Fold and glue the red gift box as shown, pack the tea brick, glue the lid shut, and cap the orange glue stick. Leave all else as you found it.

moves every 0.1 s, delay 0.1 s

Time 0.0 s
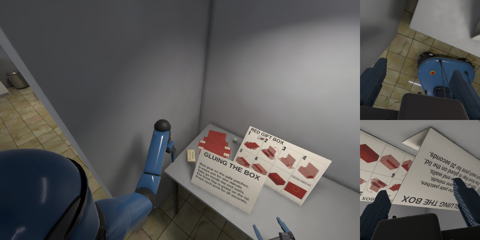C541 R593697303504551586409537483094e534659196 L478685380500600500590500456094e464652306 E527540

hold
E490508
E465526
E434549
E413565
E411566
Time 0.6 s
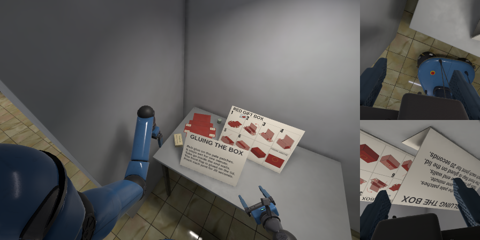C551 R574694323485551585415537463094e541655206 L444681373500600500597500477094e448648297 E514550

E432551
hold
hold
hold
hold
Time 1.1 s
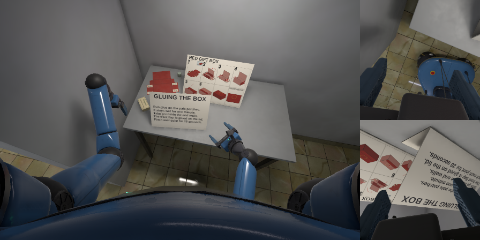C561 R550690340465551579426537444094e545651219 L412678358500600500600500501094e433644285 E500560

hold
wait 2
R500499504500495494460 L506500505503500500460
R499497509501489488460 L512500511506501500460
R499496513502485484460 L516500514507501500460
R499496516502482480500 L517501515507501500460
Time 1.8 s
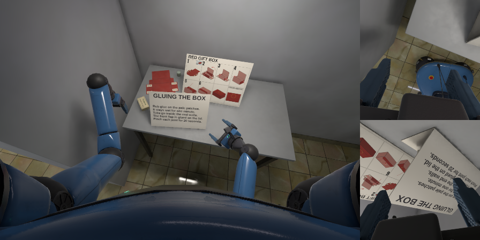C561 R549689344463555575442549435080e547653224 L416678362500600507600500500070e435645285 E500560

R499496517501480478460 L519501517509501499460
R499496517501479478460 L521501519510501499460
R499495517502479477460 L522500520510501500460
R499495517502480477463 L522500520510502500500
R500495518502480478500 L521500520511502499500
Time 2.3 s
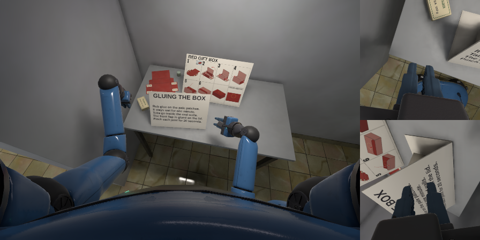C561 R549687353463569562496566425008e552655240 L428678373501597524600500497000e439646283 E500560

R501495518502479478500 L521500520511501499500
R500494518502479477500 L522500519510501499500
R501494518502480477500 L521500519510501500500
R501494518502480477500 L519500517509501500500
R501495518502479477500 L517500515508501500500
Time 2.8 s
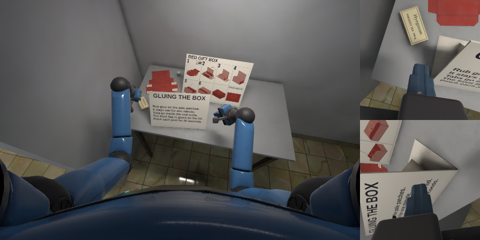C561 R549684364473581552552558437000e555655256 L439679383502591542600500495000e443647282 E500560

R501494518502479477500 L514499513507501499500
R502494518501480478500 L512499510506501499500
R502494519502480478500 L507499506504501500500
R501494519502480477500
R501493518502480477500
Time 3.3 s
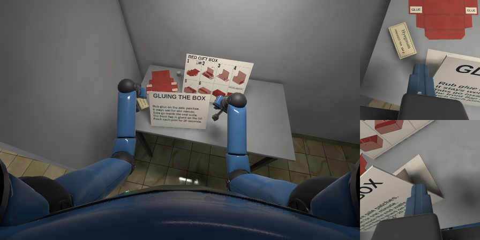C561 R550682373488587548588531464000e554653267 L444679388503587550600500494000e444647281 E500560

R501493517502481479500
R501494514502484483500
R501495511501488487500
R501498506501494493500
hold
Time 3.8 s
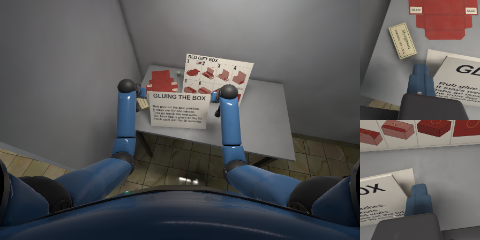C561 R550679381503587550600500494000e552650275 L444679388503587550600500494000e444647281 E500560

R500500500500500500500
R500499500
R500501500 L501501500
R499508504 L502509504
R498516509 L503517509
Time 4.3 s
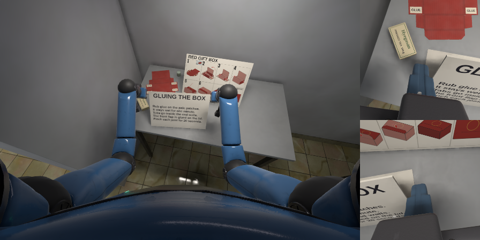C561 R550680382503587550600500494000e552650276 L444680389503587550600500494000e445647282 E500560

R497521513 L504521512
R497523514 L506522513
R495519512 L507520511
R493514508 L508514508
R493507504 L508507503
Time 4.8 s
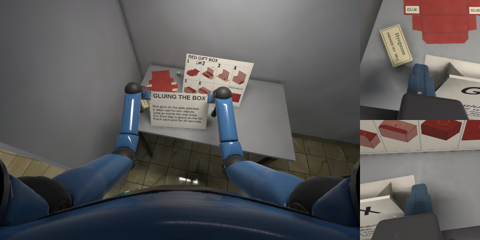C561 R548691388503587550600500494000e551648280 L448691395503587550600500494000e446645285 E500560

R493502501 L507502500
L504499499
hold
hold
hold
R509499498 L510499498
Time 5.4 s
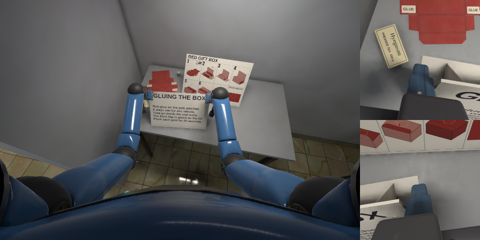C561 R546692389503587550600500494000e551648280 L449692395503587550600500494000e446645286 E500560

R519498495 L520498496
R528498493 L528498493
R535498492 L535498492
R539499491 L539499491
R541500491 L542499491
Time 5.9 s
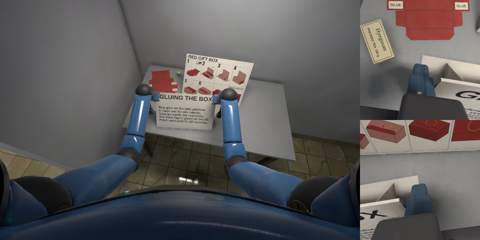C561 R560691386503587550600501494000e555649277 L463691392503587550600500494000e452646284 E500560

R542500492 L542500491
R542500492 L542500492
R542500491 L542500491
R542500491 L543500491
R542500491 L543500491
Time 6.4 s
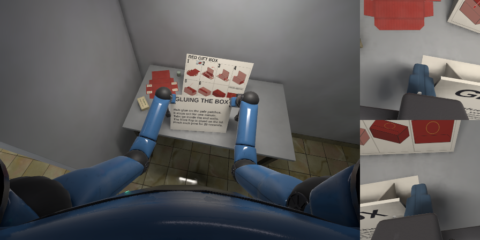C561 R583691381502587550600501494000e562650275 L486691387503587550600500494000e460645283 E500560

R541500491 L543500491
R541500492 L542500491
R541500492 L543500491
R541500491 L543500491
R541500491 L543499491
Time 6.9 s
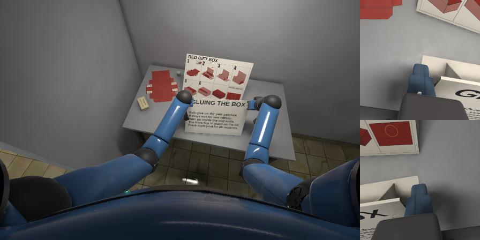C561 R606691377503587550600501494000e570648276 L510691383503587550600500494000e470642284 E500560

R541500491 L543499491
R541500491 L543499491
R541500492 L543499491
R540500492 L543499491
R537500492 L540500492
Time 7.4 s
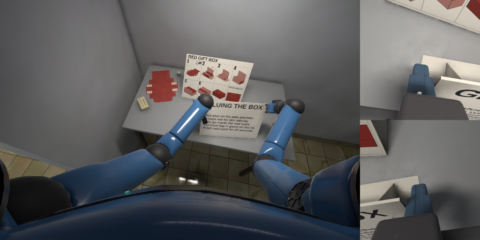C561 R630691372503587550600501494000e581644280 L533691378503587550600500494000e482635287 E500560

R532500493 L535500493
R525501495 L529500494
R519501496 L522500495
R509501498 L512500497
R501501500
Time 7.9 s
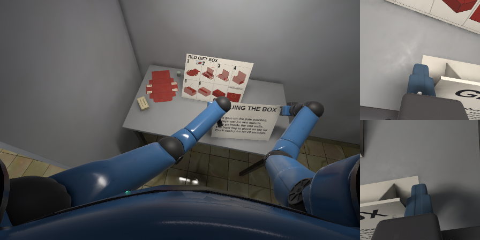C561 R645691369503587550600500494000e589640282 L549691375503587550600500494000e491628290 E500560

hold
L500500501
hold
hold
R505499499 L493497500
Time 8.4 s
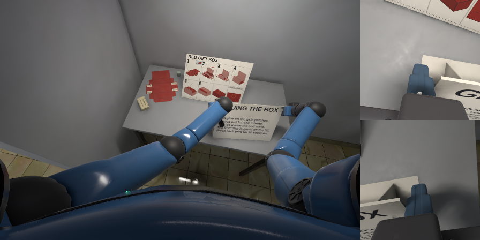C561 R646691369503587550600500494000e589639282 L549691375503587550600500494000e492628290 E500560

R512495497 L487493498
R511482490 L487482491
R505471483 L491472485
R502471483 L494473484
R501478487 L496480488
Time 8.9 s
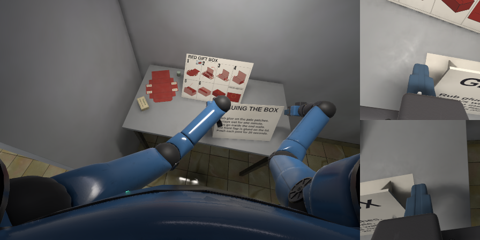C561 R650683364503587550600500494000e590640279 L544682370503587550600500494000e486636283 E500560

R500489493 L498489494
hold
hold
hold
R486500497499501500500 L487499500497504502540
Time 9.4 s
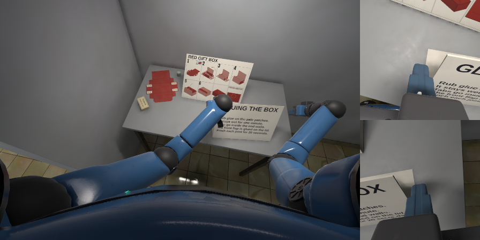C561 R650679361503587550600501494000e590640278 L544679368503587550600500494000e485636282 E500560

R471500493498503501500 L472498499494508504540
R458502490497504502500 L460498499492512506540
R451502489496504502500 L452498499490514507540
R449503490496504503500 L449498501490514506540
R450503489496505503500 L450499502491514505533
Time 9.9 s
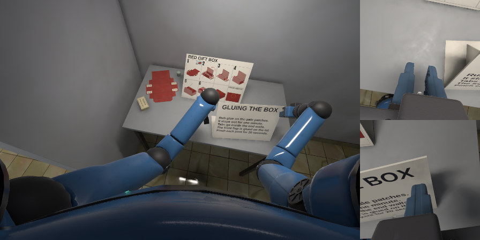C561 R631680357503589545599502487000e577648271 L525678368503593537596507474034e475641284 E500560

R451504487496505503500 L451499503493514503500
R452504484496505503500 L451498503495513501500
R453503481496505502500 L451498504496512500500
R453502478496505502500 L451498505496512500500
R455503476497505502500 L451498505496512500500
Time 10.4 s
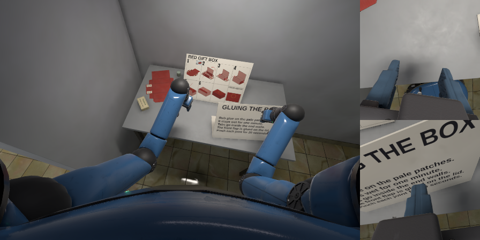C561 R606681349504592539597505478000e564653262 L500677369508596526587506452059e464644284 E500560

R457504473497505501500 L451498506497512499500
R460504469497506501500 L451499506498511499500
R462503467497506501500 L452498507499511499500
R464503464497506500500 L452498508500511499500
R466503462498506500500 L452498509500510498500
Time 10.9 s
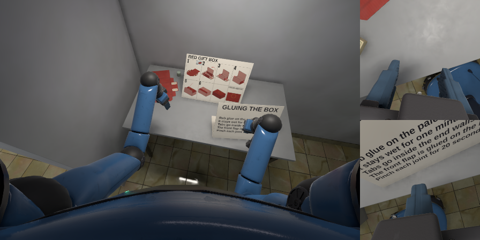C561 R581683331507594532594505466000e552655239 L471676373516597518573501431059e450644287 E500560

R469503460498507500500 L452498509501510498500
R472504458499507499500 L452498509502510497500
R477504456499507499500 L452498509502509497500
R481504454500507499500 L452498510502509498500
R485504453501508498500 L452498510502510498500
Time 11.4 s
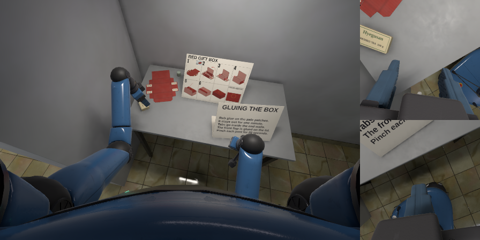C561 R566685308513595529588502453000e550649211 L444675378524596517558499419059e438641292 E500560

R487504452501508498500 L454497509502510497500
R490503460500506499500 L460498507502508498500
R493502470500504499500 L470499506501506499500
R497501484500503499500 L484499504
R500501496500501500500
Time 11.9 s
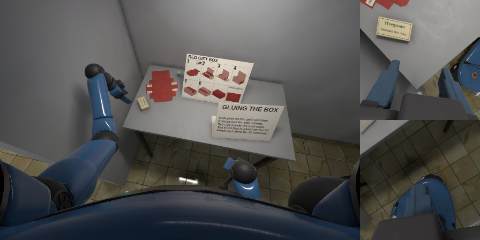C561 R561686287519594528583500444000e562638192 L423674382531594515545500411059e428635299 E500560

hold
R500500500 L500500500501500500500
hold
L500500499500500500500
hold
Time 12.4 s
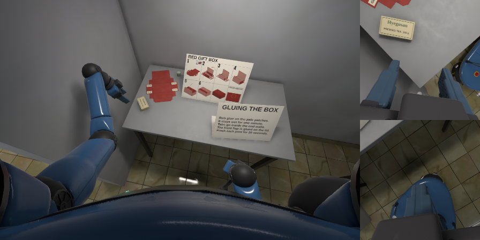C561 R561686286519594528582500443000e561638191 L422674382531594516545500411059e428635298 E500560

hold
B501500499
B504501497
B508503494
L499500501 B513504491
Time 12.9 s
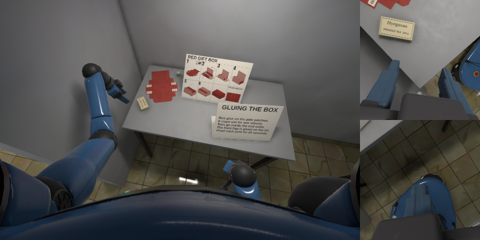C561 R561686287519594528582500443000e561638192 L422674382530594516545500411059e428635299 E500560

B518505488
B522506486
B525507483
B528507480
B531508478
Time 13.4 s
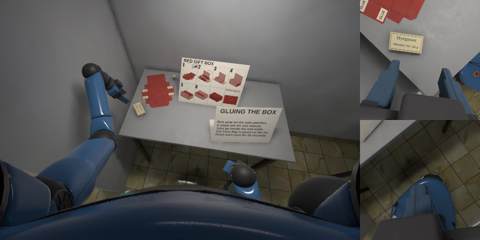C561 R561686286519594528582500443000e561638192 L422674382531594515545500411059e428635300 E500560

B534509476
B537510475
B538510474
B539510473
B540510472
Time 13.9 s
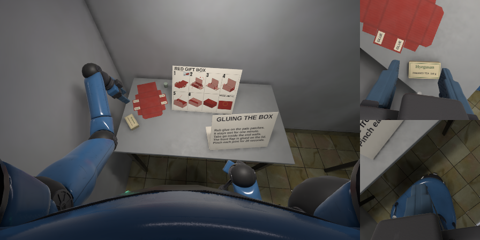C561 R561686286519594528582500443000e561638193 L422674382531594515545500411059e429635301 E500560

B541510472
B541510472
B539510473
B538510474
B536510475
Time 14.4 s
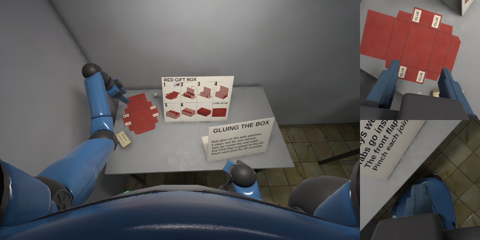C561 R561687286519594528582500443000e561638191 L422674382531594515545500411059e428635298 E500560

B534509476
B531508478
B528508480
B525507483
B522506485
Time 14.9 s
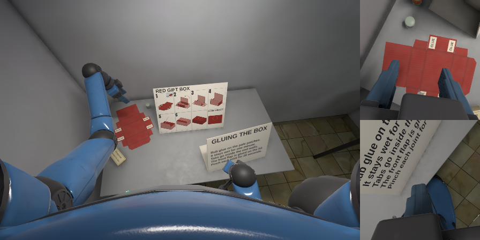C561 R561687286519594528582500443000e561638191 L422675382531594515545500411059e428635298 E500560

B517505488
B513504491
B508502494
B504501497
hold
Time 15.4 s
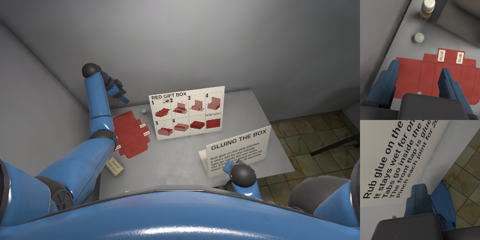C561 R561687286519594528582500443000e562638190 L422675381531594515545500411059e428635297 E500560

hold
hold
hold
hold
R500501500 L500501500
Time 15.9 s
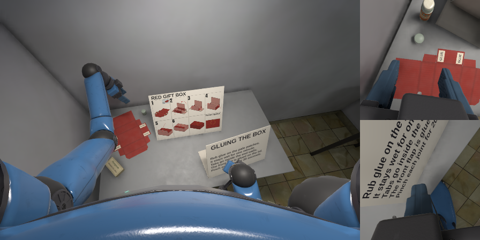C561 R561686286519594528582500443000e561638191 L422674382531594515545500411059e428635298 E500560

R500506500e500507500 L500506500e500507500
R500515500e500516500 L500514500e500515500
R500520500e500521500 L500520499e500520500
R500520500e500520500 L500521500e500521500
R500517500e500519500 L500518500e500519500
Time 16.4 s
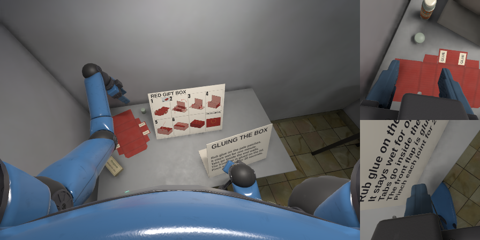C561 R561687287519594528582500443000e561639191 L422675382531594515545500411059e428636298 E500560

R500510500e500512500 L500510500e500512501
L500502500
hold
hold
hold
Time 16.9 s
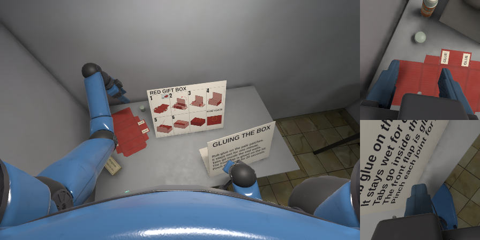C561 R561686286519594528582500443000e561638191 L422674382531594515545500411059e428635298 E500560

L502501501
L512505505
L523510511
L533513515
L539516518
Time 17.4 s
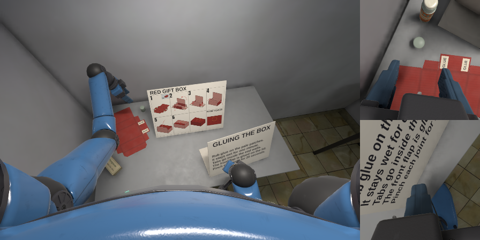C561 R561686286519594528582500443000e562638191 L429678385531594515545500411059e432634300 E500560

L541517519
L540517518
L533514515
L525510511
L514505506
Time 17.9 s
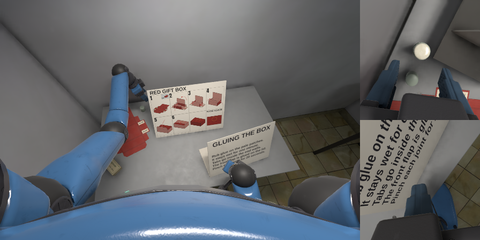C561 R561686286519594528582500443000e561638191 L449686394530594515545500411059e440630306 E500560

hold
L500499500
hold
hold
hold
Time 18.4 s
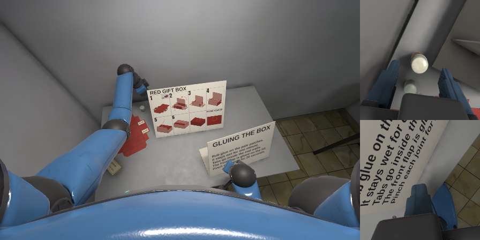C561 R561686286519594528582500443000e561638191 L452687396531594515545500411059e440630307 E500560

L502510501
L504520502
L506524503
L507523504
L507522504
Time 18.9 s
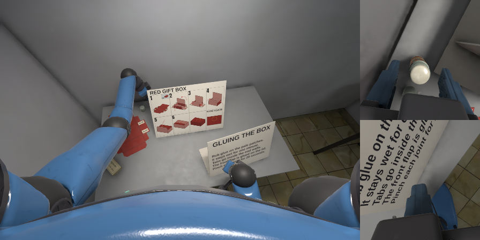C561 R561686286519594528582500443000e561638191 L454697397531594515545500411059e441627310 E500560

L506518503
L503511501
hold
hold
hold
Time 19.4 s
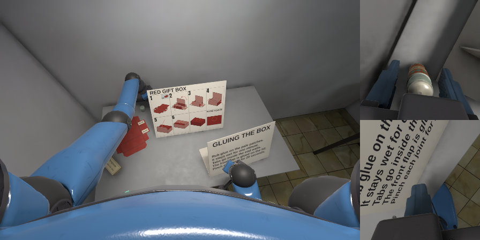C561 R561686286519594528582500443000e561638191 L456702398531594515545500411059e442624312 E500560

L500500500500500500460
L500500500500500500460
L500499500500500500460
hold
hold
L500500499500500500460
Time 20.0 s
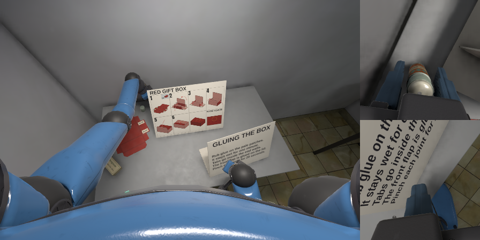C561 R561686286519594528582500443000e561638191 L456702398531594515545500411031e442624312 E500560

L500500500500500500469
L500500500
hold
hold
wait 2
L498488500
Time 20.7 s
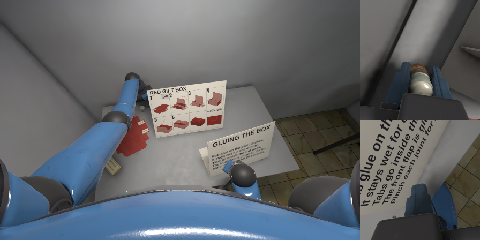C561 R561686286519594528582500443000e561638191 L456702398531594515545500411030e442624312 E500560

L495476499
L489470497
L482470493
L470476488
L461484483
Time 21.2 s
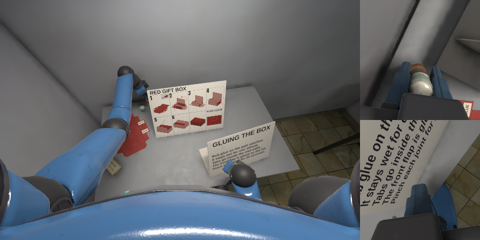C561 R561687286519594528582500443000e561638191 L447688395530594516545500411030e438630306 E500560

L459489478500496500500
L464491474500492500500
L480495472499488500500
L496498472499485500500
L506501472500483500500
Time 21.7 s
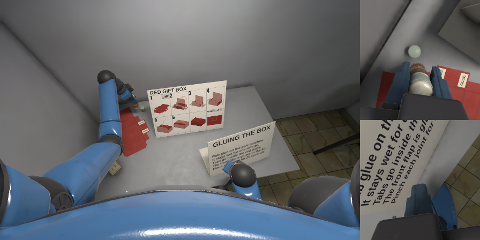C561 R561686286519594528582500443000e562638191 L433684381527594521560500420030e435641292 E500560

L510502473500483500500
L510502474500483500500
L509502475500483500500
L510503475500483499500
L510502474499483499500
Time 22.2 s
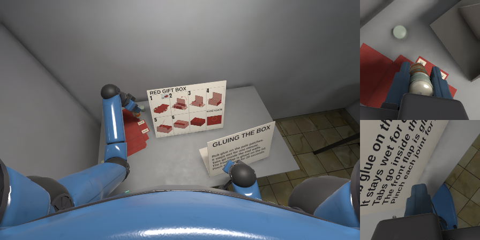C561 R561686286519594528582500443000e561638191 L438685366519594529583500444030e440650273 E500560

L510502474499483500500
L510502474500484500500
L509502474500484500500
L509502474500483500500
L509502474500483500500
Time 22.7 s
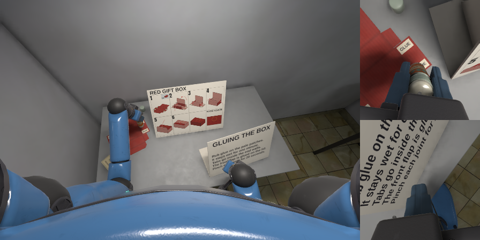C561 R561686286519594528582500443000e561638191 L443686352509594533597500474030e444655256 E500560

L509502474500483500500
L508502477500485500500
L507501481500488500500
L504501489
L501500497500498499500
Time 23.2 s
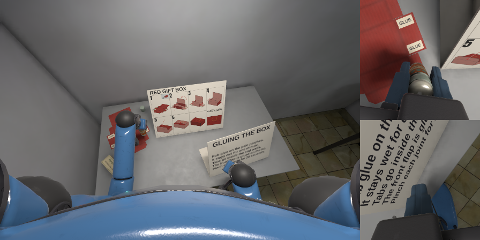C561 R561686286519594528582500443000e561638191 L447687341500594535600500498030e445656244 E500560

L500500500
hold
B499500501
B496499508
B490498520
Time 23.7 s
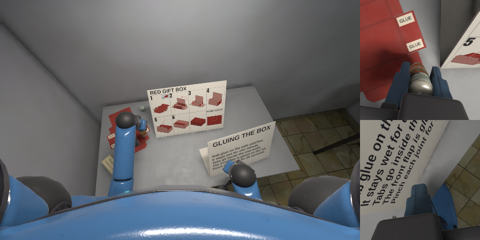C561 R561687286519594528582500443000e561638191 L447687340501594535600500498030e446655243 E500560

B482497535
B475495548
B469494558
B466493565
B464492570
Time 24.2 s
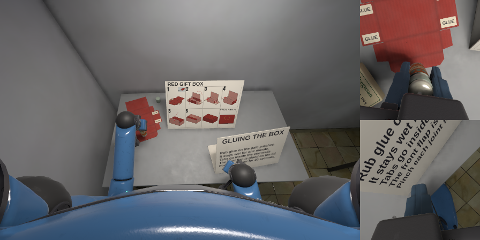C561 R561686286519594528582500443000e561638191 L447687340501594535600499498030e446655247 E500560

B464491572
B465492570
B468493564
B471494555
B477495545
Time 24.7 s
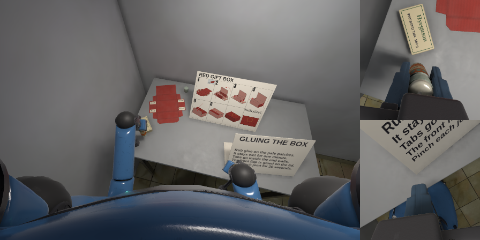C561 R561686287519594528582500443000e560638192 L447687341501594535600499498030e446656247 E500560

L500500501499500501500 B484497532
B492499517
hold
hold
hold
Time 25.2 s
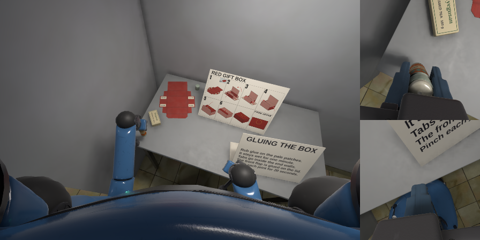C561 R561687286519594528582500443000e561638191 L447687341500594534600500498030e445655244 E500560

hold
hold
L501508499
L502520501500501500500
L502528502
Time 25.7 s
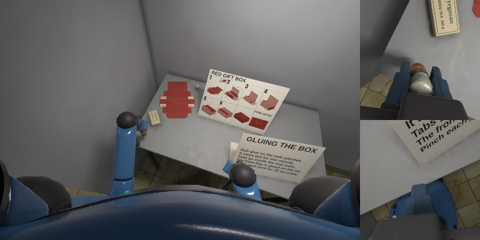C561 R561686287519594528582500443000e561638192 L448691341501594534600500498030e445656244 E500560

L502529502
L501522501
L500514500
L500506499
L500501499
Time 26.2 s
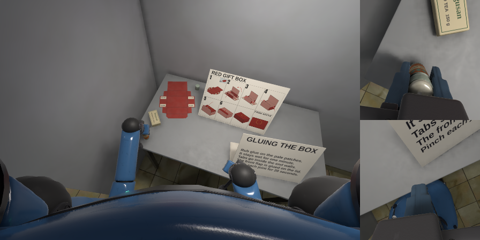C561 R561686286519594528582500443000e561638191 L448702341501594534600500497030e446656242 E500560

hold
hold
L500500500500500500530
hold
hold
hold
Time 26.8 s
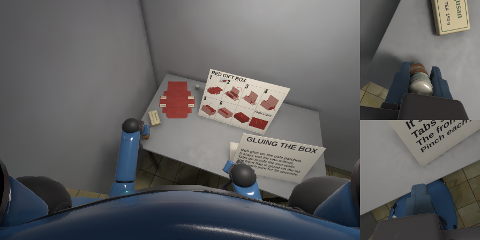C561 R561686286519594528582500443000e561638191 L448702341501594534600500497030e446656242 E500560

hold
hold
hold
hold
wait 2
R491501512500496500500 L500489496500500500525
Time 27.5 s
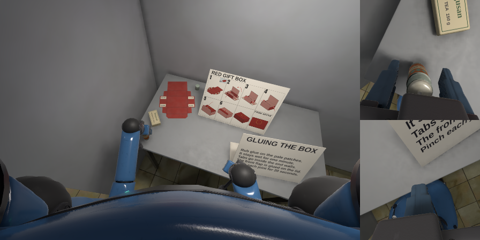C561 R561686286519594528582500443000e561638191 L448702341501594534600500497060e445656242 E500560

R481502526501491500500 L500477493
R475503535501487500500 L501469494500499500500
R472503539501486500500 L503468500499496500500
R471503540502486500500 L508482517498492500500
R470503541502485500500 L512500534498489499500
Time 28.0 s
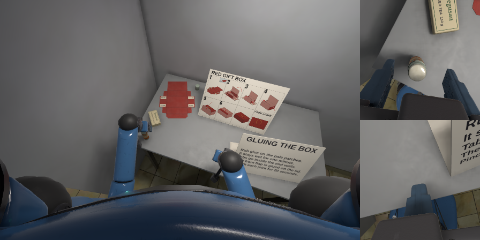C561 R549688303513593533592501461000e565646206 L449688340499594534600500502080e445656243 E500560

R470504541501485500500 L514511540497487499500
R470504541501485500500 L513516539497487500500
R470503540502485500500 L513520537498488500500
R470502539502485501500 L512521533499489499500
R470503539502485501500 L509518526499491499500
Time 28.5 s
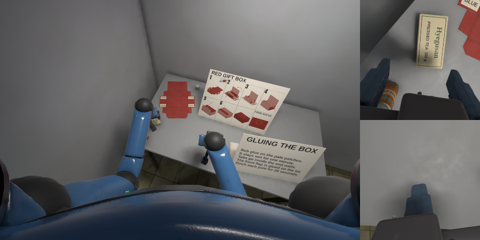C561 R532690325504592538599501488000e560654228 L456697361493596528597500525085e449653264 E500560

R470503539502485500500 L507514519499494500500
R470503539501485500500 L504508510500497500500
R471503539501486500500
R470502539502486500500
R471502538502486500500
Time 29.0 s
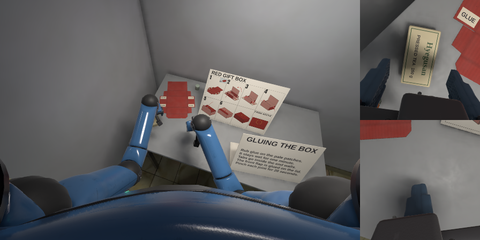C561 R514692349492591540598500519000e549655254 L459702368491596526594500533085e451650274 E500560

R475502533502487500500
R480502526501490501500
R489501515501494501500
hold
hold
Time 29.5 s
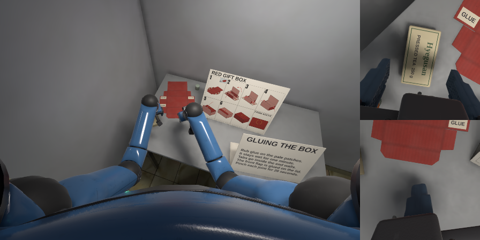C561 R505693361485591540594500534000e545653264 L459702368491596526595500533085e451650273 E500560

hold
hold
hold
L499500501
hold
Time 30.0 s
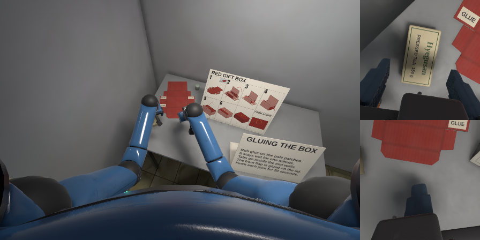C561 R505693361485590540594500534000e545653264 L459702368491596526595500533085e451650274 E500560

hold
hold
L499507502
L498515505
L498519506
L498520505
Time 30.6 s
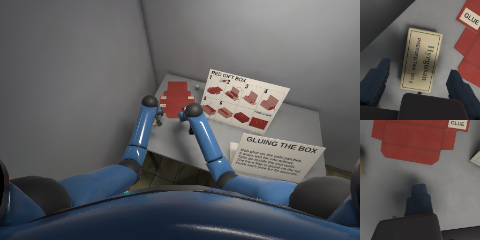C561 R505693361485590540594500534000e545653265 L458706370491596526595500533085e451650275 E500560

L498518505
L499514504
L500508502
hold
hold
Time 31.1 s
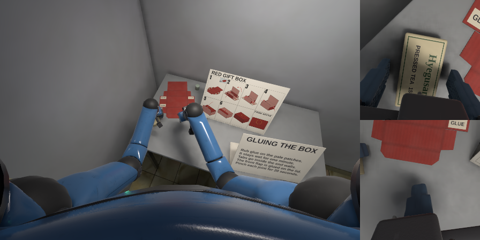C561 R505693361485590540594500534000e545653264 L458714372491596526594500533085e451649278 E500560

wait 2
L500500499500500500460
L500500499500500500460
L500499500500500500460
hold
L500500500500500500460
L500500500500500500460
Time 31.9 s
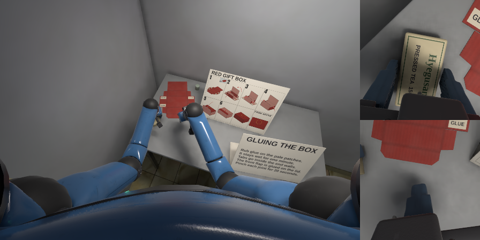C561 R505693361485590540594500534000e545653265 L458714372491596526595500533056e451649277 E500560

L500500500500500500490
L500500500500500500490
L500500500500500500490
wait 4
L500486500
L500473502500502500500
L500471513500507500500
R499500501 L500476524500513500500
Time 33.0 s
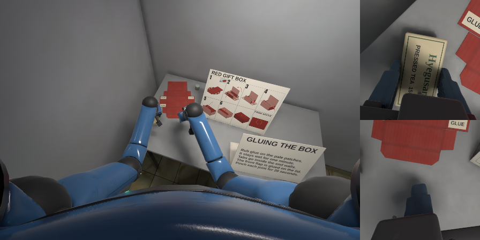C561 R505693361485590540594500534000e545653264 L458707372492596527595500530055e451648279 E500560

R498506512 L501483530500516500500
R496512525 L501489530500517500500
R495517535 L501492526500515500500
R494519540 L501493521500511500500
R493519542 L500495511500506500500
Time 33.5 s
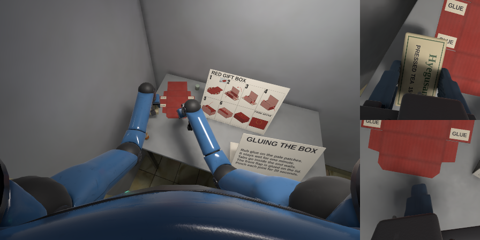C561 R503699372485591540594500534000e540648277 L458699387499596527600500502055e450641292 E500560

R494519541500500500500
R495516534 L500499499
R496511525
R498505514
R499501504
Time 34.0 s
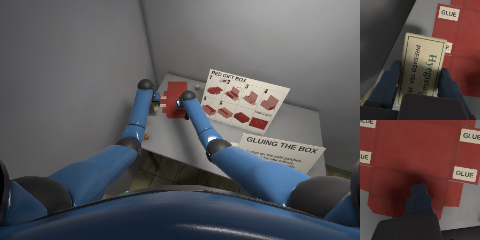C561 R500708391485591539594500534000e535638295 L458699389500596527600500499055e450640293 E500560

hold
hold
hold
hold
R500510500
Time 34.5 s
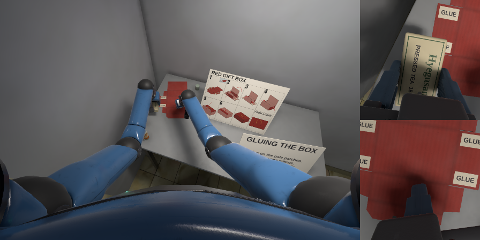C561 R500708391485591540594500534000e535638295 L458699389500596527600500499055e450640294 E500560

R500519500
R500518500
R500513498
R499508489
R497503479
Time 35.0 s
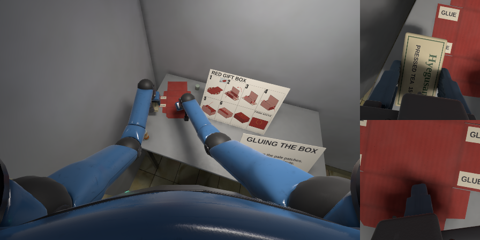C561 R500716391485591540594500534000e535637295 L458699389500596527600500499055e450640293 E500560

R496502473
R496502471
R497502471
R497502472
R498502472
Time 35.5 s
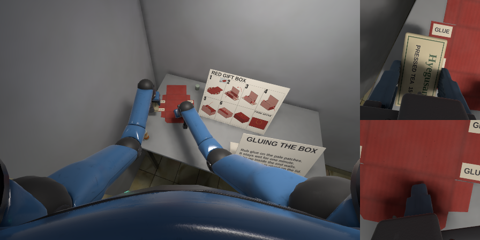C561 R498716377485590540594500534000e538647280 L458699389500596527600500499055e450640294 E500560

R498502471
R499502470
R500502471
R501502471
R503502471
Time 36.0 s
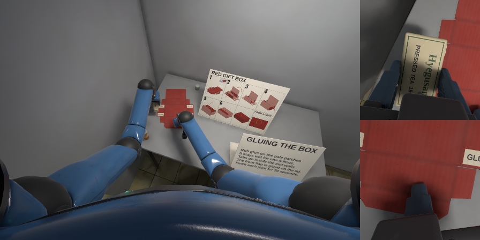C561 R497716362485590540594500534000e542652267 L458699389500596527600500499055e450640294 E500560

R503502471
R502502471
R502502471
R502502471
R503502473
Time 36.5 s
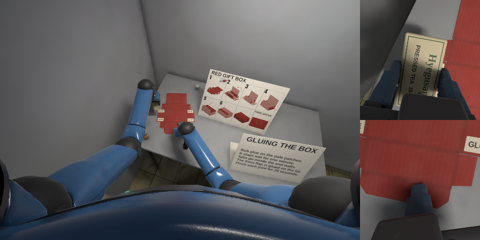C561 R498716347485590540594500534000e548655254 L458699389500596527600500499055e450640294 E500560

R503502476
R502502485
hold
hold
hold
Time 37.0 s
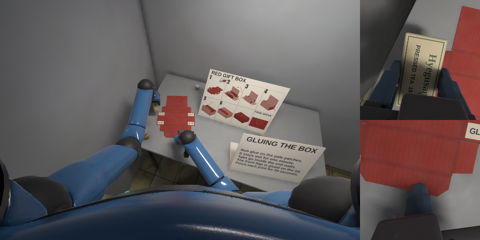C561 R499716339485590540594500534000e550655249 L458699389500596527600500499055e450640293 E500560

R499491504
R497483511500499500500
R493486527500498500500
R491495540500498500500
R490498546500497500500
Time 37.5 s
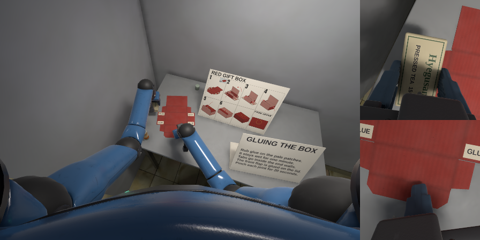C561 R497712348484591539593500536000e547655254 L458699389500596527600500499055e450640294 E500560

R489499547500497500500
R489499546500497500500
R490499544500497500500
R492502539500497500500
R493505533501498500500
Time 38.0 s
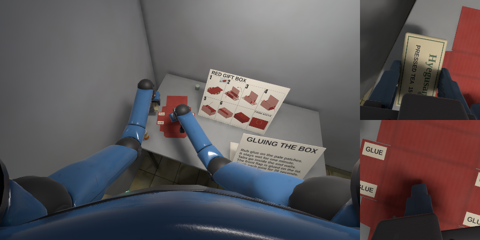C561 R491712373482591538591501541000e537648277 L458699389500596527600500499055e450640293 E500560

R496510519
R499512504
R502508488
R504502478
R507502471
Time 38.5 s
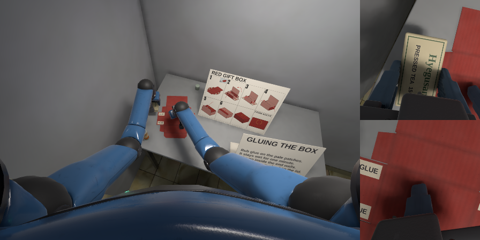C561 R490716376482590539591500542000e535645283 L458699389500596527600500499055e450640293 E500560

R508502469
R508502469
R509502470
R510502470
R511502469
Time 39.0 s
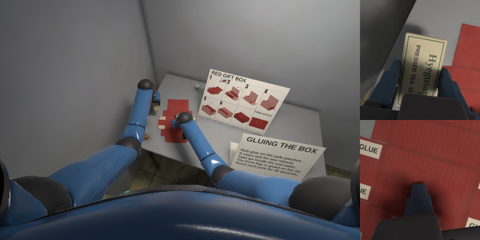C561 R495716360481590539591500542000e542652266 L458699389500596527600500499055e450640293 E500560

R511502469
R512502470
R512502471
R513502471
R513502471
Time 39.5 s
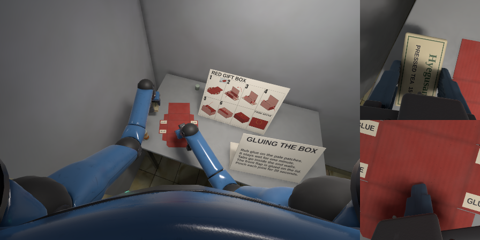C561 R500716346481590539591500542000e548655254 L458699389500596527600500499055e450640294 E500560

R512502471
R511502473
R510502476
R507502485
hold
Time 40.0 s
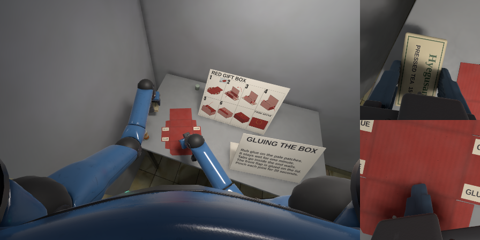C561 R506716333481590539591500542000e556655240 L458699389500596527600500499055e450640294 E500560

hold
hold
R504502492
R507502485
R510502481
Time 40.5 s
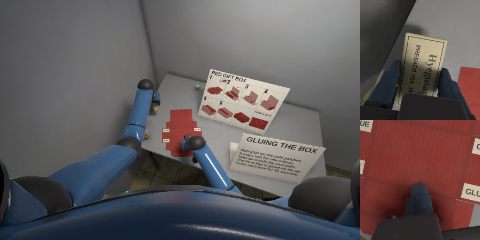C561 R508716330481590539591500542000e557655237 L458699389500596527600500499055e450640293 E500560

R510502481
R509502483
R508502485
R505502490
hold
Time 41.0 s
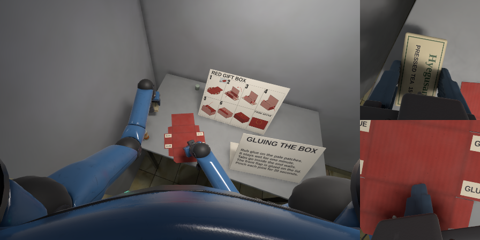C561 R512716323481590539591500542000e561654231 L458699389500596527600500499055e450640294 E500560

hold
R501502503 L500509500
R500502507 L500520500
R500502510 L500527500
R501500510 L500528500
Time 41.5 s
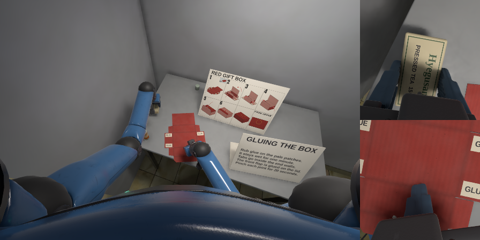C561 R512716325482590539591500543000e560654232 L458705390500596527600500499055e450640294 E500560

R504490506499502500500 L500523500
R508480500499504500500 L500515500
R518479493498509501500 L500506499
R528483489496514502500
R531486488495516502500
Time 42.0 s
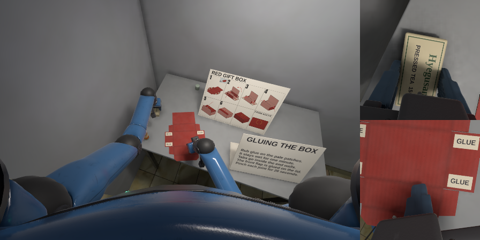C561 R520708324485592537595504530000e560654229 L458714389500596528600500499055e450639296 E500560

R531487489496517502500
R527489491496515501500
R520491493497511501500
R511495496498506501500
R504499498499502500500
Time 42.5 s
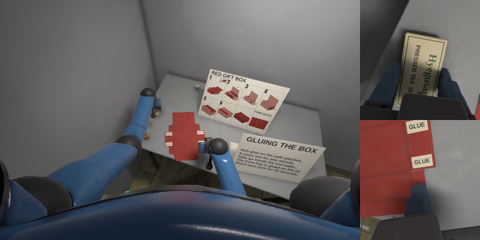C561 R532703319490594534599508507000e559653223 L458714389500596528600500499055e450639295 E500560

hold
hold
L500500500500500500520
hold
hold
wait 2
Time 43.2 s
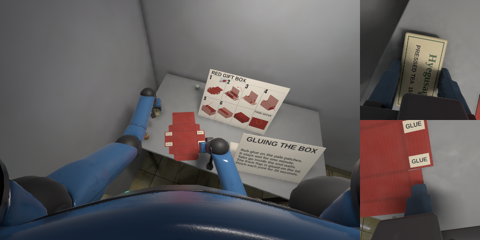C561 R532703319491594534599507507000e559653223 L458714389500596527600500499062e450639295 E500560

L500500500
R500499500
hold
hold
hold
L500485500
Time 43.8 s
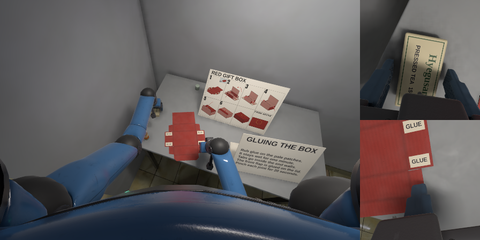C561 R532703319491594534599507507000e559653223 L458714389500596527600500499075e450639295 E500560

L501471497
L506473481
L512482464501499500500
L516491454
L517497450500499500500
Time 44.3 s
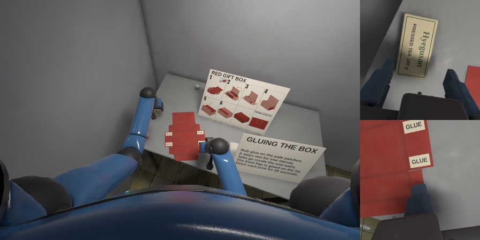C561 R532703319491594534599507507000e559653223 L462702376500596529600500500075e451648280 E500560

L517500449500499500500
L517501449500498500500
L517501449500498500500
L517501449
L517501449501499500500
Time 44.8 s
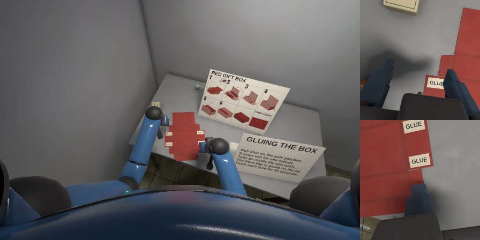C561 R532703319491594534599507507000e559653223 L472702348499596529600500502075e449655255 E500560

L517501449
L517500449500499500500
L516500450500498500500
L514501456
L511501465
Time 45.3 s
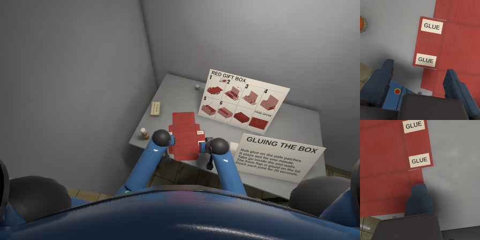C561 R532703319491594534599507507000e559653223 L481702322498595531600500505075e441655236 E500560

L507500481
hold
L500501500
hold
R500501500 L500500500500499500460
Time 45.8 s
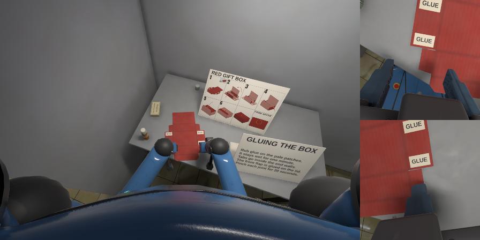C561 R532703319491594534599507507000e559653223 L482703317498595531600500505075e438655233 E500560

R501503501497500499500 L499503500497499500460
R503506501494500498500 L498506501495500500460
R503508502493500497500 L497507502494500500500
R503508502493500497500 L497508502493500501460
R504508502492500497500 L497508502493500501460
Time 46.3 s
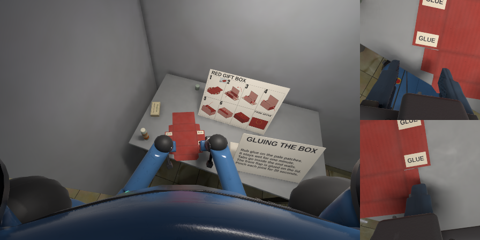C561 R533706320494597524600504506000e557654229 L481706317498598522600501506045e441655236 E500560

R504508502492501497500 L497508501493500500460
R503507502493500497500 L497508501493500500465
R503507501493500498500 L496507502493500501500
R504508501493500498500 L496507501493500501500
R504508502492500497500 L497508501494500500500
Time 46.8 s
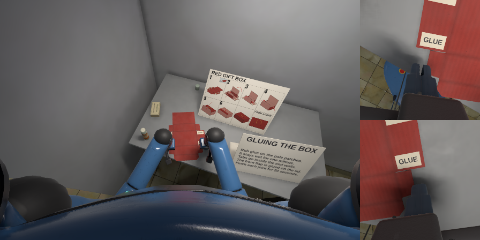C561 R535711321499599510600500506000e555655237 L479710318497600509600503505000e445656242 E500560

R503509502492500497500 L497510502494500500500
R502511502493501497500 L498512502493500501500
R501515501 L499515501
R499516500 L501516500499500500500
R499510499500500500500 L501509499
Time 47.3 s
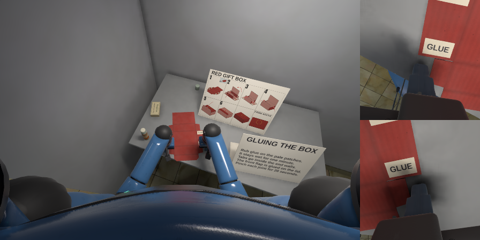C561 R536718322503600501600497505000e553655243 L479718318496600500600504505000e447655246 E500560

L500502499
hold
hold
R496502498 L504501499
R492501498 L508500499
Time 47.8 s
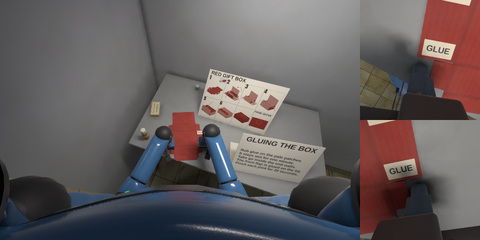C561 R536718322504600501600496505000e553656244 L479718319496600500600504505000e447655247 E500560

R493501498 L507500500
R496500499 L503499500
R497497500 L502496500
R497493500 L502492500
R496491500 L504491501500500499500
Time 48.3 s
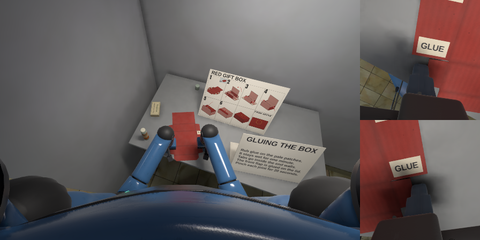C561 R534717321504600500600496505000e553655244 L481716319496600500600504505000e447655247 E500560

R496492500 L505492500
R501497500 L507492500
R505503500 L512493501500500498500
R505507500 L523499502500500496500
R502508501 L531506502500500495500
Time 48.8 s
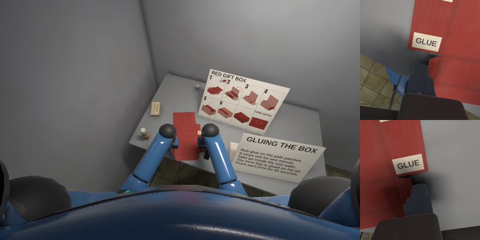C561 R535716321504600501600496505000e554656244 L487713319499600500600501505000e449655250 E500560

R500505501 L522513501500500497500
L509513500
R497500499 L501509500
R494499499
R492494499 L500504499500500499500
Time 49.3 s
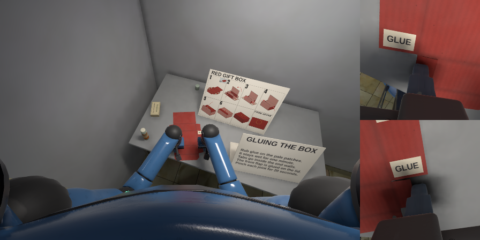C561 R535718322504600501600496505000e553656245 L492717320501600500600499505000e450655252 E500560

R490489500
R487491500
R485495500
R485498500499499503500
R488498500499499503500
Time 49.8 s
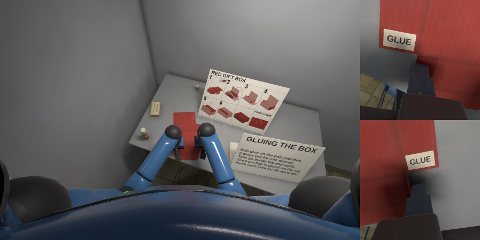C561 R530713321504600501600496505000e553655245 L492717320502600500600498505000e450655252 E500560

R491499500500500503500
R492502500500500503500 L499502500
R492505500 L494494499500500501500
R493508500500500502500 L486487499500500502500
R495510500 L473489499500500503500
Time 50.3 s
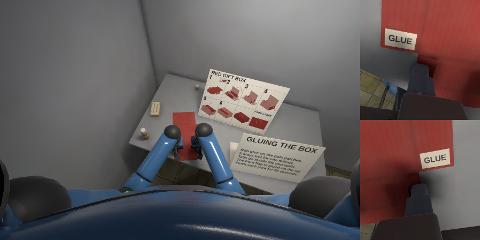C561 R524715321499600500600501505000e552655246 L489714319501600500600499505000e449655250 E500560

R497509500 L465497498500500504500
R498506500 L475507498
L492513500500500502500
L502510501
L506502501
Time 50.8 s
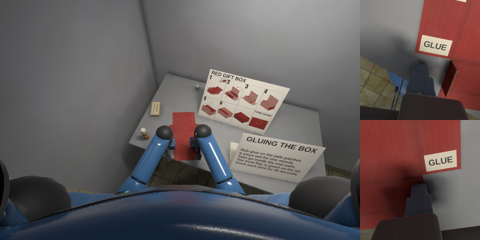C561 R523717321498600500600502505000e553655246 L480717319496600500600504505000e447655247 E500560

L507494501
L507489501
L509490501
L512494500
L513496501500500498500
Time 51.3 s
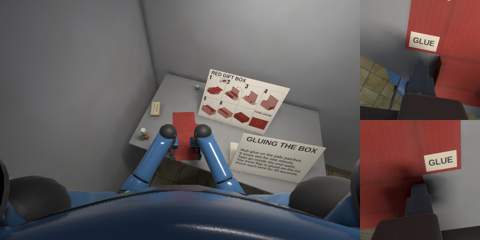C561 R523717321498600500600502505000e553656246 L485713319496600500600504505000e449655249 E500560

L513498501500500497500
L512503501500500497500
L510508500500500497500
L508510501
L505511501500500499500
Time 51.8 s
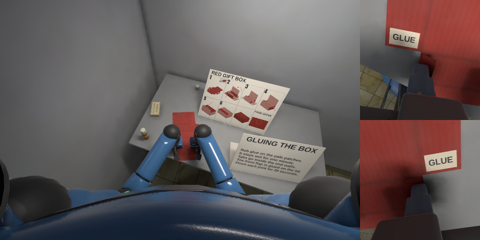C561 R523717321498600500600502505000e553655246 L491716319501600500600499505000e450655251 E500560

L502507501500500499500
hold
L500502500
hold
R500500500 L500500500
R502491500 L498490500
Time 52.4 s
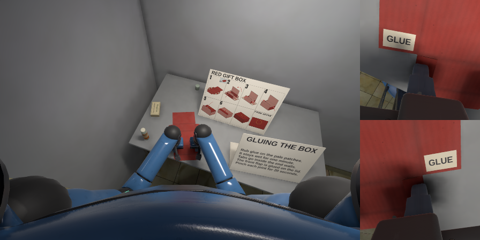C561 R523717321498600500600502505000e553655246 L492717319502600500600498505000e450655251 E500560

R506480501 L494480501
R517478508 L483478508
R527483517 L472483516
R529495527500500498500 L468495524500500502500
R528507533500500497500 L469507531500501504500
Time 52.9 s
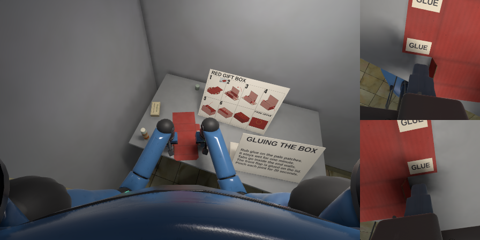C561 R533709328499600500600501505000e552655251 L481709326501600500600499505000e449655253 E500560

R525514533500501496500 L473514531499501504500
R520516528500501496500 L478515527500500503500
R510516516 L488516515
R501514504 L498515504
R495508499 L505509499
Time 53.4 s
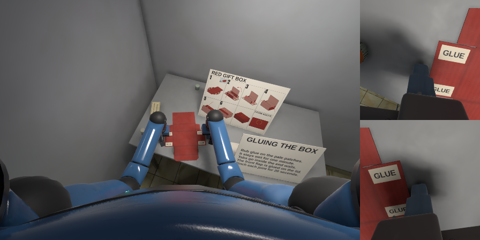C561 R541717339503600500600497504000e551654260 L472717336497600500600503505000e451654260 E500560

R492502499 L508502499
R494500499 L506500500
R497499500 L502499501
R498495500 L501495501
R497491500 L502490500
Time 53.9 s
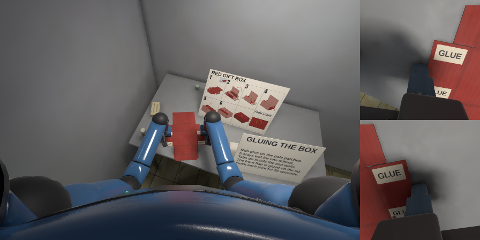C561 R539718339504600500600496504000e551654260 L474717336496600500600504505000e451654260 E500560

R496489499 L504489499
R496489499 L505489499
R495490499 L505490500
R495492500 L504492500
R501502500 L499502500
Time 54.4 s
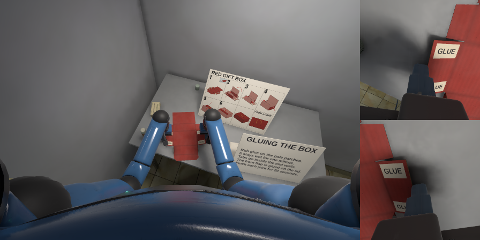C561 R538712339504600500600496504000e550654261 L475712337496600500600504505000e451654261 E500560

R507511503 L493511502
R509511512 L491511511
R506505524 L492505523500500500500
R501502535 L496502536
R495501541 L501502541
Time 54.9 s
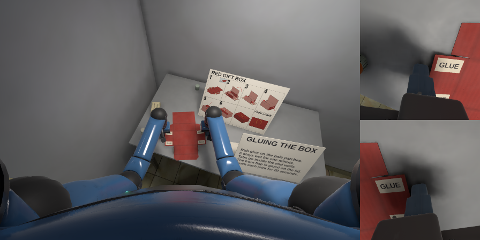C561 R541716349503600500600497504000e550652271 L472716346497600500600503505000e453651270 E500560

R489504530 L509504531
R486507514 L513507515
R490505502 L510504503
R495501499
hold
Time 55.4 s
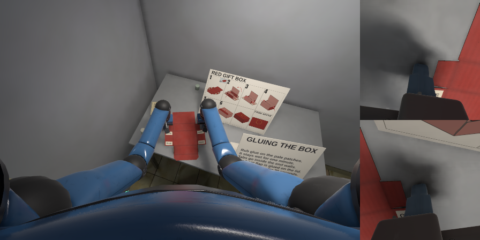C561 R536718358504600500600496504000e547648280 L476718355496600500600504505000e456648279 E500560

hold
hold
hold
R497501501 L503500501
R493501501 L506500502
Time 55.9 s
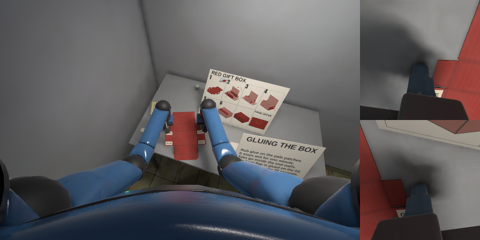C561 R535718358503600500600497504000e547648280 L476718355497600500600503505000e456648279 E500560

R491501502 L508500503
R492501502 L508500502
R494500501
R497499500 L501499501
R497496500 L501496501
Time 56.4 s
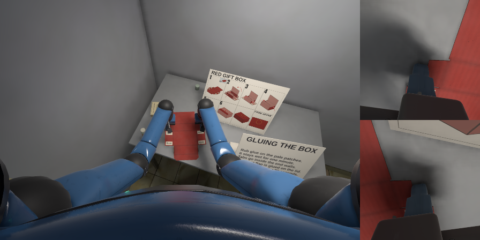C561 R533718358504600500600496504000e546648280 L479718355496600500600504505000e457647280 E500560

R497493500 L503492501
R497492499 L504491500
R497493499 L505492500
R501498499 L508492500500500499500
R505503500 L512493501500500498500
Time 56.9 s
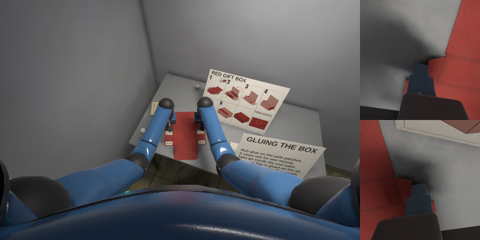C561 R532715358504600500600496504000e546648280 L481713356496600500600504505000e458647280 E500560

R505507500 L522500501500500496500
R502508500 L531507501500500495500
R501505500 L523513501
L509513501
R497500499 L501509500
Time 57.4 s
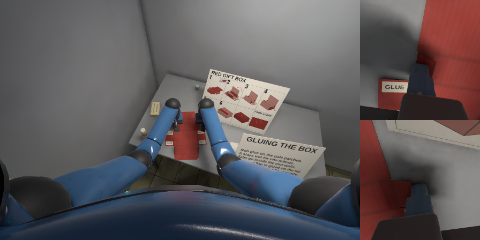C561 R533718358503600500600497504000e546648280 L491717356501600500600499505000e461645282 E500560

R494499499
R492494499
R490490500
R487491500
R485495500
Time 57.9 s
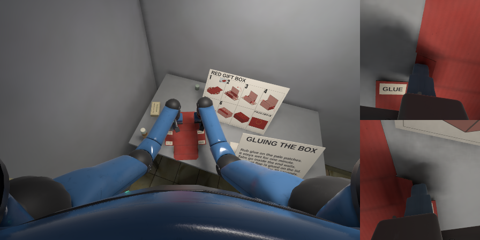C561 R530714358504600501600496504000e545648280 L490717357501600500600499505000e461645284 E500560

R485498500500499502500
R488499500500499503500
R491500500500500503500
R492502500499500503500 L498502499
R492505500 L493494499
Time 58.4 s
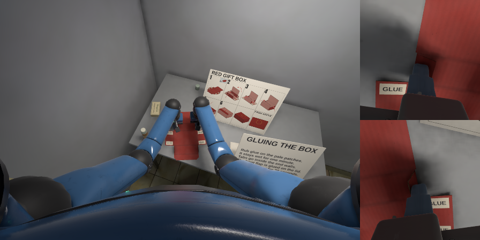C561 R524713357500600500600500505000e544648280 L491717357502600500600498505000e461645283 E500560

R492508500500500502500 L486487499500500501500
R494510500 L473489499500500503500
R497509500 L465497498500500504500
R499505500 L475507498500500503500
L491513500500500502500
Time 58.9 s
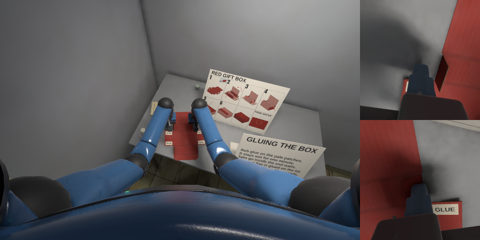C561 R522717358498600500600502504000e544647281 L479715356498600500600502505000e457647280 E500560

R500502500 L502510501
L507502501
L507494501
L507489501
L509490500
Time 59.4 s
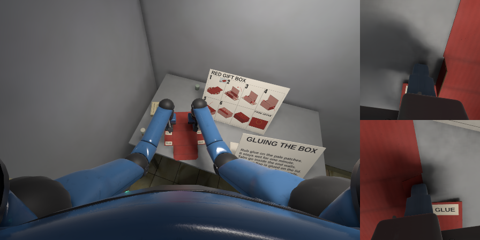C561 R521717358498600500600502505000e543647281 L481715356496600500600504505000e458647281 E500560

L511494500
L513496501500500498500
L513498501500500497500
L512503501500500497500
L511508500500500497500
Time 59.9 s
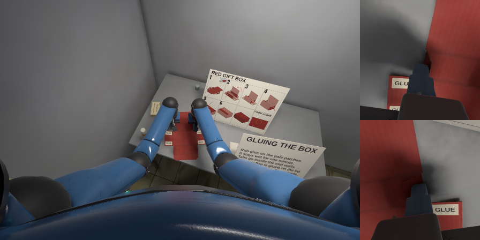C561 R521717358498600500600502505000e543647281 L487713356500600500600500505000e460646282 E500560

L508511500
L505511500
L502507501
hold
hold
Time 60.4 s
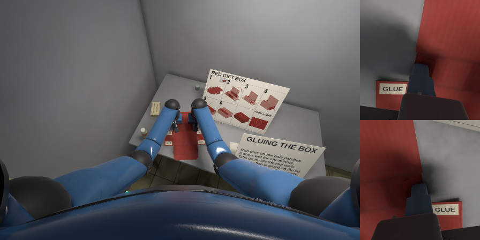C561 R522717358498600500600502504000e543647282 L490717356501600500600499505000e461645283 E500560

R503488500 L499494500
R505476500498500500500 L496485500
R504478503492500500500 L490480499
R502487505486500499500 L484479497
R500492506483500498500 L482486496
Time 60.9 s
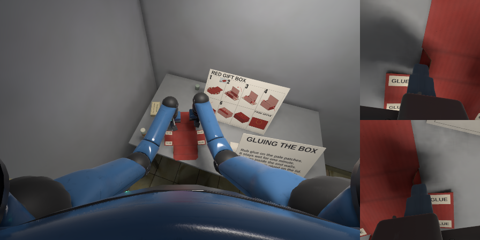C561 R523709359499599489600502504000e542644288 L486709356501600501600498505000e458647280 E500560

R500495506482500498500 L484494497
R500496505484500499500 L491498498
R501496503488500499500
R501497501493500499500 L500500500
hold
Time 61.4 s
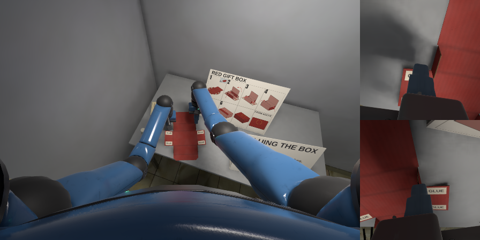C561 R523707360501593464600500504000e539629307 L482708354501600500600499505000e457648278 E500560

hold
hold
R499501500500500500530 L492490497501501500540
L483481494503501500540
R500501499 L476474492504501500540
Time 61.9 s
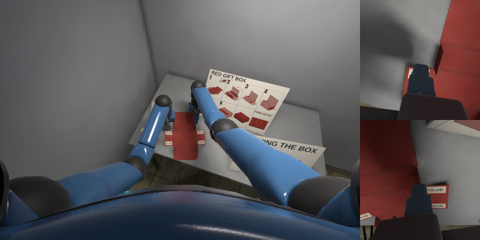C561 R523707361501593464600500504000e539628307 L478703353501600503600498504000e455649275 E500560

L471469490505501500540
L469466489506501500540
R500501499 L469467488506501501540
L468469487506501501531
R500502499 L467474486507501501500
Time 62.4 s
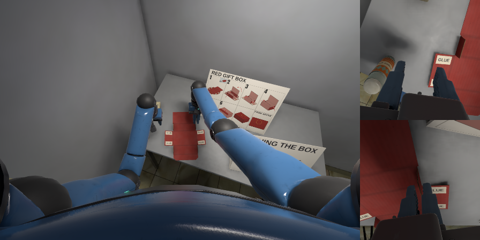C561 R523708360501593464600500504025e539628307 L461686347501599514600498501058e449653264 E500560

R500507497 L469489481510502501500
R500513494 L472504476513503501500
R500515493 L478512478512502501500
R500514494 L486513484509501501500
R500508497 L494509492
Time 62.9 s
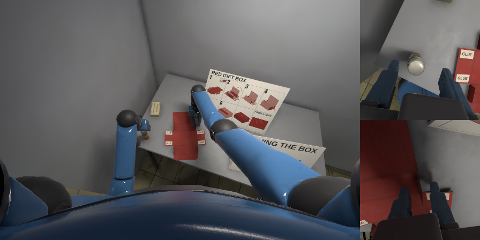C561 R523714358501593464600500504030e539628308 L448687337501594533600500498060e446656242 E500560

L499503498
L500501501500500500500
hold
R500500500501500500470 L500501500
L501508501
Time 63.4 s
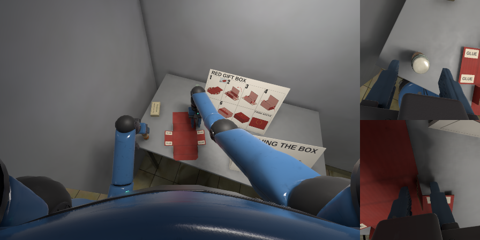C561 R523715357501593464600500504030e539629306 L448688336501594534600500497060e445655239 E500560

L501517504
L501522507
R501500500 L501522509
L500521508
R501500500499501500500 L500518506
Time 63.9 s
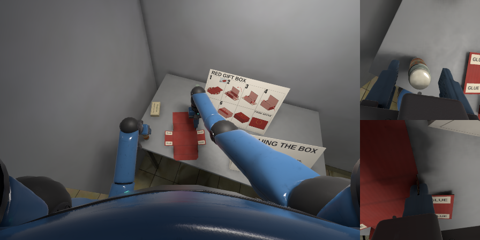C561 R523715357501594465600500504000e539629306 L448699340501594534600500497060e446655241 E500560

L500510503
R500500500501500500500
R500499499506500500500
R500498498511500500500
R500497497515500501500
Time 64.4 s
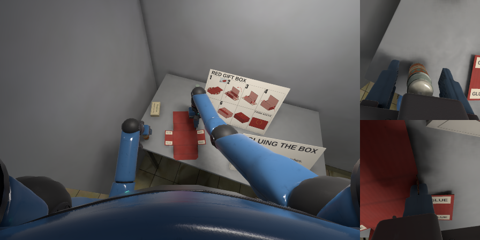C561 R524715357501596472600500503000e541636299 L448702341501594534600500497060e446655241 E500560

R500497497517500501500
R501497497518500500500
R500497497519500500500
R500497497519500501500
R500497497518500501500
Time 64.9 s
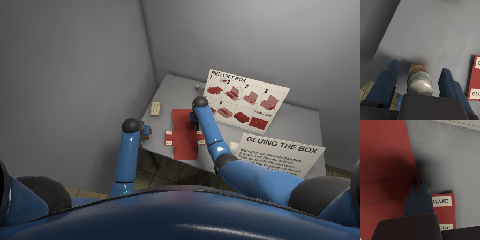C561 R524713356499600506600500503000e545649275 L448702341501594534600500497060e446655241 E500560

R500498497518500500500
R500498496519500500500
R500498496519500501500
R500498496519500501500
R501498497519500500500
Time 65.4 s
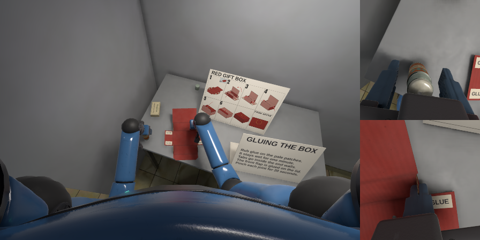C561 R524712354498593536600501503000e549654259 L448702341501594534600500497060e446656242 E500560

R501498496518500500500
R500499496518500500500
R500499496519500500500
R500499496519500501500
R500500496518500501500
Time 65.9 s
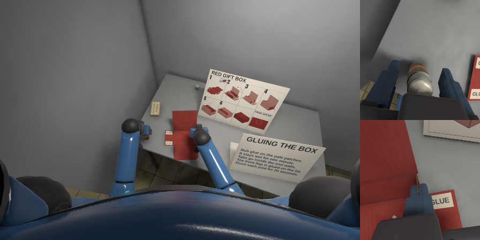C561 R524711352498573569600500503000e556655239 L448702341501594534600500497060e446656242 E500560

R500500496516500500500
R500500496512499500500
R500500498507499501500
hold
hold
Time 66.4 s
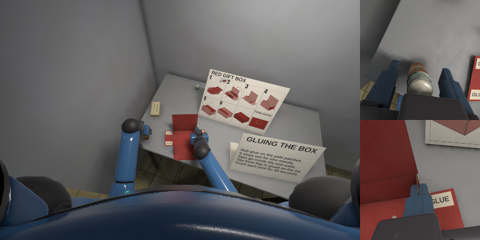C561 R524711350497559581600501504000e558655233 L448702341501594534600500497060e445655242 E500560

hold
hold
hold
R500499501
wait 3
R500500500500500500530
hold
hold
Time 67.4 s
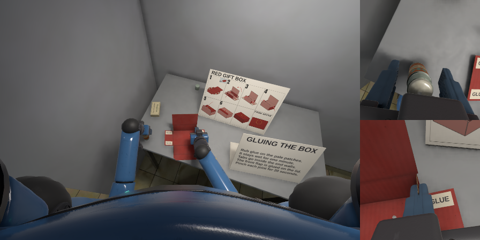C561 R524711351497559581600501504000e558655234 L448702341501594534600500497060e445655242 E500560

hold
hold
hold
hold
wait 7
R500495494
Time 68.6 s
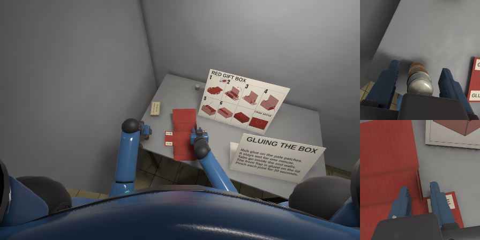C561 R524711351497559581600501504030e558655233 L448702341501594534600500497060e445656242 E500560

R500488484
R500487471499500500500
R501493458498500499500
R502498452497500500500
R502502451496500500500
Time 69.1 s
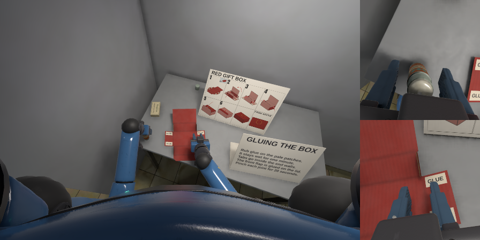C561 R524706333497561579600500504030e568651221 L448702341501594534600500497060e446656242 E500560

R502507457496500500500
R501511468497500500500
R500514485497500500500
R499515503
R499511511
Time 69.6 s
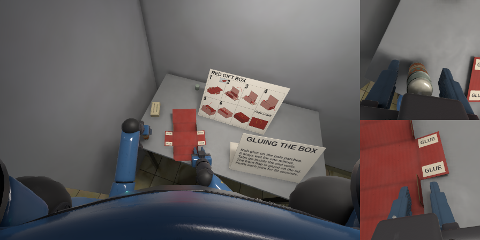C561 R525712320497566575600500504030e575649218 L448702341501594534600500497060e445656242 E500560

R500505507
R500501501
hold
hold
hold
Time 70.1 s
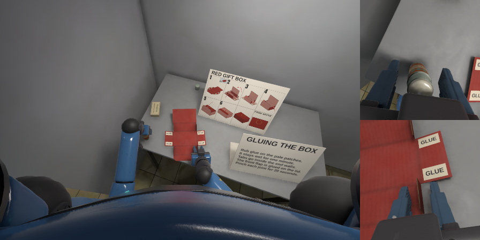C561 R525714322497566575600500504030e574649219 L448702341501594534600500497060e445655242 E500560

R500500500500500500470 L500500500500500500460
R500500499 L500500500500500500460
L500500500500500500460
R500500498
L500500500500500500460
R500500499500501500500 L500500500500500500468
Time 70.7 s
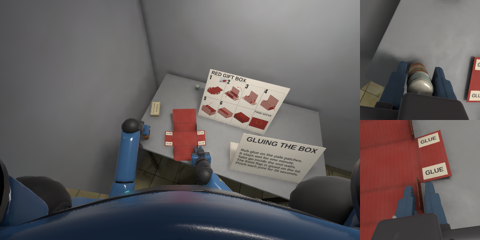C561 R525714321497566575600500504003e574649218 L448702341501594534600500497031e445655242 E500560

R500500499
R500499499499500500500
R501499500495500500500
R501498502489500499500
R500497503485500499500
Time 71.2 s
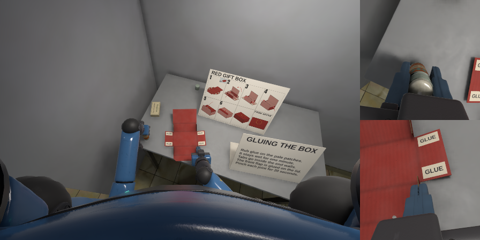C561 R525714321498570572600500503000e572650219 L448702341501594534600500497030e445655242 E500560

R499497503483500500500
R499497503482500500500
R499497503481500500500
R500498503481500500500
R500498504481500499500
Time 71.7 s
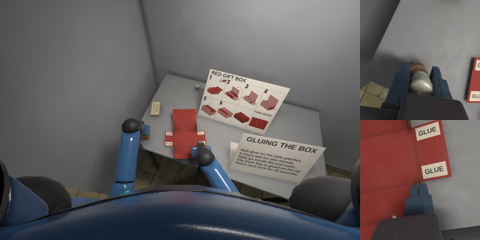C561 R525712323498589545600501503000e562653227 L448702341501594534600500497030e445656242 E500560

R500498504482500499500
R500499504482500499500
R500499504481500499500
R500498504481501499500
R500499504482501499500
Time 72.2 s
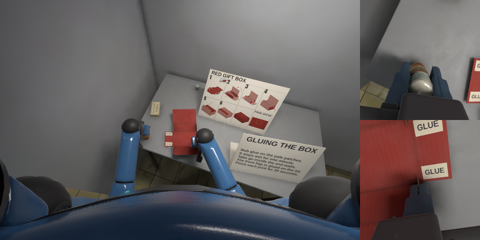C561 R525711325499599512600500503000e553656245 L448702341501594534600500497030e445655242 E500560

R500500505482500500500
R500500504481500500500
R500500504482500499500
R500500504485500499500
R500500503489500500500
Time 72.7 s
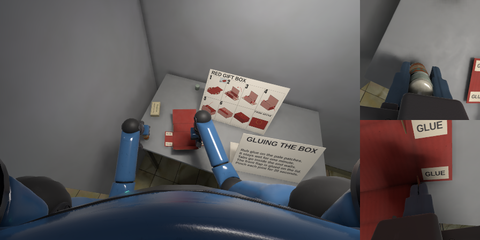C561 R524711327500597478600500503000e547653265 L448702341501594534600500497030e445655242 E500560

R500500500498500500500
R500500497509500500500
R500499495515500500500
R501499495517500500500
R501500496518500500500
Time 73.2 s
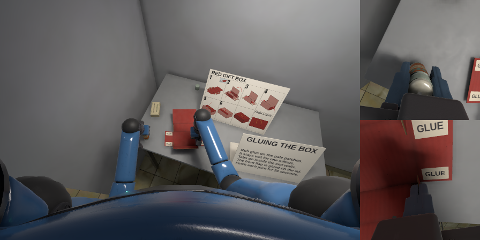C561 R524711326500599483600500503000e548654260 L448702341501594534600500497030e446655241 E500560

R500501496518500501500
R500501497516500501500
R500500497512500500500
R500500498507500500500
hold
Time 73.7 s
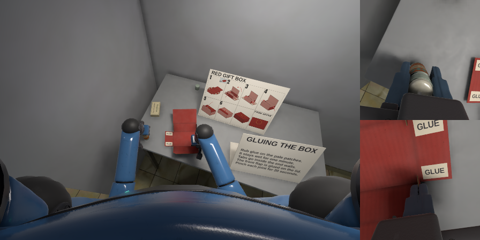C561 R525711324499599515600500503000e555655241 L448702341501594534600500497030e445656242 E500560

hold
hold
R500500500500500500540
R500500500500500500540
R500500500500500500540
R500500500500500500540
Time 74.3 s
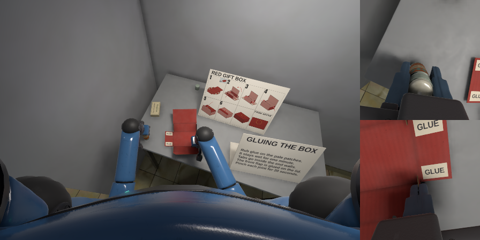C561 R525711324499599516600500503013e555655241 L448702341501594534600500497030e445656242 E500560

R500500500500500500535
hold
hold
hold
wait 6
R500492499
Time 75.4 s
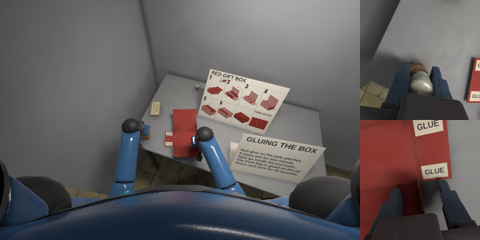C561 R525711324499599516600500503055e555655241 L448702341501594534600500497030e445656242 E500560

R500479497
R499471497500500504500 L501491500500500499500
R498469498500501510500 L502477499500500498500
R498472500501502514500 L508471498500500494500
R498477502501502516500 L516474497500500487500
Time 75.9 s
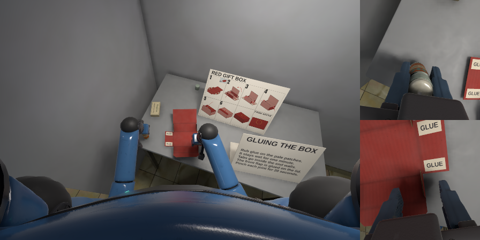C561 R524698323489598517599510502055e555655239 L449695341504594534600497497030e446655242 E500560

R498479503501502518500 L522478496500500483500
R498479503502502518500 L523480496499500481500
R498479503502502517500 L523481496499500481500
R498479503501502517500 L522480496500500481500
R498479503501502517500 L522479496500500481500
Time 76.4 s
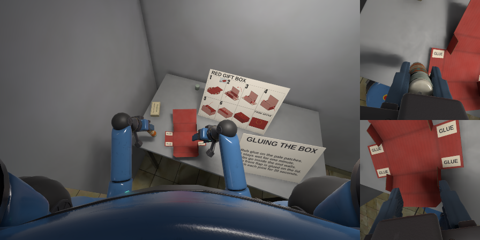C561 R523686325459589520591542499055e554655236 L461684339533588534594465498030e446655242 E500560

R498478503502502517500 L522479496500499481500
R498478503502502518500 L522479496500499481500
R499477503501501518500 L522479495499500481500
R499477503501501517500 L522479495499500481500
R499478504502502517500 L522479496500500481500
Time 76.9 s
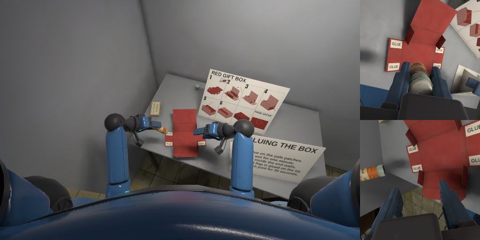C561 R522674327432570524571570498055e552655237 L473672336562571534575434499030e446655241 E500560

R499477504502502518500 L521479496500500481500
R499476503501502518500 L520478496500500481500
R499476503501502517500 L520478495500500481500
R500477503502502517500 L521478495500500481500
R500477503502502518500 L521478496500500482500
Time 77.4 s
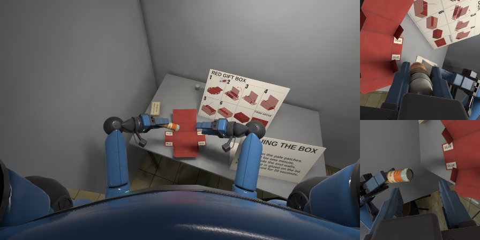C561 R522661329414543528545589498055e551655237 L485660334583544534547412499030e446655237 E500560

R500476503501502518500 L520477496500499482500
R501476503501502517500 L519477496500499481500
R501476503502502517500 L519477495500500481500
R502477503502502517500 L517478496500500482500
R502480502501501515500 L515481496499500484500
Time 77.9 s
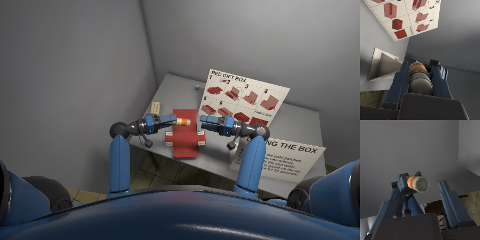C561 R522648330406512533513599499055e551655237 L496647332593513535514401500030e446655233 E500560

R501485502501501511500 L511486497499500488500
hold
hold
hold
hold
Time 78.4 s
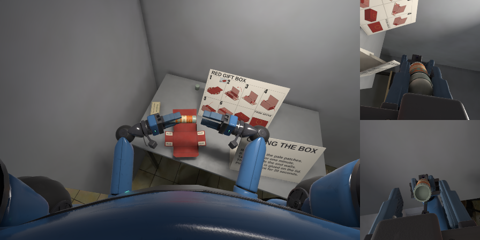C561 R523643331406500534500600500055e551655237 L500643331594501535500400501030e446655232 E500560

hold
L501499499501500500500
hold
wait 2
R489499499
R478499499
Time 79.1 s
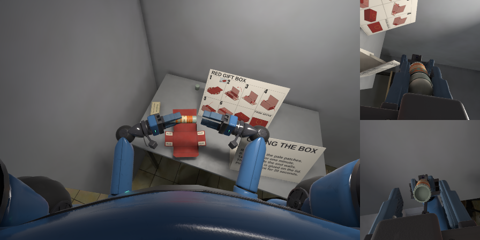C561 R521643331406500534500600500055e551655236 L500643331594500535500400500030e446655231 E500560

R472500499
R471500500
R473500500
R478500500
R487500500
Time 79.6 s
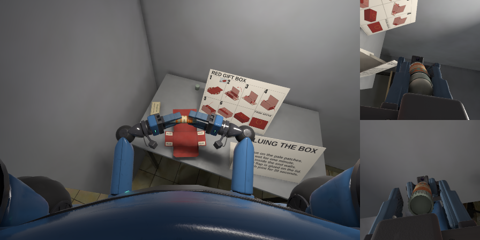C561 R507643331406500534500600500055e552655233 L500643331594500535500400500030e446655231 E500560

hold
hold
hold
R500500499500500500460
R500500499500500500460
R500499500500500500460
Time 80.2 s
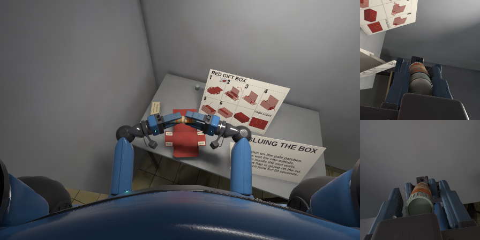C561 R505643331406500534500600500055e552655232 L500643331594500535500400500030e446655231 E500560

hold
R500500500500500500460
R500500500500500500465
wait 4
L500500500500500500530
hold
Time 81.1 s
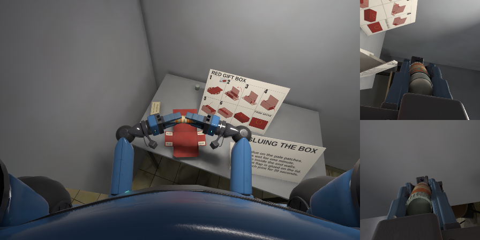C561 R505643331406500534500600500032e552655232 L500643331594500535500400500030e446655231 E500560

hold
hold
hold
hold
hold
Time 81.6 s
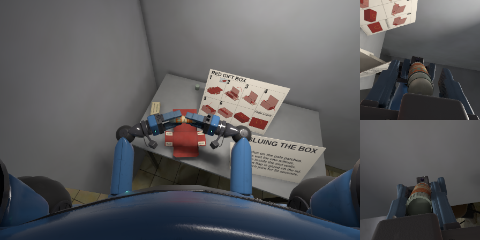C561 R505643331406500534500600500032e552655232 L500643331594500535500400500060e446655231 E500560

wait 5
R502499500 L492500500
R506499500 L477500500
R509500500 L469505499501499503500
R509500500 L471516498503499509500
R509500500 L478524497506498514500
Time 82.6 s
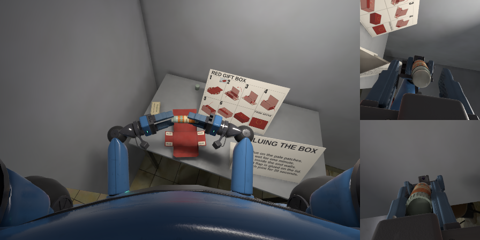C561 R509643331406500534500600500032e552655233 L488646330593505536506400498060e448655231 E500560

R509500500 L486528496507498516500
R510500500 L491529495507498517500
R510499500 L492530496507497518500
R512500500500500499500 L491529497507497518500
R517502501500500497500 L491529496506497517500
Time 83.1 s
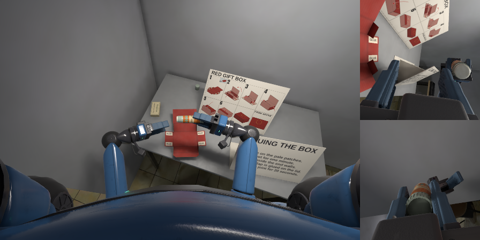C561 R514643331406501534501600500032e551655234 L482662328586529542538409486060e449654226 E500560

R513506503500499492500 L492529497506497517500
R499510505499499487500 L495528497507497518500
R487513506499499484500 L499526498507497518500
R484514506499499482500 L503525499507498517500
R484513506499498482500 L507524501507498517500
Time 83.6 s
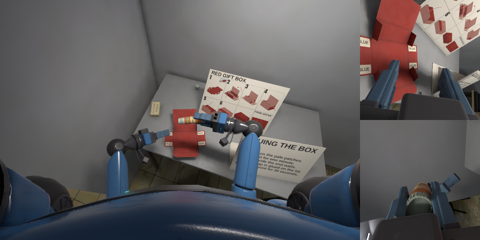C561 R513649334408524532525597499032e552655239 L481677327570549551566428478060e448652218 E500560

R485513506499498482500 L511523502506497517500
R485513507499499482500 L516521503506497517500
R485513507499499482500 L521520504507497517500
R485514506499499481500 L524519504507497517500
R484516504499499480500 L525519505507497517500
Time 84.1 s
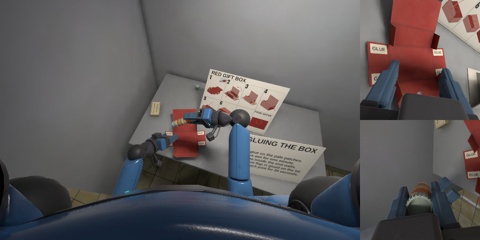C561 R504657337422555529557582498032e553655247 L490689329549562562587457474060e437651217 E500560

R482520501499498478500 L525518505507497517500
R481524499499498476500 L525518505507498517500
R480526496499498474500 L525518506507498517500
R480529492498498472500 L525519506507497517500
R480531489498498471500 L521524504506498514500
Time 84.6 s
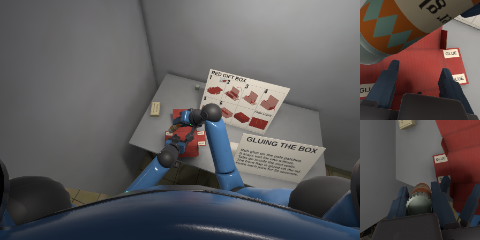C561 R494671336456586525589546500032e549655255 L505700332524565572597491475060e435654233 E500560

R480532488499498471500 L513533502504499508500
R481532489499498473500 L505535501501499504500
R483533491499499477500 L501527500
R489534494499499484500 L500516500
R496535497499499493500 L499507499
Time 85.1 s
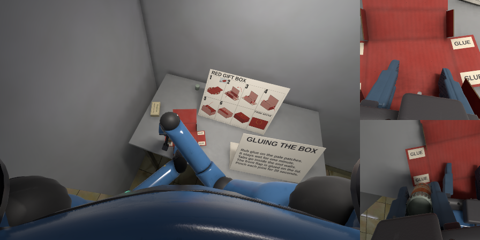C561 R485689330498597523600501502032e538653261 L509715333518564575597500477060e441655239 E500560

R500531499500500499500
R501522499
R500512500
hold
hold
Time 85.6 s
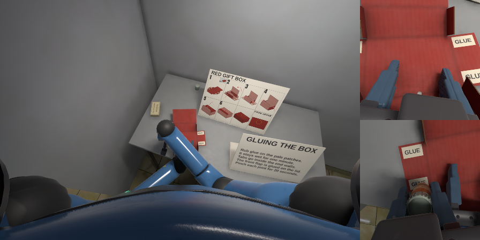C561 R484700330499597523600500502032e539653260 L508715333518564575597500477060e440655239 E500560

R500500500
hold
hold
R500502500
hold
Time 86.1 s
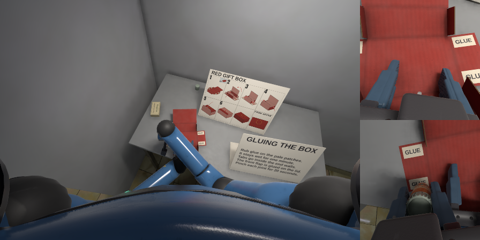C561 R484700330499597523600501502032e539653259 L508715333518564575597500477060e440655239 E500560

R500502500
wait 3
R499501500
R494501500
R489501499
R486501499
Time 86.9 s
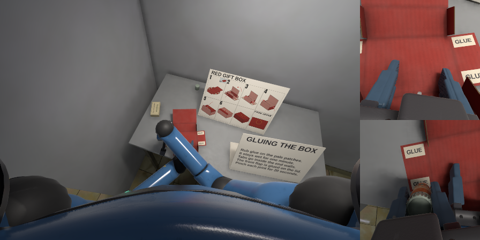C561 R482700330500597523600500502032e537653260 L508715333518564575597500477060e440655239 E500560

R487501500
R497501502
R508501503
R514501504
R513501504
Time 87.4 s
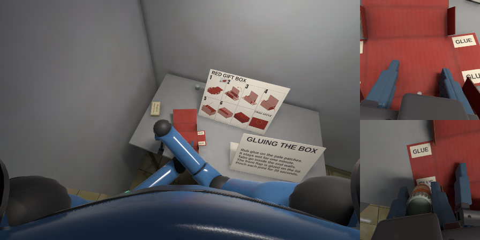C561 R482700331499597523600501502032e538653261 L509715333518564575597500477060e440655239 E500560

R503501503
R492500502
R486500502
R488501503
R498501503
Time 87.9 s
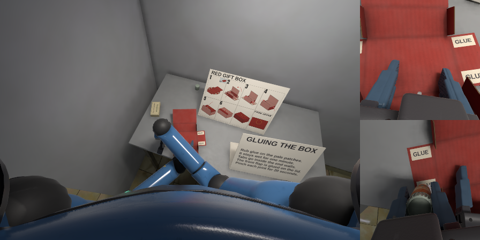C561 R479700332500597523600500502032e535652263 L509715333518564575597500477060e440655239 E500560

R508500502
R514500502
R513500502
R503500503
R492501504
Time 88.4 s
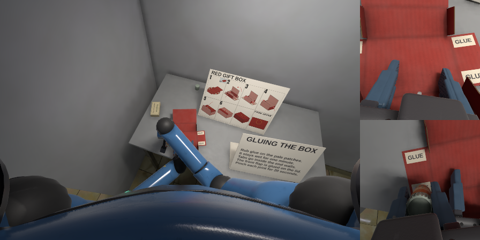C561 R483700334499597522600501502032e537652262 L508715333518564575597500477060e440655239 E500560

R486500504
R487500503
R497500502
R508500501
R514500500
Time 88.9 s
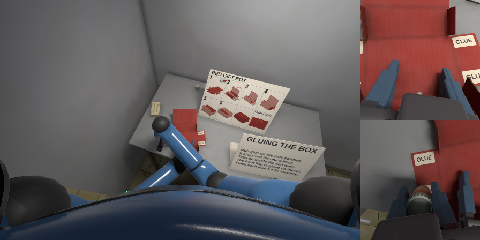C561 R481700335499597523600500502032e536652264 L509715333518564575597500477060e440655239 E500560

R514499500
R508492505
R502485512
R499488525
R499498533
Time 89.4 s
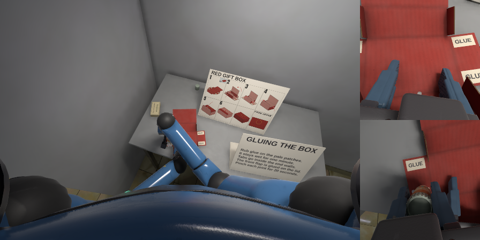C561 R484696341499597523600500502032e535651267 L508715333518564575597500477060e440655239 E500560

R499508524
R499514508
R495510500
R489503498
R486500498
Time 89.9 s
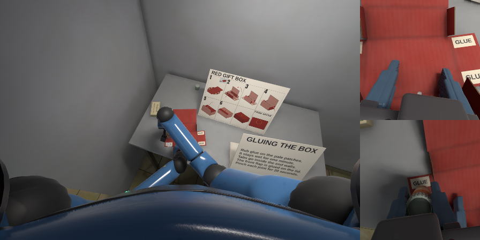C561 R481700346499597523600500502032e531649271 L508715333518564575597500477060e440655239 E500560

R488500500
R498500502
R508500503
R514500503
R513500504
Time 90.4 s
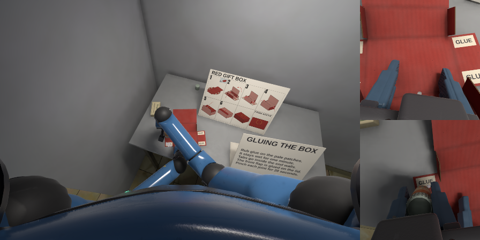C561 R482700347499597523600501502032e532649271 L509715333518564575597500477060e440655239 E500560

R502500503
R491500502
R486500502
R486500502
R492500501
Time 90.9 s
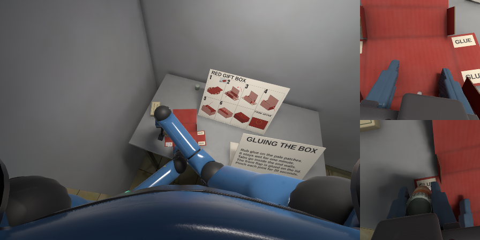C561 R478700348499597523600500502032e530647273 L509715333518564575597500477060e440655239 E500560

R498500500
hold
hold
R506500501
R512500502
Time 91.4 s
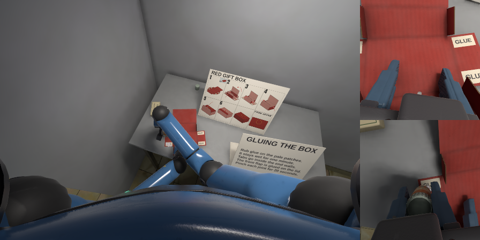C561 R479700348499597523600500502032e530647273 L509715333518564575597500477060e440655239 E500560

R514500503
R512501503
R502500502
R492500503
R486500504
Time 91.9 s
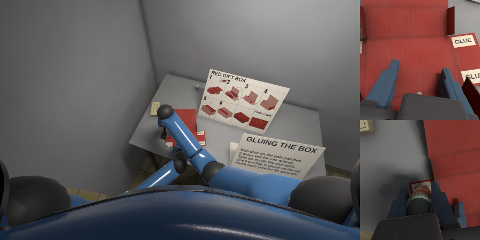C561 R481700350499597523600500502032e530648274 L508715333518564575597500477060e440655239 E500560

R487500503
R497500502
R509500501
R515500500
R514498499 L500499500
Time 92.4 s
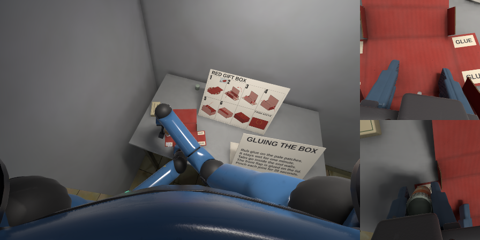C561 R482700351499597523600501502032e531647274 L509715333518564575597500477060e440655239 E500560

R508485500 L499487500
R503471500500500500500 L499472500500500499500
R504462498500500505500 L497463499498501495500
R509461496500501511500 L495462499496502491500
R514468495501501515500 L494468499495502487500
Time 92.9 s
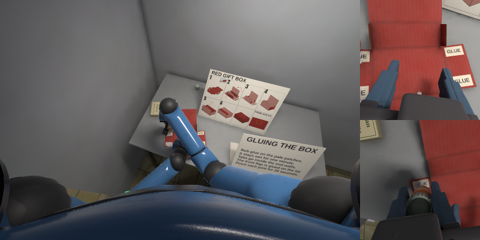C561 R485687350493597523600506502032e533648273 L508702333522565573597494476060e438655236 E500560

R517476495501501517500 L495475500494502485500
R518479495501501518500 L494478500494502484500
R518479496501502518500 L493478499494502483500
R517479495501502518500 L492478499493502483500
R517479495501501518500 L492477499493502483500
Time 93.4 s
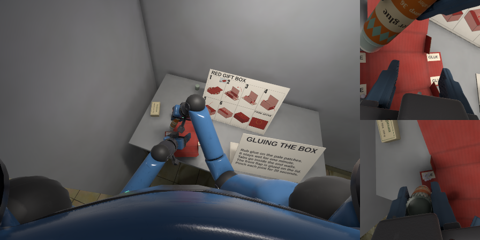C561 R495672347460588525591542500032e545653264 L503687332547563563588460475060e436653226 E500560

R517479494501501519500 L493477499494503483500
R517479494501501519500 L494477499494503484500
R516480494501501518500 L493477499493502484500
R516482493500501518500 L493477499493502483500
R515483492501501518500 L493476500494503483500
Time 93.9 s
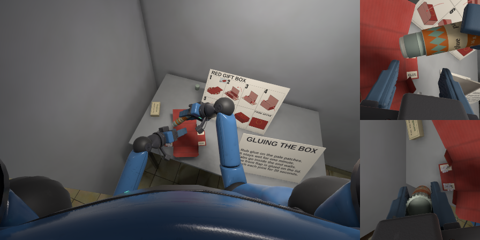C561 R505661344432568527571571499032e552655256 L499675332568551553569431478060e441653223 E500560

R513484491501502518500 L492476500494503483500
R512485491501501518500 L492476499493502483500
R511487491501501517500 L492476499493502484500
R510490492501501514500 L492476499493503484500
R508491493501501512500 L492476499493503483500
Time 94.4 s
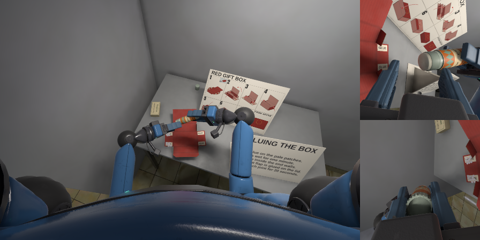C561 R511653339415543530545589499032e554655246 L494661331584533544543411485060e446654227 E500560

R507491494500501511500 L491476500493502483500
R507491493500501511500 L491476500494502483500
R508492493501500511500 L491475500494503483500
R509492493501500511500 L492475499494503484500
R508491493500501511500 L503478499494502486500
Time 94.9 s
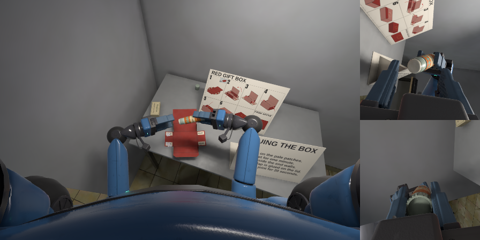C561 R516648335408524532525597499032e553655241 L490648331593509537512401495060e447655231 E500560

R508491493500501511500 L515482500495502488500
R508491493501501512500 L524489500497501493500
R505491493501501512500 L526496500499500497500
R489492494501500510500 L516500499
R473494496500500508500 L505500499
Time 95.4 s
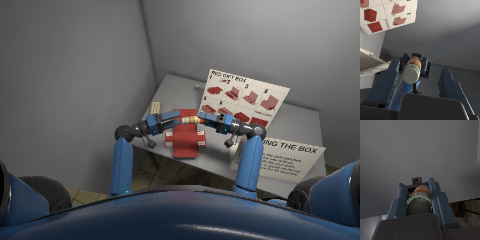C561 R517644332406503533504600500032e551655236 L500643331594500535500400500060e445655231 E500560

R466497497 L500500500
R470498499 L499500500
R482499499
hold
R501500500
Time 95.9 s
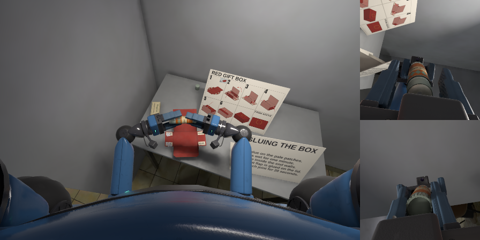C561 R505643331406500534500600500032e552655232 L500643331594500535500400500060e446655231 E500560

hold
L500500500500500500460
L500500500500500500460
L500500500500500500460
hold
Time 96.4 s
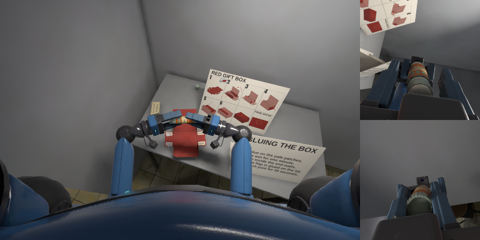C561 R505643331406500534500600500032e552655233 L500643331594500535500400500056e446655231 E500560

L500500500500500500460
L500499500500500500460
hold
hold
hold
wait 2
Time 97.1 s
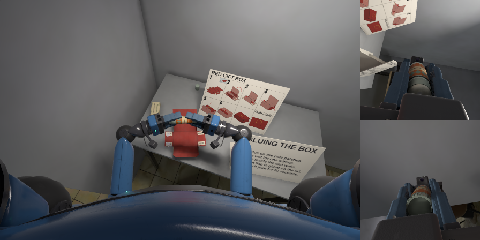C561 R505643331406500534500600500032e552655233 L500643331594500535500400500032e446655231 E500560

hold
R500500500500500501513
hold
hold
hold
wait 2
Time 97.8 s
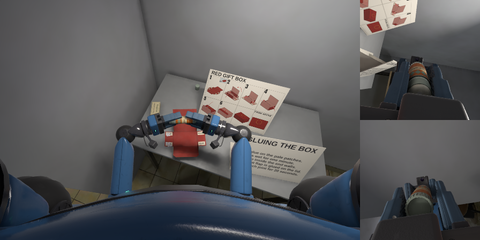C561 R505643331406500534499600500045e552655233 L500643331594500535500400500032e446655231 E500560

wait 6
R507500500 L497500500
R521500500 L493500500
R531502499501501498500 L490500499
R534508498502502494500 L489500500
R526514496503502490500 L485502500500500502500
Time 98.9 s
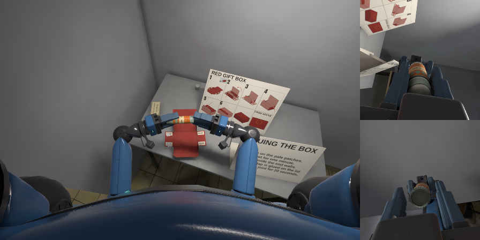C561 R515644331406501535502600501045e551655234 L496643331594500535500400500032e446655231 E500560

R512520495504503486500 L478505501500500505500
R502524494504504484500 L476511503500500510500
R500524493504504483500 L480517504501501514500
R500524493505504483500 L484521504500501517500
R501524494505505483500 L486522504500500519500
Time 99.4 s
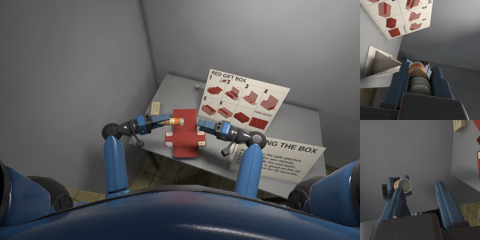C561 R520657327413526543532594508045e548654227 L485650332592519534521402500032e447655236 E500560

R501524494504505484500 L486521504500500519500
R501523494504504484500 L485521503500500518500
R502523493504504484500 L485521504500500518500
R502523493504504483500 L484521504501500518500
R502523494505504483500 L484521504501501519500
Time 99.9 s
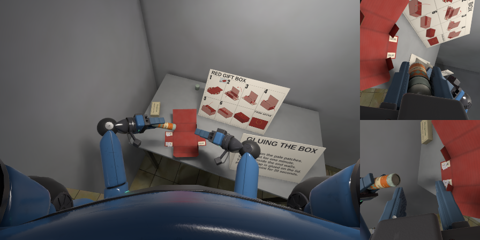C561 R521669324427545551558581511045e547651218 L477661334581547534550413500032e447655239 E500560

R502523494505505484500 L484521504500501519500
R502523494504505484500 L484521504500500518500
R503522493504504484500 L483521504500500518500
R503522493504504484500 L483520504500500519500
R503522494505505483500 L483520504500500519500
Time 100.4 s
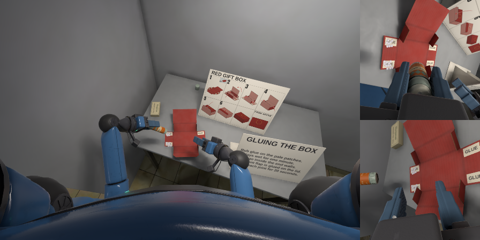C561 R522683321451561562583555512045e555646204 L467674337558574534579439499032e446656242 E500560

R503522494505505483500 L483519504500500518500
R503522493504504484500 L483519504501500518500
R503521493504504484500 L483519504501500518500
R503521493504504483500 L482519504500500518500
R503521494505504483500 L482519504500500518500
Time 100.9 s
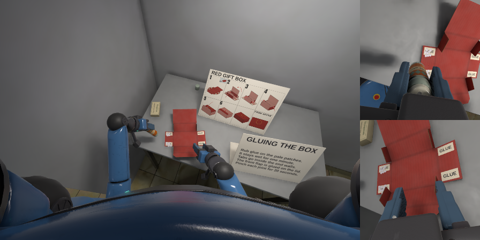C561 R524695317476567570596525508045e573644205 L457685339529589534595469498032e446656243 E500560

R504521494505505484500 L482518504500501519500
R504520499505505485500 L483520504500500518500
R503521506504504488500 L484524504501500516500
R501521512502503492500 L488525502501500511500
R500518516501501496500 L495523500500500505500
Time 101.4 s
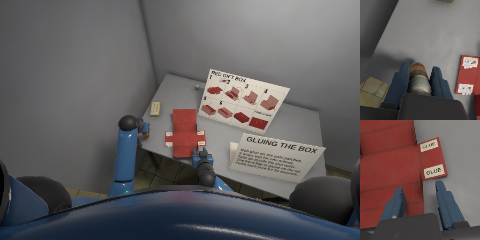C561 R525707318497564576600501503045e578648217 L449697341502594534600499497032e445655242 E500560

R500512514 L499516499
R501505507
hold
hold
R500500499 L500500500
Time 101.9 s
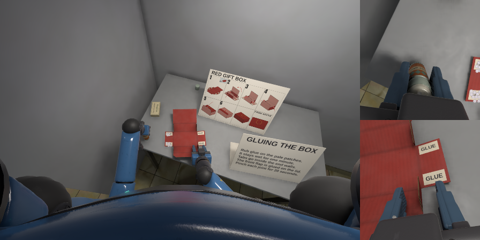C561 R525710322498564577600500503045e575649218 L448702341501594534600500497032e445655241 E500560

hold
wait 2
R500500500500500500460 L500499500500500500531
R500500500500500500460
R500500500500500500460
hold
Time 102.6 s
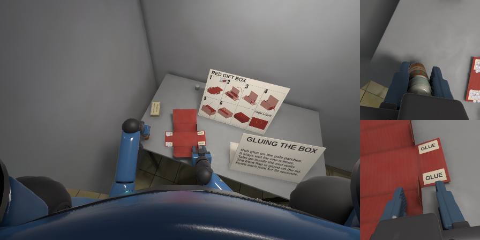C561 R525711322498564577600500503045e575649218 L448702341501594534600500497032e445655241 E500560

R500499500
R500499500500500500468
hold
hold
hold
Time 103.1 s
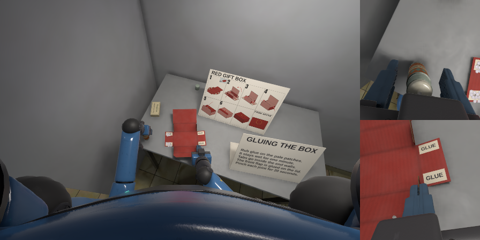C561 R525710322498564577600500503001e575649218 L448702341501594534600500497063e445655241 E500560

hold
hold
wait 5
R500500500499500500500
R500500501495500500500
R500499503490501500500 L500499499
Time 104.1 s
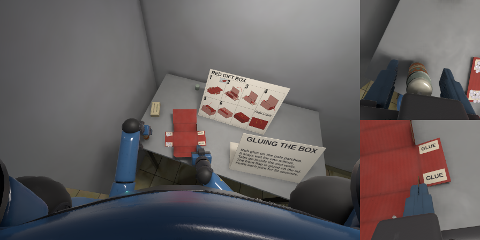C561 R525710322498567575600500503000e574649218 L448702341501594534600500497063e445655242 E500560

R500499504486501500500 L500492497
R500499504484500500500 L500484495
R500499504483500500500 L502479491
R500500505483500499500 L506476488498500500500
R500500505483500499500 L510475486497500499500
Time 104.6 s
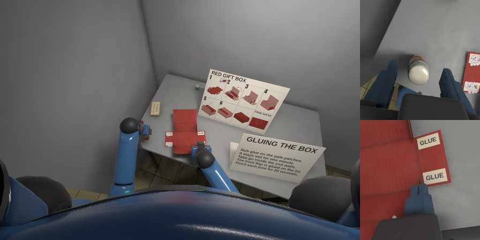C561 R525709325499585552600500502000e564653224 L450693337501594533600500497063e445655240 E500560

R500500505483500500500 L515477485496499499500
R500501505483500500500 L524484482493499499500
R500501505483500500500 L531493483490499499500
R500502505483500499500 L534503489489499499500
R500502506483500499500 L535511496489499498500
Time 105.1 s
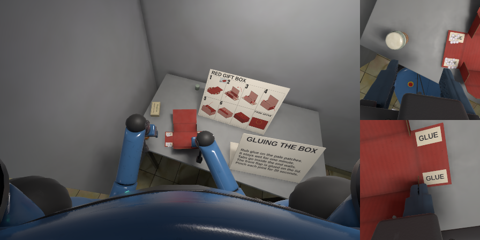C561 R525709327499597525600500502000e557655237 L461686329502598522600498499063e445655241 E500560

R501502506483500500500 L533517503490499498500
R501503505483500500500 L530521507491499498500
R500503505483500499500 L527522509492499498500
R500503504484501499500 L523522510493500499500
R500503504487501500500 L519519509495500499500
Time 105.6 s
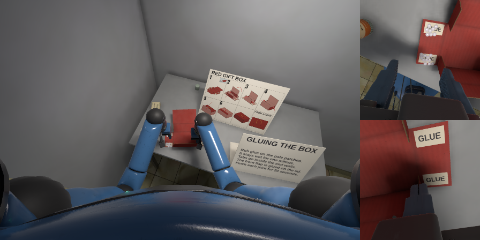C561 R525710329500599489600500502000e549654259 L479697332504600504600496502063e450655256 E500560

R500502503490500500500 L514516507496499499500
R500501502495500499500 L508517504
L503521501
L501525499
L500527499
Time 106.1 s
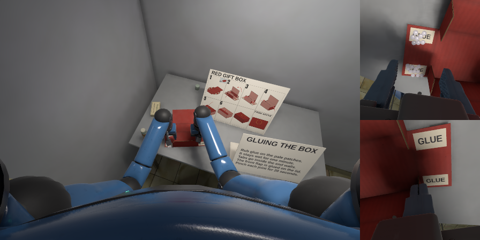C561 R525710330501598480600500502000e547653266 L483709334505600500600495503063e452654259 E500560

L501523500
L501517500
L504508501
L506501500
L506492500
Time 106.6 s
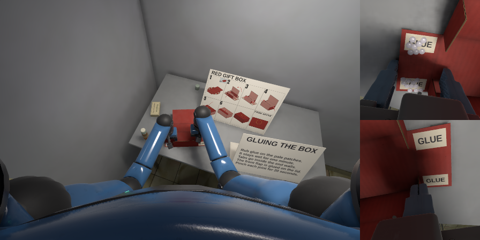C561 R525710330501598480600500502000e547653265 L484717334504600500600496503064e452654260 E500560

L507486500
R499501500500500501500 L510484500
L512485499
L514489496
L515493494
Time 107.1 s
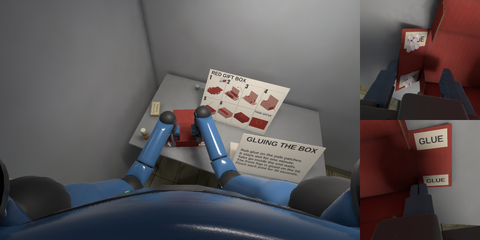C561 R525710330500598479600500503000e547653266 L489709334504600500600496503063e453654261 E500560

L514499491500500501500
L510504491500500503500
L505505494
hold
hold
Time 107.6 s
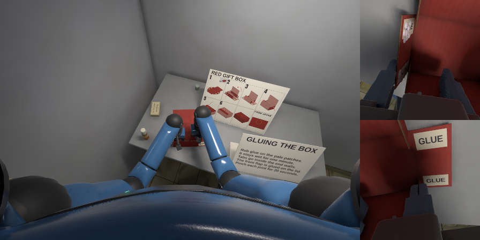C561 R525710330500598479600500502000e547653266 L494710330501600500600498503063e454654260 E500560

hold
hold
L496500500500500501460
L492501500500500502460
L490501499499500502460
L490501499499500502500
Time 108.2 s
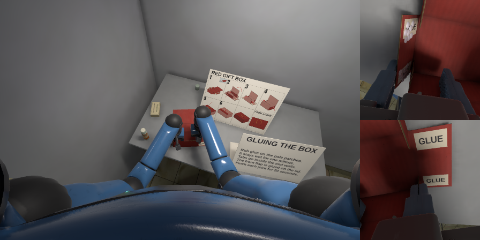C561 R525710330500598479600500502000e547653266 L491710330500600500600500503060e454654259 E500560

L494500500500500501460
L498500500500500500461
hold
hold
hold
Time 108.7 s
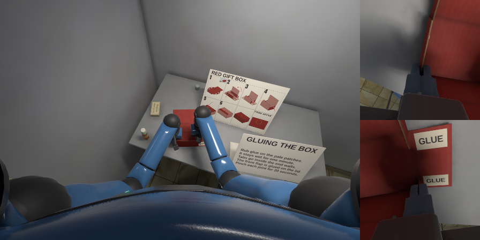C561 R525710330500598479600500502000e547653266 L489710330499600500600501503002e453654259 E500560

hold
R500500501500500500530
L500500500500501501500
hold
hold
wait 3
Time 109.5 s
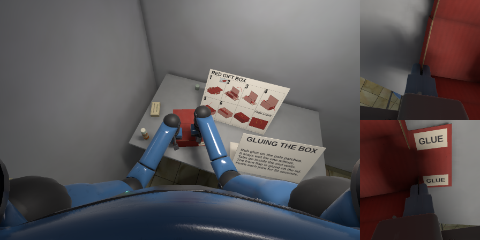C561 R525710330500598479600500502000e547653266 L489710330499600500600501503002e454654259 E500560

hold
R500500499
hold
hold
hold
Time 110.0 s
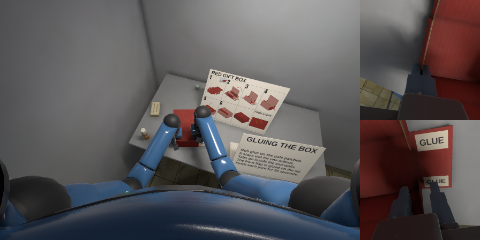C561 R525711330500598479600500502030e547653266 L489710330499600500600501502002e454654259 E500560

R500494510
R499488520
R499487528498500500500
R500489532495500500500
R500492534492500500500
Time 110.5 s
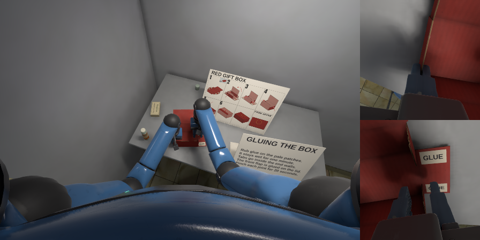C561 R525706342500597476600500502030e545648278 L489710330499600500600501502002e454654259 E500560

R500496535490500500500
R500499532491500500500
R500502526492500499500
R500509512495500499500
R500515499
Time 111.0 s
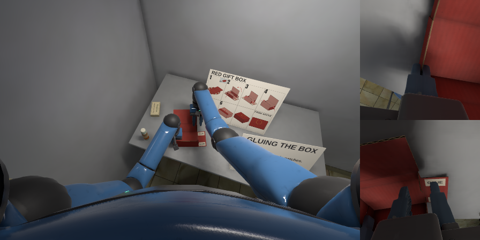C561 R524706356501592461600500502030e540632303 L489710330499600499600501502002e454654259 E500560

R501513494
hold
R500501499
hold
hold
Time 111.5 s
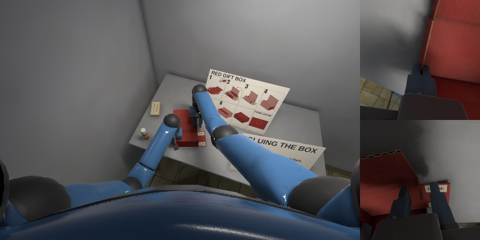C561 R524710355501592461600500502030e540633303 L489710330499600500600501502002e454654259 E500560

R500500500
R500500500500500500470
hold
hold
hold
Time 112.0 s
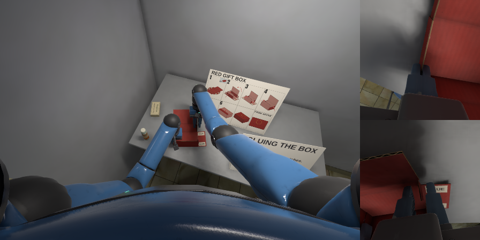C561 R524710355501592461600500502006e540633303 L489710330499600500600501502002e454654259 E500560

hold
hold
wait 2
R500499498505500500500
R500498497511500501500
R500498495516500501500
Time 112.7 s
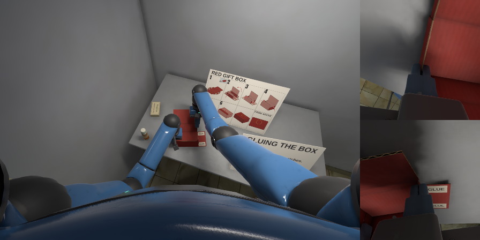C561 R525710354501594465600500502000e542638296 L489710330499600500600501502002e453654258 E500560

R500498494518500500500
R500498494518500500500
R500498494518500500500
R500499494518500501500
R500499494517500501500
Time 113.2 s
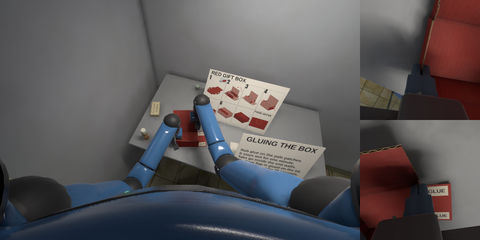C561 R525709352500600499600500502000e546651273 L489710330499600499600501502002e454654259 E500560

R500500494517500500500
R500500494517500500500
R500501494517500500500
R500501494518500500500
R500502494518499500500
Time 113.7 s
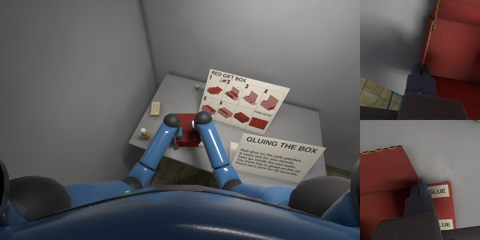C561 R525708349499595533600500502000e551655251 L489710330499600499600501502002e454654259 E500560

R500502494517500501500
R500502495514500501500
R500501496511500500500
R500501498506500500500
hold
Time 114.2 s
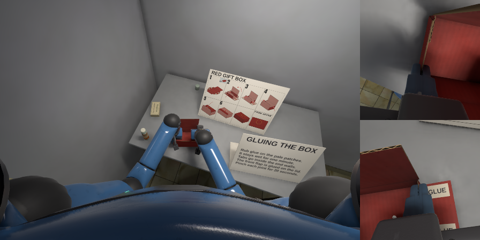C561 R525709346499582557600500502000e556655238 L489710330499600499600501502002e453654259 E500560

hold
hold
hold
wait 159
L500501500500500500514
hold
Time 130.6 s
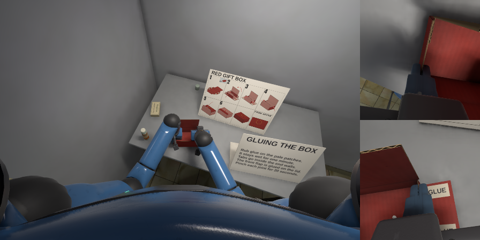C561 R525709346499582557600500502000e556655238 L489710330499600499600501502002e454654259 E500560

L500500500
hold
hold
hold
hold
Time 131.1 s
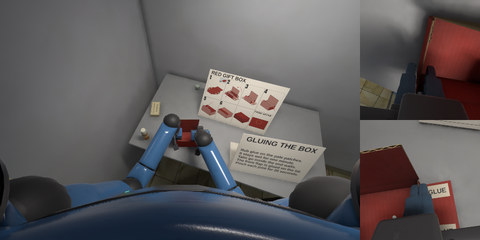C561 R525709346499582557600500502000e556655238 L489710330499600499600501502016e454654259 E500560

hold
L500500506505500500500
L500499512510500500500
L500498515512500501500
L500498518514500501500
L501498519515500500500
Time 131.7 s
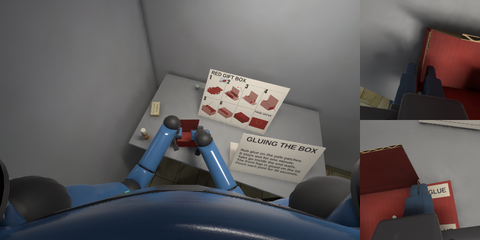C561 R525709346499582557600500502000e556655238 L489710335498599514600502502016e453654256 E500560

L500498518515500500500
L500498516513500500500
L500498512510500500500
L500499506506500500500
hold
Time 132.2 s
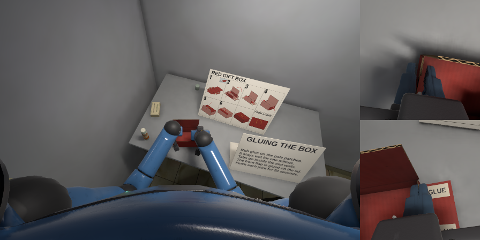C561 R525709346499582557600500502000e556655238 L489709343498594535600502503016e451655253 E500560

hold
L500500500500500500484
hold
hold
hold
hold
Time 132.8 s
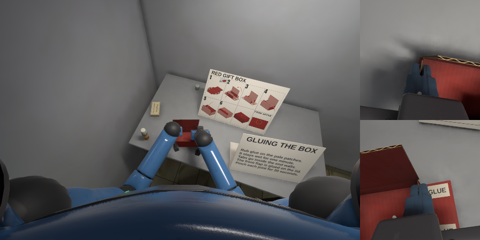C561 R525709346499582557600500502000e556655238 L489709344498593537600502502002e451655253 E500560

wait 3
R500500500500499500540
hold
R500500500500500500500
hold
hold
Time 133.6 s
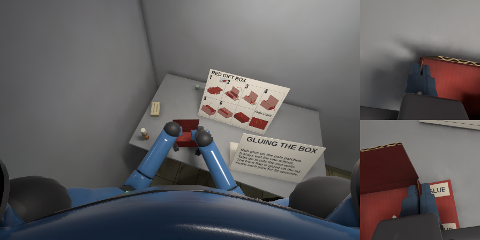C561 R525709346498582557600500503022e556655238 L489709344498593537600501502002e451655253 E500560

L500500500
hold
hold
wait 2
R499490497498500500515
R499479494497500500500
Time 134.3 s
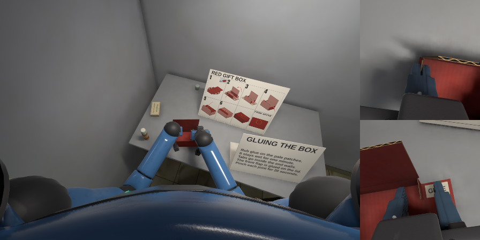C561 R525708346498582557600500503040e556655238 L489709344498593537600501503002e451655253 E500560

R498473495497500500500
R498472497497500500500
R498474504
R498478510
R499487515
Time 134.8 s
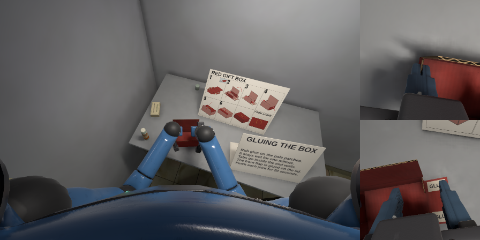C561 R524694345498585553600500503055e554655242 L489709344498593537600501503002e451655253 E500560

R499496519
R499501520
R501499516
R505490500
R508480483
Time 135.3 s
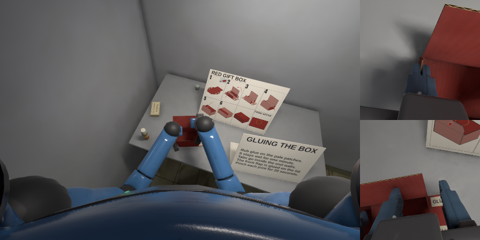C561 R524691354498585553600500503055e552655248 L489709344498593537600501503002e451655252 E500560

R510472472499500503500
R510469470499500507500
R505475479499499512500
R499483489498498516500
R497487495497498518500
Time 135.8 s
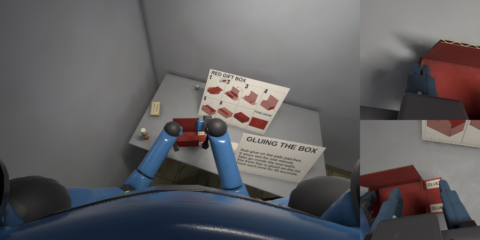C561 R527677342486584552599514504055e555655239 L489709344498593537600502503002e451655253 E500560

R496487496498498518500 L500500501
R496486496498499518500
R497485495498499518500
R497485495498498518500
R496486495498498518500
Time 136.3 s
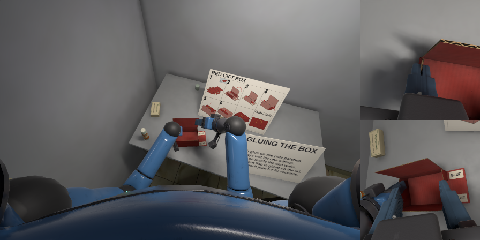C561 R526670339456576547588547505055e553655237 L489709344498593537600501503002e451655253 E500560

R497486496498498518500
R497486496498498518500
R497485496498498518500
R497484495498498518500
R498484495498498518500
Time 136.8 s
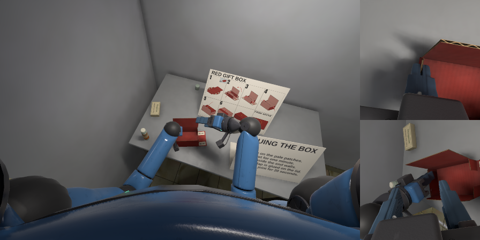C561 R524662336431558542566574506055e552655237 L489709344498593537600501503002e451655253 E500560

R498484496498498518500
R498484496498498518500
R498484495497498518500
R499484495498498518500
R499484496498499518500
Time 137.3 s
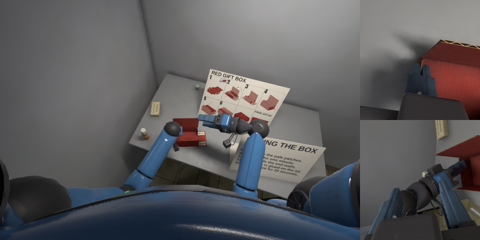C561 R523653334413533537537593504055e551655238 L489709344498593537600501503002e451655253 E500560

R499484496498499519500
R499484495498498518500
R500485495498498516500
R500487496498498514500
R500492498499499509500
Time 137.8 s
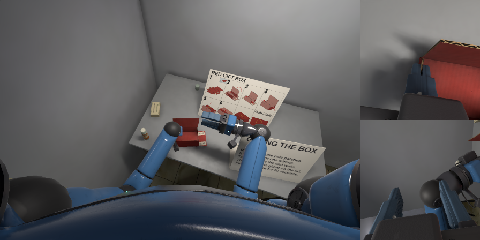C561 R523644331406504534505600500055e551655237 L489709344498593537600501503002e451655253 E500560

R500497500500500503500
hold
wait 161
L500500500500500500518
hold
hold
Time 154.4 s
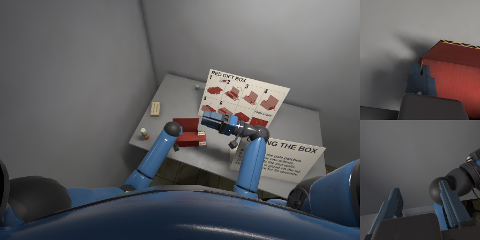C561 R523643331406500534500600500055e551655237 L489709344498593537600501503004e451655253 E500560

hold
hold
hold
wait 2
L500486499500500500540
L498472497
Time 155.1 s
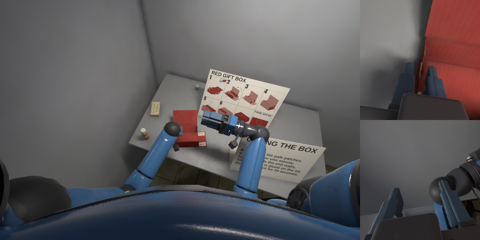C561 R523643331406500534500600500055e551655237 L489709344498593537600502503020e451655252 E500560

L488467495
L476467495
L466470495499501500500
L459475495
L456478495499501500500
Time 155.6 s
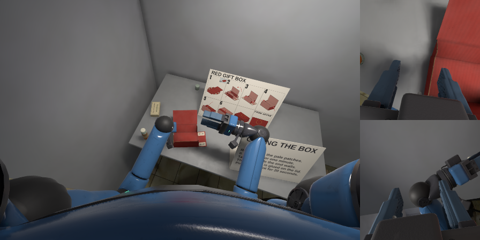C561 R523643331406500534500600500055e551655237 L478691341499593537600501501060e447655248 E500560

L455481495499501500500
L454489493499502500500
L455497491499502500500
L463505490498501500500
L474510492499501500500
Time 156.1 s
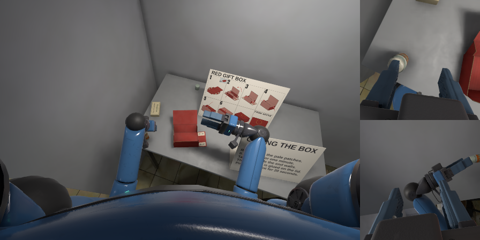C561 R523643331406500534500600500055e551655237 L453685337501594535600500498060e445655241 E500560

L486508496
L496502499500500501500
hold
hold
R498509503500500494460 L512492501500500500460
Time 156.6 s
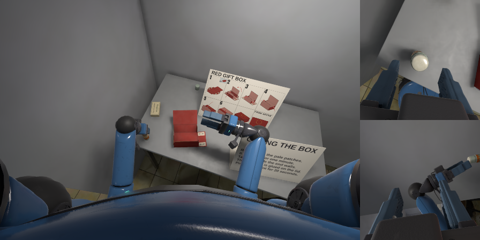C561 R523643331406500534500600500055e551655237 L448687335501594534600500497060e445655239 E500560

R496518506500500488460 L526487501499500499460
R496523508500500484460 L540493502498499498460
R497526509500500482500 L549504503497499497460
R497527510500500482460 L552511503496499496460
R497526510500500482500 L552515503495499495472
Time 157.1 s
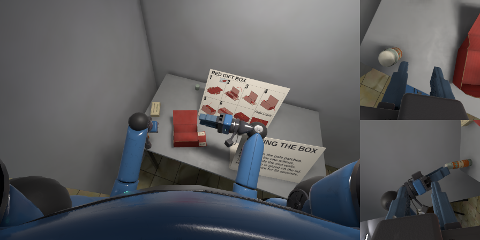C561 R521654335409524533525597500019e552655240 L468686337503595531600497499021e446655246 E500560

R497526509500500482500 L551516503496499494500
R497525509500500482500 L550517503496498494500
R497525509500500482500 L546523502496498495500
R497525509500500482500 L540531502497499495500
R498526509500500482500 L524540501498500497500
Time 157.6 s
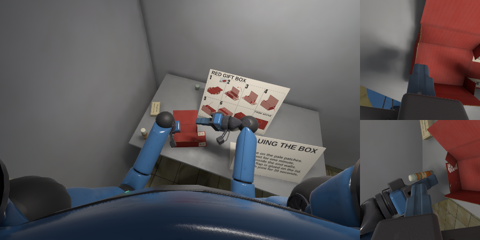C561 R519669340422553533556583501000e553656244 L494697338511596524599488502000e452655255 E500560

R498525509500500482500 L509546500
R498525509500500482500 L501540500500500499500
R498525509501500482500 L499529500
R498524509501500482500 L499515500
R499524509500500482500
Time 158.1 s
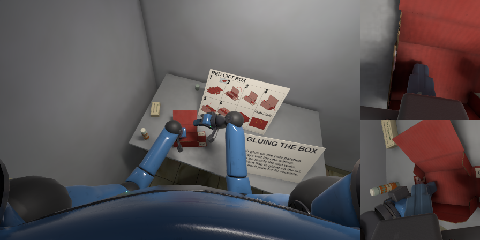C561 R518683345444576534581559502000e553655248 L499716339512597523599487503000e453654256 E500560

R499524509500500482500
R499523509500500482500
R499524510500500482500
R499524512500500483500
R499524514500500489500
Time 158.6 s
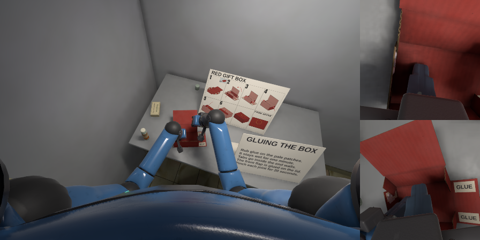C561 R517697351473590534596528502000e551655255 L499716339513597523599486502000e452654256 E500560

R500522517500500495500
R500518515
R500514513
R500514512
R500515511
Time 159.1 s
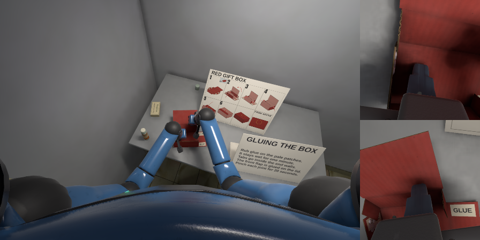C561 R517707359480592533598521502000e548653263 L498716339513597523599486502000e452654255 E500560

R500515509
R500514507
R500509504
hold
hold
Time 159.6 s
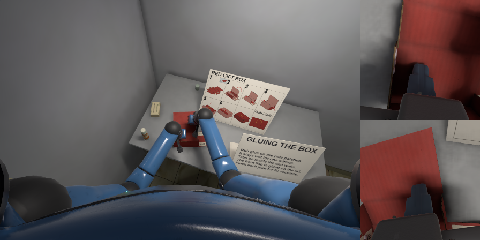C561 R517714363480592533598521502000e548653266 L498716339513597523599486502000e452654255 E500560

hold
hold
hold
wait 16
R500499499
R500492497
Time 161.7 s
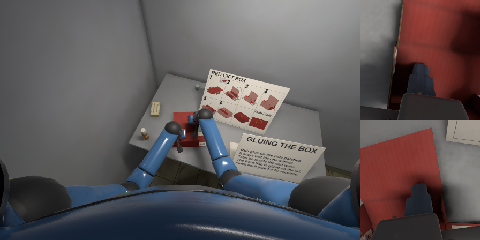C561 R517714363480592534598521502000e548653266 L498716339513597523599486502000e452654255 E500560

R500485494 L500498500
R500481495 L500489500
R500478498 L500477500
R500472499 L500465500
R500468499 L500460500
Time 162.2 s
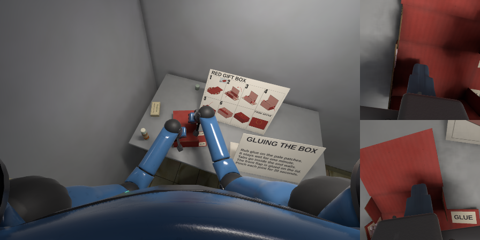C561 R517702361480592534598521502000e548653264 L498707339513596523599486502000e452654255 E500560

R500472499 L500465500
R500480499 L500474500
R500489499 L500486500
hold
L500500500
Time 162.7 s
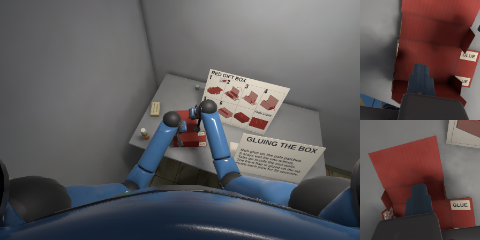C561 R517693361480592533598521502000e548653265 L498695339513597523599486502000e453654257 E500560

hold
R500499500500500501540 L498499500500500500540
R500492496500500507540 L489495499500500500540
R500485490500500512540 L477490498501500501540
R501481487500500516540 L467485498502501502540
R501478486500500518540 L460482498502501503540
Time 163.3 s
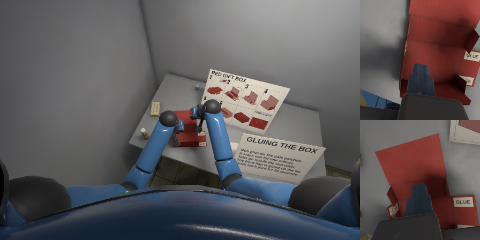C561 R517690358471590533595530502000e550654262 L493693338512596523599487502005e451655255 E500560

R502478485500500518540 L457482498502501503540
R502478486500500518533 L456483499502501503526
R501477487500500519500 L455485499503500503500
R501477487500500519500 L455490498503500504500
R502477486500500519500 L455499497504501505500
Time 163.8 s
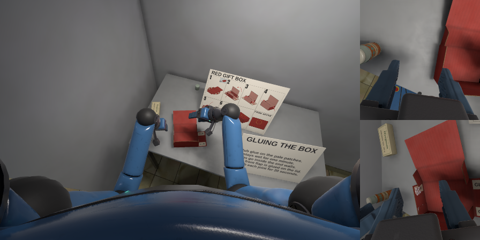C561 R518678351442574534579561502055e553655254 L470684337508596528600491500060e447655248 E500560

R502477485499500518500 L456507497504502505500
R502476486499500518500 L464511497504501505500
R502476486500500519500 L475511498503501504500
R503476486500500519500 L487507499
R503476487500500518500 L496502500
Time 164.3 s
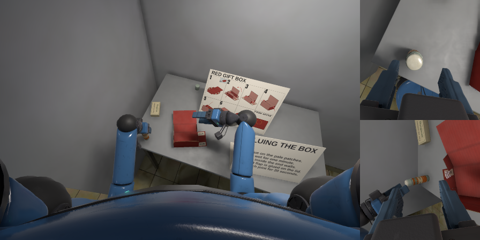C561 R519663342418547533550587501055e554656246 L449687336502594534600499497060e446655240 E500560

R504476487500500518500
R504476486500500519500
R504476486500500519500
R504476486500500518500
R503478487499500517500
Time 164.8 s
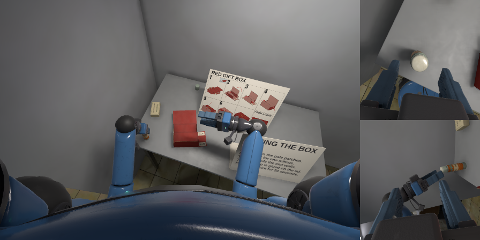C561 R521651335408519534520598501055e552655241 L448687336501594534600500497060e445655239 E500560

R503481490499500515500
R502489495500500508500
R501496498
hold
hold
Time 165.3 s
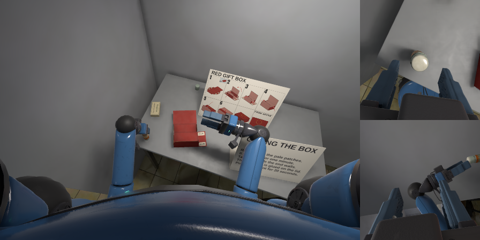C561 R523643331406500534500600500055e551655237 L448687336501594534600500497060e445655239 E500560

L500509503
L500518506
L500522507
L501522508
L501520508
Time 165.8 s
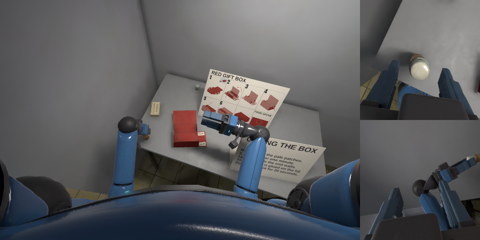C561 R523643331406500534500600500055e551655237 L448695338501594533600500497060e445655240 E500560

L500517507
R500500500500500501500 L500510503
L500503500
hold
hold
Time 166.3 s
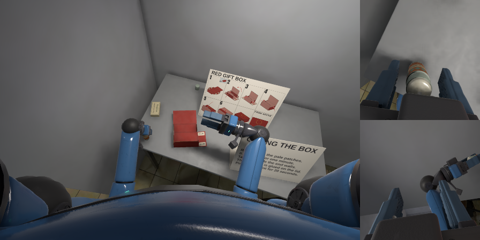C561 R523643331406500534499600500055e551655237 L449701341501594534600500497060e445655241 E500560

L500500500500500501460
L500500500500500501460
L500500500500500500460
hold
hold
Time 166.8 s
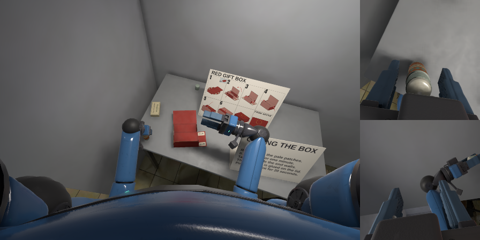C561 R523643331406500534500600500055e551655237 L449702341501594534600500497045e445655241 E500560

L500499500500500500460
L500499500500500500469
hold
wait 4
L502485499500500499500
L505471499500500496500
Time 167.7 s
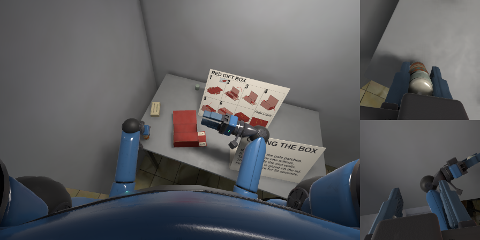C561 R523643331406500534500600500055e551655237 L449701340501594534600500497030e445655241 E500560

L512471498500500490500
L518476497500499484500
L522479496500499482500
L523480496500500481500
L523481496500500481500
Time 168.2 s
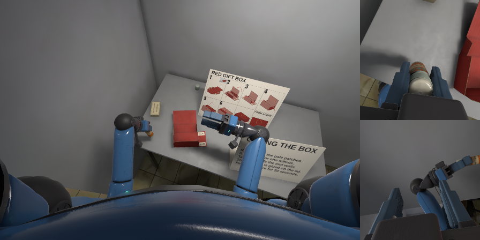C561 R523643331406500534500600500055e551655237 L457686339523591534597476498030e446655242 E500560

L522480495499500481500
L522480495499500481500
L522479496500500481500
L522479496500500481500
L522479496500500481500
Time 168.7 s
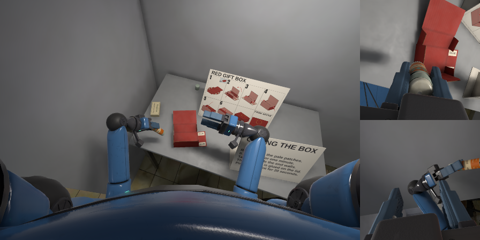C561 R523643331406500534500600500055e551655237 L470675337554577534582443498030e446655241 E500560

L521479495500500481500
L521478495500500481500
L521478496499500482500
L521478496499499482500
L520478496500499481500
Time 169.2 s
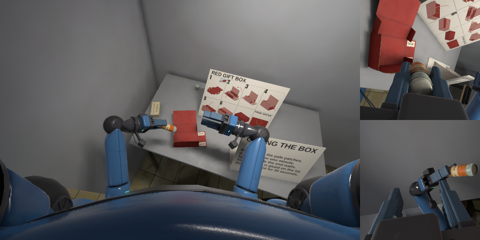C561 R523643331406500534500600500055e551655237 L482663334577554534557418500030e446655238 E500560

L520478496500500481500
L520477495500500481500
L519477495500500481500
L519478496500500481500
L519478496500500481500
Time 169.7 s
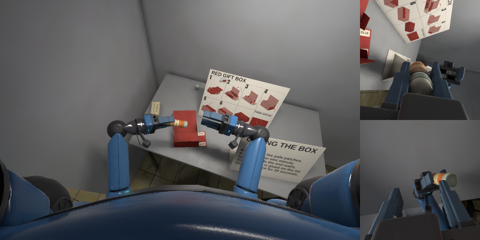C561 R523643331406500534500600500055e551655237 L493651332591523534525403500030e446655234 E500560

L516479496500499483500
L513483496500499486500
L508490498500500491500
hold
L500499500
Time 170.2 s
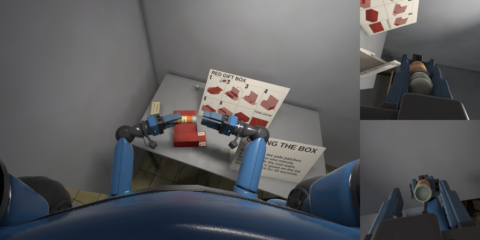C561 R523643331406500534500600500055e551655237 L500643331594500535500400500030e446655231 E500560

hold
R498500500
R489500500
R479500499
R473499499
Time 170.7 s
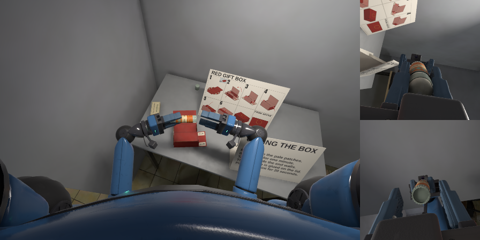C561 R518643331406500534499600500055e551655235 L500643331594500535500400500030e446655231 E500560

R471499500
R473500500
R478500499
R487500499
hold
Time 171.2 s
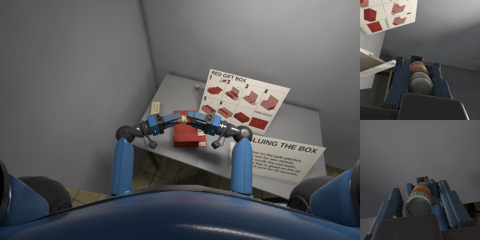C561 R505643331406500534500600500055e552655232 L500643331594500535500400500030e446655231 E500560

hold
hold
R500500500500500500460
R500500500500500500460
R500500500500500500460
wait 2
R500499500500500500460
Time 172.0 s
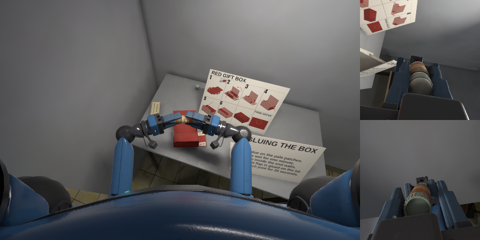C561 R505643331406499534499600500036e552655232 L500643331594500535500400500030e446655231 E500560

R500500500500500500490
R500500500500500500490
R500500500500500499490
hold
R500501500500500500500
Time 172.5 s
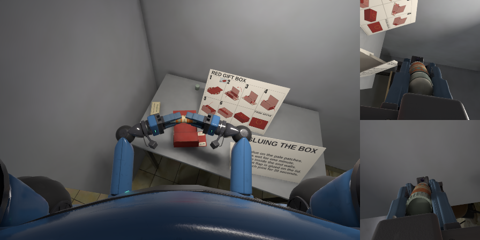C561 R505643331406500534500600500033e552655233 L500643331594500535500400500030e446655231 E500560

hold
hold
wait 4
L500499499500500500530
hold
hold
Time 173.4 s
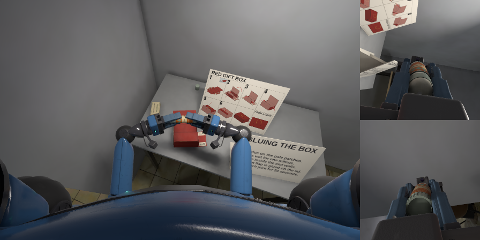C561 R505643331406499534499600500032e552655232 L500643331594501535501400500034e446655231 E500560

L500500500
hold
hold
hold
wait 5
R508499500 L492499500
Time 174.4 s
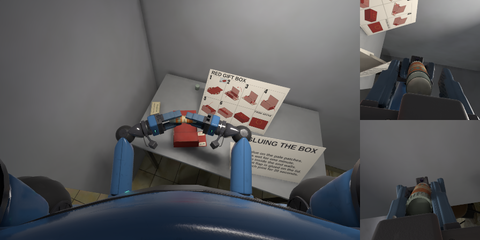C561 R505643331406500534500600500032e552655233 L500643331594501535501400500060e446655231 E500560

R521499500 L478499500
R530505502500500498500 L470503500500501503500
R531514505499499493500 L473510500499502508500
R522523508498499488500 L482516500497502513500
R507531511498499485500 L494520500496502516500
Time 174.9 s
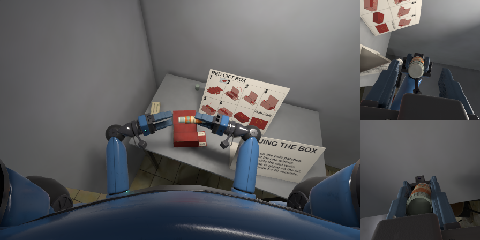C561 R518647333406507533507600499032e552655238 L488645331594509533509400501060e447655234 E500560

R497534512498499483500 L502521500496503518500
R495535512498499482500 L504521499497503518500
R495535512498499482500 L503520498497503518500
R496535512498498482500 L502520499497503518500
R496535512498499482500 L502521499496503518500
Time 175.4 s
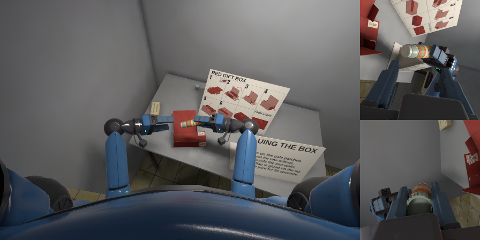C561 R516666339412538530538592496032e553656245 L489657330587541527541409506060e446655239 E500560

R496535512498499483500 L502521499496503518500
R496535511498499483500 L502520499497503518500
R495536511498499483500 L501519499497503518500
R492536508498499486500 L501519499496503518500
R489535505499499491500 L501519499496503518500
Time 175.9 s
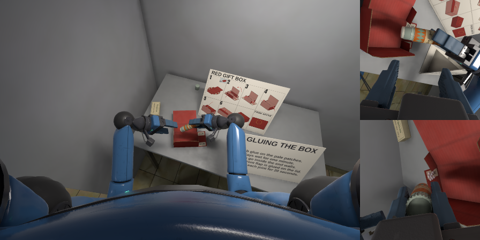C561 R514687346428565526566575495032e553655251 L489668330569570518570429509060e446655245 E500560

R488532502500500495500 L501519498497503519500
R488526500 L501519499497503518500
R491517499500500499500 L500519499497503518500
R497507499 L500518499497503518500
L500518498496503518500
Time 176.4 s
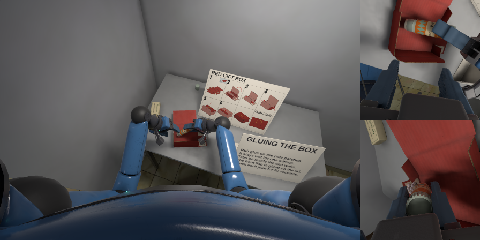C561 R508701346433570525571570495032e553655252 L490679329541591510590458508060e448655252 E500560

L500517499496503518500
L500517499497503518500
L500517499497503518500
L500520499497503516500
L500527499498502513500
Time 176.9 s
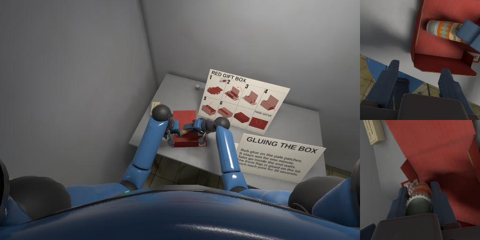C561 R508701346433570525571570495032e553655252 L490688329512599503599488505060e452654258 E500560

L500531499498501508500
L499532500
L499531500
L500529499501500500500
L500521499
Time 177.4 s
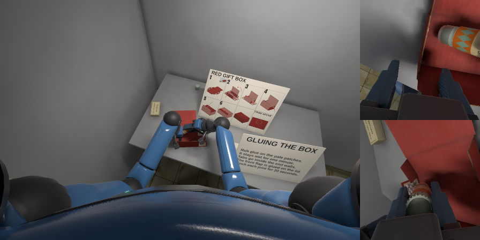C561 R508701346433570525571570495032e553655252 L490707329498600499600502503060e453654258 E500560

R500500500 L500509500
hold
hold
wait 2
L500500500500500500460
L500500501500500500460
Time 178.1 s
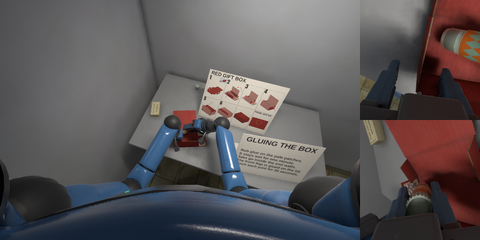C561 R508701346433570525571570495032e553655252 L490711329498600500600502503060e453654258 E500560

L500499501500500500460
L500499501500500500460
L500500500500500499464
L500500500
hold
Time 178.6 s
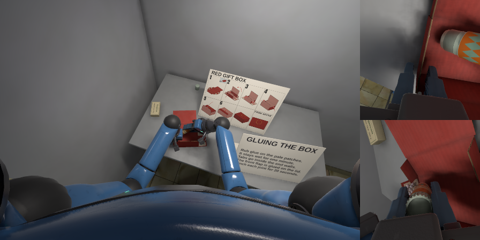C561 R508701346433570525571570495032e553655252 L490711329499600500600501503019e453654258 E500560

R499500500
R494501500500500499500
R488502500
R488502500500500499500
R490501500500500499500
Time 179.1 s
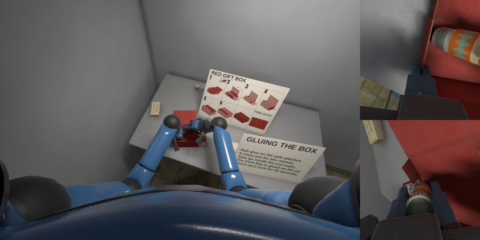C561 R504702346434571525572569494032e552655252 L490711329499600500600501503002e453654258 E500560

hold
R498499499
hold
hold
R498501500500499500500
hold
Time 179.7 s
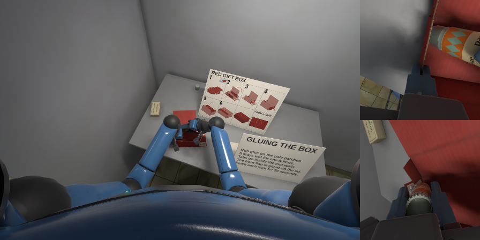C561 R503702346435572525573568495032e552655253 L489711329499600500600501504002e453654258 E500560

R499499499500500502500
R500496499500501505500
R501493499500501507500
R501492499500501508500
R501493500500501508500
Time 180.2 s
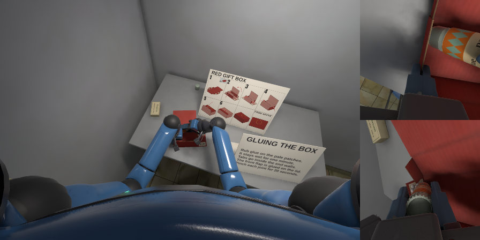C561 R503700346431568525569572494032e553655252 L490710329499600500600501504002e453654258 E500560

R501494501500500507500
R500496503
R499498506
R498502505500500497500
R496506503500500493500
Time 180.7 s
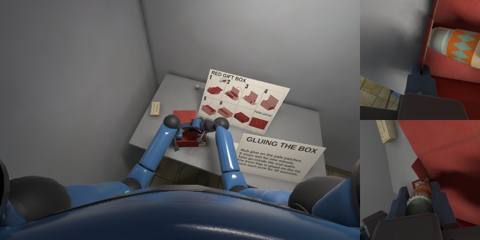C561 R504699348427564525564576494032e553655253 L490710329499600500600501504002e453654258 E500560

R496509501500500492500
R496508500500499493500
R498503499500500498500
R500497499500500503500
R501494499500500506500
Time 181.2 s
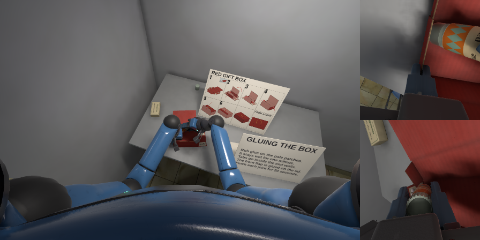C561 R503702348434571525572569494032e552655254 L490710329499600500600501504002e453654258 E500560

R502493500500501506500
R501495503500501505500
R500497506500500504500
R500497507500500504500
R500496506500501504500
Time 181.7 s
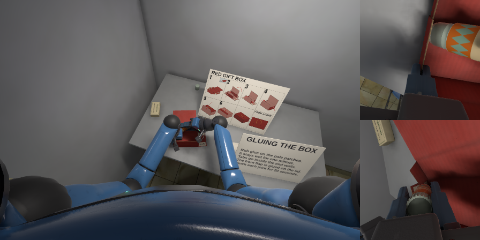C561 R504699349428565525566575494032e552655256 L490710329499600500600501504002e453654258 E500560

R500497501500501503500
R501497496
R505497494500500502500 L500500499
R509496496
R511496498
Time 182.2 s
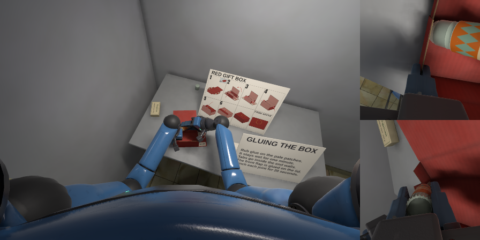C561 R505698349426562526563578494032e553655254 L490711329499600500600501503002e453654258 E500560

R511497499
hold
R502499500
hold
hold
R500504499496501503500
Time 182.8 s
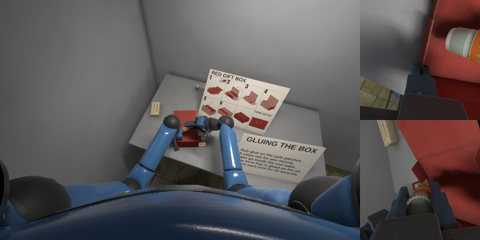C561 R509697348426562526563578494032e553655254 L490711329499600500600501503002e453654258 E500560

R499508499492502505500
R499510499490503507500
R500512499488503509500
R500513498487503509500
R499512499487503509500
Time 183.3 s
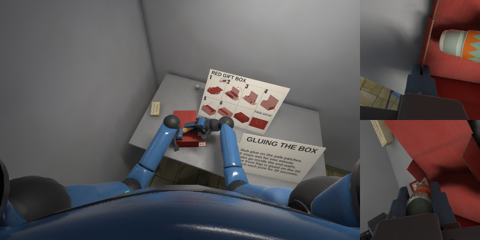C561 R509702348419556518552582477032e554654259 L490711329499600500600501503002e453654258 E500560

R498512498488502508500
R498511499490502507500
R496508499494502504500
R493505499
R495503498500500500500
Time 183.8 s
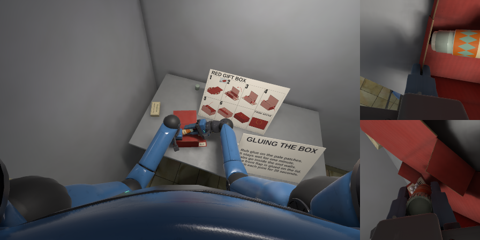C561 R507708347414549512541582461032e554653264 L490711329499600500600501503002e453654258 E500560

hold
hold
hold
R499496501
R499493503
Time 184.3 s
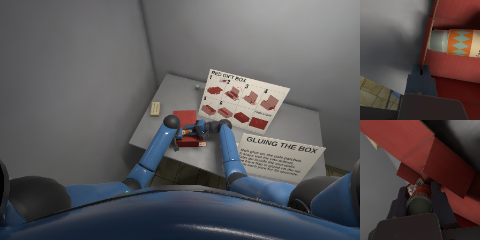C561 R506708347414550512542582461032e554653264 L489711329499600500600501503002e453654258 E500560

R499491504
R499491504
R499491504
R499492504
hold
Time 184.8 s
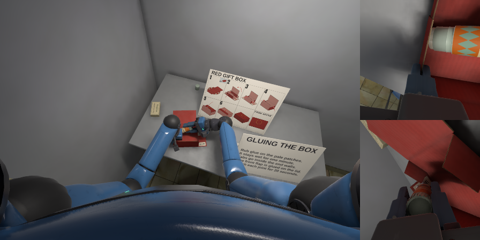C561 R506704349414550512542582461032e554653265 L489710329499600500600501504002e453654258 E500560

R500498501
R502503500
R504508499
R503512498
R501512498
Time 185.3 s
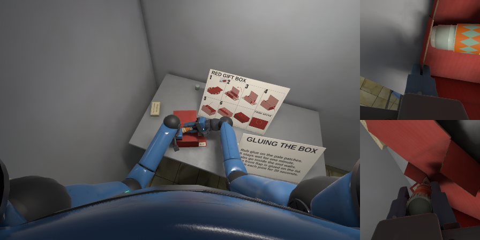C561 R507706349414549512541582461032e554653266 L490711329499600500600501503002e453654258 E500560

R498507499
R496502500
R497497501
R499494502
R499493503
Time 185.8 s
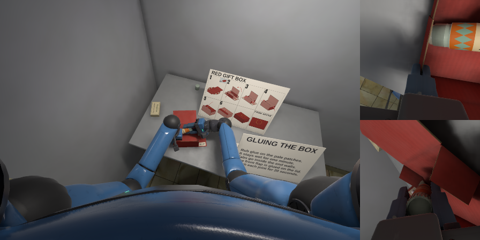C561 R506707349414550512542582461032e554653266 L490710329499600500600501503002e453654258 E500560

R499493503
R499493503
R499493503
R499493503
R500493503
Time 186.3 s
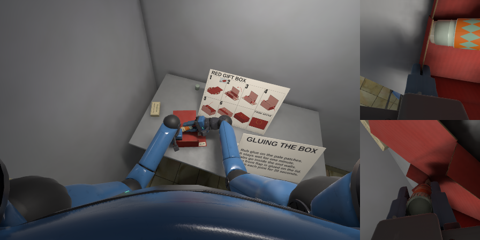C561 R506704351414550512542582461032e554653267 L489710329499600500600501504002e453654258 E500560

hold
hold
R502501500
R504503500
R503504500
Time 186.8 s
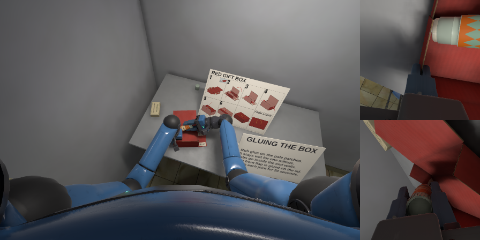C561 R507703352414549512541582461032e554652267 L490711329499600500600501503002e453654258 E500560

R500504500
R497502500
R496500500
R497498501
R499496502
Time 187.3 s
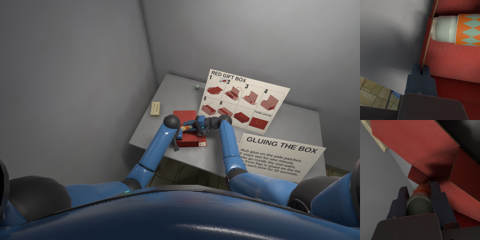C561 R506705352414550512542582461032e554652268 L489711329499600500600501503002e453654258 E500560

R499495503
R499495502
R499496501
R500498500
R503497497
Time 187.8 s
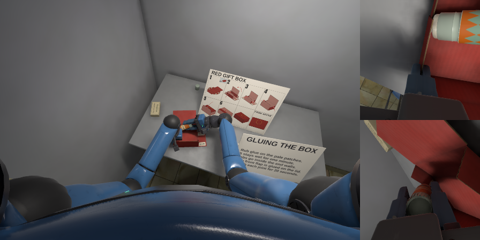C561 R506703353414550512542582461032e554652268 L489710329499600500600501504002e453654258 E500560

R507496495
R509496494
R508496495
R505497497
hold
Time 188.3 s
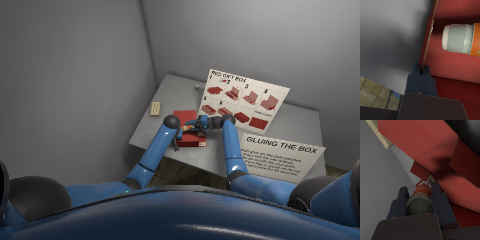C561 R510701350414549512541582461032e555653265 L490711329499600500600501503002e453654258 E500560

hold
hold
R497502497
R495505494
R494506493
R494506493
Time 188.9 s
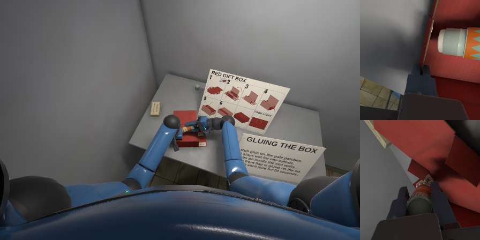C561 R508703348414549512541582461032e554653264 L490711329499600500600501503002e453654258 E500560

R495504496
R495501499
R497498501
R499497502
R502502504
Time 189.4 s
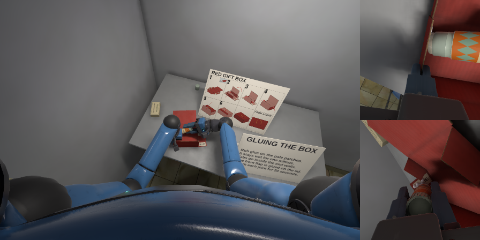C561 R506704347414550512542582461032e554654263 L489711329499600500600501503002e453654258 E500560

R504508505
R503512505
R501514505
R498509504
R496503501
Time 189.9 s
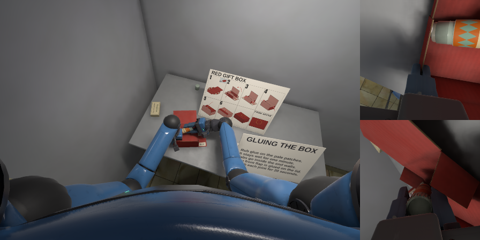C561 R507709350414549512541582461032e554652267 L490711329499600500600501503002e453654258 E500560

R497499500
R499496501
R502494502
R504493503
R503492504
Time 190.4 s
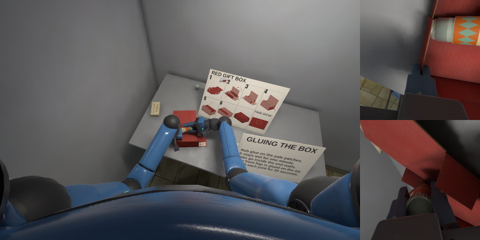C561 R507707351414549512542582461032e554652268 L490711329499600500600501503002e453654258 E500560

R500491506
R497494504
R496497502
R497497501
R499496501
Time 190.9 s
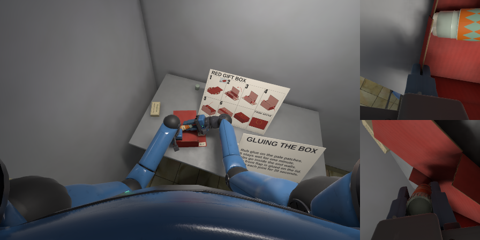C561 R506704353414550512542582461032e554652269 L490711329499600500600501503002e453654258 E500560

R499497501
R500498500
R503495498
R507493495
R509491495
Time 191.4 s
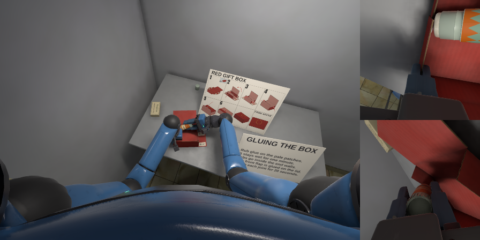C561 R507702352414549512542582461032e554652268 L490711329499600500600501503002e453654258 E500560

R508492495
R504495497
R501498499
hold
R500500500
L500500500500500501540
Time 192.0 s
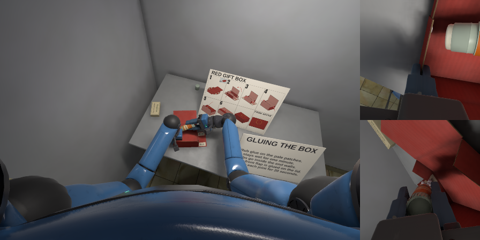C561 R510700351414549512541582461032e555653266 L490711329499600500600501503002e453654258 E500560

L500500500500500501540
L500500500500500500540
L500500500500500500540
L500499500500500500537
hold
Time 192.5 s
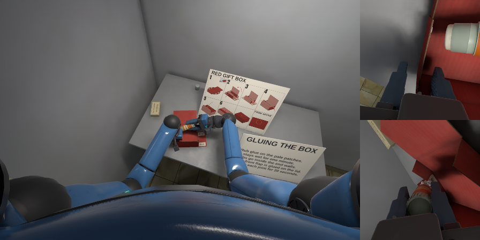C561 R510700351414549512541582461032e555653266 L490711329499600500600501503046e453654258 E500560

hold
hold
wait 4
R500497500 L500498499
R500485502 L500486499
R500470503 L500472500
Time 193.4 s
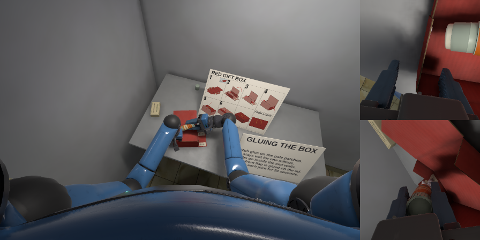C561 R510697351414549513541582461032e555653266 L490708329499600500600501503060e453654258 E500560

R500457503 L500460500500500498500
R501451502501500502500 L500456500501499495500
R503450496504501505500 L500465500502498490500
R505454490507502507500 L500476500502498485500
R505466489507502507500 L500481500503497483500
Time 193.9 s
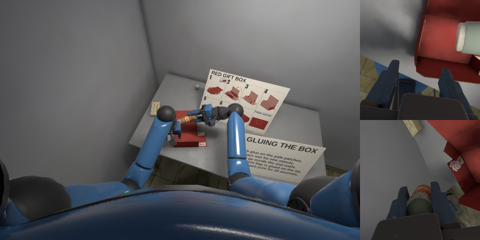C561 R511672350412544517536586465032e555654261 L490689329514599503599486505060e451654257 E500560

R504479490506501506500 L500483500503497483500
R504487492505501505500 L500483501503497483500
R504491493504501504500 L500483501503497483500
R503491494504501504500 L500482502503497483500
R503491494504501504500 L500482501503497483500
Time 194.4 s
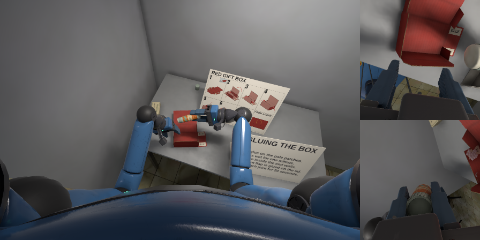C561 R513664346409534523528592473032e555655254 L490679330545589511589455509060e447655250 E500560

R503491493504501504500 L500482500503498483500
R503490493504501504500 L499482500504498483500
R503491493504502503500 L499481501504497483500
R503491493504502503500 L499481501503497483500
R503491493503501504500 L499480501503497482500
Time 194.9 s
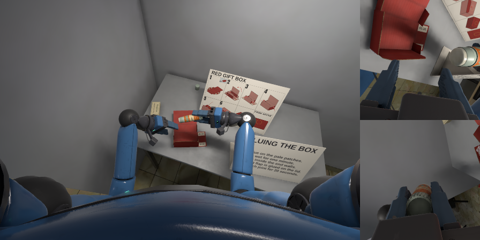C561 R515659342408526528521595479032e554655249 L489669330570569519569428508060e446656244 E500560

R503490494503501504500 L499480501503497482500
R503490494504501503500 L499481501503497483500
R503491494504501504500 L498481501503497483500
R503491493504501504500 L498480501503497483500
R503490493504501503500 L498479501504497483500
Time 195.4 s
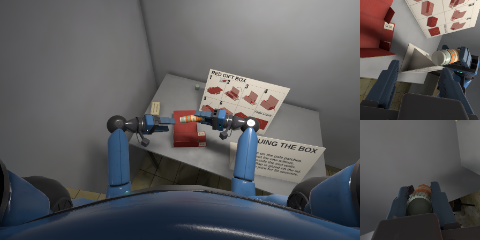C561 R517654339407518531514598485032e553655244 L488658331587541527541409507060e446655239 E500560

R504490493504501503500 L497480500504498483500
R504490493504501504500 L497480500503498483500
R503491493503501504500 L497479501503497483500
R503490494503501504500 L499480501503497483500
R503488492505502504500 L511484500502498486500
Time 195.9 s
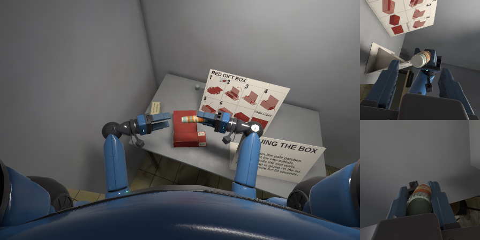C561 R519649335406509534507599492032e552655239 L487646331594509533509400502060e447655234 E500560

R500487490506502505500 L525488500502498490500
R485488490505501505500 L530493500
R470490493504501504500 L527498499501500498500
R466493496 L515500499
R470498498 L504500500
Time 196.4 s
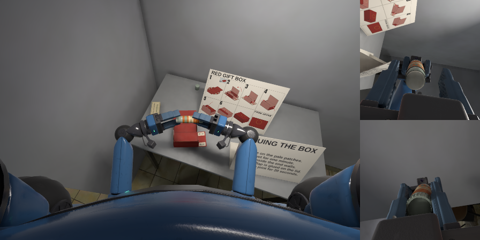C561 R509643331407500537500600500032e551655232 L499643331594499535499400499060e446655232 E500560

R483500500 L500500500
R495500500
hold
hold
hold
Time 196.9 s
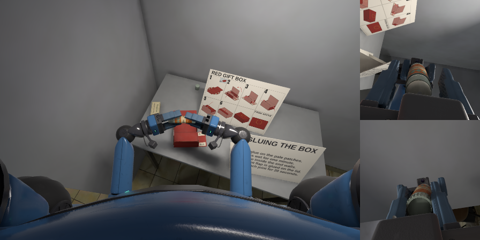C561 R505643331407500537500600500032e552654231 L500643331594499535500400499060e446655232 E500560

L500500500500500500460
L500500500500500500460
L500500500500500500460
hold
L500499500500500500460
L500499500500500500460
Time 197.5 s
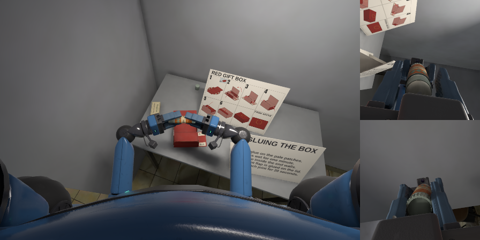C561 R505643331407500537500600500032e552654231 L500643331594499535500400499036e446655232 E500560

L500499500500500500469
hold
hold
hold
hold
hold
R500500500500500500507
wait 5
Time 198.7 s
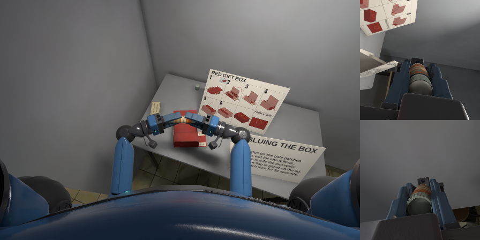C561 R505643331407500537499600500032e552654231 L500643331594500535500400499030e446655232 E500560

hold
hold
R507500500 L497500500
R522500500500499500500 L493500500
R534504502499497498500 L488499501
R540509506498495495500 L484499500
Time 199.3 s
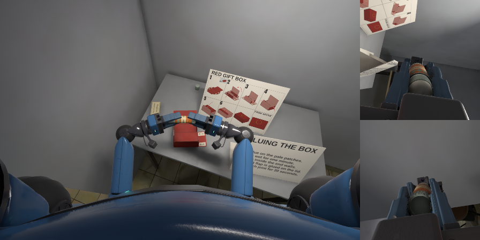C561 R509643331406500535500600500032e552655232 L499643331594501534501400500031e446655232 E500560

R534519511496495490500 L477502500500499501500
R519527516495495485500 L470503501500499503500
R505527516494494484500 L474510502500500507500
R500516510496496490500 L486508502500500507500
hold
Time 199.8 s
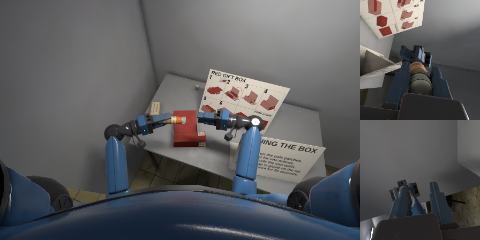C561 R519654338405522524521598493029e554655248 L488646332593508535509400499030e447655234 E500560

hold
R501508501498498495500 L495507500500500506500
R500519505496496490500 L490515502500500513500
R500525508495494487500 L487519504500500516500
R500527509494493485500 L486521505500500517500
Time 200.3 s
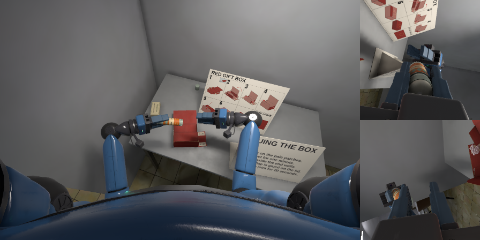C561 R519662340408535517534594490029e555655254 L484652333591523535525403499030e447655236 E500560

R501528509493494483500 L485522505500501518500
R501528508493494483500 L485522504500501519500
R501528507494494484500 L484521503500500519500
R502527507494493484500 L484521502501500518500
R502526508494493484500 L484521503501500518500
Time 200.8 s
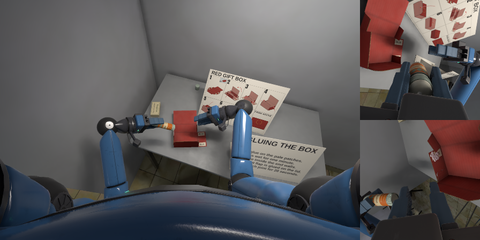C561 R520677345422563500562577485029e556653266 L475664335578552535556417499030e446655240 E500560

R502525509494494484500 L484520504500500518500
R503523508494494484500 L483520504500500518500
R503520508494493484500 L483520504500501519500
R503518508494493483500 L483520504500500519500
R503516508494494483500 L483520504500500518500
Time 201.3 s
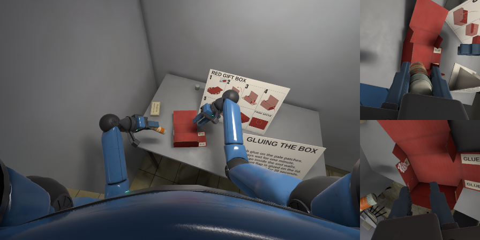C561 R521690349446582483584553487029e553648280 L466675337555576534582442498030e446655242 E500560

R503513507494494484500 L483520503500500518500
R503512508494494484500 L483519503500500518500
R503512508494493484500 L482519503500500518500
R503512508494493484500 L482519504501500518500
R504511509494494484500 L482518504501500518500
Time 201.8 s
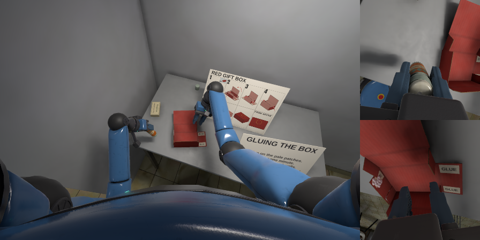C561 R523697354476591467597523494029e547641294 L456687339526590534596473498030e446655242 E500560

R504512509494494484500 L483518503500500518500
R503516508495494486500 L484522503500501517500
R502520507496495489500 L486525503500501514500
R502522504498497493500 L492524501500500508500
R501522501 L498520500
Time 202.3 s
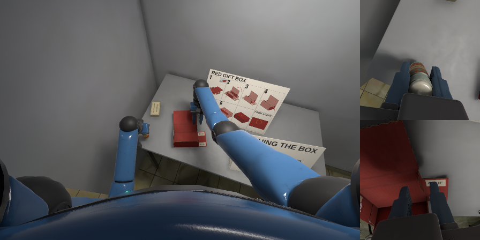C561 R525707358501591458600500502029e540628308 L448699341501594534600500497030e446655241 E500560

R500514499 L500511499
hold
R500500500 L500502498500500500500
hold
hold
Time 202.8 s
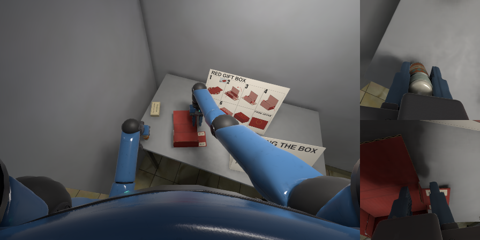C561 R525711358501591458600500502029e539626310 L448701341501594535600500497030e445655241 E500560

hold
R500500501500500500471 L500502499499500500520
hold
R499500501
R499500501
hold
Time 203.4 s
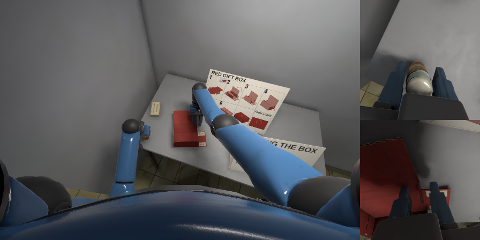C561 R524711358501591458600500502025e539625311 L448702341501594534600500497050e445655241 E500560

R500500500
hold
hold
hold
R500500500501500500500 L500499500
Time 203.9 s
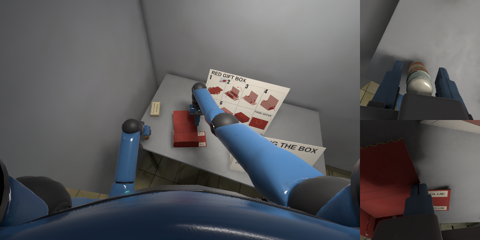C561 R524711358501591458600500502000e539624311 L448702341501594534600500497050e445655241 E500560

R500499499505500500500 L500497499
R500498497508500500500 L500494497
R501498495511500500500 L500489495
R500497494515500500500 L500483493
R500496493518500501500 L503477493
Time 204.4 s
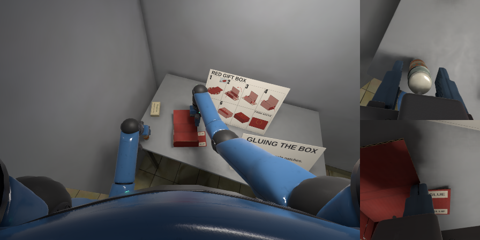C561 R525709357501597475600500502000e542639295 L448697339501594534600500497050e445655240 E500560

R500497493519500501500 L508473494500499500500
R500497494519500500500 L514474495
R500498493518500500500 L521481498500499501500
R500499493518500500500 L527490501500499501500
R500499493519500500500 L532497504500498500500
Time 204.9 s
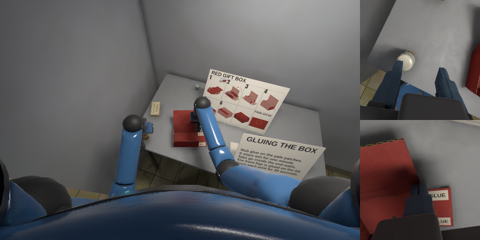C561 R525707353500599510600500502000e546651271 L458686337499594535600501499050e445655242 E500560

R500499493519500500500 L534505504
R500500493518499501500 L534511503500499500500
R500500492518499501500 L533515502
R500501492518500500500 L533516502
R500502492518500500500 L532516502500499500500
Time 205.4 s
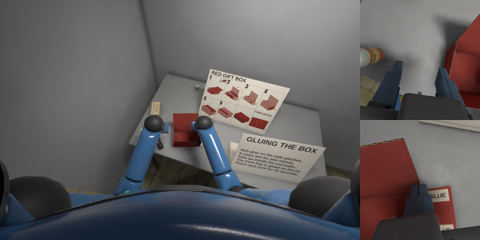C561 R525706350499590544600500502000e552655248 L476692339498594534600502501050e447655247 E500560

R500502493518500500500 L529516502
R500502493517500500500 L526514502
R500503494514500501500 L522512502
R500502495510500501500 L516509501
hold
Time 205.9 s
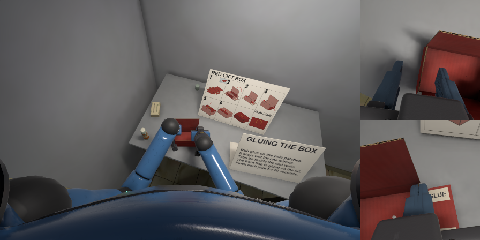C561 R525707346498573568600501502000e558655234 L489699340498594534600502502050e450655252 E500560

L501500500
hold
hold
L500505502500500500472
L500511505
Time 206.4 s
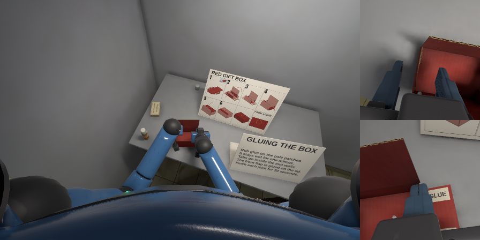C561 R525707346498573569600500502000e558655233 L490700340498594534600502502050e451655252 E500560

L500512506501500500500
L500511506
L500511506501501500500
L500512506
L500511506
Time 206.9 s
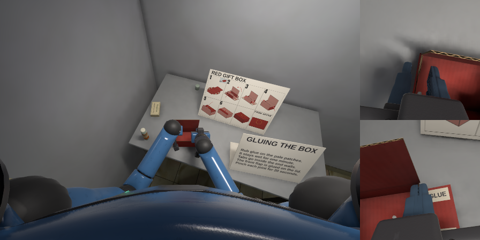C561 R525707346498573569600501502000e558655233 L490707343498594535600502501022e451655253 E500560

L500510505
L500506502
hold
hold
L500500500500501500478
hold
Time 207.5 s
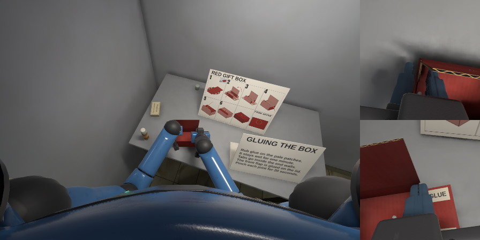C561 R525707346498573569600501502000e558655233 L490710345498593535600502500022e452655254 E500560

hold
hold
R499501500500499500500
hold
R499501500500500500500
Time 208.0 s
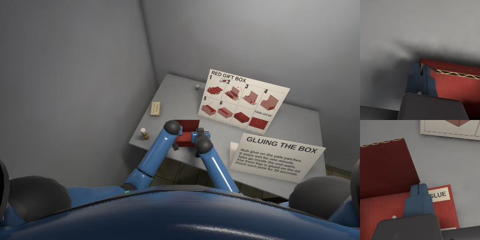C561 R525707346498573569600500502000e558655233 L489710345499593536600501500002e451655254 E500560

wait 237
R499501500500499500540
R499501500500499500540
R499501500500500500540
R499501500500500500540
R499501501500500500540
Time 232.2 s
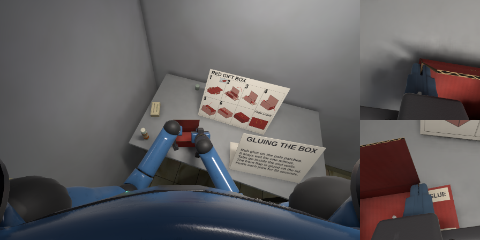C561 R525707346499573569600500502011e558655233 L490710345499593536600501500002e451655254 E500560

R500500501500500500536
hold
hold
hold
hold
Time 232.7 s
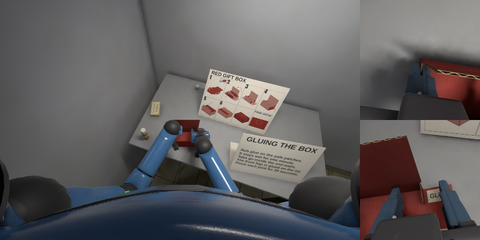C561 R525707346499573569600500502055e558655233 L490710345499593536600501500002e451655254 E500560

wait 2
R500497499
R500486497
R499474494500500501500
R499465491499499503500
R500462491498498506500
R499469493497498512500
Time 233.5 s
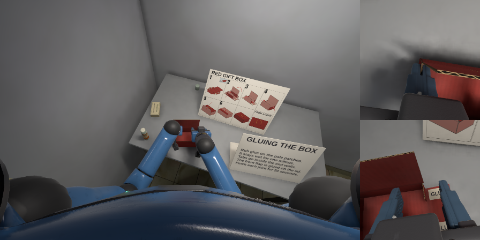C561 R525695343495573568600503503055e560654229 L490710345499593536600501500002e451655254 E500560

R498478495497497516500
R498483496496497517500
R498482496496496518500
R497481496497496518500
R498481496497497518500
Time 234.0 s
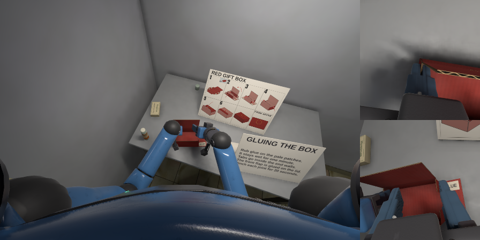C561 R524682340469572562594534508055e556654226 L490710345499593536600501500002e451655254 E500560

R498481496496496518500
R498481496496496518500
R498481496496496518500
R498481496496496518500
R498481496496497518500
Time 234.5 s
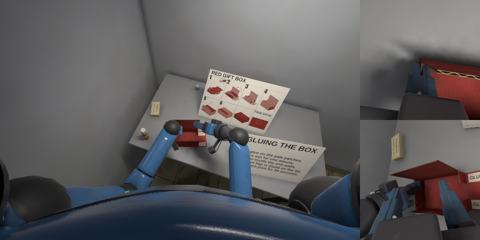C561 R523672338441561554576564510055e552654229 L490710345499593536600501500002e451655254 E500560

R499481495496497518500
R499480495496496518500
R499479496496496518500
R499479496496496518500
R499480496496496518500
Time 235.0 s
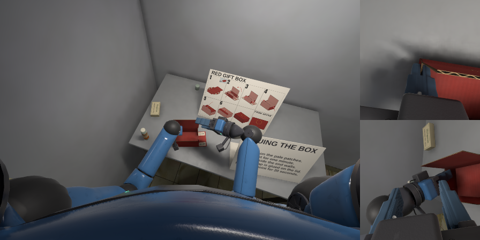C561 R522660335420541545549587508055e551655233 L490710345499593536600501500002e451655254 E500560

R500479496496496518500
R500479496496497518500
R500479495496497518500
R501479495496496518500
R501481496497496516500
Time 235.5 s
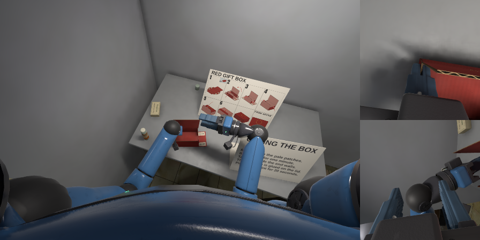C561 R522649332408514537516599503055e551655237 L490710345499593536600501500002e451655254 E500560

R501484497498497513500
R500490499498499508500
hold
hold
hold
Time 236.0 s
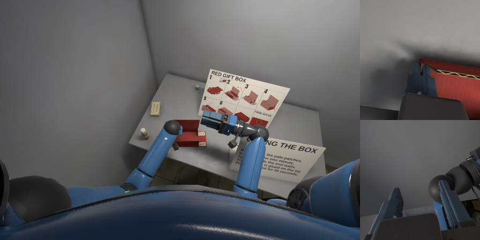C561 R522643332406500534500600500055e551655237 L490710345499593536600501500002e451655254 E500560

hold
L499500500500500501540
L499500500500500501540
L500500500500500501540
L500500500500500500540
L500500500500500500535
hold
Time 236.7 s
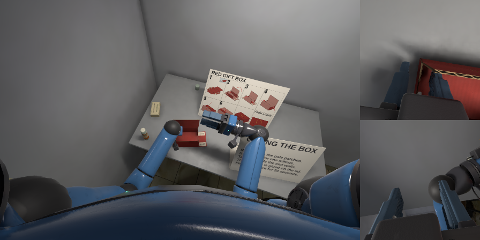C561 R522643332406500534500600500055e551655237 L489710345499593535600501500042e451655254 E500560

hold
hold
hold
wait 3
L500497500
L500485499
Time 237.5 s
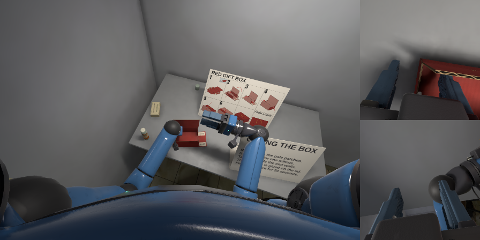C561 R522643332406500534500600500055e551655237 L489710345498593535600502500060e451655254 E500560

L499473497
L490465496
L479463495
R500500499 L467468495
L458475495
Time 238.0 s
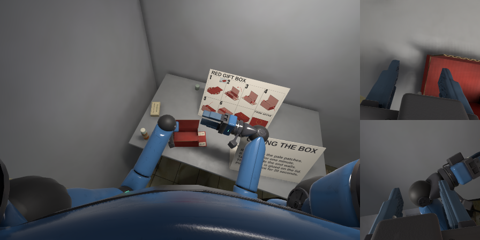C561 R522643331406500534500600500055e551655237 L481692342499593536600501500060e449655251 E500560

L454478494
L453481493499501500500
L452489492
L453499491499501500500
L462507491
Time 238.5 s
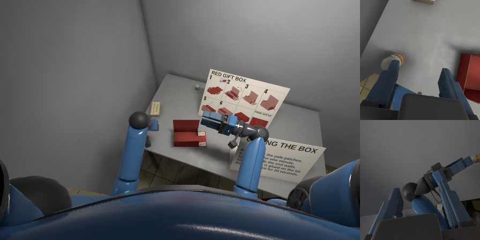C561 R522643331406500534500600500055e551655237 L455685338500594534600500498060e445655243 E500560

L473512492500500500500
L486509495500500500500
hold
hold
hold
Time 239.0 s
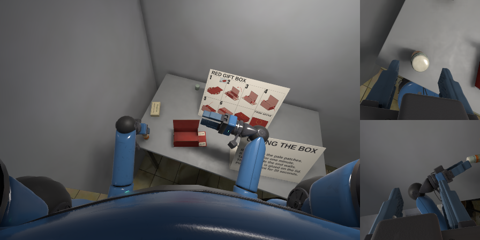C561 R522643331406500534500600500055e551655237 L448688336501594534600500498060e445655239 E500560

L500509503
L499518507
L499522509500501500500
L500523509
L501521508
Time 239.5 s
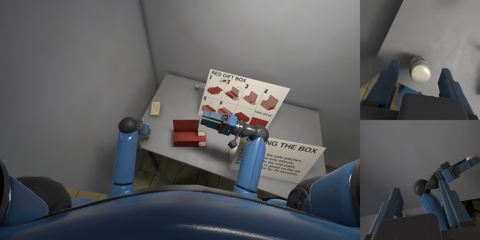C561 R522643331406500534500600500055e551655237 L448697339501594534600500497060e446655241 E500560

L501517506
L500510503
hold
hold
hold
L500500500500500500460
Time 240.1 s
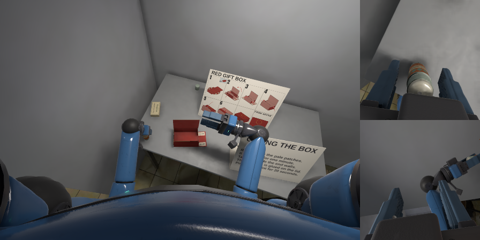C561 R522643331406500534500600500055e551655237 L448702341501594534600500497060e446655242 E500560

L500500500500500500460
L500500500500500500460
L500499500500500500460
L500499500500500500460
L500500500500500500469
hold
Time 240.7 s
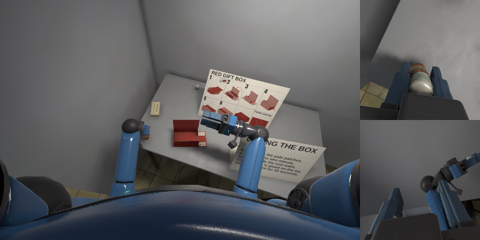C561 R522643331406500534500600500055e551655237 L448702341501594534600500497030e446655242 E500560

hold
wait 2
R500499500 L502485500500500499500
R500499500501499500500 L505471499500500496500
R500499500 L512470498500500490500
L519476496499499485500
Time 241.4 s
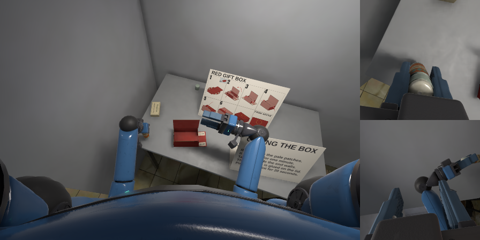C561 R522643331406500533500600500055e551655238 L450694341505594534600495497030e446656242 E500560

L522479496499499482500
L522480496500500481500
L523480496500500481500
L523480495500500481500
L522480496500500481500
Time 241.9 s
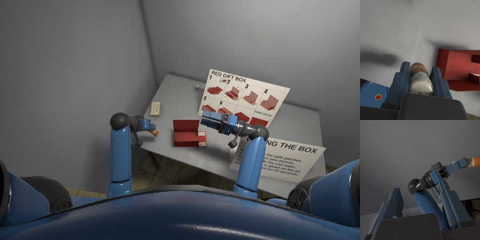C561 R522643331406500533500600500055e551655238 L463682338539585534591459498030e446655242 E500560

L522480496499500481500
L522479496499500481500
L522479496500500481500
L522479495500500481500
L521478495500500481500
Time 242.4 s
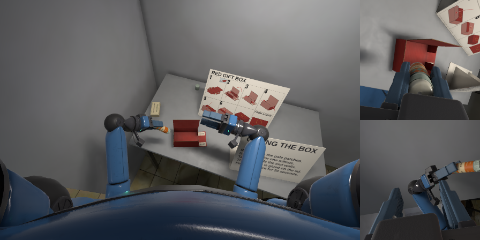C561 R522643331406500533500600500055e551655238 L476670336567566534571429499030e446655241 E500560

L520478496500500481500
L521478496500499481500
L521478495500499481500
L520478495500500481500
L520478496500500482500
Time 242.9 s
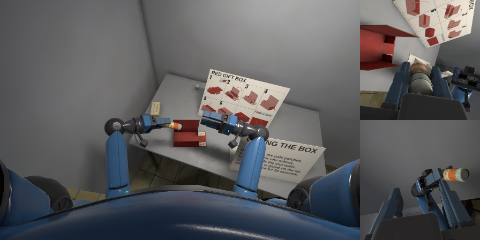C561 R522643331406500533500600500055e551655238 L486659334584542534544410499030e446655237 E500560

L520477496500500482500
L519477495500500481500
L518478495499500481500
L516479496499500483500
L514482497500500486500
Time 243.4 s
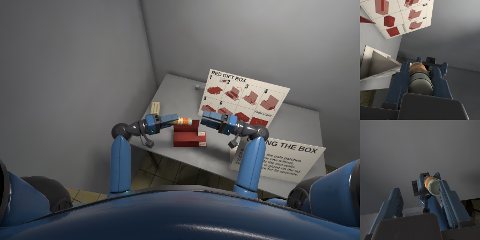C561 R522643331406500533500600500055e551655238 L497647332593510534511401500030e446655233 E500560

L508490498500499491500
hold
hold
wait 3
R501500499
hold
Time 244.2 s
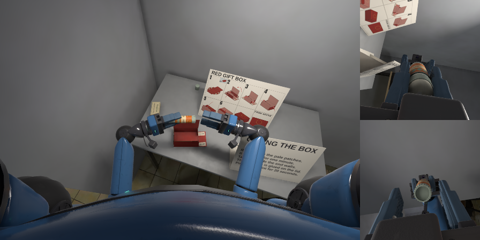C561 R522643331406500533500600500055e551655238 L499643331594500535500400500030e446655231 E500560

hold
hold
R489499500
R477499500
R472500499
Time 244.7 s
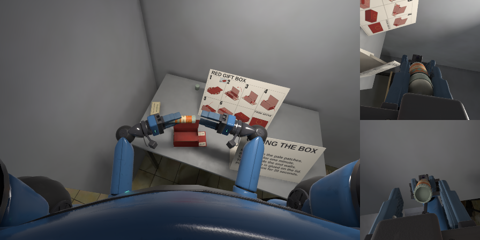C561 R518643331406500533500600501055e551655236 L499643331594500535500400500030e446655231 E500560

R472501499
R473500500
R477499500
R487500499
hold
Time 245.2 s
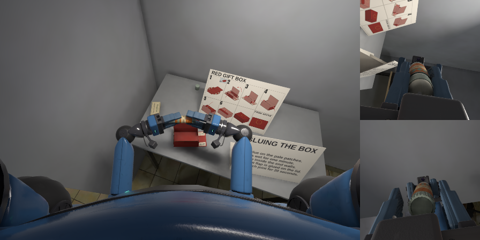C561 R505643331406500533500600500055e552655233 L499643331594500535500400500030e446655231 E500560

hold
hold
R500500500500500500460
R500500500500500500460
R500500500500500500460
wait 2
R500499500500500500460
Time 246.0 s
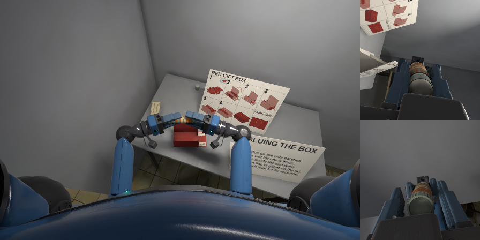C561 R505643331406500533500600500043e552655233 L499643331594500535500400500030e446655231 E500560

R500499500500500500490
R500499500500500501490
R500499500500500501490
hold
hold
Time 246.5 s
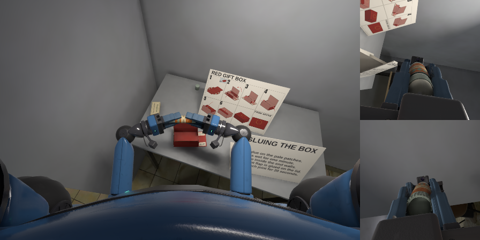C561 R505643331406500533500600500032e552655233 L499643331594500535500400500030e446655231 E500560

hold
hold
L500500500500501500530
hold
R500499500500500500500
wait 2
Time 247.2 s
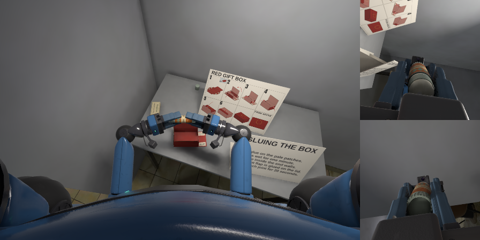C561 R505643331406500533500600500032e552655233 L499643331594500535500400500047e446655232 E500560

hold
hold
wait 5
R507500500 L492500499
R521500500 L478500499
R532502500500500498500 L473504501500500504500
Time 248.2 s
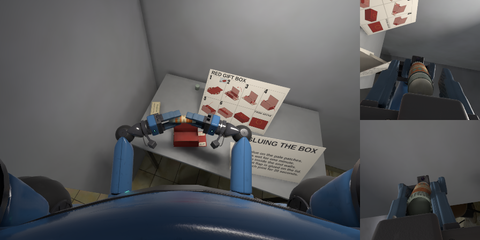C561 R508643331406500533500600500032e552655234 L497643331594500534500400500060e447655232 E500560

R536507500500500494500 L478513502499501510500
R530511500500500489500 L486519502498502515500
R518515500500500485500 L495522502497503517500
R510518499500500482500 L501523502497503518500
R508518499500500482500 L502524501497502519500
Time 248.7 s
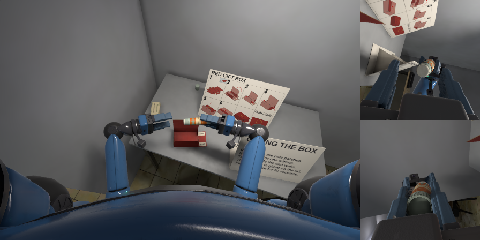C561 R522649331407517533518598500032e551655238 L488652332592523531523403503060e446655237 E500560

R508517498500500482500 L501523501498502519500
R508517498500500483500 L501522501498503518500
R508518499500500483500 L501523501497503518500
R508518500500500482500 L500523502497502518500
R508517499500500482500 L500522502497502518500
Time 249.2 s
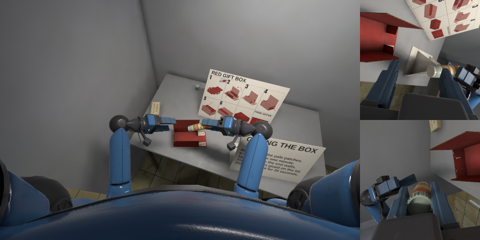C561 R527659330418547533550587501032e551655238 L489665333580555525555417506060e446656242 E500560

R508517499500500483500 L500522501497503518500
R509517499500500483500 L499522501497503518500
R510517499500500482500 L499522501497502518500
R510516498500500482500 L499521501498502518500
R510516498500500483500 L499521501498503518500
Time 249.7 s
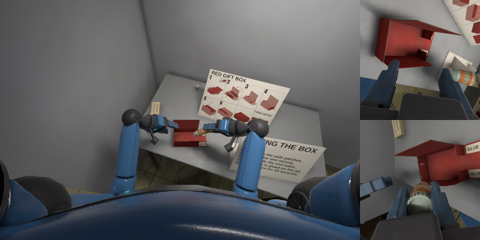C561 R532669330439572534576565501032e552655237 L489678334557580518580441507060e446655248 E500560

R510516499500500483500 L499520501497503518500
R510516499500500483500 L499520502497502518500
R510516499500500483500 L499520502497502518500
R510517499500500482500 L498520501497503518500
R508524499500500485500 L498520501498503518500
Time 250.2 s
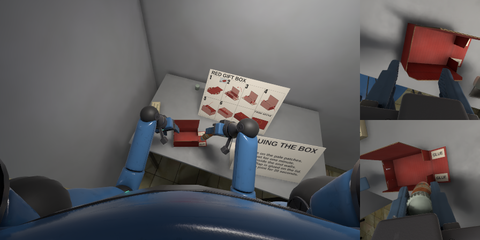C561 R537678330465588534593536501032e553655235 L488689334527596510596472505060e450655255 E500560

R505534499500500490500 L498519501498502518500
R503537499500500494500 L499522502498502517500
R501534499 L499528502498502515500
R500527500 L499534501498502511500
R500520500 L499539500499501505500
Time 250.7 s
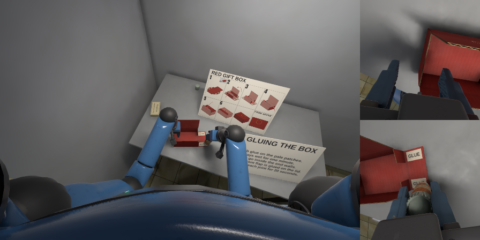C561 R539696329478592534597523501032e553655231 L487703335497600506600503501060e454653261 E500560

R500511499 L500536500
R499505498 L499527499
R499505498 L500516499
L500507500
hold
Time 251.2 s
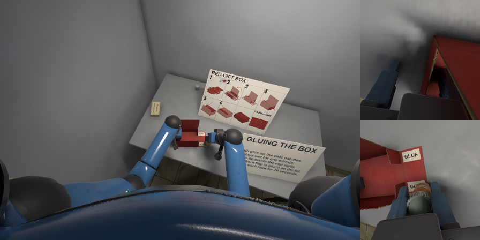C561 R540699330479591535597522501032e554654231 L488717336495600505600505501060e455653262 E500560

hold
R496504500
R492504500
R489503500
R488502500
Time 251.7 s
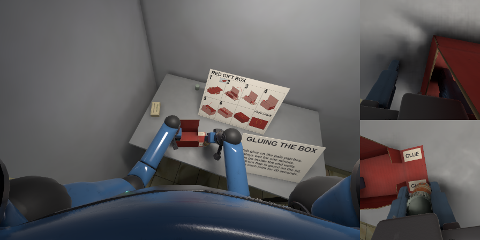C561 R538699330479591535598522501031e554654231 L487717336495600505600505500060e454653262 E500560

R489502500
R490501500
R494499502
R498498504
R500500505
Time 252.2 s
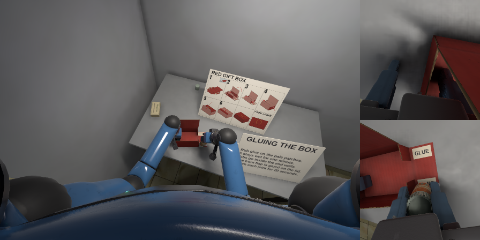C561 R533699330478592534597523501032e555655232 L487717336495600505600505500060e455653262 E500560

R501502505
R505502503
R508501501
R510501501
R511501501
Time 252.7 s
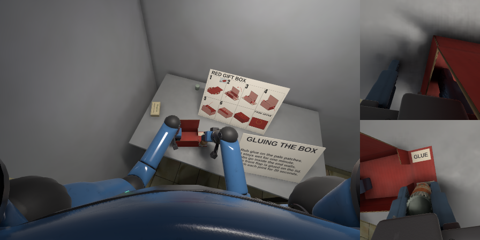C561 R536699331478591534597523501031e554655232 L488717336496600505600504500060e455653262 E500560

R510501501
R509501501
R505499503
R501498504
R499500505
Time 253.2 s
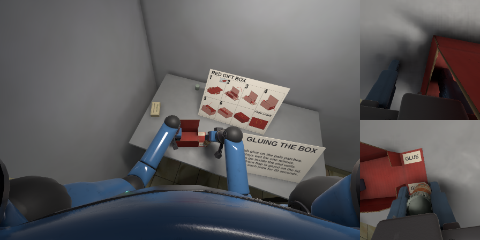C561 R540699332478592534597523501031e554655233 L488717336496600505600504500060e455653262 E500560

R499503505
R496502503
R492501501
R490501501
R490501501
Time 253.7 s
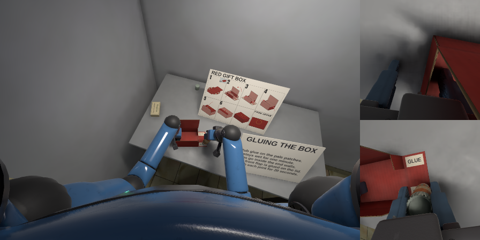C561 R537699333478592534597522501031e554655234 L487717336495600505600505500060e454653262 E500560

R491501501
R492500501
R497495505
R504489511
R510491520
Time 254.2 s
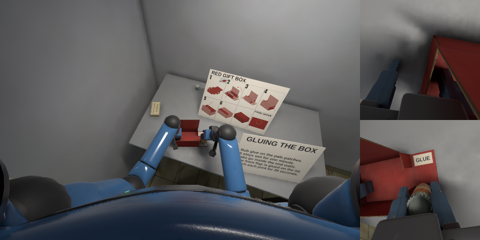C561 R534697334478592534597523501031e554655237 L488717336495600505600504500060e455653262 E500560

R512497527
R511502527
R509505521
R505507511
R501508503
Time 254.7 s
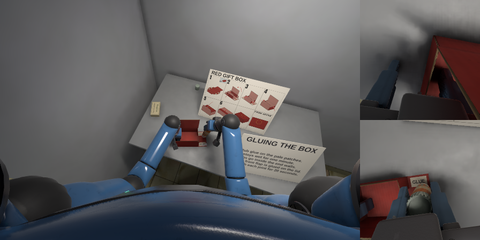C561 R539697346478592534597523501031e553655248 L487717335496600505600504500060e454653261 E500560

R496506500
R492502500
R490501500
R490501501
R491501501
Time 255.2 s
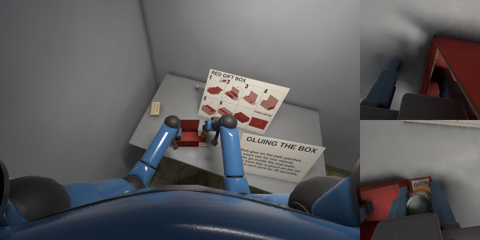C561 R537699346478592534597523501031e553655248 L487717336495600505600505500060e454653262 E500560

R491501501
R495499502
R499498504
R500500506
R501503505
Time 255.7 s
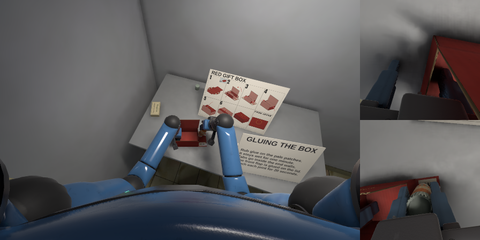C561 R533699347478592534597523501031e553655249 L488717336496600505600504500060e454653262 E500560

R504502503
R508501502
hold
hold
R501501500
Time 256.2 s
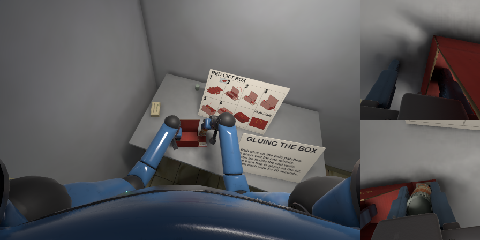C561 R535699348478591534597523501031e553655250 L488717336496600505600504500060e455653262 E500560

hold
R501501501
R505501501
R509501501
R510501501
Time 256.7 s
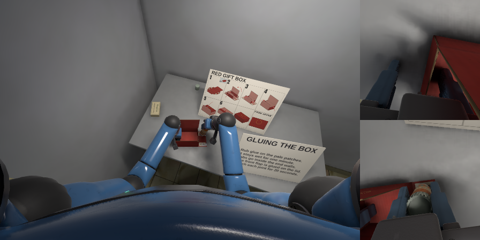C561 R536699348478591534597523501031e553655249 L488717336496600505600504500060e455653262 E500560

R509501501
R505499502
R501498504
R499500506
R498503505
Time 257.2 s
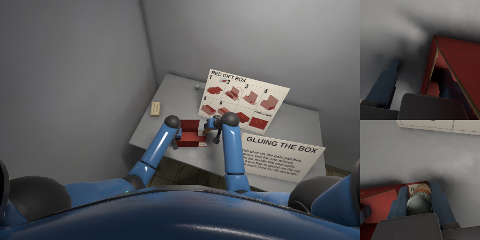C561 R539699349478592534597523501031e553655251 L487717336496600505600504500060e454653261 E500560

R496502503
R492501501
R490501500
R490501500
R491501501
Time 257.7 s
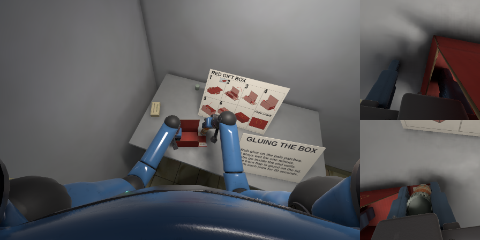C561 R536699350478592534597523501031e553655251 L487717336495600505600504500060e454653262 E500560

R492499501 L500502500
R497486499 L500490500
R503471498500500501500 L500474500
R504460493500500505500 L500459500500499499500
R501456487500500510500 L500453499501499496500
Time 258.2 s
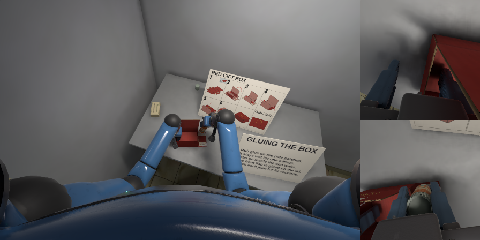C561 R534691348477591534597524501031e553655251 L487709335495600505600505501060e454653260 E500560

R496460484500500514500 L501462498502499490500
R493467483500500517500 L501474497502498485500
R491471482500500519500 L501479498502497483500
R491471482500499519500 L501480499502498483500
R491470482500499519500 L501481499502498483500
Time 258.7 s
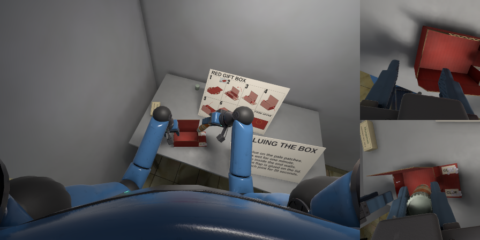C561 R531671340451580534586552501031e554655246 L488692335519598509598481504060e450655256 E500560

R492470483500500519500 L502480499503497482500
R492473485500500518500 L502480498503497482500
R492475487500500518500 L501480498503498482500
R493479491500500519500 L501479498502498483500
R493482494500500519500 L501479499502498483500
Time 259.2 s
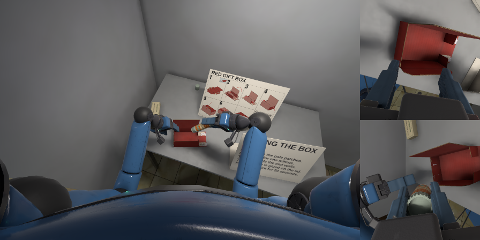C561 R527655331426559534562578501031e553655241 L489681334549585516586449506060e446655249 E500560

R494487497500500516500 L501479499503497482500
R496491500500500513500 L500479499503497482500
R497494500500500510500 L500479498502498483500
R497496500500500508500 L500478498503498483500
R497496501500500507500 L500478499503497482500
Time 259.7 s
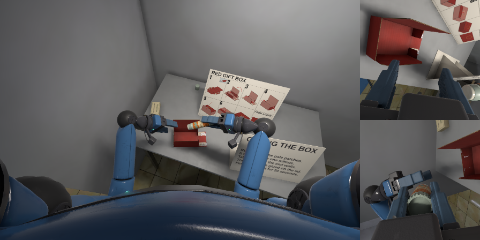C561 R525650330414538534540591501031e552655239 L489669333574564522564424507060e446656243 E500560

R498496501500500507500 L500478499502497482500
R498496500500500507500 L499478498502498483500
R498496500500500508500 L499478498503498483500
R498496500500500508500 L499477499503497482500
R498496500500500507500 L498477498503497482500
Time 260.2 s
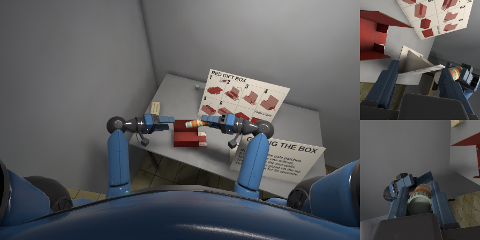C561 R523648331409525534527596501031e551655238 L489656332589535529535406505060e446655237 E500560

R498496501500500507500 L498477498503498482500
R498495501500500507500 L500478499503498483500
R498495500500500507500 L510480499502498485500
R498496500500500507500 L520484498502498487500
R498496501500500508500 L526491499
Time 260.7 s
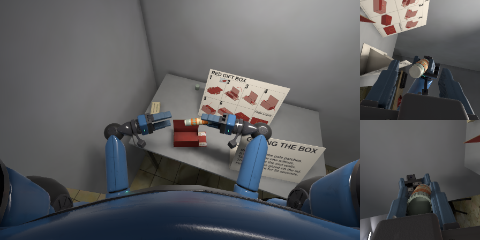C561 R522645331407513533514599500031e551655238 L491645331594504534504400501060e447655233 E500560

R494495500500500509500 L527497499500500498500
R479495500500500508500 L517499499
R465496501500500506500
R463497500500500503500 L499500500
R469499499
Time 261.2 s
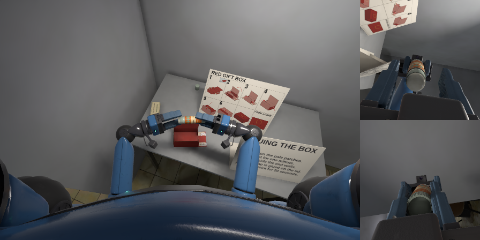C561 R511643331406500533500600500031e551655234 L500643331594501535500400500060e446655232 E500560

R483500499
R495500499
hold
hold
R514499500 L485500500
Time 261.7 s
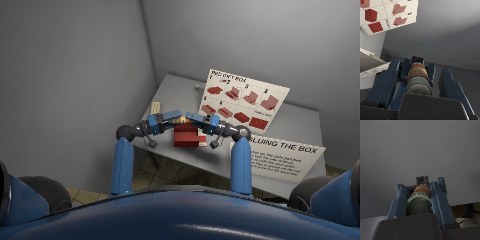C561 R505643331406500533500600500031e552655233 L500643331594501535501400500060e446655232 E500560

R529500500 L471501500500500501500
R536503500500500496500 L472509501499501506500
R535507500500500491500 L482517501498502512500
R524510500500500487500 L492521502498502516500
R513512500500500484500 L499523502498502518500
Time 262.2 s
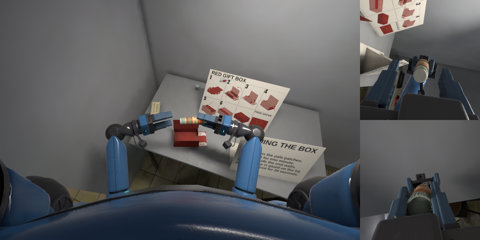C561 R521645331406508534509600501031e551655237 L489648331594513533513401502060e447655235 E500560

R508513500500500482500 L501523501497503519500
R507512499500500482500 L501523501497503519500
R507512499500500482500 L501523502497502518500
R508513500500500482500 L501523502497502518500
R508513501500500482500 L501522501497503518500
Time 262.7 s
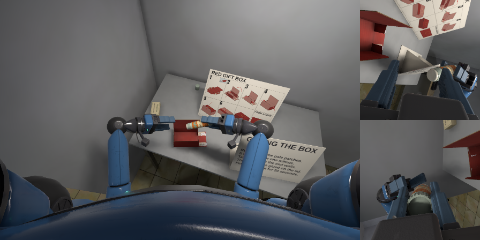C561 R525652331413536534539592501031e552655239 L489660332586543528543410505060e446655239 E500560

R509514503500500482500 L500522501497503518500
R509515506500500483500 L500523501497502518500
R509516509500500483500 L500522502498502518500
R509518512500500482500 L499522501498503518500
R509519514500500482500 L499521501497503518500
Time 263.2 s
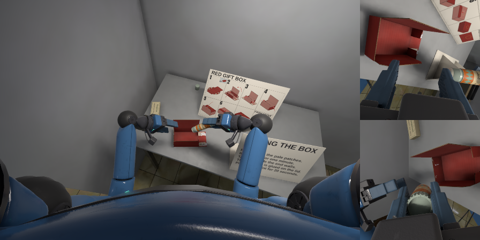C561 R530661334432565534570572501031e553656244 L489674333565573520574433507060e446655246 E500560

R510519516500500482500 L499521502497502518500
R510519517500500483500 L499521502497502518500
R510520518500500483500 L499521501497503518500
R510520517500500482500 L499520501497503518500
R510521517500500482500 L498520501498502518500
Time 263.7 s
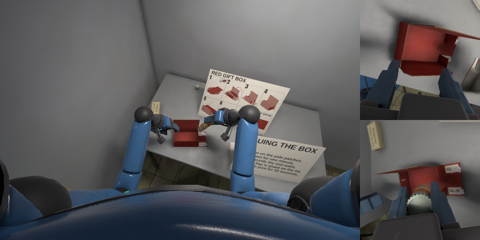C561 R535672344458584533590544501031e554655252 L489686334537592512592462506060e448655253 E500560

R509524517500501483500 L498520501498502518500
R506532513500501488500 L498519501497503518500
R503538508500500493500 L498520501497503518500
R500538504 L499525502498502516500
R499533501 L499531501498502513500
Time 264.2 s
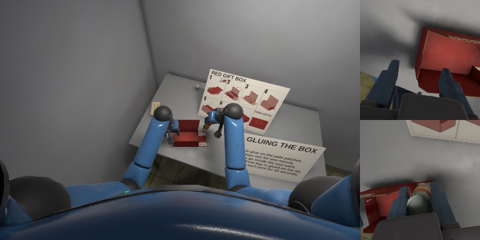C561 R538690351478592533597523501031e553655253 L488698335504600507600496502060e453654260 E500560

R499524499 L499537500499501508500
R500516499 L500539500
R500508500 L500532500
L500521500
L500511500
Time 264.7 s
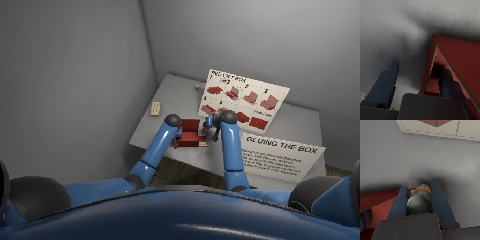C561 R538699351478591534597523501031e553655252 L488716336494600505600506501060e455653262 E500560

hold
hold
hold
R496502500
R492502500
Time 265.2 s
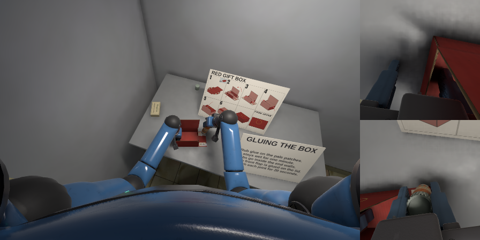C561 R538699351478592534597523501031e553655253 L488717336495600505600505501060e455653262 E500560

R490502500 L500504500500500501500
R491502500
R491502500
R492501500
R498497498
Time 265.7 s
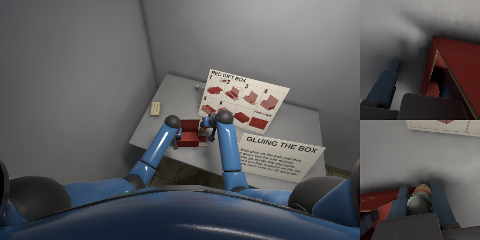C561 R533699351479592534597522501031e553655253 L488717336495600505600505501060e455653262 E500560

R504493494
R510494490
R512499488
R507505492
R502508498
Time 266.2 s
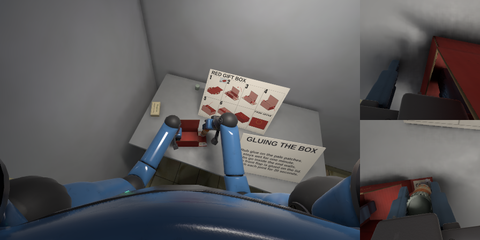C561 R537698346478592534597523501031e553655248 L488717336495600505600505501060e455653262 E500560

R498506500
R495502501
R493502500500500500500
R494501499
R499497493
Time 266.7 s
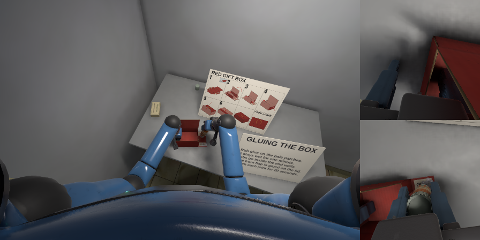C561 R535699346479592534597522501031e553656247 L488717336495600505600505501060e455653262 E500560

R504493485
R508493476
R509498472
R506505480
R502509492
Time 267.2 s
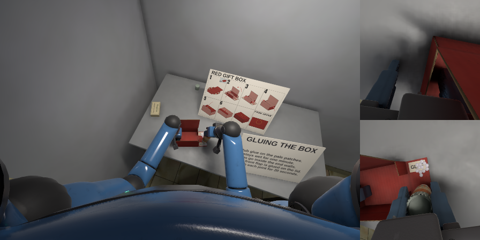C561 R538697335478591534597523501031e554655236 L488717336495600505600505501060e455653262 E500560

R498507498
R495503500
R494502501
R495501500
R499497497
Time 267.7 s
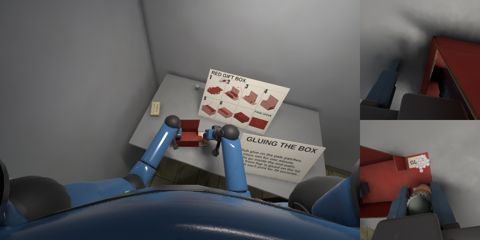C561 R537699334479592534597522501031e554655235 L488717336495600505600505501060e455653262 E500560

R504494495
R504499497
R501506499
R497506500
R494502500
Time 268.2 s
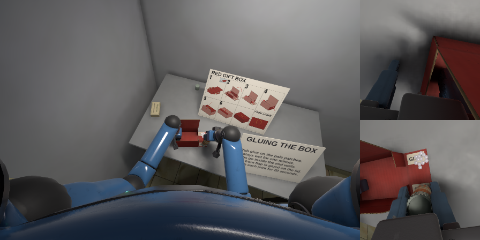C561 R537699332478592534597523501031e554655233 L488717336495600505600505501060e455653262 E500560

R492501500
R492501501
R495502501
hold
hold
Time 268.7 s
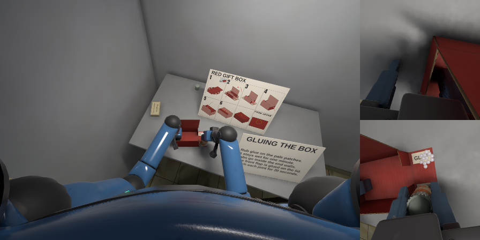C561 R534699332479592534597522501031e554655233 L488717336495600505600505501060e455653262 E500560

R496501500
R494501500
R499497499
R507493497
R514495495
R516500494
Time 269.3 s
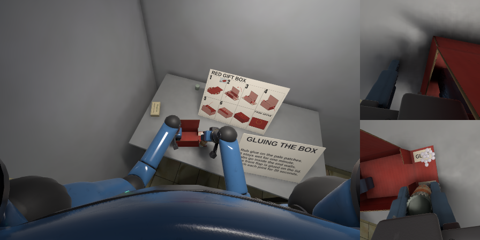C561 R535697331478592534597523501031e554655232 L488717336495600505600505501060e455653262 E500560

R510504496
R503507499
R497505500
R493502501
R491501501
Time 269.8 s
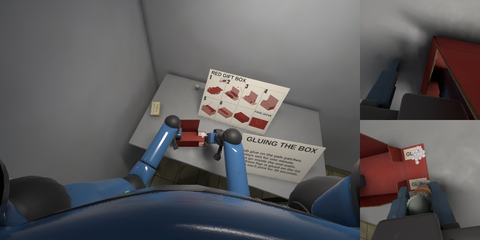C561 R538699329478592534597523501031e554654230 L488717336495600505600505501060e455653262 E500560

R491501501
R490501500
R491499501 L499501499
R497487502 L499489499
R503471503500500501500 L500474500
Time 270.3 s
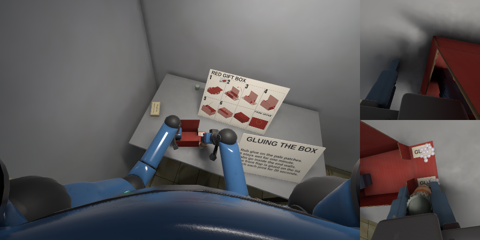C561 R533699329478592534597522501031e555654230 L488717336495600505600505501060e455653261 E500560

R503458503500500504500 L501459500500500499500
R500453502500500509500 L500454499501499496500
R497458502500500514500 L500462498501498490500
R494468501500500517500 L501474498502498485500
R492474502500501518500 L501480499502498483500
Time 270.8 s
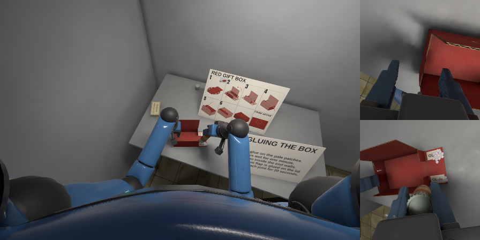C561 R533676330464587534592538501031e553655237 L488696335506600507600494503060e452654259 E500560

R491477501500501518500 L501481499502498482500
R492479501501500519500 L501480498503498482500
R493480501501500519500 L502480498503497483500
R493481501500500518500 L502480498502497483500
R493481500500500518500 L501480499502498482500
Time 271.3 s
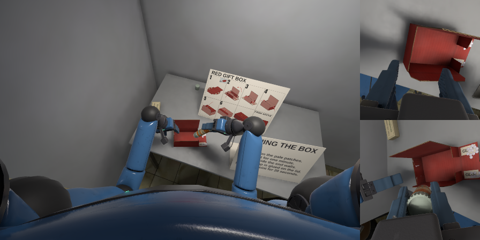C561 R529664331436569534573568500031e552655239 L489685334537592513592462506060e448655252 E500560

R493480501500500519500 L501480499503498482500
R493480501500500519500 L501479499503497483500
R493480500501501518500 L501479498502497483500
R494480500501501518500 L500478498503498482500
R494480500500500519500 L500478498503498482500
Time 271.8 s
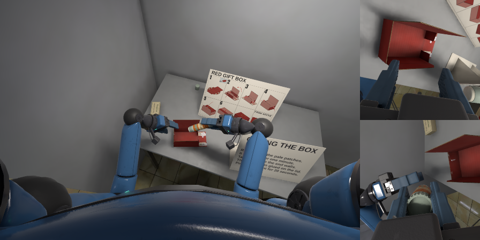C561 R525653331417543535546589500031e551655238 L489674333565574520574433507060e446655245 E500560

R494481501500500519500 L500478499502497483500
R495483501500500518500 L500478499502497483500
R496486501500500517500 L500478498503498482500
R497491500501501512500 L499478498503498482500
R498496500501501507500 L499478498503497482500
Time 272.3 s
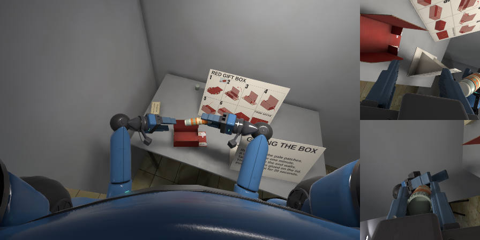C561 R522644331407513535514599500031e551655237 L489661332584547527547412506060e446655240 E500560

R499499500500500503500 L499477499503497483500
L499477498502498483500
R500500500500500501500 L498477498502498482500
L499478499503497482500
L509480499503498485500
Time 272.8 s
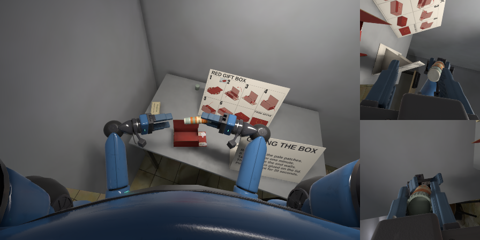C561 R522644331407508536509600500031e551655236 L488649332593515533515401503060e447655235 E500560

R499499499500500501500 L521484498502498488500
R498499499500500503500 L527491499501499493500
R495499500500500505500 L526497499
R481498500500500505500 L516500500500500499500
R466498501500500505500 L505500500
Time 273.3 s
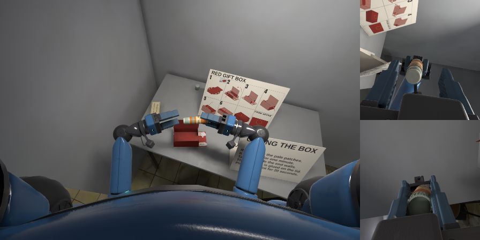C561 R520643331407503536504600500031e550655235 L499643331594500535500400500060e446655232 E500560

R463499500 L500500499
R469500499500500501500
R483499499
hold
R501500500
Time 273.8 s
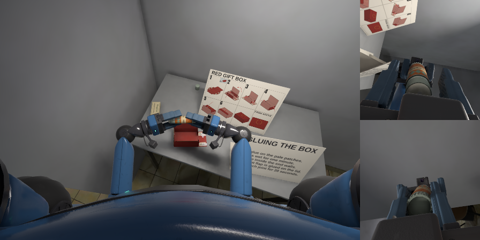C561 R505643331407500536500600500031e552655232 L500643331594500535500400500060e446655232 E500560

hold
hold
hold
hold
hold
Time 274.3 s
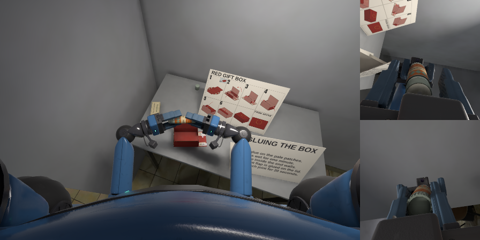C561 R505643331407500536500600500031e552655232 L500643331594500535500400500060e446655232 E500560

hold
hold
hold
L500500500
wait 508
R515499500 L485500500
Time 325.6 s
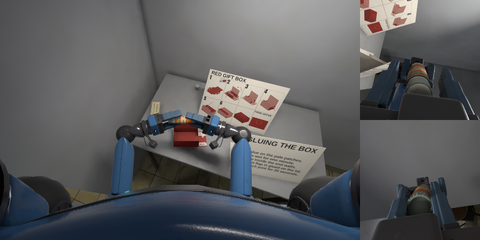C561 R505643331407500536500600500031e552655232 L500643331594500535500400500060e446655232 E500560

R530500500500499500500 L471501500500500501500
R536505500500498495500 L473508501499501507500
R534511499500498489500 L482517502498502513500
R524516500500499485500 L491521502498502516500
R513519500500499483500 L498523502497502518500
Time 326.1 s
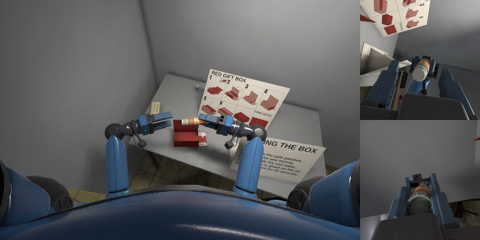C561 R522647331407513534514599501031e551655237 L488649332593516533516401502060e447655235 E500560

R508520499499499481500 L502523501497503518500
R507519499500500481500 L502523501497503518500
R508518499500500481500 L501523502497503519500
R509518499500500481500 L500523502497502519500
R509519500500500481500 L500522501498502518500
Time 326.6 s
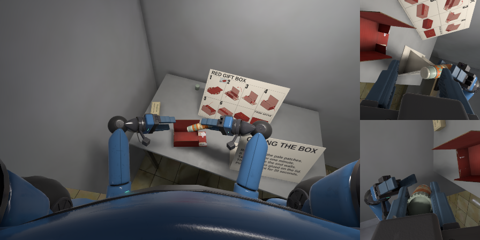C561 R526658331417545533548588501031e552655239 L489663333583549526549413506060e446655241 E500560

R509519499500500482500 L501522501498503518500
R509518499500500482500 L500522501497503518500
R509518499500500481500 L500522502497502518500
R510517499500500481500 L499522501497502518500
R510517499500500481500 L499522501497503518500
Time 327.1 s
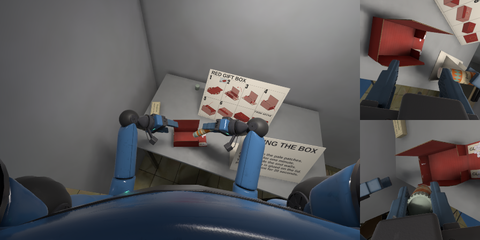C561 R531669331438571533576565501031e552655238 L489675334562576519576435507060e446655246 E500560

R510517499500500482500 L499521501497503518500
R511516500500500482500 L499521501497502518500
R511516500500500481500 L499520502498502518500
R510518499500500482500 L499520501498503518500
R509526499500500484500 L499520501497503518500
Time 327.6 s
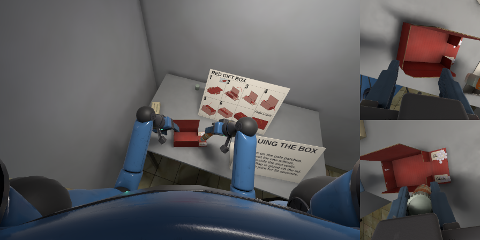C561 R537677330464587533593538502031e553655237 L489686334537592513592462506060e448655252 E500560

R507534499500500487500 L498520501497502518500
R504537499500500493500 L498519502497502518500
R502536500 L498520501497503518500
R501528500 L499525501498503516500
R500518499 L499531501498502513500
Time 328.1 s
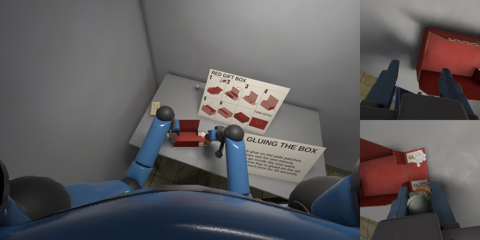C561 R539697330478592533597523502031e553655232 L488699335501600506600499502060e453654260 E500560

R499509499 L499537501499501508500
L500539500
L499533500
L499522500
L500511500
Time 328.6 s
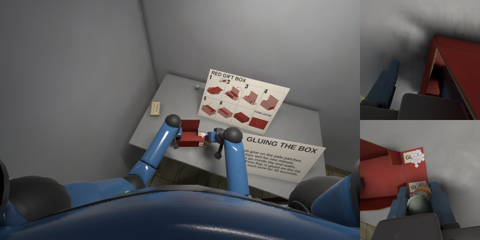C561 R539699330478591534597523502031e554655231 L488717336494600505600506501060e455653262 E500560

hold
hold
hold
R496502500
R491502500
R489502500
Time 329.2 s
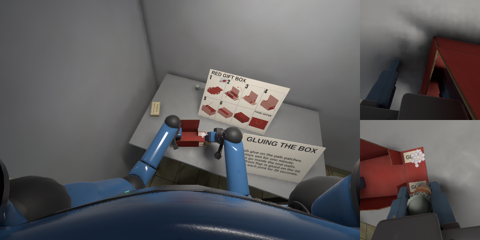C561 R539699331478592534597523502031e554655232 L488717336495600505600505501060e455653262 E500560

R489501500
R489501500
R490501501
R499496502
R508492503
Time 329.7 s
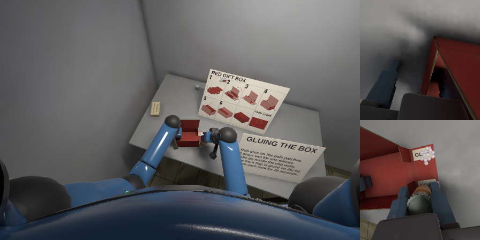C561 R533699330478592533597523502031e555655232 L488717336495600505600505501060e455653262 E500560

R514494505
R515499506
R510505504
R503508501
R496505500
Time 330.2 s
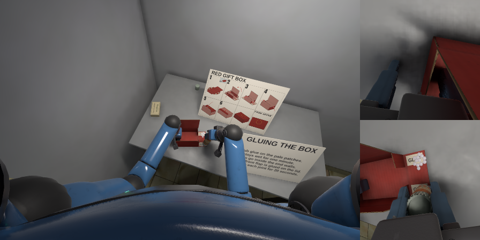C561 R539698332478592533597523502031e554655234 L488717336495600505600505501060e455653262 E500560

R492502500
R490501500
R489501500
R490501501
R492501501
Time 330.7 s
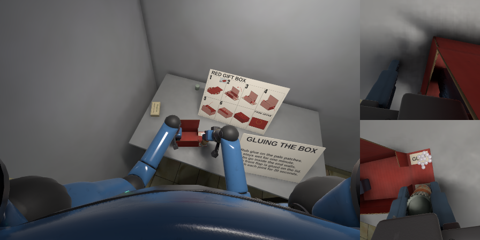C561 R535699332478592533597523502031e554655234 L488717336495600505600505501060e455653262 E500560

R499496502
R508492503
R514494505
R516499506
R510505504
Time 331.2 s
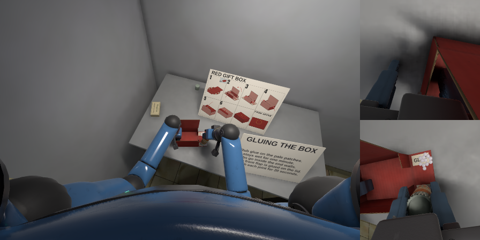C561 R538697334478592533597523502031e554655236 L488717336495600505600505501060e455653262 E500560

R502508502
R496506500
R492502500
R490501500
R489501500
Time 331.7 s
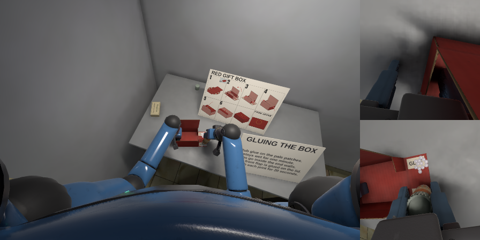C561 R537699334478592534597523502031e554655236 L488717336495600505600505501060e455653262 E500560

R490501501
R491501501
R497496505
R505492510
R511492520
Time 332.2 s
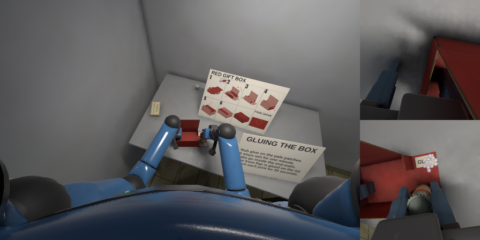C561 R534697336478592533597523502031e554655238 L488717336495600505600505501060e455653262 E500560

R513495528
R511497526
R508498519
R504498510
hold
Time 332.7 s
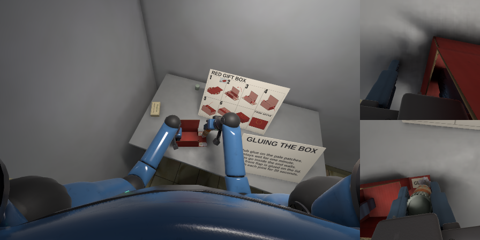C561 R539695347478592533597523502031e553655249 L488717336495600505600505501060e455653261 E500560

hold
hold
R500504501
R500508501
R500509501
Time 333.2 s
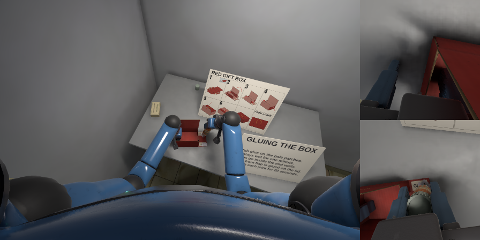C561 R539696347478592533597523502031e553655249 L488717336495600505600505501060e455653262 E500560

R499508501
R496505501
R492502500
R490501500
R490501500500500500500
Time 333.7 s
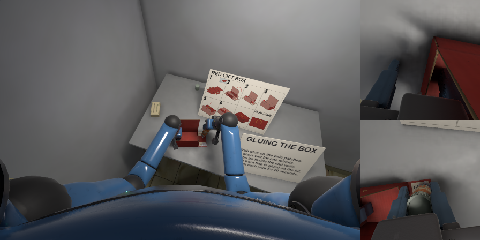C561 R537699348478592534597523502031e553655249 L488717336495600505600505501060e455653262 E500560

R490502501
R491501501
R499496501
R508492503
R514494505
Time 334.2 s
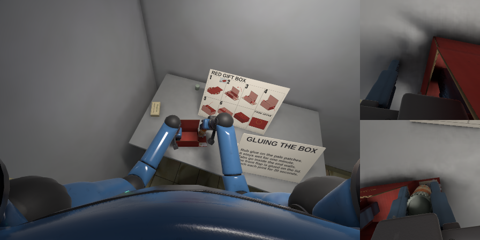C561 R534698348478592534597523502031e553655249 L488717336495600505600505501060e455653262 E500560

R516500506
R510505504
R502508501
R496506500
R492502500
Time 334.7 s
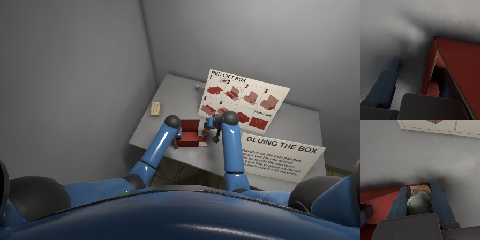C561 R539699349478592534597523502031e553655251 L488717336495600505600505501060e455653262 E500560

R490502500
R489502500
R489501500
R491501501
R499497502
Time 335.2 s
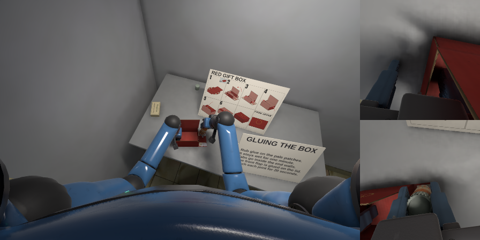C561 R533699349478592534597522502031e553655251 L488717336495600505600505501060e455653262 E500560

R508492503
R514494505
R516499506
R510505504
R502508502
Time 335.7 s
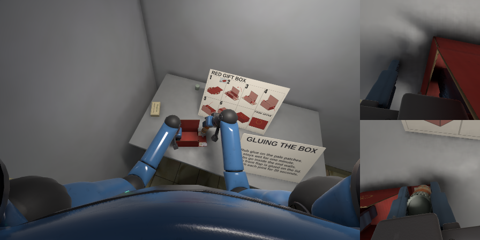C561 R538697351478592534597523502031e553655253 L488717336495600505600505501060e455653262 E500560

R496506500
R492502500
R490501500
R490501500
R494502501
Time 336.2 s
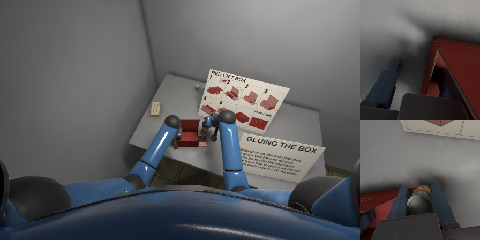C561 R536699351478592534597523502031e553655253 L488717336495600505600505501060e455653262 E500560

hold
R499501500
hold
R498502500
R495502500
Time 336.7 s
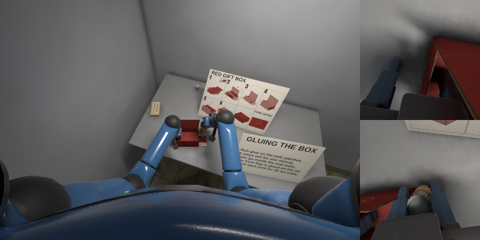C561 R535699351478592534597523502031e553655253 L488717336495600505600505501060e455653262 E500560

R492499500 L500501500
R497487499 L500489500
R503472497500500501500 L500473500
R505462487500500505500 L500459499500500499500
R503461477500500509500 L500454498501499496500
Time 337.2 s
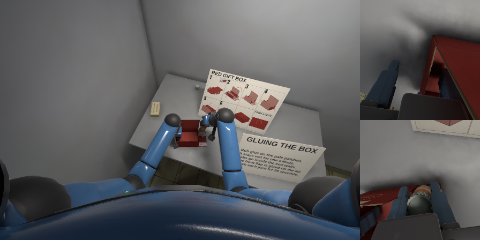C561 R534690349477591534597524502031e553655251 L488709335495600505600505501060e454653261 E500560

R497468472500500513500 L501462498502498490500
R493477471500501517500 L501473498502498485500
R491482476500501519500 L501479499502498483500
R491483483500500519500 L501481499502498482500
R492482488500500518500 L501481499502497482500
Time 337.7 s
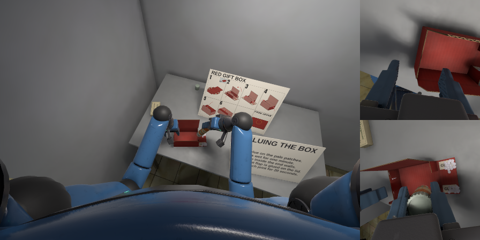C561 R532676336452581534586551501031e553655241 L488692335519598509598481504060e450655256 E500560

R492481491500500518500 L502480499503497483500
R492481491500500519500 L502480498503498483500
R493480491500500519500 L501480498503498482500
R493480491500500519500 L501480498502497482500
R493480491500500518500 L501479499502497483500
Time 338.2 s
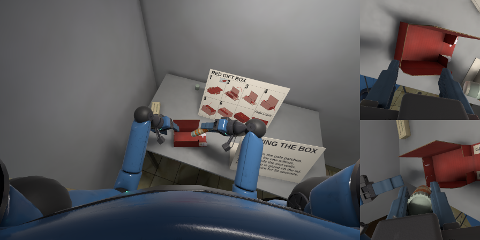C561 R527665331427559535563578500031e551655236 L489681334549585516586449507060e446655249 E500560

R493480491500500518500 L501479499503498483500
R494480492501500519500 L500478499503498482500
R494480493501501519500 L500479498502497482500
R494479494500501518500 L500478498503497483500
R495480498500500518500 L500478498503498483500
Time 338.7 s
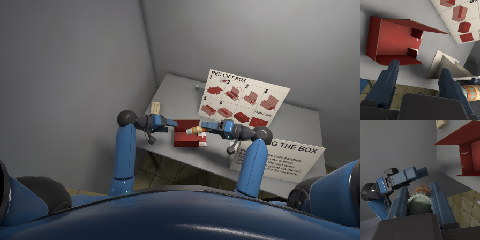C561 R524654326411530535532595500031e549655232 L489669333574564523564424507060e446655243 E500560

R496481503500500517500 L500478499503498482500
R497486506500500512500 L499478499503498482500
R498493505500500507500 L499478499502497482500
R499497503 L499477499502497482500
R499498501501500501500 L499477498503498483500
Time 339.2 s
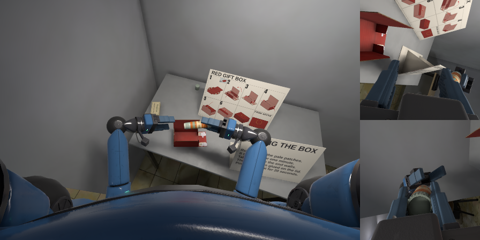C561 R522646328407509535510600500031e549655233 L489656332589534529535406505060e446655238 E500560

R500499500501500501500 L498477498503498483500
R500499500500500501500 L499477498503498483500
L509480498502498484500
R499499501500500501500 L521484499502498487500
R498497504500500503500 L527491499501499493500
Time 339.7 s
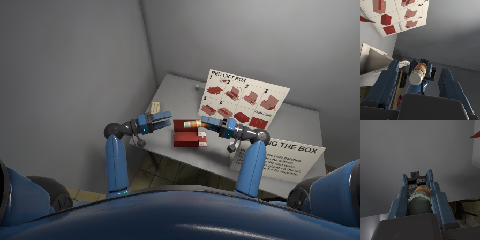C561 R522646328407508535509600501031e550655233 L491644332594504534504400501060e447655233 E500560

R495494506500500505500 L526497499
R480493506500500505500 L516500500
R466494506500500505500 L505501500
R464497503 L500500499
R469499500
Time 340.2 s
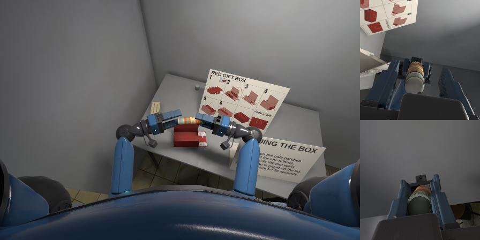C561 R511643331406500535500600500031e551655232 L500643332594501535500400500060e446655232 E500560

R483499499
R495499500
hold
R501500500
L500500500500500500460
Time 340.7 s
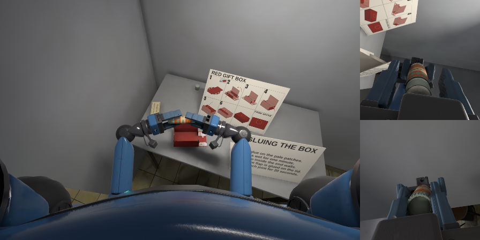C561 R505643331406500535500600500031e552655232 L500643331594501535500400500060e446655232 E500560

L500500500500500500460
L500500500500500500460
hold
R500500500 L500500500500500500460
L500500500500500500460
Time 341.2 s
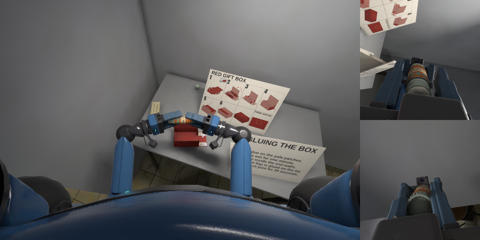C561 R505643331406500535500600501031e552655232 L500643332594501535501400501034e446655232 E500560

hold
hold
hold
hold
R500500500500500500531
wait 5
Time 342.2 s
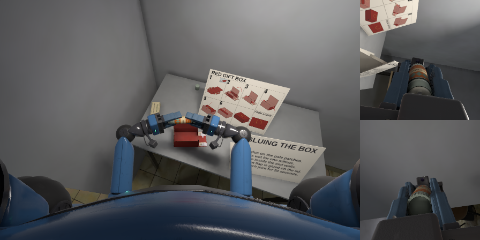C561 R505643331406500535500600501037e552655232 L500643332594501535501400500032e446655232 E500560

hold
hold
hold
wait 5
R508500500 L497500500
R523500499500499500500 L493500500
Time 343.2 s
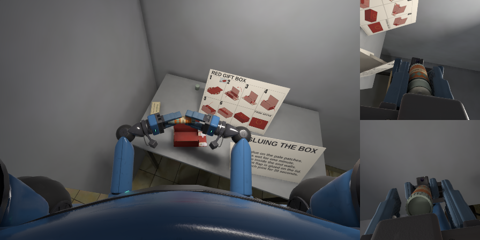C561 R505643331406500535500600501062e552655232 L500643332594501535500400500032e446655232 E500560

R532503500499498498500 L491499500
R534510501498497493500 L490499500
R526517501498496488500 L487501500500500501500
R513523501497496484500 L482504501500500504500
R505526501497497482500 L486509503500500511500
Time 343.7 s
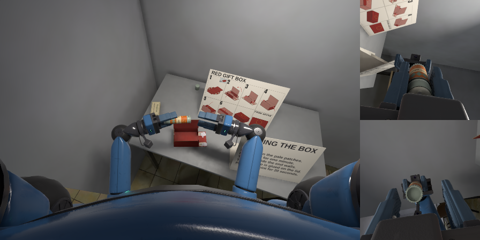C561 R520649331406513531513599498062e552655239 L493644331594502535502400500032e447655233 E500560

R503526501497497482500 L497517505500500520500
R503525501497496482500 L504522505500500526500
R504525501497496481500 L506524506500500529500
R505526501496497481500 L506524506500500530500
R505525501496497482500 L505523506500500530500
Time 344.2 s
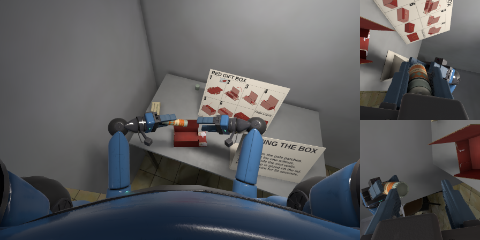C561 R522663332414546523546589495062e553656244 L493654334584541534544410500032e446655239 E500560

R504524501497497482500 L503523506500500529500
R505525501497497482500 L502523507500500529500
R505525501497496482500 L502523506500499530500
R506524501497496482500 L502522506500499530500
R506524501497497481500 L502523506500500529500
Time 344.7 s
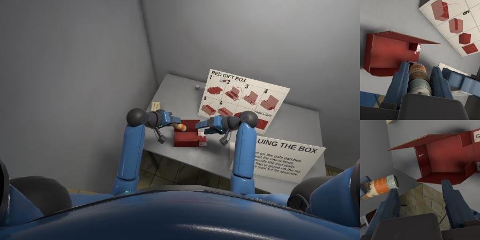C561 R525677333434573514574567494062e554655248 L495667338549580535585448501032e448655249 E500560

R506523500497497481500 L501525506500500527500
R506523500497497482500 L500532504500500521500
R506523501497497482500 L500542502500500512500
R506522501497497482500 L500547500
R506522501497496482500 L499546499
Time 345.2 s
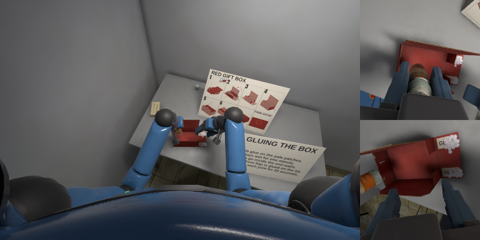C561 R528689333460591507591541496062e553655251 L495684340516593534598482501032e450655253 E500560

R506523501497496482500 L499538499
R507524501497497482500 L500527500500500500500
R506529501497498485500 L500515500
R503537501498499491500 L500506500
R501538500500499496500 L500501499
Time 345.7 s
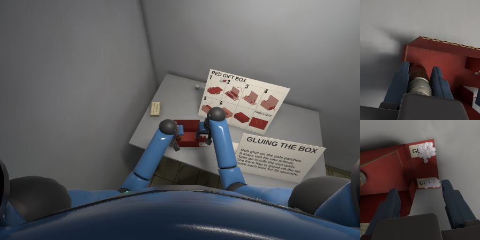C561 R532705334493600499600507501062e551655256 L495702340515593534599483501032e449655250 E500560

R499531499
R497520499
R495508499
R494497500
R494488500
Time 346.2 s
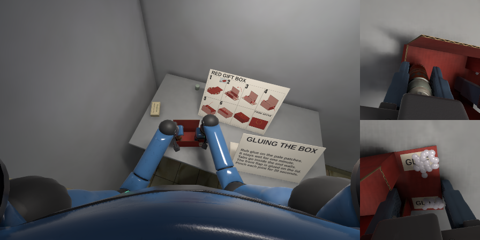C561 R530717334495600499600505501062e551655256 L495702340516593534599483501032e449655250 E500560

R493484500
R491484499
R489487498
R487490496
R487496493500500499500
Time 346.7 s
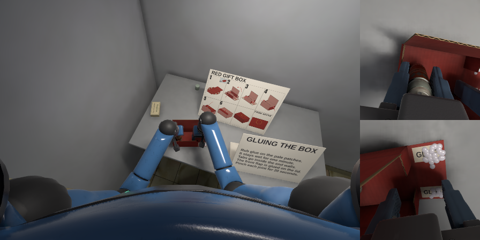C561 R525710333495600500600505501062e550655256 L495702340516593534599483501032e449655250 E500560

R489503490500500497500
R493505491
hold
hold
hold
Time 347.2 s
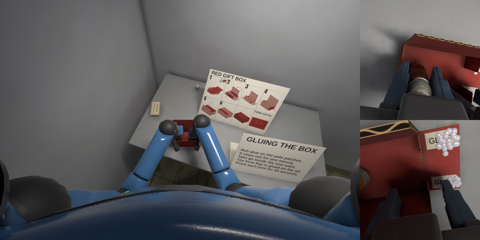C561 R521710330497600500600503501062e550655255 L495702340516593534599483501032e449655250 E500560

R504500500500500499460
R508501500500500498460
R510501500500500498460
R509501500500500498500
R505500500500500498460
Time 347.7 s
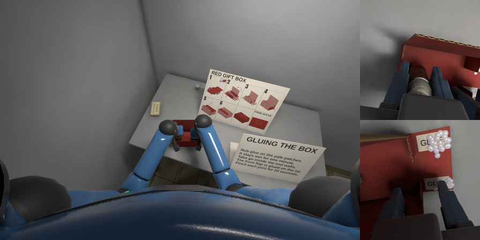C561 R525711330500600500600500501037e550655254 L495702340516593534599483501032e449655250 E500560

R502500499500500499463
hold
R500500500
hold
hold
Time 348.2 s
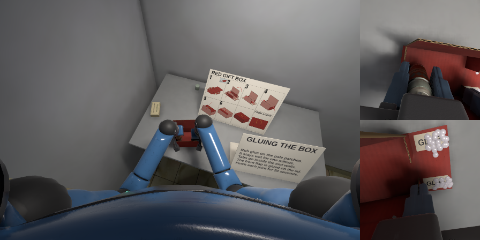C561 R526711330501600500600499501000e550655254 L495702340516593534599483501032e449655250 E500560

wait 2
R500500500500500500540
R500500500500500500540
R500500500500500499540
R500500500500500499540
R500500500500500500540
R500499500500500500540
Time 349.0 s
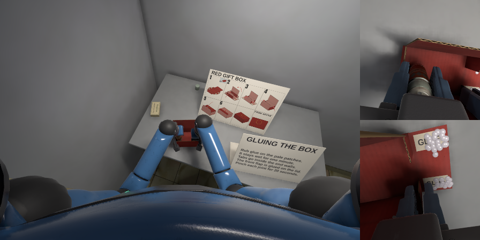C561 R526711330501600500600499501029e550655254 L495702340516593534599483501032e449655250 E500560

R500499500500500500534
hold
R500500500
hold
hold
hold
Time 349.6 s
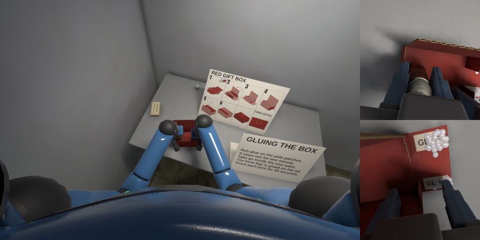C561 R526711330501600500600499501063e550655254 L495702340516593534599483501032e449655250 E500560

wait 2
R497497500500500501500
R493492501500500503500
R500490505500500504500
R519494510500500504500
R525504511500500503500
R515518506
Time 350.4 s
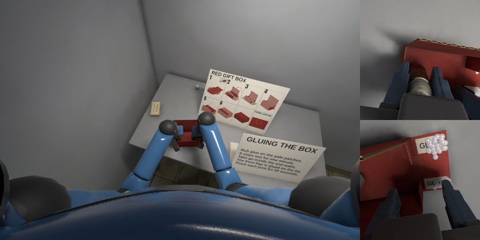C561 R529708333495600500600505501063e551655256 L495702340516593534599483501032e449655250 E500560

R505524502
R501520500
R497512499500500500500
R493505499
R492497500
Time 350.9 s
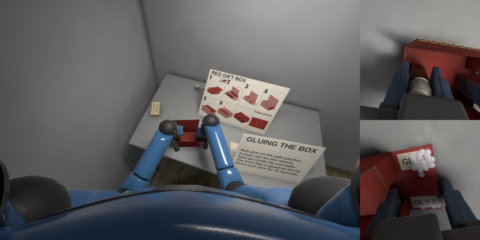C561 R531717334494600499600506501063e551655256 L495702340516593534599483501032e449655250 E500560

R493490500
R493484500
R492483500
R490486498
R488489495
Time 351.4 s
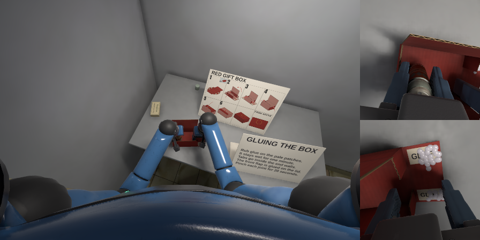C561 R527711334494600500600506501063e550655256 L495702340516593534599483501032e449655250 E500560

R488495492500500499500
R489502490500500497500
R493505492500500497500
R497503496
hold
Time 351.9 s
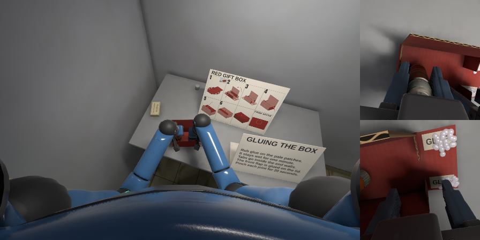C561 R521710330498600500600502501063e550655255 L495702340516593534599483501032e449655250 E500560

hold
R504500500500500499460
R508501500500500498460
R510501500500500498460
R509501500500500498500
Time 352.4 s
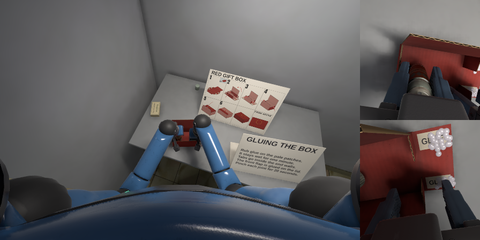C561 R524711330500600500600500501059e550655254 L495702340516593534599483501032e449655250 E500560

R506500500500500499460
R502500500500500500460
R500500500500500500470
hold
hold
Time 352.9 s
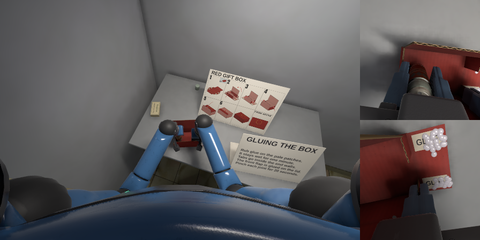C561 R526711330501600500600499501000e550655254 L495702340516593534599483501032e449655250 E500560

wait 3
R500500500500500500540 L500500500
R500500500500500500540 L500501500
R500500500500500499540 L500501500
R500499500500500499540 L500502500
R500500500500500500540
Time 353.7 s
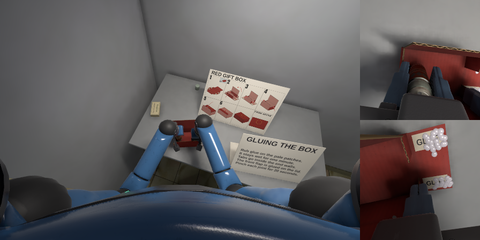C561 R526711330501600500600499501011e550655254 L495702340516593534599483501032e449655250 E500560

R499499501500500500540 L500503500
R498494504500497502537
R499491507500495505500
R511501510500497505500
R522513512499499503500
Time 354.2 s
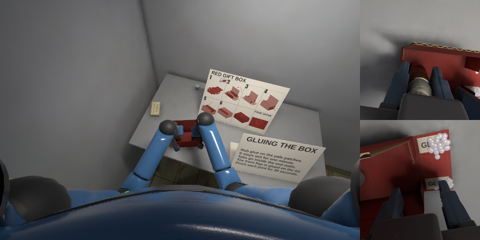C561 R527709333496600500600504506063e550655256 L495702340516593534599483501032e449655250 E500560

R516520508
R505520503
R497512500501500500500
R493502500
R492494499
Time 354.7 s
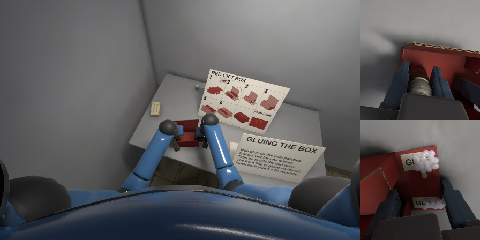C561 R530717335494600499600506506063e550655257 L495702340515593534599483501032e449655250 E500560

R492488500
R490485500
R488486500
R486488497
R486491493
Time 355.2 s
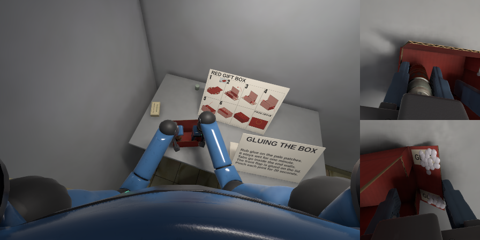C561 R525710334495600500600505506063e550655257 L495702340515593534599484501032e449655250 E500560

R489498490500500498500
R492505490500500497500
R495505494
hold
R500500500
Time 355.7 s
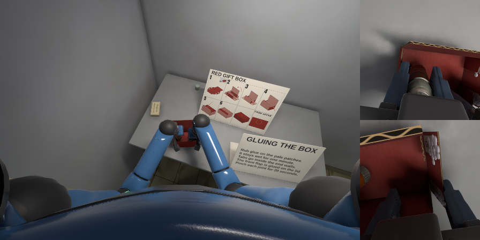C561 R521710330498600500600502506063e549655255 L495702340515593534599483501032e449655250 E500560

hold
hold
R503500500500500499460 L500502500
R507501500500500498460
R508501501500500498460 L500501500
R508501501500501498500 L500500500
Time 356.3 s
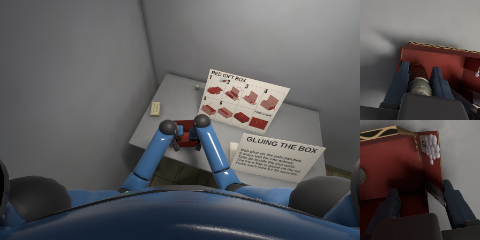C561 R523711330500600500600500506054e550655255 L495702340515593534599483501032e449655250 E500560

R505500500500501498460
R501500500500500499460
hold
hold
hold
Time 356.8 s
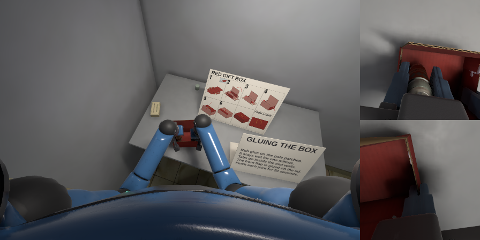C561 R525711330501600500600499505002e550655255 L495702340515593534599483501032e449655250 E500560

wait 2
L500499500500500499500
L501491500500499497500
L502483501501498495500
L505487503501496489500
L508494505501495483500
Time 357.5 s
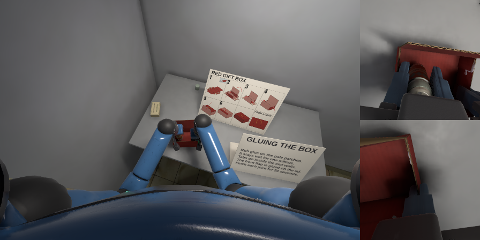C561 R525711330501600500600499506002e550655255 L496698340521591535597477503032e448655249 E500560

L509497506502494480500
L509497506502494480500
L509500504502495481500
L511504504502496481500
L513508503502497482500
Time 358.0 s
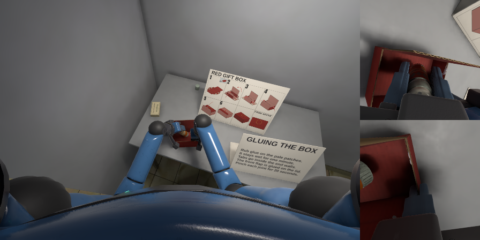C561 R525711330501600500600499505002e550655255 L501697343545579541584447511032e446656245 E500560

L513509503503498484500
L512508502503498486500
L509506502502499489500
L504504501501499494500
L501501500
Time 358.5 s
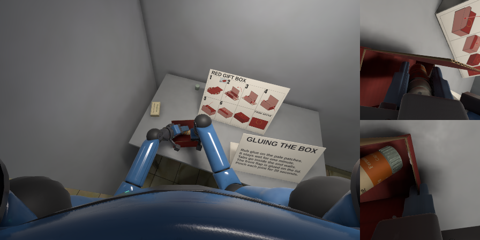C561 R525711330501600500600499505002e550655255 L507701345564561546564424511032e445656242 E500560

hold
hold
L503500500
L505500501
L506499501
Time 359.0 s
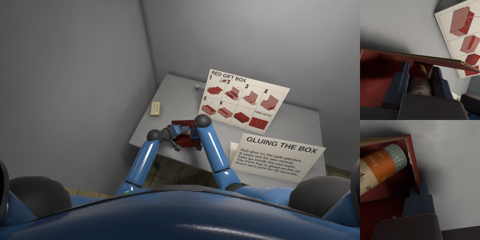C561 R525711330501600500600499505002e550655255 L509702345564561547563424512032e445656243 E500560

L506499501
hold
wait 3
L503499500
hold
hold
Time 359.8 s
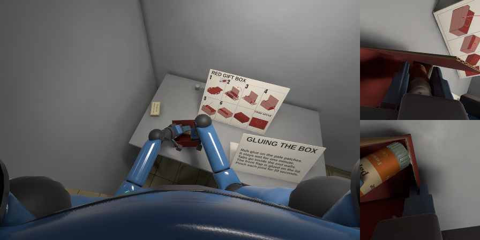C561 R525711330501600500600499504002e550655255 L510701345564561547564424512032e445656243 E500560

L503500501
hold
hold
hold
hold
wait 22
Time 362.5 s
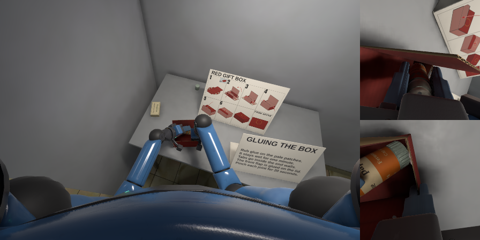C561 R525711330501600500600499504002e550655255 L510702345564561547564424512033e446656243 E500560

hold
hold
hold
hold
hold
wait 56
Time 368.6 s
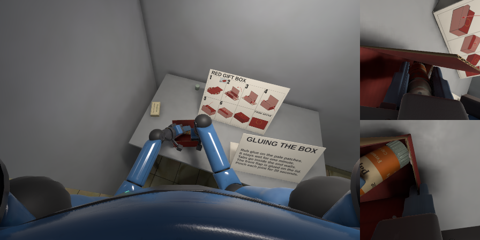C561 R525711330501600500600499504002e550655255 L510702345564561547564424512032e446656243 E500560

hold
hold
hold
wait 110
L498499500
L494498500
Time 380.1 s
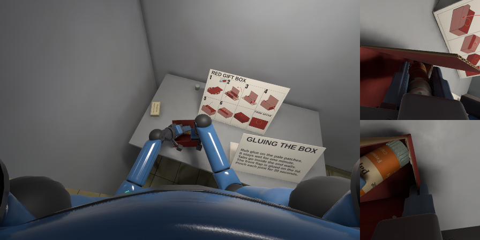C561 R525711330501600500600499505002e550655255 L510702345564561546564424512032e445655243 E500560

L488494499499501504500
L483489498499503510500
L481485496498504515500
L481481494497504520500
L484479494497504523500
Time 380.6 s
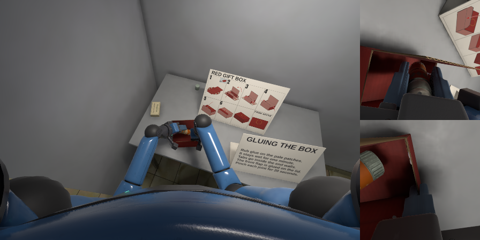C561 R525711330501600500600499505002e550655255 L502696344555572542576436510032e445656243 E500560

L488480494498504523500
L490480494498504523500
L490480494498503523500
L491483494498502519500
L494487496498502514500
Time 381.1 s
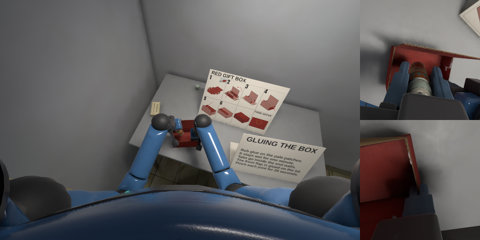C561 R525711330501600500600499505002e550655255 L495685340520591536597476506032e449655251 E500560

L497493498499502508500
hold
L500499500500500500500
hold
R500500500500500500514 L498500500
L487504500500501501500
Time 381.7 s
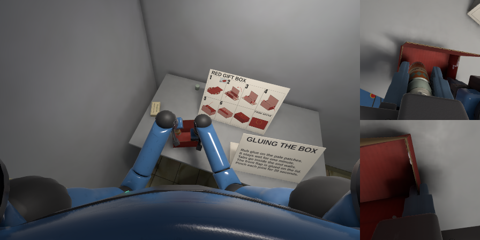C561 R525711330501600500600499505002e550655255 L494683340514593535598483505032e450655252 E500560

L473507501500501503500
L461510502500501504500
L454511502500502505500
L452512501500502506500
L452513502500502506500
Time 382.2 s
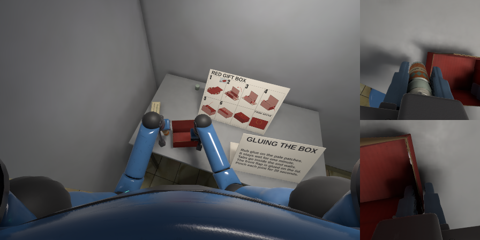C561 R525711330501600500600499505016e550655255 L473688341509594534599490501032e447655247 E500560

L452513502500502506500
L453513502500502506500
L460518502500502505500
L468522501500501504500
R500499505504500500500 L482521501501500503500
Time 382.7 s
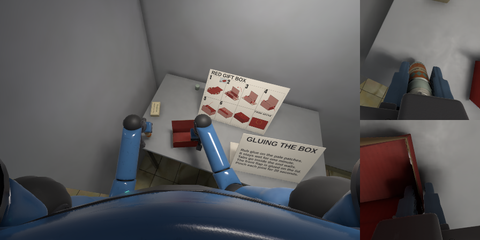C561 R525711330501600500600499505016e550655255 L450698341502594534600499498032e446655243 E500560

R500499512509500500500 L495517500
R499499516512500501500 L500509499
R499498519514499501500
R499498520516499500500 L500500500
R499498520516500501500
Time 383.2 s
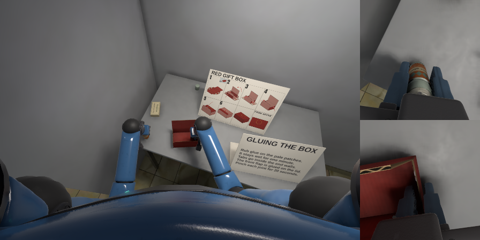C561 R524710339500597523600499506016e551655251 L448703342501594534600500498032e445656242 E500560

R498498517513500501500 L500500500
R499498512510500500500
R499499507
R500499502
hold
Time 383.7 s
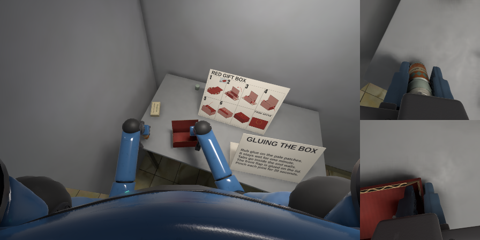C561 R523710345499593537600499506016e552655248 L448703342501594534600500498032e445656242 E500560

hold
R500500500500500500484
hold
hold
hold
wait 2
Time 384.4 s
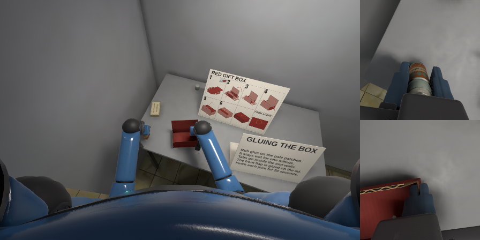C561 R524709345499593537600499506002e552655248 L448703342501594534600500498032e445656242 E500560

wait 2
L500499500500500500540
L500499500500500500540
L500500500500500500540
L500500500500500500540
L500500500500500500530
hold
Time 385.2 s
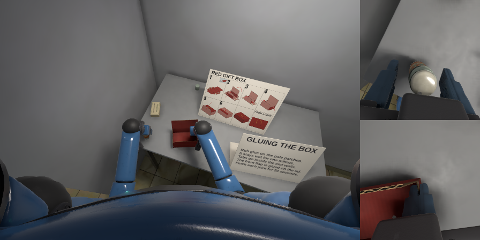C561 R524709345499593537600499506002e552655248 L448703342501594534600500498070e445656242 E500560

hold
hold
hold
hold
hold
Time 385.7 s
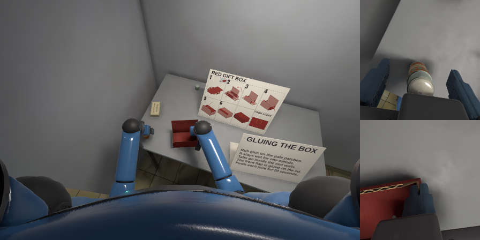C561 R524709345499593537600499506002e552655248 L448703342501594534600500498085e445656242 E500560

hold
hold
hold
L500493498
L500481494
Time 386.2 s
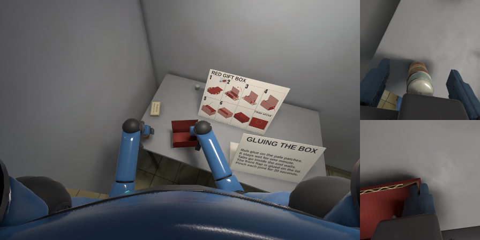C561 R524709345499593537600499506002e552655248 L448702341501594534600500498085e445655242 E500560

L501472495
L502469500499500500500
L504478514
L507496531498500500500
L509510543
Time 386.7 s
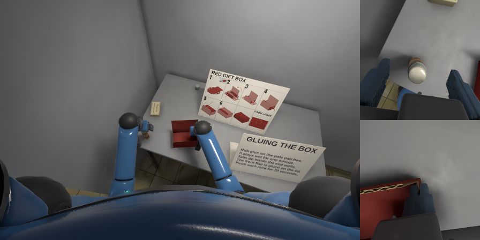C561 R524709345499593537600499506002e552655249 L450690345501594534600500498085e446655250 E500560

L509513546498500500500
L509512545498499500500
L509512545499499500500
L509512544499500500500
L509512544498500500500
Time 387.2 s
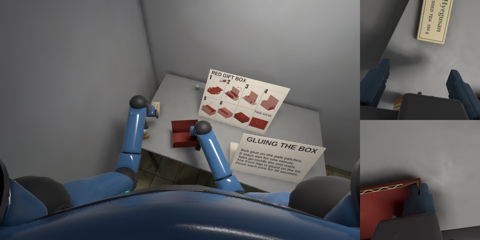C561 R524709345499593537600499506002e552655248 L454697369500595530600500499085e448650275 E500560

L509511541
L507509534
L504506522500500500500
L502502509
hold
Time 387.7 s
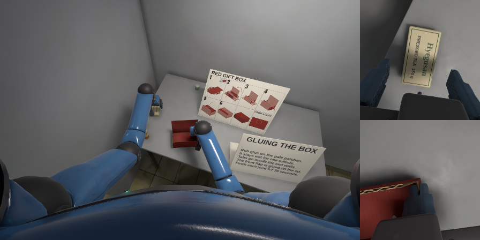C561 R523710345498593536600499506002e552655248 L458702386500596527600500499085e450642290 E500560

hold
hold
L500508502
L500516503
L500519505
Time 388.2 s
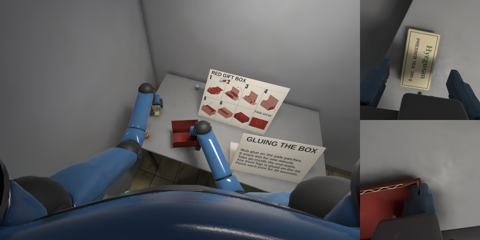C561 R523709345499593537600499506002e552655248 L458705387500596528600500499085e450641292 E500560

L500519506
L500517505
L500514504
L500508502
L500502500
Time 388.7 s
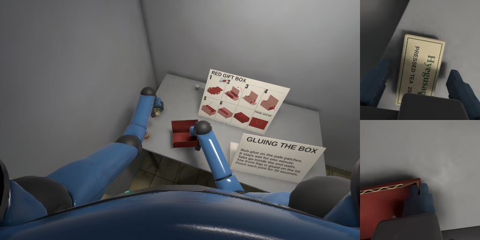C561 R524709345499593537600499506002e552655248 L458713390500596528600500499085e451639296 E500560

hold
hold
L500500500500500500460
L500500500500500500460
L500499500500500500460
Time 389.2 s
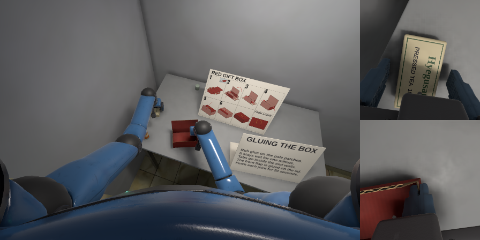C561 R524709345499593537600499506002e552655248 L458714390500596528600500499077e451638296 E500560

L500499500500500500460
L500500500500500500460
L500500500500500500490
L500500500500500500490
L500500500500500500490
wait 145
R500500500501500500518
hold
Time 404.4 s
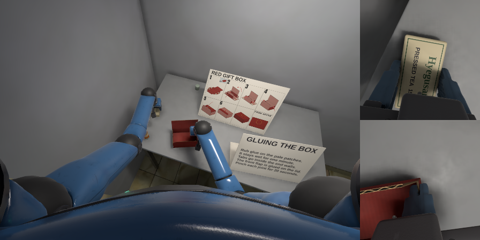C561 R523709345499593537600499506002e552655248 L458714390500596528600500499055e451638296 E500560

hold
hold
hold
hold
hold
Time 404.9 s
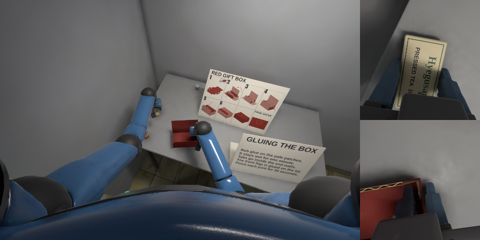C561 R524710345499593537600499506020e552655248 L458714390500596528600500499055e451638296 E500560

hold
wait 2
R500487498500500500535
R501474496
R508467489
R516467481
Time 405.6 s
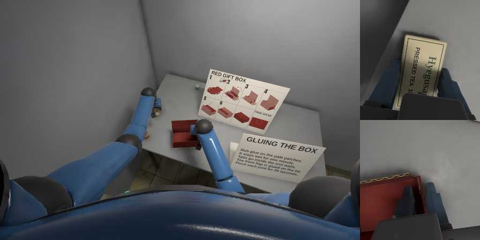C561 R525700342499593537600499506020e553655246 L458714390500596528600500499055e451638296 E500560

R523471474
R528476470499500500500
R530479469499499501500
R529480469
R524483474
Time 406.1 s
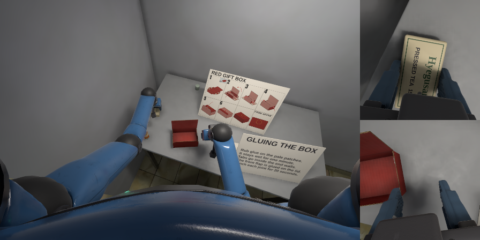C561 R539686327497593537600501507055e556654230 L458714390500596528600500499055e450638296 E500560

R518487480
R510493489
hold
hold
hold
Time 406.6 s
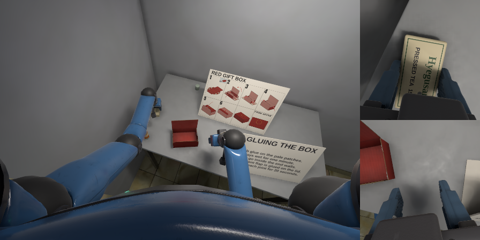C561 R544683321497593537600500507055e556653225 L458714390500596528600500499055e451638296 E500560

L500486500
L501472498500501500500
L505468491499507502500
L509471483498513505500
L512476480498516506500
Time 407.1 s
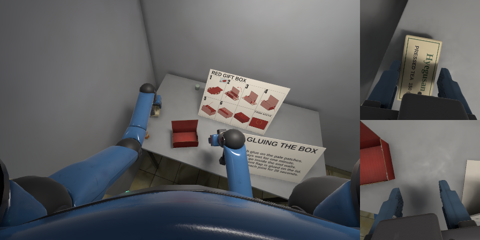C561 R544683321497593537600500507055e556653224 L460701386500596527599504489056e451642291 E500560

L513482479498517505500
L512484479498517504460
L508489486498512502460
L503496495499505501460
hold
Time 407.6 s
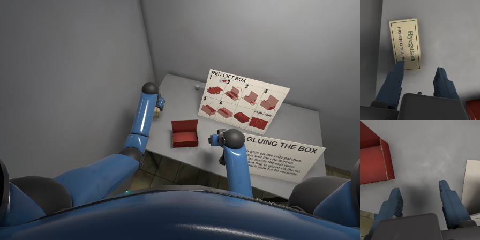C561 R544683321497593537600500507055e556653225 L465694378500597524593509465038e452645285 E500560

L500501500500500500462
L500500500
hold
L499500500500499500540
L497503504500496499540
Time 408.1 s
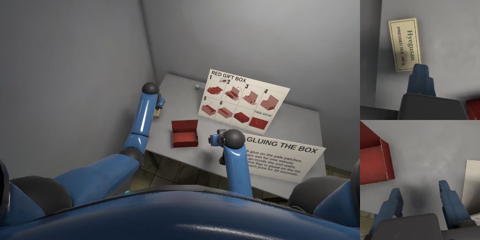C561 R544683321497593537600500507055e556653225 L465694378500597524594509466000e452645285 E500560

L494506508501493498540
L493508509501491497540
L492509510501490496540
L492509511501490496540
L492509510501490496540
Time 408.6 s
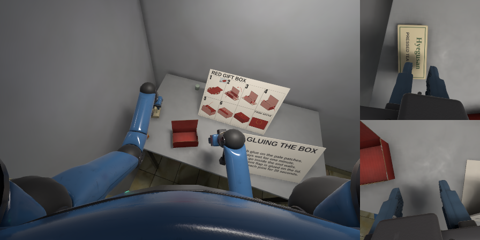C561 R544683321497593537600500507055e556653225 L461699383501597526598504482038e451643288 E500560

L493508509501490497540
L494507508501492498540
L496504504501496499532
L498501501
hold
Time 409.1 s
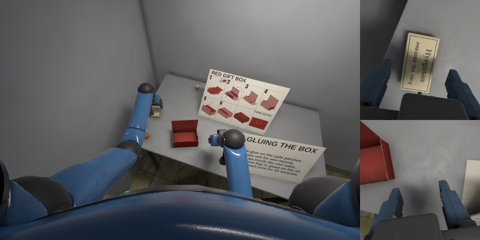C561 R544683321497593537600500507055e556653224 L458702386502596527600500493085e450642291 E500560

hold
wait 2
L500507498
L500515496
L500520499
L500520503
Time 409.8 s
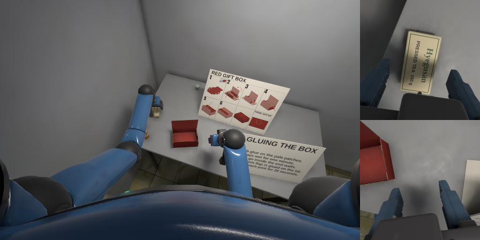C561 R544683321497593537600500507055e556653225 L458707385502596527600500493085e450642291 E500560

L500518504
L501514504
L501508503
L500502500
hold
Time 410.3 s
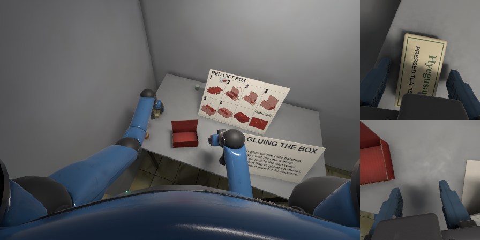C561 R544683321497593537600500507055e556653224 L459714387501596527600500493085e450640293 E500560

hold
L500500500500500500460
L500500500500500500460
L500499500500500500460
hold
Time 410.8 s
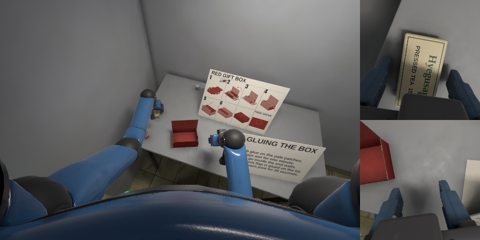C561 R544683321497593537600500507055e556653224 L458714387502596527600500493081e450640293 E500560

L500500500500500500460
L500500500500500500460
L500500500500500500460
L500500500500500500490
L500500500500500500490
L500500500500500500490
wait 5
L501486500
L503471500501501499500
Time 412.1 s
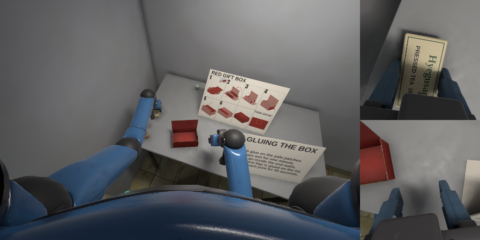C561 R544683321497593537600500507055e556653225 L458714387502596527600500493055e450641293 E500560

L513465498505505498500
L525466494508509498500
L532470492510512497500
L535474492510514496500
L535476492510514496500
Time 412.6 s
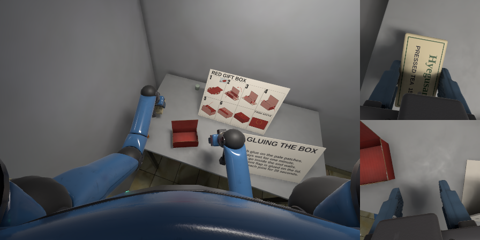C561 R544683321497593537600500507055e556653225 L470696385510592538598498478055e452647282 E500560

L534475492510514497500
L531477490507515498500
L526479487503517499500
L517483485499517501500
L509488484495516503500
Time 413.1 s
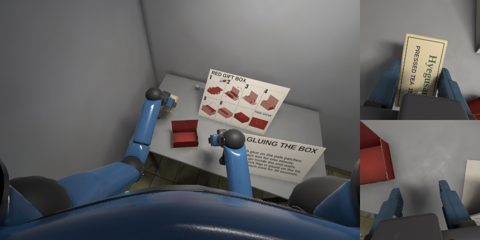C561 R544683321497593537600500507055e556653225 L486684379526586544587499450055e453649277 E500560

L503491485492514505500
L499493485491514506500
L499492483490514506500
L500489480491514505500
L505482474494515504500
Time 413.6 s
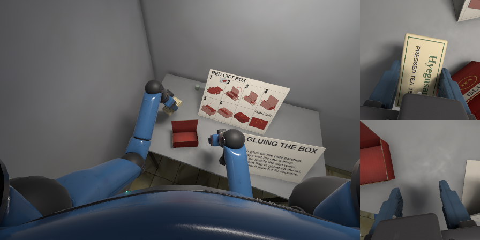C561 R544683321497593537600500507055e556653224 L488679370527594522570497429055e455646282 E500560

L510478467496517502500
L515475462499517500500
L518477461501516498500
L519489463502516499500
L519505468502517500500
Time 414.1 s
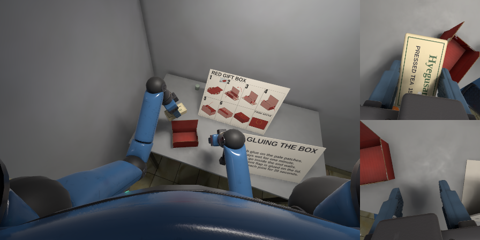C561 R544683321497593537600500507055e556653225 L494668353530595512547496412055e456648277 E500560

L518522474501518501500
L517535480501517502500
L516542484501516503500
L514544486500515504500
L509540491500510503500
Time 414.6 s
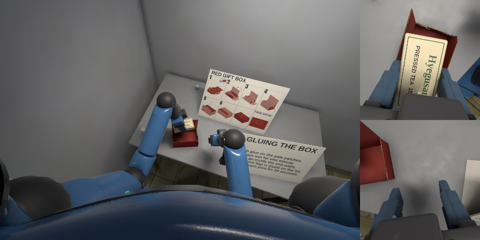C561 R544683321497593537600500507055e556653225 L504682340530595504517499401055e456651268 E500560

L504536495501505501500
L501532498501502500500
L500528499
L500524499
L500522500
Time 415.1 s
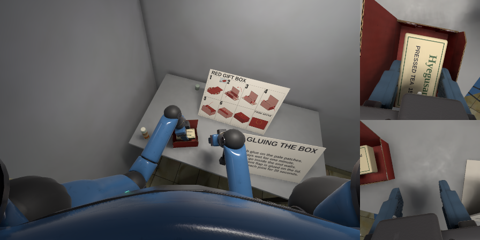C561 R544683321497593537600500507055e556653225 L507703337527596502506500400055e456652264 E500560

L500520500
L499517499
L499514499
L500511499
L500505500
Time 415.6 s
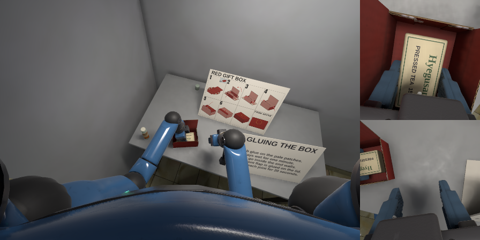C561 R544683321497593537600500507055e556653225 L507713337527596502506500400055e456653264 E500560

hold
hold
L500501500500500500510
L500501500500500500505
hold
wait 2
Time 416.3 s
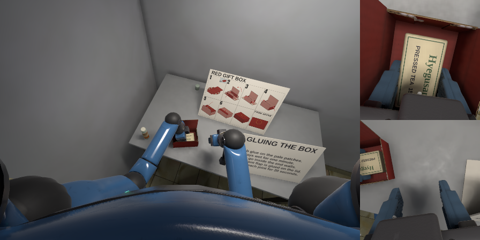C561 R544683321497593537600500507055e556653225 L507714337527596502506500400060e456653264 E500560

hold
hold
hold
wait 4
L500495500
L500487500
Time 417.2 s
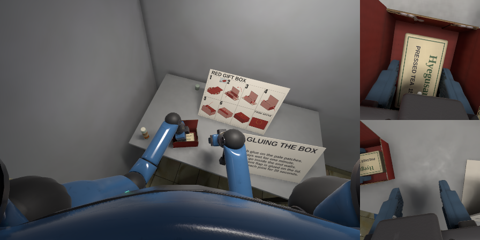C561 R544683321497593537600500507055e556653225 L507714337527596502506500400060e456653264 E500560

L500479500
L500473500
L500466499
L501459499
L503455498500500498500
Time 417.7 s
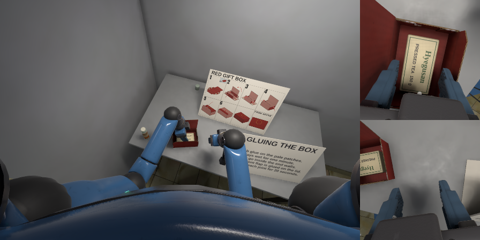C561 R544683321497593537600500507055e556653225 L507697337527596502506501400060e456652264 E500560

L506453497500500496500
L508459506499500495500
L509471525499501495500
L507482536500501495500
L505490533500500496500
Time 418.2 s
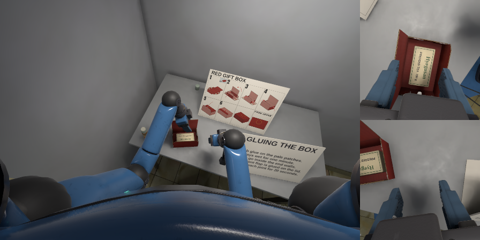C561 R544683321497593537600500507055e556653225 L511678345536593502506500400060e459649275 E500560

L503495522
L501498509
L500499501
hold
hold
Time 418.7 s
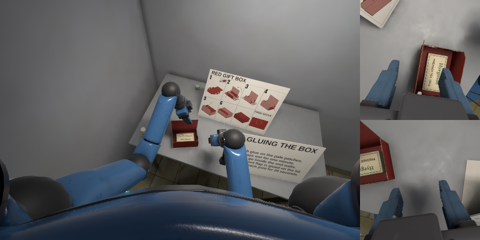C561 R544683321497593537600500507055e556653225 L511677351537593502506500400060e460647279 E500560

L500501500500500500460
L500502500500500500460
L500502500500500500460
L500502499
L500502499500500500460
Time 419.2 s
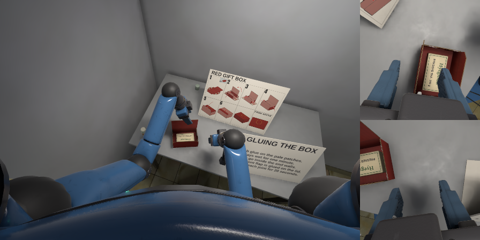C561 R544683321497593537600500507055e556653224 L511678350537593502506500400043e460647279 E500560

L500502499500500500460
L500502500500499500471
L500502500
L500502500
L500502500
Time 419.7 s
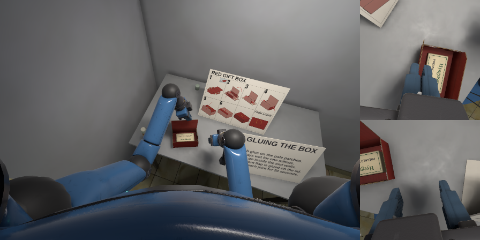C561 R544683321497593537600500507055e556653225 L511679350537593502507500400000e460647278 E500560

L500504499
L500506499
L500507499
L500506499
hold
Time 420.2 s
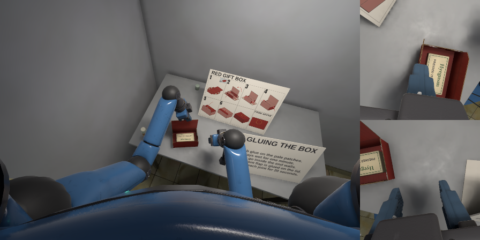C561 R544683321497593537600500507055e556653225 L511682350537593503507500400000e460648277 E500560

hold
L501503491
L501503483
L501505479
L501508479
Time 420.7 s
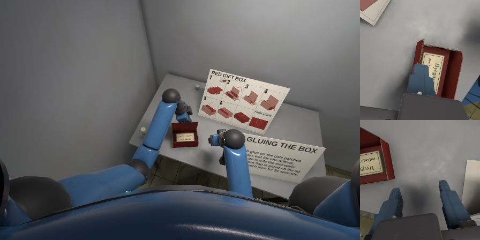C561 R544683321497593537600500507055e556653225 L512682345537593503507500400000e459650273 E500560

L501510479
L501512481
L501514483
L501517485
L501520487
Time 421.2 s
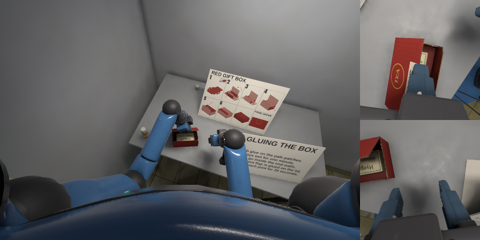C561 R544683321497593537600500507055e556653225 L512688334537593503507500400000e456653264 E500560

L501521489
L500523494
L500523500
L500521504
L500518505
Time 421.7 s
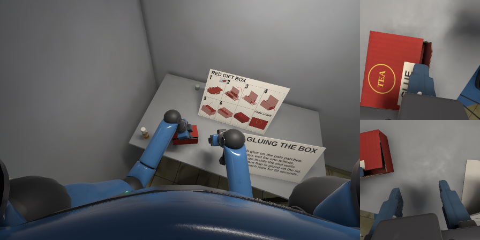C561 R544683321497593537600500507055e556653225 L513700332537593502507500400000e454654260 E500560

L499512503
L499507502
hold
L499503502
L499493504
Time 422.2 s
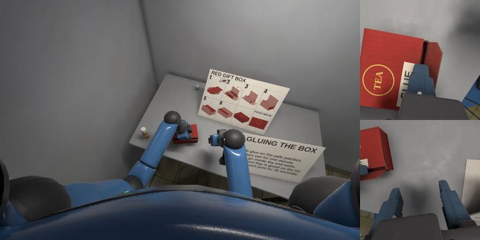C561 R544683322497593537600500507055e556653225 L513702333537593502507499400000e454653261 E500560

L499480507
L500465510
L500459510
L500463509
L499471507
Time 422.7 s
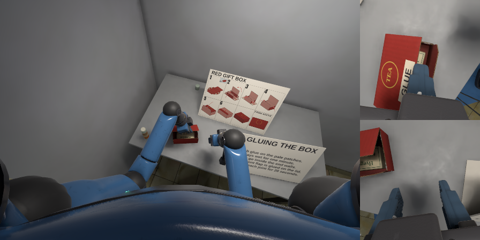C561 R544683321497593537600500507055e556653225 L512687337537593503507500400000e456652265 E500560

L500484504
L500496501
hold
hold
L492496500500495500540
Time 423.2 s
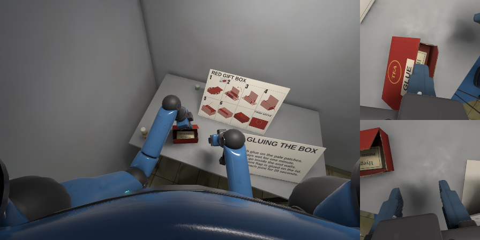C561 R544683321497593537600500507055e556653225 L512681338537593502507500400000e457651268 E500560

L483492500500489500540
L477492500500484500540
L474494500500482500540
L472497500500482500540
L473499500499482501528
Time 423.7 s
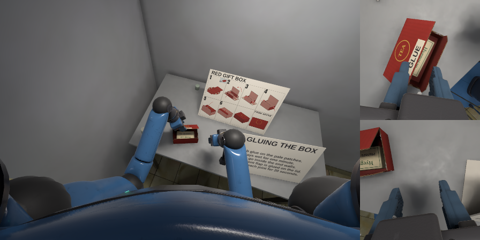C561 R544683321497593537600500507055e556653225 L500678338535593513535500406047e453653261 E500560

L473501500499481501500
L473503500500481501500
L473503500500482500500
L472503500500482500500
L472503500499482501500
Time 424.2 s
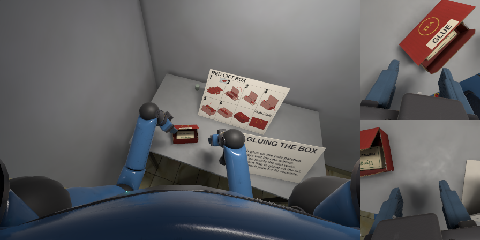C561 R544683321497593537600500507055e556653225 L484679338528593523566499425060e448655253 E500560

L472503500499482501500
L472503500500481501500
L472503500500481501500
L472503499500482500500
L472503499500482500500
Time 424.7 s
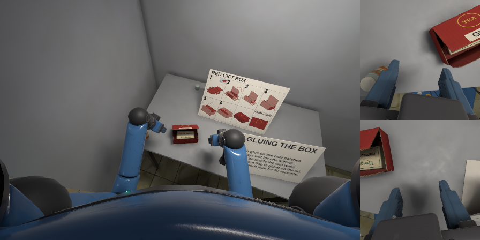C561 R544683321497593537600500507055e556653225 L469681338518593531588499452060e446655247 E500560

L472504499499482501500
L472505499499482501500
L472509499500481501500
L473512499500482501500
L476512499500485501500
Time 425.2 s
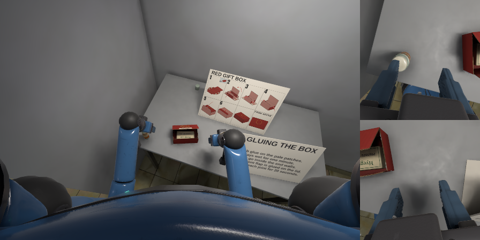C561 R544683321497593537600500507055e556653225 L453685337505594534599500486060e445655242 E500560

L481510499500488500500
L490506499500493500500
hold
L500500500
hold
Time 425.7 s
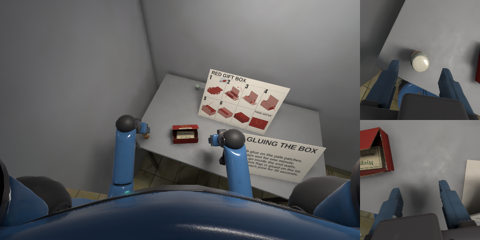C561 R544683321497593537600500507055e556653225 L448688337501594534600500497060e445655240 E500560

L500501500
L500508503
L500517507
L501522509
L501523509
L500521508
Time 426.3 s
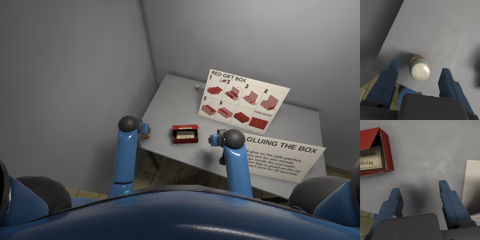C561 R544683321497593537600500507055e556653225 L448696340501594534600500497060e446656242 E500560

L500517506
L500510503
L500503501
hold
hold
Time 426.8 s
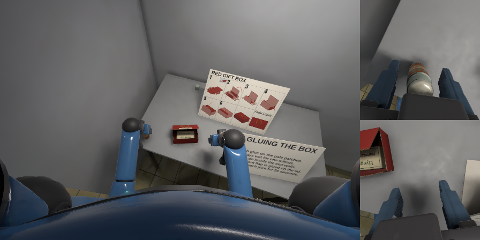C561 R544683321497593537600500507055e556653225 L448702342501594534600500497060e446656243 E500560

L500499500500500500460
L500500500500500500460
L500500500500500500460
hold
L500499500500500500460
L500499500500500500466
hold
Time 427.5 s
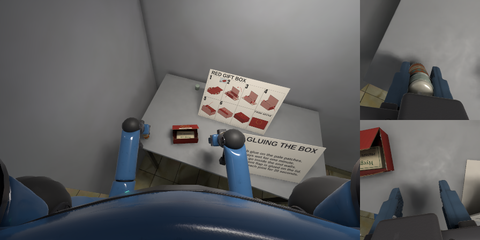C561 R544683321497593537600500507055e556653225 L448702342501594534600500497030e446655243 E500560

hold
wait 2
R497495501500500506500 L502485500500500499500
R493491503500500512500 L505471499500499497500
R491488504499500516500 L512470497499499490500
R490487503499500517500 L519477496499500484500
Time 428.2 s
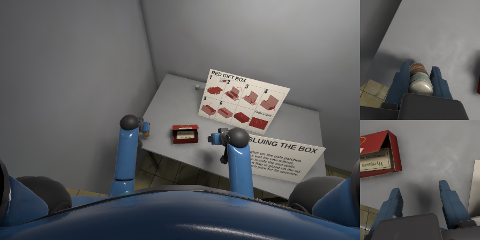C561 R542680322483592536599516507055e554654226 L451693342508594534600493498030e446656244 E500560

R490486504499501517500 L522480495500500482500
R490486504499501518500 L522481495500500481500
R491486504499500518500 L523480495500500481500
R491485504499500517500 L523480495499500481500
R490485504499500517500 L522480495499500481500
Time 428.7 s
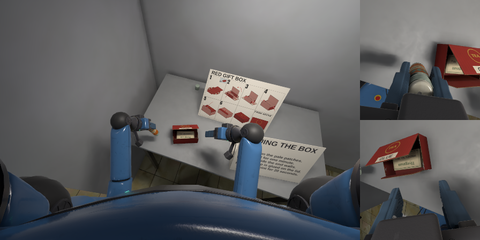C561 R537672325454582535588547505055e551655232 L464682339540585534591459498030e446656243 E500560

R490485504499500518500 L522479496500500481500
R491485504500500518500 L522479496500500481500
R491485503500500518500 L521479495500500481500
R491484503499500518500 L522478495500500481500
R492484504499501517500 L522478495500499481500
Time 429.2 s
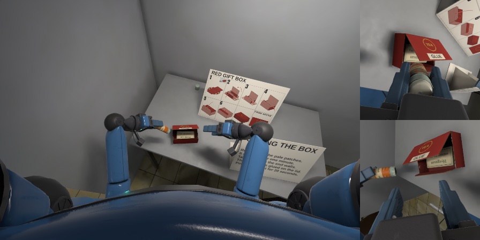C561 R531663326429562533567574504055e551655236 L476670337567566534570429499030e446655241 E500560

R492484504499501517500 L521478495500499481500
R492483504499500518500 L520478495500500481500
R492483504500500518500 L520478496500500482500
R492483504500500518500 L520478495499500482500
R493484504499500517500 L520478495499500481500
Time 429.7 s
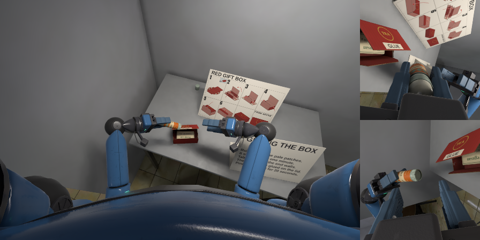C561 R527654329413536533538592502055e551655237 L487658334585539534542409500030e446655237 E500560

R494484504499501517500 L519477495500500481500
R493483504499501518500 L519477495500500481500
R493483503499500518500 L519478495500500481500
R494485503500500516500 L517480496500499483500
R496487503500500513500 L513483496500499486500
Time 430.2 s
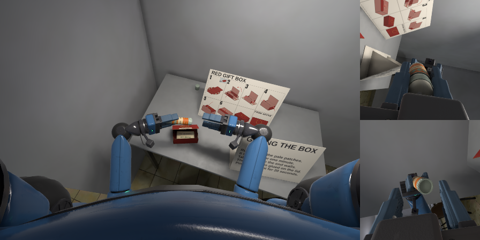C561 R523645331406506533507600500055e551655238 L498646332593507535508400500030e446655233 E500560

R498492502500500508500 L507490497500500491500
L502496499
hold
hold
R489500500 L500500500
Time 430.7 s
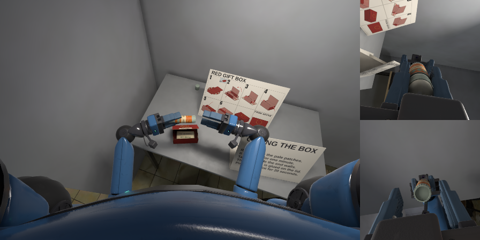C561 R523643331406500533500600500055e551655238 L500643331594500535500400500030e446655232 E500560

R477500499
R472499499
R471500499
R473500500
R478500500
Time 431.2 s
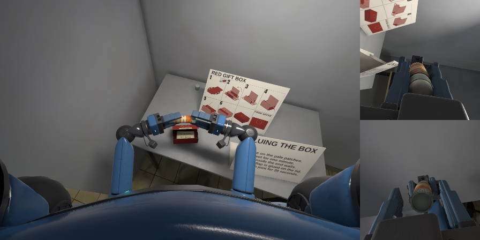C561 R508643331406500533500600500055e552655234 L500643331594500535500400500030e446655232 E500560

R487500499
hold
hold
hold
R500500500500500500460
R500500500500500500460
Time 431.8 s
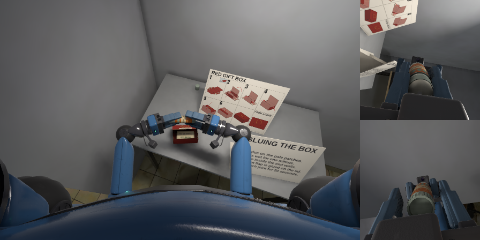C561 R505643331406500533500600500055e552655233 L500643331594500535500400500030e446655232 E500560

R500500500500500500460
R500500500500500500460
R500499500500500500462
R500499500
hold
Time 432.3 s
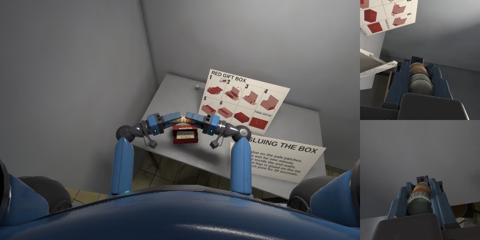C561 R505643331406500533500600500032e552655233 L500643331594500535500400500030e446655232 E500560

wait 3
L500500500500500501530
hold
hold
L500500500500500500500
hold
hold
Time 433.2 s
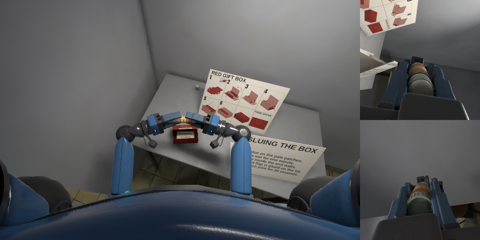C561 R505643331406500533500600500031e552655233 L500643331594500535500400500050e446655232 E500560

hold
hold
hold
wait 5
R508500500 L495500499
R521500500 L484500499
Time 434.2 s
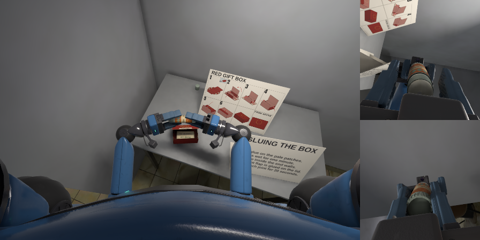C561 R506643331406500533500600500031e552655233 L499643331594500535500400500060e446655232 E500560

R530501501500500497500 L472500500
R532504503500500493500 L464500501
R523506506501501488500 L464500501
R507509507502501485500 L471500500
R497510507501501483500 L481500500
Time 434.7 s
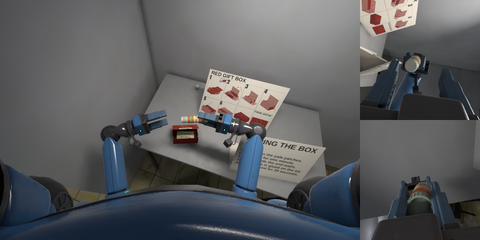C561 R519646333407515534516599502031e552655238 L482643331594500535500400500060e448655234 E500560

R495509507501501482500 L492499500
R497510507502501482500
R497510507502500482500
R497509507501500483500
R497509507501501483500 L500500500
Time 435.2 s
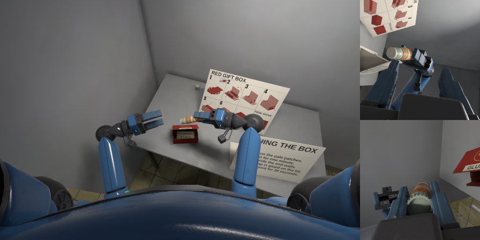C561 R516652337418544536548587504031e553656243 L480643331594500535500400500060e448655235 E500560

R497509507502501482500
R497509507502501482500
R498509507501501483500
R498509507501501483500
R498508507501501483500
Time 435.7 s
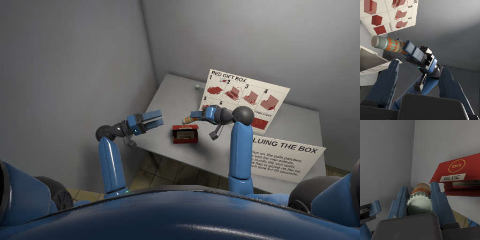C561 R515657341435566539573569505031e553655247 L480643331594500535500400500060e448655235 E500560

R498508507501501482500
R498508507502500482500
R498508507502500483500
R499507507501501483500
R499507507501501482500
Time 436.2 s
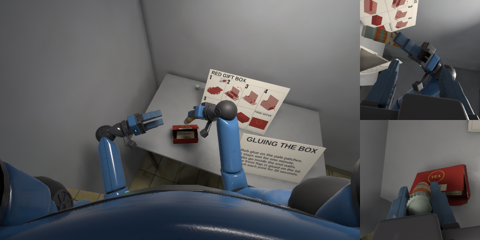C561 R514662345464583542593537505031e551655255 L480643331594500535500400500060e448655235 E500560

R498507507502501483500
R499507507501501483500
R499507505501501483500
R499509501502500484500
R499514495501500488500
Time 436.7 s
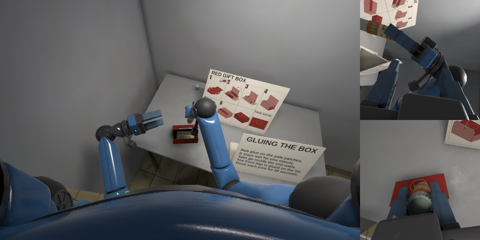C561 R513666348493589545600505505031e546654259 L480643331594500535500400500060e448655235 E500560

R500518486
R501520480500500499500
R501522480
R501524484
R501526489500500500500
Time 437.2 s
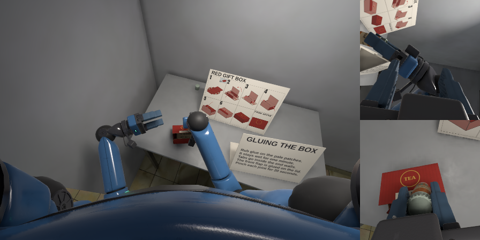C561 R514678340498589545600500505031e551655249 L480643331594500535500400500060e448655235 E500560

R500523493
R500517496
R500510498
R500505499
hold
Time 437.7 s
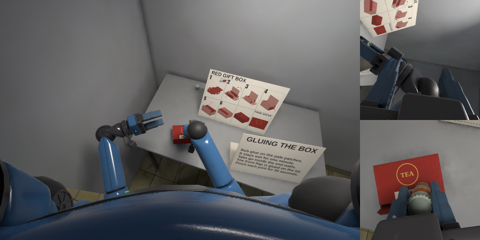C561 R514686338498589546600500505031e553656244 L480643331594500535500400500060e448655235 E500560

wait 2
R500501500
hold
R495501499
R490500499
R487500499
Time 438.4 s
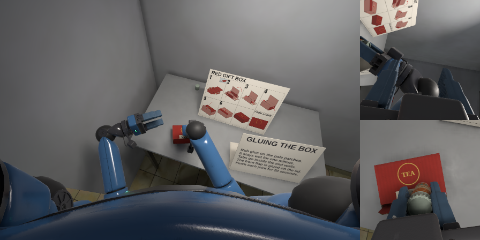C561 R512686338498589546600500505031e553656245 L480643331594500535500400500060e448655235 E500560

R486501500
R487500500
R487500500
R487501499
R487500499
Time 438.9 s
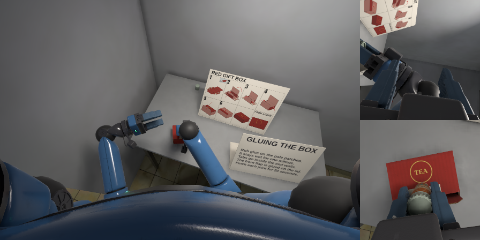C561 R505686337498589545600500505031e551655248 L480643331594500535500400500060e448655235 E500560

R488500499
R488501500
R493501500
hold
R499500500
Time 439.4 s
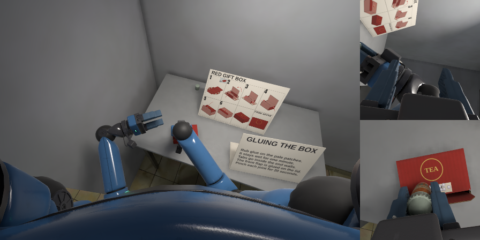C561 R500686337498589545600500505031e549655250 L480643331594500535500400500060e448655235 E500560

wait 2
R500500505
R501500508
R505500507
R510500503
R513500500
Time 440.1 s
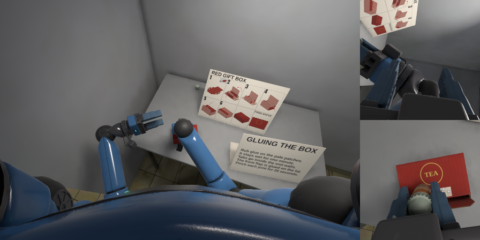C561 R502686340498589545600500505031e549655251 L480643331594500535500400500060e448655235 E500560

R513500500
R513500500
R513500500
R513500501
R512500501
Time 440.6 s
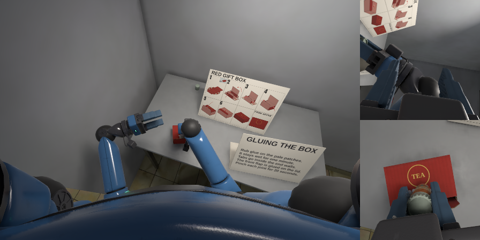C561 R509686340498589545600500505031e551655248 L480643331594500535500400500060e448655235 E500560

R512500501
R512498501
R508488503
R502476506
R499469513
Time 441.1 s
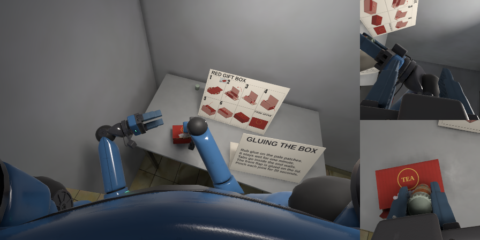C561 R514681341498589545600500505031e551655249 L480643331594500535500400500060e448655235 E500560

R498468519
R499471521500500504500
R500474518499500509500
R502481507499499514500
R502488496499499517500
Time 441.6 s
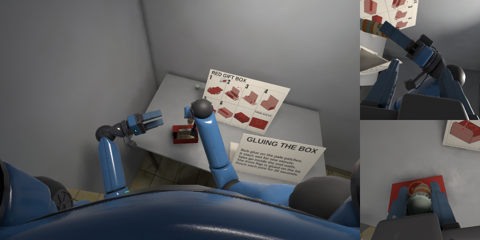C561 R514666349486589544599513505031e547654259 L480643331594500535500400500060e448655235 E500560

R502491491499499518500
R502491491499499519500
R502491492498500519500
R502491492498500518500
R502490492499499518500
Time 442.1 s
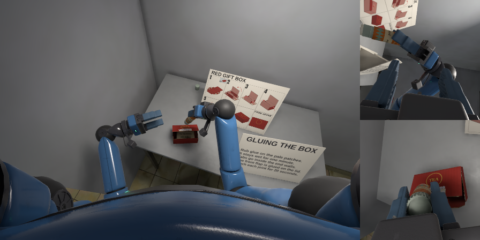C561 R515661345456580541588547505031e552655253 L480643331594500535500400500060e448655235 E500560

R503490492499499519500
R503490491498499519500
R503490491498499518500
R503490492499499518500
R503490492499499519500
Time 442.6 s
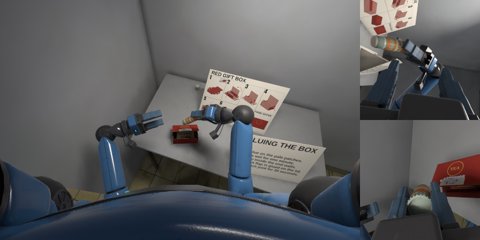C561 R516656341430560538566575505031e553655247 L480643331594500535500400500060e448655235 E500560

R503489492498500519500
R503488492498500518500
R504489491499499518500
R504489491499499519500
R504488492498499519500
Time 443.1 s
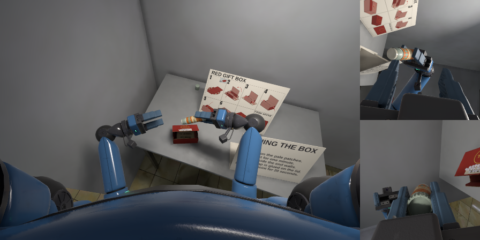C561 R518649336412532536536593503031e553655241 L480643331594500535500400500060e448655235 E500560

R505488492498499518500 L502500500
R505489492499499518500 L511500500
R501489492499499518500 L522500500
R485491494499500514500 L532499499
R470494496499500509500 L537499499
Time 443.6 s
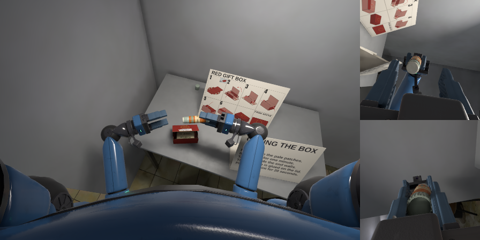C561 R517644332406504534504600500031e551655236 L489643331594500535500400500060e447655233 E500560

R465497497 L532500499
R469499498500500501500 L524500500
R482500499 L513500500
R494500500
hold
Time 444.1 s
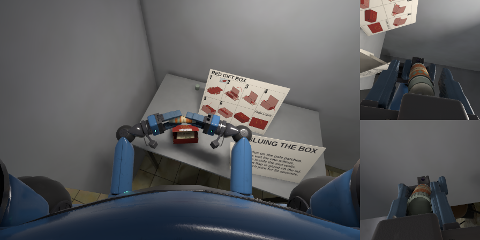C561 R505643331406500534500600500031e552655233 L500643331594500535500400500060e446655232 E500560

hold
L500499500500500500460
L500500500500500500460
L500500500500500500460
L500500500500500500460
L500499500500500500463
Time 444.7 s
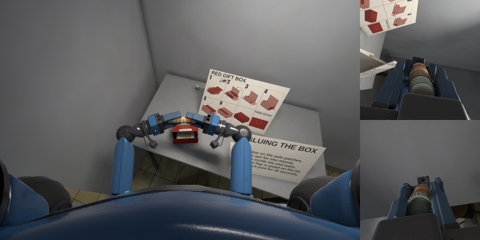C561 R505643331406501534501600500031e552655233 L500643331594500535500400500032e446655232 E500560

hold
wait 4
R500499500500500501514
hold
hold
hold
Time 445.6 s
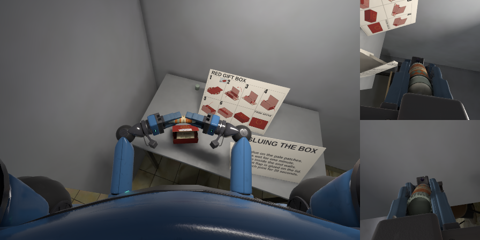C561 R505643331406500534500600500045e552655233 L500643331594500535500400500031e446655232 E500560

hold
hold
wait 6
R508500500 L497500500
R523500500 L493500500
R531503500500499497500 L490500499
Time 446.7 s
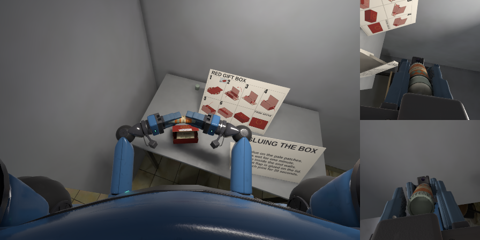C561 R508643331406500534500600500045e552655234 L499643331594500535500400500031e446655232 E500560

R530509499500499492500 L489500500
R520514499500499488500 L486502501500500502500
R506518499500499484500 L478505502500500505500
R496521499499498482500 L476511502500501509500
R493521498499498481500 L480517503500501514500
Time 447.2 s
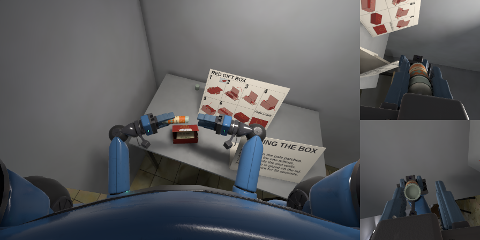C561 R518649331407516532517599500045e551655237 L491644332594504535504400500031e447655233 E500560

R493521498499498481500 L484521504500500518500
R495521498499498481500 L485522505501500519500
R496521499500498482500 L486522505501500518500
R495520499500499482500 L485521504500500518500
R495520498499499481500 L484521504500500519500
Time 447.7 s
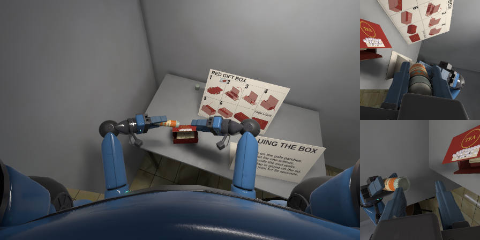C561 R515662330419551528553585500045e553655237 L481657334587535535537407499031e447655238 E500560

R496520498499498481500 L484521505500501519500
R496520498500498482500 L484521504500501518500
R496520498499498482500 L484521504500500518500
R496520498499498482500 L484521505500500518500
R497519499500499482500 L484520505500500518500
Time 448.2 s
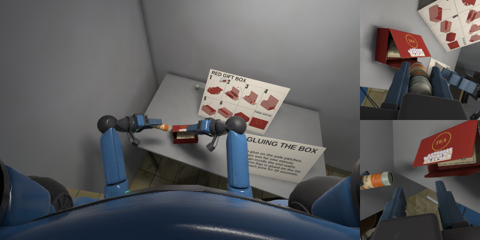C561 R512673329441576525579561502045e554655239 L472669336570563534567426499031e446655242 E500560

R497519498500499482500 L483520504501500519500
R497518498499498482500 L482520504501500519500
R497517499499498482500 L483519504500500518500
R497515499499499484500 L482519505500500518500
R498511499500499489500 L482519505500500518500
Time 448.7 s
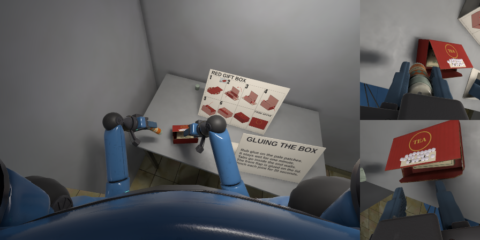C561 R511684328469592523595531504045e553656244 L462680339544583534588453498031e446656244 E500560

L482519504500501518500
L483518504500501518500
R501499499500500500500 L483518504501500519500
L483520504501500518500
L484525503500500516500
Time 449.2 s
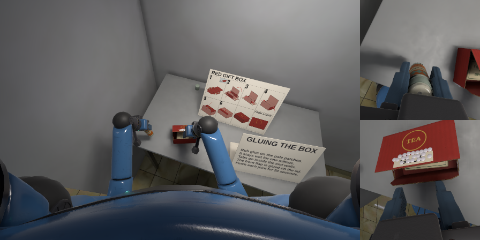C561 R511685328476594523597524505045e553656244 L452691342513593534599487497031e445656244 E500560

L488525502500500511500
L495522501501500505500
L499515500
hold
L500501500
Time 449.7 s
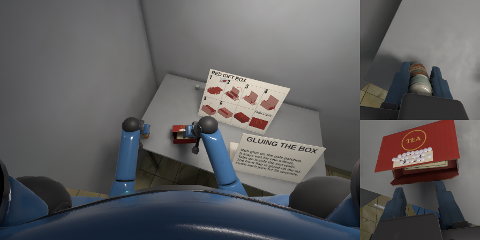C561 R511685328476594523597524505045e553655244 L448702342501594534600500497031e446655243 E500560

hold
hold
R500507502500500500460 L500499500500500500519
R500514503500500500460
R500516503500500500460
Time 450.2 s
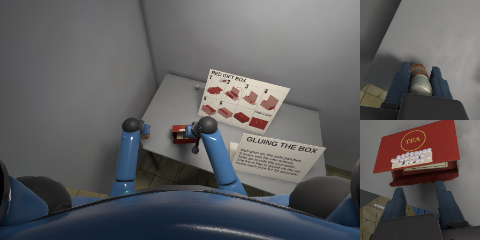C561 R511689329476594523597524505040e553655244 L448702342501594534600500497031e446655243 E500560

R500514502500500500460
R500508501
hold
hold
L500498499
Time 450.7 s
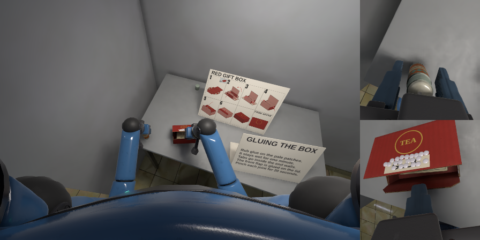C561 R510692329476594523597524505000e554656244 L448702342501594534600500497050e446656243 E500560

L500486494
L500473490
L500468488
L500471489
L500483494
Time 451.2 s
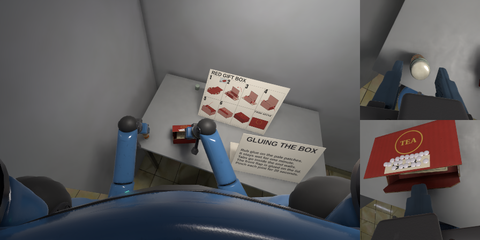C561 R510692329475594523597524505000e554656244 L448691338501594535600500497050e445655241 E500560

hold
L500500500
L500500500
L502499501499500499460
L510495504497499495460
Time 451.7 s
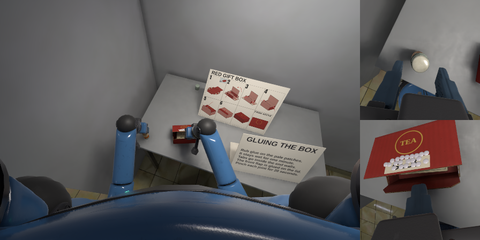C561 R510692329476594523597524505000e554655244 L448688337501594534600500497050e446655241 E500560

L521491508495499491460
L533491511493499488460
L542493513492499486466
L548497512493499487500
L551501510494499489500
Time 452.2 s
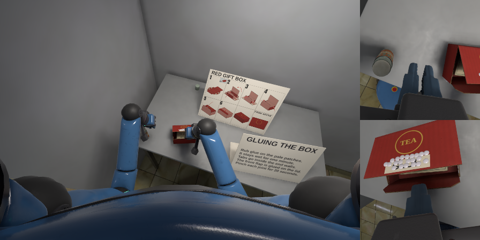C561 R510692329476594523597524505000e554655243 L467684343521595523598478501000e447655254 E500560

L552504508495499490500
L551506507496499490500
L543510502496499492500
L532514497497500494500
L518518493
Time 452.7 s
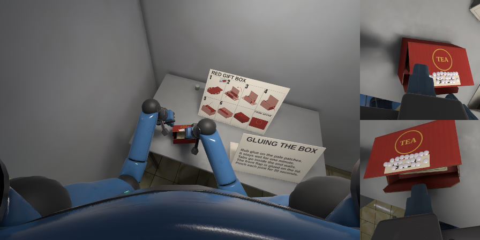C561 R510692329476594523597524505000e553656244 L490688346534593516593465505000e450654262 E500560

L505521491
R499503500 L500523493
R499507501 L499524497
R499509502 L499521501
R500508502 L500517502
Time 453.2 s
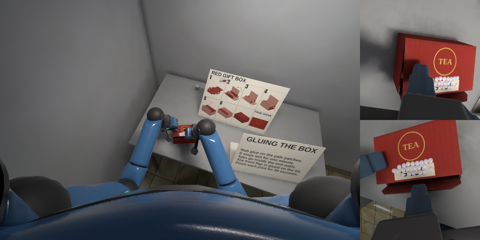C561 R510695330476594523597524505000e554656244 L493701343536592515593463505000e450654258 E500560

L500509501
R500503500 L500503500
hold
hold
hold
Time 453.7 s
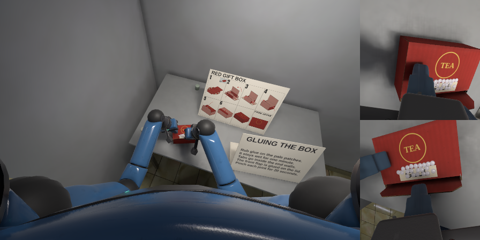C561 R510696331475594523597524505000e553656244 L493704344536592516593463505000e450654258 E500560

R500502506
R500502511
R500504513
R500506512
R500508511
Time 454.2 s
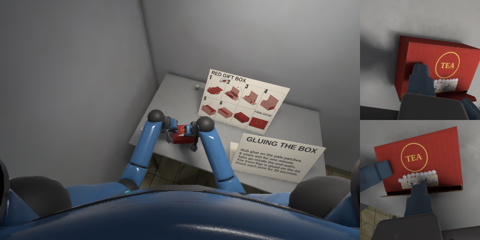C561 R510696336475594523597524505000e552655248 L493704344536592515593463505000e450654258 E500560

R500510509
R500512508
R500512506
R500512503
R500511501
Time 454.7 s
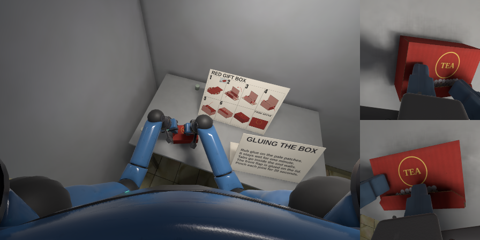C561 R510702340475594523597524505000e551655251 L493704343536592515593463505000e450654258 E500560

R500507500
hold
hold
L494488497500500500540
L488476492500500501540
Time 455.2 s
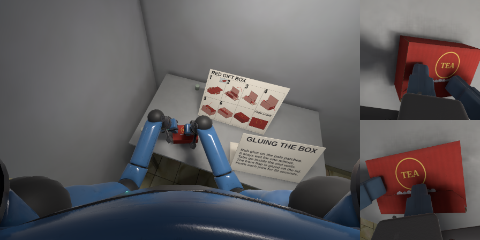C561 R510703340475594523597524505000e551655251 L492702343536592515593463505000e449654257 E500560

L482473481501500503540
L475475472503500505540
L465479474505501509540
L456484482506501512540
L451487489506501513529
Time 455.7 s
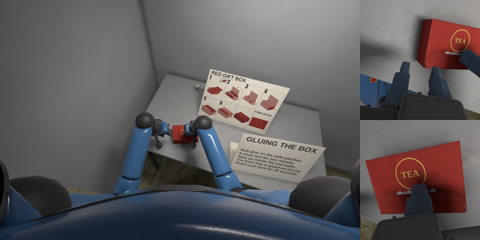C561 R510703340475594524597524505000e551655251 L476689331524595522597475502045e446656244 E500560

L449489495507502513500
L449493503507502514500
L451498511506501514500
L464503518505500510500
L478506521503500506500
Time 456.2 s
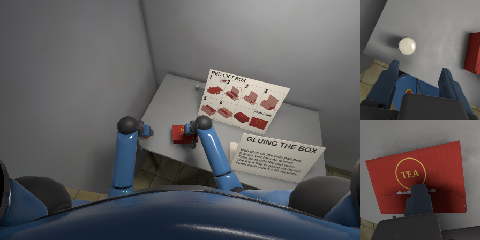C561 R510703340476594524597524505000e551655251 L451686334504595532600497498060e445655239 E500560

L490505515502501504500
L497501506501500502500
hold
hold
L500509503
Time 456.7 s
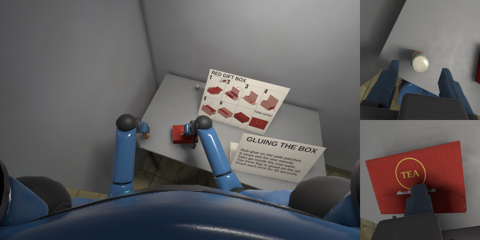C561 R510703340475594523597524505000e551655251 L448688337501594534600500498060e445655241 E500560

L500519507
L500523509
L500523509
L500521508
L500517506
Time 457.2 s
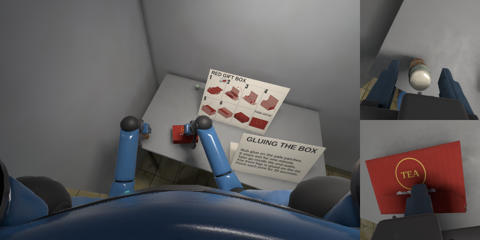C561 R510703340475594523597524505000e551655251 L448699342501594534600500498060e446656243 E500560

L500510504
hold
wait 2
L500500500500500500460
L500500500500500500460
L500500500500500500460
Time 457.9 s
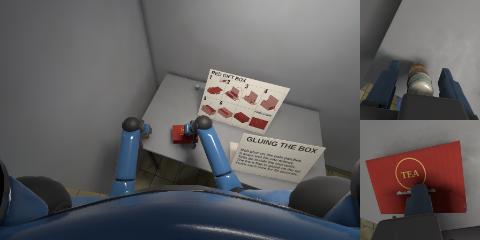C561 R510703340475594523597524505000e551655251 L448702343501594534600500498060e446656243 E500560

L500500500500500500460
L500500500500500500460
hold
hold
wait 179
R500491497501500499500
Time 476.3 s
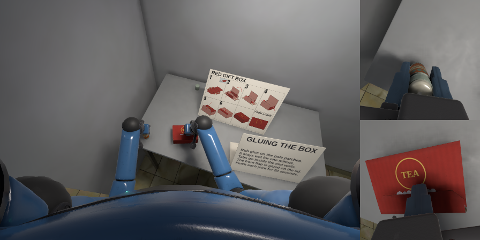C561 R510703340475594523597524505000e551655251 L448702343501594534600500498030e446656243 E500560

R499483491503500497500
R498489481508501494500
R497499470513502492500
R496502465515502490500
R497502466515502490500
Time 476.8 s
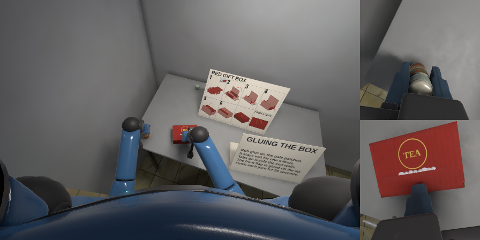C561 R508700328488591540599511505000e558655237 L448702343501594534600500498030e446656243 E500560

R497502471513501492500
R498502477511501493500
R499502487
R500501496502500499500
hold
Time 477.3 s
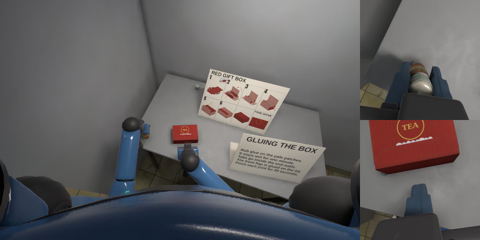C561 R508700318498584555600500504000e567653231 L448702342501594534600500498030e445656243 E500560

hold
R499504501499500500540
R499508503499500500540
R500509504500500500540
R500509504500500500540
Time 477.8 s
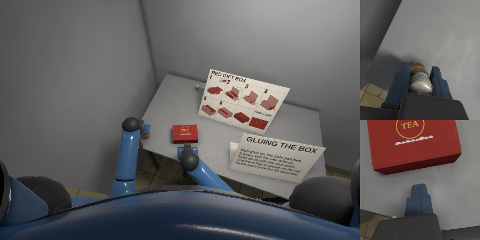C561 R507703318498584554600500505000e567654231 L448702343501594534600500498030e446656243 E500560

R500509504500500500540
R500508504500500500540
R500508503500500500532
R499509504
R499512510
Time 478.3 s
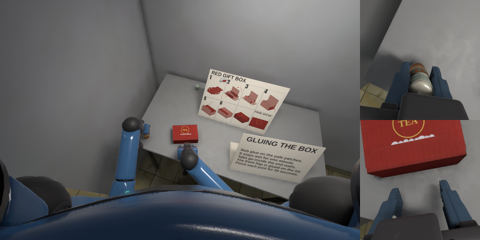C561 R507708321498584554600500505060e565654232 L448702343501594534600500498030e446656243 E500560

R500514515
R500509518
R499503518
R498501520
R498500522
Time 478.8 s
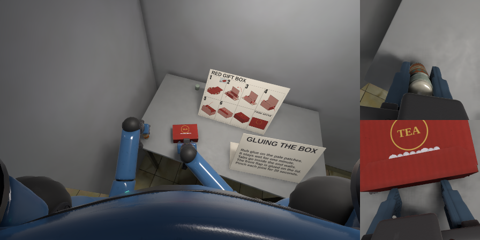C561 R507712329498584554600500505060e560655236 L448702342501594534600500498030e446656243 E500560

R497499527
R497499530
R496500532
R496500532
R496499532
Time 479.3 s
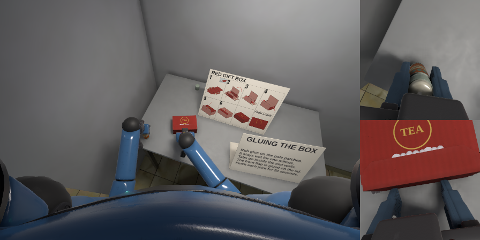C561 R505713347498584554600500505060e550655249 L448702342501594534600500498030e446656243 E500560

R496499532
R496499533
R496499533
R496499532
R496500531
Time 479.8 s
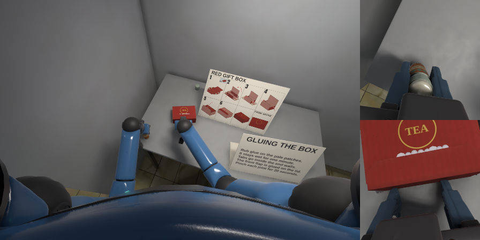C561 R503712365498584554600500505060e542653264 L448702342501594534600500498030e446656243 E500560

R496500530
R497497526
R499490510
R500483493
R500481487
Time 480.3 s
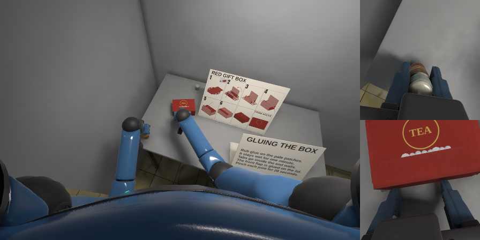C561 R501709373498584554600500505060e539650271 L448702342501594534600500498030e446655243 E500560

R500483488
R500490493
hold
hold
hold
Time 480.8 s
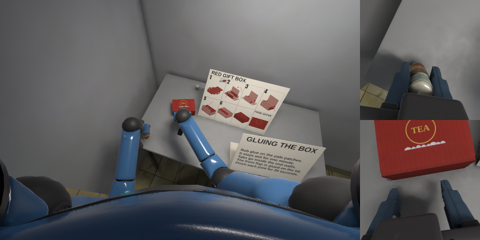C561 R501704370498584554600500505060e540651268 L448702342501594534600500498030e446656243 E500560

hold
R511496486499503501460 L500487500
R521494470498506501460 L498473501500501500500
R528493460497509501460 L490465503500506500500
R531491456497510501460 L481464505500511500500
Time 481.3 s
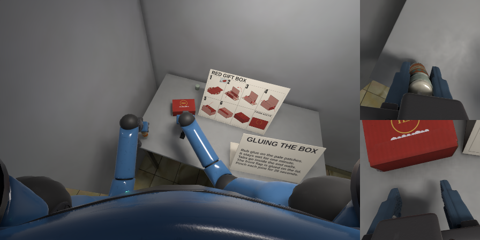C561 R509702360501586552600501496044e546654258 L446692343502594534600500494030e446655245 E500560

R532491455497510501460 L475467507500515500500
R531492455496510500470 L473472509500516500500
R531492455496510500500 L475477508500514500500
R531492455496510501500 L481482506500511501500
R532492454496511501500 L490490503500506501500
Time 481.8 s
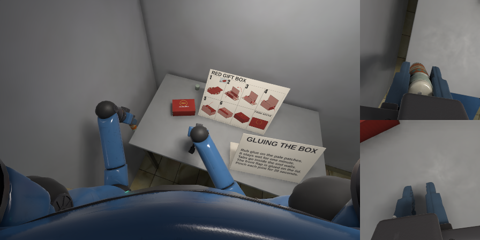C561 R525697337508588546598502480017e555655241 L434679347511594533595500470030e444655254 E500560

R532491454496511501500 L497496500
R532491454496510500500
R532491454497510500500
R532491454497510501500
R531492454496510501500
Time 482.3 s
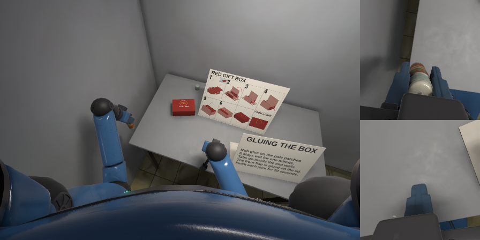C561 R542692313514591538592502461000e564652220 L432677347511594532594500466030e442654257 E500560

R531492454496510501500 L500500500
R531491455496510500500
R527492460497509500500
R522494468497508500500
R512496482
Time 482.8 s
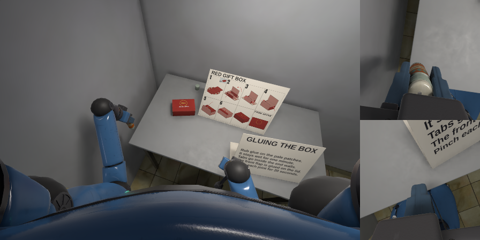C561 R559687288519594529583500444000e563639193 L432677347511594532594500467030e442654257 E500560

R504499495
hold
hold
R500500500
hold
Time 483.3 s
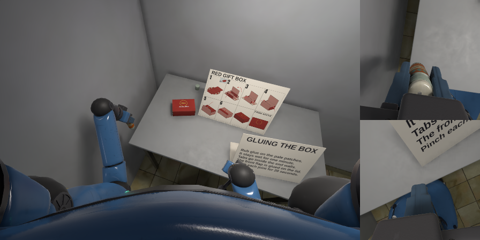C561 R560687286520594528582500443000e562638191 L432677347511594532594500467030e442654257 E500560

B502500497
B507501486
B514502472
B522503459
B529503447
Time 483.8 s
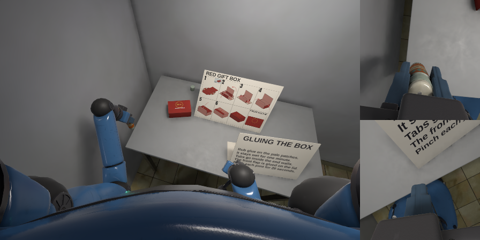C561 R560687287520594528582500443000e563638193 L432677348511594532594500467030e442655259 E500560

B533503437
B536503431
B537503429
B537503429
B535503433
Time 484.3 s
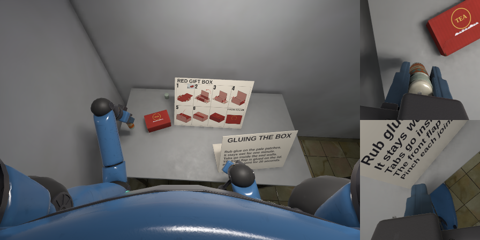C561 R560687286520594528582500443000e563638191 L432677347511594532594500467030e443654257 E500560

B532503440
B526503450
L500499499 B519502462
B512501476
B505501490
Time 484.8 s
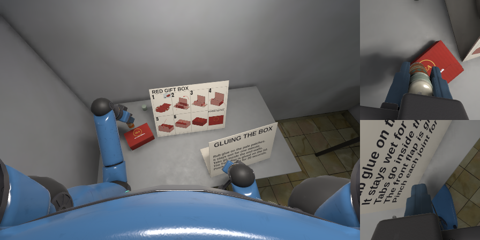C561 R560687286520594527582499443000e563638190 L432677347511594532594500467030e442654256 E500560

hold
hold
hold
hold
hold
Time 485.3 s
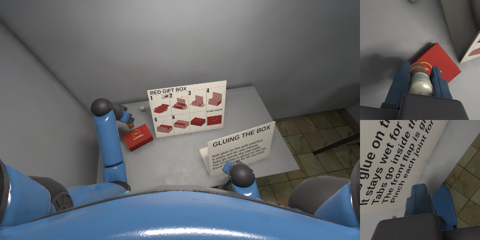C561 R560687286520594528582500443000e563638192 L432677347511594532594500467030e443654257 E500560

hold
hold
hold
L499501509500505500500
L499503521500511500500
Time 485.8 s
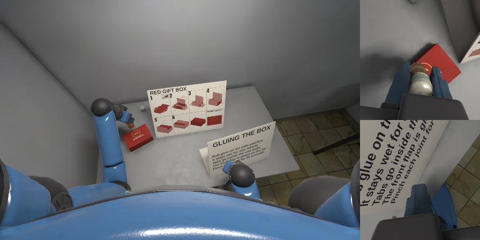C561 R560687286520594528582500443000e563638192 L432677349512594532593500464030e442654259 E500560

L499504529500515500500
L499504532500516500500
L499504532500517500500
L498504532501517500500
L498503531501517500500
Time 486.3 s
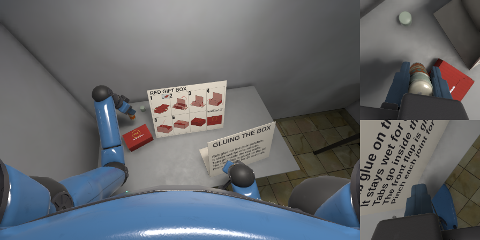C561 R560687286520594528582500443000e563638191 L431680366521594526578500437030e437649276 E500560

L498503531500517500500
L498504532500517500500
L500505533501517500500
L508506534501516500500
L518508534500514500500
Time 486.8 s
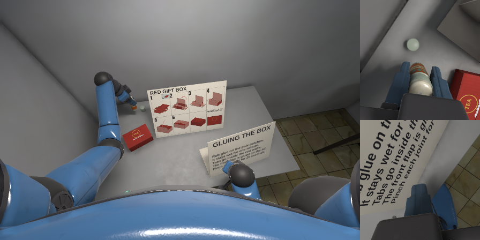C561 R560687286520594528582500443000e563638191 L432683384529594518553500415030e433638296 E500560

L531509529500509500500
L540510523501504500500
L542514518
L539517514
L527523509
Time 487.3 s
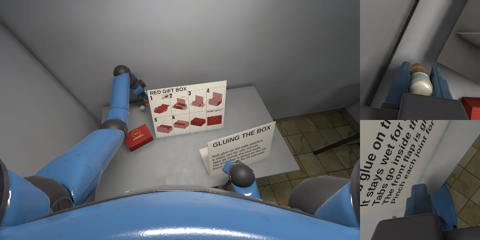C561 R560687286520594528582500443000e562638191 L452690397531594515545500411030e440628308 E500560

L515528505
L507526501
L503520500
L501510500
hold
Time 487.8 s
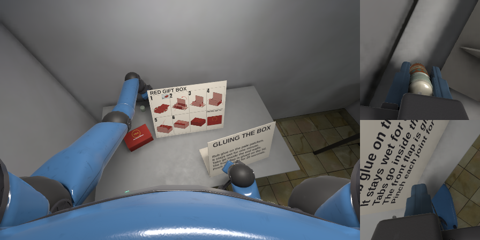C561 R560687286520594528582500443000e563638191 L456702398531594516545500411030e442624312 E500560

hold
L500501499500500500525
hold
hold
hold
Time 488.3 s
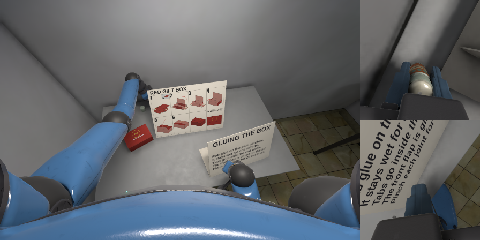C561 R560687286520594528582500443000e563638191 L456702398531594516545500411040e442624312 E500560

hold
hold
hold
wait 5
L498492499
L493478497
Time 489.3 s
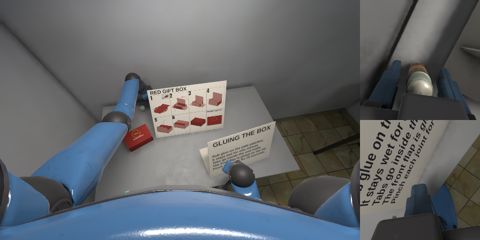C561 R560687286520594528582500443000e563638191 L456701398531594516545500411055e442625311 E500560

L487469494500498500500
L483467492499494500500
L481474493499489500500
L481486494500485500500
L482494495500483500500
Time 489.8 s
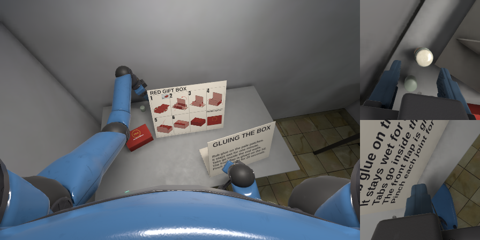C561 R560687286520594528582500443000e563638192 L448687395528594519556500417055e440631305 E500560

L482496495500482500500
L482497495500481500500
L482499495500481500500
L485501495500482500500
L489504495500482500500
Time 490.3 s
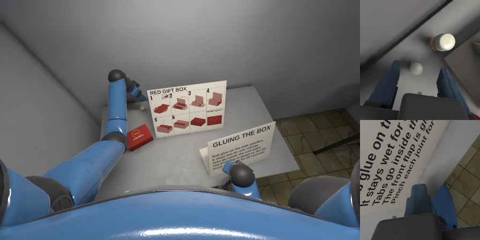C561 R560687286520594528582500443000e563638191 L437686392519594529583500444055e438638296 E500560

L492509495500482500500
L496514495500482500500
L500517495500482500500
L502519494500482500500
L503520494500482500500
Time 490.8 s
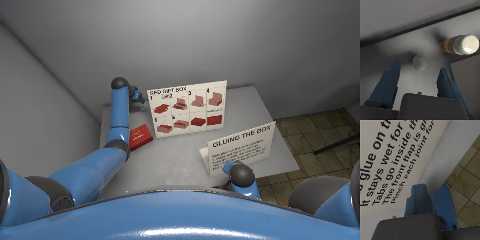C561 R560687286520594528582500443000e563638191 L435694389508594534597500476055e440643290 E500560

L503521494500481500500
L503519495500483500500
L502517495500486500500
L501511497500490500500
L500504499
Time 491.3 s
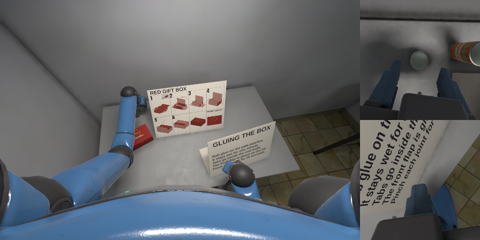C561 R560687286520594528582500443000e563638191 L437703386498594534600500505055e443645286 E500560

hold
L500500499
hold
L500503501
L500510504
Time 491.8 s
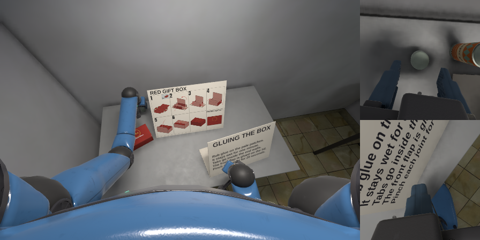C561 R560687286520594528582500443000e563638191 L437704386498594534600500506055e443645286 E500560

L500517506
L500519508
L500519507
L499516506
L499511503
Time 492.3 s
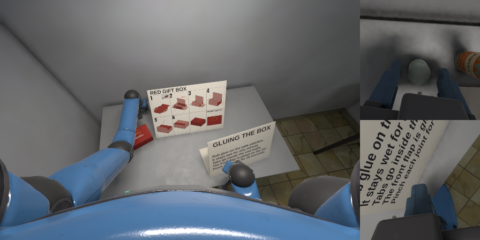C561 R560687286520594528582500443000e563638191 L437713389498594534600500506055e443642291 E500560

L500504502
hold
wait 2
L500500499500500500460
L500500500500500500460
L500500500500500500460
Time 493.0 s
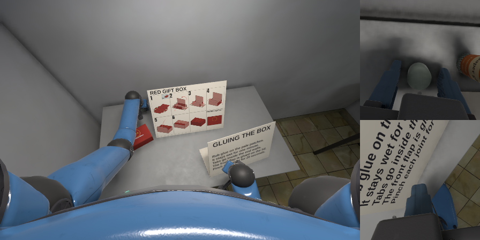C561 R560687286520594528582500443000e563638191 L437715390498594534600500506055e442641293 E500560

hold
L500499499500500500460
L500499500500500500468
hold
hold
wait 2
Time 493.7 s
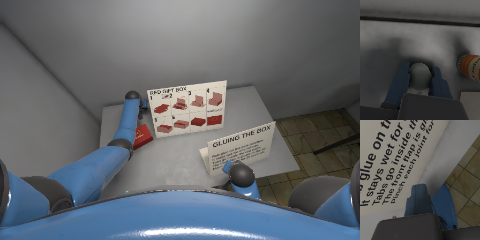C561 R560687286520594528582500443000e563638191 L437715390498594534600500506031e442641293 E500560

L500486500
L500472500501502500500
L499469502502509499500
L498472503503515498500
L498474504504516497500
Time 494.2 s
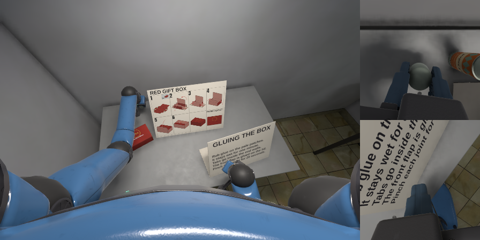C561 R560687286520594528582500443000e562638192 L436703391504593537600499493031e441643290 E500560

L498475504504517497500
L498476505504517497500
L499476504504517497500
L501478503504517498500
L502480503505517498500
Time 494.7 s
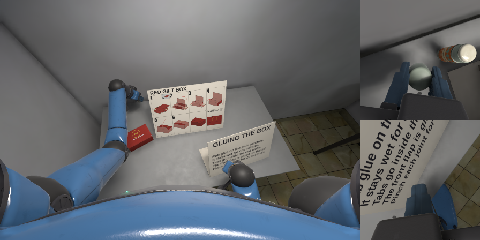C561 R560687286520594528582500443000e563638191 L436690393521589540592496462031e437642291 E500560

L506484504505517497500
L509488504504517497500
L513492503504517498500
L516495503504517497500
L518497502504517497500
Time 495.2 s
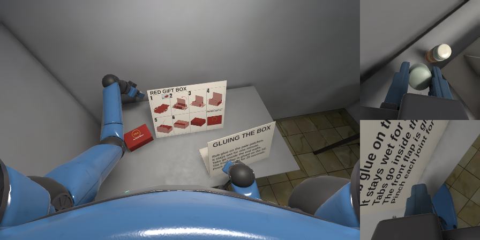C561 R560687286520594528582500443000e563638191 L441684395538584538574496433031e435639295 E500560

L518498502504517497500
L519498502504517498500
L518499502504516498500
L515499502504514498500
L512499501503511498500
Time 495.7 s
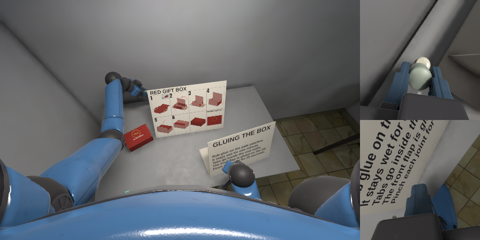C561 R560687286520594528582500443000e563638191 L451683396553580530550499414031e435635300 E500560

L507499500501506499500
hold
hold
L500504499
L500509499
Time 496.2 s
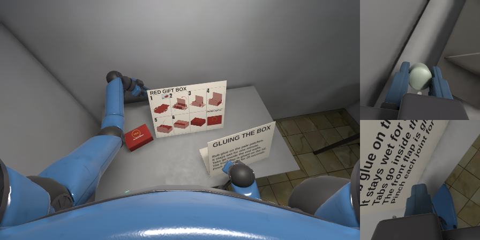C561 R560687286520594528582500443000e563638191 L453683396555579528545500411031e435634301 E500560

L500511500
L500510500
L502506501
L504502502500500501500
L503501502498500505500
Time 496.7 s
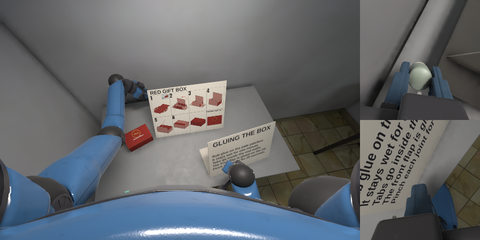C561 R560687286520594528582500443000e563638191 L454688397554579528545500411031e435633302 E500560

L502502501496500509500
L502503501494500513500
L502503501492500515500
L502502500493500513500
L501501500495500510500
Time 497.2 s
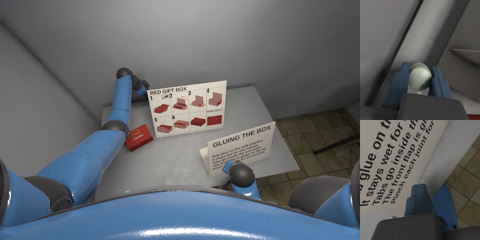C561 R560687286520594528582500443000e563638191 L455689397535592518545500411031e440629307 E500560

L500502500497500506500
L499502499
L498502499
hold
hold
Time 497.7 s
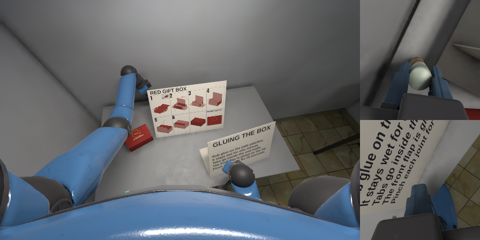C561 R560687286520594528582500443000e563638191 L455690397531594516545500411031e442628309 E500560

hold
L500505500
L500510499
L500510500
L500508500
L500509499
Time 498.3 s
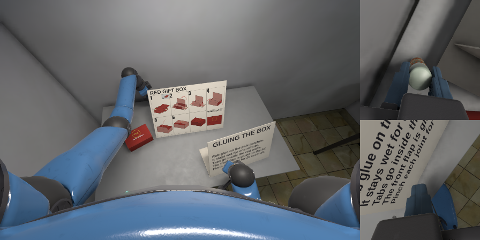C561 R560687286520594528582500443000e563638192 L455693397531594516545500411031e441627309 E500560

L500512499
hold
hold
hold
L500507499
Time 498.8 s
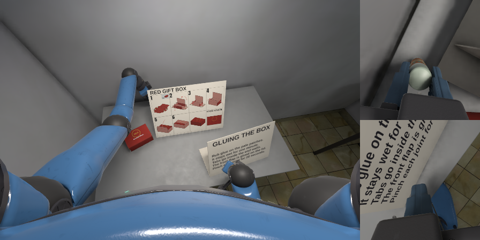C561 R560687287520594528582500443000e562638192 L454694398531594516545500411031e441627311 E500560

L500502499
L500497499
L500494499
L500493500
hold
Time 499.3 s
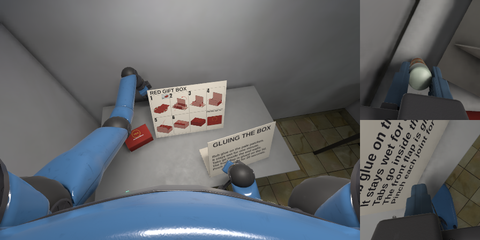C561 R560687286520594528582500443000e563638191 L455692397531594516545500411031e442628308 E500560

hold
hold
hold
L500503500
L500506500
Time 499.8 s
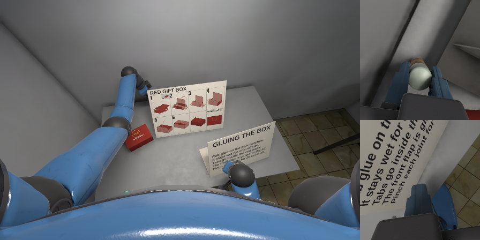C561 R560687286520594528582500443000e563638191 L455692397531594516545500411031e441628309 E500560

L500504499
hold
hold
hold
L500500500500500500540
L500500500500500500540
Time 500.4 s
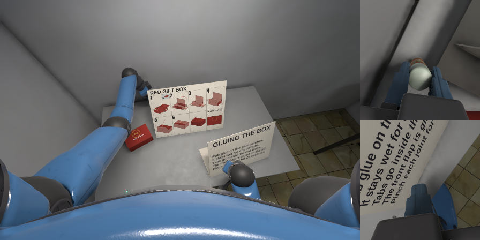C561 R560687286520594528582500443000e563638191 L455693397531594516545500411031e441628309 E500560

L500500500500500500540
L500500500500500500540
hold
hold
hold
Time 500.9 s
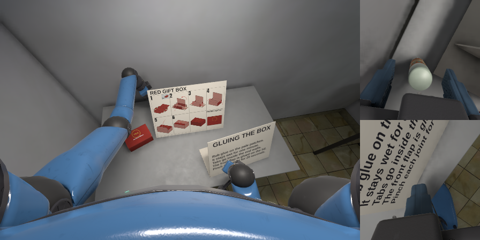C561 R560687286520594528582500443000e563638191 L455693397531594515545500411071e441628309 E500560

hold
hold
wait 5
L498495499
L496486498
L493477496
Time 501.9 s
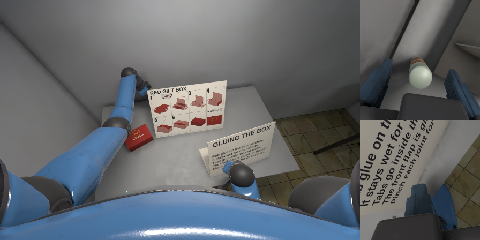C561 R560687286520594528582500443000e563638191 L454691397531594516545500411080e441628308 E500560

L490470495
L490470495
L493476496
L495485497
hold
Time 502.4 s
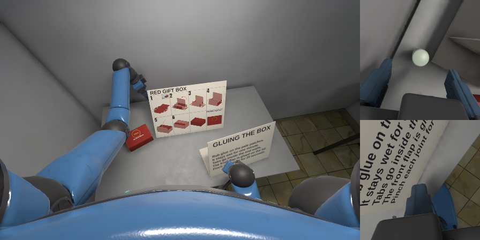C561 R560687286520594528582500443000e563638192 L449677395531594516546500411080e439630306 E500560

L500499500
hold
hold
L488497492500500500460
L476495485500500500460
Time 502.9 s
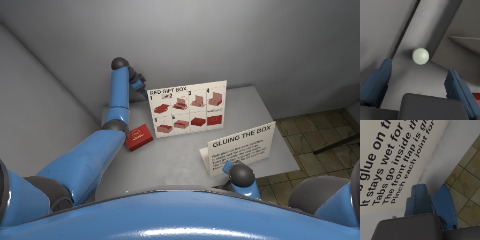C561 R560687286520594528582500443000e562638191 L447676393530594515545500411080e438631305 E500560

L466493479500500500460
L462492473500499500500
L466493466500496500500
L475496460500492500460
L490500457500487500460
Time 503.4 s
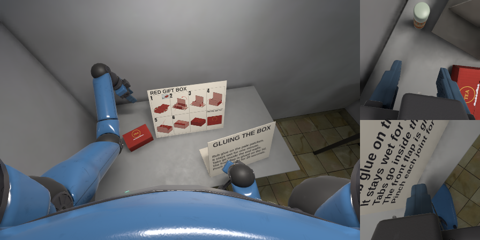C561 R560687286520594528582500443000e563638191 L430673377529594518551501414040e433640292 E500560

L503503455499484500460
L509505455499483500500
L511506456499483500500
L512506457500483499500
L512506457500483499500
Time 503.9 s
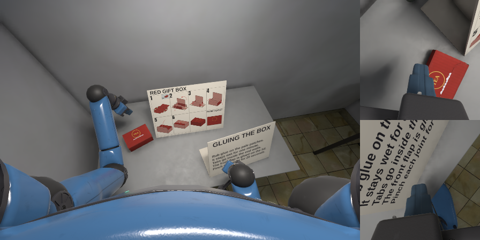C561 R560687286520594528582500443000e562638191 L434675352522594527576500435000e439652266 E500560

L511506457499482500500
L511506457499483500500
L511506457500483500500
L511506457500483500500
L510505457500483500500
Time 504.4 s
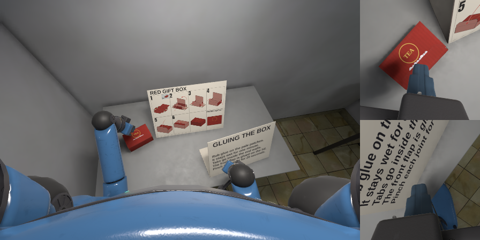C561 R560687286520594528582500443000e563638191 L439678331513594532592500460000e445655243 E500560

L510505456500483500500
L511506456500483499500
L511506457500483499500
L509505462499485500500
L507504470499488500500
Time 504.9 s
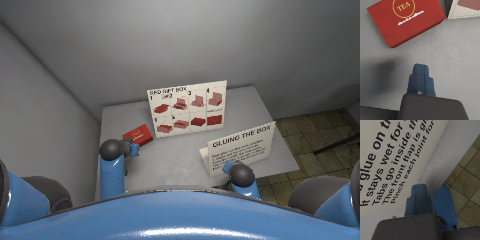C561 R560687286520594528582500443000e562638192 L445681305502594534600500495000e446648208 E500560

L504502483500493500500
hold
hold
hold
L500500500
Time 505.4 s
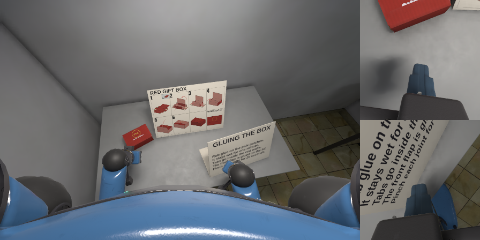C561 R560687286520594528582500443000e563638191 L447682301499594535600500501000e444646203 E500560

B496497502
B488492507
B479487511
B472483515
B467478519
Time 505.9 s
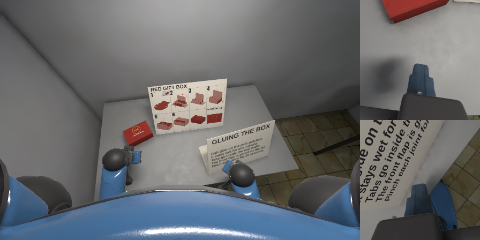C561 R561687286520594527582499443000e563638190 L447682300500594534600500501000e445646202 E500560

B462475521
B460474522
B459473523
B460474523
B463476522
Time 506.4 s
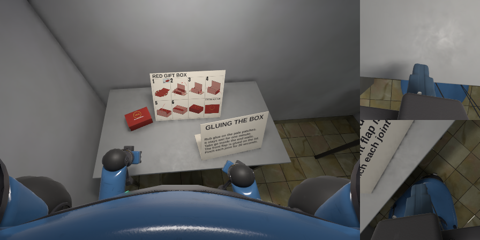C561 R560687286520594528582500443000e563638192 L446682301500594535600500501000e444646203 E500560

B467479519
B473482515
B480487511
B488492507
hold
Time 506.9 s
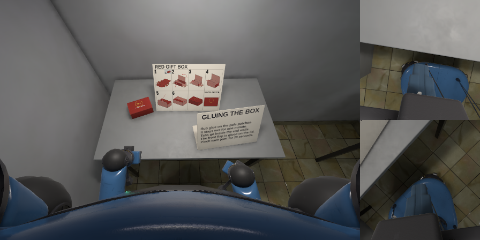C561 R560687287519594528582500443000e561638193 L446682301499594535600500501000e443646205 E500560

hold
hold
hold
hold
hold
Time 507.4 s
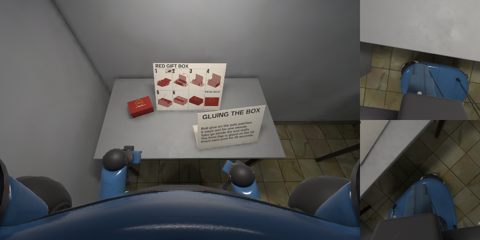C561 R560687286520594528582500443000e563638191 L447682301500594534600500501000e445646203 E500560

hold
hold
hold
R501495513499497501500 L509498507
R504489526499494501500 L520496512501499500500
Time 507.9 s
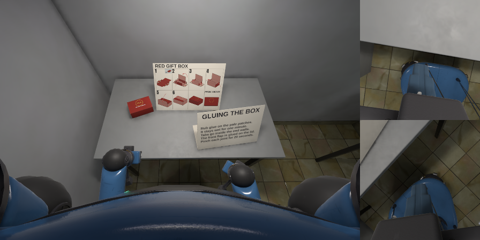C561 R561686289518594528583500445000e560640194 L448682302499594535600500501000e443647205 E500560

R506485536498492502500 L526495516501498500500
R507483543497490502500 L529494518
R510483546498490502500 L532494520500498500500
R514484545498490502500 L533493521501498500500
R518486543499489502500 L533493520501498499500
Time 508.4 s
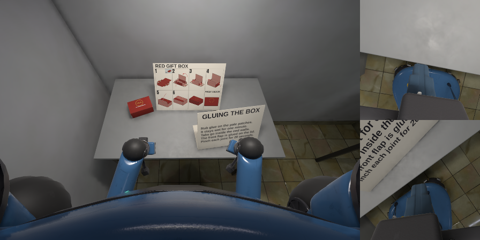C561 R565678311510596527592501461000e551653222 L464678312498593536600501505000e437652222 E500560

R522487542500489501500 L532493519501498499500
R525488540501490501500 L532493519
R528490539502490501500 L533493520501499500500
R531491537502490500500 L533493520501498500500
R534492535502490500500 L532493520501498500500
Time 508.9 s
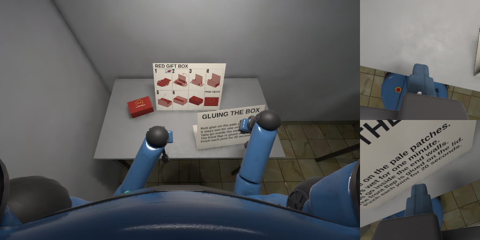C561 R580672333502596530598504480000e556655251 L482675323496593538600501508000e444655241 E500560

R537494532503490499500 L533493520501498499500
R539495529504489499500 L533493520501498499500
R541495525504489499500 L532493520501498500500
R544496523504490498500 L532493519
R545498522505491497500 L531493518501499500500
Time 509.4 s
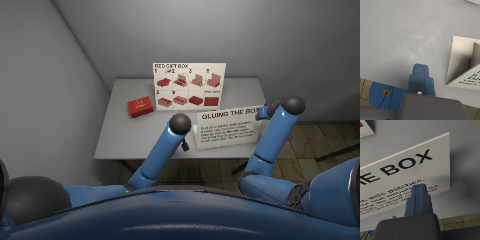C561 R602669349497594535600503501000e568651268 L500671334495592539599500512000e457654257 E500560

R543498520505491498500 L529493518501498499500
R536498516504492498500 L526494516
R527498512503494498500 L521495513501499500500
R514499507 L511497507
L503499501
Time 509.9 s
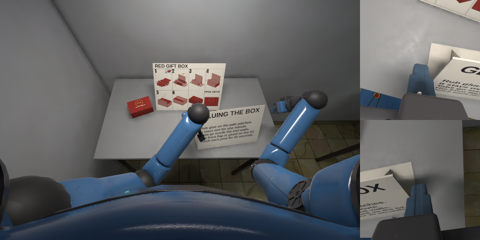C561 R619669357494591540599500514000e577646275 L512669342494591540599500514000e466650266 E500560

R499499499
hold
hold
hold
R497510504500499500500 L501509505
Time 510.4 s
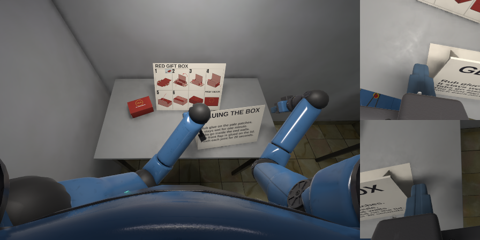C561 R619668358495591540599500514000e578646276 L513669342494591540599500514000e467650266 E500560

R494519508 L502519509
R493523510 L502524511
R493524510 L503524511
R491521508 L505520510
R491514506 L507514507
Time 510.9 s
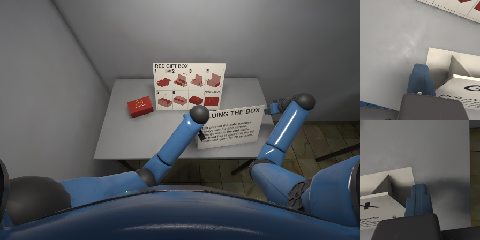C561 R615680362494591540599500515000e575647275 L514680348494591540599500514000e467650267 E500560

R492507502 L508507504
R492502499 L507502501
L504499500
hold
hold
R489499500 L492498500
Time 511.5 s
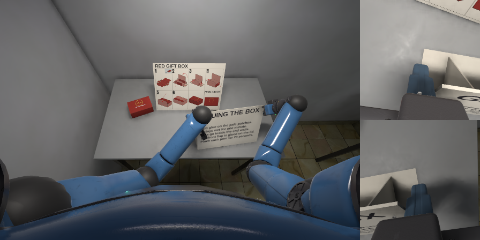C561 R612682363494591540599500515000e573648274 L517682349494591540599500514000e468649268 E500560

R479498500 L482498500
R469498499 L472498500
R462498499 L465498499
R457499499 L460498499
R455499499 L458499500
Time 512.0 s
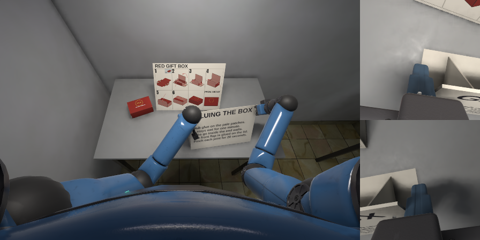C561 R601682363494591540599500514000e568650271 L505682349494591540599500514000e462652264 E500560

R455499499 L458499500
R455500499 L458499499
R455500499 L458499499
R455499500 L458499500
R454499499 L457499500
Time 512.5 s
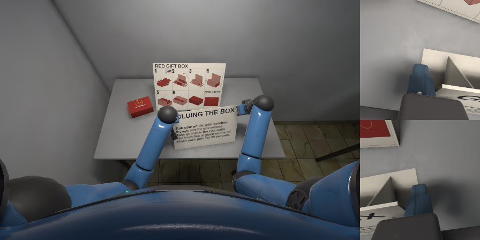C561 R575682362495591540599499514000e558653265 L479682348494591540599500514000e450655255 E500560

R454499499 L457499499
R454500499 L458499499
R455499500 L458499500
R455499500 L458499500
R455499499 L458499500
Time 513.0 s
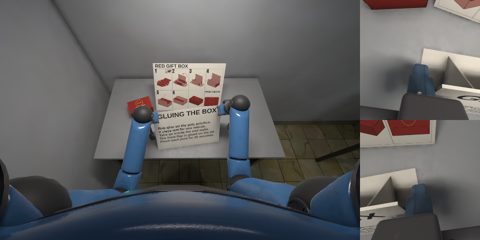C561 R553682362495591540599499514000e554654263 L458682348495591540599500514000e447655251 E500560

R454499499 L457499499
R454499499 L457499499
R454499499 L458499499
R455499500 L459499499
R458499500 L462499499
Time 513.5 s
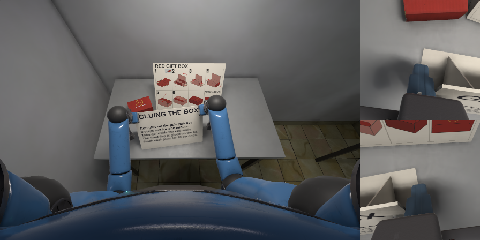C561 R527682362495591540599499514000e548653265 L432682348495591540599500514000e445655250 E500560

R462499499 L466500500
R469499499 L473500500
R476500499 L480500500
R486500500 L490499499
R494499500 L498499499
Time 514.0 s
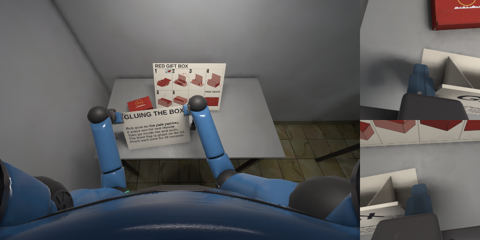C561 R512682361495591540599500514000e544652267 L416682348494591540599500514000e443655252 E500560

hold
hold
R506497501 L494498499
R513493500 L486494497
R516482495 L485483491
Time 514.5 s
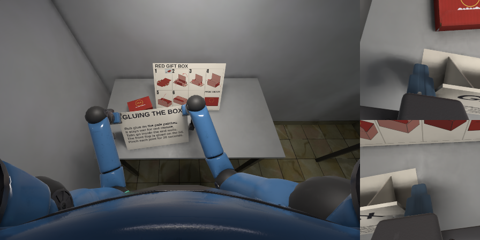C561 R513681362494591540599500515000e545652267 L413682347494591540599500514000e442655253 E500560

R515472490 L488472486
R512473490 L491472486
R509480492 L494479490
R505490496 L497489495
R501497499
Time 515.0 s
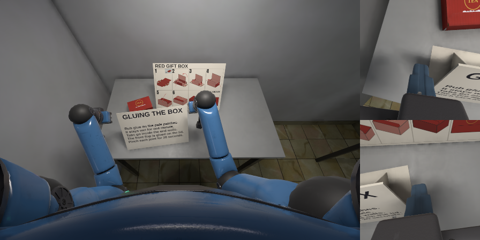C561 R519670358494591541599500515000e546652267 L408670342494591541599500514000e441655254 E500560

hold
hold
R501497491500500500540 L499497491500500500540
R502494482500500500540 L498493482500500500540
R503493479500500500540 L498492478500500500540
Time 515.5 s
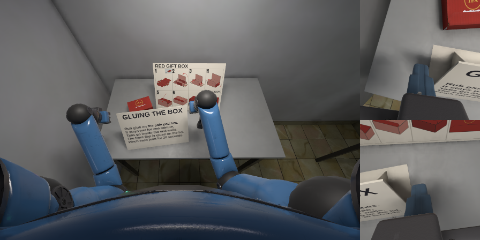C561 R520669355494591540599500515000e547653263 L408669339494591540599500514000e441655251 E500560

R503492479500500500540 L498493478500500500540
R502493479500500500540 L497493479500500500540
R502493480500500500532 L497493480500500500535
R502493480 L498493480
R502493479 L498493480
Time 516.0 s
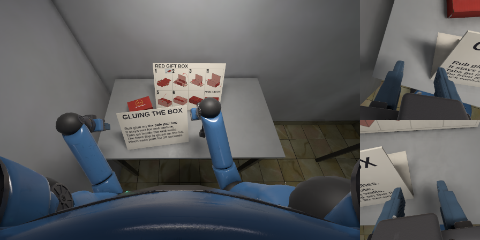C561 R521665345494591541599500515057e548654258 L406665329494591541599500514054e444655247 E500560

R502494479 L498493480
R502494482 L498494482
R501496489 L499497489
hold
hold
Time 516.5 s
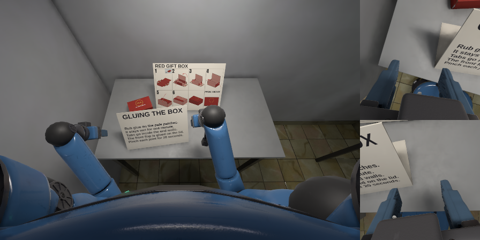C561 R522662335494591541599500515060e550655252 L406662319494591541599500514060e446656243 E500560

L500500501
hold
hold
L500499499
L500499499
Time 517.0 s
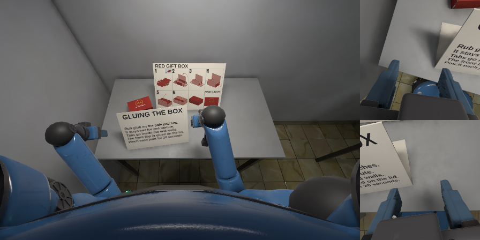C561 R522662335494591540599500515060e550655251 L406662319494591540599500514060e446656242 E500560

hold
hold
hold
hold
hold
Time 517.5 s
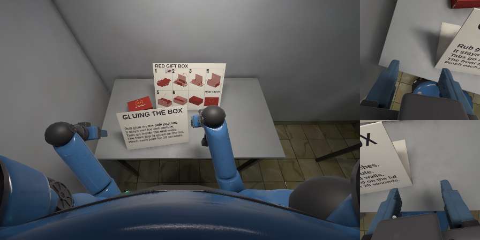C561 R522662335494591540599500515060e550655251 L406662319494591541599500514060e446655242 E500560

hold
hold
hold
hold
hold
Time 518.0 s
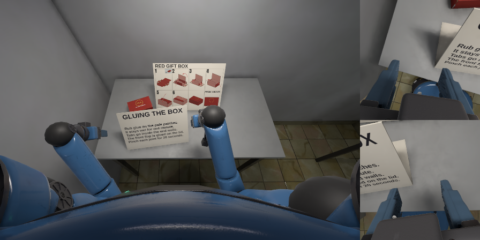C561 R522662335494591540599500515060e550655251 L406662319494591540599500514060e446655242 E500560

done
